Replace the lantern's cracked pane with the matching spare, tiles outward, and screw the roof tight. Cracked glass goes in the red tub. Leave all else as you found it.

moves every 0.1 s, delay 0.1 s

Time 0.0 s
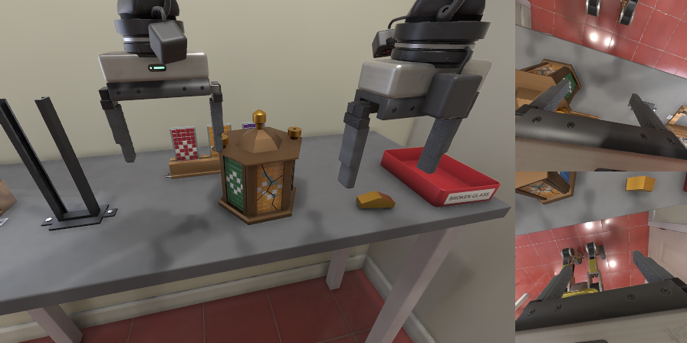C531 R541539310500600500596500527110e602487270 L471538324500600500404500473110e423495271 E484531

hold
R500498500 L500498500
R500493500e500493500 L500493500e500493500
R500485500e500485500 L500485500e500485500
R500479500e500479500 L500479500e500479500
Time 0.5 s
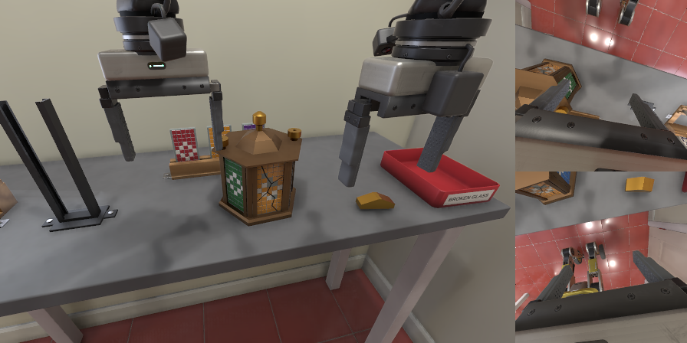C531 R541538310500600500596500527110e602486270 L471537324500600500404500473110e423495271 E484531

R500474500e499477499 L500474500e501477500
R500474500e499477499 L500474500e501477500
R500476500e500478500 L500476500e501478500
R500479500e500479500 L500479500e500479500
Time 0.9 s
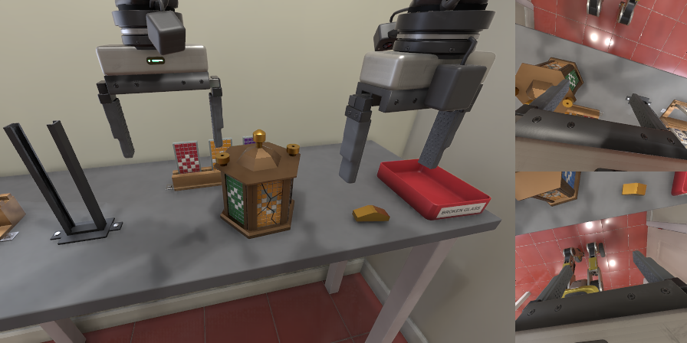C531 R541537310500600500596500527110e601487270 L471536324500600500404500473110e424495271 E484531

R500480500e500479500 L500480500e500479500
R500480500e500479500 L500480500e500479500
R500479500e500479500 L500479500e500479500
R500480500e500479500 L500479500e500479500
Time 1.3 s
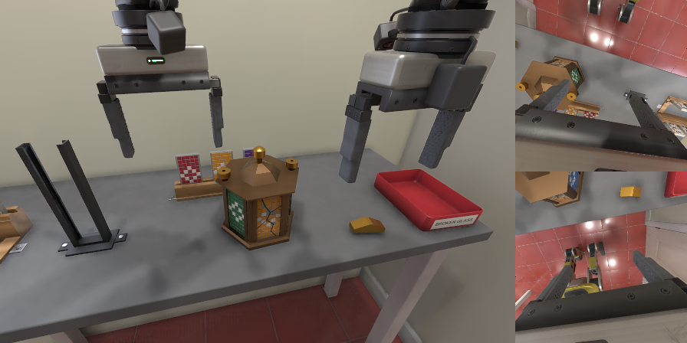C531 R541537310500600500596500527110e601487270 L471536324500600500404500473110e424495271 E484531

R500480500e500479500 L500480500e500479500
R500480500e500480500 L500480500e500479500
R500482500e501481501 L500483500e499481500
R500489500e501484502 L500489500e498484501
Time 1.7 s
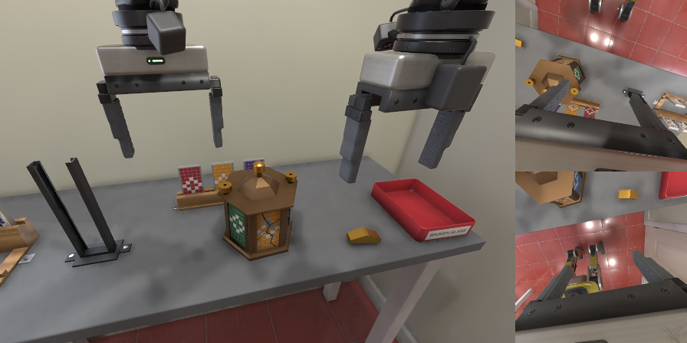C531 R541537310500600500596500527110e601486270 L471536324500600500404500473110e424494271 E484531

R500496500 L500496500
hold
hold
hold
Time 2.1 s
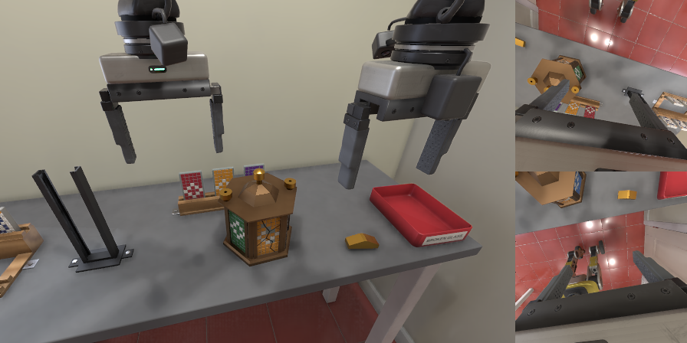C531 R541539310500600500596500527110e602487270 L471538324500600500404500473110e423495271 E484531

L500499500
hold
R501499501
R503499501500501500500
R507498502501503501500
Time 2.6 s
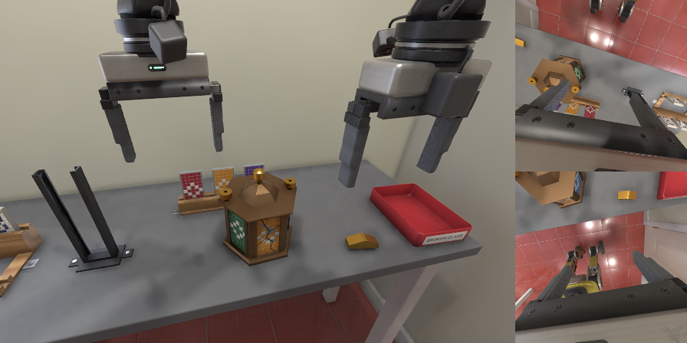C531 R542539310500600500596500527110e602487270 L471538324500600500404500473110e423495271 E484531

R510498504501504502500e507503492
R513498505501505502500e508503490
R515497505502506502500e510505489
R518497506502507503500e513508488
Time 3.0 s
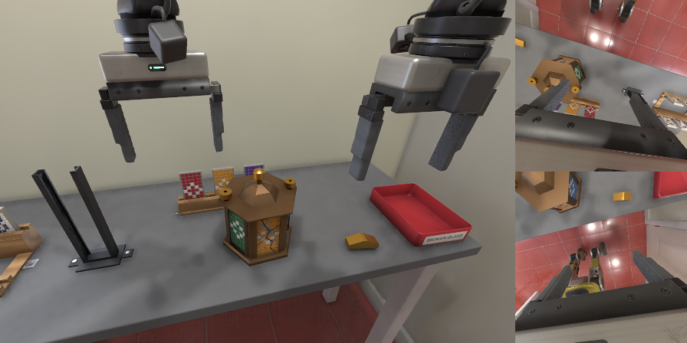C531 R547538312497600502598503520110e606489267 L471538324500600500404500473110e423495271 E484531

R520498506502508504500e514510487
R522498506502509505500e515512486
R524499505501509505500e515514486
R525501505501509505500e516516486
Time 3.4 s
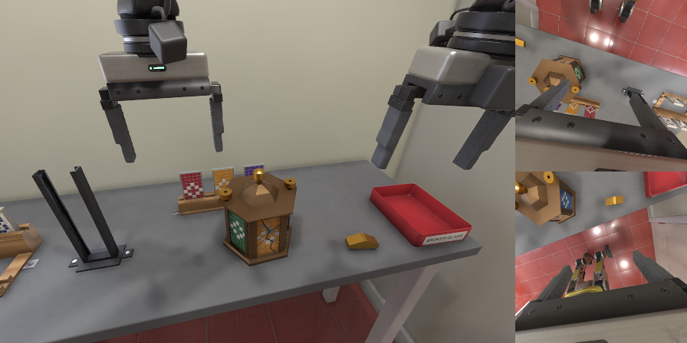C531 R555537314491599505599508509110e610492262 L471538324500600500404500473110e423495271 E484531

R525504505501509506500e516519487
R524506505500508507500e516522488
R523509504500508508500e515525490
R521511505499507508500e514526492
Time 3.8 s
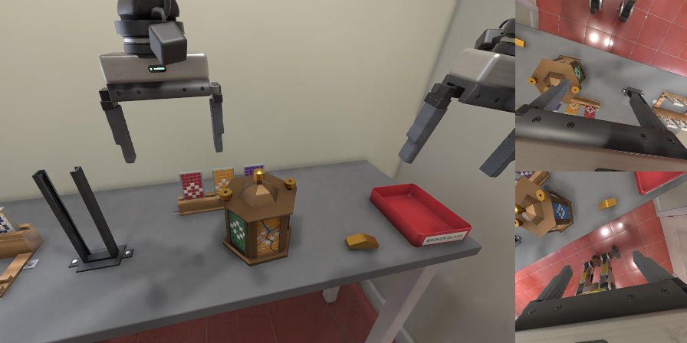C531 R567540316480598508598520495110e619504256 L471538324500600500404500473110e423495271 E484531

R517513504498506508500e513528495
R514516505498505508500e511529499
R509518506498504508500e509530503
R505519506498502507500e507530506
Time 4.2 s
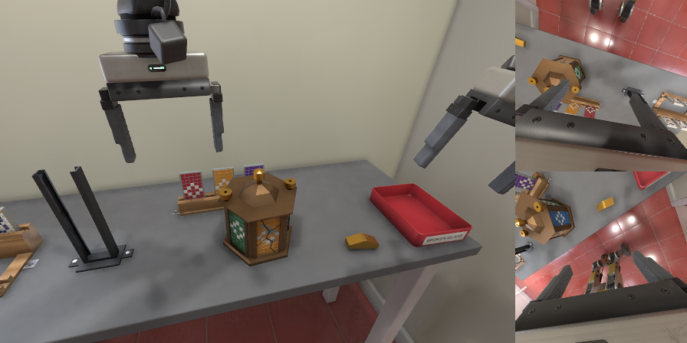C531 R572545318470595507594531488110e623513254 L471538324500600500404500473110e423495271 E484531

R500520506497500507500e505529509
R496520508497499506500e503529513
R491520509497497505500e500526518
R487518509497496503500e499523520
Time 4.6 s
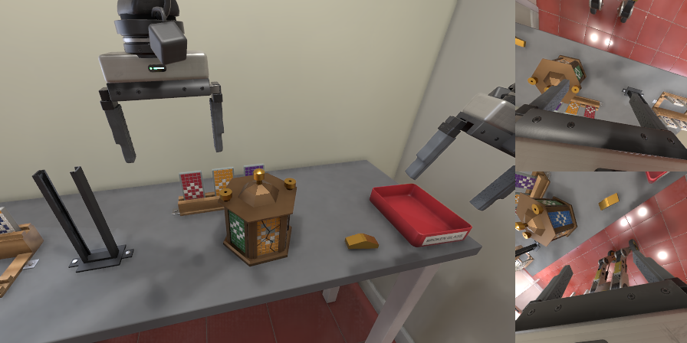C531 R572554321461592504591540486110e625526258 L471538324500600500404500473110e423495271 E484531

R484517509497495502500e496518522
R482515509498494501500
R481513509498493499500
R480510509499493498500e490507526 Le500500500
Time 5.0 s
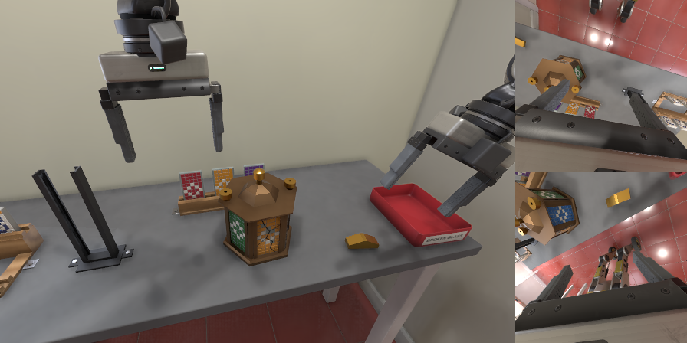C531 R565561325458591497591542492110e624534267 L471538324500600500404500473110e423495271 E484531

R480508510500493496500e490501525
R480506510501492495500e488495525 Le500499500
R482505509501492494500e487493524 Le500501500
R486502508501494493500e488491520
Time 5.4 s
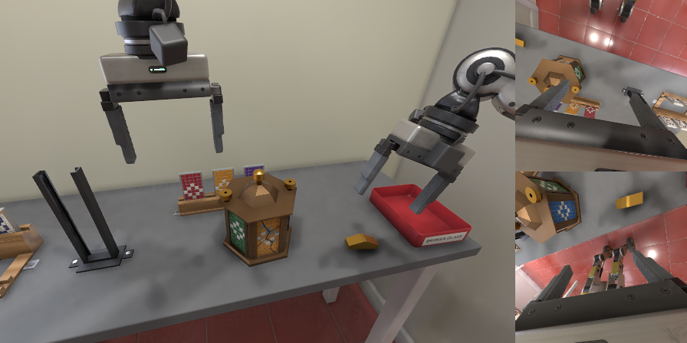C531 R557564329464593492593536502110e619536278 L471538324500600500404500473110e423495271 E484531

R488501507502494492500e487488518
R490500508503495491500e489486515
R493498508503496491500e488487515
R495497508503496491500e489484512
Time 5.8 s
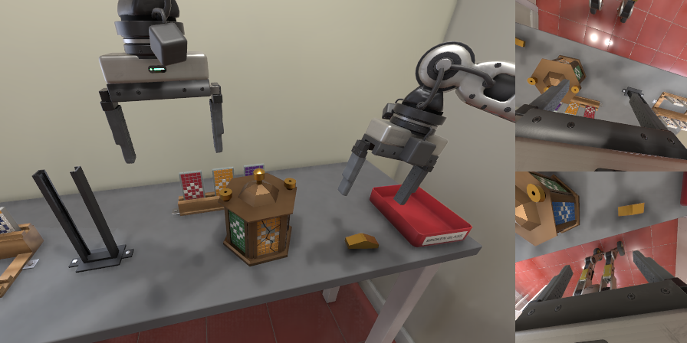C531 R552564333477597493596524511110e614531286 L471538324500600500404500473110e423495271 E484531

R497497507503497491500e490485510
R499495506503498492500e491484507
R500495506503498493500e492486506
R501495505503498493500e493486504
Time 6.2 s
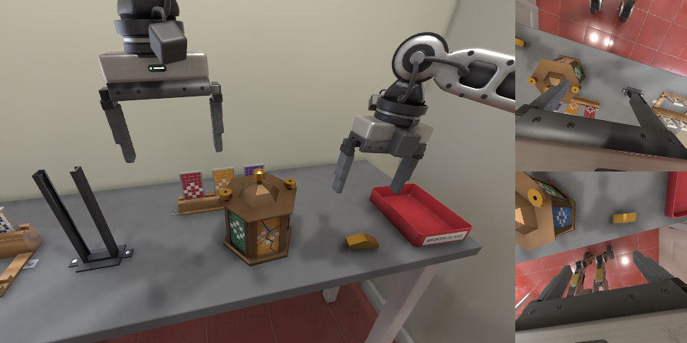C531 R551562335489599496598511516110e610524291 L471538324500600500404500473110e423495271 E484531

R502496505502499494500e494490504
R502496504502500495500e495490502
R501497503502500496500
R501498502
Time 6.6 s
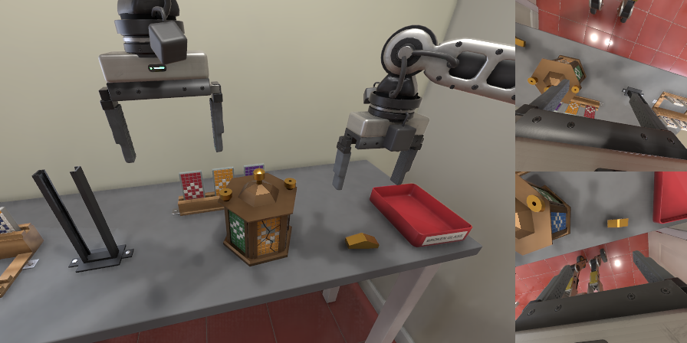C531 R552560338499600499598501517110e607518292 L471538324500600500404500473110e423495271 E484531

R501499501501500498500
R500499500500500499500
hold
R500500500
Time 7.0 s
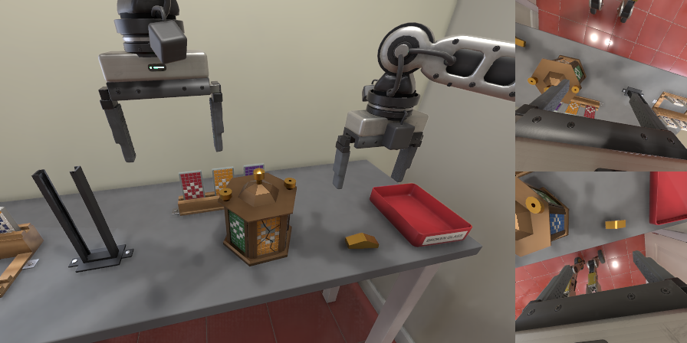C531 R552560338500600500598500517110e606518292 L471538324500600500404500473110e423495271 E484531

hold
hold
hold
R500500500500500500460 L504505498500507500491
R500500500500500500460 L510513495500515500464
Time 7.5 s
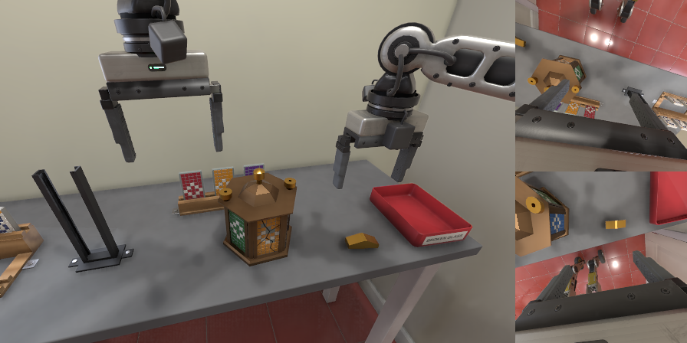C531 R552560338500600500598500518110e606518293 L472538324500600500403500476108e423495272 E484531

R500500500500500500460 L518524491500528500500
L525533488500539500471
L529538486500544500500e505517512
R500500500500500500460 L528537487500543500491e507516512
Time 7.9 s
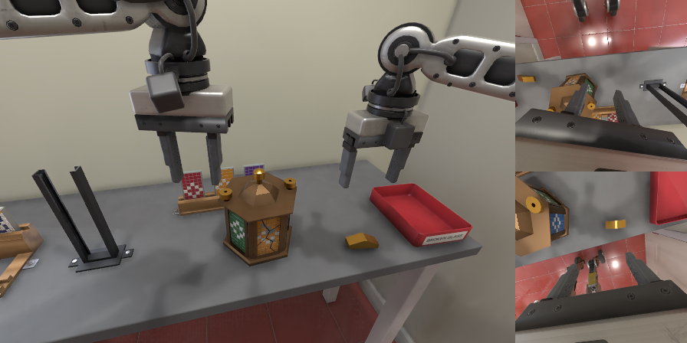C531 R552560338500600500598500517072e606518293 L480549320500600500402500519048e423499274 E484531

R500500500500500500469 L521528489500533500500
L514517493500521500500
L507508497500510500500
hold
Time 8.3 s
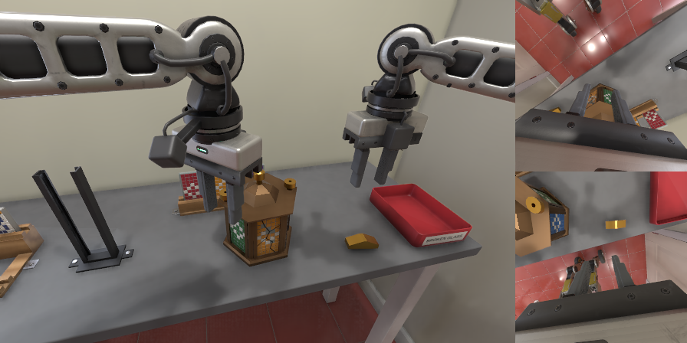C531 R552560338500600500598500517039e606518293 L488560316500600500418500558038e426505278 E484531

hold
L499500500500500500500
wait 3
B504500499
B515500497
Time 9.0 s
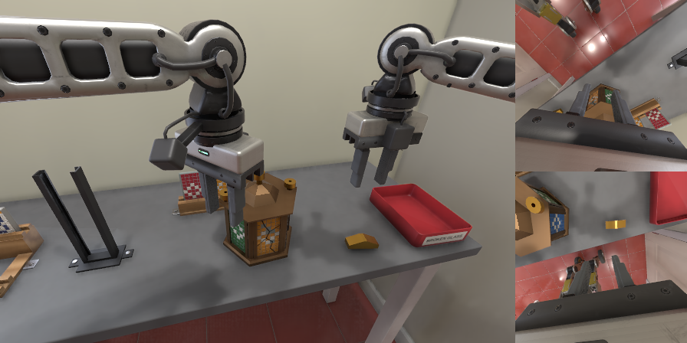C531 R552560338500600500598500517039e606518293 L488560316500600500419500559038e426506279 E484531

B530500495
B544500493
B554500491
B558499490
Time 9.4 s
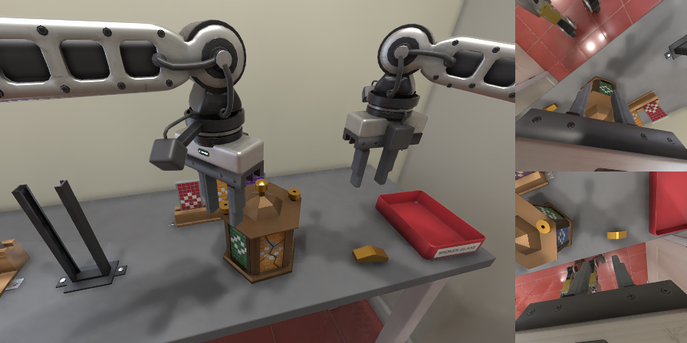C531 R552560338500600500598500517039e607518290 L488560316500600500419499559038e427506276 E484531

B556499490
B550499491
B540500493
B525500495
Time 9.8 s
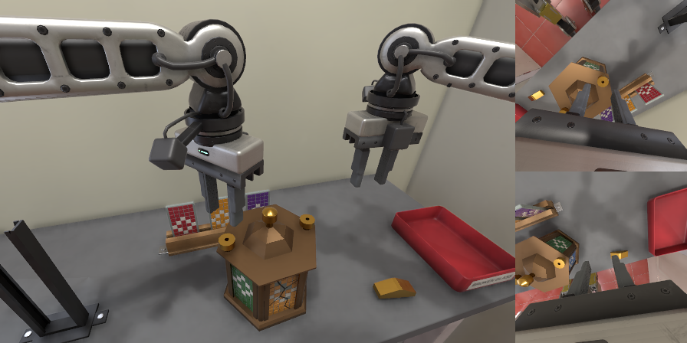C531 R552560338500600499598500517039e606518292 L488560316500600500419500559038e426506278 E484531

B509500498
hold
hold
hold
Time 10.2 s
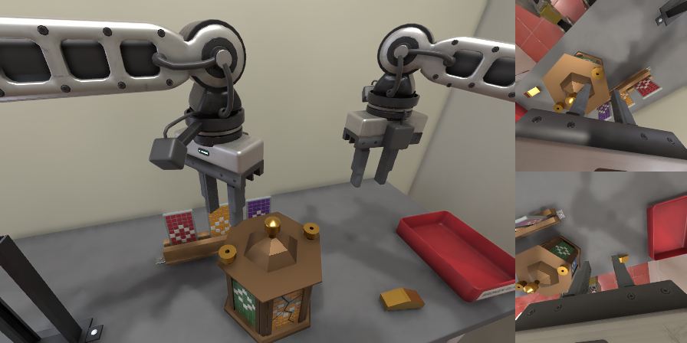C531 R552560338500600500598500517039e606518293 L488560316500600500419500559038e426506279 E484531

hold
hold
hold
E498503
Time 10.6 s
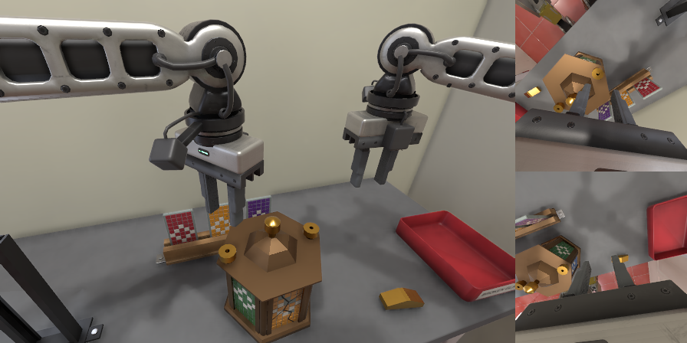C531 R552560338500600500598500517039e606518293 L488560316500600500419500559038e426506279 E484531

E487520
E470544
E458563
E458562
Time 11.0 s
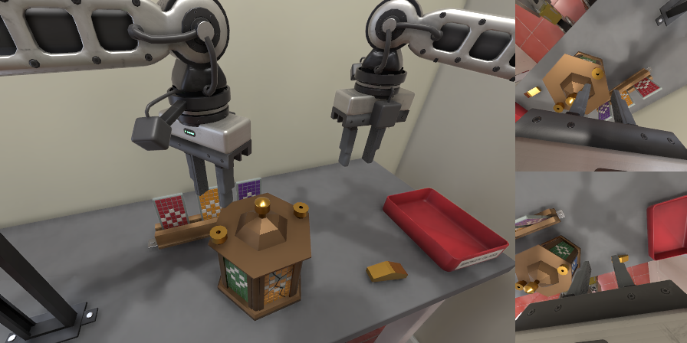C537 R544558342500600500597500524039e602516300 L482558315500600500415500553038e423503274 E480537

hold
hold
hold
hold
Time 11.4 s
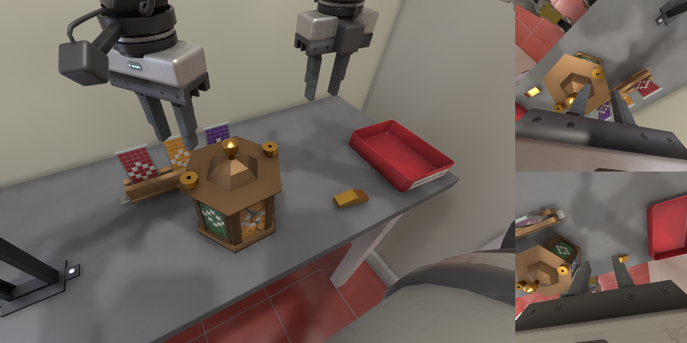C547 R530554348500600500593500536039e592512314 L471554314500600500410500543038e418499266 E473547

hold
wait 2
L502505496500511500500
L503512493500521500500
L503521492500524500500
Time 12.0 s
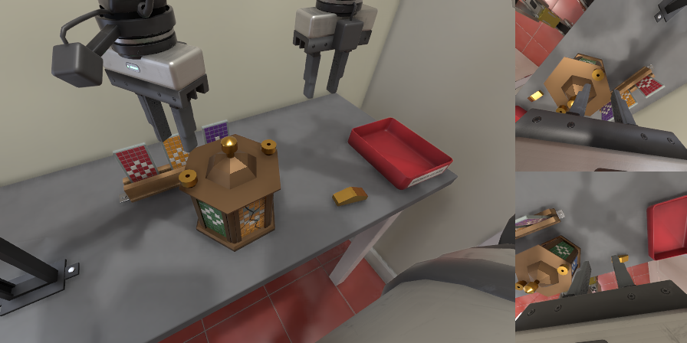C547 R530554348500600500593500536039e592512314 L472555313500600500414499552038e417500266 E473547

L503529493500521500500
L502532495500513500500
L500530498
L500522500
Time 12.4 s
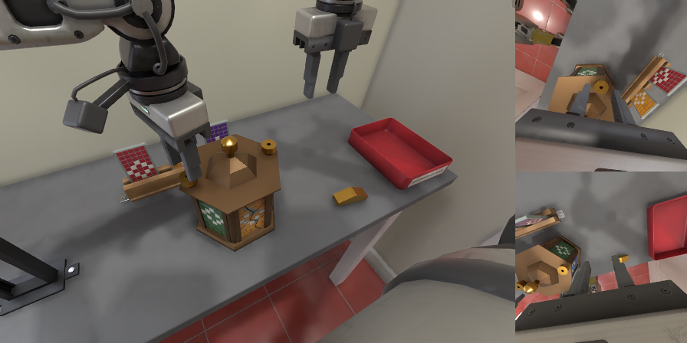C547 R530554348500600500593500536039e592512314 L473568311500600501430499571038e415508268 E473547

L500514500
L500507500
L500502500500500500462
hold
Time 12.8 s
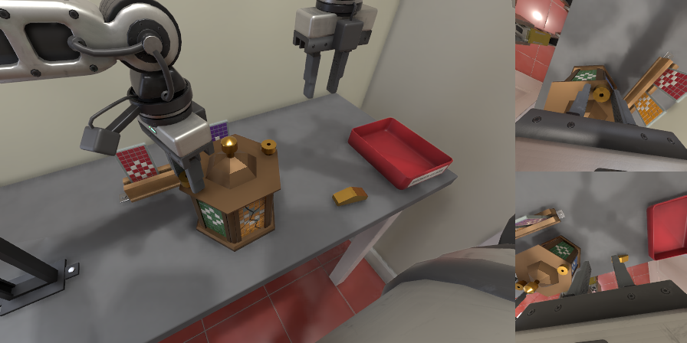C547 R530554348500600500593500536039e592512314 L473572311500600500430499571038e414510269 E473547

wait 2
L500500500
L500501500
L500502500
L500503500
L500504500500497500500
L500504500500483500500e502496500
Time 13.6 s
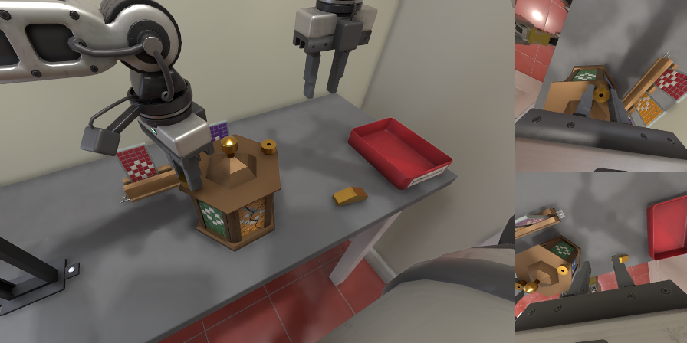C547 R530554348500600500593500536039e592512314 L473572311500600500429499571026e414510269 E473547

L500504500500469500500e503493499
L500504500500471500500
L500504500500480500500
L500504500500490500500
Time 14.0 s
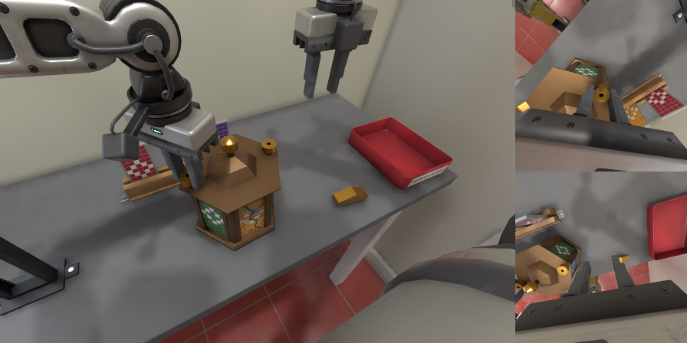C547 R530554348500600500593500536039e592512314 L472572311500600501409500542026e415507269 E473547

hold
hold
L500505500
L500506500500496500500
L500506500500477500500
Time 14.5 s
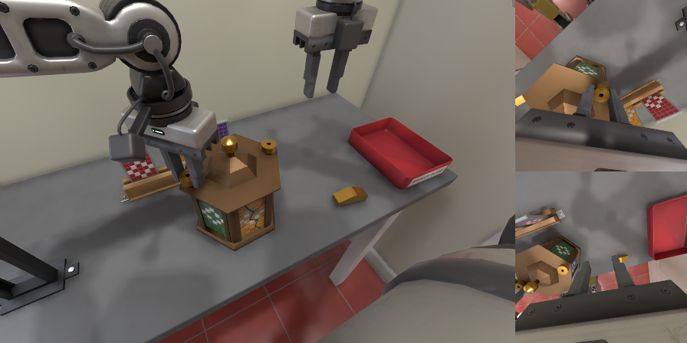C547 R530554348500600500593500536039e592512314 L472572311500600501407500537026e415507269 E473547

L500506500500459500500
L500506500500461500500
L500506500500473500500
L500506500500486500500e502497500
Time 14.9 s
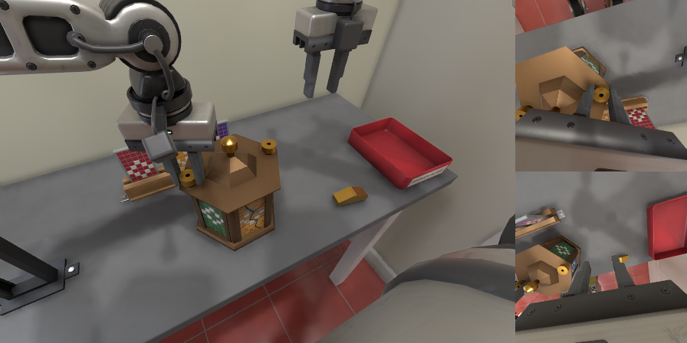C547 R530554348500600500593500536039e592512314 L472572311500600501400500495026e416506268 E473547

hold
hold
L501506500500478500500
L501506500500456500500
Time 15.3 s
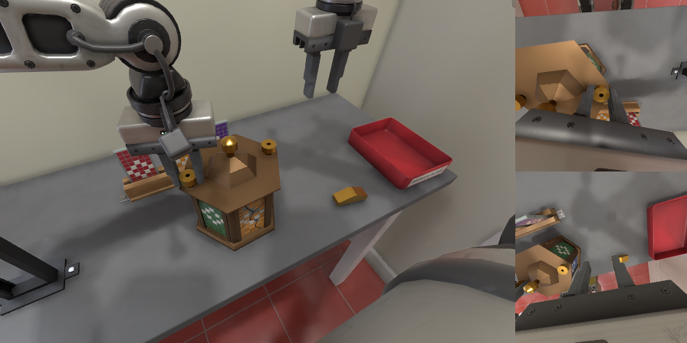C547 R530554348500600500593500536039e592512314 L472572311500600501402500480026e416504268 E473547

L501506500500446500500e506490499
L500506500500445500500e506489498
L500505500500445500500e506489498
L500504500500445500500e506489498
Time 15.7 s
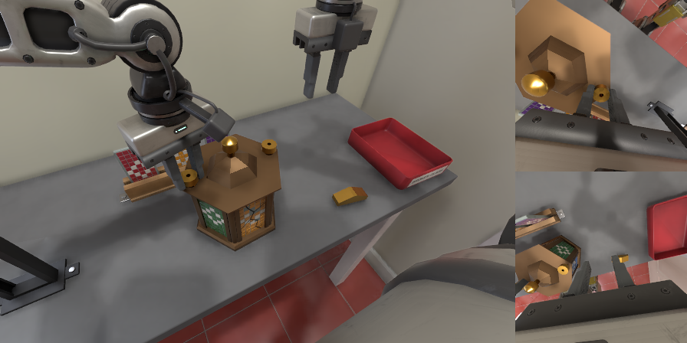C547 R530554348500600500593500536039e592512314 L472572311499600500444500417026e419499267 E473547

L500503500500445500500e507488497
L501502500500445500500
L501501500501445500500
L501500500501445500500
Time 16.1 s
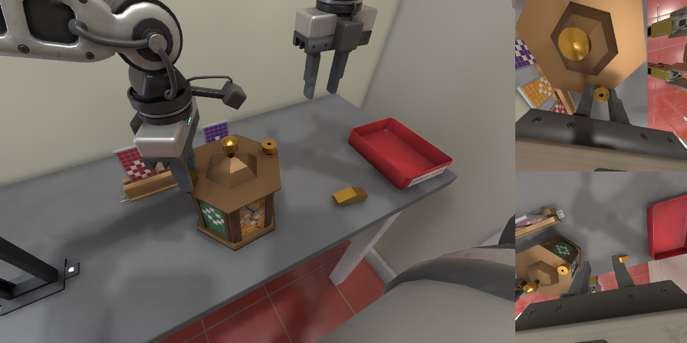C547 R530554348500600500593500536039e592512314 L472572311499600500509500400026e421495266 E473547

L500499500501445500500e511484495
L500499501501446500500
L500499501501446500500
L500499501501445500500e515484495
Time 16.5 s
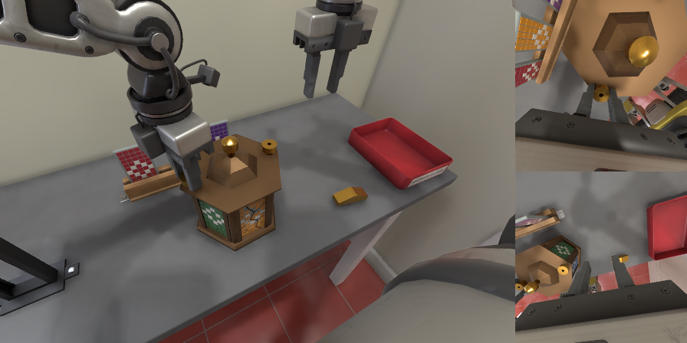C547 R530554348500600500593500536039e592512314 L472572311500600499578500437026e425490264 E473547

L500499501501445501500
L500499500501446501500
L500499500501446501500
L499499500500446501500
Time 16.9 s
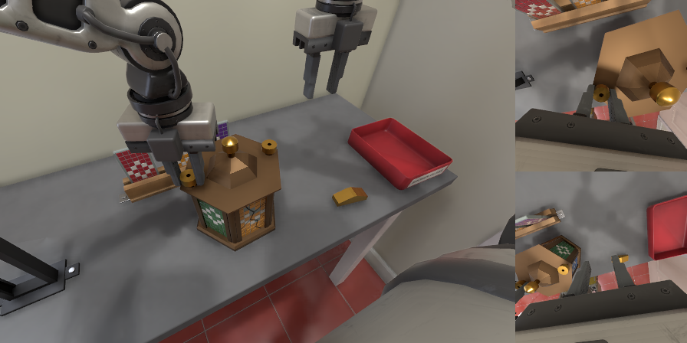C547 R530554348500600500593500536039e592512314 L473573311500600500599500512026e431484262 E473547

L499499500500446501500e513492496
L499499500500446501500e506496498
L499499500500446501500e503498499
L499499500500446501500e501500500
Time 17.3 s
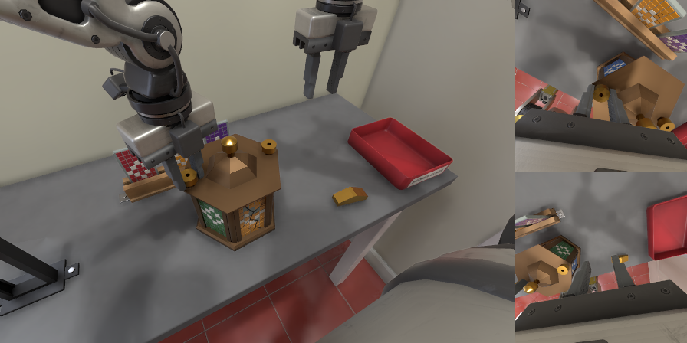C547 R530554348500600500593500536039e592512314 L473572311500600500561500579026e436481261 E473547

L499499500500446501500e502500499
L500499500500448501500e502499499
L500499499500460501500
L500499499500474500500
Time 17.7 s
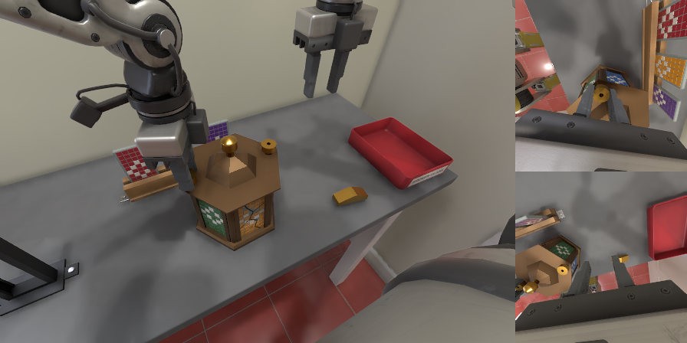C547 R530554348500600500593500536039e592512314 L473572311500600500488500599026e436480260 E473547

L500499499500487500500
L500499500500499500510
L500499500500523500500
L500499500500545500500
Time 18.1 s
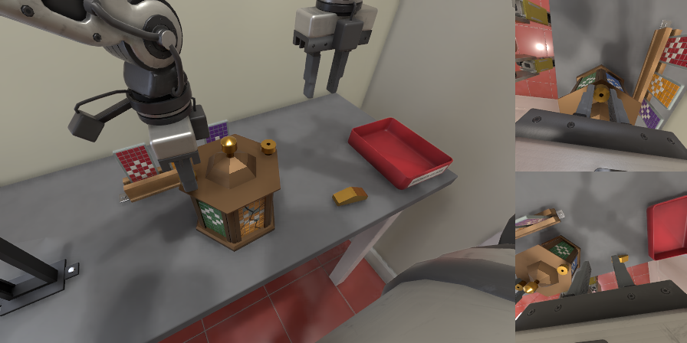C547 R530554348500600500593500536039e592512314 L472572311500600500469500595036e437480260 E473547

L500501500499555501500
L500501500500557501500
L500500500500557500500
L500500500500557500500
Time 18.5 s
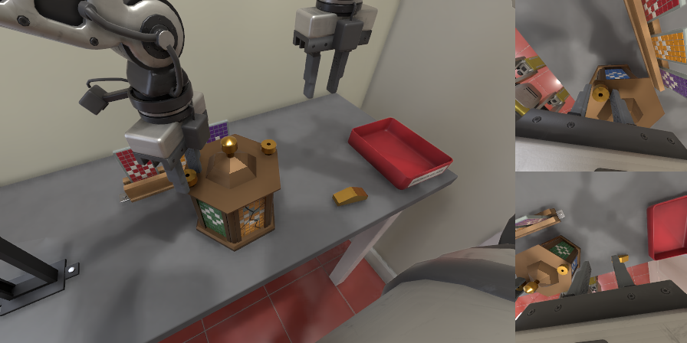C547 R530554348500600500593500536039e592512314 L473572311499600500537500593036e431484262 E473547

L500500500499557500500
L500500500499557500500
L500500500500557500500
L500501500500557500500
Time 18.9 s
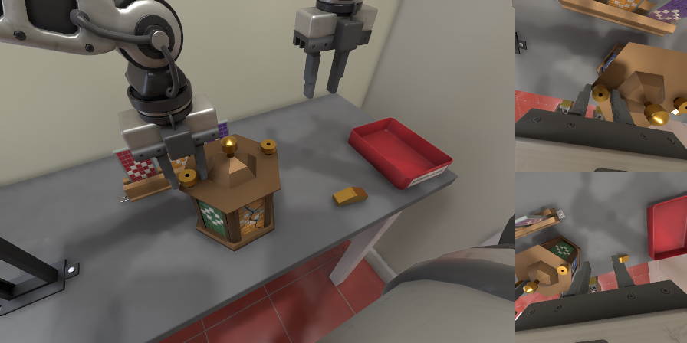C547 R530554348500600500593500536039e592512314 L472572311499600500594501535036e424491265 E473547

L500500500500557500500e492511503
L500500500500557500500
L500500500500557500500
L500500500499557500500
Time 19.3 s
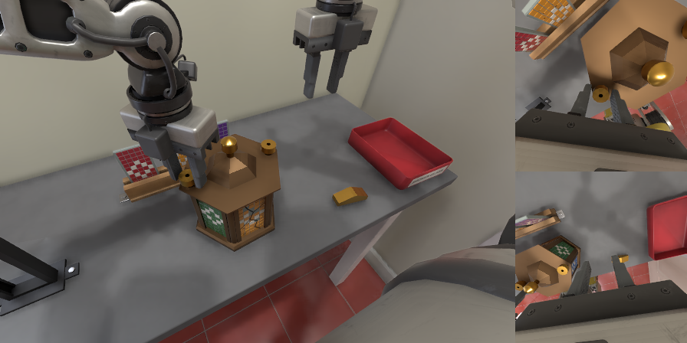C547 R530554348500600500593500536039e592512314 L472572311499600500589501454036e420496266 E473547

L500500500499557500500
L500501500500557500500
L500501500500557500500e496509502
L500500500500557500500
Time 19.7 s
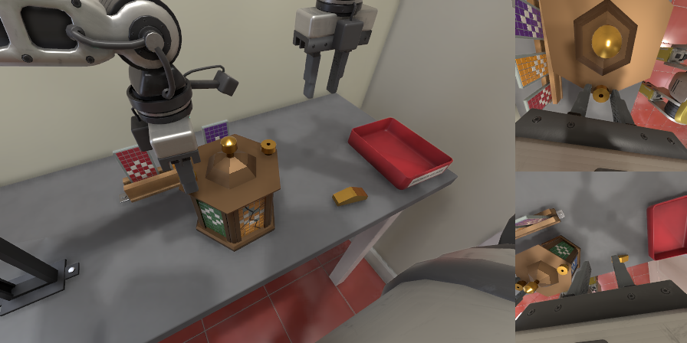C547 R530554348500600500593500536039e592512314 L472572311500600500525500403036e417503268 E473547

L500500500500557500500
L500500500499557500500
L500500500499557500500
L501500500500557500500
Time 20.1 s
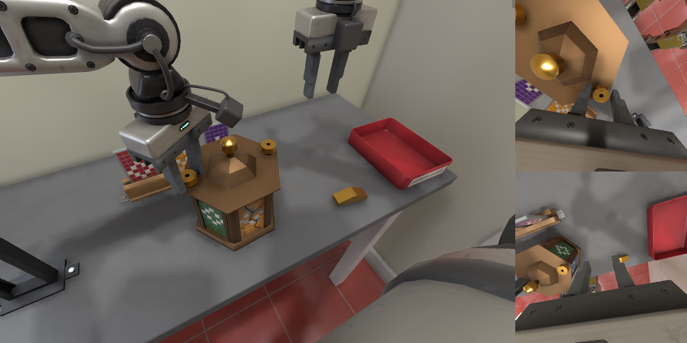C547 R530554348500600500593500536039e592512314 L472572311500600500445500416036e415507268 E473547

L500500500500557500500e498506501
L500500499500557500500
L500500500500557500500
L500500500500553500500
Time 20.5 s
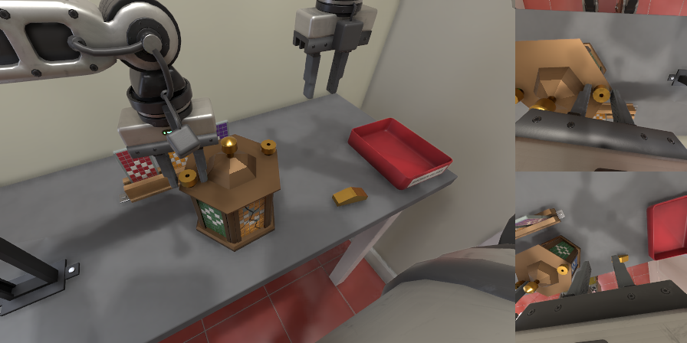C547 R530554348500600500593500536039e592512314 L472572311500600500401500484036e414511269 E473547

L500500500500534500500
L500500500500513500500
hold
hold
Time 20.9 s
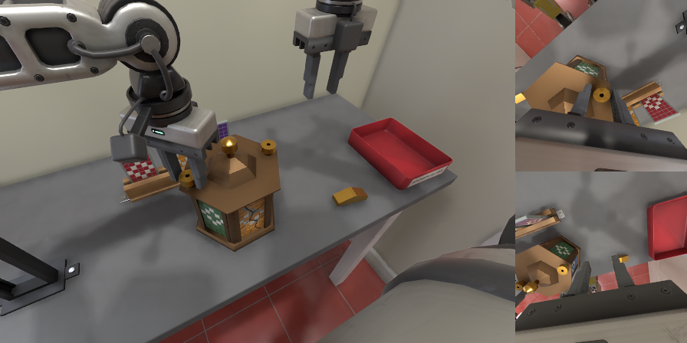C547 R530554348500600500593500536039e592512314 L472572311500600500406500535036e413513269 E473547

L500500500500500500483
hold
hold
hold
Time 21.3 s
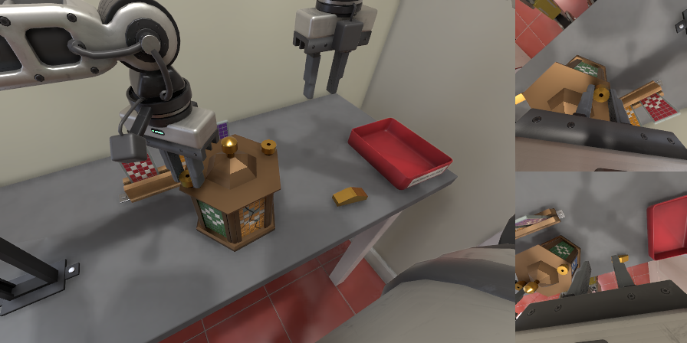C547 R530554348500600500593500536039e592512314 L472572311500600500406500535026e413513269 E473547

L500500500500496500500
L500500500500477500504
L500500500500455500500e503491499
L500500500500445500500
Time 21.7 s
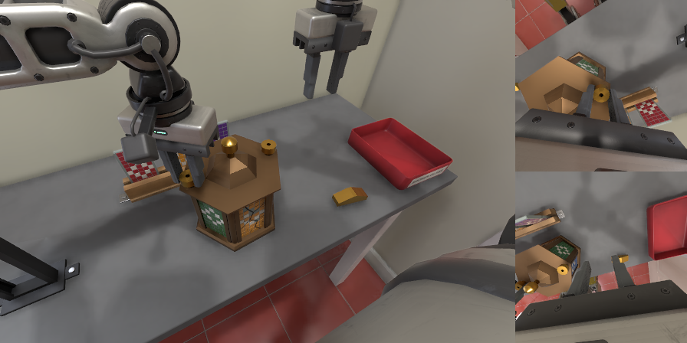C547 R530554348500600500593500536039e592512314 L472572311500600500401500513026e414513269 E473547

L500500500500443500500
L500500500500443500500
L500500500500443500500
L501500500500443500500e504488498
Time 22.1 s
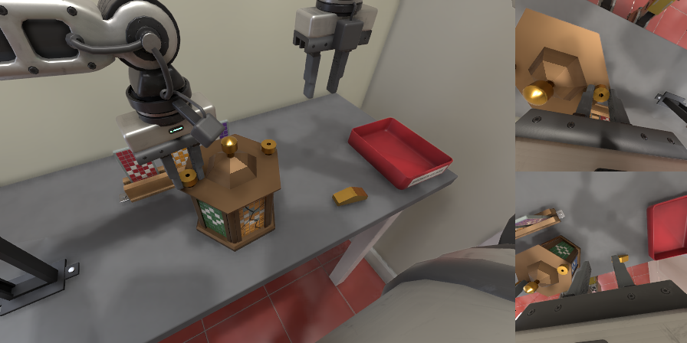C547 R530554348500600500593500536039e592512314 L472572311500600500423500436026e414509269 E473547

L501500500500443500500
L501500500500443500500
L500500500500443500500
L500500500500442500500
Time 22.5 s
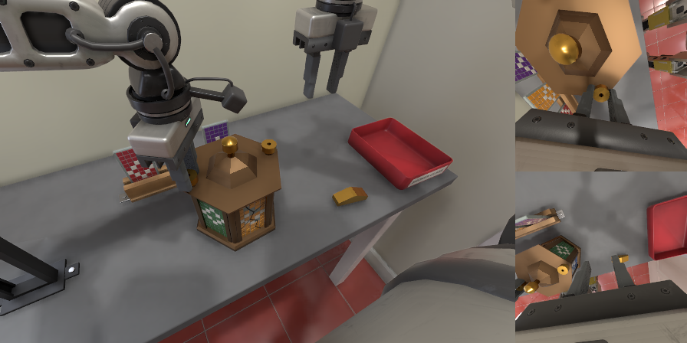C547 R530554348500600500593500536039e592512314 L473572311500600500496500400026e416505268 E473547

L500500501500442500500e507486497
L500500501500443500500
L500500501500443501500
L500500500500443501500
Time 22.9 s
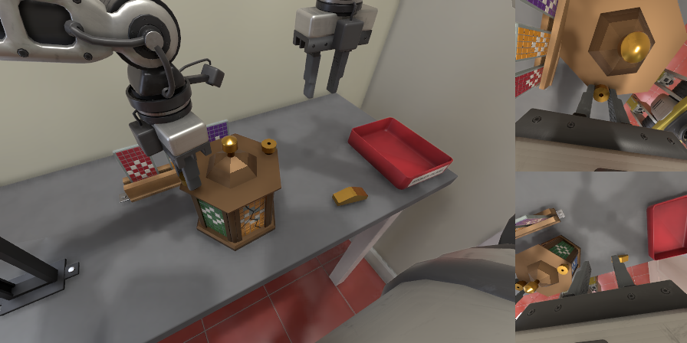C547 R530554348500600500593500536039e592512314 L472572311500600500572500430026e418499267 E473547

L500500500501443501500
L500500500501443501500
L500500500500443501500e511484496
L500500500500443500500
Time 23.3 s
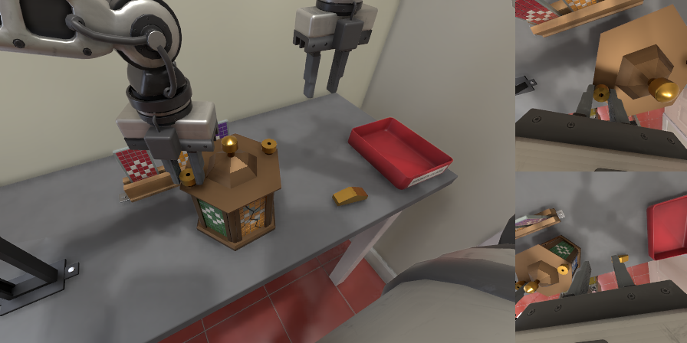C547 R530554348500600500593500536039e592512314 L473572311500600500600500506026e421494265 E473547

L499500500500443500500
L499500500500443501500
L499500500500443501500
L500500500500442500500e519484494
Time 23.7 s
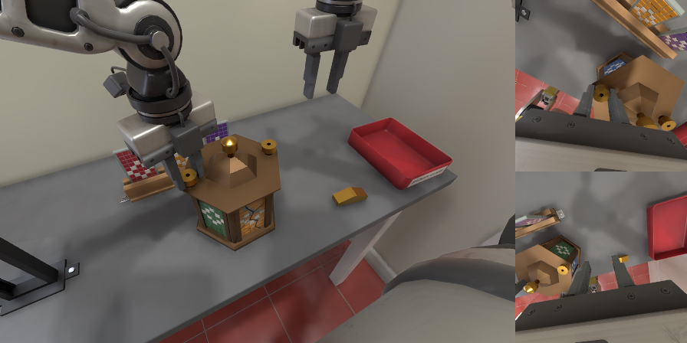C547 R530554348500600500593500536039e592512314 L473572311500600500554500584026e428487263 E473547

L500500500500443500500
L500500500500443501500
L499500500500447501500
L499500500500467500500
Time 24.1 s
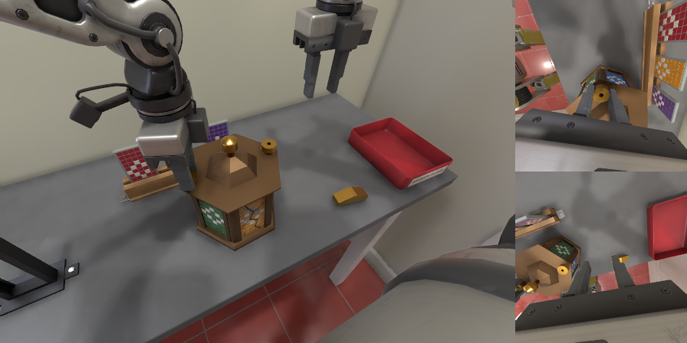C547 R530554348500600500593500536039e592512314 L473572311500600500484500599026e434482261 E473547

L499500500500491500510
L500500500500521500500
L500500500500545500500
L500500500500555500500
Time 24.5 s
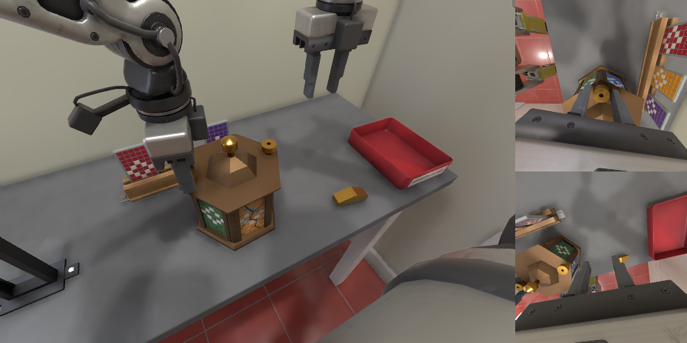C547 R530554348500600500593500536039e592512314 L472572311500600500496500600036e434482261 E473547

L500500500500557500500
L500500500500557500500
L500500500500557500500
L500500500500557500500
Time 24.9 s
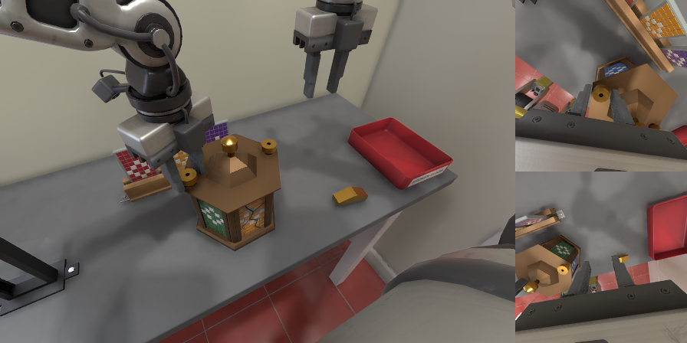C547 R530554348500600500593500536039e592512314 L472572311500600500564500577036e428487263 E473547

L500500500500557500500
L500500500500557500500
L500500500500557500500e491512504
L500500500500557500500
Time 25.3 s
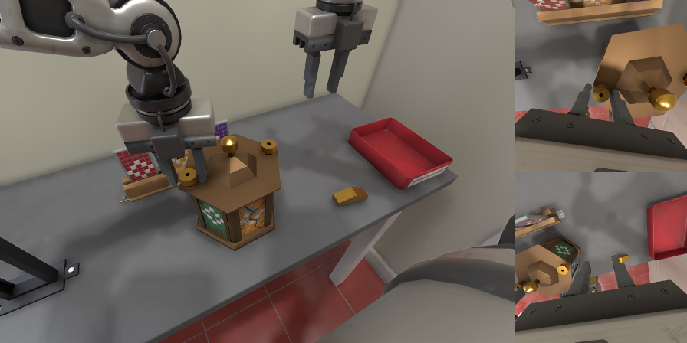C547 R530554348500600500593500536039e592512314 L472572311500600500600500494036e421495265 E473547

L501500500500557500500
L500500500500557500500
L500500500500557500500
L500500500499557500500e496511503
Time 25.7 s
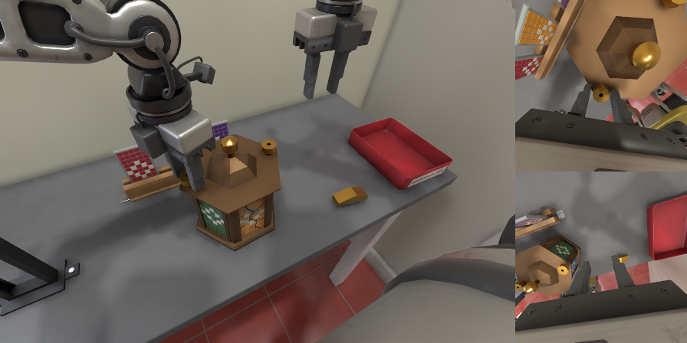C547 R530554348500600500593500536039e592512314 L472572311500600500570501429036e418499267 E473547

L500500500499557500500
L500500500500557500500
L500500500500557500500
L500501500500557500500
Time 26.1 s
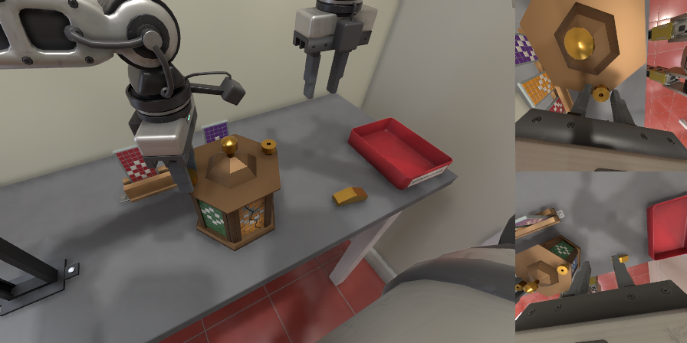C547 R530554348500600500593500536039e592512314 L472572311500600500494500400036e416504268 E473547

L500501500500557500500e498508502
L500500500500557500500
L500500500500557500500
L500500500500557500500
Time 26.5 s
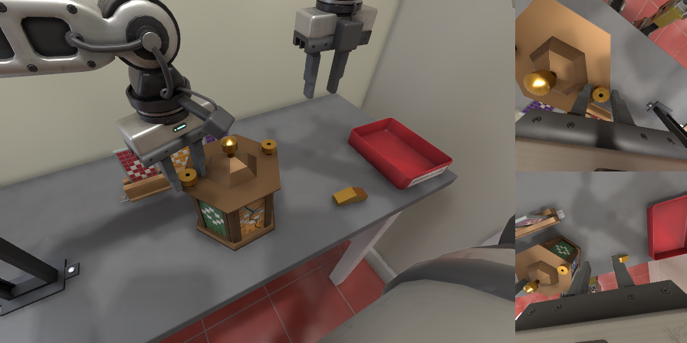C547 R530554348500600500593500536039e592512314 L472572311500600500416500446036e414509269 E473547

L500500500499557500500
L500500500500557500500
L500500500500554500500e500504501
L500500500500534501500
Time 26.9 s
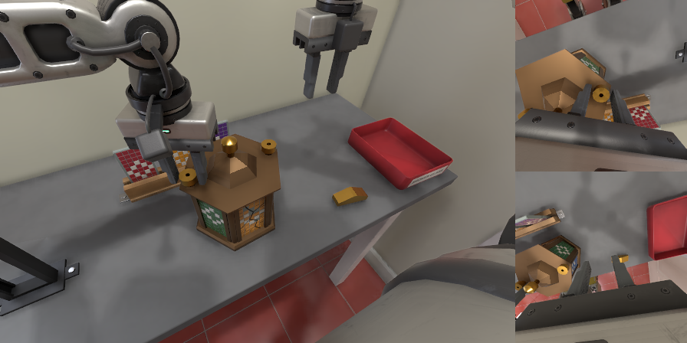C547 R530554348500600500593500536039e592512314 L472572311500600500403500524036e413513269 E473547

L501500500500513501500
L500500500500502500500
hold
R500500500500502500500 L500500500500500500483
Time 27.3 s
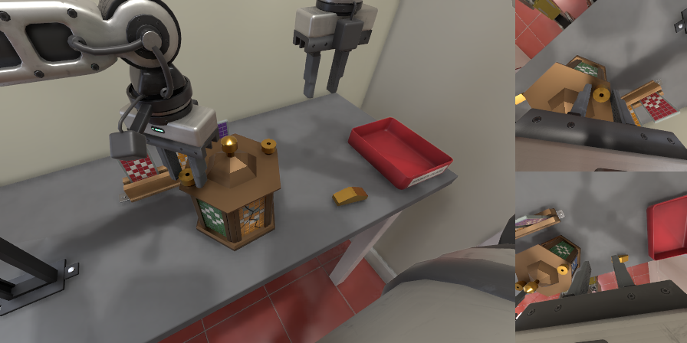C547 R530554348500600500593500536039e592512314 L472572311500600500406500535036e414512269 E473547

R500500500500513500500
R500500500500526500500 L500500500500496500500
R500501500500538500500 L500500500500476500500
R500501500500547500500 L500500500500455500500
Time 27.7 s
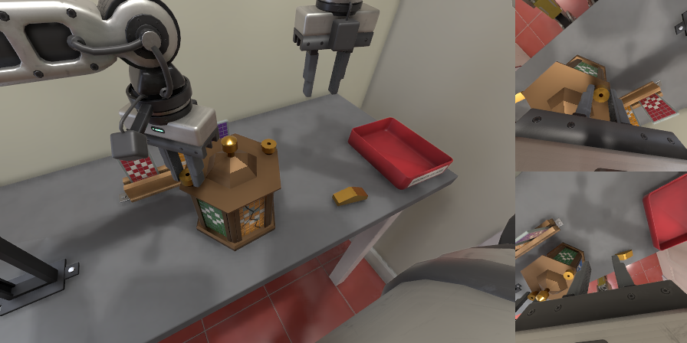C547 R530554348500600500599500511039e592512314 L472572311500600500405500530026e414512269 E473547

R500501500500552500500e500496499 L500500500500445500500
R499500500500553500500 L500500500500443500500
R499500500500552500500 L500500500501443500500
R500501500500552500500e499496499 L500500500501443500500
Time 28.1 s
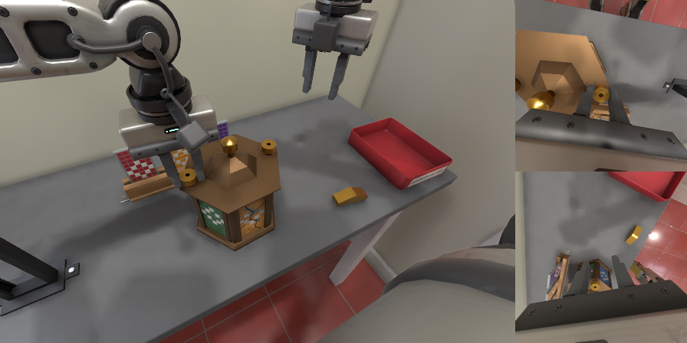C547 R529554348500600500580500440039e592511314 L472572311500600500412500453026e414510269 E473547

R500501500500552500500 L500500500500443500500e504488498
R499499500500552500500 L500500500500443500504
R500500500500552500500 L500500500500443500500
R500500500500553500500 L500500500500443500500
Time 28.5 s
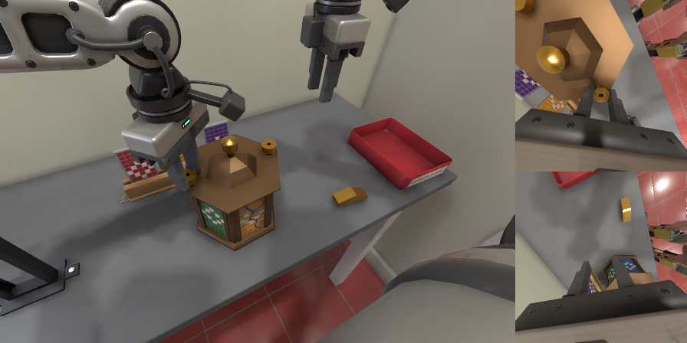C547 R529554348500600500507500400039e592509313 L472572311500600500486500401026e416505268 E473547

R500500500500553499500 L500500500501443500500
R500500500500552499500e499495499 L500500500501443500500e506486497
R499501500500552500500 L500500500500442500500
R499501499501552500500 L500500500501442500500
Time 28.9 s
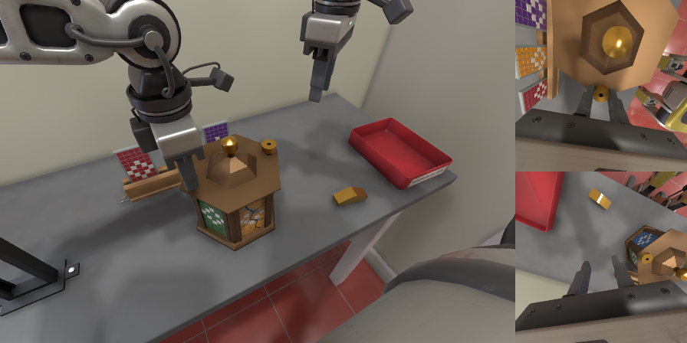C547 R529554348501600500444500417039e592509313 L473572311500600500555500417026e417501267 E473547

R500501500500553500500e500496498 L500500500501443500500
R500500500500553500500 L500500500500443500500
R500500500500552500500 L500500500500443501500
R499500500500552500500 L500500500500443501500e512483496
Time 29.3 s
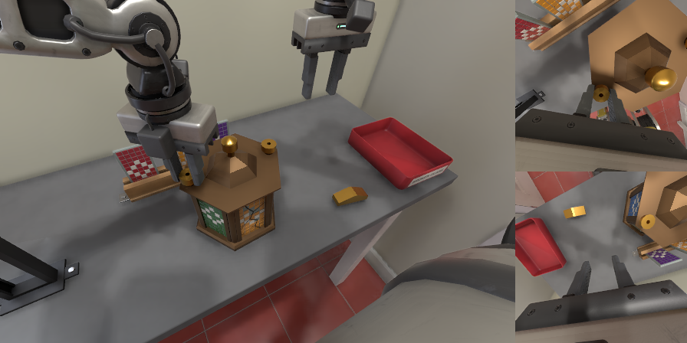C547 R529554348500600500401500489039e591507313 L473571311500600500600500496026e421495266 E473547

R500500500500552500500 L500500500500443500500
R500500500500552500500e499494498 L500500500500443501500
R499501500500553500500 L500500500500443501500
R499500500500553499500 L500500500500443500500
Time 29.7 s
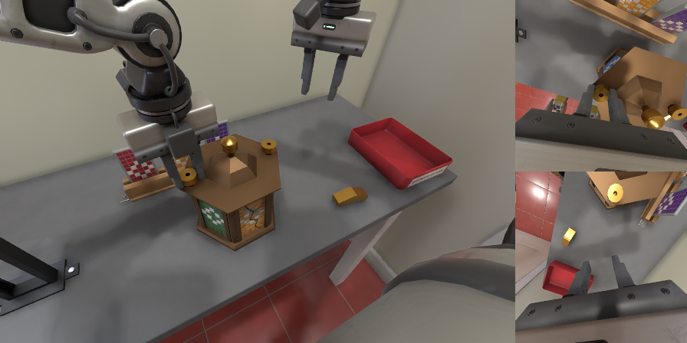C547 R529555348500600500415500553039e591505312 L473571311500600500577500564026e425490264 E473547

R500500500500552499500 L500500500500443501500
R500500500500551500500e500495498 L500500500500443501500
R500501500500544500500 L500500500500443500500
R500501500500534500500 L500499500500447500500
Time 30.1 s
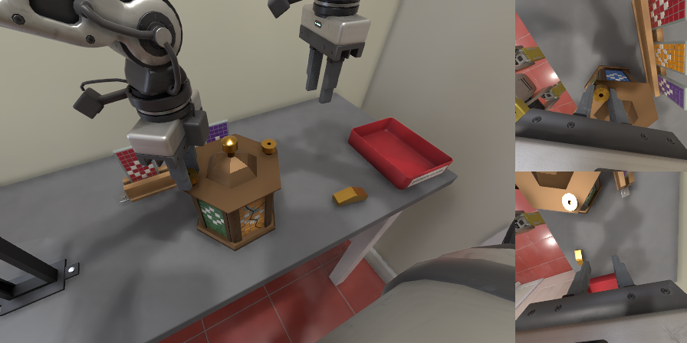C547 R529555348500600500474500597039e591504312 L473572311500600500504500600026e431484262 E473547

R500500500500519500500 L500498500500466500500
R500500500500507500500 L500497500
L500496500500498500500
L500494500
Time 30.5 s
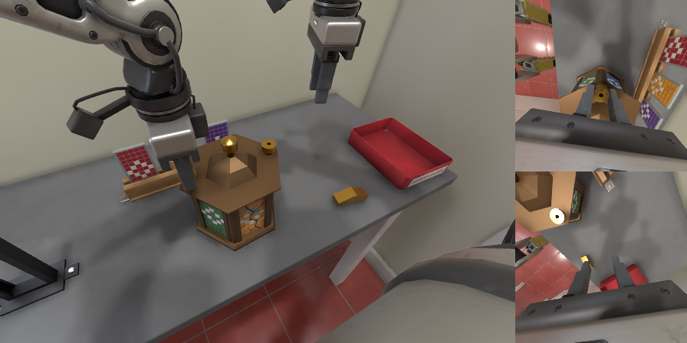C547 R529555348500600500498500600039e591503311 L473571311500600500465500594026e435481260 E473547

hold
hold
L500495500501500500500
hold
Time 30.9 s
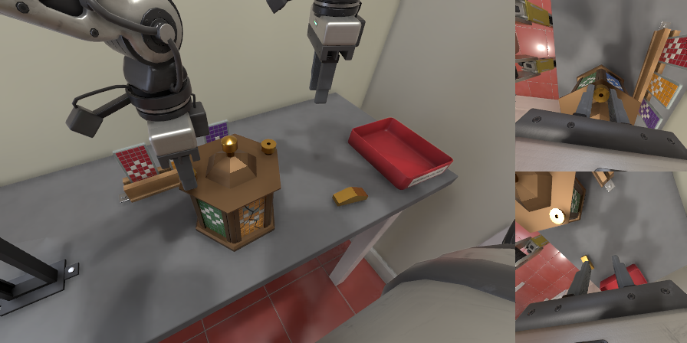C547 R529555348500600500498500600039e591503311 L473571311499600499465500593026e436480260 E473547

L500496500
hold
hold
R500500499
R501500498
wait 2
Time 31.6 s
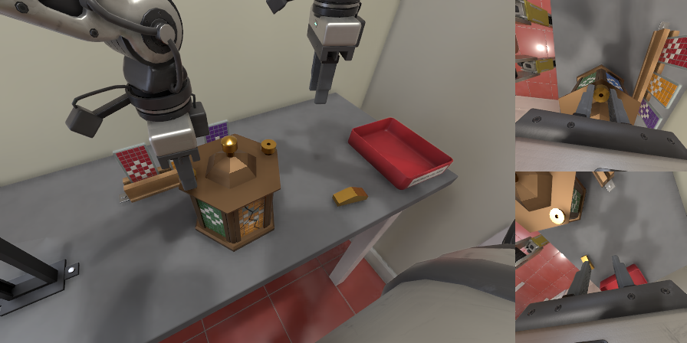C547 R529555348500600500498500600039e591503311 L472571311499600500465500593026e436480260 E473547

hold
L501499500
L501501500500504499510
L500501500500523500500
L499501499500544500500
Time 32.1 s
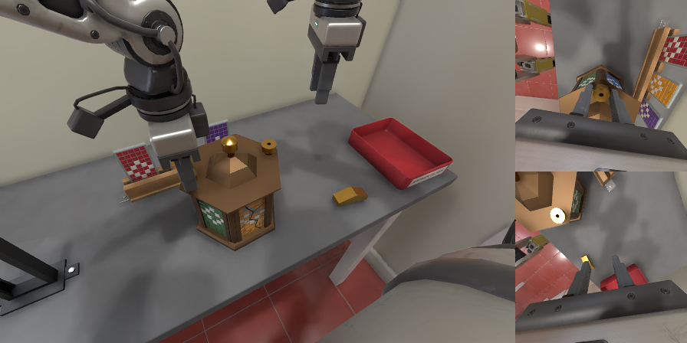C547 R529555348500600500498500600039e591503311 L473571311500600500466500594036e435481261 E473547

L499502499500555500500
L500501499499557500500
L501501499499557501500
L500500500500557500500e488512504
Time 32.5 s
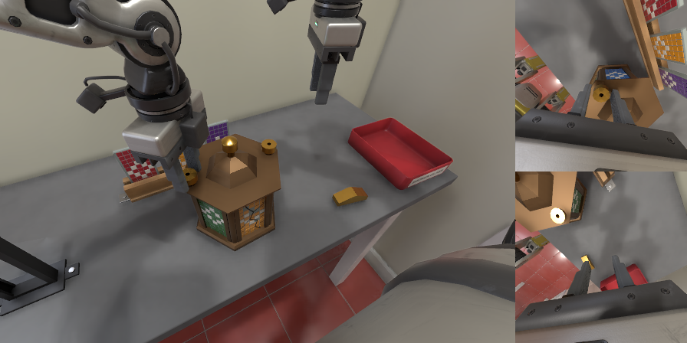C547 R529555348500600500498500600039e591503311 L473571311500600500537500593036e428486263 E473547

L500501500500557500500
L500500500500557500500
L500500500500557500500
L500500500500556500500
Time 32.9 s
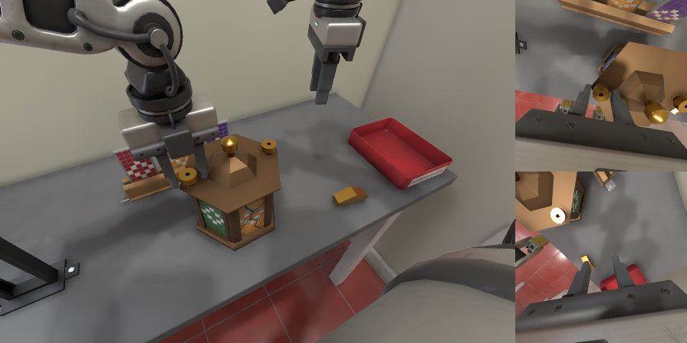C547 R529555348500600500498500600039e591503311 L473571311499600500594501535036e423492265 E473547

L500500500500549500500
L500500500500538500500
L500500500500522500500
L500500500499504500483
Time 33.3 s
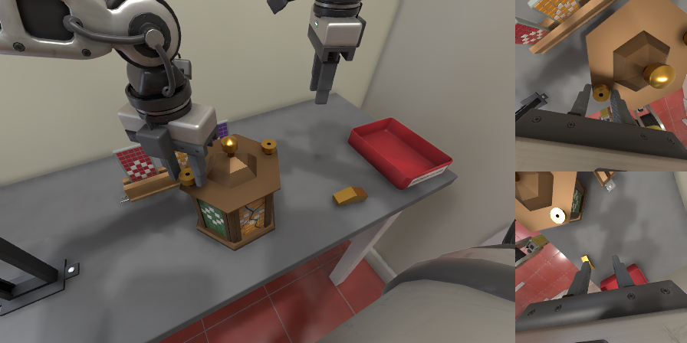C547 R529555348500600500498500600039e591503311 L472571311500600501592501462036e419498266 E473547

L500500500500478500500
L500500500500455500500e508487497
L500500500500445500500
R500500500 L500500500500443500500
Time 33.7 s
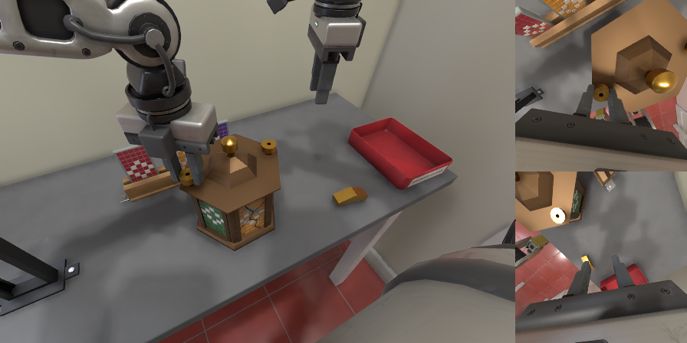C547 R529555348500600500498500600039e591503311 L472571311500600500600500490026e421495266 E473547

L500500500500443500504
L500500500500443500500
L500500500500443500500e515483494
L500500500501443500500
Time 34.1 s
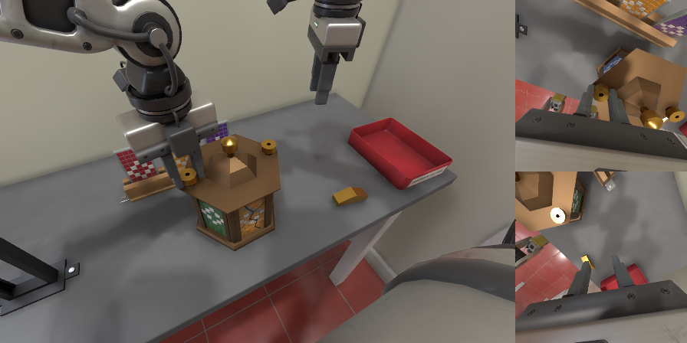C547 R529555348500600500498500600039e591503311 L472571311500600500574500567026e425490264 E473547

L500500500501443500500
L500500500500444500500
L500500500500451501500
L500500500500461501500
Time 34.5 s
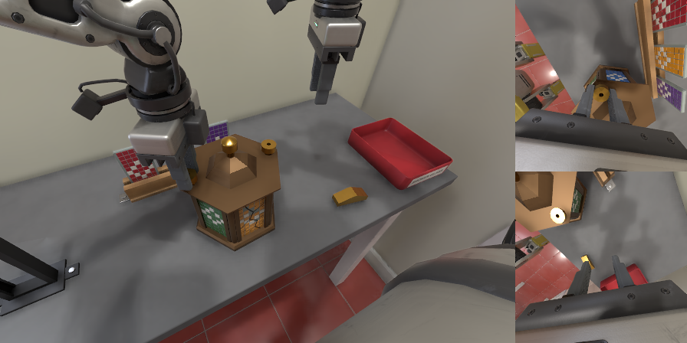C547 R529555348500600500498500600039e591503311 L473571311500600500500500600026e432483262 E473547

L500499500500478500500
L500497499
L500496499
L500495500
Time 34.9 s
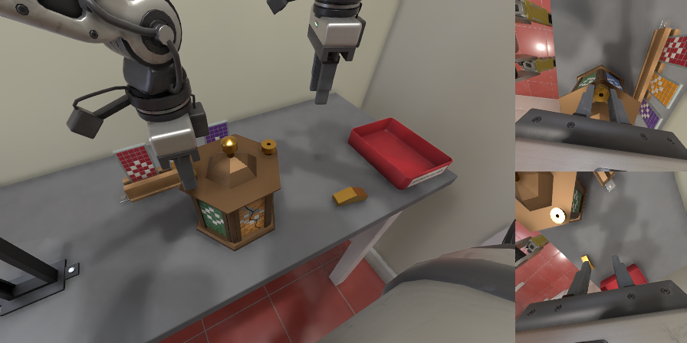C547 R529555348500600500498500600039e591503311 L473571311500600500465500594026e436480260 E473547

hold
hold
L500498500
L500500500501503500510
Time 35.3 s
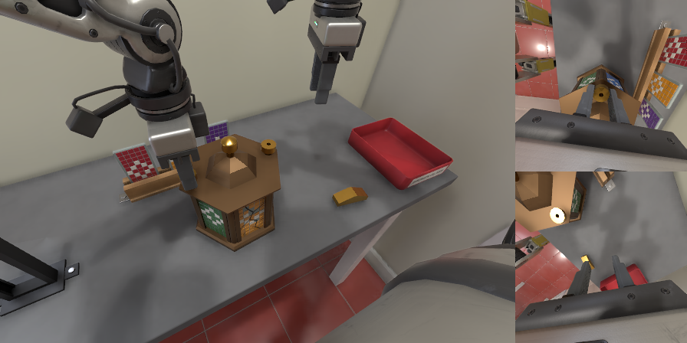C547 R529555348500600500498500600039e591503311 L473571311500600499465501594026e436480260 E473547

L500500500501523500500
L500501499500544501500
L500502499499555501500
L500501500499557500500
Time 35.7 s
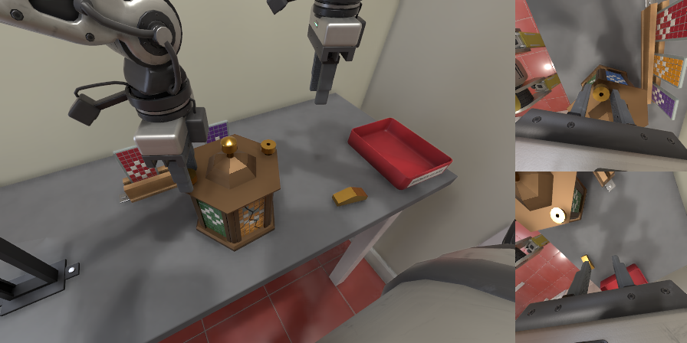C547 R529555348500600500498500600039e591503311 L473571311499600501507499600036e432482261 E473547

L500501500500557500500
L500500500500557500500
L500500500499557500500
L500500500499557500500
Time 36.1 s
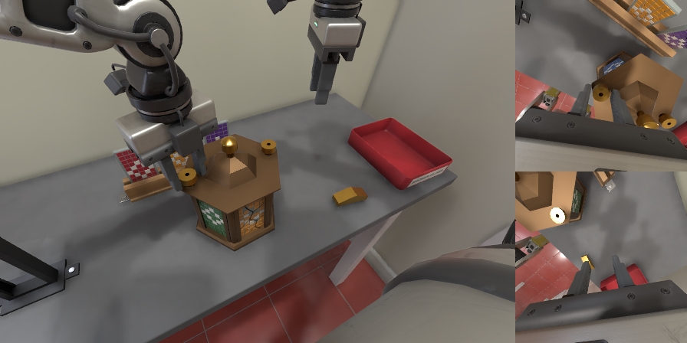C547 R529555348500600500498500600039e591503311 L473571311500600500585500553036e424491265 E473547

L500501500500557500500
L500500500500555500500e492511503
L500500500500548500500
L500500500500539500500
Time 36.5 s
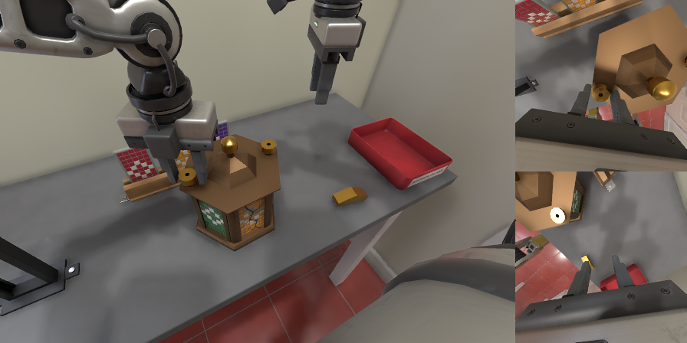C547 R529555348500600500498500600039e591503311 L473571311499600500599501486036e421495266 E473547

L500500499500523500500
L500500500500504500483
L500500500500478500500
L500500500500455500500
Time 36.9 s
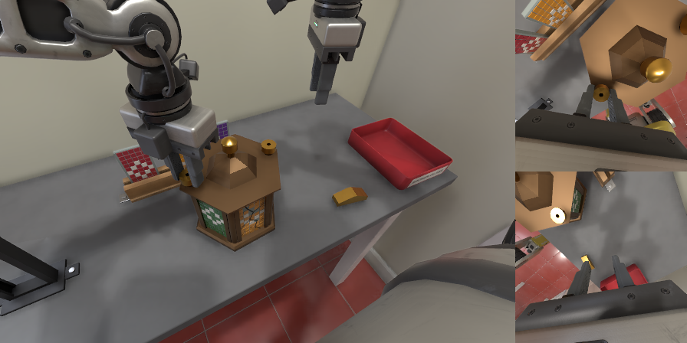C547 R529555348500600500498500600039e591503311 L472571311499600500593501464026e419498266 E473547

L500500500500445500500
L500500500500443500500e512484495
L500500500501443500504
L500500500501443500500
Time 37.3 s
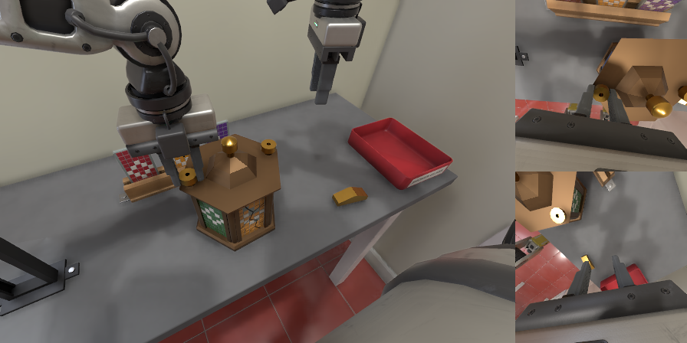C547 R529555348500600500498500600039e591503311 L472571311500600500591500541026e423492265 E473547

L500500500500443500500
L500500500500442500500
L500500500501443500500
L500500500501444500500
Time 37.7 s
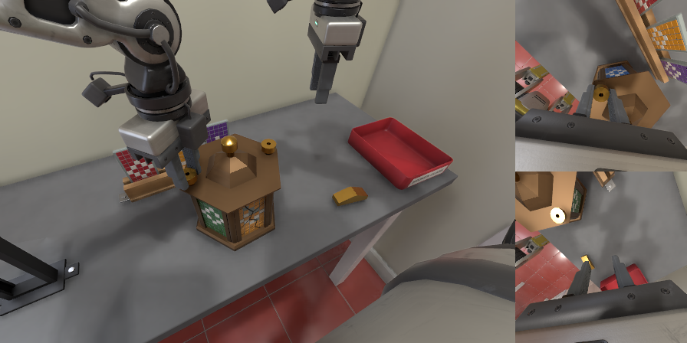C547 R529555348500600500498500600039e591503311 L472571311500600500521500598026e430485262 E473547

L500500500500451500500
L500500500500462500500
L500499500500478500500
L500497500
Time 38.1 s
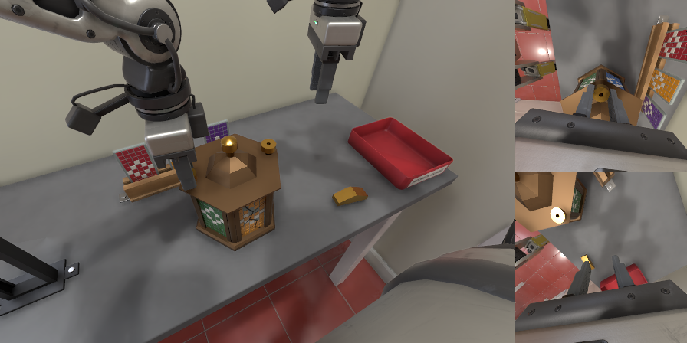C547 R529555348500600500498500600039e591503311 L472571311500600500467500595026e434481261 E473547

L500496500
L500496500
hold
hold
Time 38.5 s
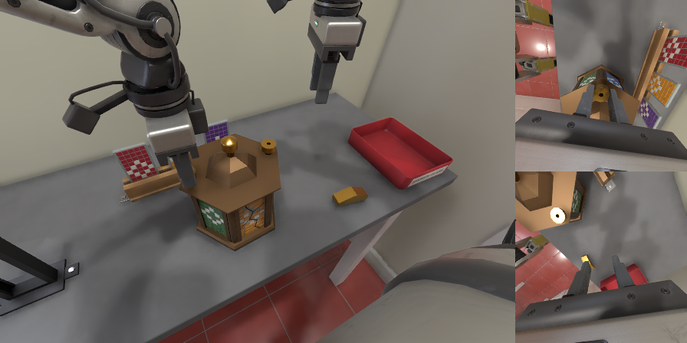C547 R529555348500600500498500600039e591503311 L472570311500600500465500594026e434480260 E473547

hold
R494500495500498500500 L500494500
R487500489500495500500 L499489498500502500500
R476500480500491500500 L496487486500513500500
R467500473500488500500e482487506 L492491471500526500500
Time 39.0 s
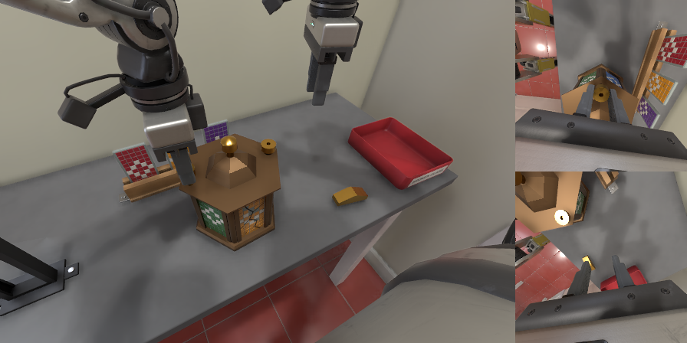C547 R525555345500600500493500600039e588502312 L472567310500600500468500595026e432479258 E473547

R462499469500486500500e477483506 L488499458500538500500
R463499470500487500500 L487508452500544500500
R472500477500490501500 L488523456500540500500
R482501486500493501500 L489535464500532500500
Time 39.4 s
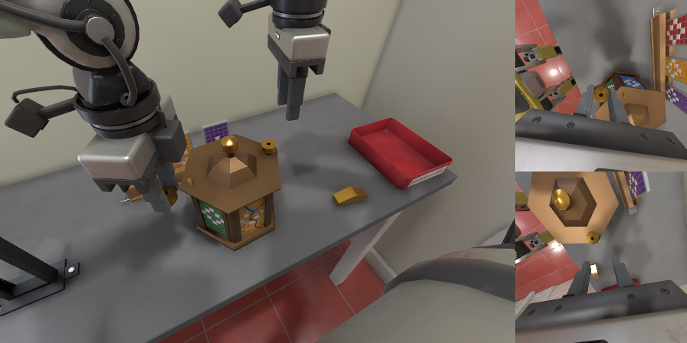C547 R512555334501600500476500597039e581497315 L468567295500600500515500599026e423476251 E473547

R492501494 L492546476499519501500
R497500498 L494551486499508500500
L496554492
L497552495500500500500
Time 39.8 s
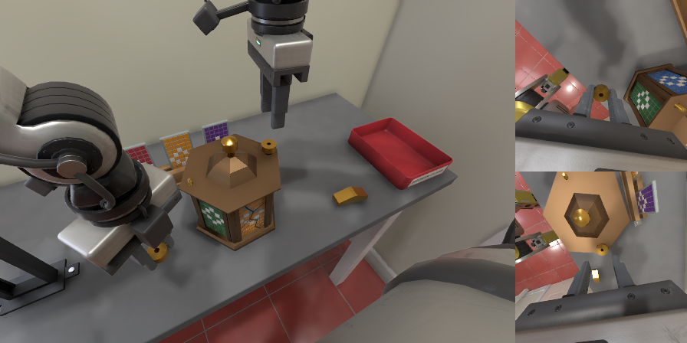C547 R507555330500600500470500595039e577495316 L464585284500600500546500589026e420481255 E473547

L498544497
L499533499e520513518
L499521500e515509512
L500512500e508506507
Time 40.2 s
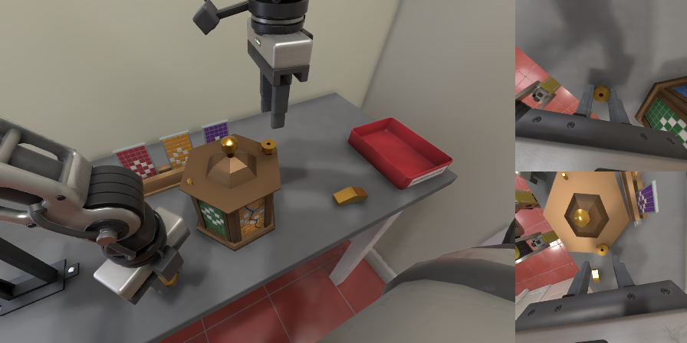C547 R507555330500600500470500596039e577495316 L463605282500600500546500589026e429490266 E473547

L500505500
L500502500500500500512
hold
hold
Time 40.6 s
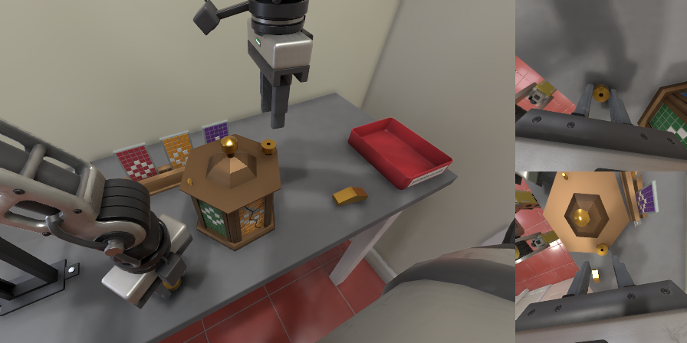C547 R507555330500600500470500596039e577495316 L463608282500600500546500589038e429491267 E473547

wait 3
L500499500
L500495500
L500490500
L500484500
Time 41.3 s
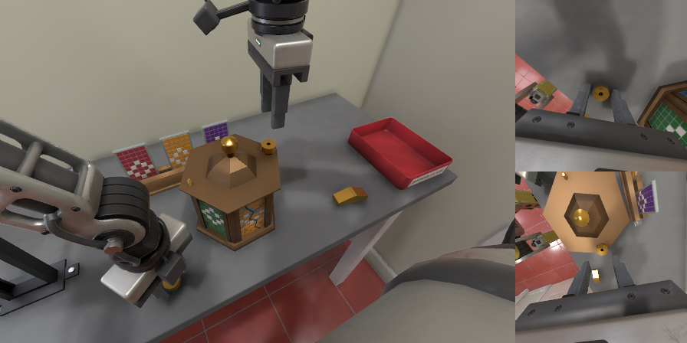C547 R507555330500600500470500596039e577495316 L463606282500600500546500589038e429490266 E473547

L500479500
L500481500
L500487500
L500494500
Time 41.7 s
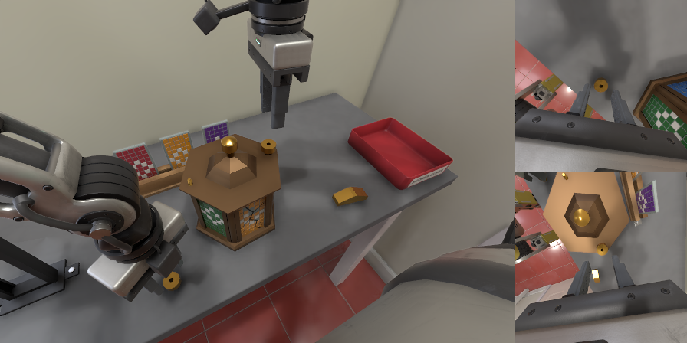C547 R507555330500600500470500596039e577495316 L463599282500600500546500589038e425486262 E473547

hold
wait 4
R500500501
hold
hold
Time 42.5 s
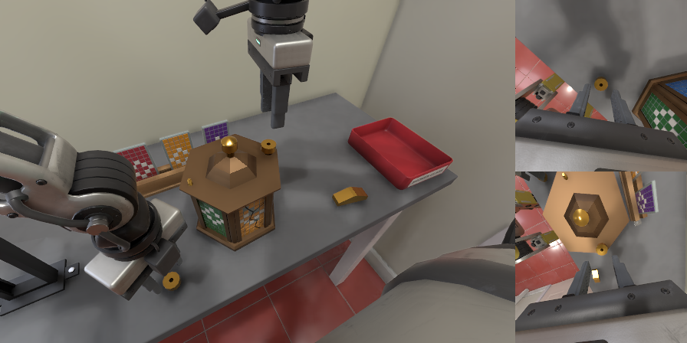C547 R507555330500600500470500596039e577495316 L463598282500600500546500589038e425486261 E473547

hold
R500506500500503500500
R499512500500506500500
R498521501500509500500
R497527501500511500500
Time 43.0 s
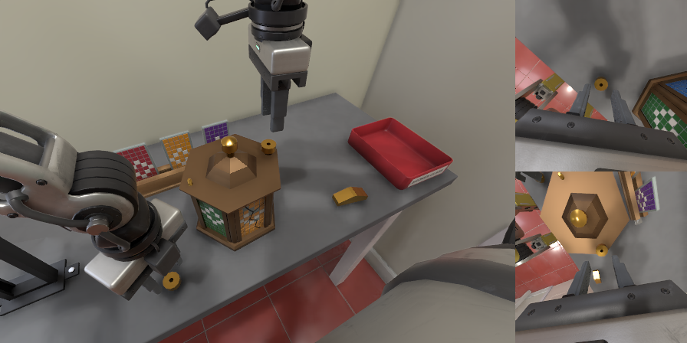C547 R507557330500600500475500597039e577496316 L463598282500600500546500589038e425486261 E473547

R499529501500508500500
R500526501500504500500
R500520500
R500513500
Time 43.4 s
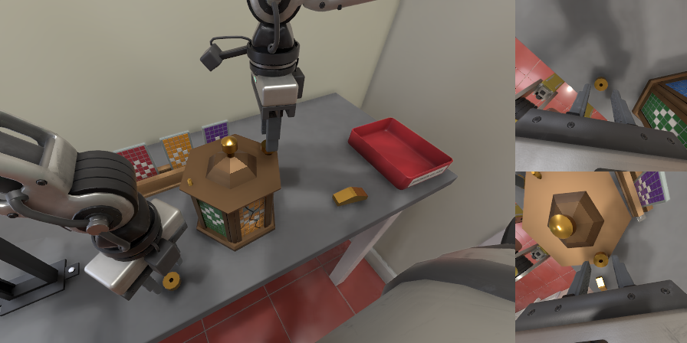C547 R506569331500600500486500599039e576499319 L463598282500600500546500589038e425486261 E473547

R500506500
hold
hold
R500500500500500500461
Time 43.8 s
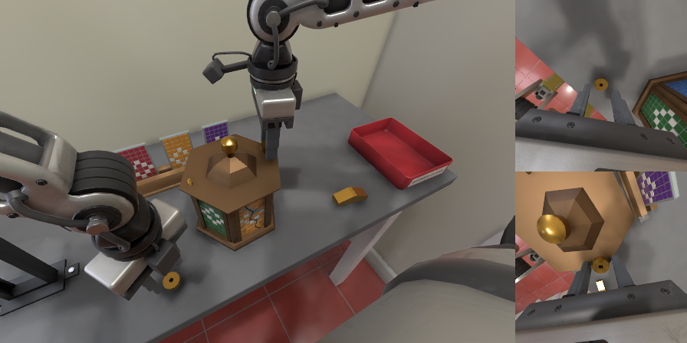C547 R506572330500600500486500599039e575501319 L463598282500600500546500589038e425486261 E473547

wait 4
R500501500
R500502500
R500504500
R500505500500497500500
R500505500500483500500
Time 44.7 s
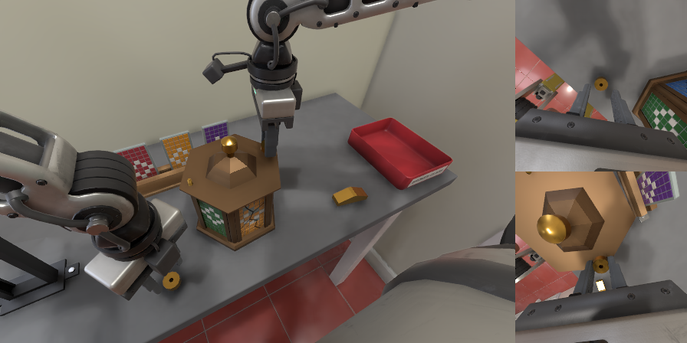C547 R506572331500600500486500599026e575501320 L463598282500600500546500589038e425486261 E473547

R500505500500469500500e500503501
R500505500500471500500
R500505500500480500500
R500505500500490500500
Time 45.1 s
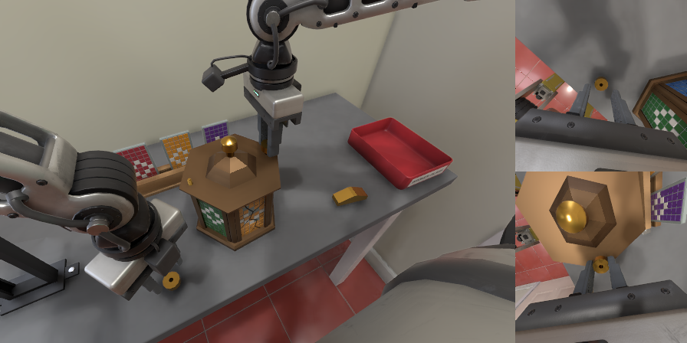C547 R506572331500600500455500590026e575501320 L463598282500600500546500589038e425486261 E473547

R500505500500496500500
hold
hold
R500505500500477500500
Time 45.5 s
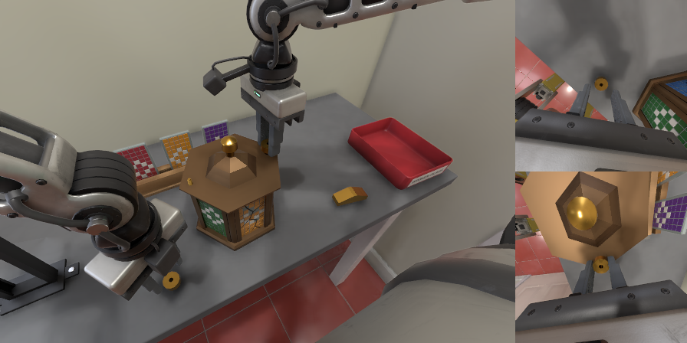C547 R506572331500600500448500585026e575502320 L463598282500600500546500589038e425486261 E473547

R500505500500457500500
R500505500500459500500
R500505500500473500500
R500505500500486500500
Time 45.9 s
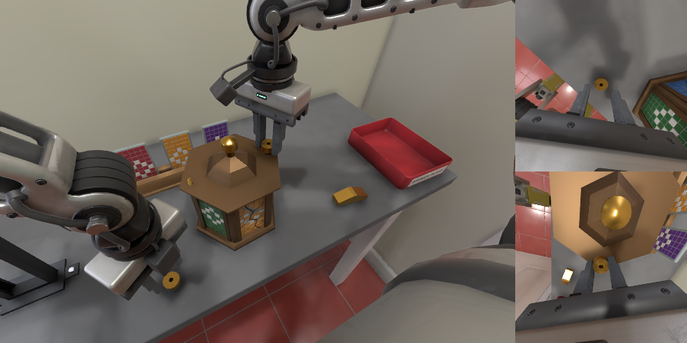C547 R506572331500600500414500552026e576504321 L463598282500600500546500589038e425486261 E473547

hold
hold
R500505500500478500500e500502501
R500505500500456500500e500503501
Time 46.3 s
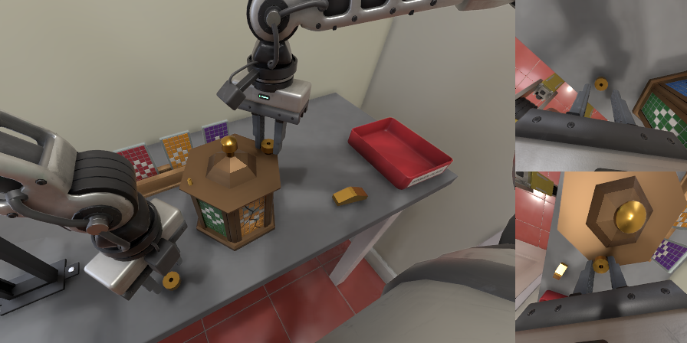C547 R506572331500600500411500545026e576504321 L463598282500600500546500589038e425486261 E473547

R500505500500446500500e501506502
R500505500500446500500e501507502
R500504500499445500500e501506502
R500503500499445500500e501506502
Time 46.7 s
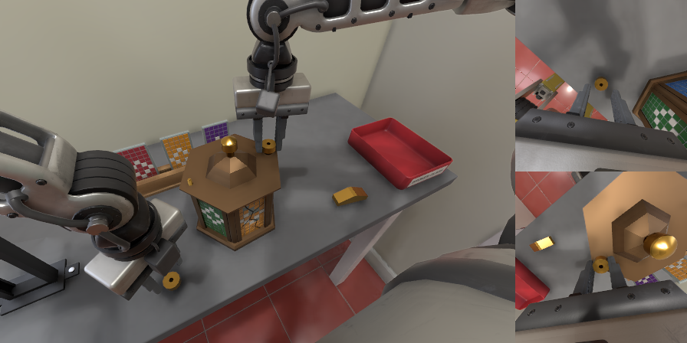C547 R506572331500600500403500478026e576506321 L463598282500600500546500589038e425486261 E473547

R500503500500445500500
R500502500500445500500
R501501500499445500500
R501500500499445500500e501502500
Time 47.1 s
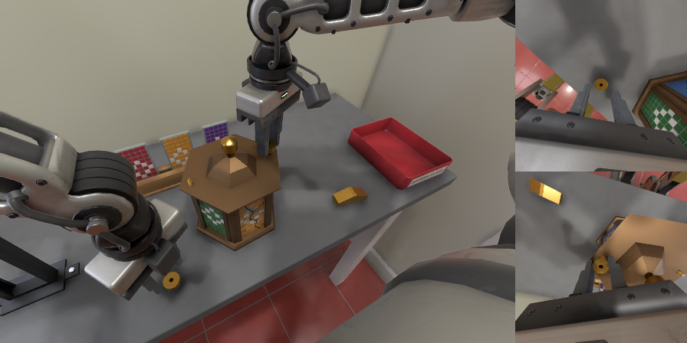C547 R506572331500600500448500415026e577508322 L463598282500600500546500589038e425486261 E473547

R501500500500446500500
R500500500500446500500 L500499500
R500500500500446500500
R500500500500446500500 L500500500
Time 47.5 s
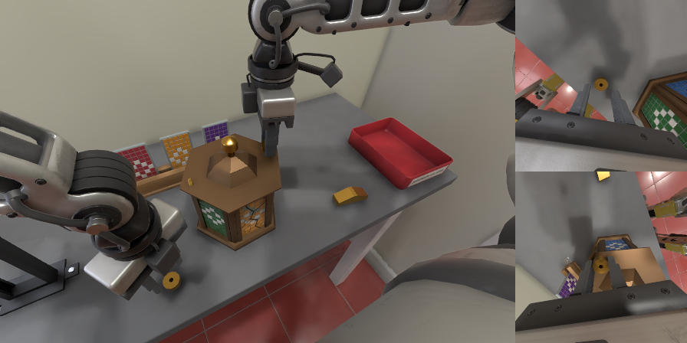C547 R506572330500600500524500403026e577510322 L463597282500600500546500589038e425485261 E473547

R500500500500446500500e499502501
R500500500500446500500
R500500500500446500500
R500500500500446500500
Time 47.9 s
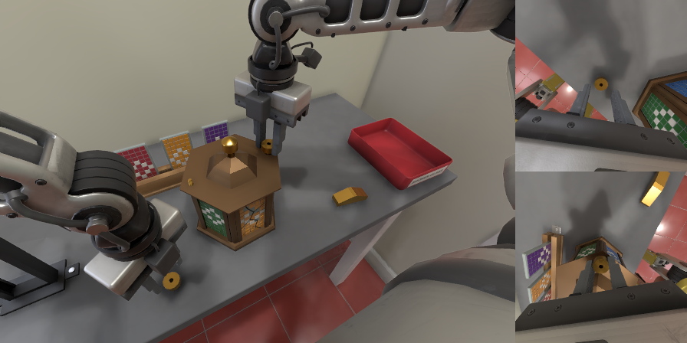C547 R506572330500600500586500449026e577512322 L463598282500600500546500589038e425486261 E473547

R500500500500445500500e498503501
R500500500500445500500
R500500500500446500500
R500500500500446500500e498503501
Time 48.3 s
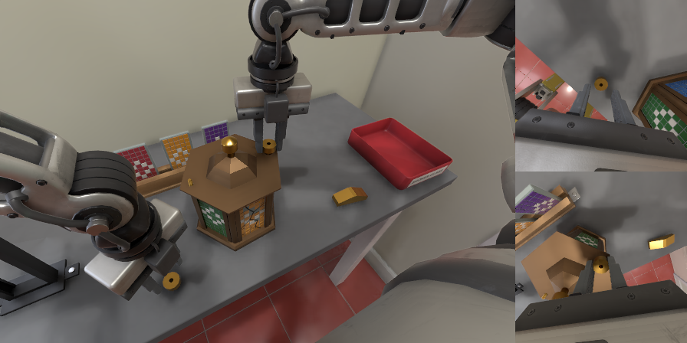C547 R506572330500600500597500525026e578514323 L463598282500600500546500589038e425486261 E473547

R500500500500446500500
R500500500500448500500
R499500500500460500500
R499500500500474500500e499499500
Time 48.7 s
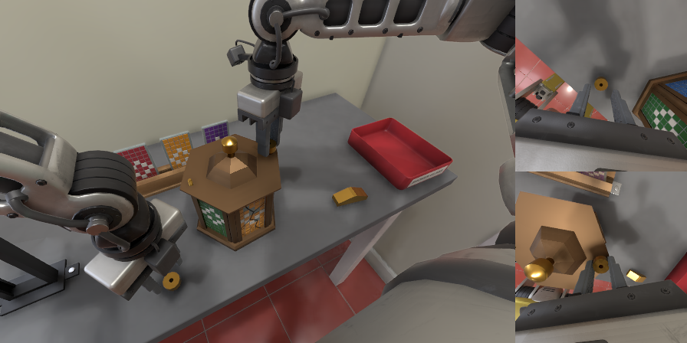C547 R506572330500600500551500586026e578516323 L463598282500600500546500589038e425486261 E473547

R500500500500488500500
R500500500500500500510
R500500500500523500500
R500500500500544500500
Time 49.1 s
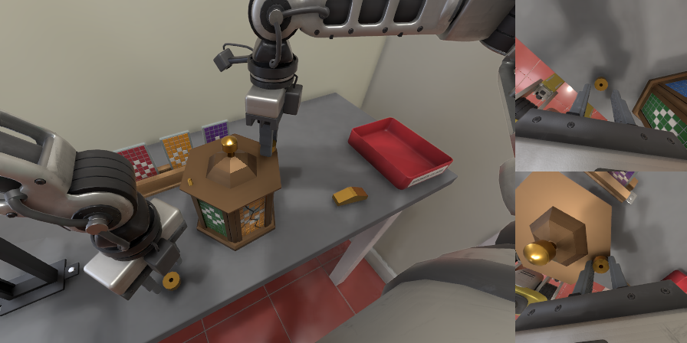C547 R506572330500600500535500594036e578515323 L463597282500600500546500589038e425485261 E473547

R500500500500555500500e499495499
R500500500500557500500
R500500500500557500500
R500500500500557500500
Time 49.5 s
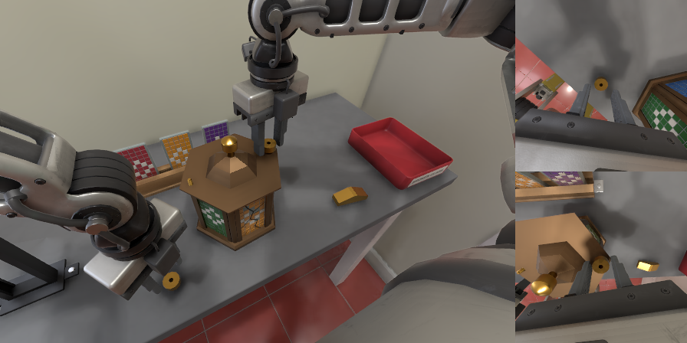C547 R506572331500600500586500551036e578514323 L463597282500600500546500589038e425485261 E473547

R500500500500557500500e499494499
R500500500500557500500
R500500499500557500500
R500501499500557500500e499495499
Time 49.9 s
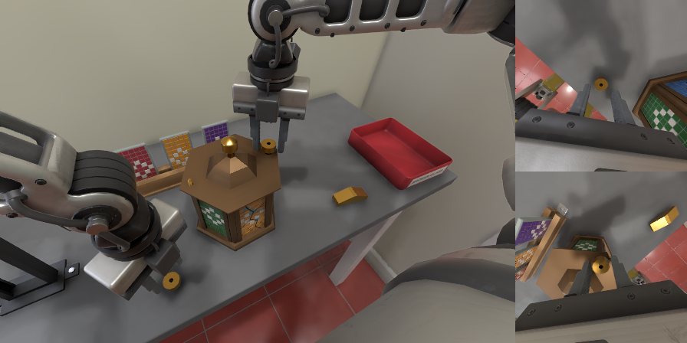C547 R506572331500600500595500470036e577512323 L463598282500600500546500589038e425486261 E473547

R500500500500557500500
R500499500500558500500
R500500500500558500500
R500500501500557500500e499493498
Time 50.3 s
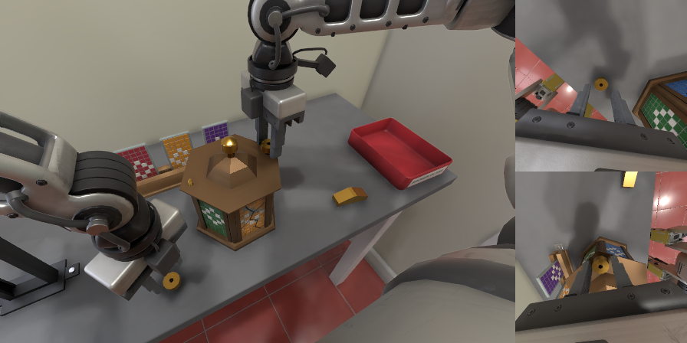C547 R506572330500600500542500409036e577511322 L463598282500600500546500589038e425486261 E473547

R500500500500557500500
R500500500500557500500
R500500500500557500500
R500500500500557500500e498493498
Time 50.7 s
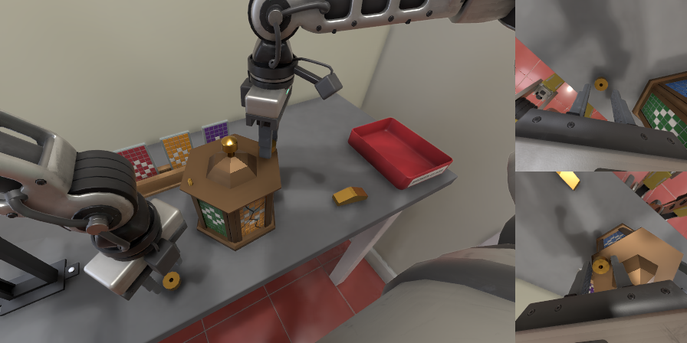C547 R506572330500600500461500408036e577508322 L463598282500600500546500589038e425486261 E473547

R500500500500557500500
R500500500500557499500
R500500500500557499500
R500500500500557500500e498492498
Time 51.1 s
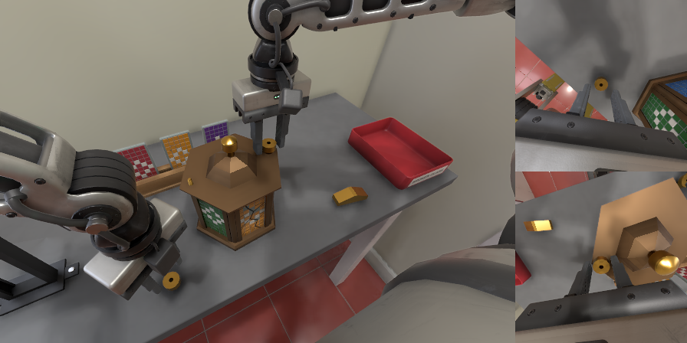C547 R506572330500600500405500467036e577506321 L463597282500600500546500589038e425485261 E473547

R500500500500557500500
R500500500500557500500
R500500500500558500500
R500500500500554500500e498492497
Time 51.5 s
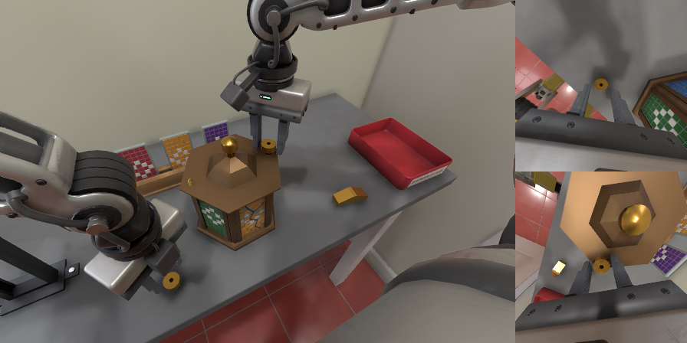C547 R506572331500600500412500548036e576504320 L463598282500600500546500589038e425486261 E473547

R500500500500534500500
hold
R500500500500502500500
hold
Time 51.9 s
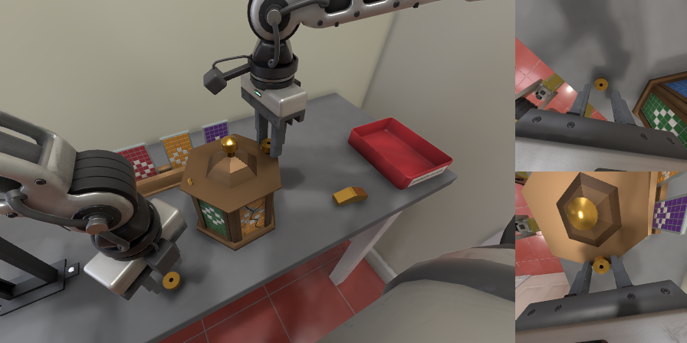C547 R506572331500600500448500585036e576501320 L463597282500600500546500589038e425485261 E473547

hold
R500500500500499500483
hold
hold
hold
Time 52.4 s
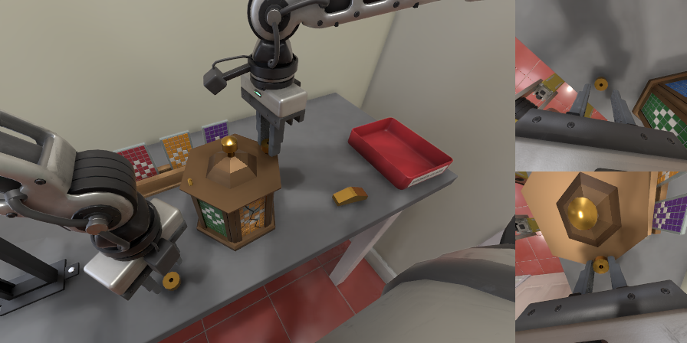C547 R506572330500600500447500585026e576501319 L463597282500600500546500589038e425485261 E473547

R500500500500497500500
R500500500500477500504
R500500500500456500500
R500500500500445500500
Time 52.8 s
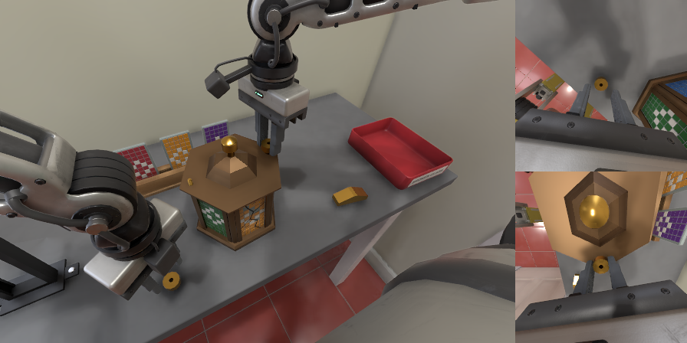C547 R506572330500600500430500571026e576502320 L463597282500600500546500589038e425485261 E473547

R500500500500443500500e501505502
R500500500500443500500
R500500500500443500500
R500500500500443500500
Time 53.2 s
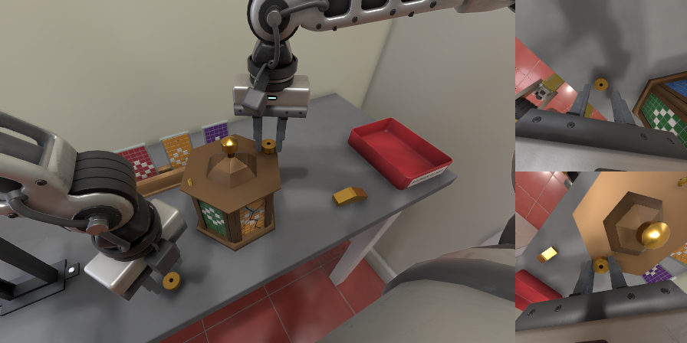C547 R506572330500600500400500497026e576505321 L463598282500600500546500589038e425486261 E473547

R500500500500443500500e501504501
R500500500500442500500
R500500500500442500500
R500500500500443500500e501504501
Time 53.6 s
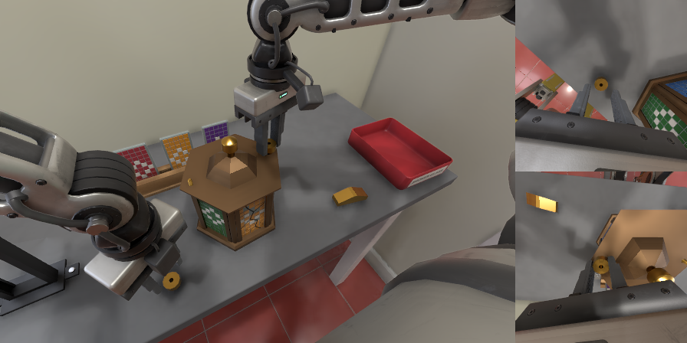C547 R506572330500600500444500417026e577508322 L463598282500600500546500589038e425486261 E473547

R500500500500443500500
R500500500500443500500
R500500500500443500500
R500500500500443500500e500504501
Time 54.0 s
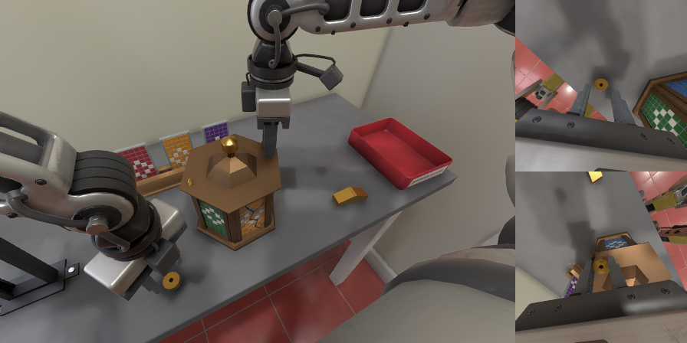C547 R506572330500600500513500401026e577510322 L463598282500600500546500589038e425486261 E473547

R500500500499442500500
R500500500499442500500
R500500500499443500500e499503501
R500500500499443500500
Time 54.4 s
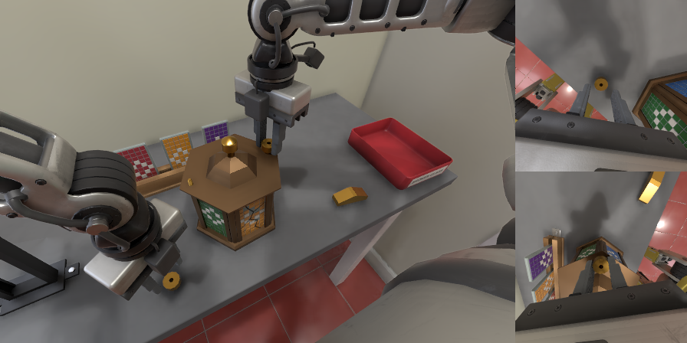C547 R506572331500600500583500444026e577512323 L463598282500600500546500589038e425486261 E473547

R500500500499443500500
R500500500500443500500e499504501
R500500500500443500500
R500500500500443500500
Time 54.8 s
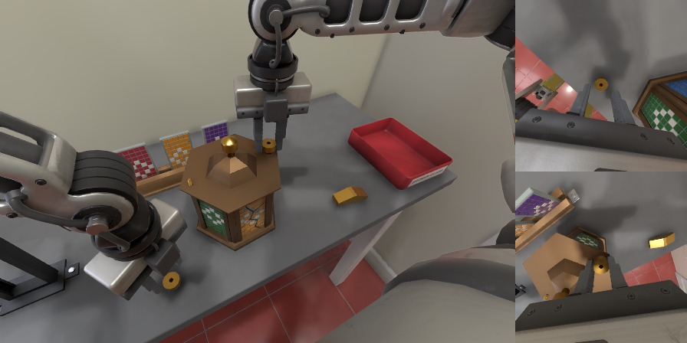C547 R506572331500600500597500523026e578513323 L463598282500600500546500589038e425485261 E473547

R500500500500443500500e498503501
R500500500500442500500
R500500500500446500500
R500500500500466500500
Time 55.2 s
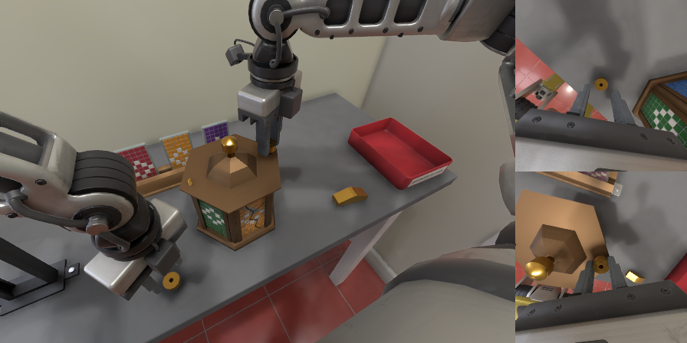C547 R506572331500600500540500592026e578516323 L463598282500600500546500589038e425486261 E473547

R500500500500491500510
R500500500500521499500e500494499
R500500500500544499500
R500499500500555500500
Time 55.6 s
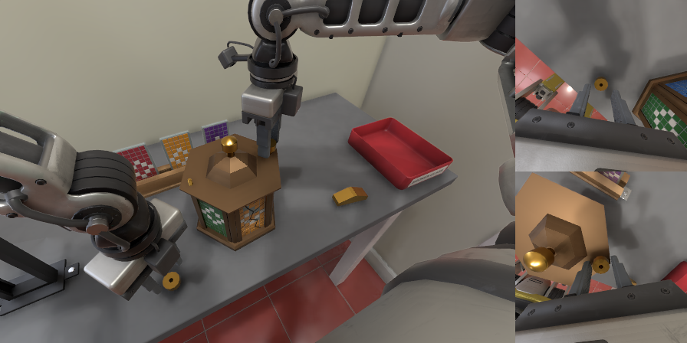C547 R506572331500600500550500587036e578515323 L463597282500600500546500589038e425485261 E473547

R500500500500557500500
R500500500500557500500e500495499
R500500500500557500500
R500500499500558500500
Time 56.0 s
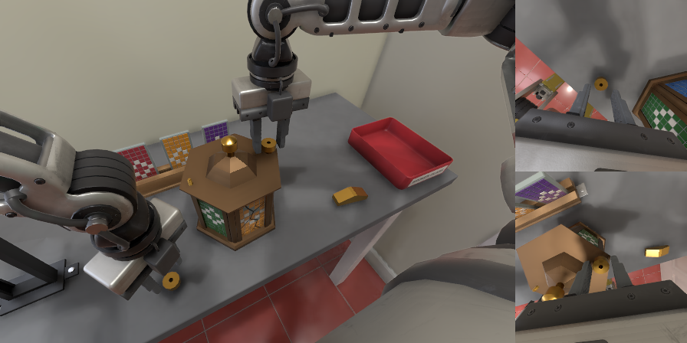C547 R506572331500600500598500522036e577514323 L463597282500600500546500589038e424485261 E473547

R500500499500558500500e500495499
R500500500500557500500
R500500500500557500500
R500500500500557500500e498496499
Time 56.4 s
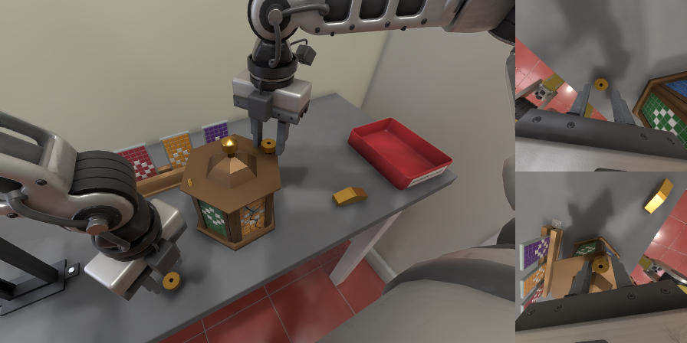C547 R506572330500600499582499442036e577512323 L463598282500600500546500589038e425486261 E473547

R500500500500557500500
R500500500500557500500e499493498
R500500500500557500500
R500499500501557500500
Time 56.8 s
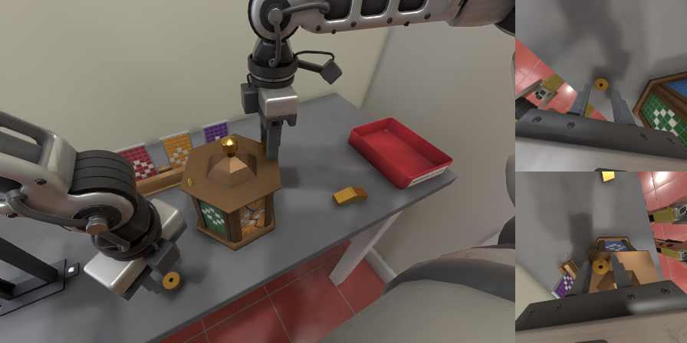C547 R506572330500600499512499401036e577510322 L463597282500600500546500589038e425485261 E473547

R500500500500557500500
R500500500500557500500e498492498
R500500500500558499500
R500500500500557499500
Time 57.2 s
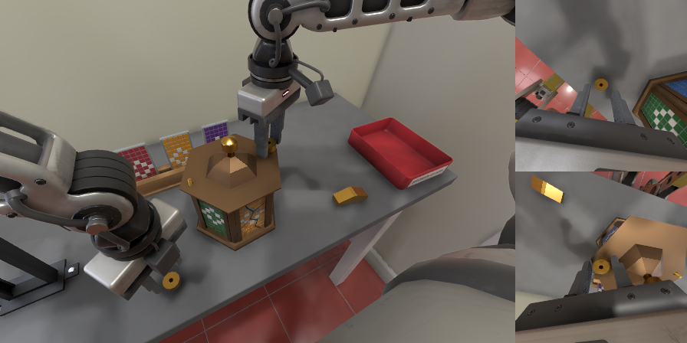C547 R506572330500600500434500425036e577508321 L463597282500600500546500589038e425485261 E473547

R500500500500557500500
R500500500500557500500
R500500500500557500500e498492498
R500500500500557500500
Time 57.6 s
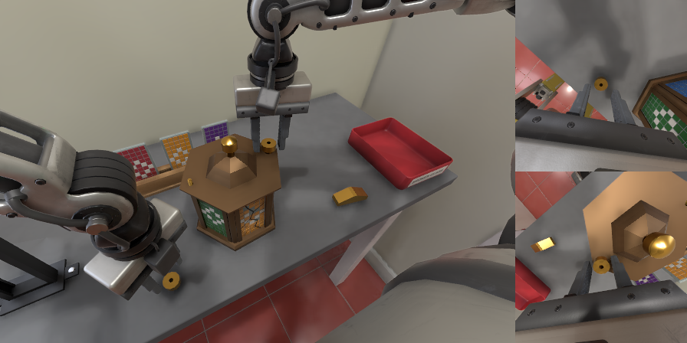C547 R506572330500600499400500498036e576506321 L463597282500600500546500589038e425485261 E473547

R500500500500557500500
R500500500500557500500
R500500500500554499500e497491497
R500500500500534499500
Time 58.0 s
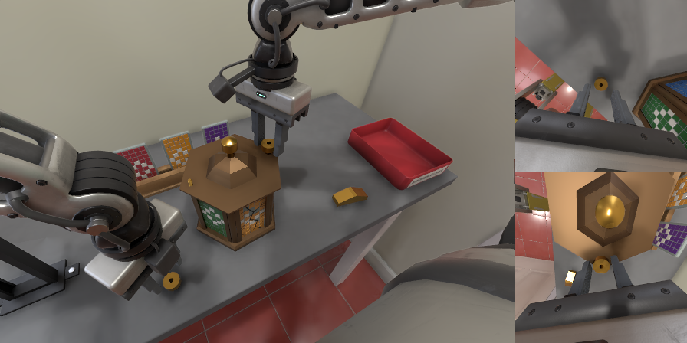C547 R506572330500600500431500573036e576503320 L463598282500600500546500589038e425486261 E473547

R500500500500513500500
hold
R500500500
R500500500500499500483
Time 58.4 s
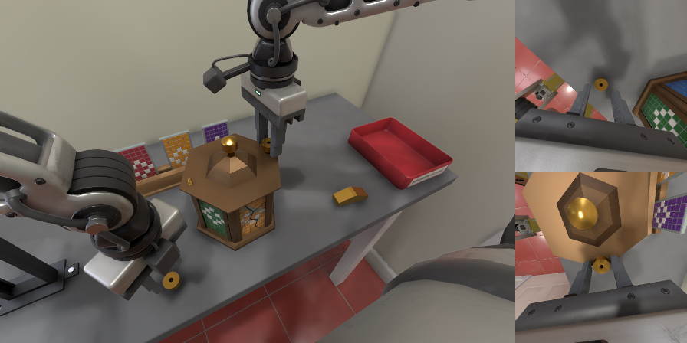C547 R506572330500600500448500585036e575501319 L463597282500600500546500589038e424485261 E473547

hold
R500500500
hold
R500500500500496500500
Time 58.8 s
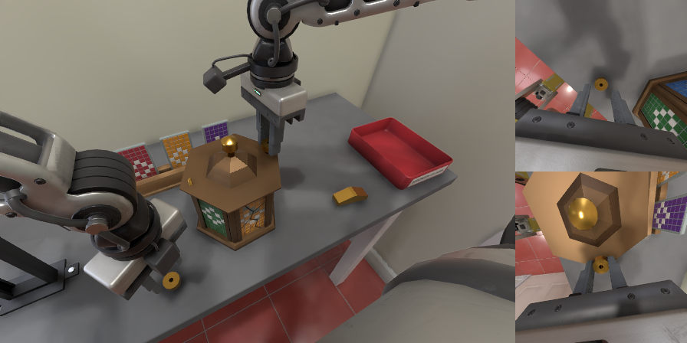C547 R506572330500600500447500585026e576501319 L463597282500600500546500589038e425485261 E473547

R500500500500477500504
R500500500500456500500
R500500500500445500500
R500500500500443500500e501505502
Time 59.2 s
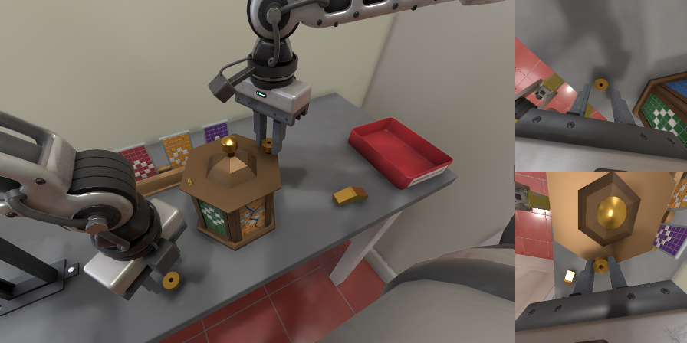C547 R506572330500600500417500555026e576503320 L463597282500600500546500589038e425485261 E473547

R500500500500443500500
R500500500500443500500
R500500500500443500500
R500500500500443500500e501504501
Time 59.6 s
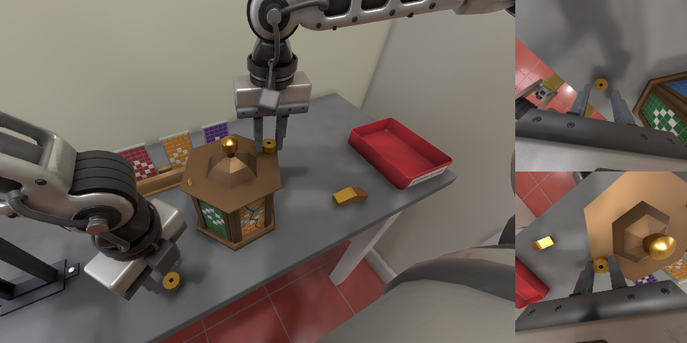C547 R506572330500600500406500466026e577507321 L463598282500600500546500589038e425486261 E473547

R500500500500443500500
R500500500500443500500
R500500500499443500500e502504501
R500500500499442500500
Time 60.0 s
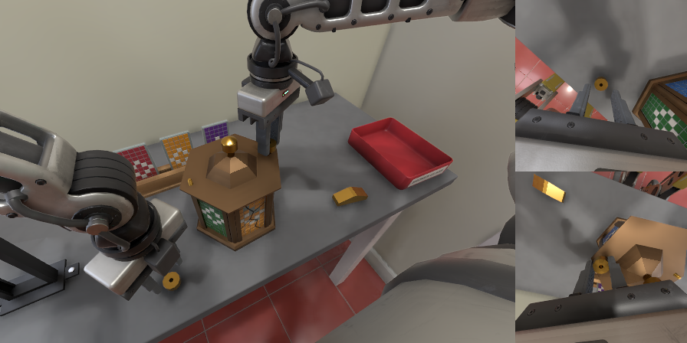C547 R506572330500600500453500412026e577508322 L463598282500600500546500589038e425486261 E473547

R500500500500442500500
R500500500499443500500
R500500500499443500500e500503501
R500500500499443500500
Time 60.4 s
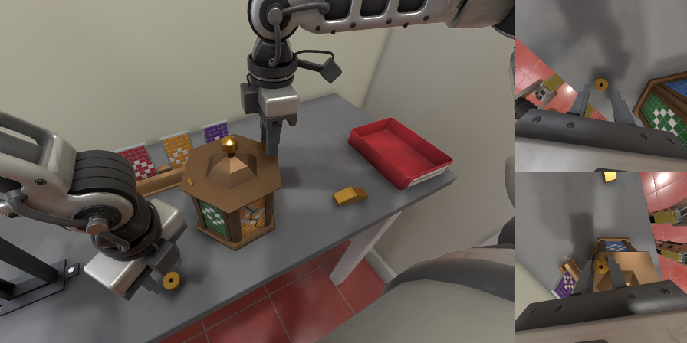C547 R506572331500600500544500410026e577511322 L463598282500600500546500589038e425485261 E473547

R500500500499443500500
R500500500499443500500
R500500499499443500500e500501500
R500500499499443500500
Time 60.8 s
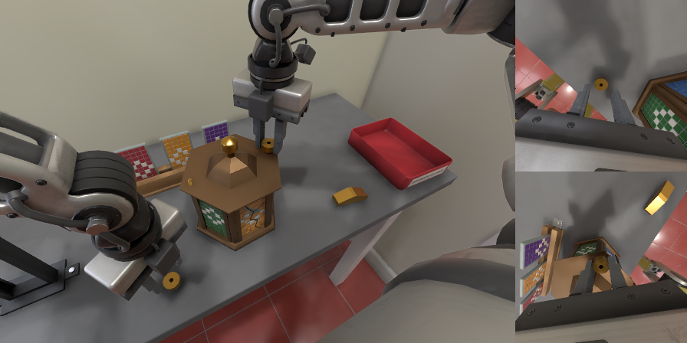C547 R506572331500600500596500472026e578512323 L463598282500600500546500589038e425486261 E473547

R500500499500442500500
R500500500500442500500
R500500500499443499500
R500500500500443500500e498502501
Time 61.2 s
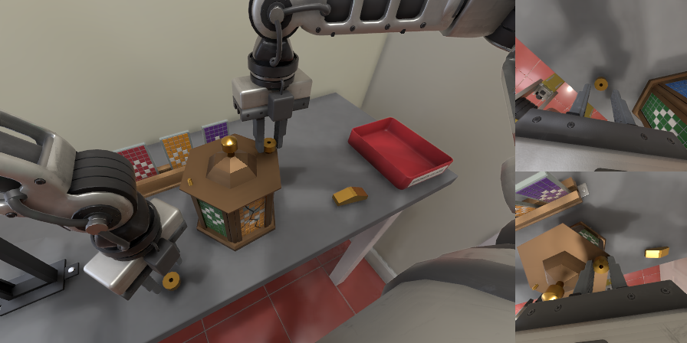C547 R506571330500600500585500552026e578515323 L463597282500600500546500589038e425485261 E473547

R500500500500443500500
R500500500500447500500
R500500500500466500500
R500500500500490500510
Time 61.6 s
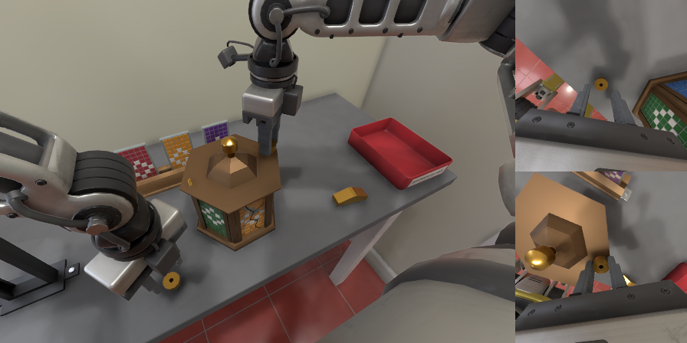C547 R506572330500600500531500595026e578516323 L463598282500600500546500589038e425486261 E473547

R500500500500521500500e499496499
R500500500500544500500
R500499500500555499500
R500499500500557500500e499494499
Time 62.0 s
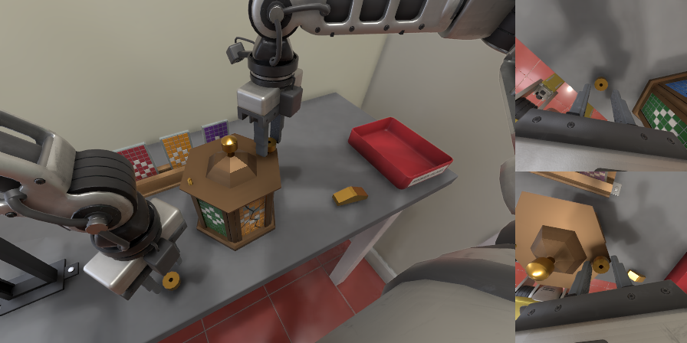C547 R506571330500600500574500568036e578514323 L463597282500600500546500589038e424485261 E473547

R500500500500557500500
R500500500500557500500
R500500500500558500500
R500500500500558500500e500495499
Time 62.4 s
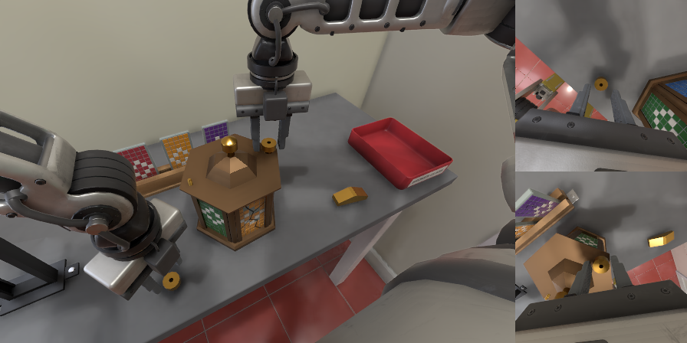C547 R506571331500600500600500501036e577513323 L463597282500600500546500589038e425485261 E473547

R500500500500557500500
R500500500500557500500
R500501500500557500500e498496499
R500500500500557500500
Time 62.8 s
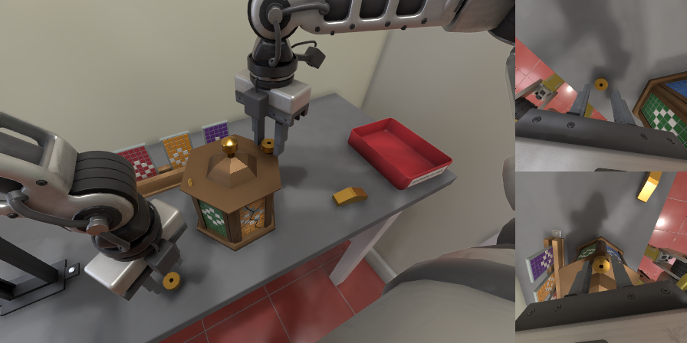C547 R506572330500600500560499420036e577511322 L463598282500600500546500589038e425486261 E473547

R500499500500557500500
R500500500500557500500e499493498
R500500500500557500500
R500500500500557500500
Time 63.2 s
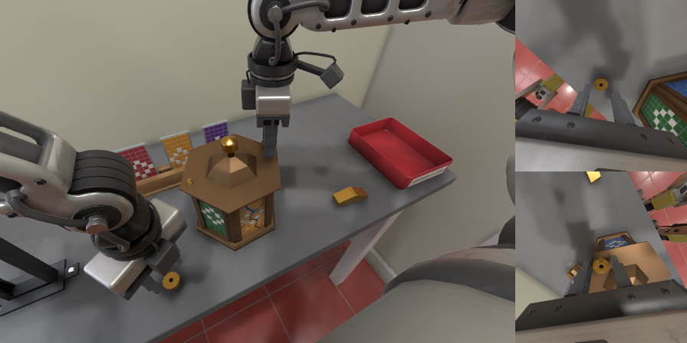C547 R506571330500600500491500400036e577509322 L463597282500600500546500589038e425485261 E473547

R500500500500557500500
R500500500500557499500e498493499
R500500500500557499500
R500500500501558500500
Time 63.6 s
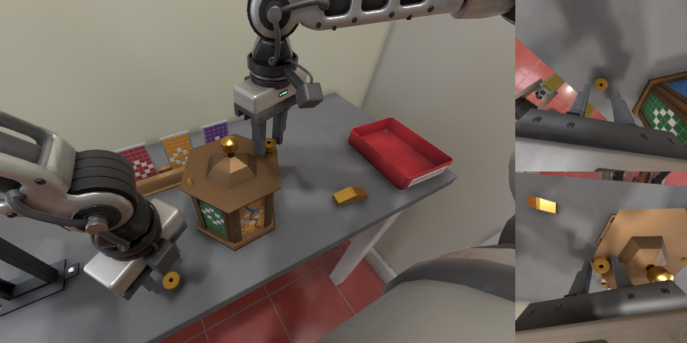C547 R506571330500600499420500440036e577507321 L463598282500600500546500589038e425486261 E473547

R500500500500558500500e499494498
R500500500500557500500
R500500500500557500500
R500500500500557500500e498492497
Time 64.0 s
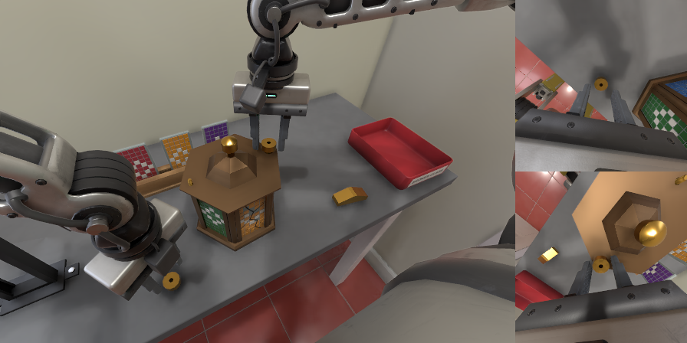C547 R506571330500600500404500529036e576504321 L463598282500600500546500589038e425486261 E473547

R500500500500557500500
R500500500500553500500
R500500500500534499500
hold
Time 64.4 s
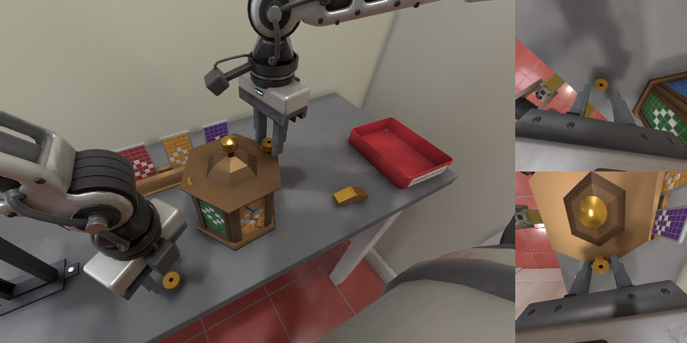C547 R506571330500600500446500584036e576501320 L463597282500600500546500589038e424485261 E473547

R500500500500502500500
hold
R500500500500500500483
hold
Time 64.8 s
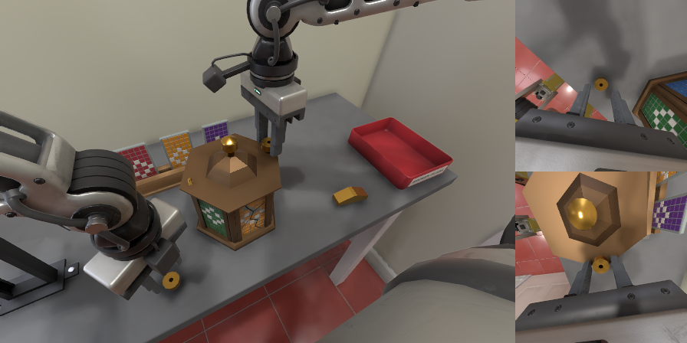C547 R506571330500600500448500585036e576501320 L463597282500600500546500589038e424485261 E473547

hold
hold
R500500500500496500500
R500500500500477500500
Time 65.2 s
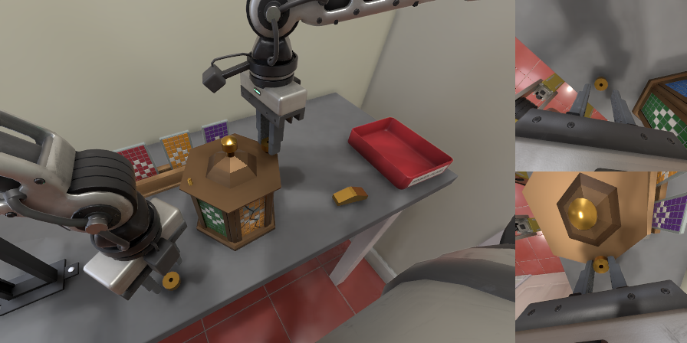C547 R506571330500600500447500585026e575501320 L463597282500600500546500589038e424485261 E473547

R500500500500456500504e501503501
R500500500500446500500
R500500500500444500500
R500500500500443500500
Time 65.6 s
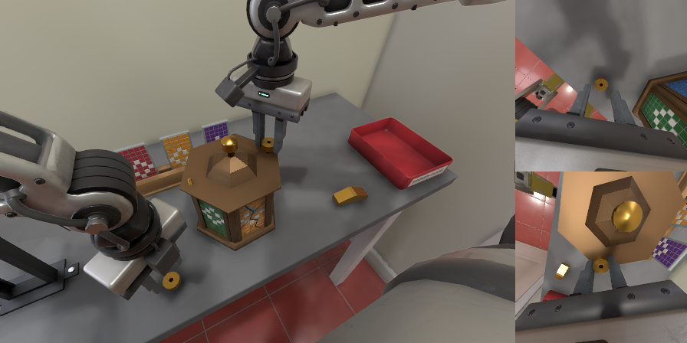C547 R506571331500600500408500538026e576503320 L463597282500600500546500589038e425485261 E473547

R500500500500443500500e501505502
R500500500499443500500
R500500500499443500500
R500500500500444500500
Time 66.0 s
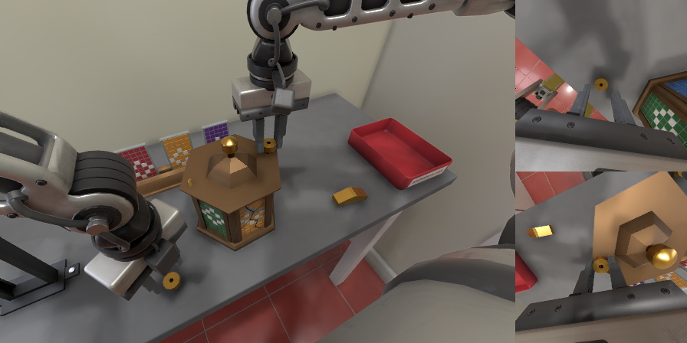C547 R506572331500600500410500457026e576506321 L463598282500600500546500589038e425486261 E473547

R500500500500444500500e501502500
R500500500499443500500
R500500500499443500500
R500500500500443500500
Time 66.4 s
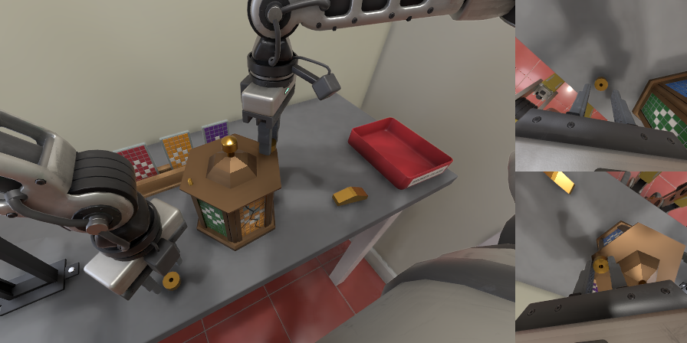C547 R506571331500600500480500402026e577509322 L463597282500600500546500589038e425485261 E473547

R500500500500444500500
R500500500499444500500e500503501
R500500500500443500500
R500500500500443500500
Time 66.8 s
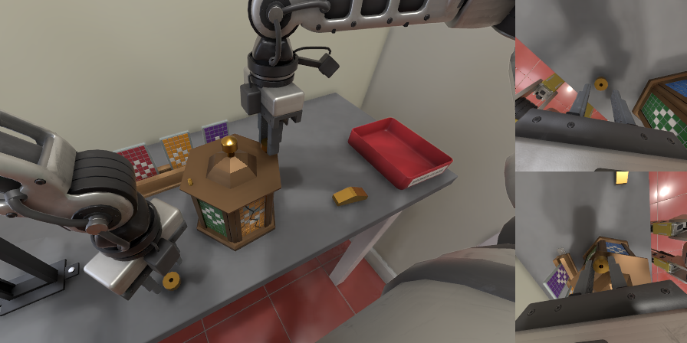C547 R506571331500600500550500413026e577511322 L463597282500600500546500589038e425485261 E473547

R500500500500443500500
R500500500500443500500e498503501
R500500500500443499500
R500500500500444500500
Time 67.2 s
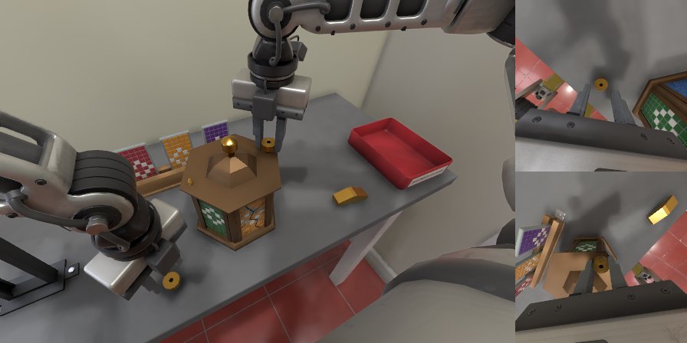C547 R506571331500600500598500478026e578513323 L463598282500600500546500589038e425485261 E473547

R500500500500446500500e499503501
R500500500500458500500
R500499500500473500500
R500498500500487500500
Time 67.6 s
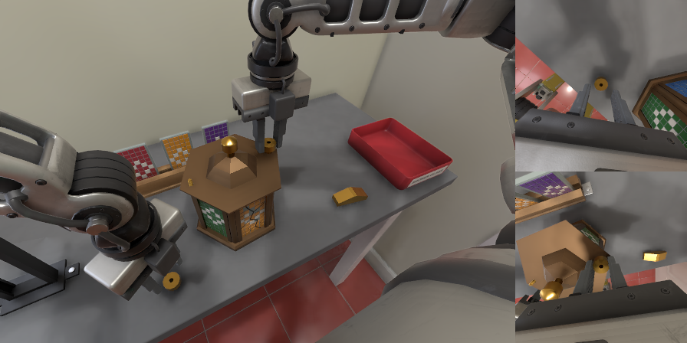C547 R506571330500600500589500545026e578514323 L463598282500600500546500589038e425486261 E473547

R500497500
R500497500
R500497500
hold
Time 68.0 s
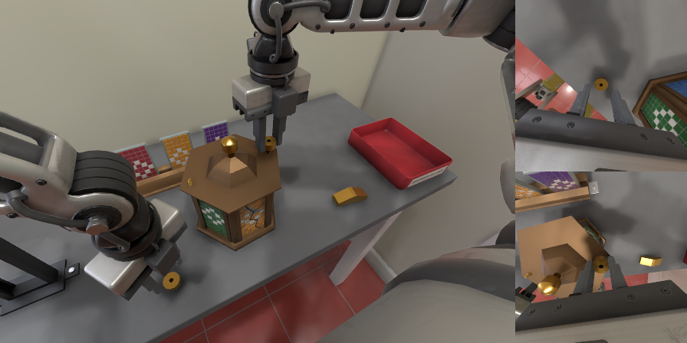C547 R506570331500600500586500551026e578514323 L463598282500600500546500589038e425486261 E473547

hold
R500499500
hold
R500499500 L500499500
R500495500 L500494500
R502490501500501500500 L500486500
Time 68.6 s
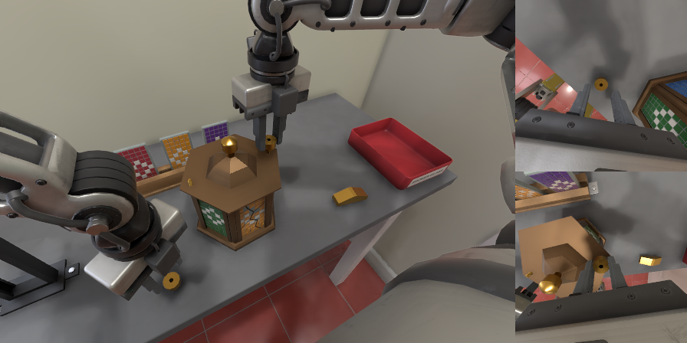C547 R506570330500600500586500551026e578514323 L463597282500600500546500589038e424485260 E473547

R511488508500510500500 L500472500
R522490517500520500500 L500460500
R532499525500528500500e524503488 L501452500
R538510529500532499500 L501449500
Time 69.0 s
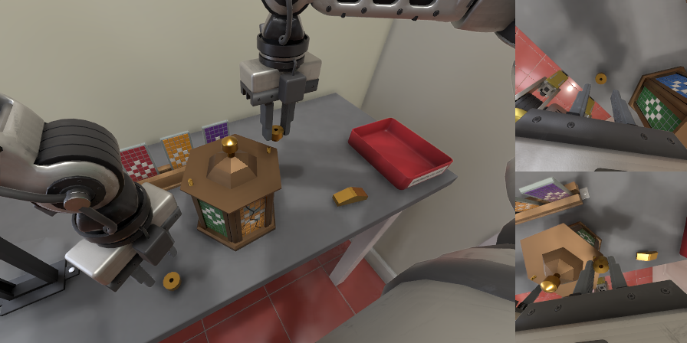C547 R510566334500600500592500538026e582514321 L463586282500600500546500589038e420481254 E473547

R535524527500528499500 L502447502500501500500
R528538521500521500500 L504448506500503500500
R518547514501512500500 L510454516500507500500
R510551508501505500500 L517462527499510500500
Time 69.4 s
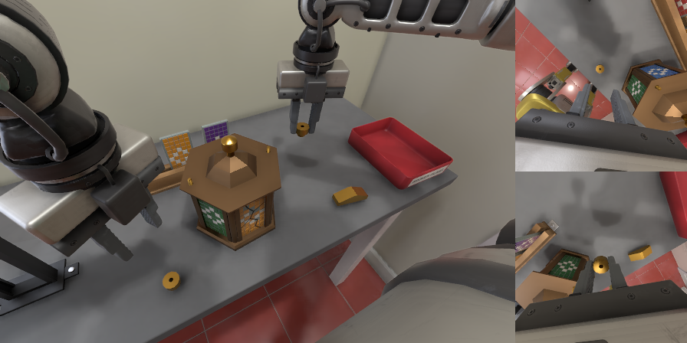C547 R525575345500600499600500499026e591518317 L464564283500600501547500588038e415474243 E473547

R506553505e500514502 L524475536499514500500
R505552504500500500500e498513503 L529486542500517500503
R503543502e495510504 L531494545500518500500
R501532500 L530497545500518500500
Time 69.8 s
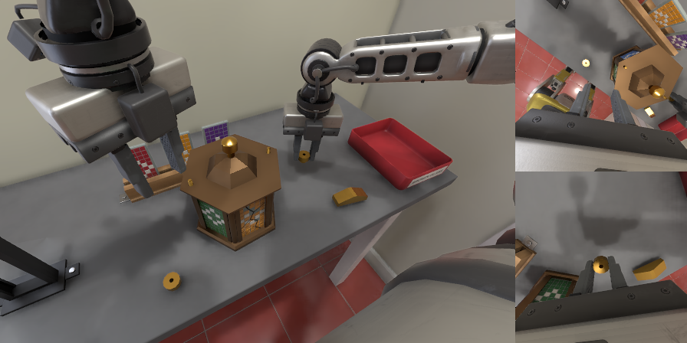C547 R528597347500600500600500494026e591526317 L474552297500600500564500577041e422477251 E473547

R499520500 L528498543500517500500
R499512499 L526498539501516500500
R500505500 L520499529501512500500
R500501500500500500513 L512500518501507500500
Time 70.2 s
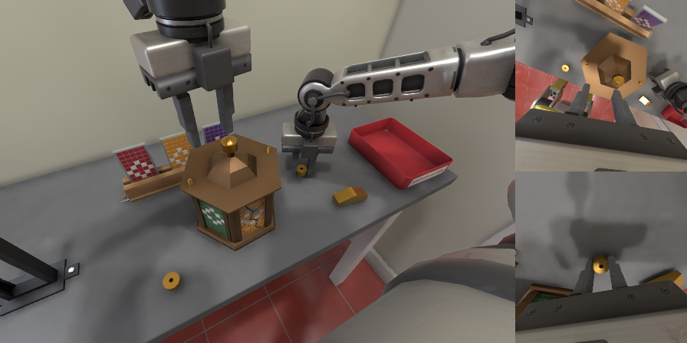C547 R528607347500600500600500495026e590528318 L486551315500600499581501559041e436485264 E473547

L505500509501503500500
hold
hold
L500500500
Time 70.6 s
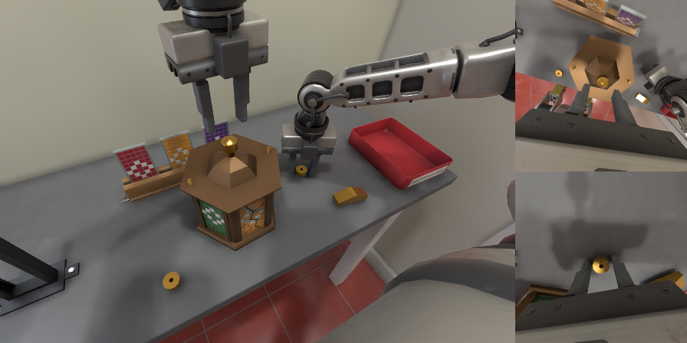C547 R528608347500600500600500495039e589528318 L489551320500600500585500553041e440488267 E473547

hold
R500499500
R500495500
R500490500
R500483500
R500479500
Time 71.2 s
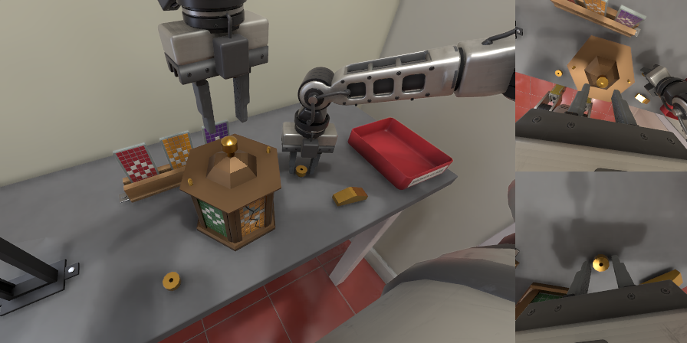C547 R528606347500600500600500495039e590528318 L489551320500600500585500553041e440488267 E473547

R500481500
R500487500
R500494500
R500498500
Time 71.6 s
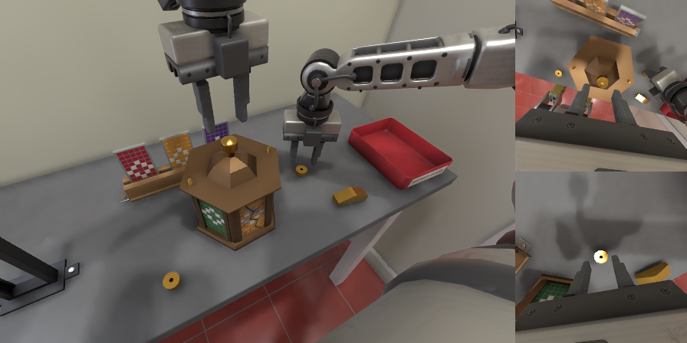C547 R528598347500600500600500495039e591526317 L489551320500600500585500553041e440488267 E473547

hold
hold
L500507501500501500500
L501515502500502500500
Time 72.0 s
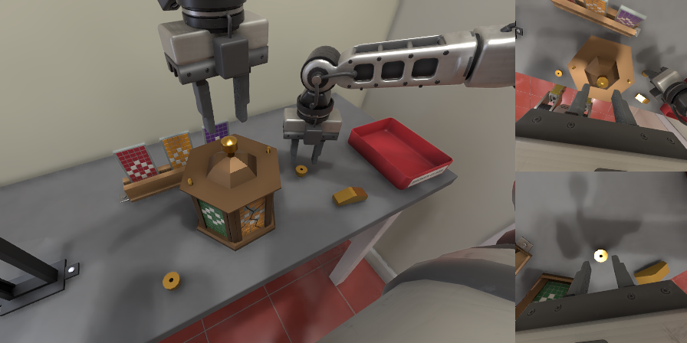C547 R528597347500600500600500495039e591525317 L489551320500600500585500553041e440488267 E473547

L501524502500502500500
L500528502500502500500
L500524500
L500516500
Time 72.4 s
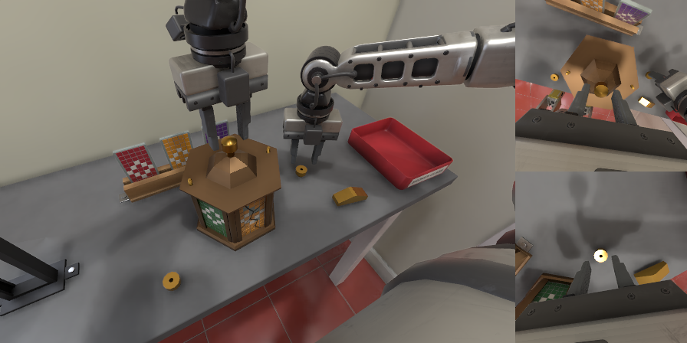C547 R528598347500600500600500495039e591525317 L489561321499600500586500551041e440492270 E473547

L501508500
L500503500
hold
L500499500500500500460
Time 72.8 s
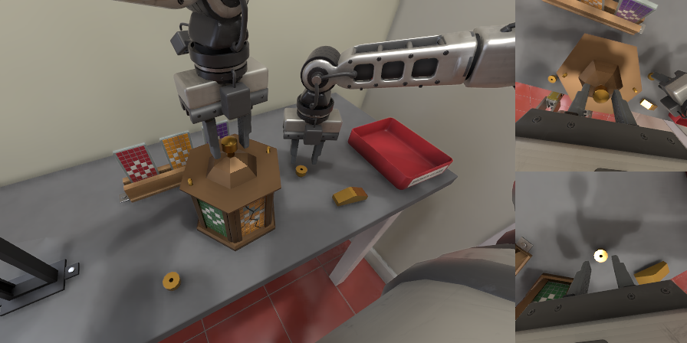C547 R528598347500600500600500495039e591525317 L489564321500600500586500551041e440493271 E473547

L500499500
hold
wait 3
L500496500
R500499500 L500491500
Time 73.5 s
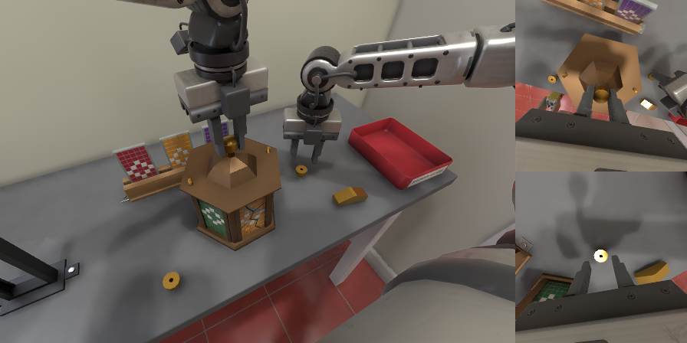C547 R528598347500600500600500495039e591525317 L489564321499600500586500551025e440493270 E473547

R500493500 L500487500
R500485500 L499485499
R500471500 L492481491
R499459499500501500500 L484479482
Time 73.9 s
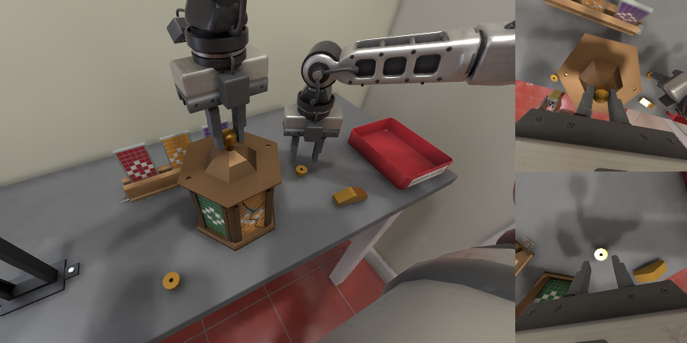C547 R528595347500600500600500495039e592525317 L489559320499600500586500551025e440492269 E473547

R496450495500503500500e501483497 L474486472
R492450490500507500496 L468495465
R483460478500515500500 L464499462e462484471
R475472466500523500496 L464499462e464486469
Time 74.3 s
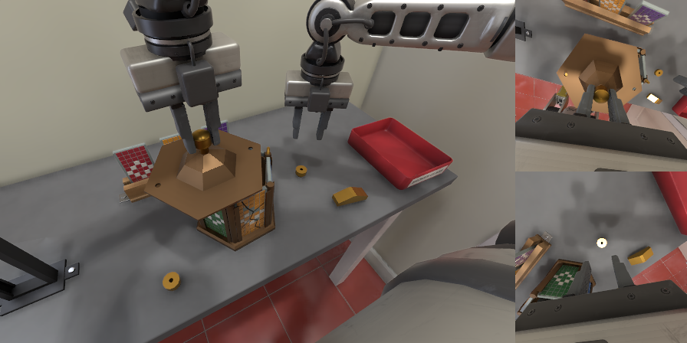C547 R526573344500600500599500487035e592517316 L477554308500600501586500551025e424483258 E473547

R471484459500527499500 L465499462e465490467
R468493456499530500497 L465500462
R467497455499531500500 L465500462
R468497455500531500496e471482510 L465499463
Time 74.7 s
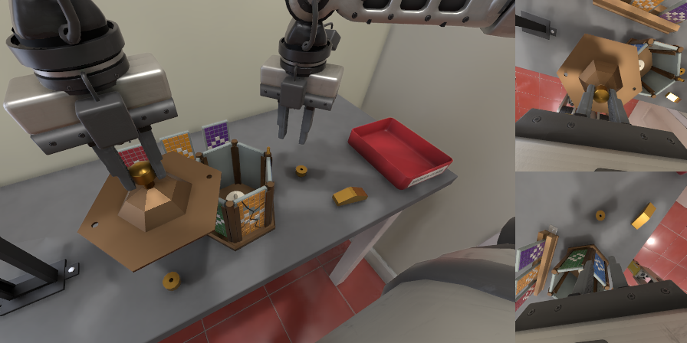C547 R515567329500600500589500454028e586513318 L464554294500600501586500551025e412480247 E473547

R469497457500530500500e468480509 L466499464
R471498460500528501500e467482507 L470499467
R478499470499521501500e473487505 L478500476
R487499481499513500500 L486500486
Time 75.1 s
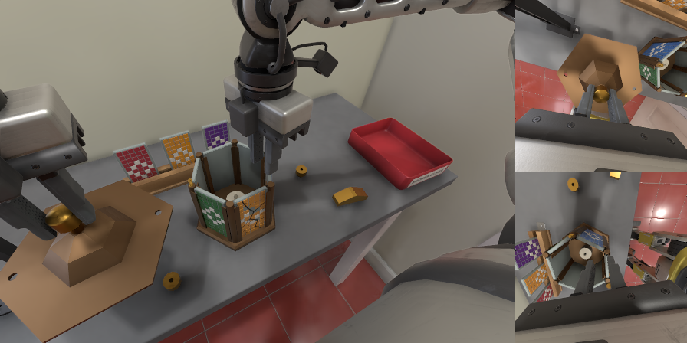C547 R502566311501600500561500421024e573505322 L450554279500600501586500551025e399481231 E473547

R494499492499507500500 L494499494
R498500498
R500500500500500501500
hold
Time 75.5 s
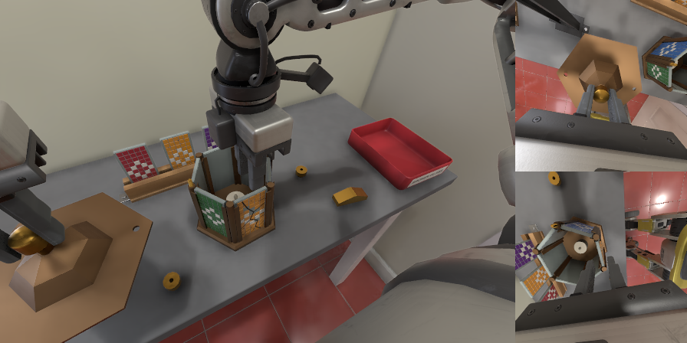C547 R498566306501600499551499414024e568503323 L446554275499600500586500551025e395482226 E473547

L500500500
R500501501
R500505501
R500510500
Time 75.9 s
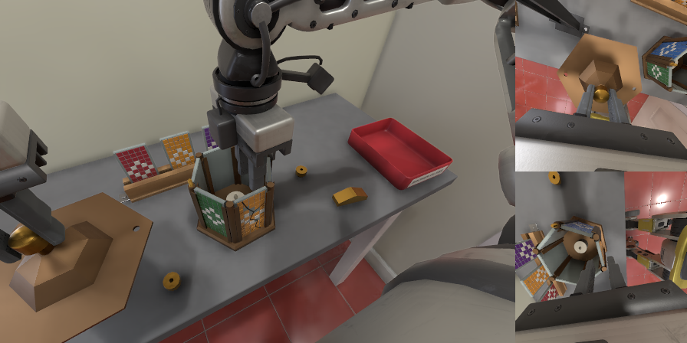C547 R498566306500600500551500414024e568503323 L446554275499600500586500551025e395482226 E473547

R500519499
R500525499
R500526500
R500523500
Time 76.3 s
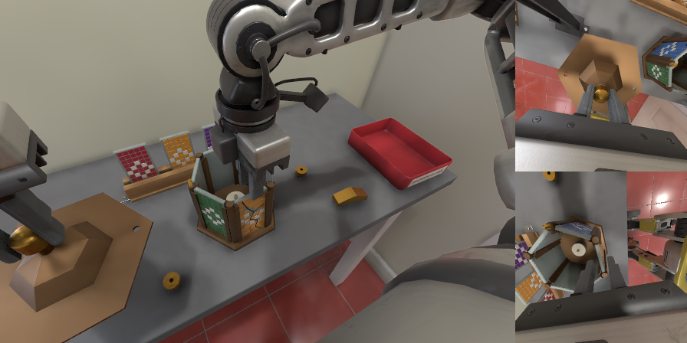C547 R498573306500600500551500414024e567507325 L446554275499600500586500551025e395482226 E473547

R500517500
R500511500
R501506500
hold
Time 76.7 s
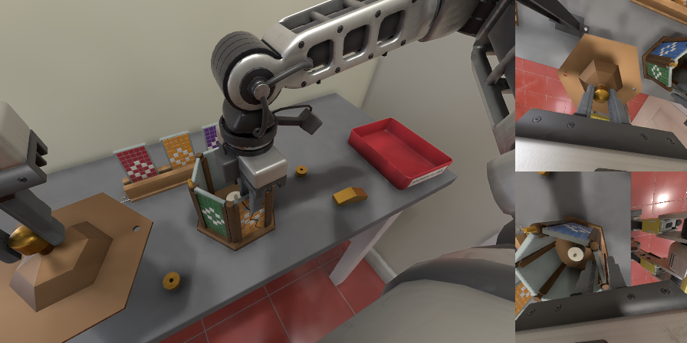C547 R498581306500600500551500414024e566510326 L446554275500600500586500551025e395482226 E473547

hold
R500499500500500500476
hold
hold
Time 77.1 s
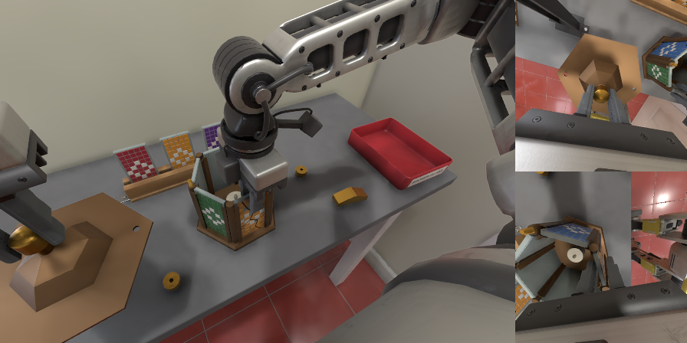C547 R498581306500600500551500414007e566511326 L446554275500600500586500551025e395482226 E473547

hold
hold
hold
R500494500
R500486500
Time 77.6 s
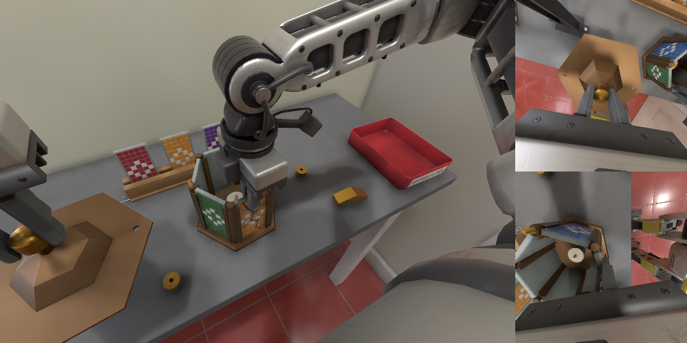C547 R498581306500600500551500414007e566511326 L446554275499600500586500551025e395482226 E473547

R499474500e503484494
R499465500
R500458500
R500455500
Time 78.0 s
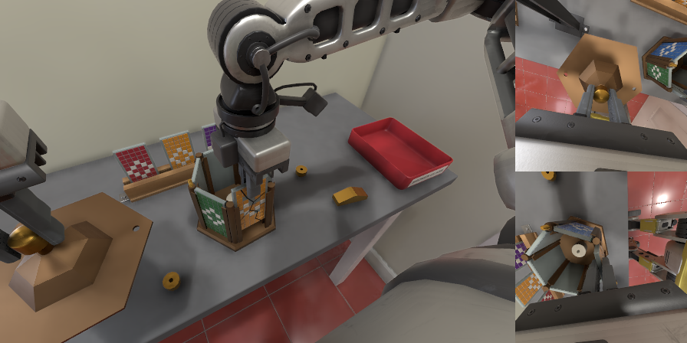C547 R498569306500600500551500414007e568503323 L446554275499600500586500551025e395482226 E473547

R500454500
R501454501
R505453503e506483490
R513455507e513487489
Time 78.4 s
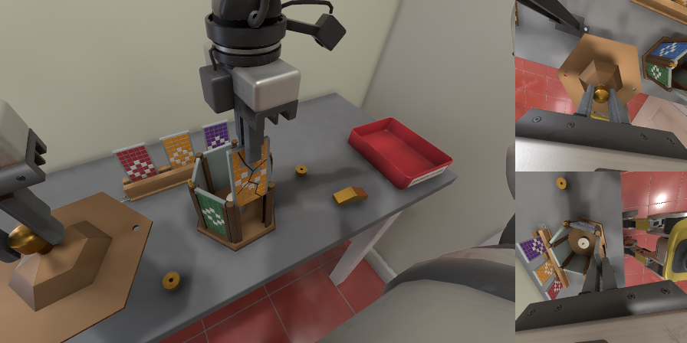C547 R498552306500600499551500414007e569498321 L446554275499600500586500551025e395482226 E473547

R529472515499501499500e527501490
R543491523499502499500e540516490
R550503527499502499500e545524489
R551505527499501499500e543526486
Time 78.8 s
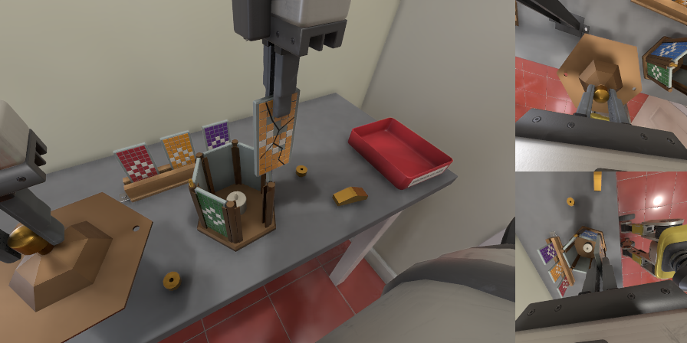C547 R509539312500600498550498414007e580498316 L446554275500600500586500551025e395482226 E473547

R550509526499501499500e539527484
R549512526498502499500
R549515526498502498500
R548517525498502498500
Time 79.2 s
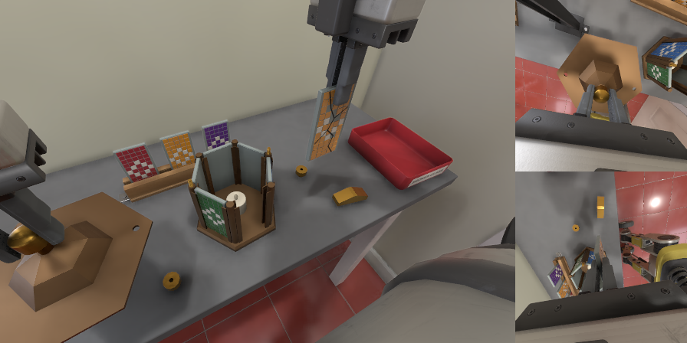C547 R531543323501600496548496413007e597510309 L446554275500600500586500551025e395482226 E473547

R548518525498502498500
R548518525498502498500
R548518526498502498500
R548518526498502498500
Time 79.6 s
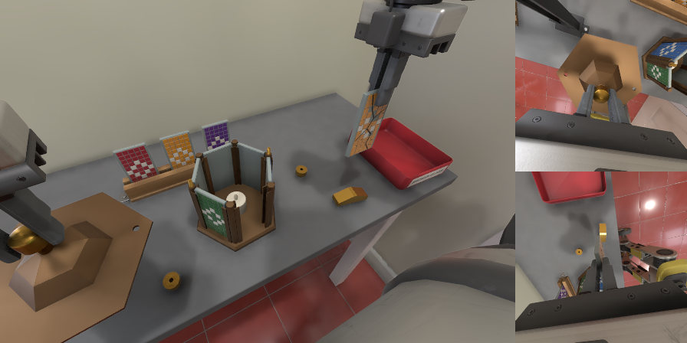C547 R551550333503600492546492411007e607521302 L446554275500600500586500551025e395482226 E473547

R548518526499502498500
R548518525499502498500
R548518525498502498500
R548518526498502498500
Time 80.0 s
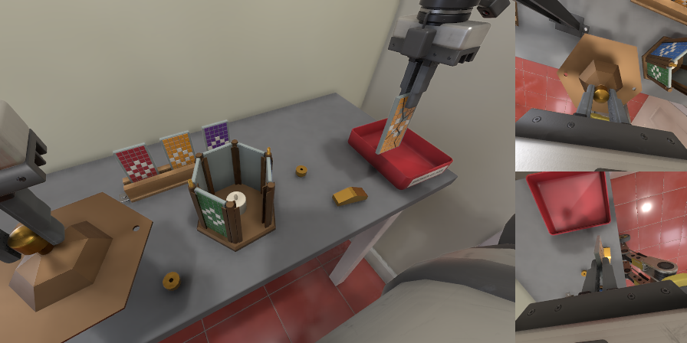C547 R574559345504599489542488410007e612527295 L446554275500600500586500551025e395482226 E473547

R547518526499502498500
R543516524499502498500
R532512518
R520507512
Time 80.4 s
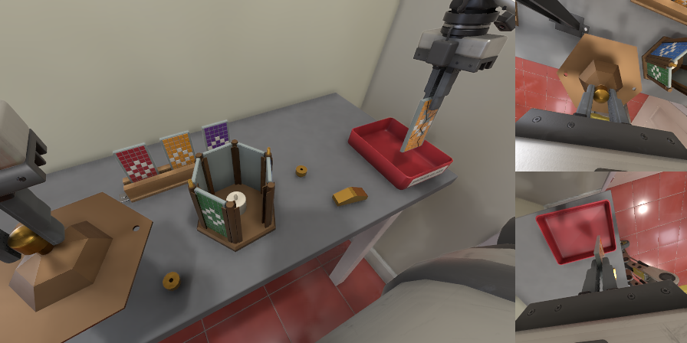C547 R593566355505599485539484409007e612528296 L446554275499600500586500551025e395482226 E473547

R510503507500500499500
R503501503
hold
hold
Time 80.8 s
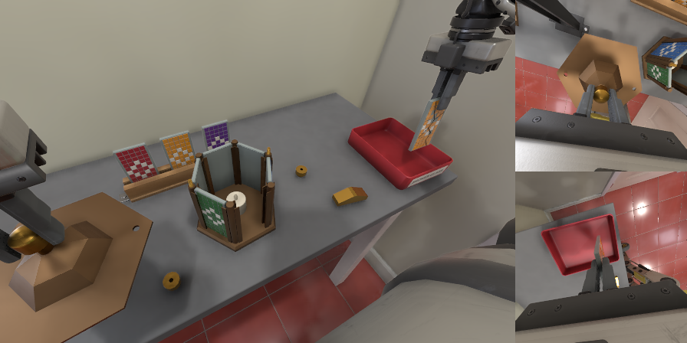C547 R597567357506599485539484409007e611527297 L446554275499600500586500551025e395482226 E473547

R499505499
R499512498
R500521499
R500526499500501500500
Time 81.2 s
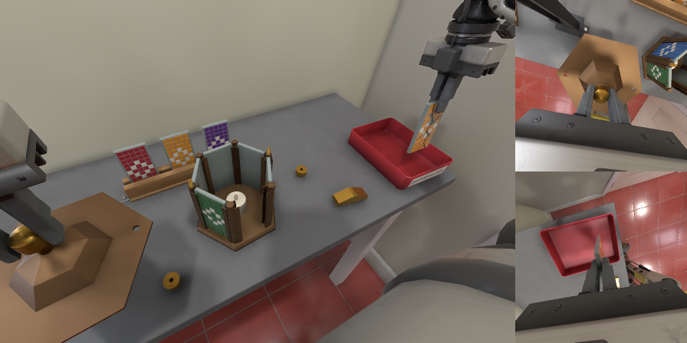C547 R597569357506599485539484409007e612528296 L446554275499600500586500551025e395482226 E473547

R500526500
R500522500
R500517500
R500512499500500500512
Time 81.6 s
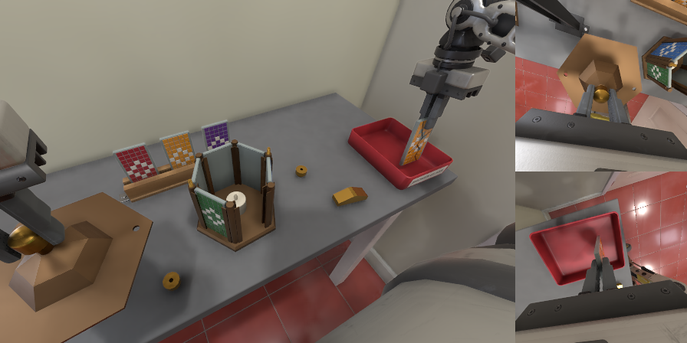C547 R597580357506599485539484409007e612529295 L446554275499600500586500551025e395482226 E473547

hold
R500501500
hold
R500501500
R500507499
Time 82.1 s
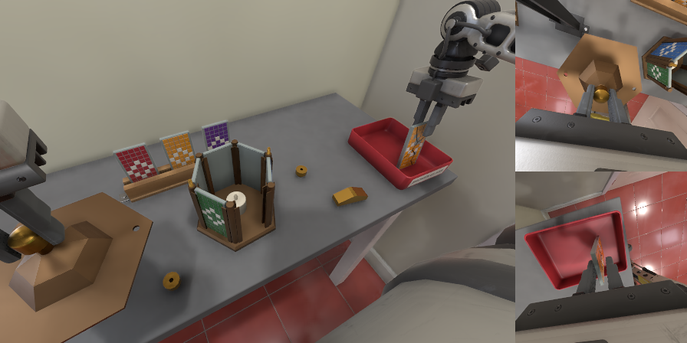C547 R597583356506599485539484409019e612529295 L446554275499600500586500551025e395482226 E473547

R501514499
R501523498
R501529498
R501526497
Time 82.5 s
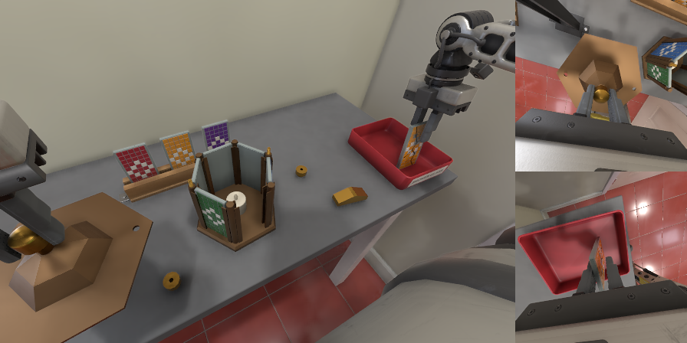C547 R597589356506599485539484409019e612530295 L446554275500600500586500551025e395482226 E473547

R501518498501500500503
R500511501502500501500
R498508505503500501517
R497507507504500502500
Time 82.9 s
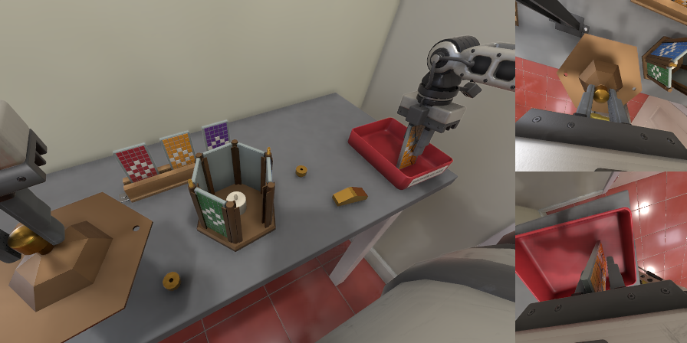C547 R597597355506599486539485409022e613531294 L446554275500600500586500551025e395482226 E473547

R496508508505500502518
R497510509505500502500
R496511509505500502518
R496512509505500502500
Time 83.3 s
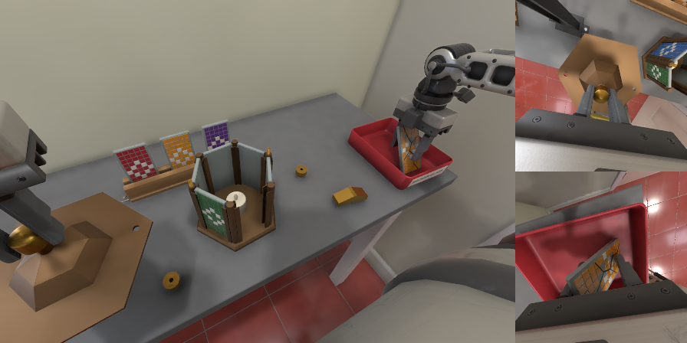C547 R595601359503600493539493408069e612531295 L446554275500600500586500551025e395482226 E473547

R497511509504500502516
R497510509504499502500
R497504507504500502512
R497500505
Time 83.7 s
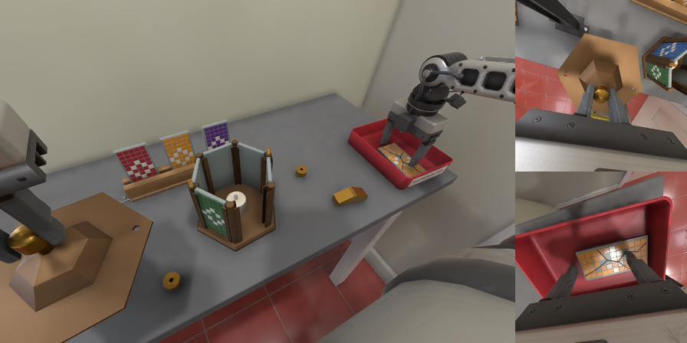C547 R594605362501600498539498408088e611531296 L446554275499600500586500551025e395482226 E473547

R498499504501500500510
hold
hold
hold
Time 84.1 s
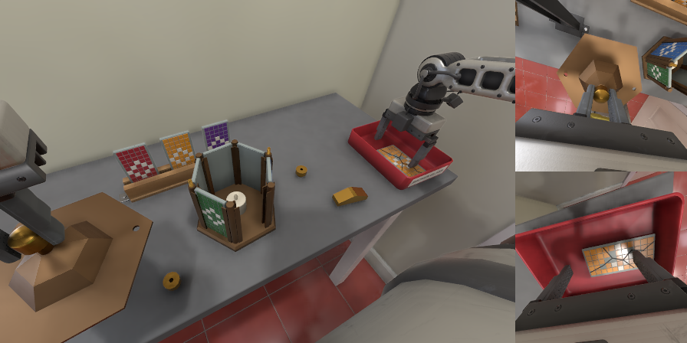C547 R593605364500600500539500408110e611531297 L446554275499600500586500551025e395482226 E473547

R500493500
R500484500
R500469500
R500456500
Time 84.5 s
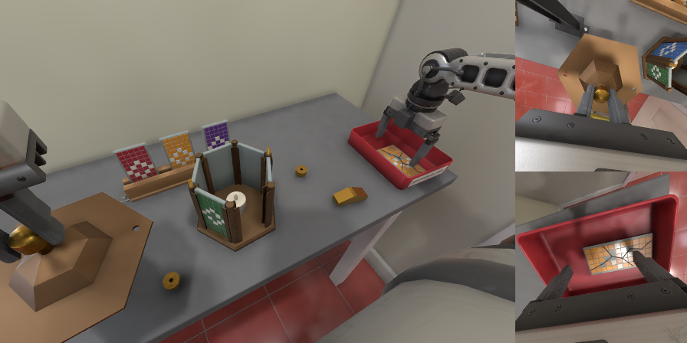C547 R593602364500600500539500408110e611531296 L446554275499600500586500551025e395482226 E473547

R499448500
R498447500499500500495
R488450499
R475456497500500500489
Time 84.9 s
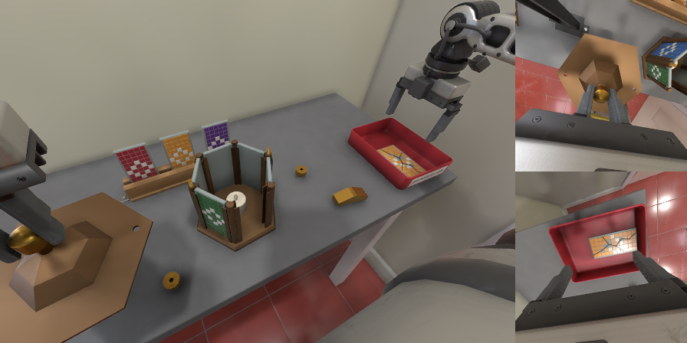C547 R593582364500600500539500408105e612529295 L446554275499600500586500551025e395482226 E473547

R461469496
R452483495500499500490
R447493494e487490515
R446497494499499500489e486488516
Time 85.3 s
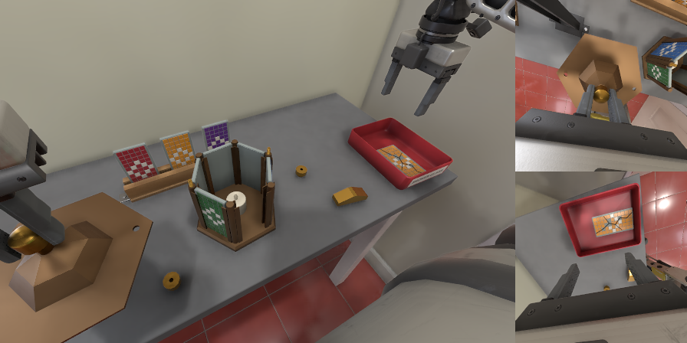C547 R578568363500600500540500408084e609527299 L446554275499600500586500551025e395482226 E473547

R445497494
R445498494500500500489
R445498494
R445498493500499501490
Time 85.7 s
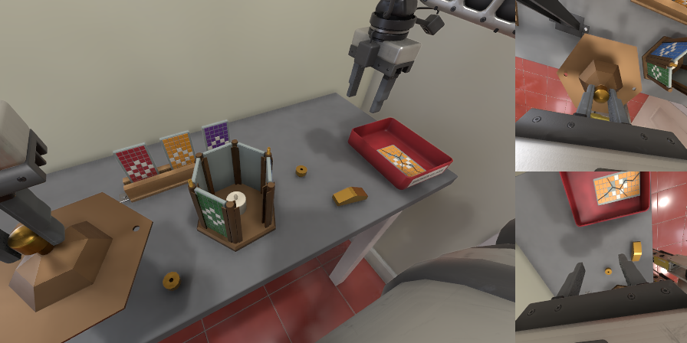C547 R555566360501600500540500409062e602522308 L446554275499600500586500551025e395482226 E473547

R445498494
R446498494500499501491
R446498494e465489521
R446498494500500500493e461488520
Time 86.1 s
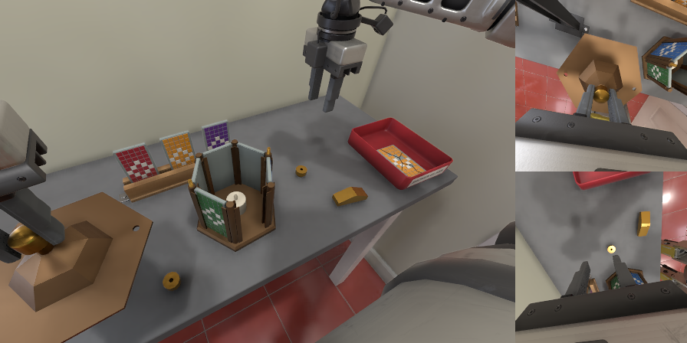C547 R531565358500600500541500409043e590519317 L446554275499600500586500551025e395482226 E473547

R445498494
R445500494500499500496
R445500494
R446500494500499501500
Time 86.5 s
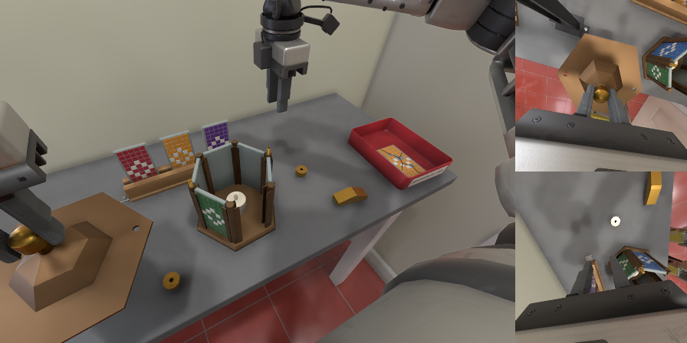C547 R505565355501600500542499409032e568515326 L446554275499600500586500551025e395482226 E473547

R446501494
R446501494500499501496
R445501494e449496501
R446502494500499500500
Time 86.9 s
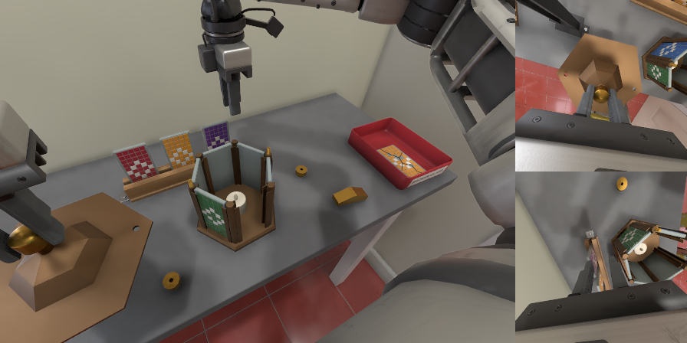C547 R485565353500600499543499410028e552514329 L446554275499600500586500551025e395482226 E473547

R448501494501499500500
R452501494501499500497
R464500496
R478501498
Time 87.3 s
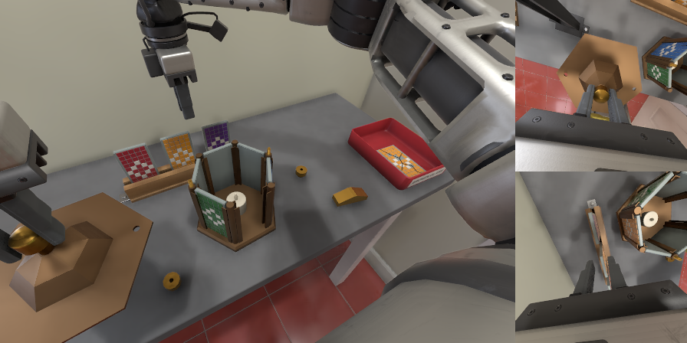C547 R463566350501600500544499410025e530514327 L446554275499600500586500551025e395482226 E473547

R490501500
hold
hold
hold
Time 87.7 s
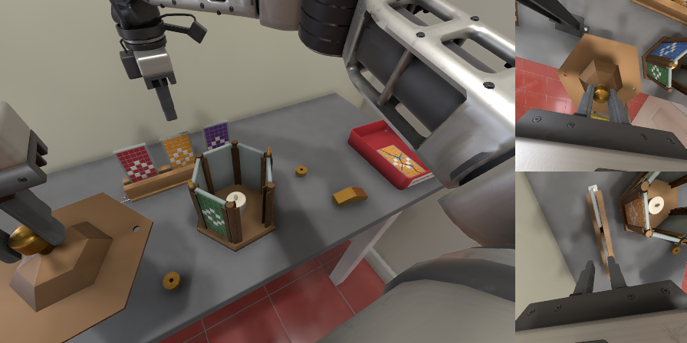C547 R456566350501600500544500410025e523515325 L446554275499600500586500551025e395482226 E473547

hold
R500503496
R500509492
R500519492
R500526494
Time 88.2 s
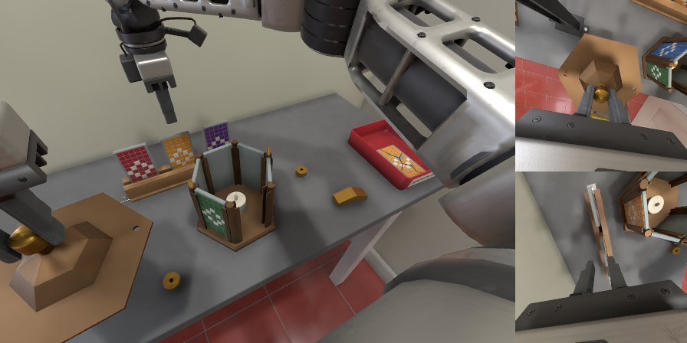C547 R456569348500600500544500410025e525516325 L446554275500600500586500551025e395482226 E473547

R500529497
R501526499
R501520500
R500513500
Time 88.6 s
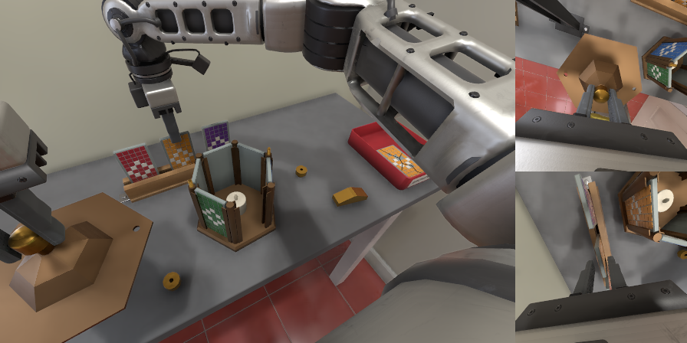C547 R456579347501600500544500410025e525520326 L446554275500600500586500551025e395482226 E473547

R500507500
hold
hold
R500499500500500500475
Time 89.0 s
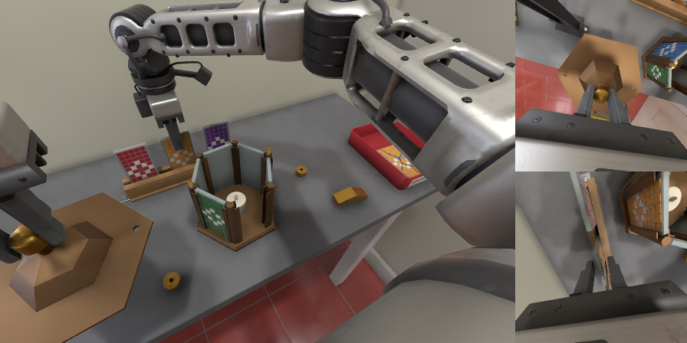C547 R456583347501600500544500410025e525522327 L446554275500600500586500551025e395482226 E473547

hold
hold
hold
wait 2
R500493500
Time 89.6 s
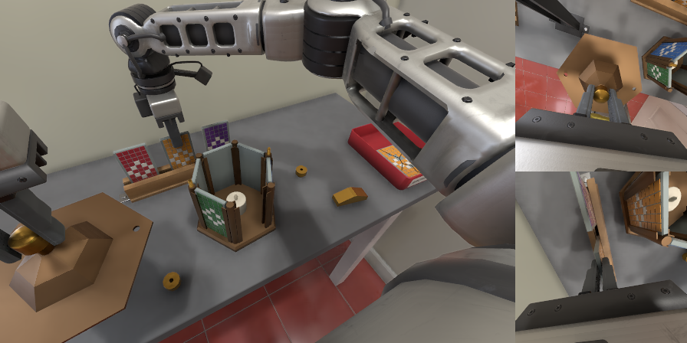C547 R456583347501600500544500410007e525522327 L446554275499600500586500551025e395482226 E473547

R500485500
R500474500
R500464500
R500453500
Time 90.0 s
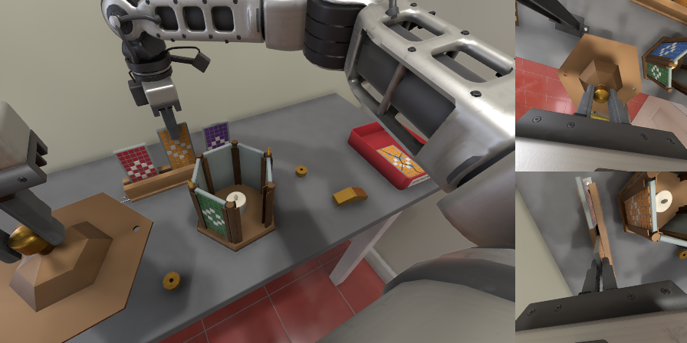C547 R456575347500600500544500410007e525520326 L446554275499600500586500551025e395482226 E473547

R500447500
R500444500
R502445497
R514457486500499500500
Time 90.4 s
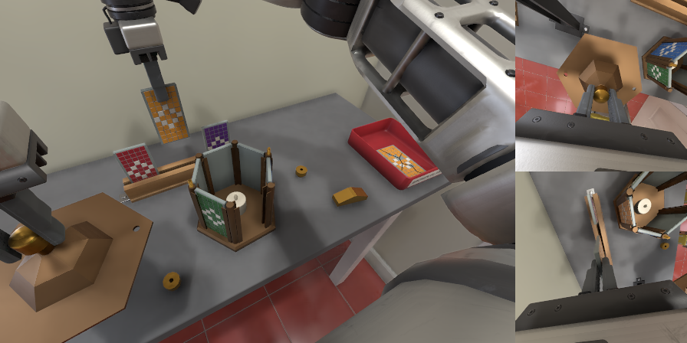C547 R457550346500600500544500410007e523507322 L446554275500600500586500551025e395482226 E473547

R527471475500498500500e534481503
R536486466e545487506
R540496462499498500500e548493506
R541501460499498500500 L500499500
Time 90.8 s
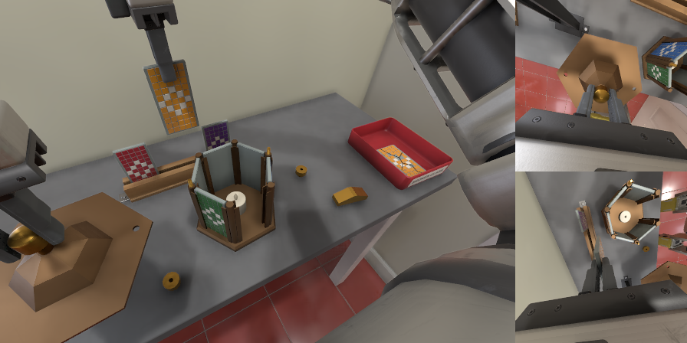C547 R468541336500600501546500411007e535501324 L446554275500600500586500551025e395482226 E473547

R542502460499498500500
R542502460499498499500
R541502460499498499500
R540503461500498500500
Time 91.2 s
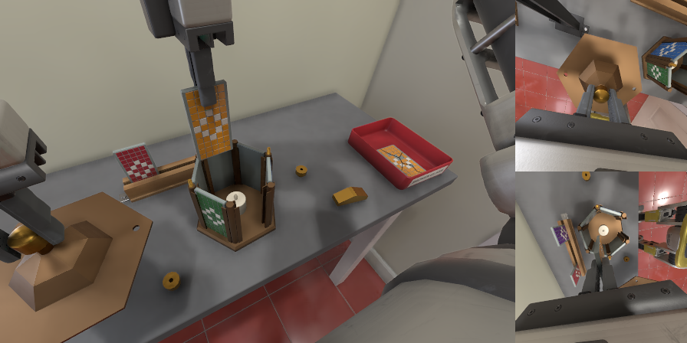C547 R487542317500600500550500413007e558501324 L446554275500600500586500551025e395482226 E473547

R536505464500498500500e533500494
R524510476
R511513489
R503511496
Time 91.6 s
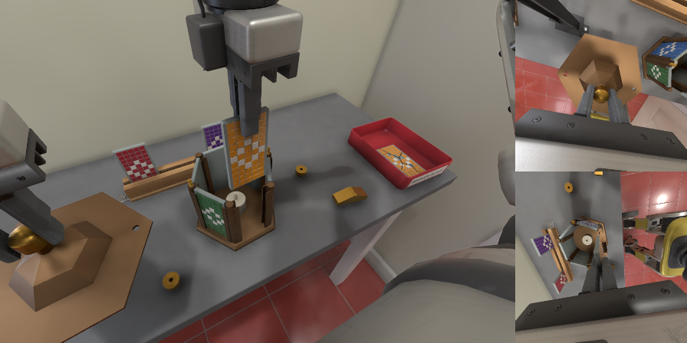C547 R497545307500600501551501414007e566501323 L446554275499600500586500551025e395482226 E473547

R501505499499500500500
hold
hold
hold
R500502500
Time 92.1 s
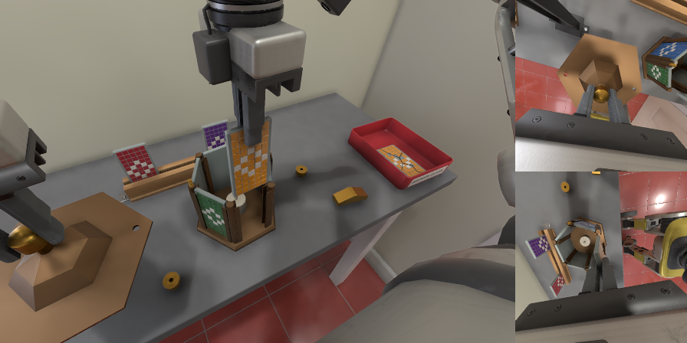C547 R498547306500600500551500414007e567502323 L446554275499600500586500551025e395482226 E473547

R500504499
R500505499
R500506500
R500506500
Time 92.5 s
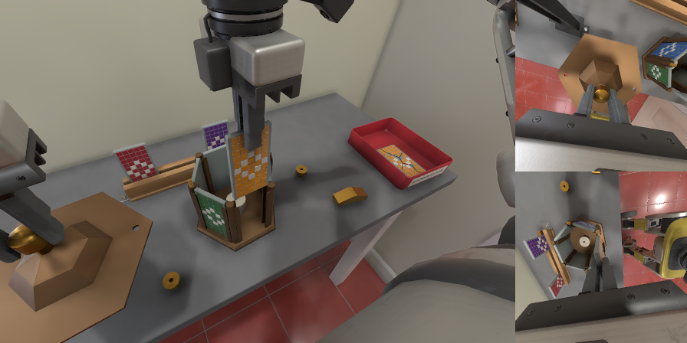C547 R498549306500600500551500414007e567503323 L446554275499600500586500551025e395482226 E473547

R500505500
R500505500
R500505500
R500506500
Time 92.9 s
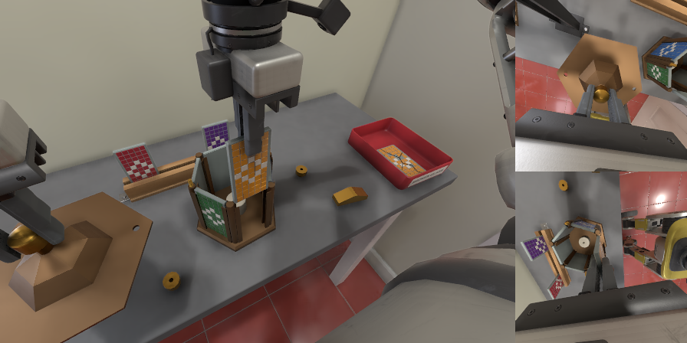C547 R498551306500600500551500414007e567504324 L446554275499600500586500551025e395482226 E473547

R500506500
R500505499
R500504499
R500503500
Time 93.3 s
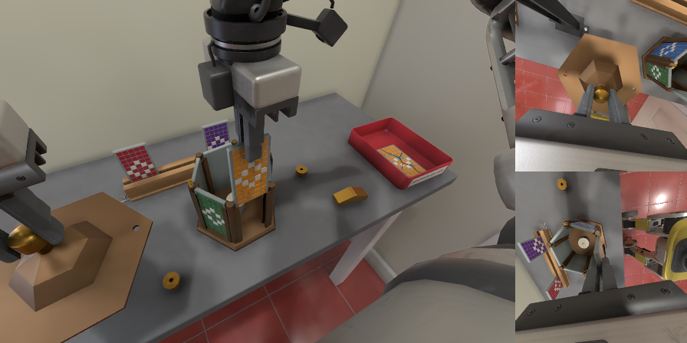C547 R498553306500600500551500414007e567505324 L446554275499600500586500551025e395482226 E473547

hold
hold
hold
R500505500
R500512500
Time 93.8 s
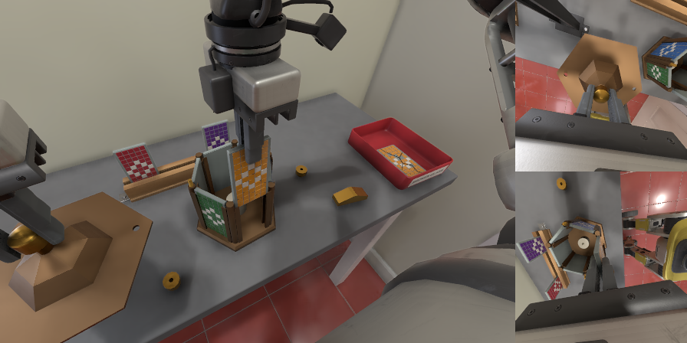C547 R498554306500600500551500414007e568506324 L446554275499600500586500551025e395482226 E473547

R501521500
R501527499
R500530499e499510503
R500531500
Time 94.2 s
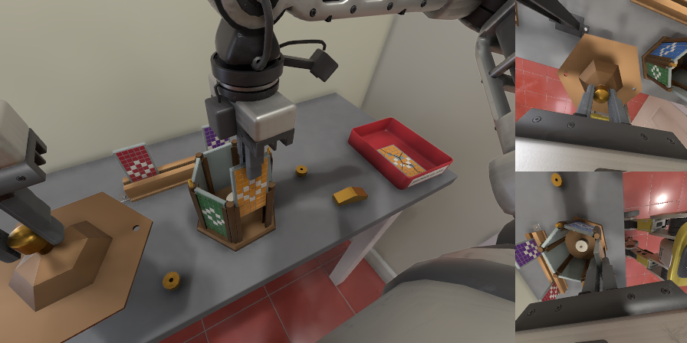C547 R498564306500600500551500414007e568510325 L446554275499600500586500551025e395482226 E473547

R501530500
R501529500
R500524499
R500518499
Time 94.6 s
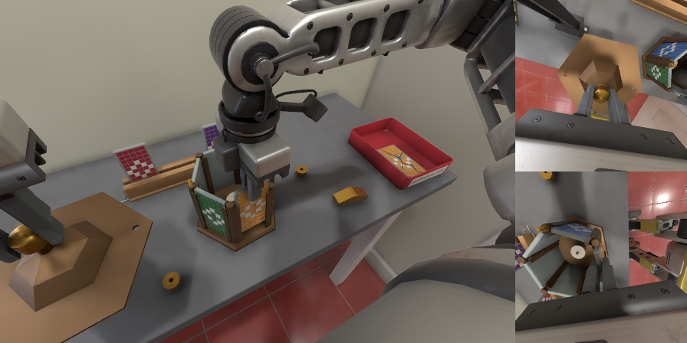C547 R498577306500600500551500414007e567515327 L446554275499600500586500551025e395482226 E473547

R501511500
R501507500
R500504499
R500502499500500500516
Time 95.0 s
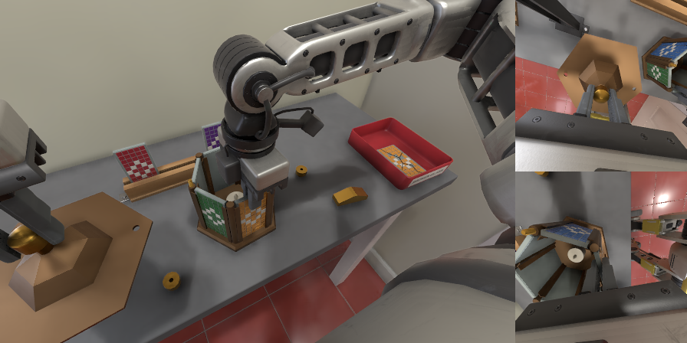C547 R498581306500600500551500414007e567518327 L446554275499600500586500551025e395482226 E473547

hold
hold
hold
hold
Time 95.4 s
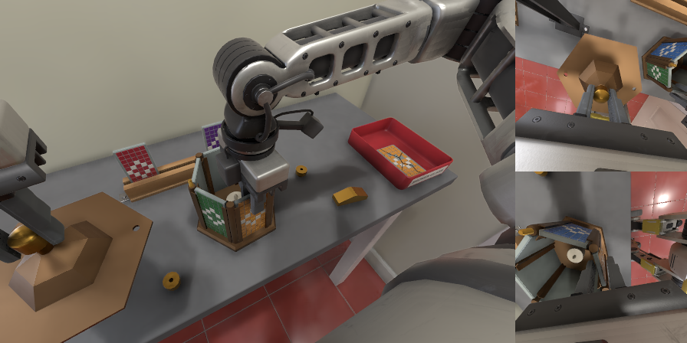C547 R498582306500600500551500414023e567518328 L446554275499600500586500551025e395482226 E473547

hold
R500493500
R500485500 L501499501
R500476501 L505499505
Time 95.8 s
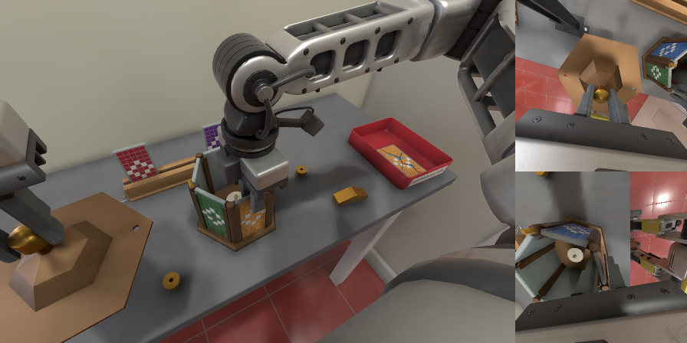C547 R498580306500600500551500414023e567518327 L446554275499600500586500551025e395482226 E473547

R501469502500498500503 L512500512
R508467511500492500500 L522500523
R516470523500485500506e523492491 L531499533
R524483534500478500500e531500489 L537499539
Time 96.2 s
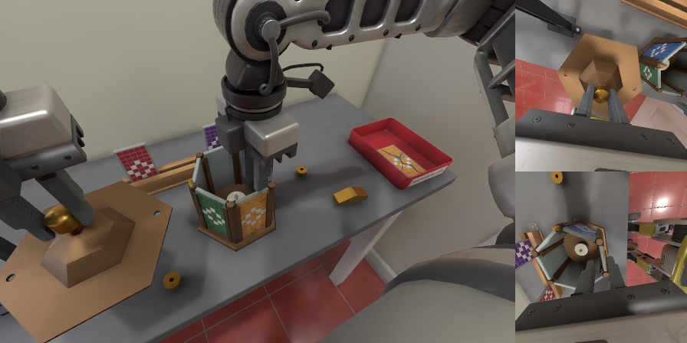C547 R501567309500600500558500418023e570513326 L453554282499600500586500551025e400481233 E473547

R529496541500473500510 L539499541
R532503543500471499500 L539499541
R532503544500470499504 L539499541
R531504544500470500500 L539499541
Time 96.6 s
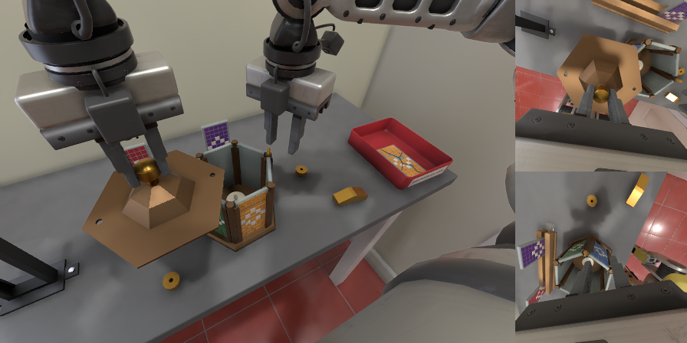C547 R513565326500600500584500446037e583516321 L469553299499600500586501551025e415481251 E473547

R530507543500471500500 L538499541
R528517539501473500500 L537501539
R524528533501477500500 L533504535
R515541521500485500500 L521509524
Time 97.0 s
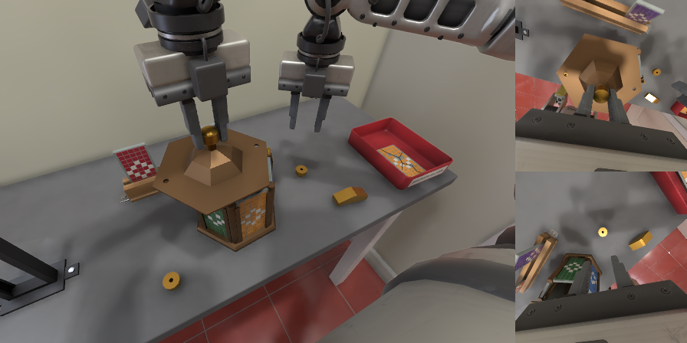C547 R525570343500600500599500483037e591522317 L486554315499600499586501551025e433486264 E473547

R507549510500492499503e503510499 L509512512
R501550503 L501508503
R500546500501499500500 L499502500
R500535499
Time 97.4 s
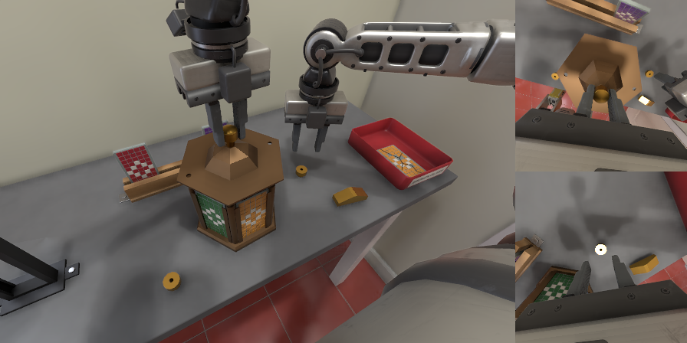C547 R528590347501600499600499494040e593527316 L490558320500600500586500551025e440491269 E473547

R500522500
R499510500
hold
hold
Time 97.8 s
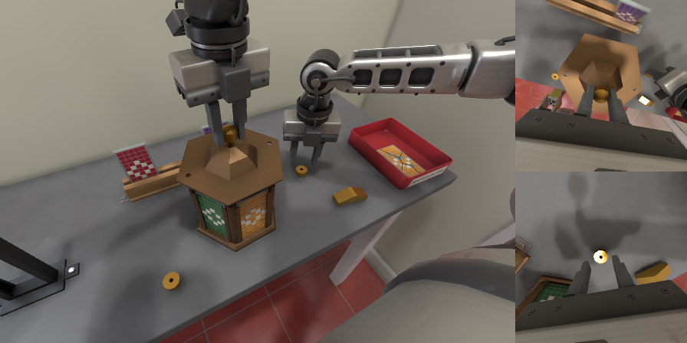C547 R528599347500600500600500494040e592530317 L490558320500600500586500551025e440491269 E473547

hold
L500500500
hold
L500502500
L500503500
L500504500
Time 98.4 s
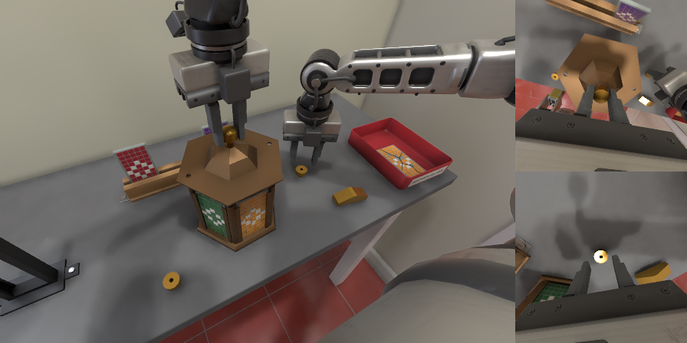C547 R528599347500600500600500494040e592530317 L490558320500600500586500551025e440491269 E473547

L500505500
L500505500
L500504500
L500504500
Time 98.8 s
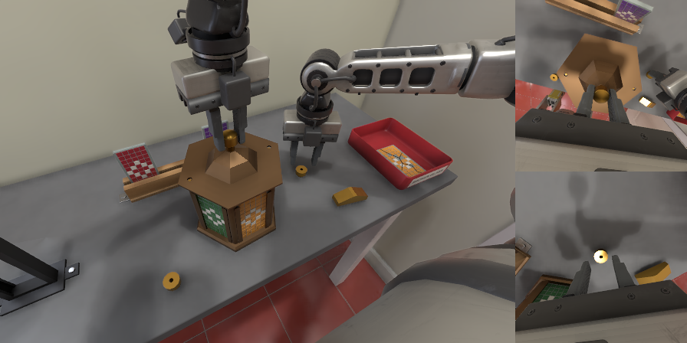C547 R528599347500600500600500494040e592530317 L490560320500600500586500551025e440492270 E473547

L500505500
L500505500
L500504500
L500504500
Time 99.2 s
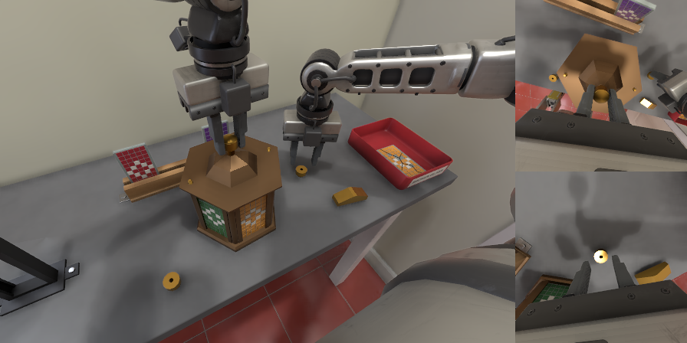C547 R528599347500600500600500494040e592530317 L490563320500600500586500551025e440493270 E473547

L500504500
L500504500
L500504500
hold
L500500500
hold
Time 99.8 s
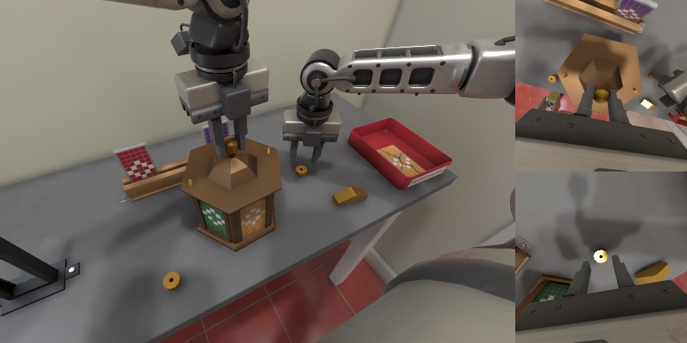C547 R528599347500600500600500494040e592530317 L490564321500600500586500551025e440494271 E473547

hold
hold
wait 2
R500505500 L500500499500501500516
R500510501
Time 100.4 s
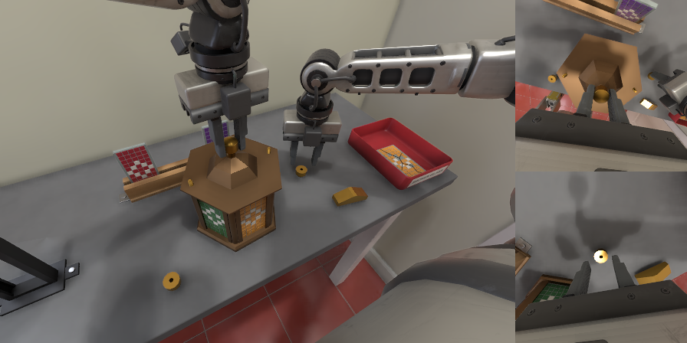C547 R528599347500600500600500494040e592530317 L490564320500600500586500551025e440494271 E473547

R501516501 L500500500500500500500
R501519500 L500499500
R500517499 L500494500
R500512500 L500487499
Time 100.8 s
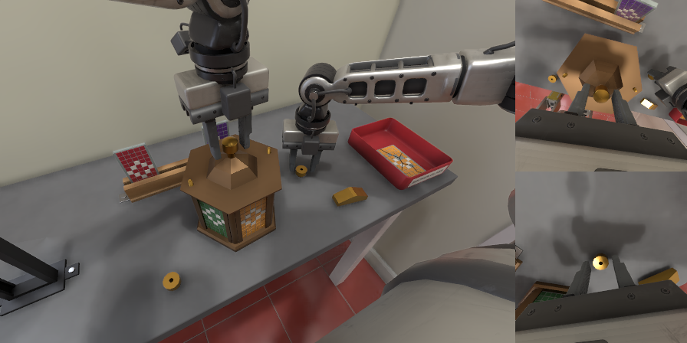C547 R529606347500600500600500494040e591532317 L490564320500600500587500550041e440493271 E473547

L498479497500499500500
R500501500500500500479 L494476492500496500500
L484484478500490500500
L476495464500485500500
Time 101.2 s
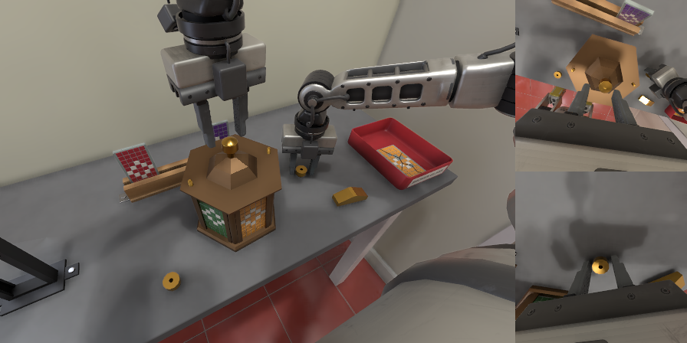C547 R528608347500600500600500494026e591533317 L488555317499600500584500554041e438490268 E473547

L471502457500482500500
L470504456500481500500
R500500500 L470505456499481500500
R500500500500500500504 L471507457499482500500
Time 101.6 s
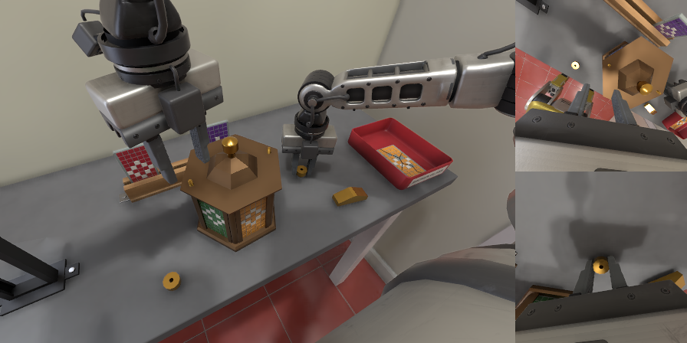C547 R528608347500600500600500494026e591533317 L475556300499600501567500574041e425481257 E473547

L473516461499483500500
L476526466500486500500e484494479
L484538476500490500500e494500494
L491546487499495500500e502507511
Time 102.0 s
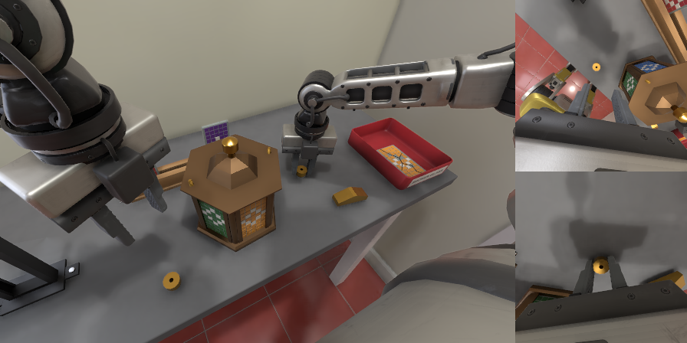C547 R528608348500600500600500494026e591533318 L465564284500600501549499587041e414476245 E473547

L497551495499498500500e509513524
L499552499
L500550500
L500545500
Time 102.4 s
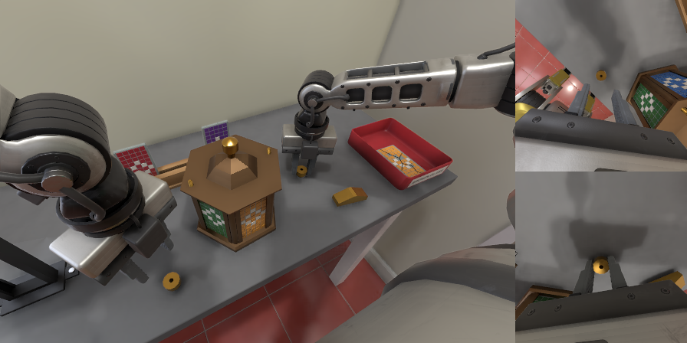C547 R528608347500600500600500494026e591533317 L463586282500600500546500589041e417481253 E473547

L500533500
L500520500
L499509500
L499503500
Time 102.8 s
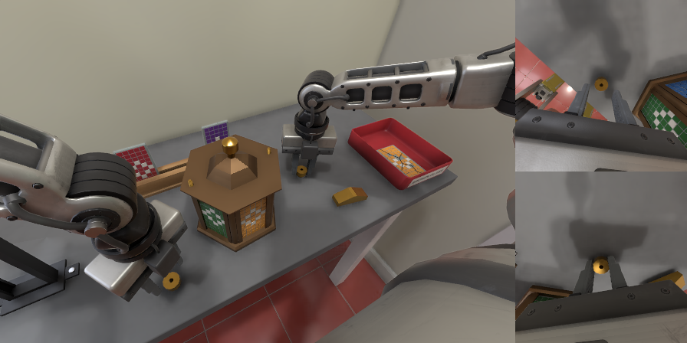C547 R528608347500600500600500494026e591533317 L463599282500600500546500589041e422487261 E473547

hold
hold
R500493500
R500483500
R500468500
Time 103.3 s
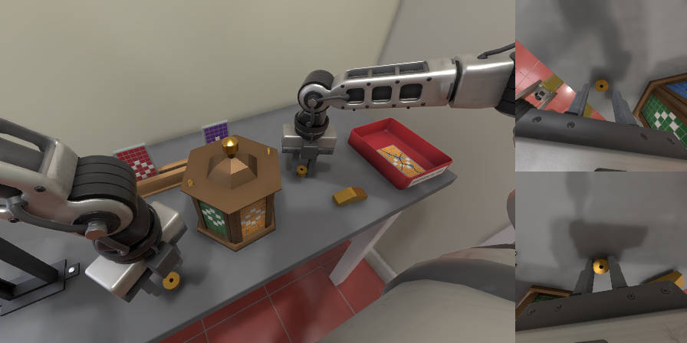C547 R528607347500600500600500494026e591533317 L463599282500600500546500589041e423488262 E473547

R500456500
R500448500
R499446500
R497445498500496500500e500482499
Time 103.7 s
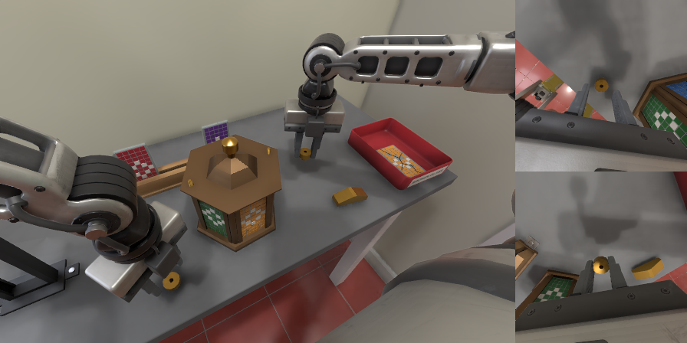C547 R528587348500600500600500494026e593527316 L463599282500600500546500589041e423488262 E473547

R494447496500490500500
R485454489500476500500
R476464482500462499500
R470478477500453499500
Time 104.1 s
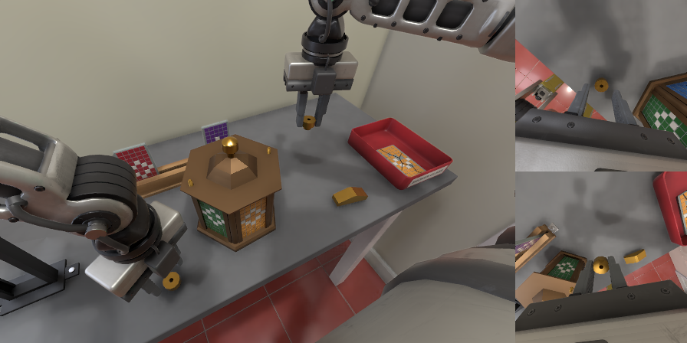C547 R525568345500600500599500511026e591521317 L463599282500600500546500589041e423488262 E473547

R467491475499449500500
R467500474499447500500e476495512
R469505476500450500500e476496511
R479509483500466501500e485501507
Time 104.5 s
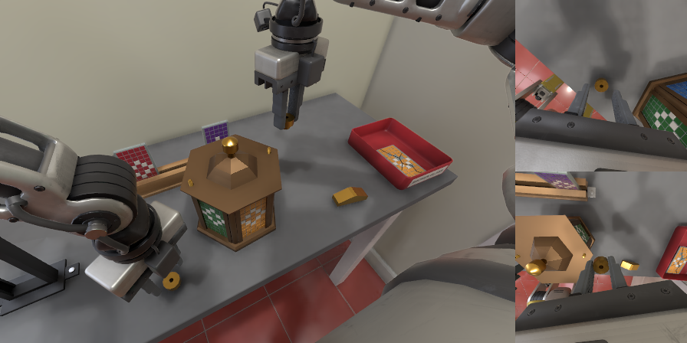C547 R512562335501600500566500575026e582518322 L463599282500600500546500589041e423488262 E473547

R490513492499484501500e494504503
R498510498499495500500
R500504500500498500500
hold
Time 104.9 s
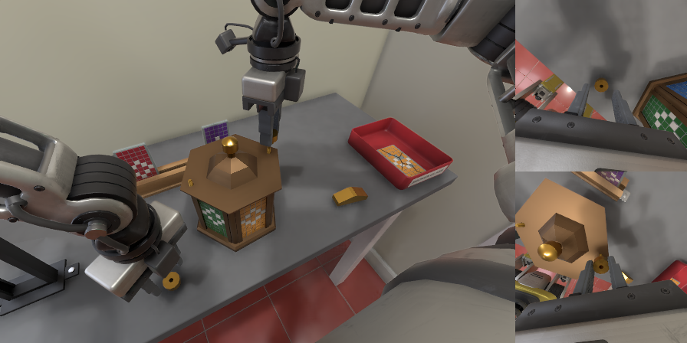C547 R506566330500600499538500592026e577519324 L463599282500600500546500589041e423487261 E473547

hold
R500500500500500500500
R500502500500493500500
R499504499500487500500
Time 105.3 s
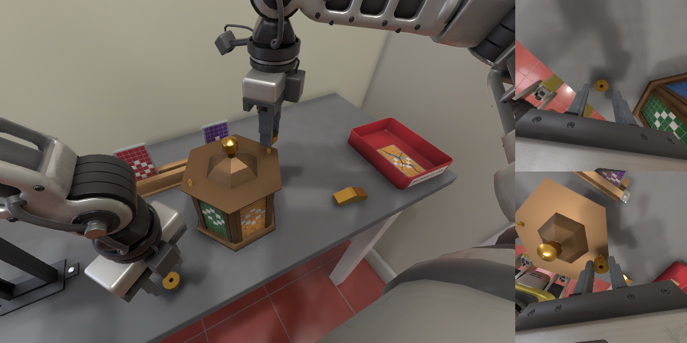C547 R506567330500600500534500594026e577519324 L463599282500600500546500589041e423487261 E473547

R499505499500490500500
R500505500
R500505500
R500505500
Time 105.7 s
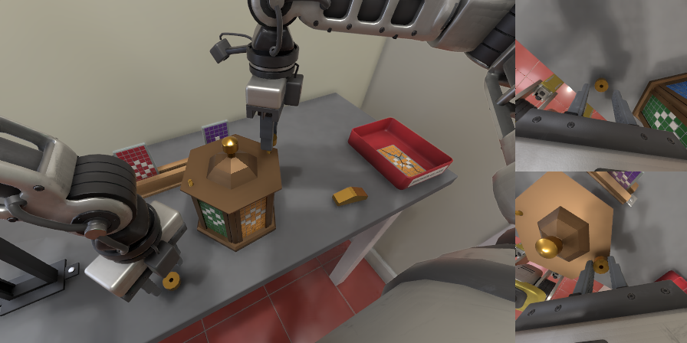C547 R506568330500600500526500597026e577520324 L463599282500600500546500589041e423487261 E473547

R500505500
R500505500
R500505500
R500505500
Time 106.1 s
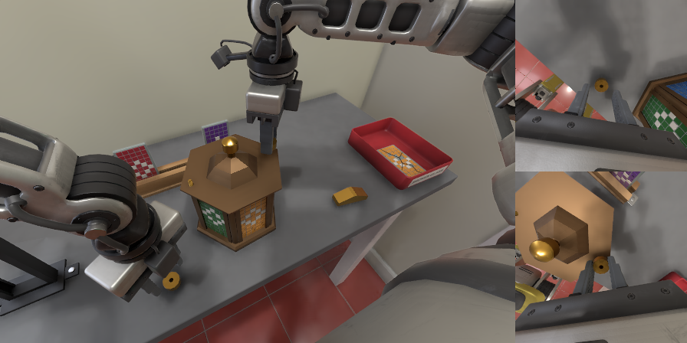C547 R506571330500600500526500597026e577521324 L463599282500600500546500589041e423487261 E473547

R500505500
R500505500
R500500500
hold
hold
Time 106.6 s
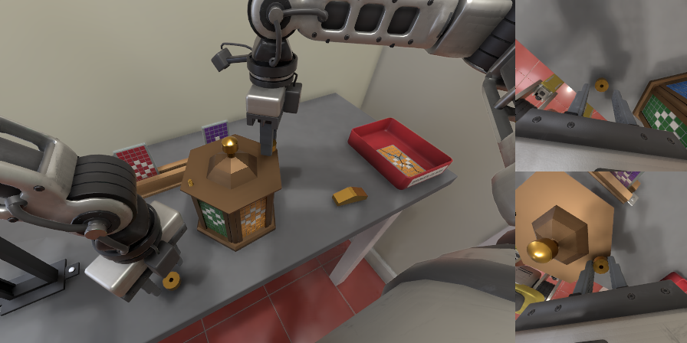C547 R506571330500600500526500597026e577521324 L463599282500600500546500589041e423487262 E473547

hold
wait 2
R500500500500523500500
R500500500500546500500
R500500500500556500500
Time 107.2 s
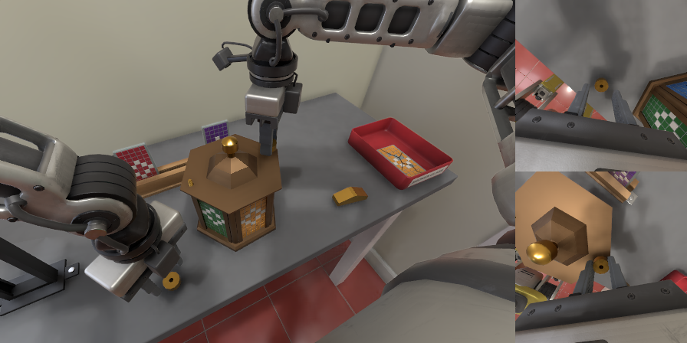C547 R506571330500600500546500589026e577521324 L463599282500600500546500589041e423487261 E473547

R500500500500557500500e502496499
R500500500500558500500
R500500500500557500500
R500500500500557500500
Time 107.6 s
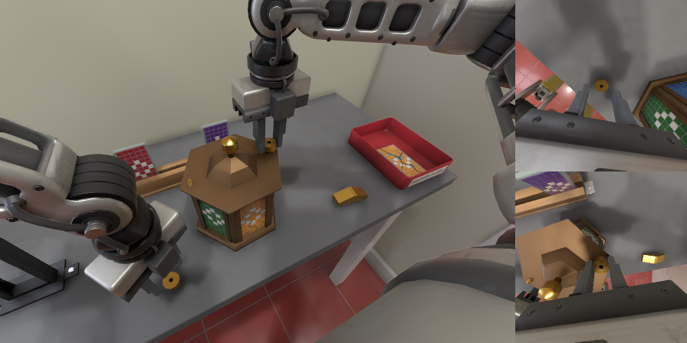C547 R506571330500600500594500535026e578520324 L463598282500600500546500589041e423487261 E473547

R500500500500557500500e501495499
R500500500500557500500
R500500500500557499500
R500500500500558499500
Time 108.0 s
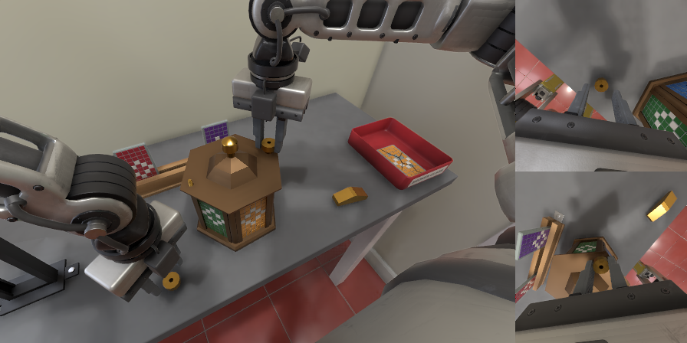C547 R506571330500600500584500446026e578519324 L463599282500600500546500589041e423487261 E473547

R500500500500558499500e499497500
R500500500500557499500
R500500500500557499500
R500500500500557499500e500493499
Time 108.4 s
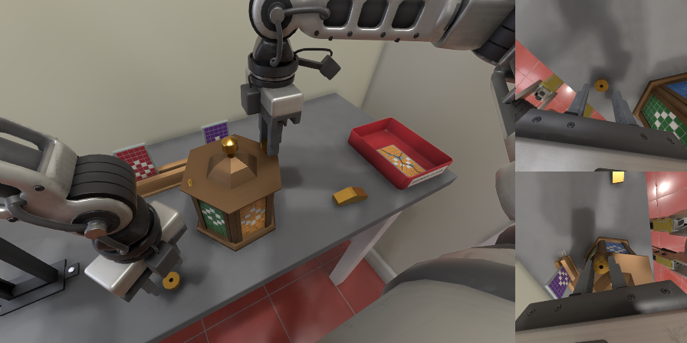C547 R506571330500600500526500403026e578518324 L463599282500600500546500589041e423487262 E473547

R500500500500557499500
R500500500500557499500
R500500500500558500500
R500500500500558500500
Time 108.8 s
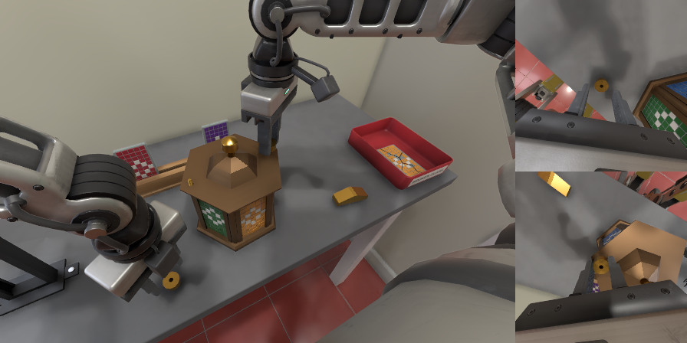C547 R506571330500600500437500422026e578516323 L463598282500600500546500589041e422487261 E473547

R500500500500557499500e498495500
R500500500500557499500
R500500500500557499500
R500500500500557499500e500494499
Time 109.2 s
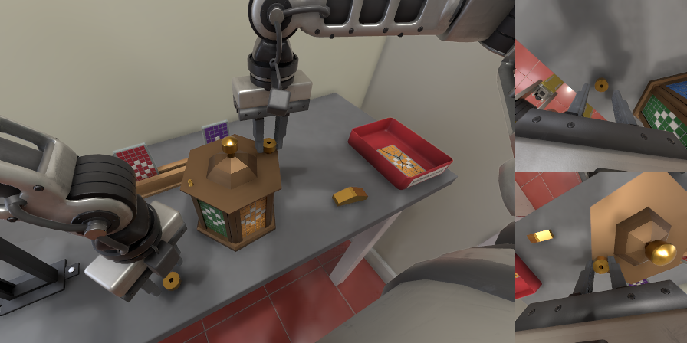C547 R506572330500600500400500495026e578515323 L463599282500600500546500589041e423487262 E473547

R500500500500557499500
R500500500500557499500
R500500500500557499500
R500500500500556499500
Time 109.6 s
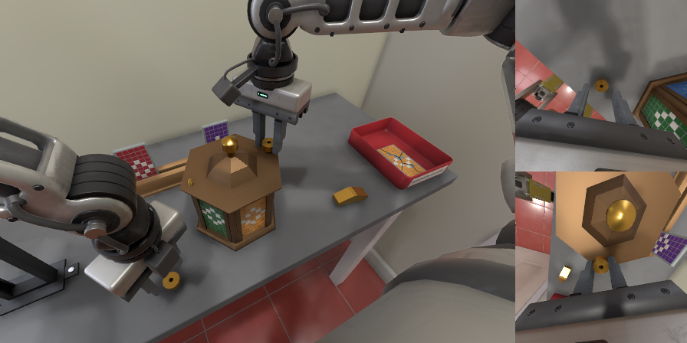C547 R506571330500600500422500562026e577513323 L463598282500600500546500589041e423487261 E473547

R500500500500550499500e501494499
R501500500500531499500
R501501500500508500510
R501501500500479500500
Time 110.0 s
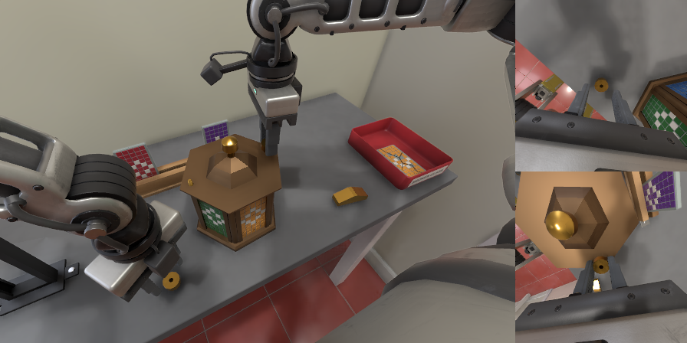C547 R506572330500600500477500597026e577512323 L463598282500600500546500589041e423487261 E473547

R500500500500456500500
R500500500499445500500
R500500500500443500500e499503501
R500500500500443500500
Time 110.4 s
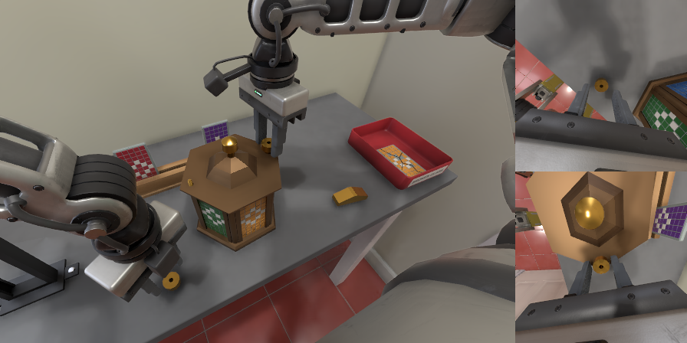C547 R506572330500600500433500574036e578514323 L463599282500600500546500589041e423487261 E473547

R500500500500443500500
R500500500500443500500
R500500500500443500500e500501500
R500500500500443500500
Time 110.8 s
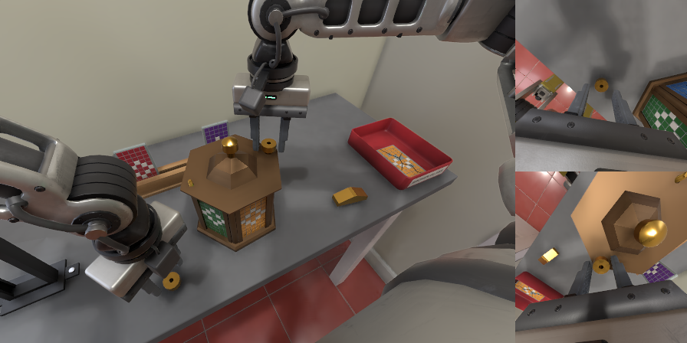C547 R506572330500600500400500500036e578516323 L463599282500600500546500589041e423488262 E473547

R500500500500443500500
R500500500500443500500
R500500500500442500500
R500500500499442500500e501500500
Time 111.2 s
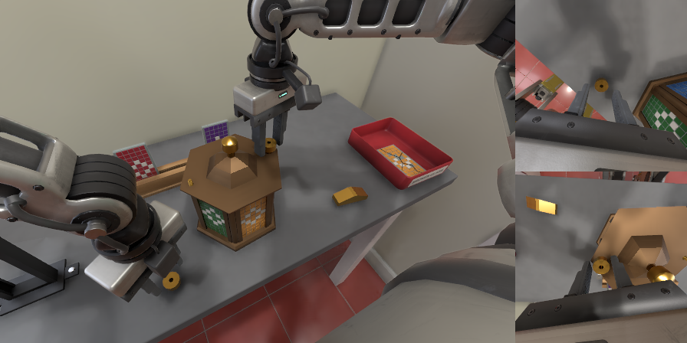C547 R506572330500600500433500426036e577517324 L463598282500600500546500589041e423487261 E473547

R500500500499443500500
R500500500500443501500
R500500500500443500500
R500500500500443500500
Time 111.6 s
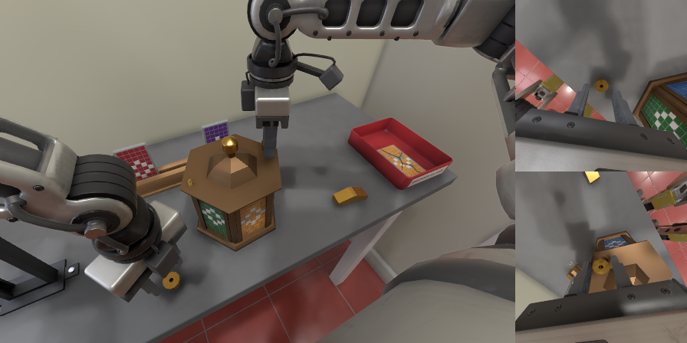C547 R506572330500600500511500401036e578518324 L463599282500600500546500589041e423487261 E473547

R499500500500443500500e501500500
R500500500500443500500
R500500500500443500500
R500500500499443500500
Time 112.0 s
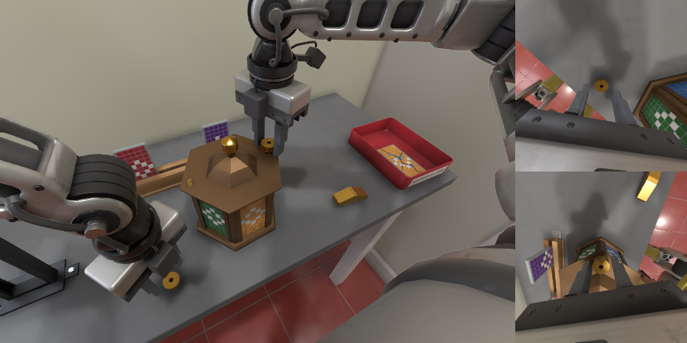C547 R506571330500600500586500450036e577519324 L463598282500600500546500589041e423487261 E473547

R500500500499443500500
R500500500500443500500e500500500
R500500500500443500500
R500500500500443500500
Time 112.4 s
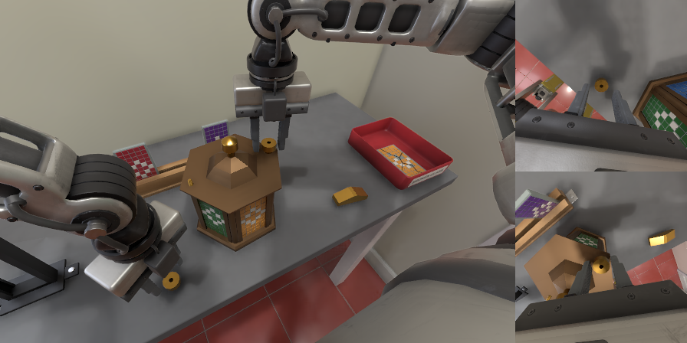C547 R506572330500600500598500520036e577520324 L463598282500600500546500589041e423487261 E473547

R500500500500446500500
R500500500500466500500
R500500500500487500500
hold
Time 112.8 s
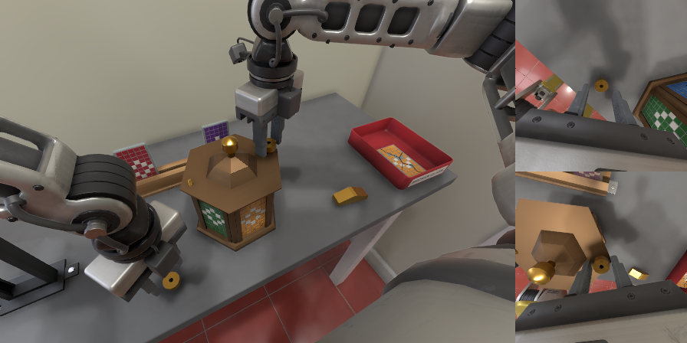C547 R506572330500600500562500579036e577521324 L463598282500600500546500589041e423487261 E473547

hold
R500500500500500500483 L500505500
R500500500500504500500 L501510500
R500500500500524500500 L501516500
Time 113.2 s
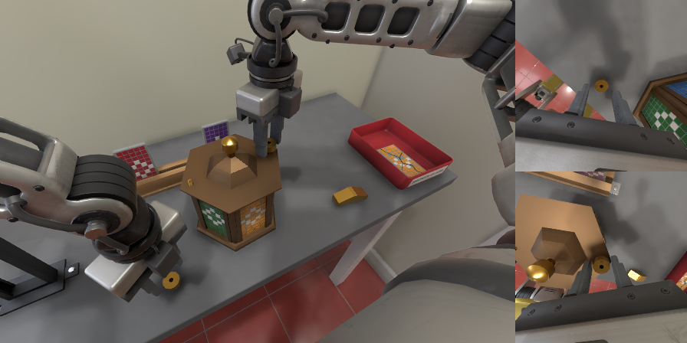C547 R506572330500600500560500580036e577522324 L463599282500600500546500589041e423488262 E473547

R500500500500545500500e502495499 L501519500
R500500500500555500500 L500516500
R500500500500556500500 L500511500
R500500500500557500500
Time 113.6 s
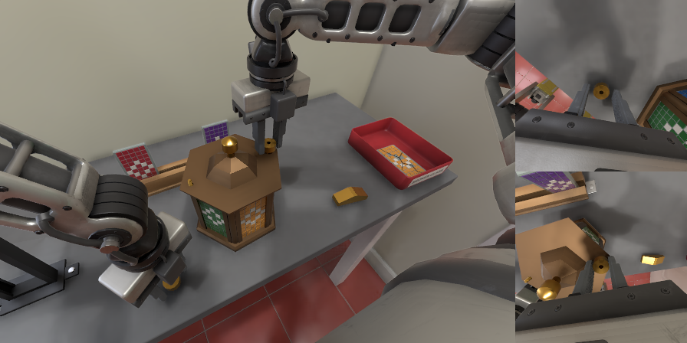C547 R506572330500600500592500538027e577520324 L463606282500600500546500589041e426492266 E473547

R500500500500557500500e501495499 L500502500500500500478
R500500500500557500500
R500500500500557500500 L500500500
R500500500500558500500
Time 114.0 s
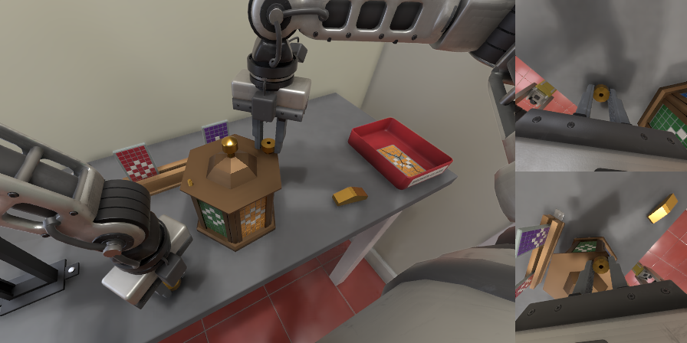C547 R506572330500600500591500458027e578519324 L463608282500600500546500589026e427492267 E473547

R500500500500558500500
R500500500500557499500e501494499
R500500500500557499500
R500500500500557500500
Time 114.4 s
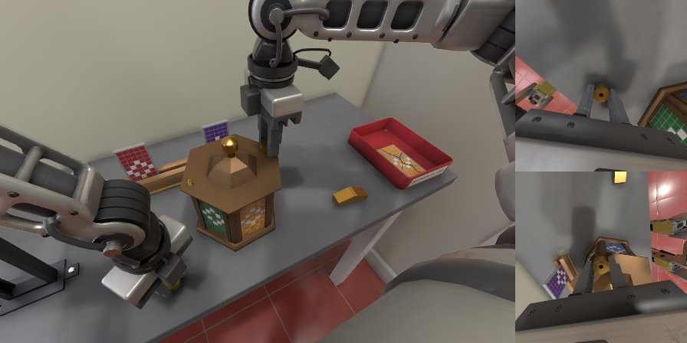C547 R506572330500600500529500404027e578518324 L463607282500600500546500589026e426492267 E473547

R500500500500557500500
R500500500500557500500
R500501500500558500500e500495499
R500501500500558499500
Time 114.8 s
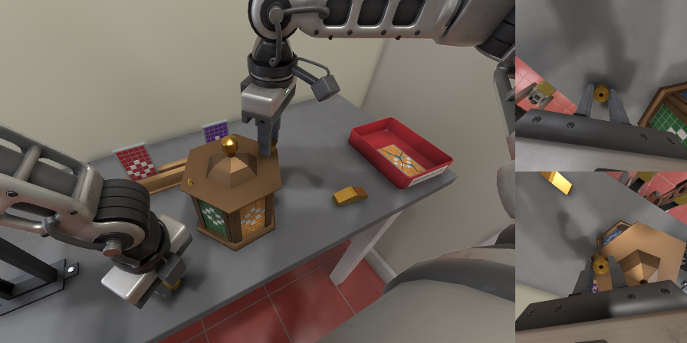C547 R506572330500600500449500414027e578517324 L463607282500600500546500589026e426492266 E473547

R500501500500557499500
R500501500500557500500
R500501500500557499500
R500501500500557499500e500493499
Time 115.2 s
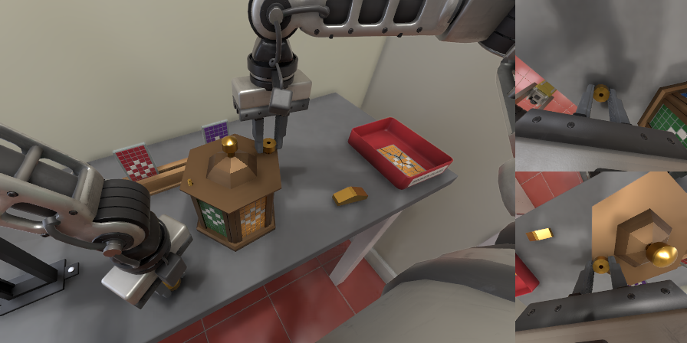C547 R506572330500600500400500491027e578515323 L463607282500600500546500589026e426492267 E473547

R500501500500557499500
R500501500500557499500
R500501500500557499500
R500501500500558500500
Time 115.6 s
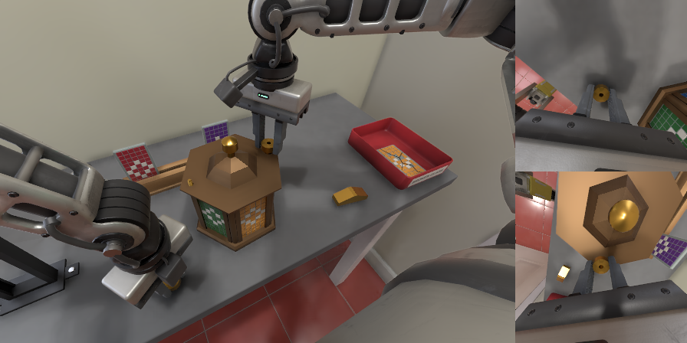C547 R506572330500600500420500560027e578514323 L463608282500600500546500589026e427492267 E473547

R500501500500554500500
R500501500500534500500e499495499
R500501500500509500510
R500501500500479500509
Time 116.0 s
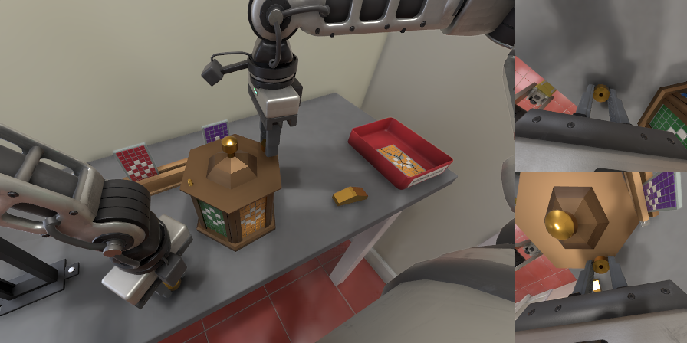C547 R506572330500600500478500598027e577512323 L463608282500600500546500589026e427492267 E473547

R500500500500456500500
R500499500500445500500
R500499500500443500500
R500500501500443500500e499503501
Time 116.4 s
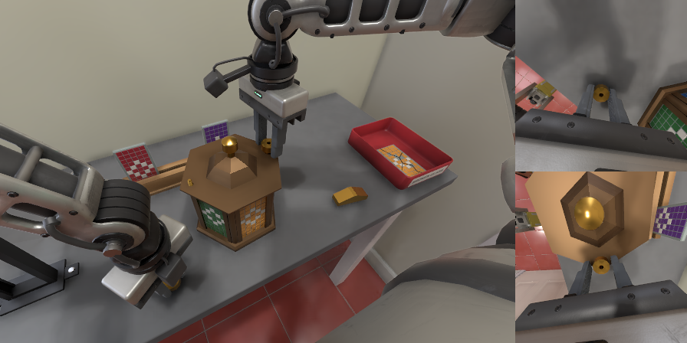C547 R506572330500600500433500574036e578514323 L463608282500600500546500589026e427492267 E473547

R500500501500443500500
R500500500500442500500
R500500500500442500500e501501500
R500500500500443500500
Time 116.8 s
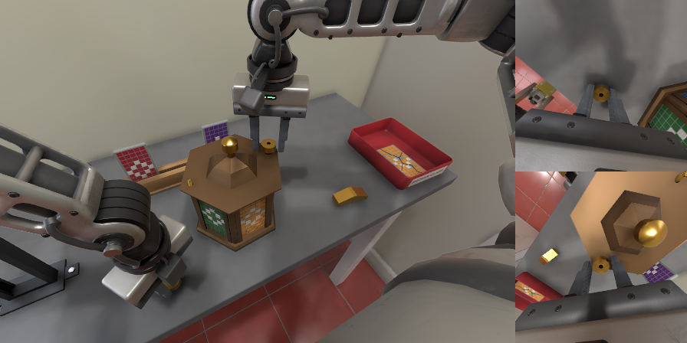C547 R506572330500600500400500500036e577516323 L463608282500600500546500589026e427492267 E473547

R500500500500443500500
R500501500500443500500
R500500500500443500500
R500500500500443500500e501501500
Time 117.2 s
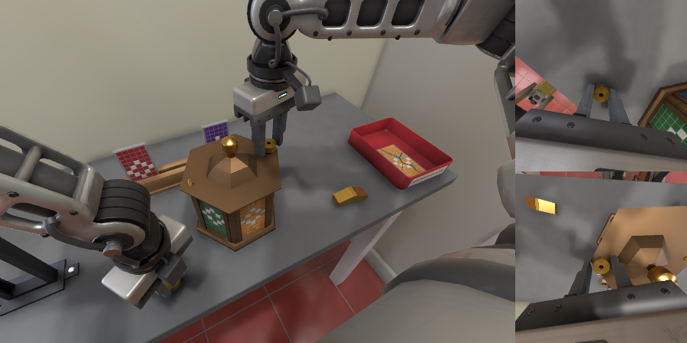C547 R506572330500600500433500426036e577517324 L463608282500600500546500589026e427492267 E473547

R500500500499443500500
R500500500499443500500
R500500500500443500500
R500500500500443501500e501502500
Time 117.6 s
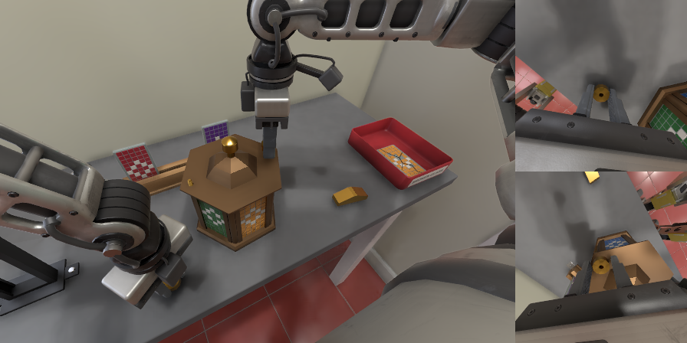C547 R506572330501600500521499402036e577519324 L463608282500600500546500589026e427492267 E473547

R500500500500442500500
R501500500500442500500
R500500500500443500500
R500500500499443500500e500501500
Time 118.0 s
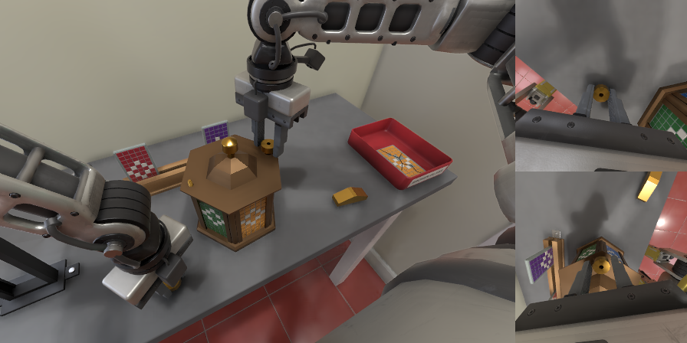C547 R506572330500600500581500441036e578520324 L463608282500600500546500589026e427493267 E473547

R500500500500443500500
R500500500500443500500
R500500500500443500500
R500500500500443500500e500500500
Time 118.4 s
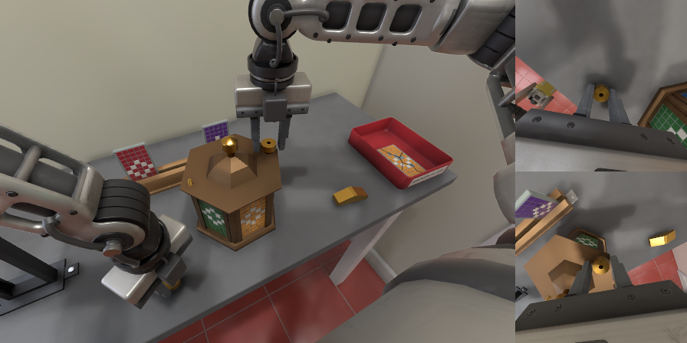C547 R506572330500600500598500520036e578520324 L463607282500600500546500589026e426492267 E473547

R500500500500447500500
R500500500500466500500
R500500500500487500500
R500500500
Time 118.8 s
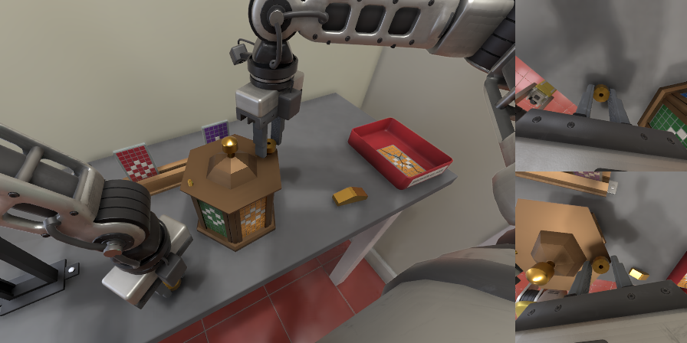C547 R506572330500600500560500580036e578521324 L463608282500600500546500589026e427492267 E473547

hold
R500500500500500500483
hold
hold
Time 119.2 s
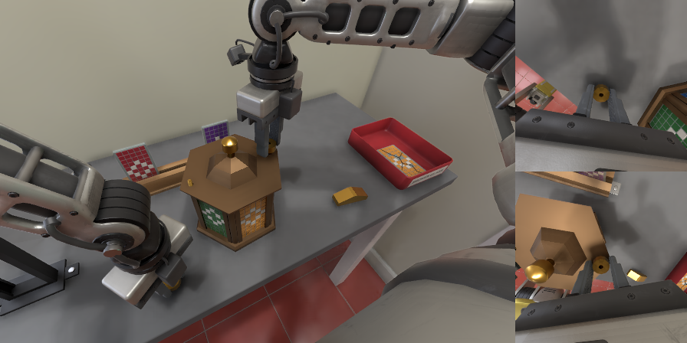C547 R506572330500600500560500580027e578521324 L463608282500600500546500589026e427492267 E473547

hold
R500500500500504500500
R500500500500524500500
R500500500500544500500
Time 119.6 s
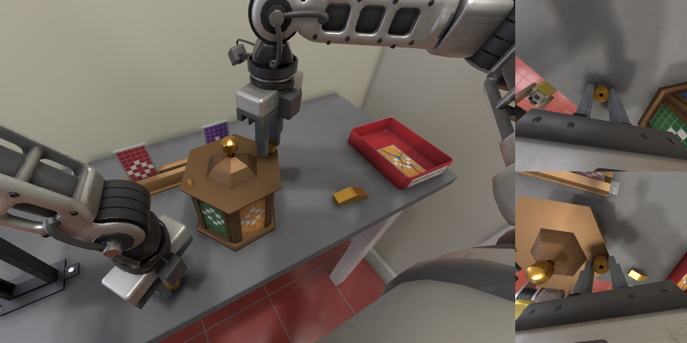C547 R506572330500600500564500576027e578521324 L463608282500600500546500589026e427492267 E473547

R500500500500555500500
R500500500500557500500e501494499
R500500500500557500500
R500500500500557500500
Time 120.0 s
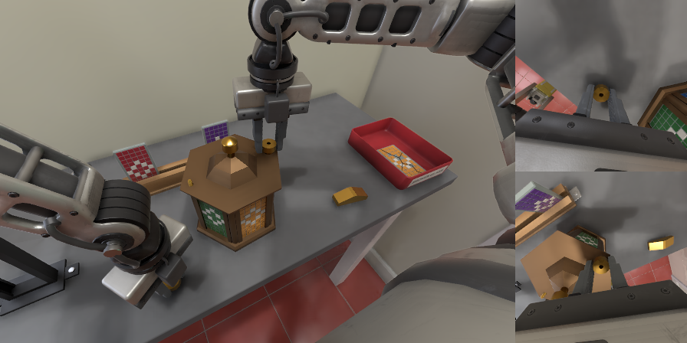C547 R506572330500600500600500498027e578520324 L463608282500600500546500589026e427492267 E473547

R500500500500557500500
R500500500500557500500
R500500500500558500500e501495499
R500500500500558500500
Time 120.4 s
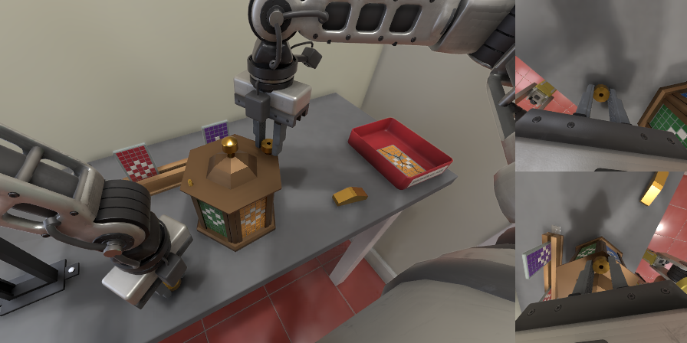C547 R506572330500600500573500432027e578520324 L463608282500600500546500589026e427492267 E473547

R500500500500557500500
R500500500500557500500
R500500500500557500500
R500500500500557500500e500495499
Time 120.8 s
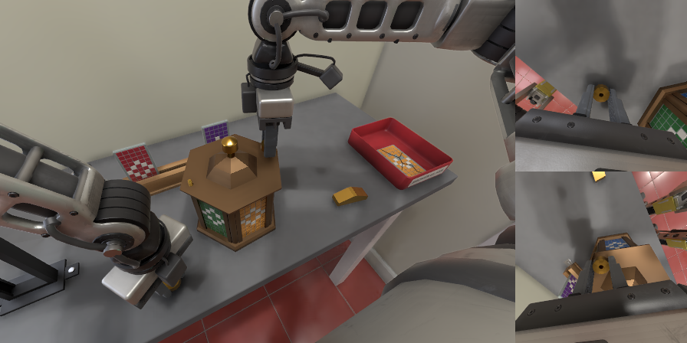C547 R506572330500600500498500400027e578518324 L463608282500600500546500589026e427492267 E473547

R500500500500557500500
R500500500500557500500
R500500500500558500500
R500500500500558500500e500495499
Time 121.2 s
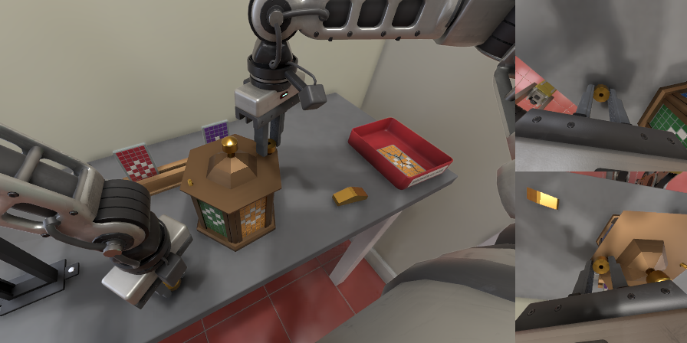C547 R506572330500600500425500434027e578517324 L463608282500600500546500589026e427492267 E473547

R500500500500557500500
R500500500500557500500
R500500500500557500500
R500500500500557500500e499494499
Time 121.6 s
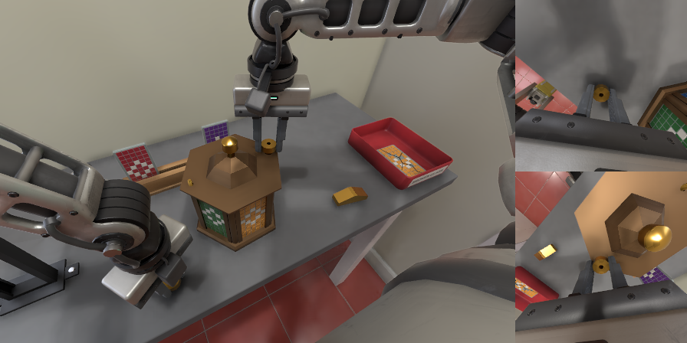C547 R506572330500600500403500522027e578515323 L463608282500600500546500589026e427492267 E473547

R500501500500557500500
R500501500500557500500
R500501500500557500500
R500501500500554500500
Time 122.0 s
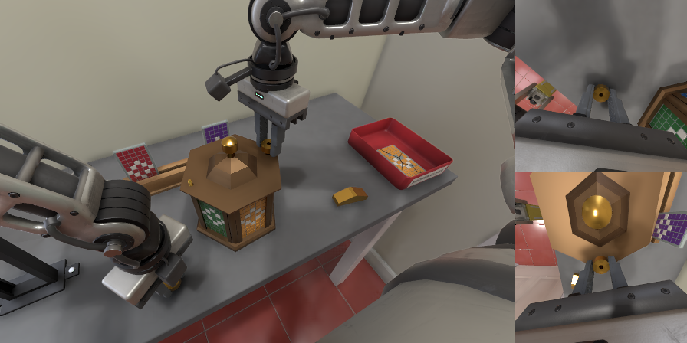C547 R506572330500600500442500582027e578514323 L463608282500600500546500589026e427493267 E473547

R500501500500534500500e499495499
R500500500500509500510
R500500500500479500509
R500500500500456500500
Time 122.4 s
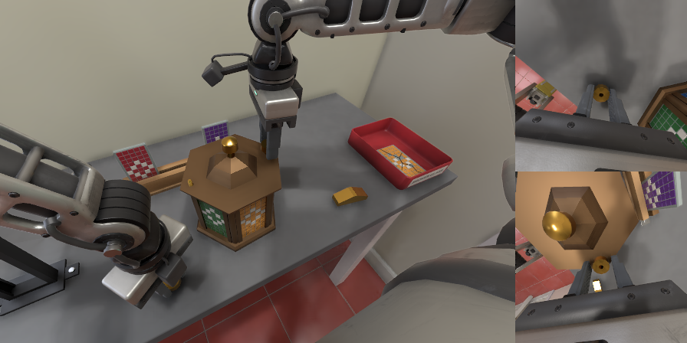C547 R506572330500600500474500597037e577512323 L463608282500600500546500589026e427492267 E473547

R500500500500445500500
R500500500500443500500
R500500500500443500500e500501500
R500500501500443500500
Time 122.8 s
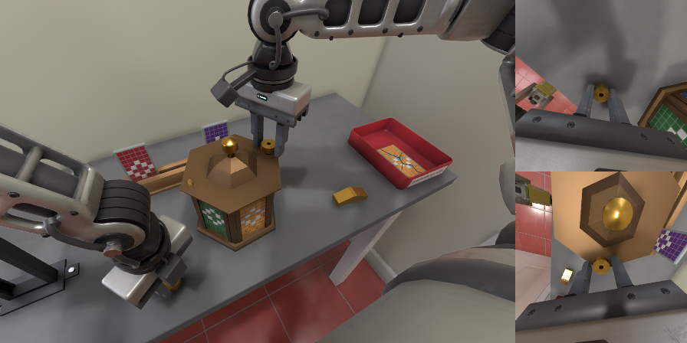C547 R506572330500600500413500550036e578515323 L463608282500600500546500589026e427492267 E473547

R500500500500443500500
R500500500500443500500
R500500500500443500500
R500500500500443500500e501501500
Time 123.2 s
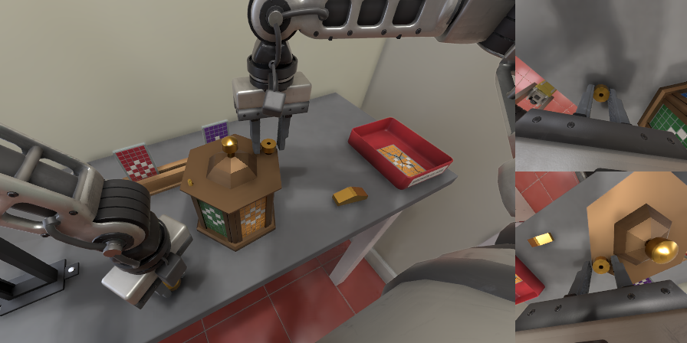C547 R506572330500600500405500469036e578516323 L463607282500600500546500589026e427492267 E473547

R500500500500443500500
R500500500500442500500
R500500500499442500500
R501500500499443500500
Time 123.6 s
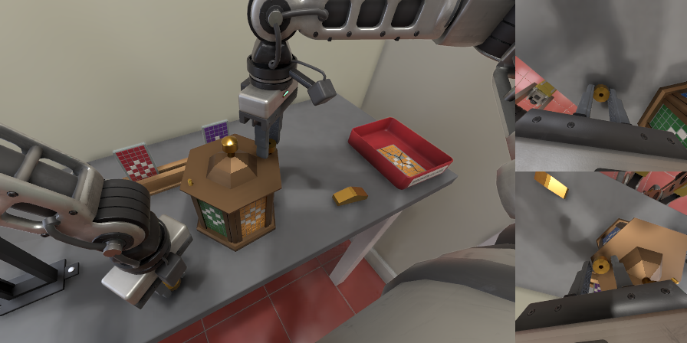C547 R506572330500600500460500408036e577517324 L463607282500600500546500589026e427492267 E473547

R500500500500443500500e501500500
R500501500500443501500
R500500500500443501500
R500500500500443500500
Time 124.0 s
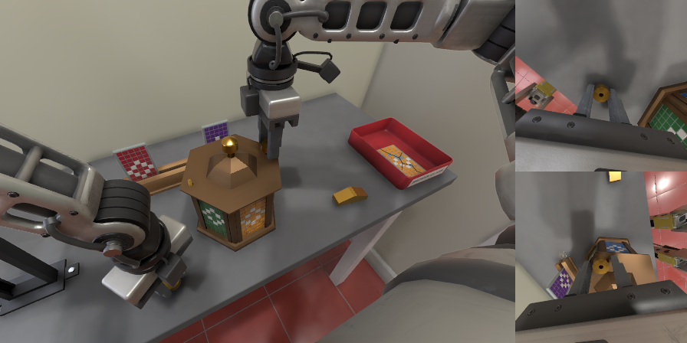C547 R506572330500600500541500409036e578518324 L463608282500600500546500589026e427492267 E473547

R500500500500443500500
R500500500500443500500e499499500
R500500500500443500500
R500500500500443500500
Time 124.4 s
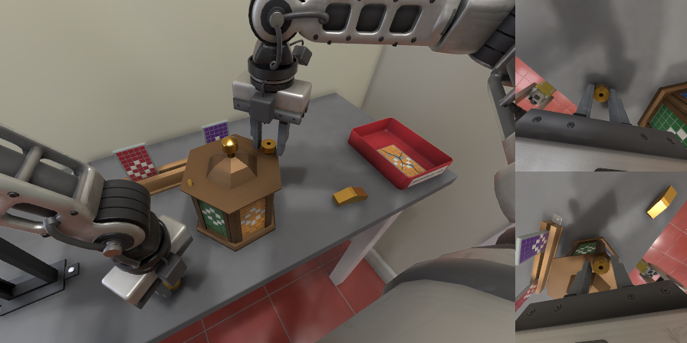C547 R506572330500600500595500469036e578520324 L463608282500600500546500589026e427492267 E473547

R500500500500443500500
R500500500500443500500
R500500500500442500500e500500500
R500500500500446500500
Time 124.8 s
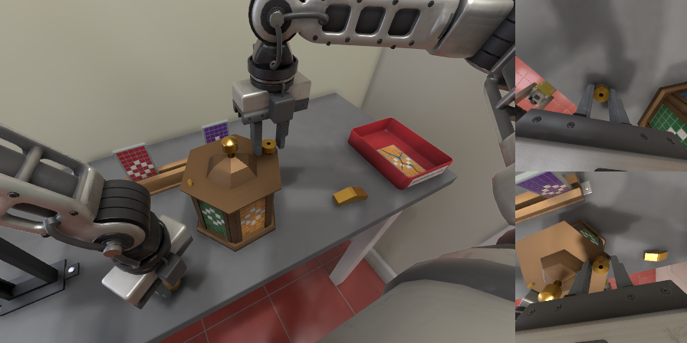C547 R506572330500600500587500549036e578521324 L463608282500600500546500589026e427492267 E473547

R500500500500466500500
hold
R500500500500498500500
hold
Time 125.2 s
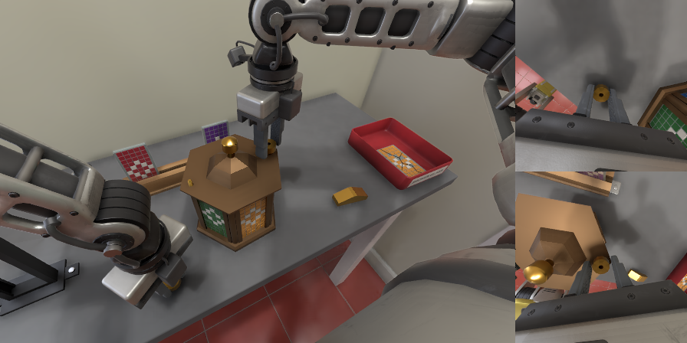C547 R506573330500600500560500580036e578521324 L463608282500600500546500589026e427492267 E473547

hold
R500500500500501500464
hold
R500500500500500500500
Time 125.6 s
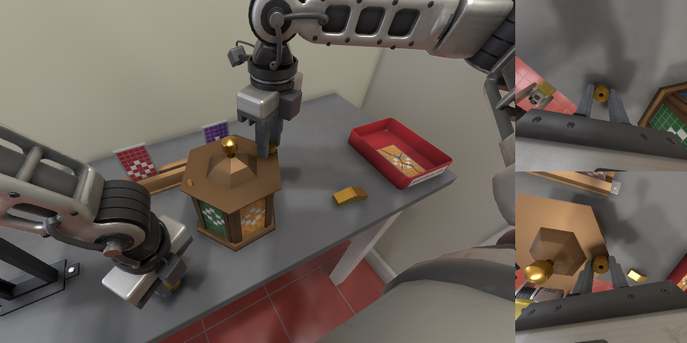C547 R506572330500600500560500580027e578521324 L463608282500600500546500589026e427492267 E473547

hold
R500500500500504500500
R500500500500523500500
R500500500500544500500
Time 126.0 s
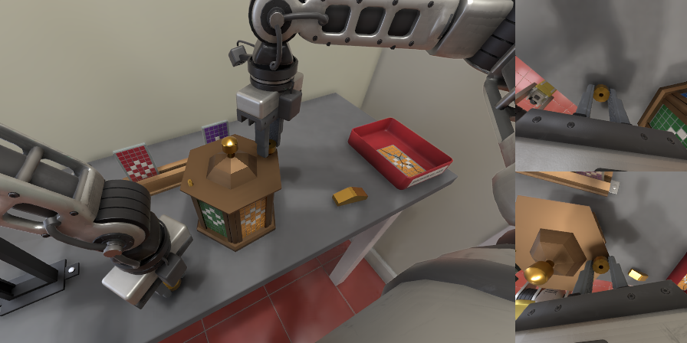C547 R506572330500600500565500576027e578521324 L463608282500600500546500589026e427492267 E473547

R500500500500555500500
R500500501500557500500e501496499
R500501501500557500500
R500502500500557499500
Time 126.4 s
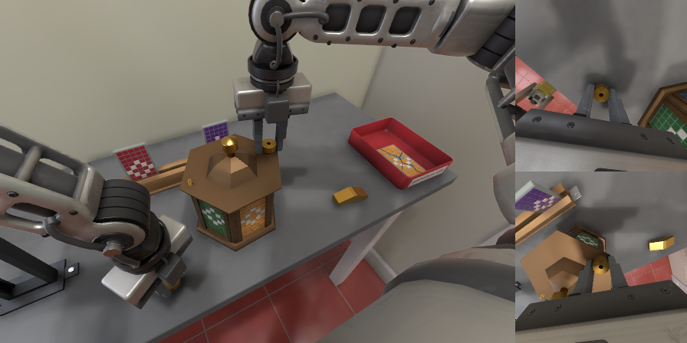C547 R506572330500600500600500508027e578520324 L463607282500600500546500589026e427492267 E473547

R500503500500557499500
R500504500500557500500e499498500
R500505500500557499500e500496500
R501506500500557499500e499497500
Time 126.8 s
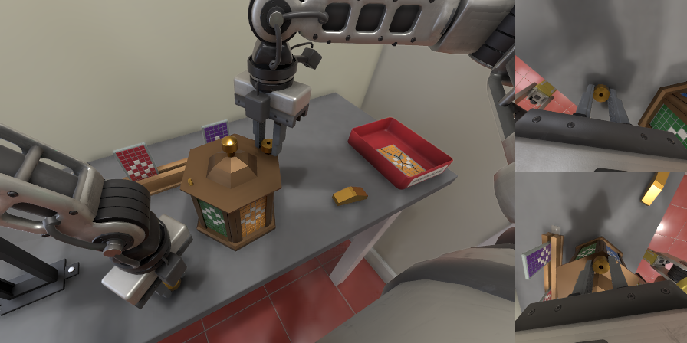C547 R506573331500600500573500432027e578520324 L463608282500600500546500589026e427493267 E473547

R501506500500558499500e500499500
R501506500500558499500e500499500
R501506500500557500500e499500500
R501506500500557500500e499500500
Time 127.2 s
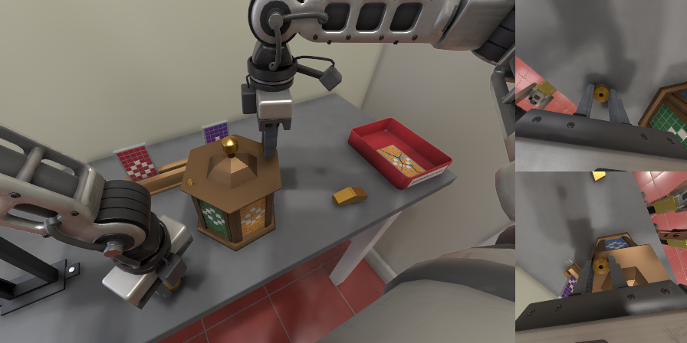C547 R506573331500600500488500401027e578518324 L463608282500600500546500589026e427493267 E473547

R501506499500557500500e499500500
R501506499500555500500e500497499
R501506499499545500500e500498499
R501506499499533500500
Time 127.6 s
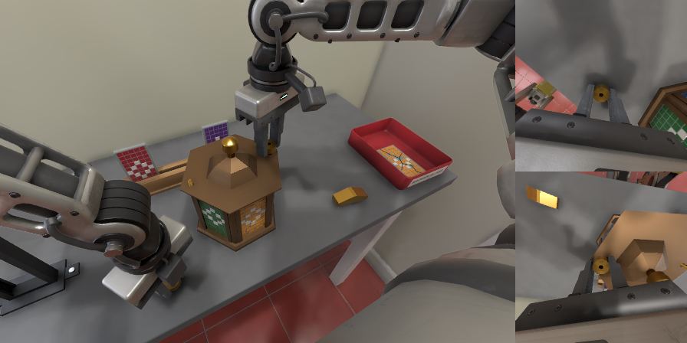C547 R506573331500600500427500432027e578517324 L463608282500600500546500589026e427492267 E473547

R500506499499518500500
hold
hold
R501506499499519500500
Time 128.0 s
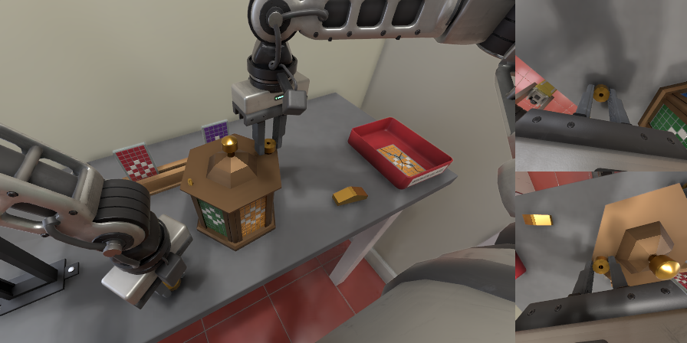C547 R506572331500600500413500451027e577516324 L463607282500600500546500589026e426492267 E473547

R501506499499540500500
R500506499499549500500
R500506499500550500500
R500506499500550500500e499498500
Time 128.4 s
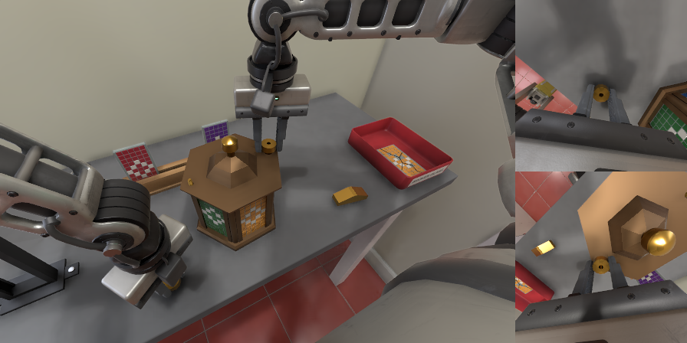C547 R506572331500600500401500513027e577516324 L463607282500600500546500589026e426492267 E473547

R500506499499547500500e499498500
R500506499500536500500e500499500
R500506499500523500500
R500506499499512500500
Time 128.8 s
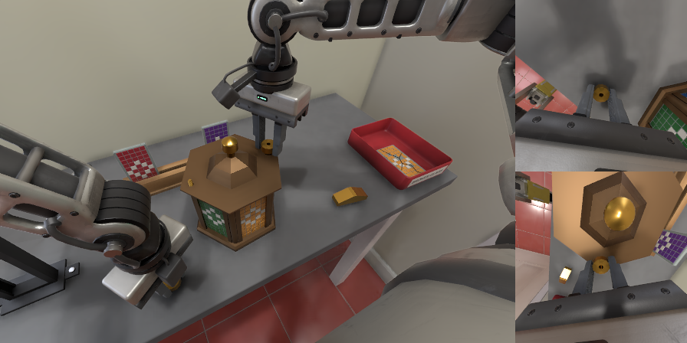C547 R506573331500600500419500559027e577515323 L463608282500600500546500589026e427493267 E473547

hold
hold
R500506499500516500500
R500506499500533500500
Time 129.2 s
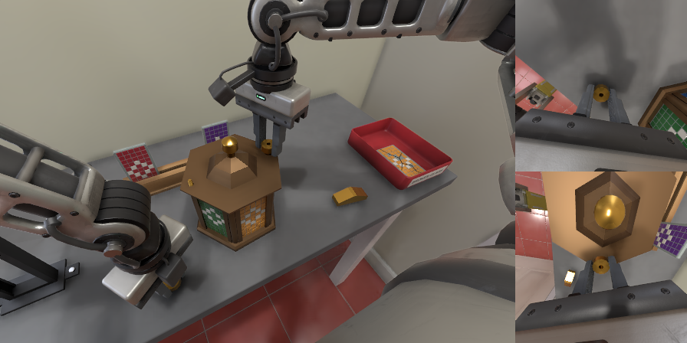C547 R506573331500600500425500567027e577515323 L463608282500600500546500589026e427493267 E473547

R500506499500541500500
R500506500500540500500e501496499
R500500501500497500500
hold
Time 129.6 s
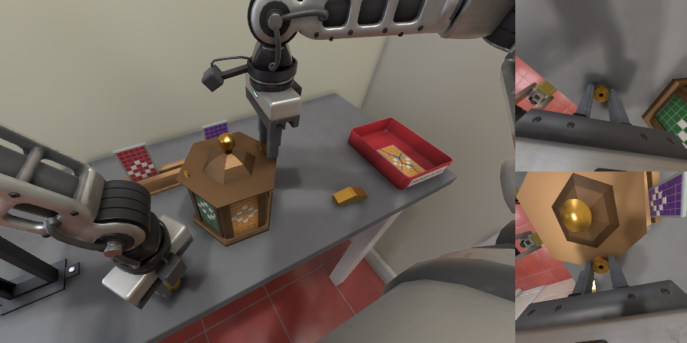C547 R506573331500600500468500595027e577514323 L463608282500600500546500589026e427493267 E473547

hold
hold
hold
R500500499500499500510 L500493500
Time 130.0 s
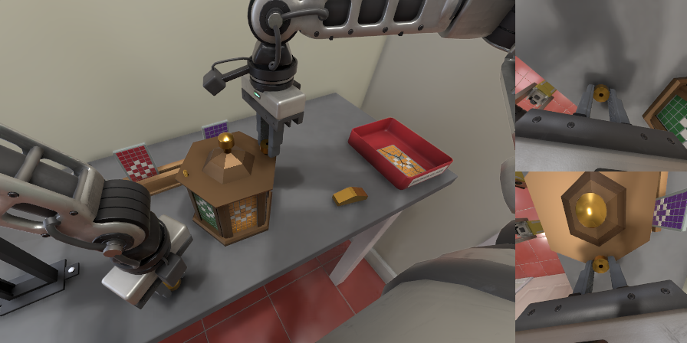C547 R506573331500600500451500587027e577514323 L463608282500600500546500589026e427492267 E473547

R500499499500499500509 L500484500
R500494500 L500469500
R500488500 L500456500
R500478500 L500448500
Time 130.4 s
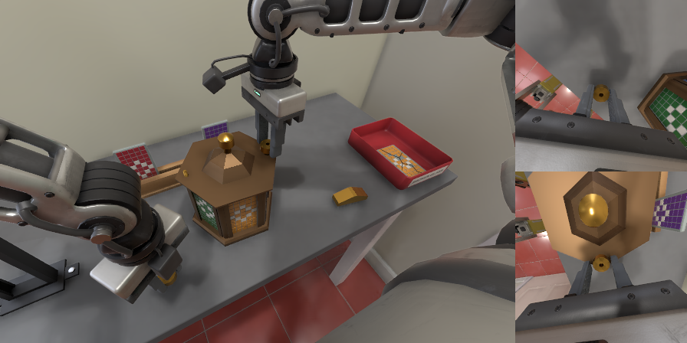C547 R506570330500600500450500587036e578513323 L463595282500600500546500589026e422486260 E473547

R501470501500500500503 L500446500
R507464506 L501446503500497500500
R515464512500500500507 L502448508500492500500
R528476521 L504455521499481500500
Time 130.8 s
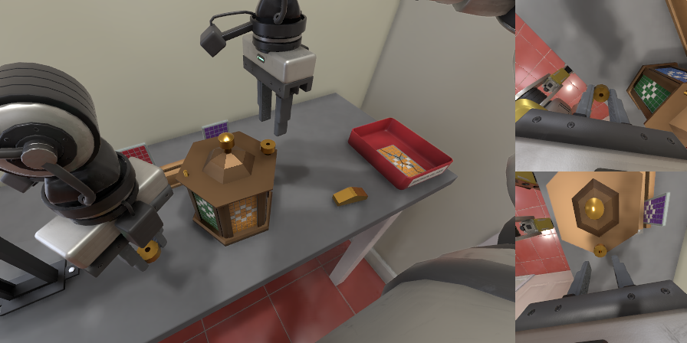C547 R508558332500600500450500587046e578510322 L464575283500600501543500590026e416479250 E473547

R538491528500500500507 L507464535499469500500
R543500531 L509479546500459500500
R543501531500500499506 L510491552500454500500
R541501530 L509500552500452500500
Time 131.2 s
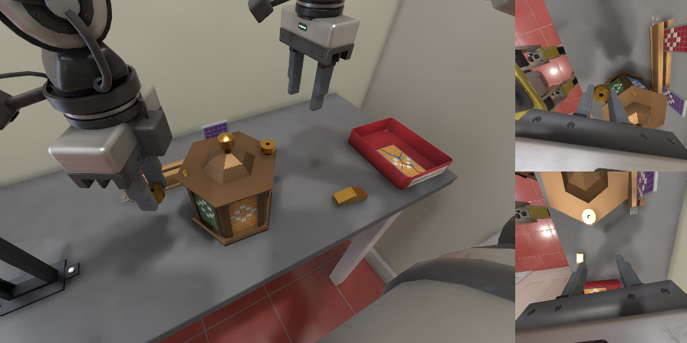C547 R524554343500600500450500587059e588512317 L466562298500600500496500600026e421475249 E473547

R537501527 L509504548501456500500
R527500520 L506510533501471501500
R517499512 L502513515501486500500
R507500505 L499510504
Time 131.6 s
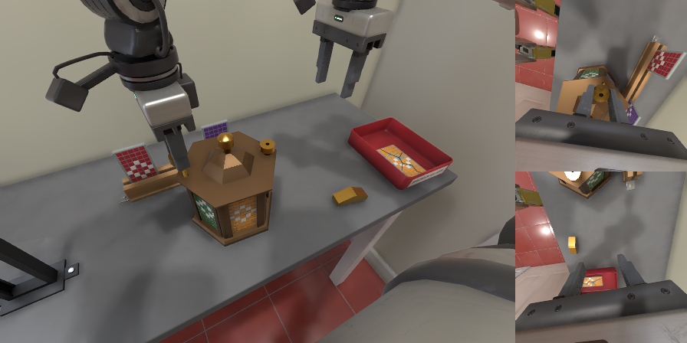C547 R537554353500600500450500587059e594516313 L470565315500600499446501584026e434479259 E473547

hold
hold
hold
L500500500500499501500
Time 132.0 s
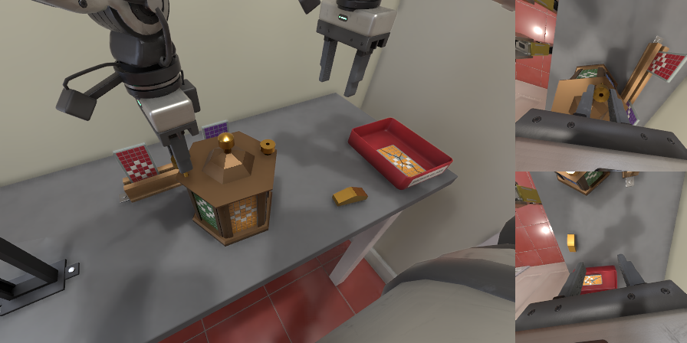C547 R539554354501600500450500587059e595516313 L470566315500600500444500583026e435480260 E473547

L500502501500494501500
L500504502500491500500
L500505501500493500500
L500505500500497500500
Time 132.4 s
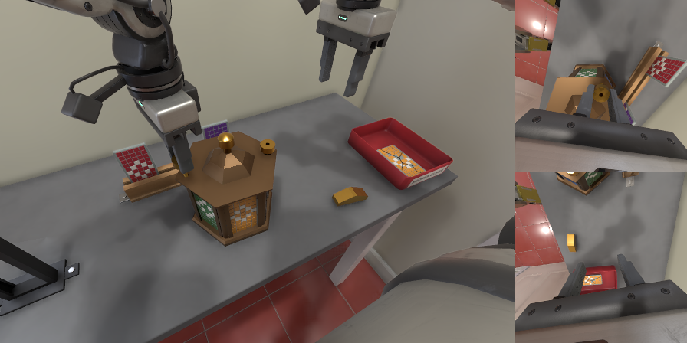C547 R539554354501600500450500587059e595516313 L470568316500600500437500577026e437481261 E473547

L500505499
L500505500
L500505500
L500505500
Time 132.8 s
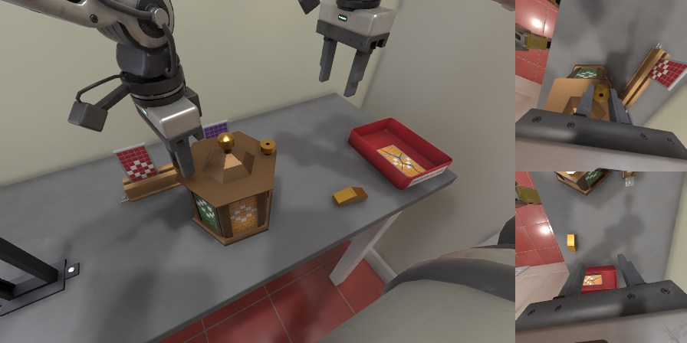C547 R539554354501600500450500587059e595516313 L470570316500600500436500577026e437481261 E473547

L500505500
L500505500
L500505500
L500506500
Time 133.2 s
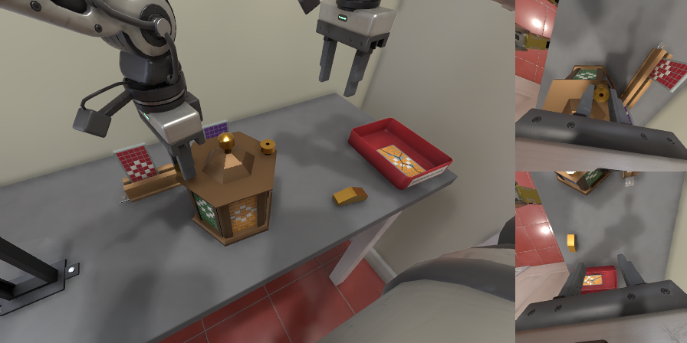C547 R539554354501600500450500587059e595516313 L470571316500600500436500577026e437482262 E473547

L500500500
hold
hold
hold
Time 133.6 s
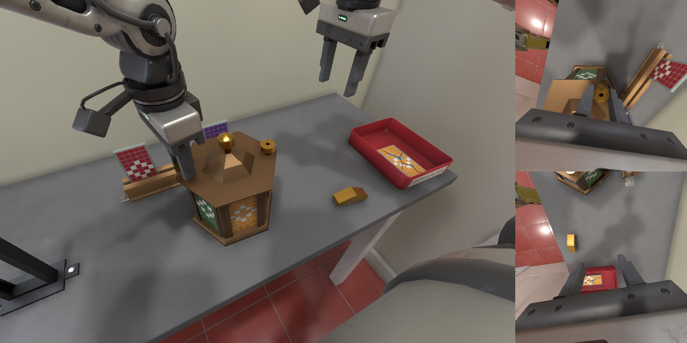C547 R539554354501600500450500587059e595516313 L470571316500600500436500577026e437482262 E473547

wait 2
L500500500500523500500
L500500500500546500500
L500500500500556500500
L500500500500557500500
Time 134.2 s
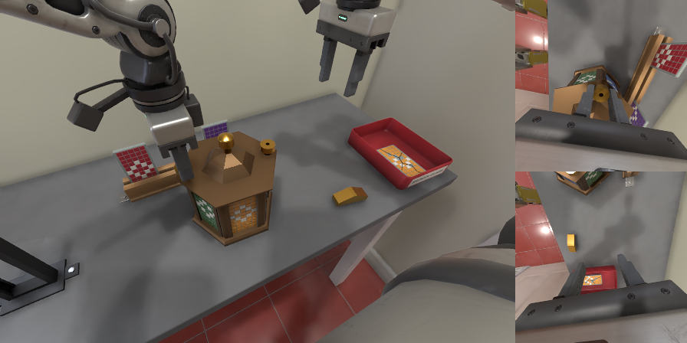C547 R539554354501600500450500587059e595516313 L470571316500600500464500593026e434484263 E473547

L500500500500557500500
L500500500500557500500
L500500500500557500500
L500500500500557500500
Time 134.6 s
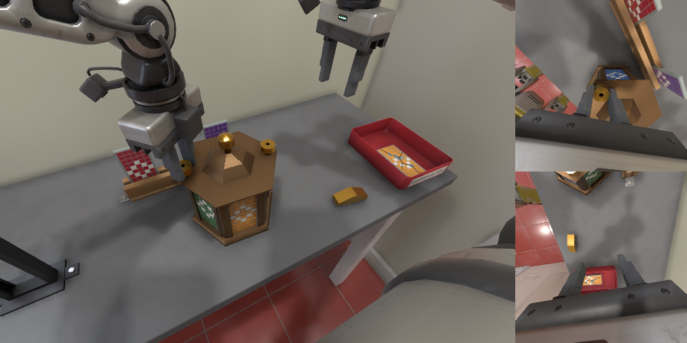C547 R539554354501600500450500587059e595516313 L470571316500600500545500589026e427489265 E473547

L500500500499557500500
L500500500499557500500
L501500500500557500500e492512503
L501500500499557500500
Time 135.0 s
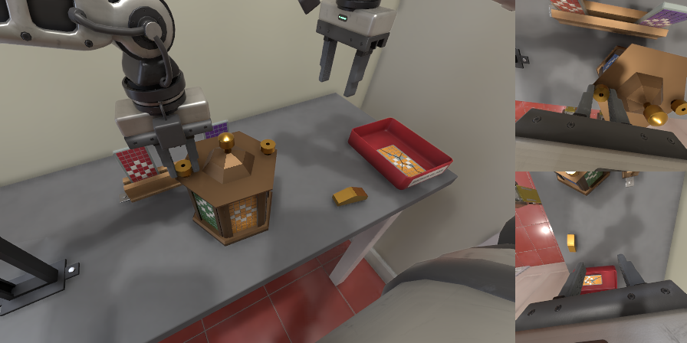C547 R539554354501600500450500587059e595516313 L470571316500600500596500526026e421496266 E473547

L501500500499557500500
L500500500499557500500
L500500500500557500500e495510502
L500500500500557500500
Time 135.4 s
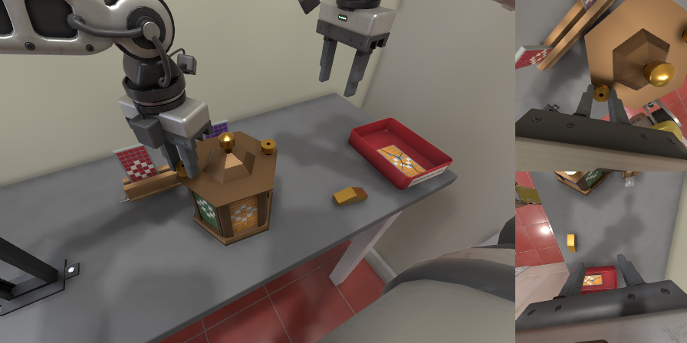C547 R539554354501600500450500587059e595516313 L470571316500600500584500446026e418501268 E473547

L500500500500558500500
L500500500500558500500
L501500500500557500500
L501500500500557500500e498507502
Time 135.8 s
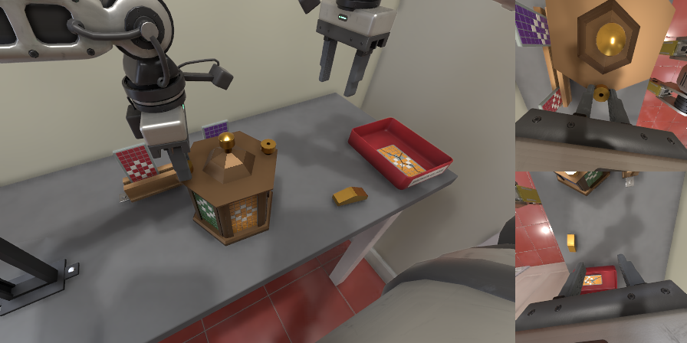C547 R539554354501600500450500587059e595516313 L470571316500600500516500401026e416506269 E473547

L501500500500557500500
L500500500500557500500
L500500499500557500500
L500500499500557500500
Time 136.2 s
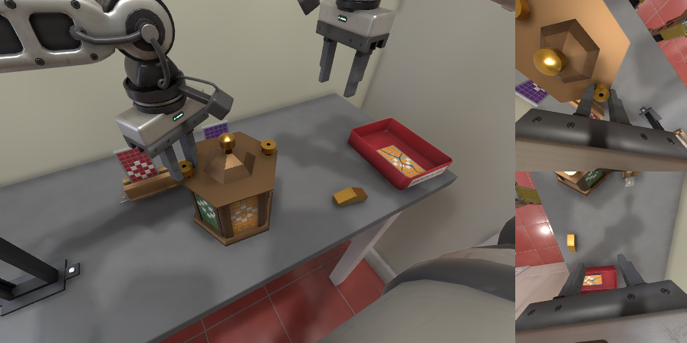C547 R539554354501600500450500587059e595516313 L470572316500600500430500428026e415511269 E473547

L500500500500558500500
L500500500500557500500e500504501
L500500500500553500500
L500500500500546500500
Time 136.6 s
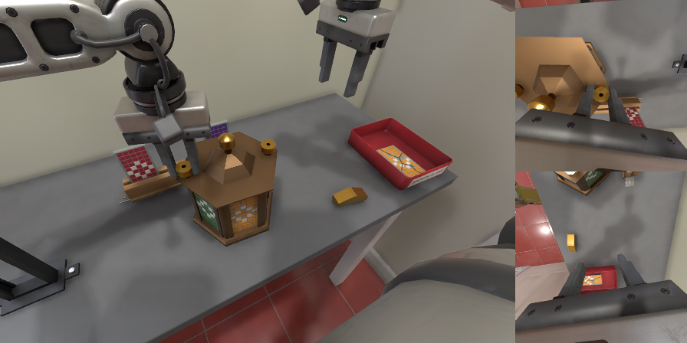C547 R539554354501600500450500587059e595516313 L470572316500600500400500493026e414513270 E473547

L500500500500528500500
L500501500500507500510
L500501500500479500500
L500501500500456500500
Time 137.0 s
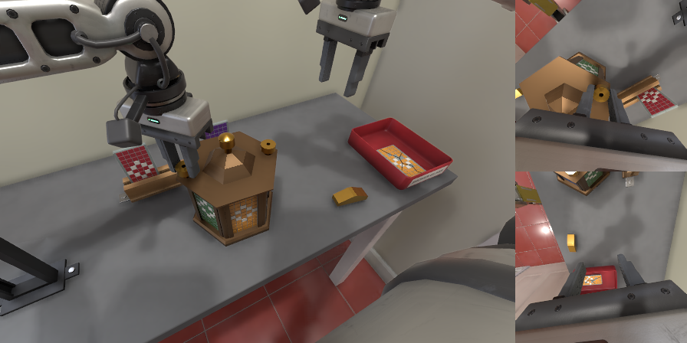C547 R539554354501600500450500587059e595516313 L470572316500600500406500535028e414514270 E473547

L500499500500445500500
L500500500500443500500
L500500500500442500500e502490498
L500500500500442500500
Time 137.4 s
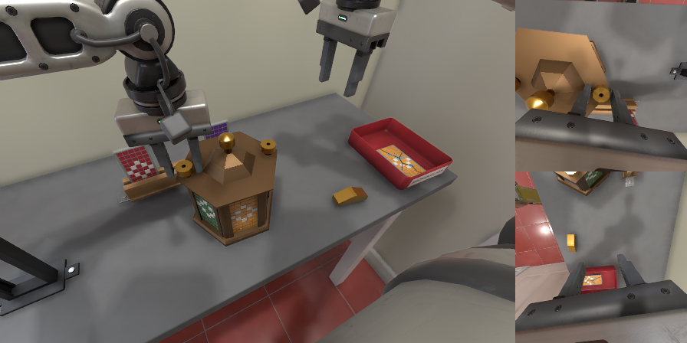C547 R539554354501600500450500587059e595516313 L470572316500600500407500464036e414512270 E473547

L500500500500443500500
L500500500500443500500
L500500500500443500500
L500500500500443500500e504488498
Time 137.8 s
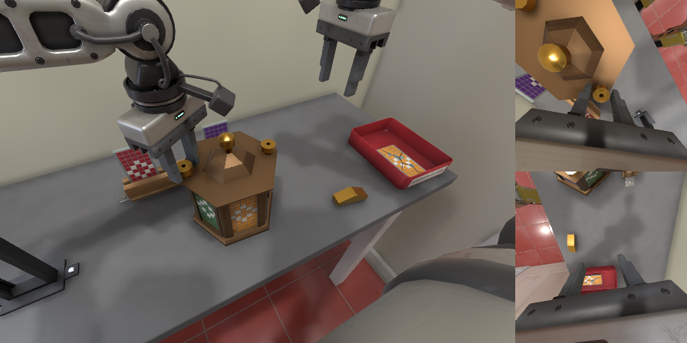C547 R539554354501600500450500587059e595516313 L470572316500600500464500407036e416508269 E473547

L500500500500443500500
L500499500500443500500
L500500500500443500500
L500500500500443500500
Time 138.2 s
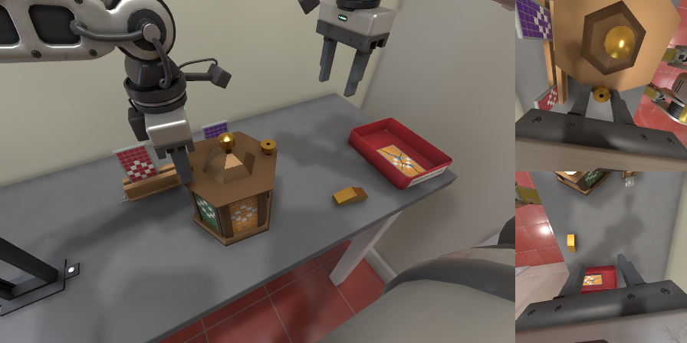C547 R539554354501600500450500587059e595516313 L470572316500600500554500416036e418503268 E473547

L500500500500443500500
L500500500500443500500e508485497
L500500500500443501500
L500499500500443501500
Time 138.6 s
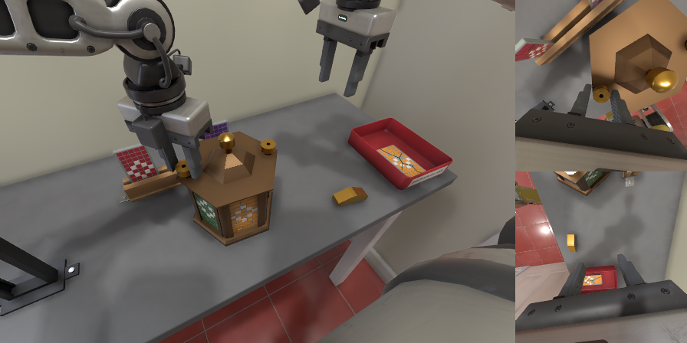C547 R539554354501600500450500587059e595516313 L470572316500600500596500473036e419499267 E473547

L500500500500442500500
L500500500501442500500
L500500500501443500500
L500500500500443500500
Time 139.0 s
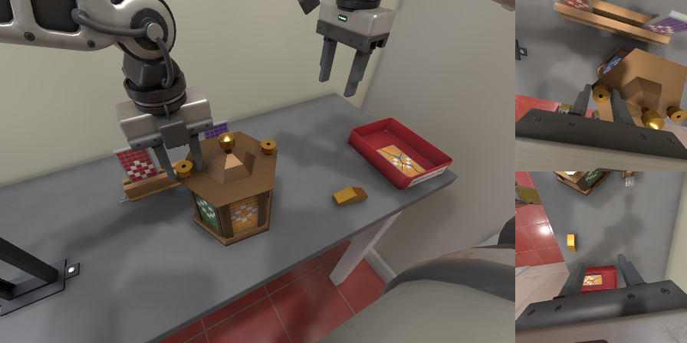C547 R539554354501600500450500587059e595516313 L470572316500600500578500563036e424492266 E473547

L500500499500443500500
L500500500500443500500
L500500500500443500500e517485495
L500500500500447500500
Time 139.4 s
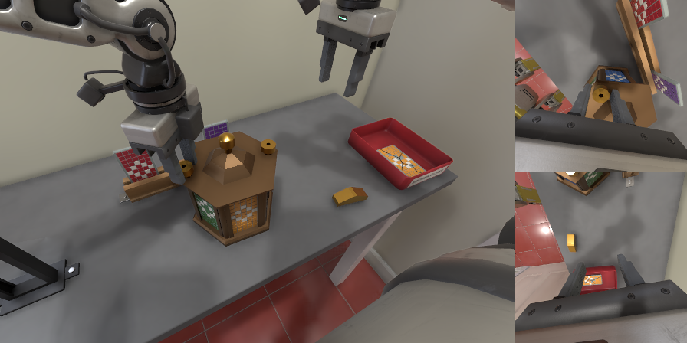C547 R539554354501600500450500587059e595516313 L470572316500600500516500599036e428488264 E473547

L500499500500467500500
L500500500500488500500
L499500500500498500500
hold
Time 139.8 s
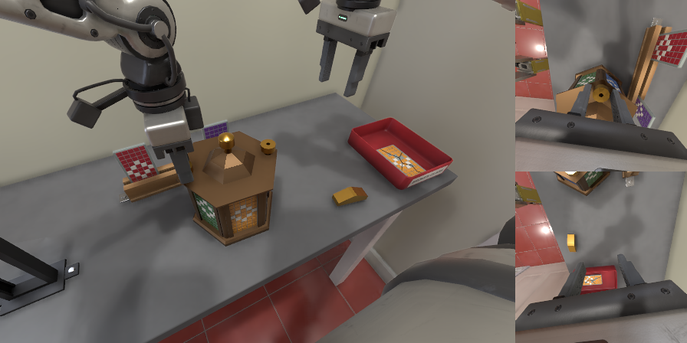C547 R539554354501600500450500587059e595516313 L470572316500600500466500594036e433484263 E473547

L500500500500500500483
hold
hold
hold
hold
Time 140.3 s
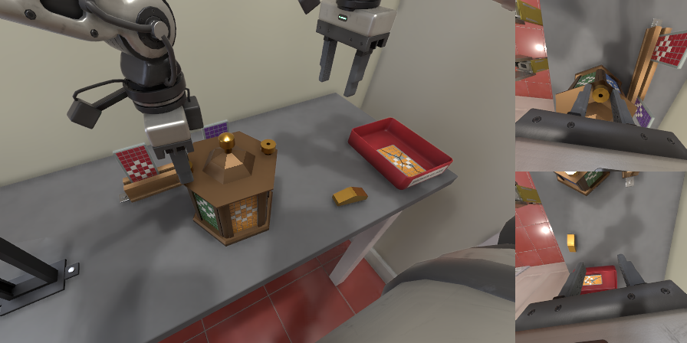C547 R539554354501600500450500587059e595516313 L470572316500600500466500594033e433484263 E473547

hold
L500500500500504500500
L500500500500523500500
L500500500500544500504
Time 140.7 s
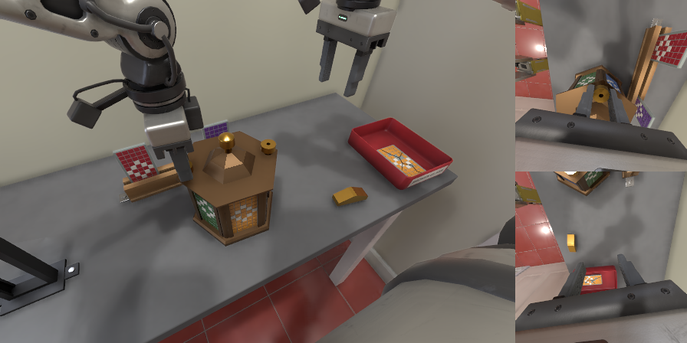C547 R539554354501600500450500587059e595516313 L470572316500600500468500595026e432485263 E473547

L500500500500555500500
L500500500499557500500
L500500500499557500500
L500500500500557500500
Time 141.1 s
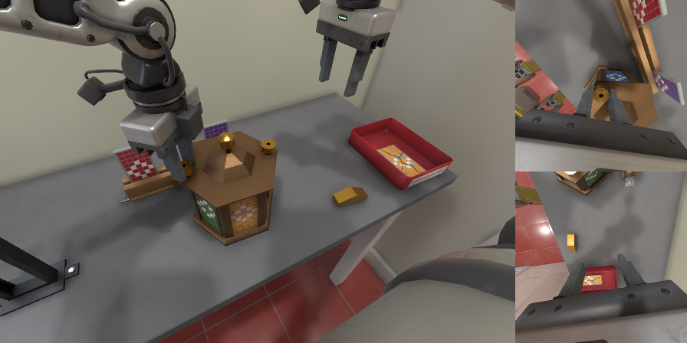C547 R539554354501600500450500587059e595516313 L470572316500600500538500592026e426490265 E473547

L500500500500557500500
L500500500500557500500
L500500500500557500500
L500500499500557500500e494510503
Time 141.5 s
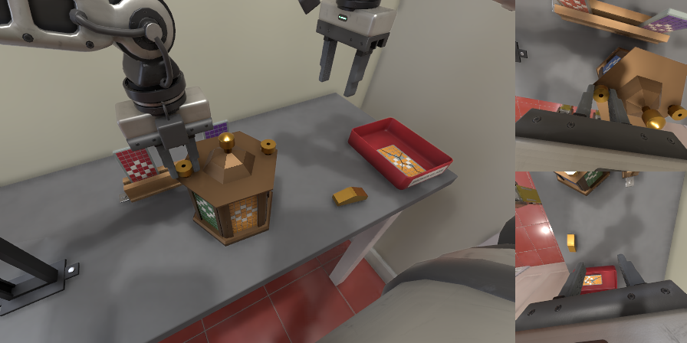C547 R539554354501600500450500587059e595516313 L470572316500600500594500534026e421496267 E473547

L500500499500557500500
L500500500500558500500
L500500500500558500500
L500500500500557500500
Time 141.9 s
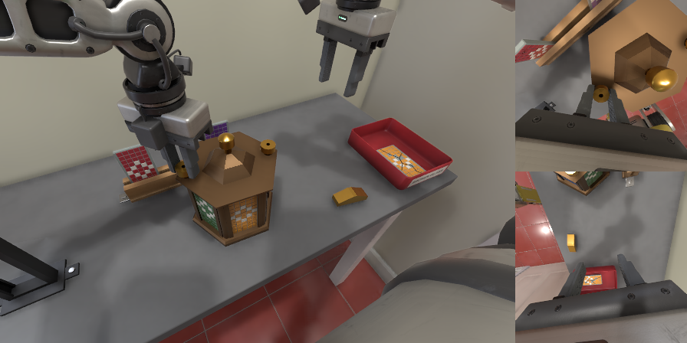C547 R539554354501600500450500587059e595516313 L470572316500600500588500452026e418501268 E473547

L500500500500557500500
L500500500500557500500e497509502
L500500500500557500500
L500500500500557500500
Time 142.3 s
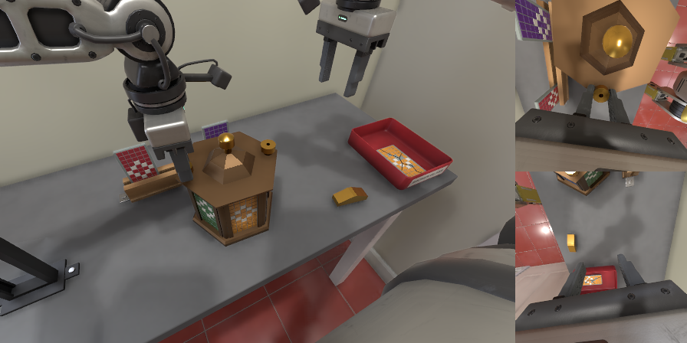C547 R539554354501600500450500587059e595516313 L470572316500600500513500401026e416507269 E473547

L500500500500557500500
L500500500500557500500
L500500500500557500500e499505501
L500500500500557500500
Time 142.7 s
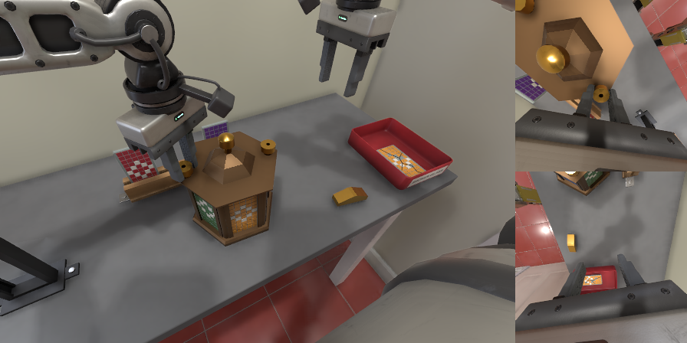C547 R539554354501600500450500587059e595516313 L470572316500600500444500417026e415510269 E473547

L500500500500558500500
L500500500500558500500
L500500500500557500500
L500500500500553500500
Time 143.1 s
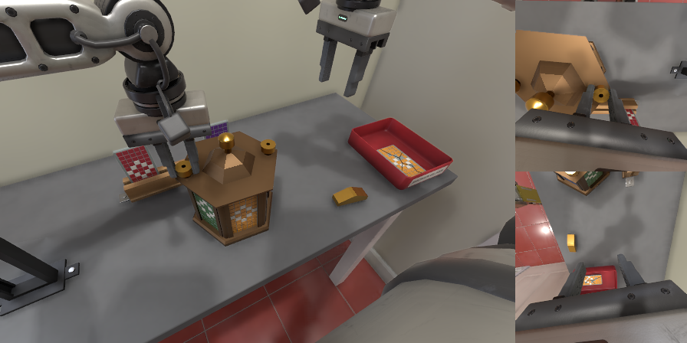C547 R539554354501600500450500587059e595516313 L470572316500600500401500486026e414513270 E473547

L500500500500534500500
L500500500500509500510
L500500500500479500500
L500500500500456500500e502491499
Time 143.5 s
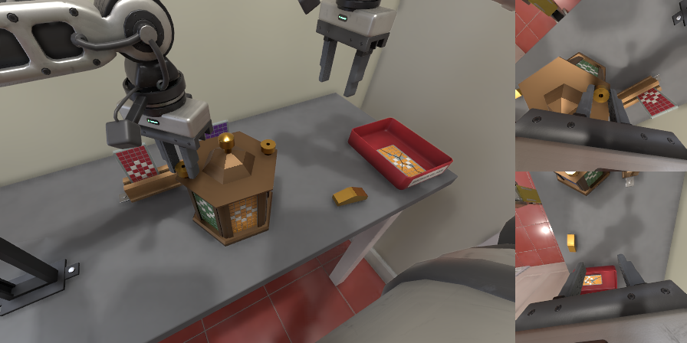C547 R539554354501600500450500587059e595516313 L470572316500600500406500535032e414515270 E473547

L500500500500445500500
L501500500500443500500
L501501500500443500500
L500500501500443500500
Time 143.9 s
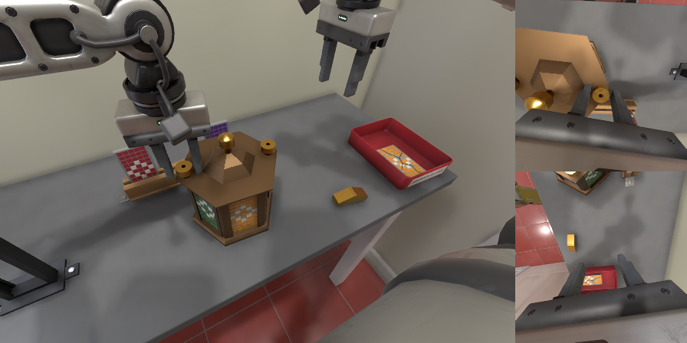C547 R539554354501600500450500587059e595516313 L470572316500600500407500464036e414512270 E473547

L500500500500443500500
L500500500500443500500e503489498
L500500500500443500500
L500499500500442500500
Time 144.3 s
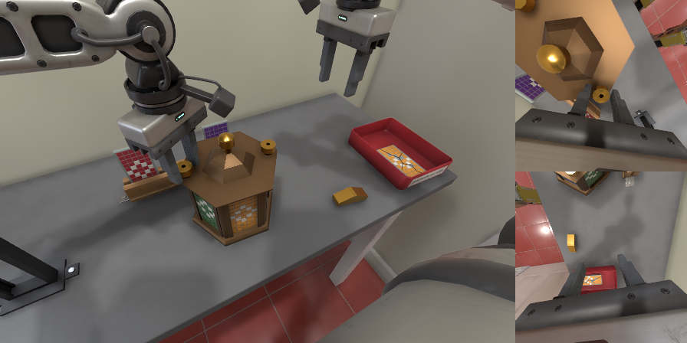C547 R539554354501600500450500587059e595516313 L470572316500600500464500407036e416509269 E473547

L500500500500442500500
L500500500500443500500
L500500500500443500500
L500500500500443500500e505487497
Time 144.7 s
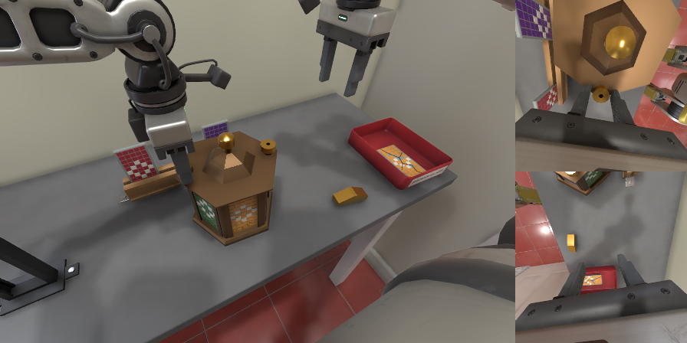C547 R539554354501600500450500587059e595516313 L470572316500600500545500411036e417505269 E473547

L500500500500443500500
L500500500500443501500
L500500500500443501500
L500500500500443500500
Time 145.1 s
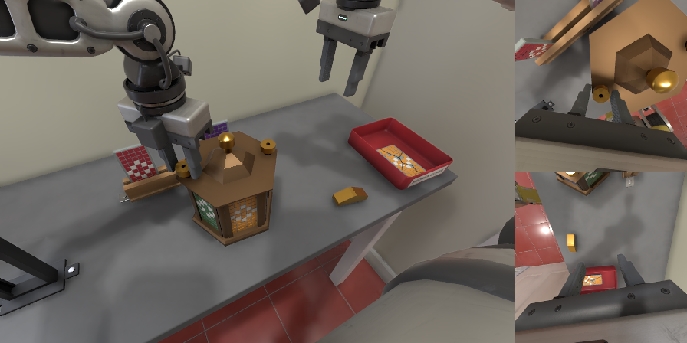C547 R539554354501600500450500587059e595516313 L470572316500600500596500474036e419500268 E473547

L500500500500443500500
L500500500500443500500e510484496
L500499500500443500500
L500499500500443500500
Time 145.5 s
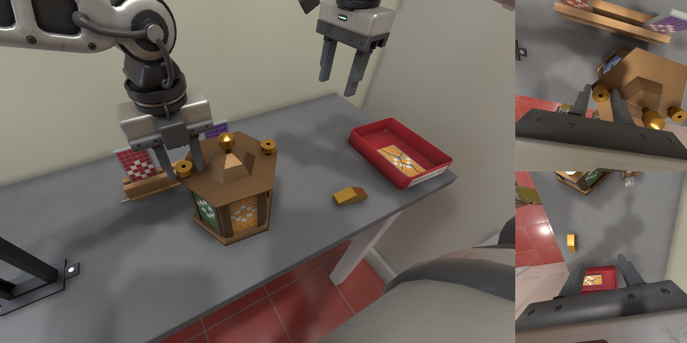C547 R539554354501600500450500587059e595516313 L470572316500600500584500554036e423495266 E473547

L500500499500443500500
L500500500500443501500
L500500500500443501500
L500500500500447500500
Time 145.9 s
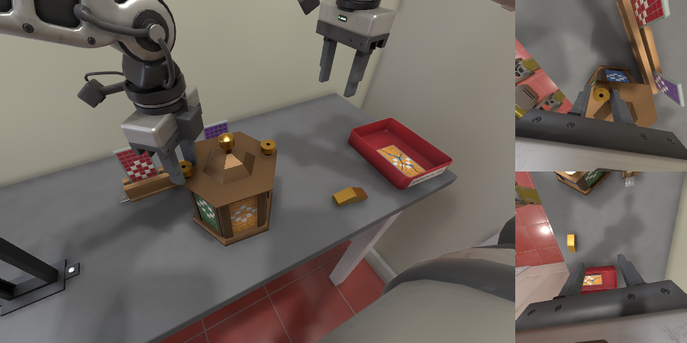C547 R539554354501600500450500587059e595516313 L470572316500600500516500599036e428489265 E473547

L500500500500466500500
L500500500500487500500
hold
hold
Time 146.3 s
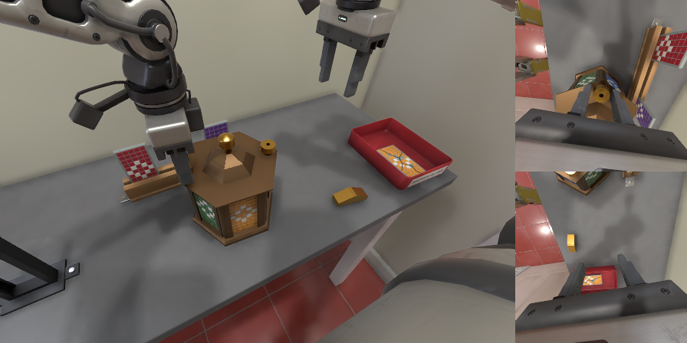C547 R539554354501600500450500587059e595516313 L470572316500600500466500594036e432486264 E473547

L500500500500501500483
hold
L500500500500500500500
hold
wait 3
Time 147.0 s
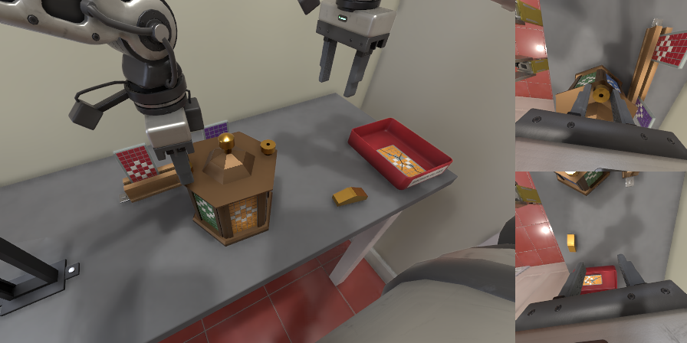C547 R539554354501600500450500587059e595516313 L470572316500600500466500594027e431486264 E473547

hold
L500500500500504500500
L500500500500523500500
L500500500500544500500
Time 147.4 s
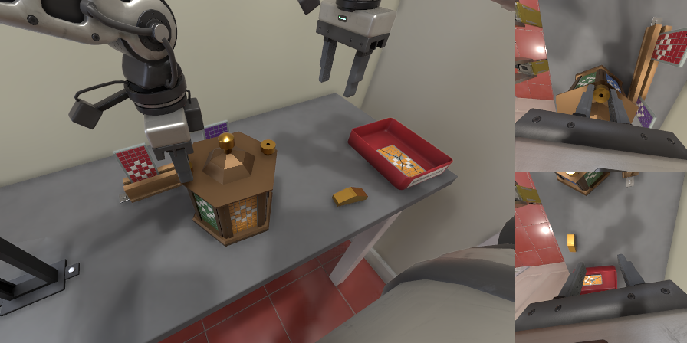C547 R539554354501600500450500587059e595516313 L470572316500600500471500596026e431486264 E473547

L500500500500555500500
L500500500500557500500
L500500500500557500500
L500500500499557500500
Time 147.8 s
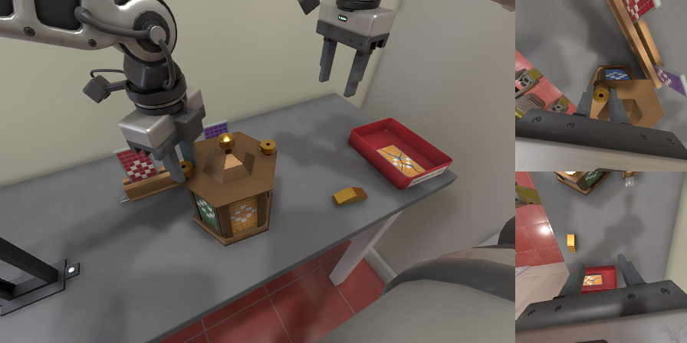C547 R539554354501600500450500587059e595516313 L470572316499600500548500588026e426491265 E473547

L500500500499557500500
L500500500500557500500e492512503
L500500500500557500500
L500500500500557500500
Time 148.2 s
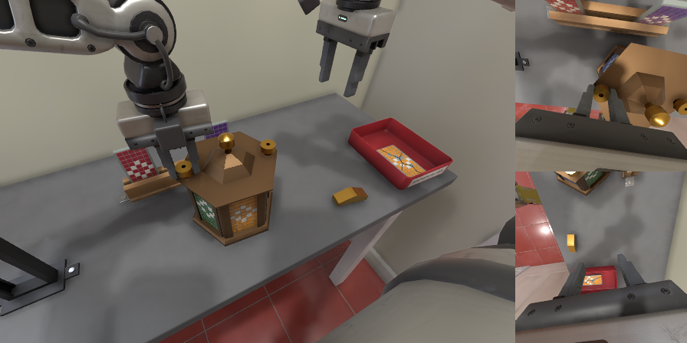C547 R539554354501600500450500587059e595516313 L470572316500600500597500523026e421497267 E473547

L500500500500557500500
L501500500500557500500
L501500500500557500500e495510502
L501500500500557500500
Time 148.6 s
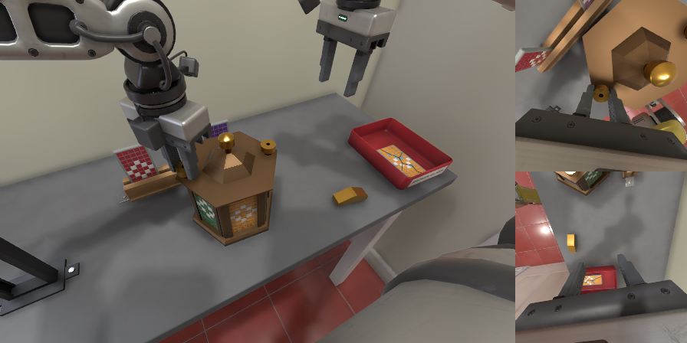C547 R539554354501600500450500587059e595516313 L470572316500600500583501444026e418502268 E473547

L500500500499558500504
L500500500499558500500
L500500500499557500500e498508502
L500500500499557500500
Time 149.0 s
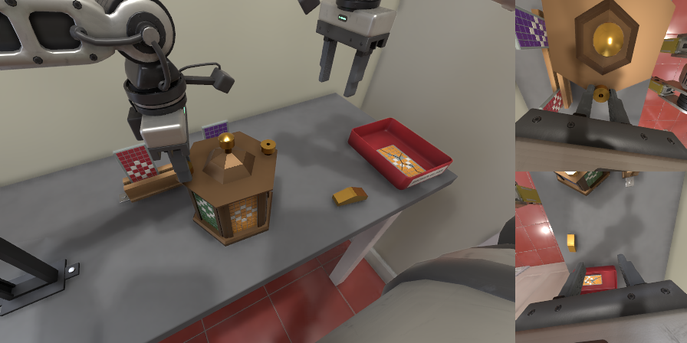C547 R539554354501600500450500587059e595516313 L470572316500600500513500401026e416507269 E473547

L500500500499557500500
L500500500499557500500
L500500499499557500500
L500500499500557500500
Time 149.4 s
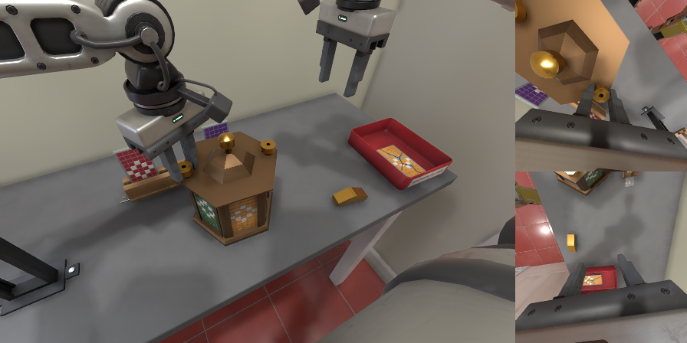C547 R539554354501600500450500587059e595516313 L470572316500600500428500431026e414512270 E473547

L500500499500557500500e499506501
L500500500500557501500
L500500500500557501500
L500500500500554501500
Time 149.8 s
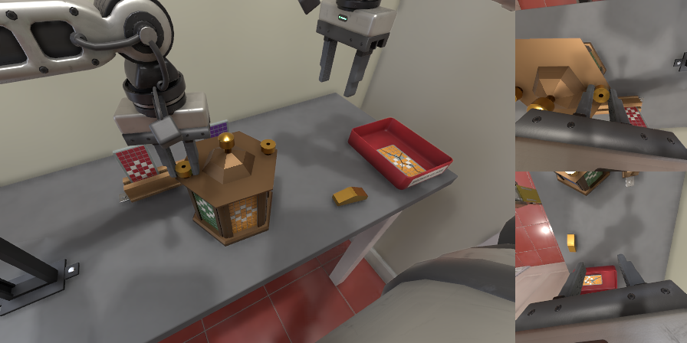C547 R539554354501600500450500587059e595516313 L470572316500600500400500496026e414514270 E473547

L500500500500534501500
L500500500500509501510
L500500500500479501500
L500500500500456500500e501493499
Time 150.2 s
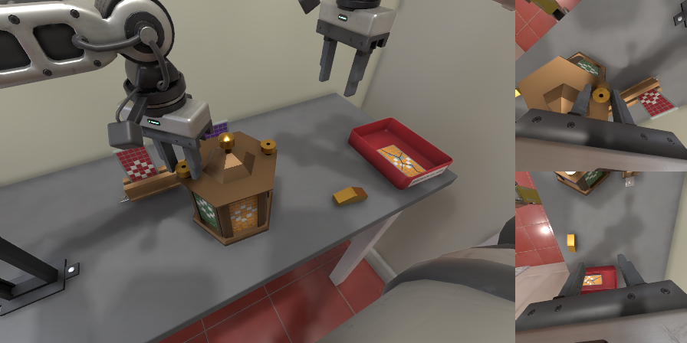C547 R539554354501600500450500587059e595516313 L470572316500600500403500524036e414515270 E473547

L500500500500445500500
L500500500500443500500
L500500500500443500500
L500500500500443500500e503490499
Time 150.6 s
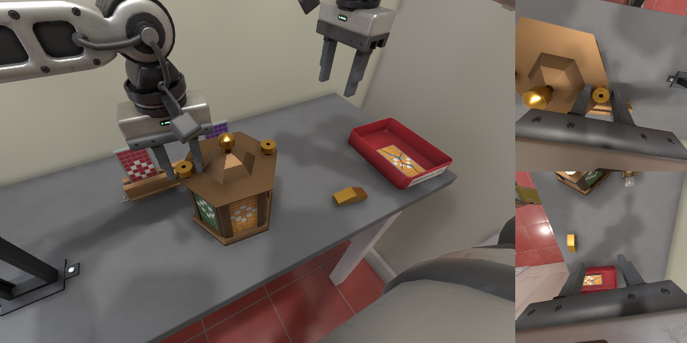C547 R539554354501600500450500587059e595516313 L470572316500600500416500445036e414513270 E473547

L500500500500443500500
L500500500500443500500
L500500500500443500500
L500500500500443500500
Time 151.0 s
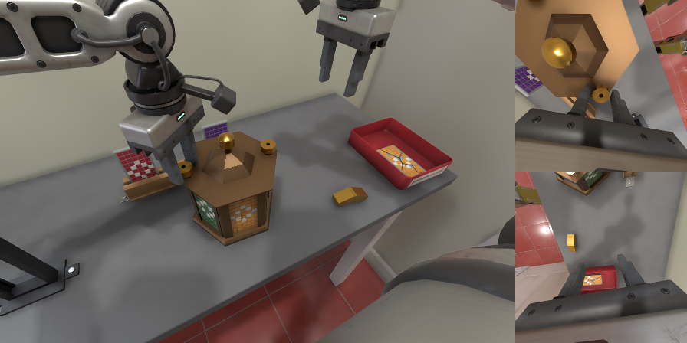C547 R539554354501600500450500587059e595516313 L470572316500600500474500403036e415509269 E473547

L500500500500443500500e504488498
L500500500500443500500
L500500500500442500500
L500500500500442500500
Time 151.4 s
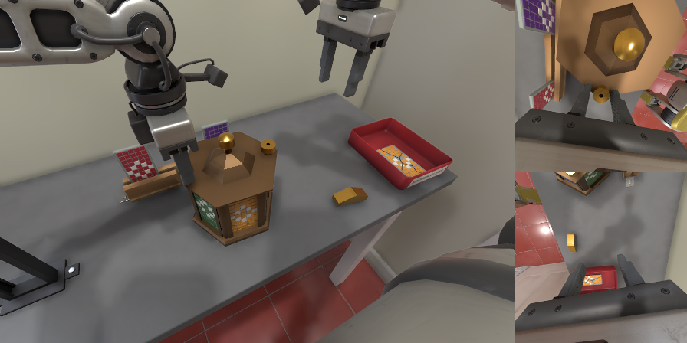C547 R539554354501600500450500587059e595516313 L470573316500600500554500416036e417505269 E473547

L500500500500443500500
L500500500500443501500
L501500500500443501500e508486497
L500499500500443500500
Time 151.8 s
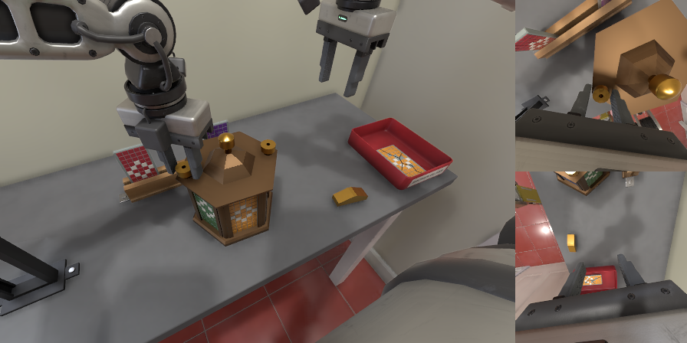C547 R539554354501600500450500587059e595516313 L470573316500600500600500495036e420500268 E473547

L500499500501443500500
L500500500500443500500
L500500500500443500500
L500500500500443500500
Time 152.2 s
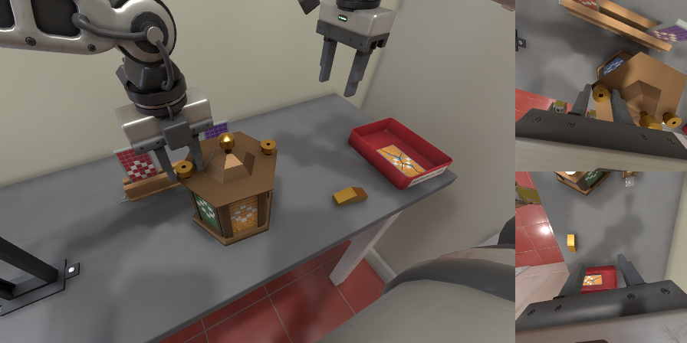C547 R539554354501600500450500587059e595516313 L470572316500600500578500563036e422496267 E473547

L500500500500443500500e513484496
L500500500500443500500
L500500500500443500500
L500500499500447500500
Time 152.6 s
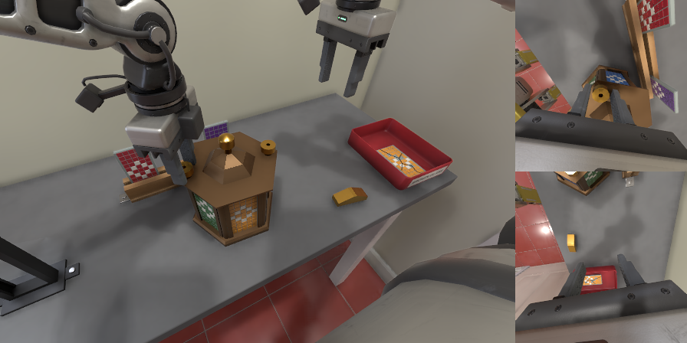C547 R539554354501600500450500587059e595516313 L470573316500600500506500600036e427490265 E473547

L500500500500466500500
hold
hold
hold
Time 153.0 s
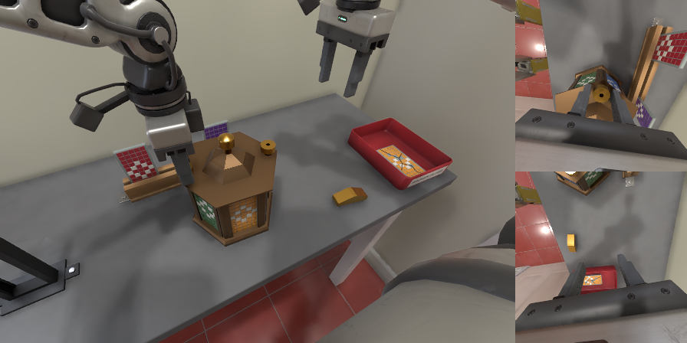C547 R539554354501600500450500587059e595516313 L470573316500600500466500594036e431486264 E473547

L500500500500500500464
hold
hold
hold
L500500500500513500500
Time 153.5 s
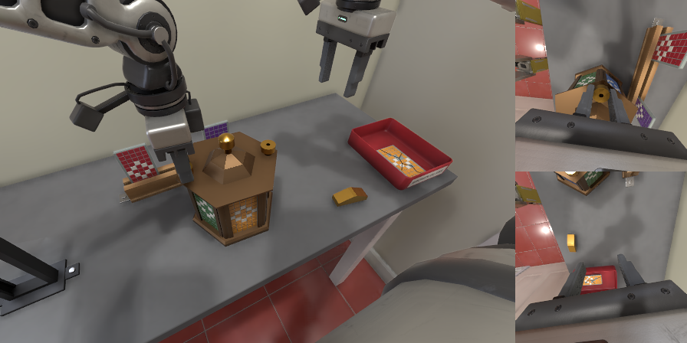C547 R539554354501600500450500587059e595516313 L470573316500600500466500594026e431486264 E473547

L500500500500535500500
L500500500500551500500
L500500500500556500500
L500500500500557500500
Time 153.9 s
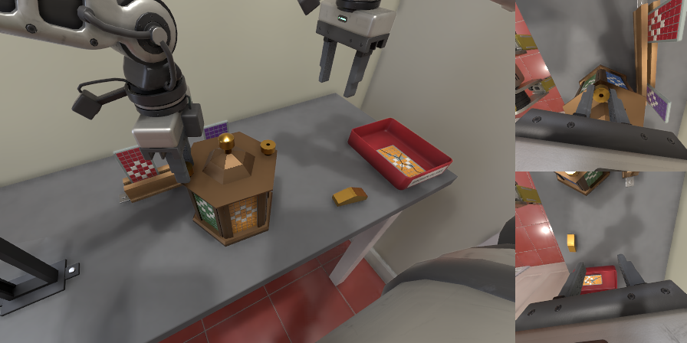C547 R539554354501600500450500587059e595516313 L470573316500600500508500600026e427489265 E473547

L500501500500557500500
L500502500500557500500
L500503500500557500500
L500504500500557500500
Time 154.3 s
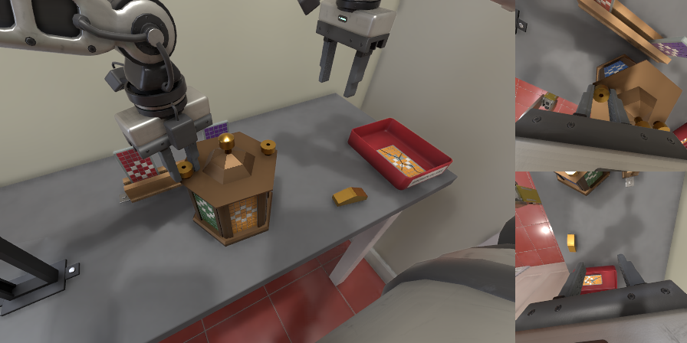C547 R539554354501600500450500587059e595516313 L470573316500600500585500552026e421497267 E473547

L500505500500557500500e495513504
L500506500500557500500e496511503
L500506500500557500500
L500506500500558500500
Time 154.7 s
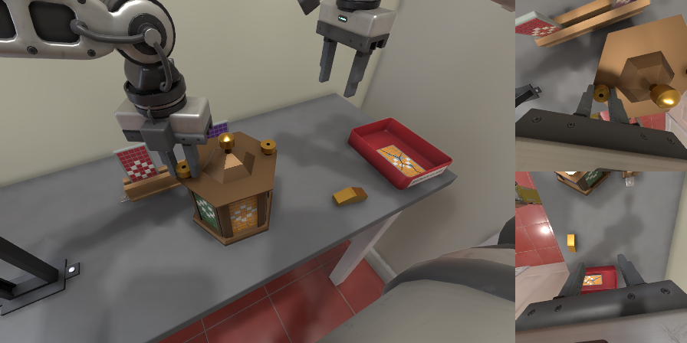C547 R539554354501600500450500587059e595516313 L470573316500600500598500482026e419500268 E473547

L501506500500558500500
L501506500500557500500
L501506500500557500500
L501506500500557500500
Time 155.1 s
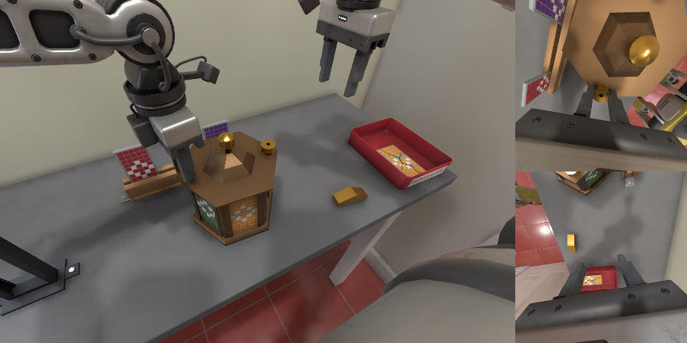C547 R539554354501600500450500587059e595516313 L470573316500600500553500415026e416506269 E473547

L501506500500557500500
L501506500500558500500e499508502
L501506500500558500500
L501506500500557500500
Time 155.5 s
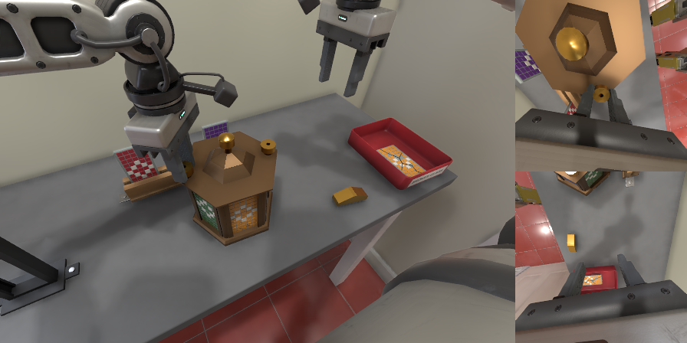C547 R539554354501600500450500587059e595516313 L470573316500600500462500407026e415510270 E473547

L501506500500557500500
L501506499500558500500
L501506499500558500500
L501506499500550500500
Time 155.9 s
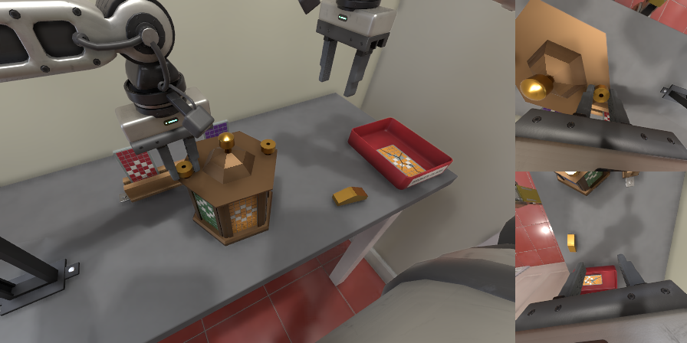C547 R539554354501600500450500587059e595516313 L470573316500600500410500456026e414513270 E473547

L500506499500536500500
L500500500500490500500
hold
hold
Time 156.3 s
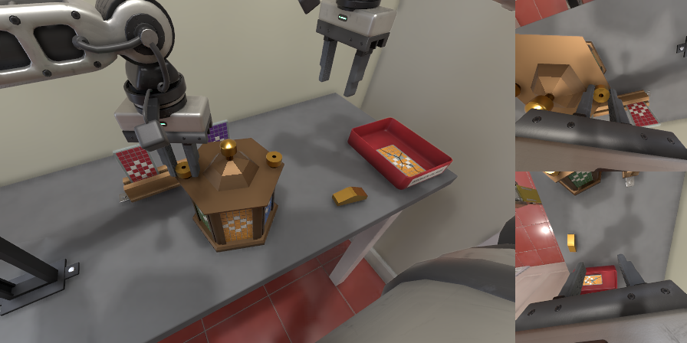C547 R539554354501600500450500587059e595516313 L470573316500600500400500494026e414515270 E473547

hold
hold
L500500500500500500510
hold
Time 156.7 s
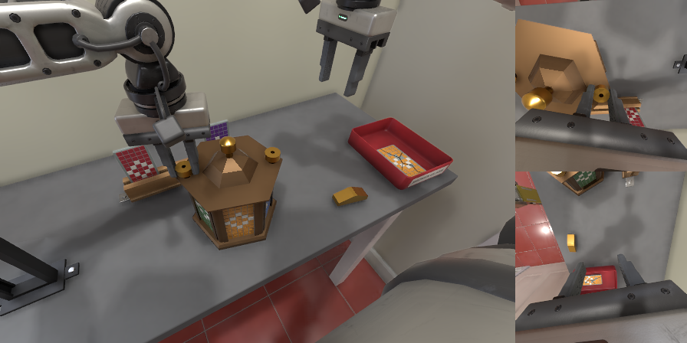C547 R539554354501600500450500587059e595516313 L470573316500600500402500483025e414514270 E473547

hold
L500496500
L500490500
L500480500
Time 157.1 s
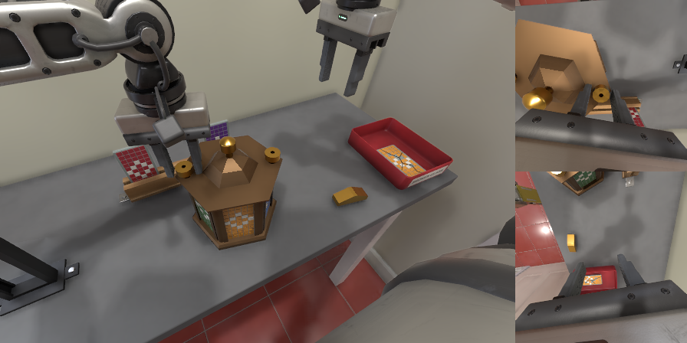C547 R539554354501600500450500587059e595516313 L470572316500600500401500483035e414514270 E473547

L500471500500500500505
L499466493
L498464481500500500508
L496472467
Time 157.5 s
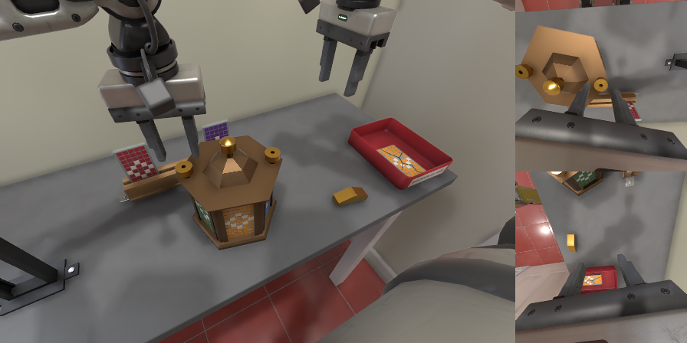C547 R539554354501600500450500587059e595516313 L469561315500600500402500483040e414509269 E473547

L494487455500500500508
L493498449e474492477
L493501450499500500503e476493477
L495501459
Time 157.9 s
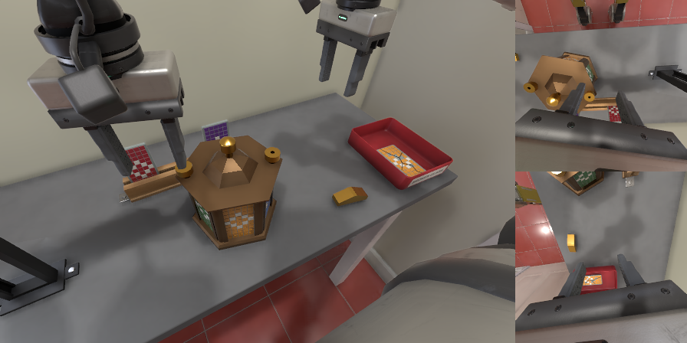C547 R539554354501600500450500587059e595516313 L467554295500600501401500483060e403503258 E473547

L497501472
L498501485
hold
L500500499
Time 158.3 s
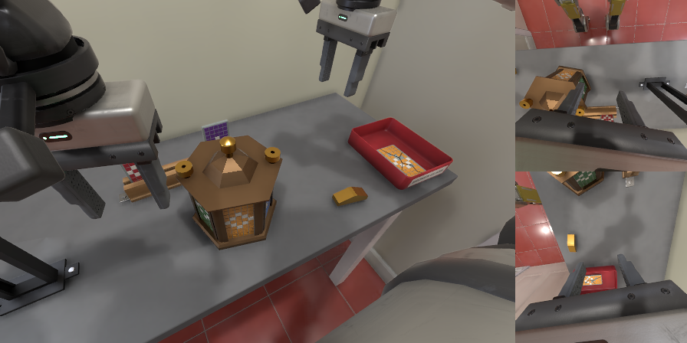C547 R539554354501600500450500587059e595516313 L465554285500600500401500483060e400503255 E473547

hold
hold
hold
hold
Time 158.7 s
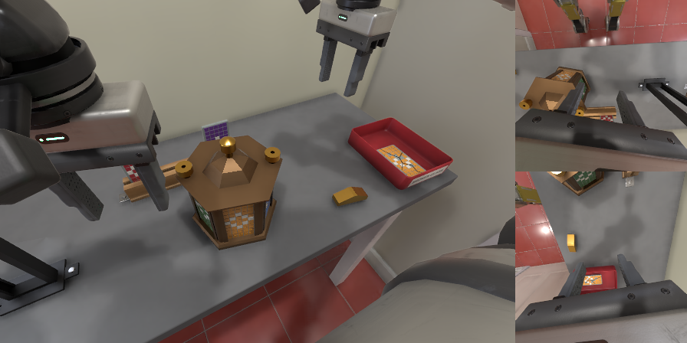C547 R539554354501600500450500587059e595516313 L465554285500600500402500483060e400503255 E473547

hold
hold
hold
hold
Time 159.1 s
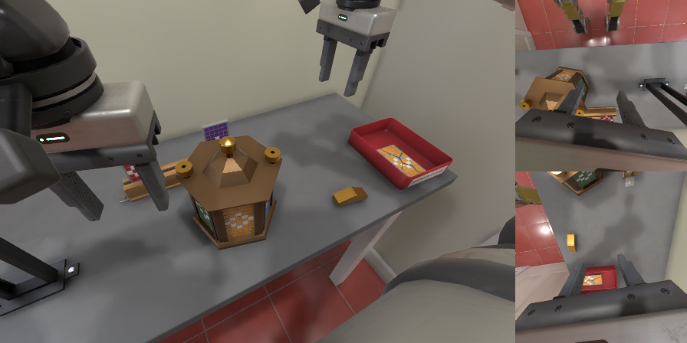C547 R539554354501600500450500587059e595516313 L465554285500600500402500483060e400503255 E473547

done
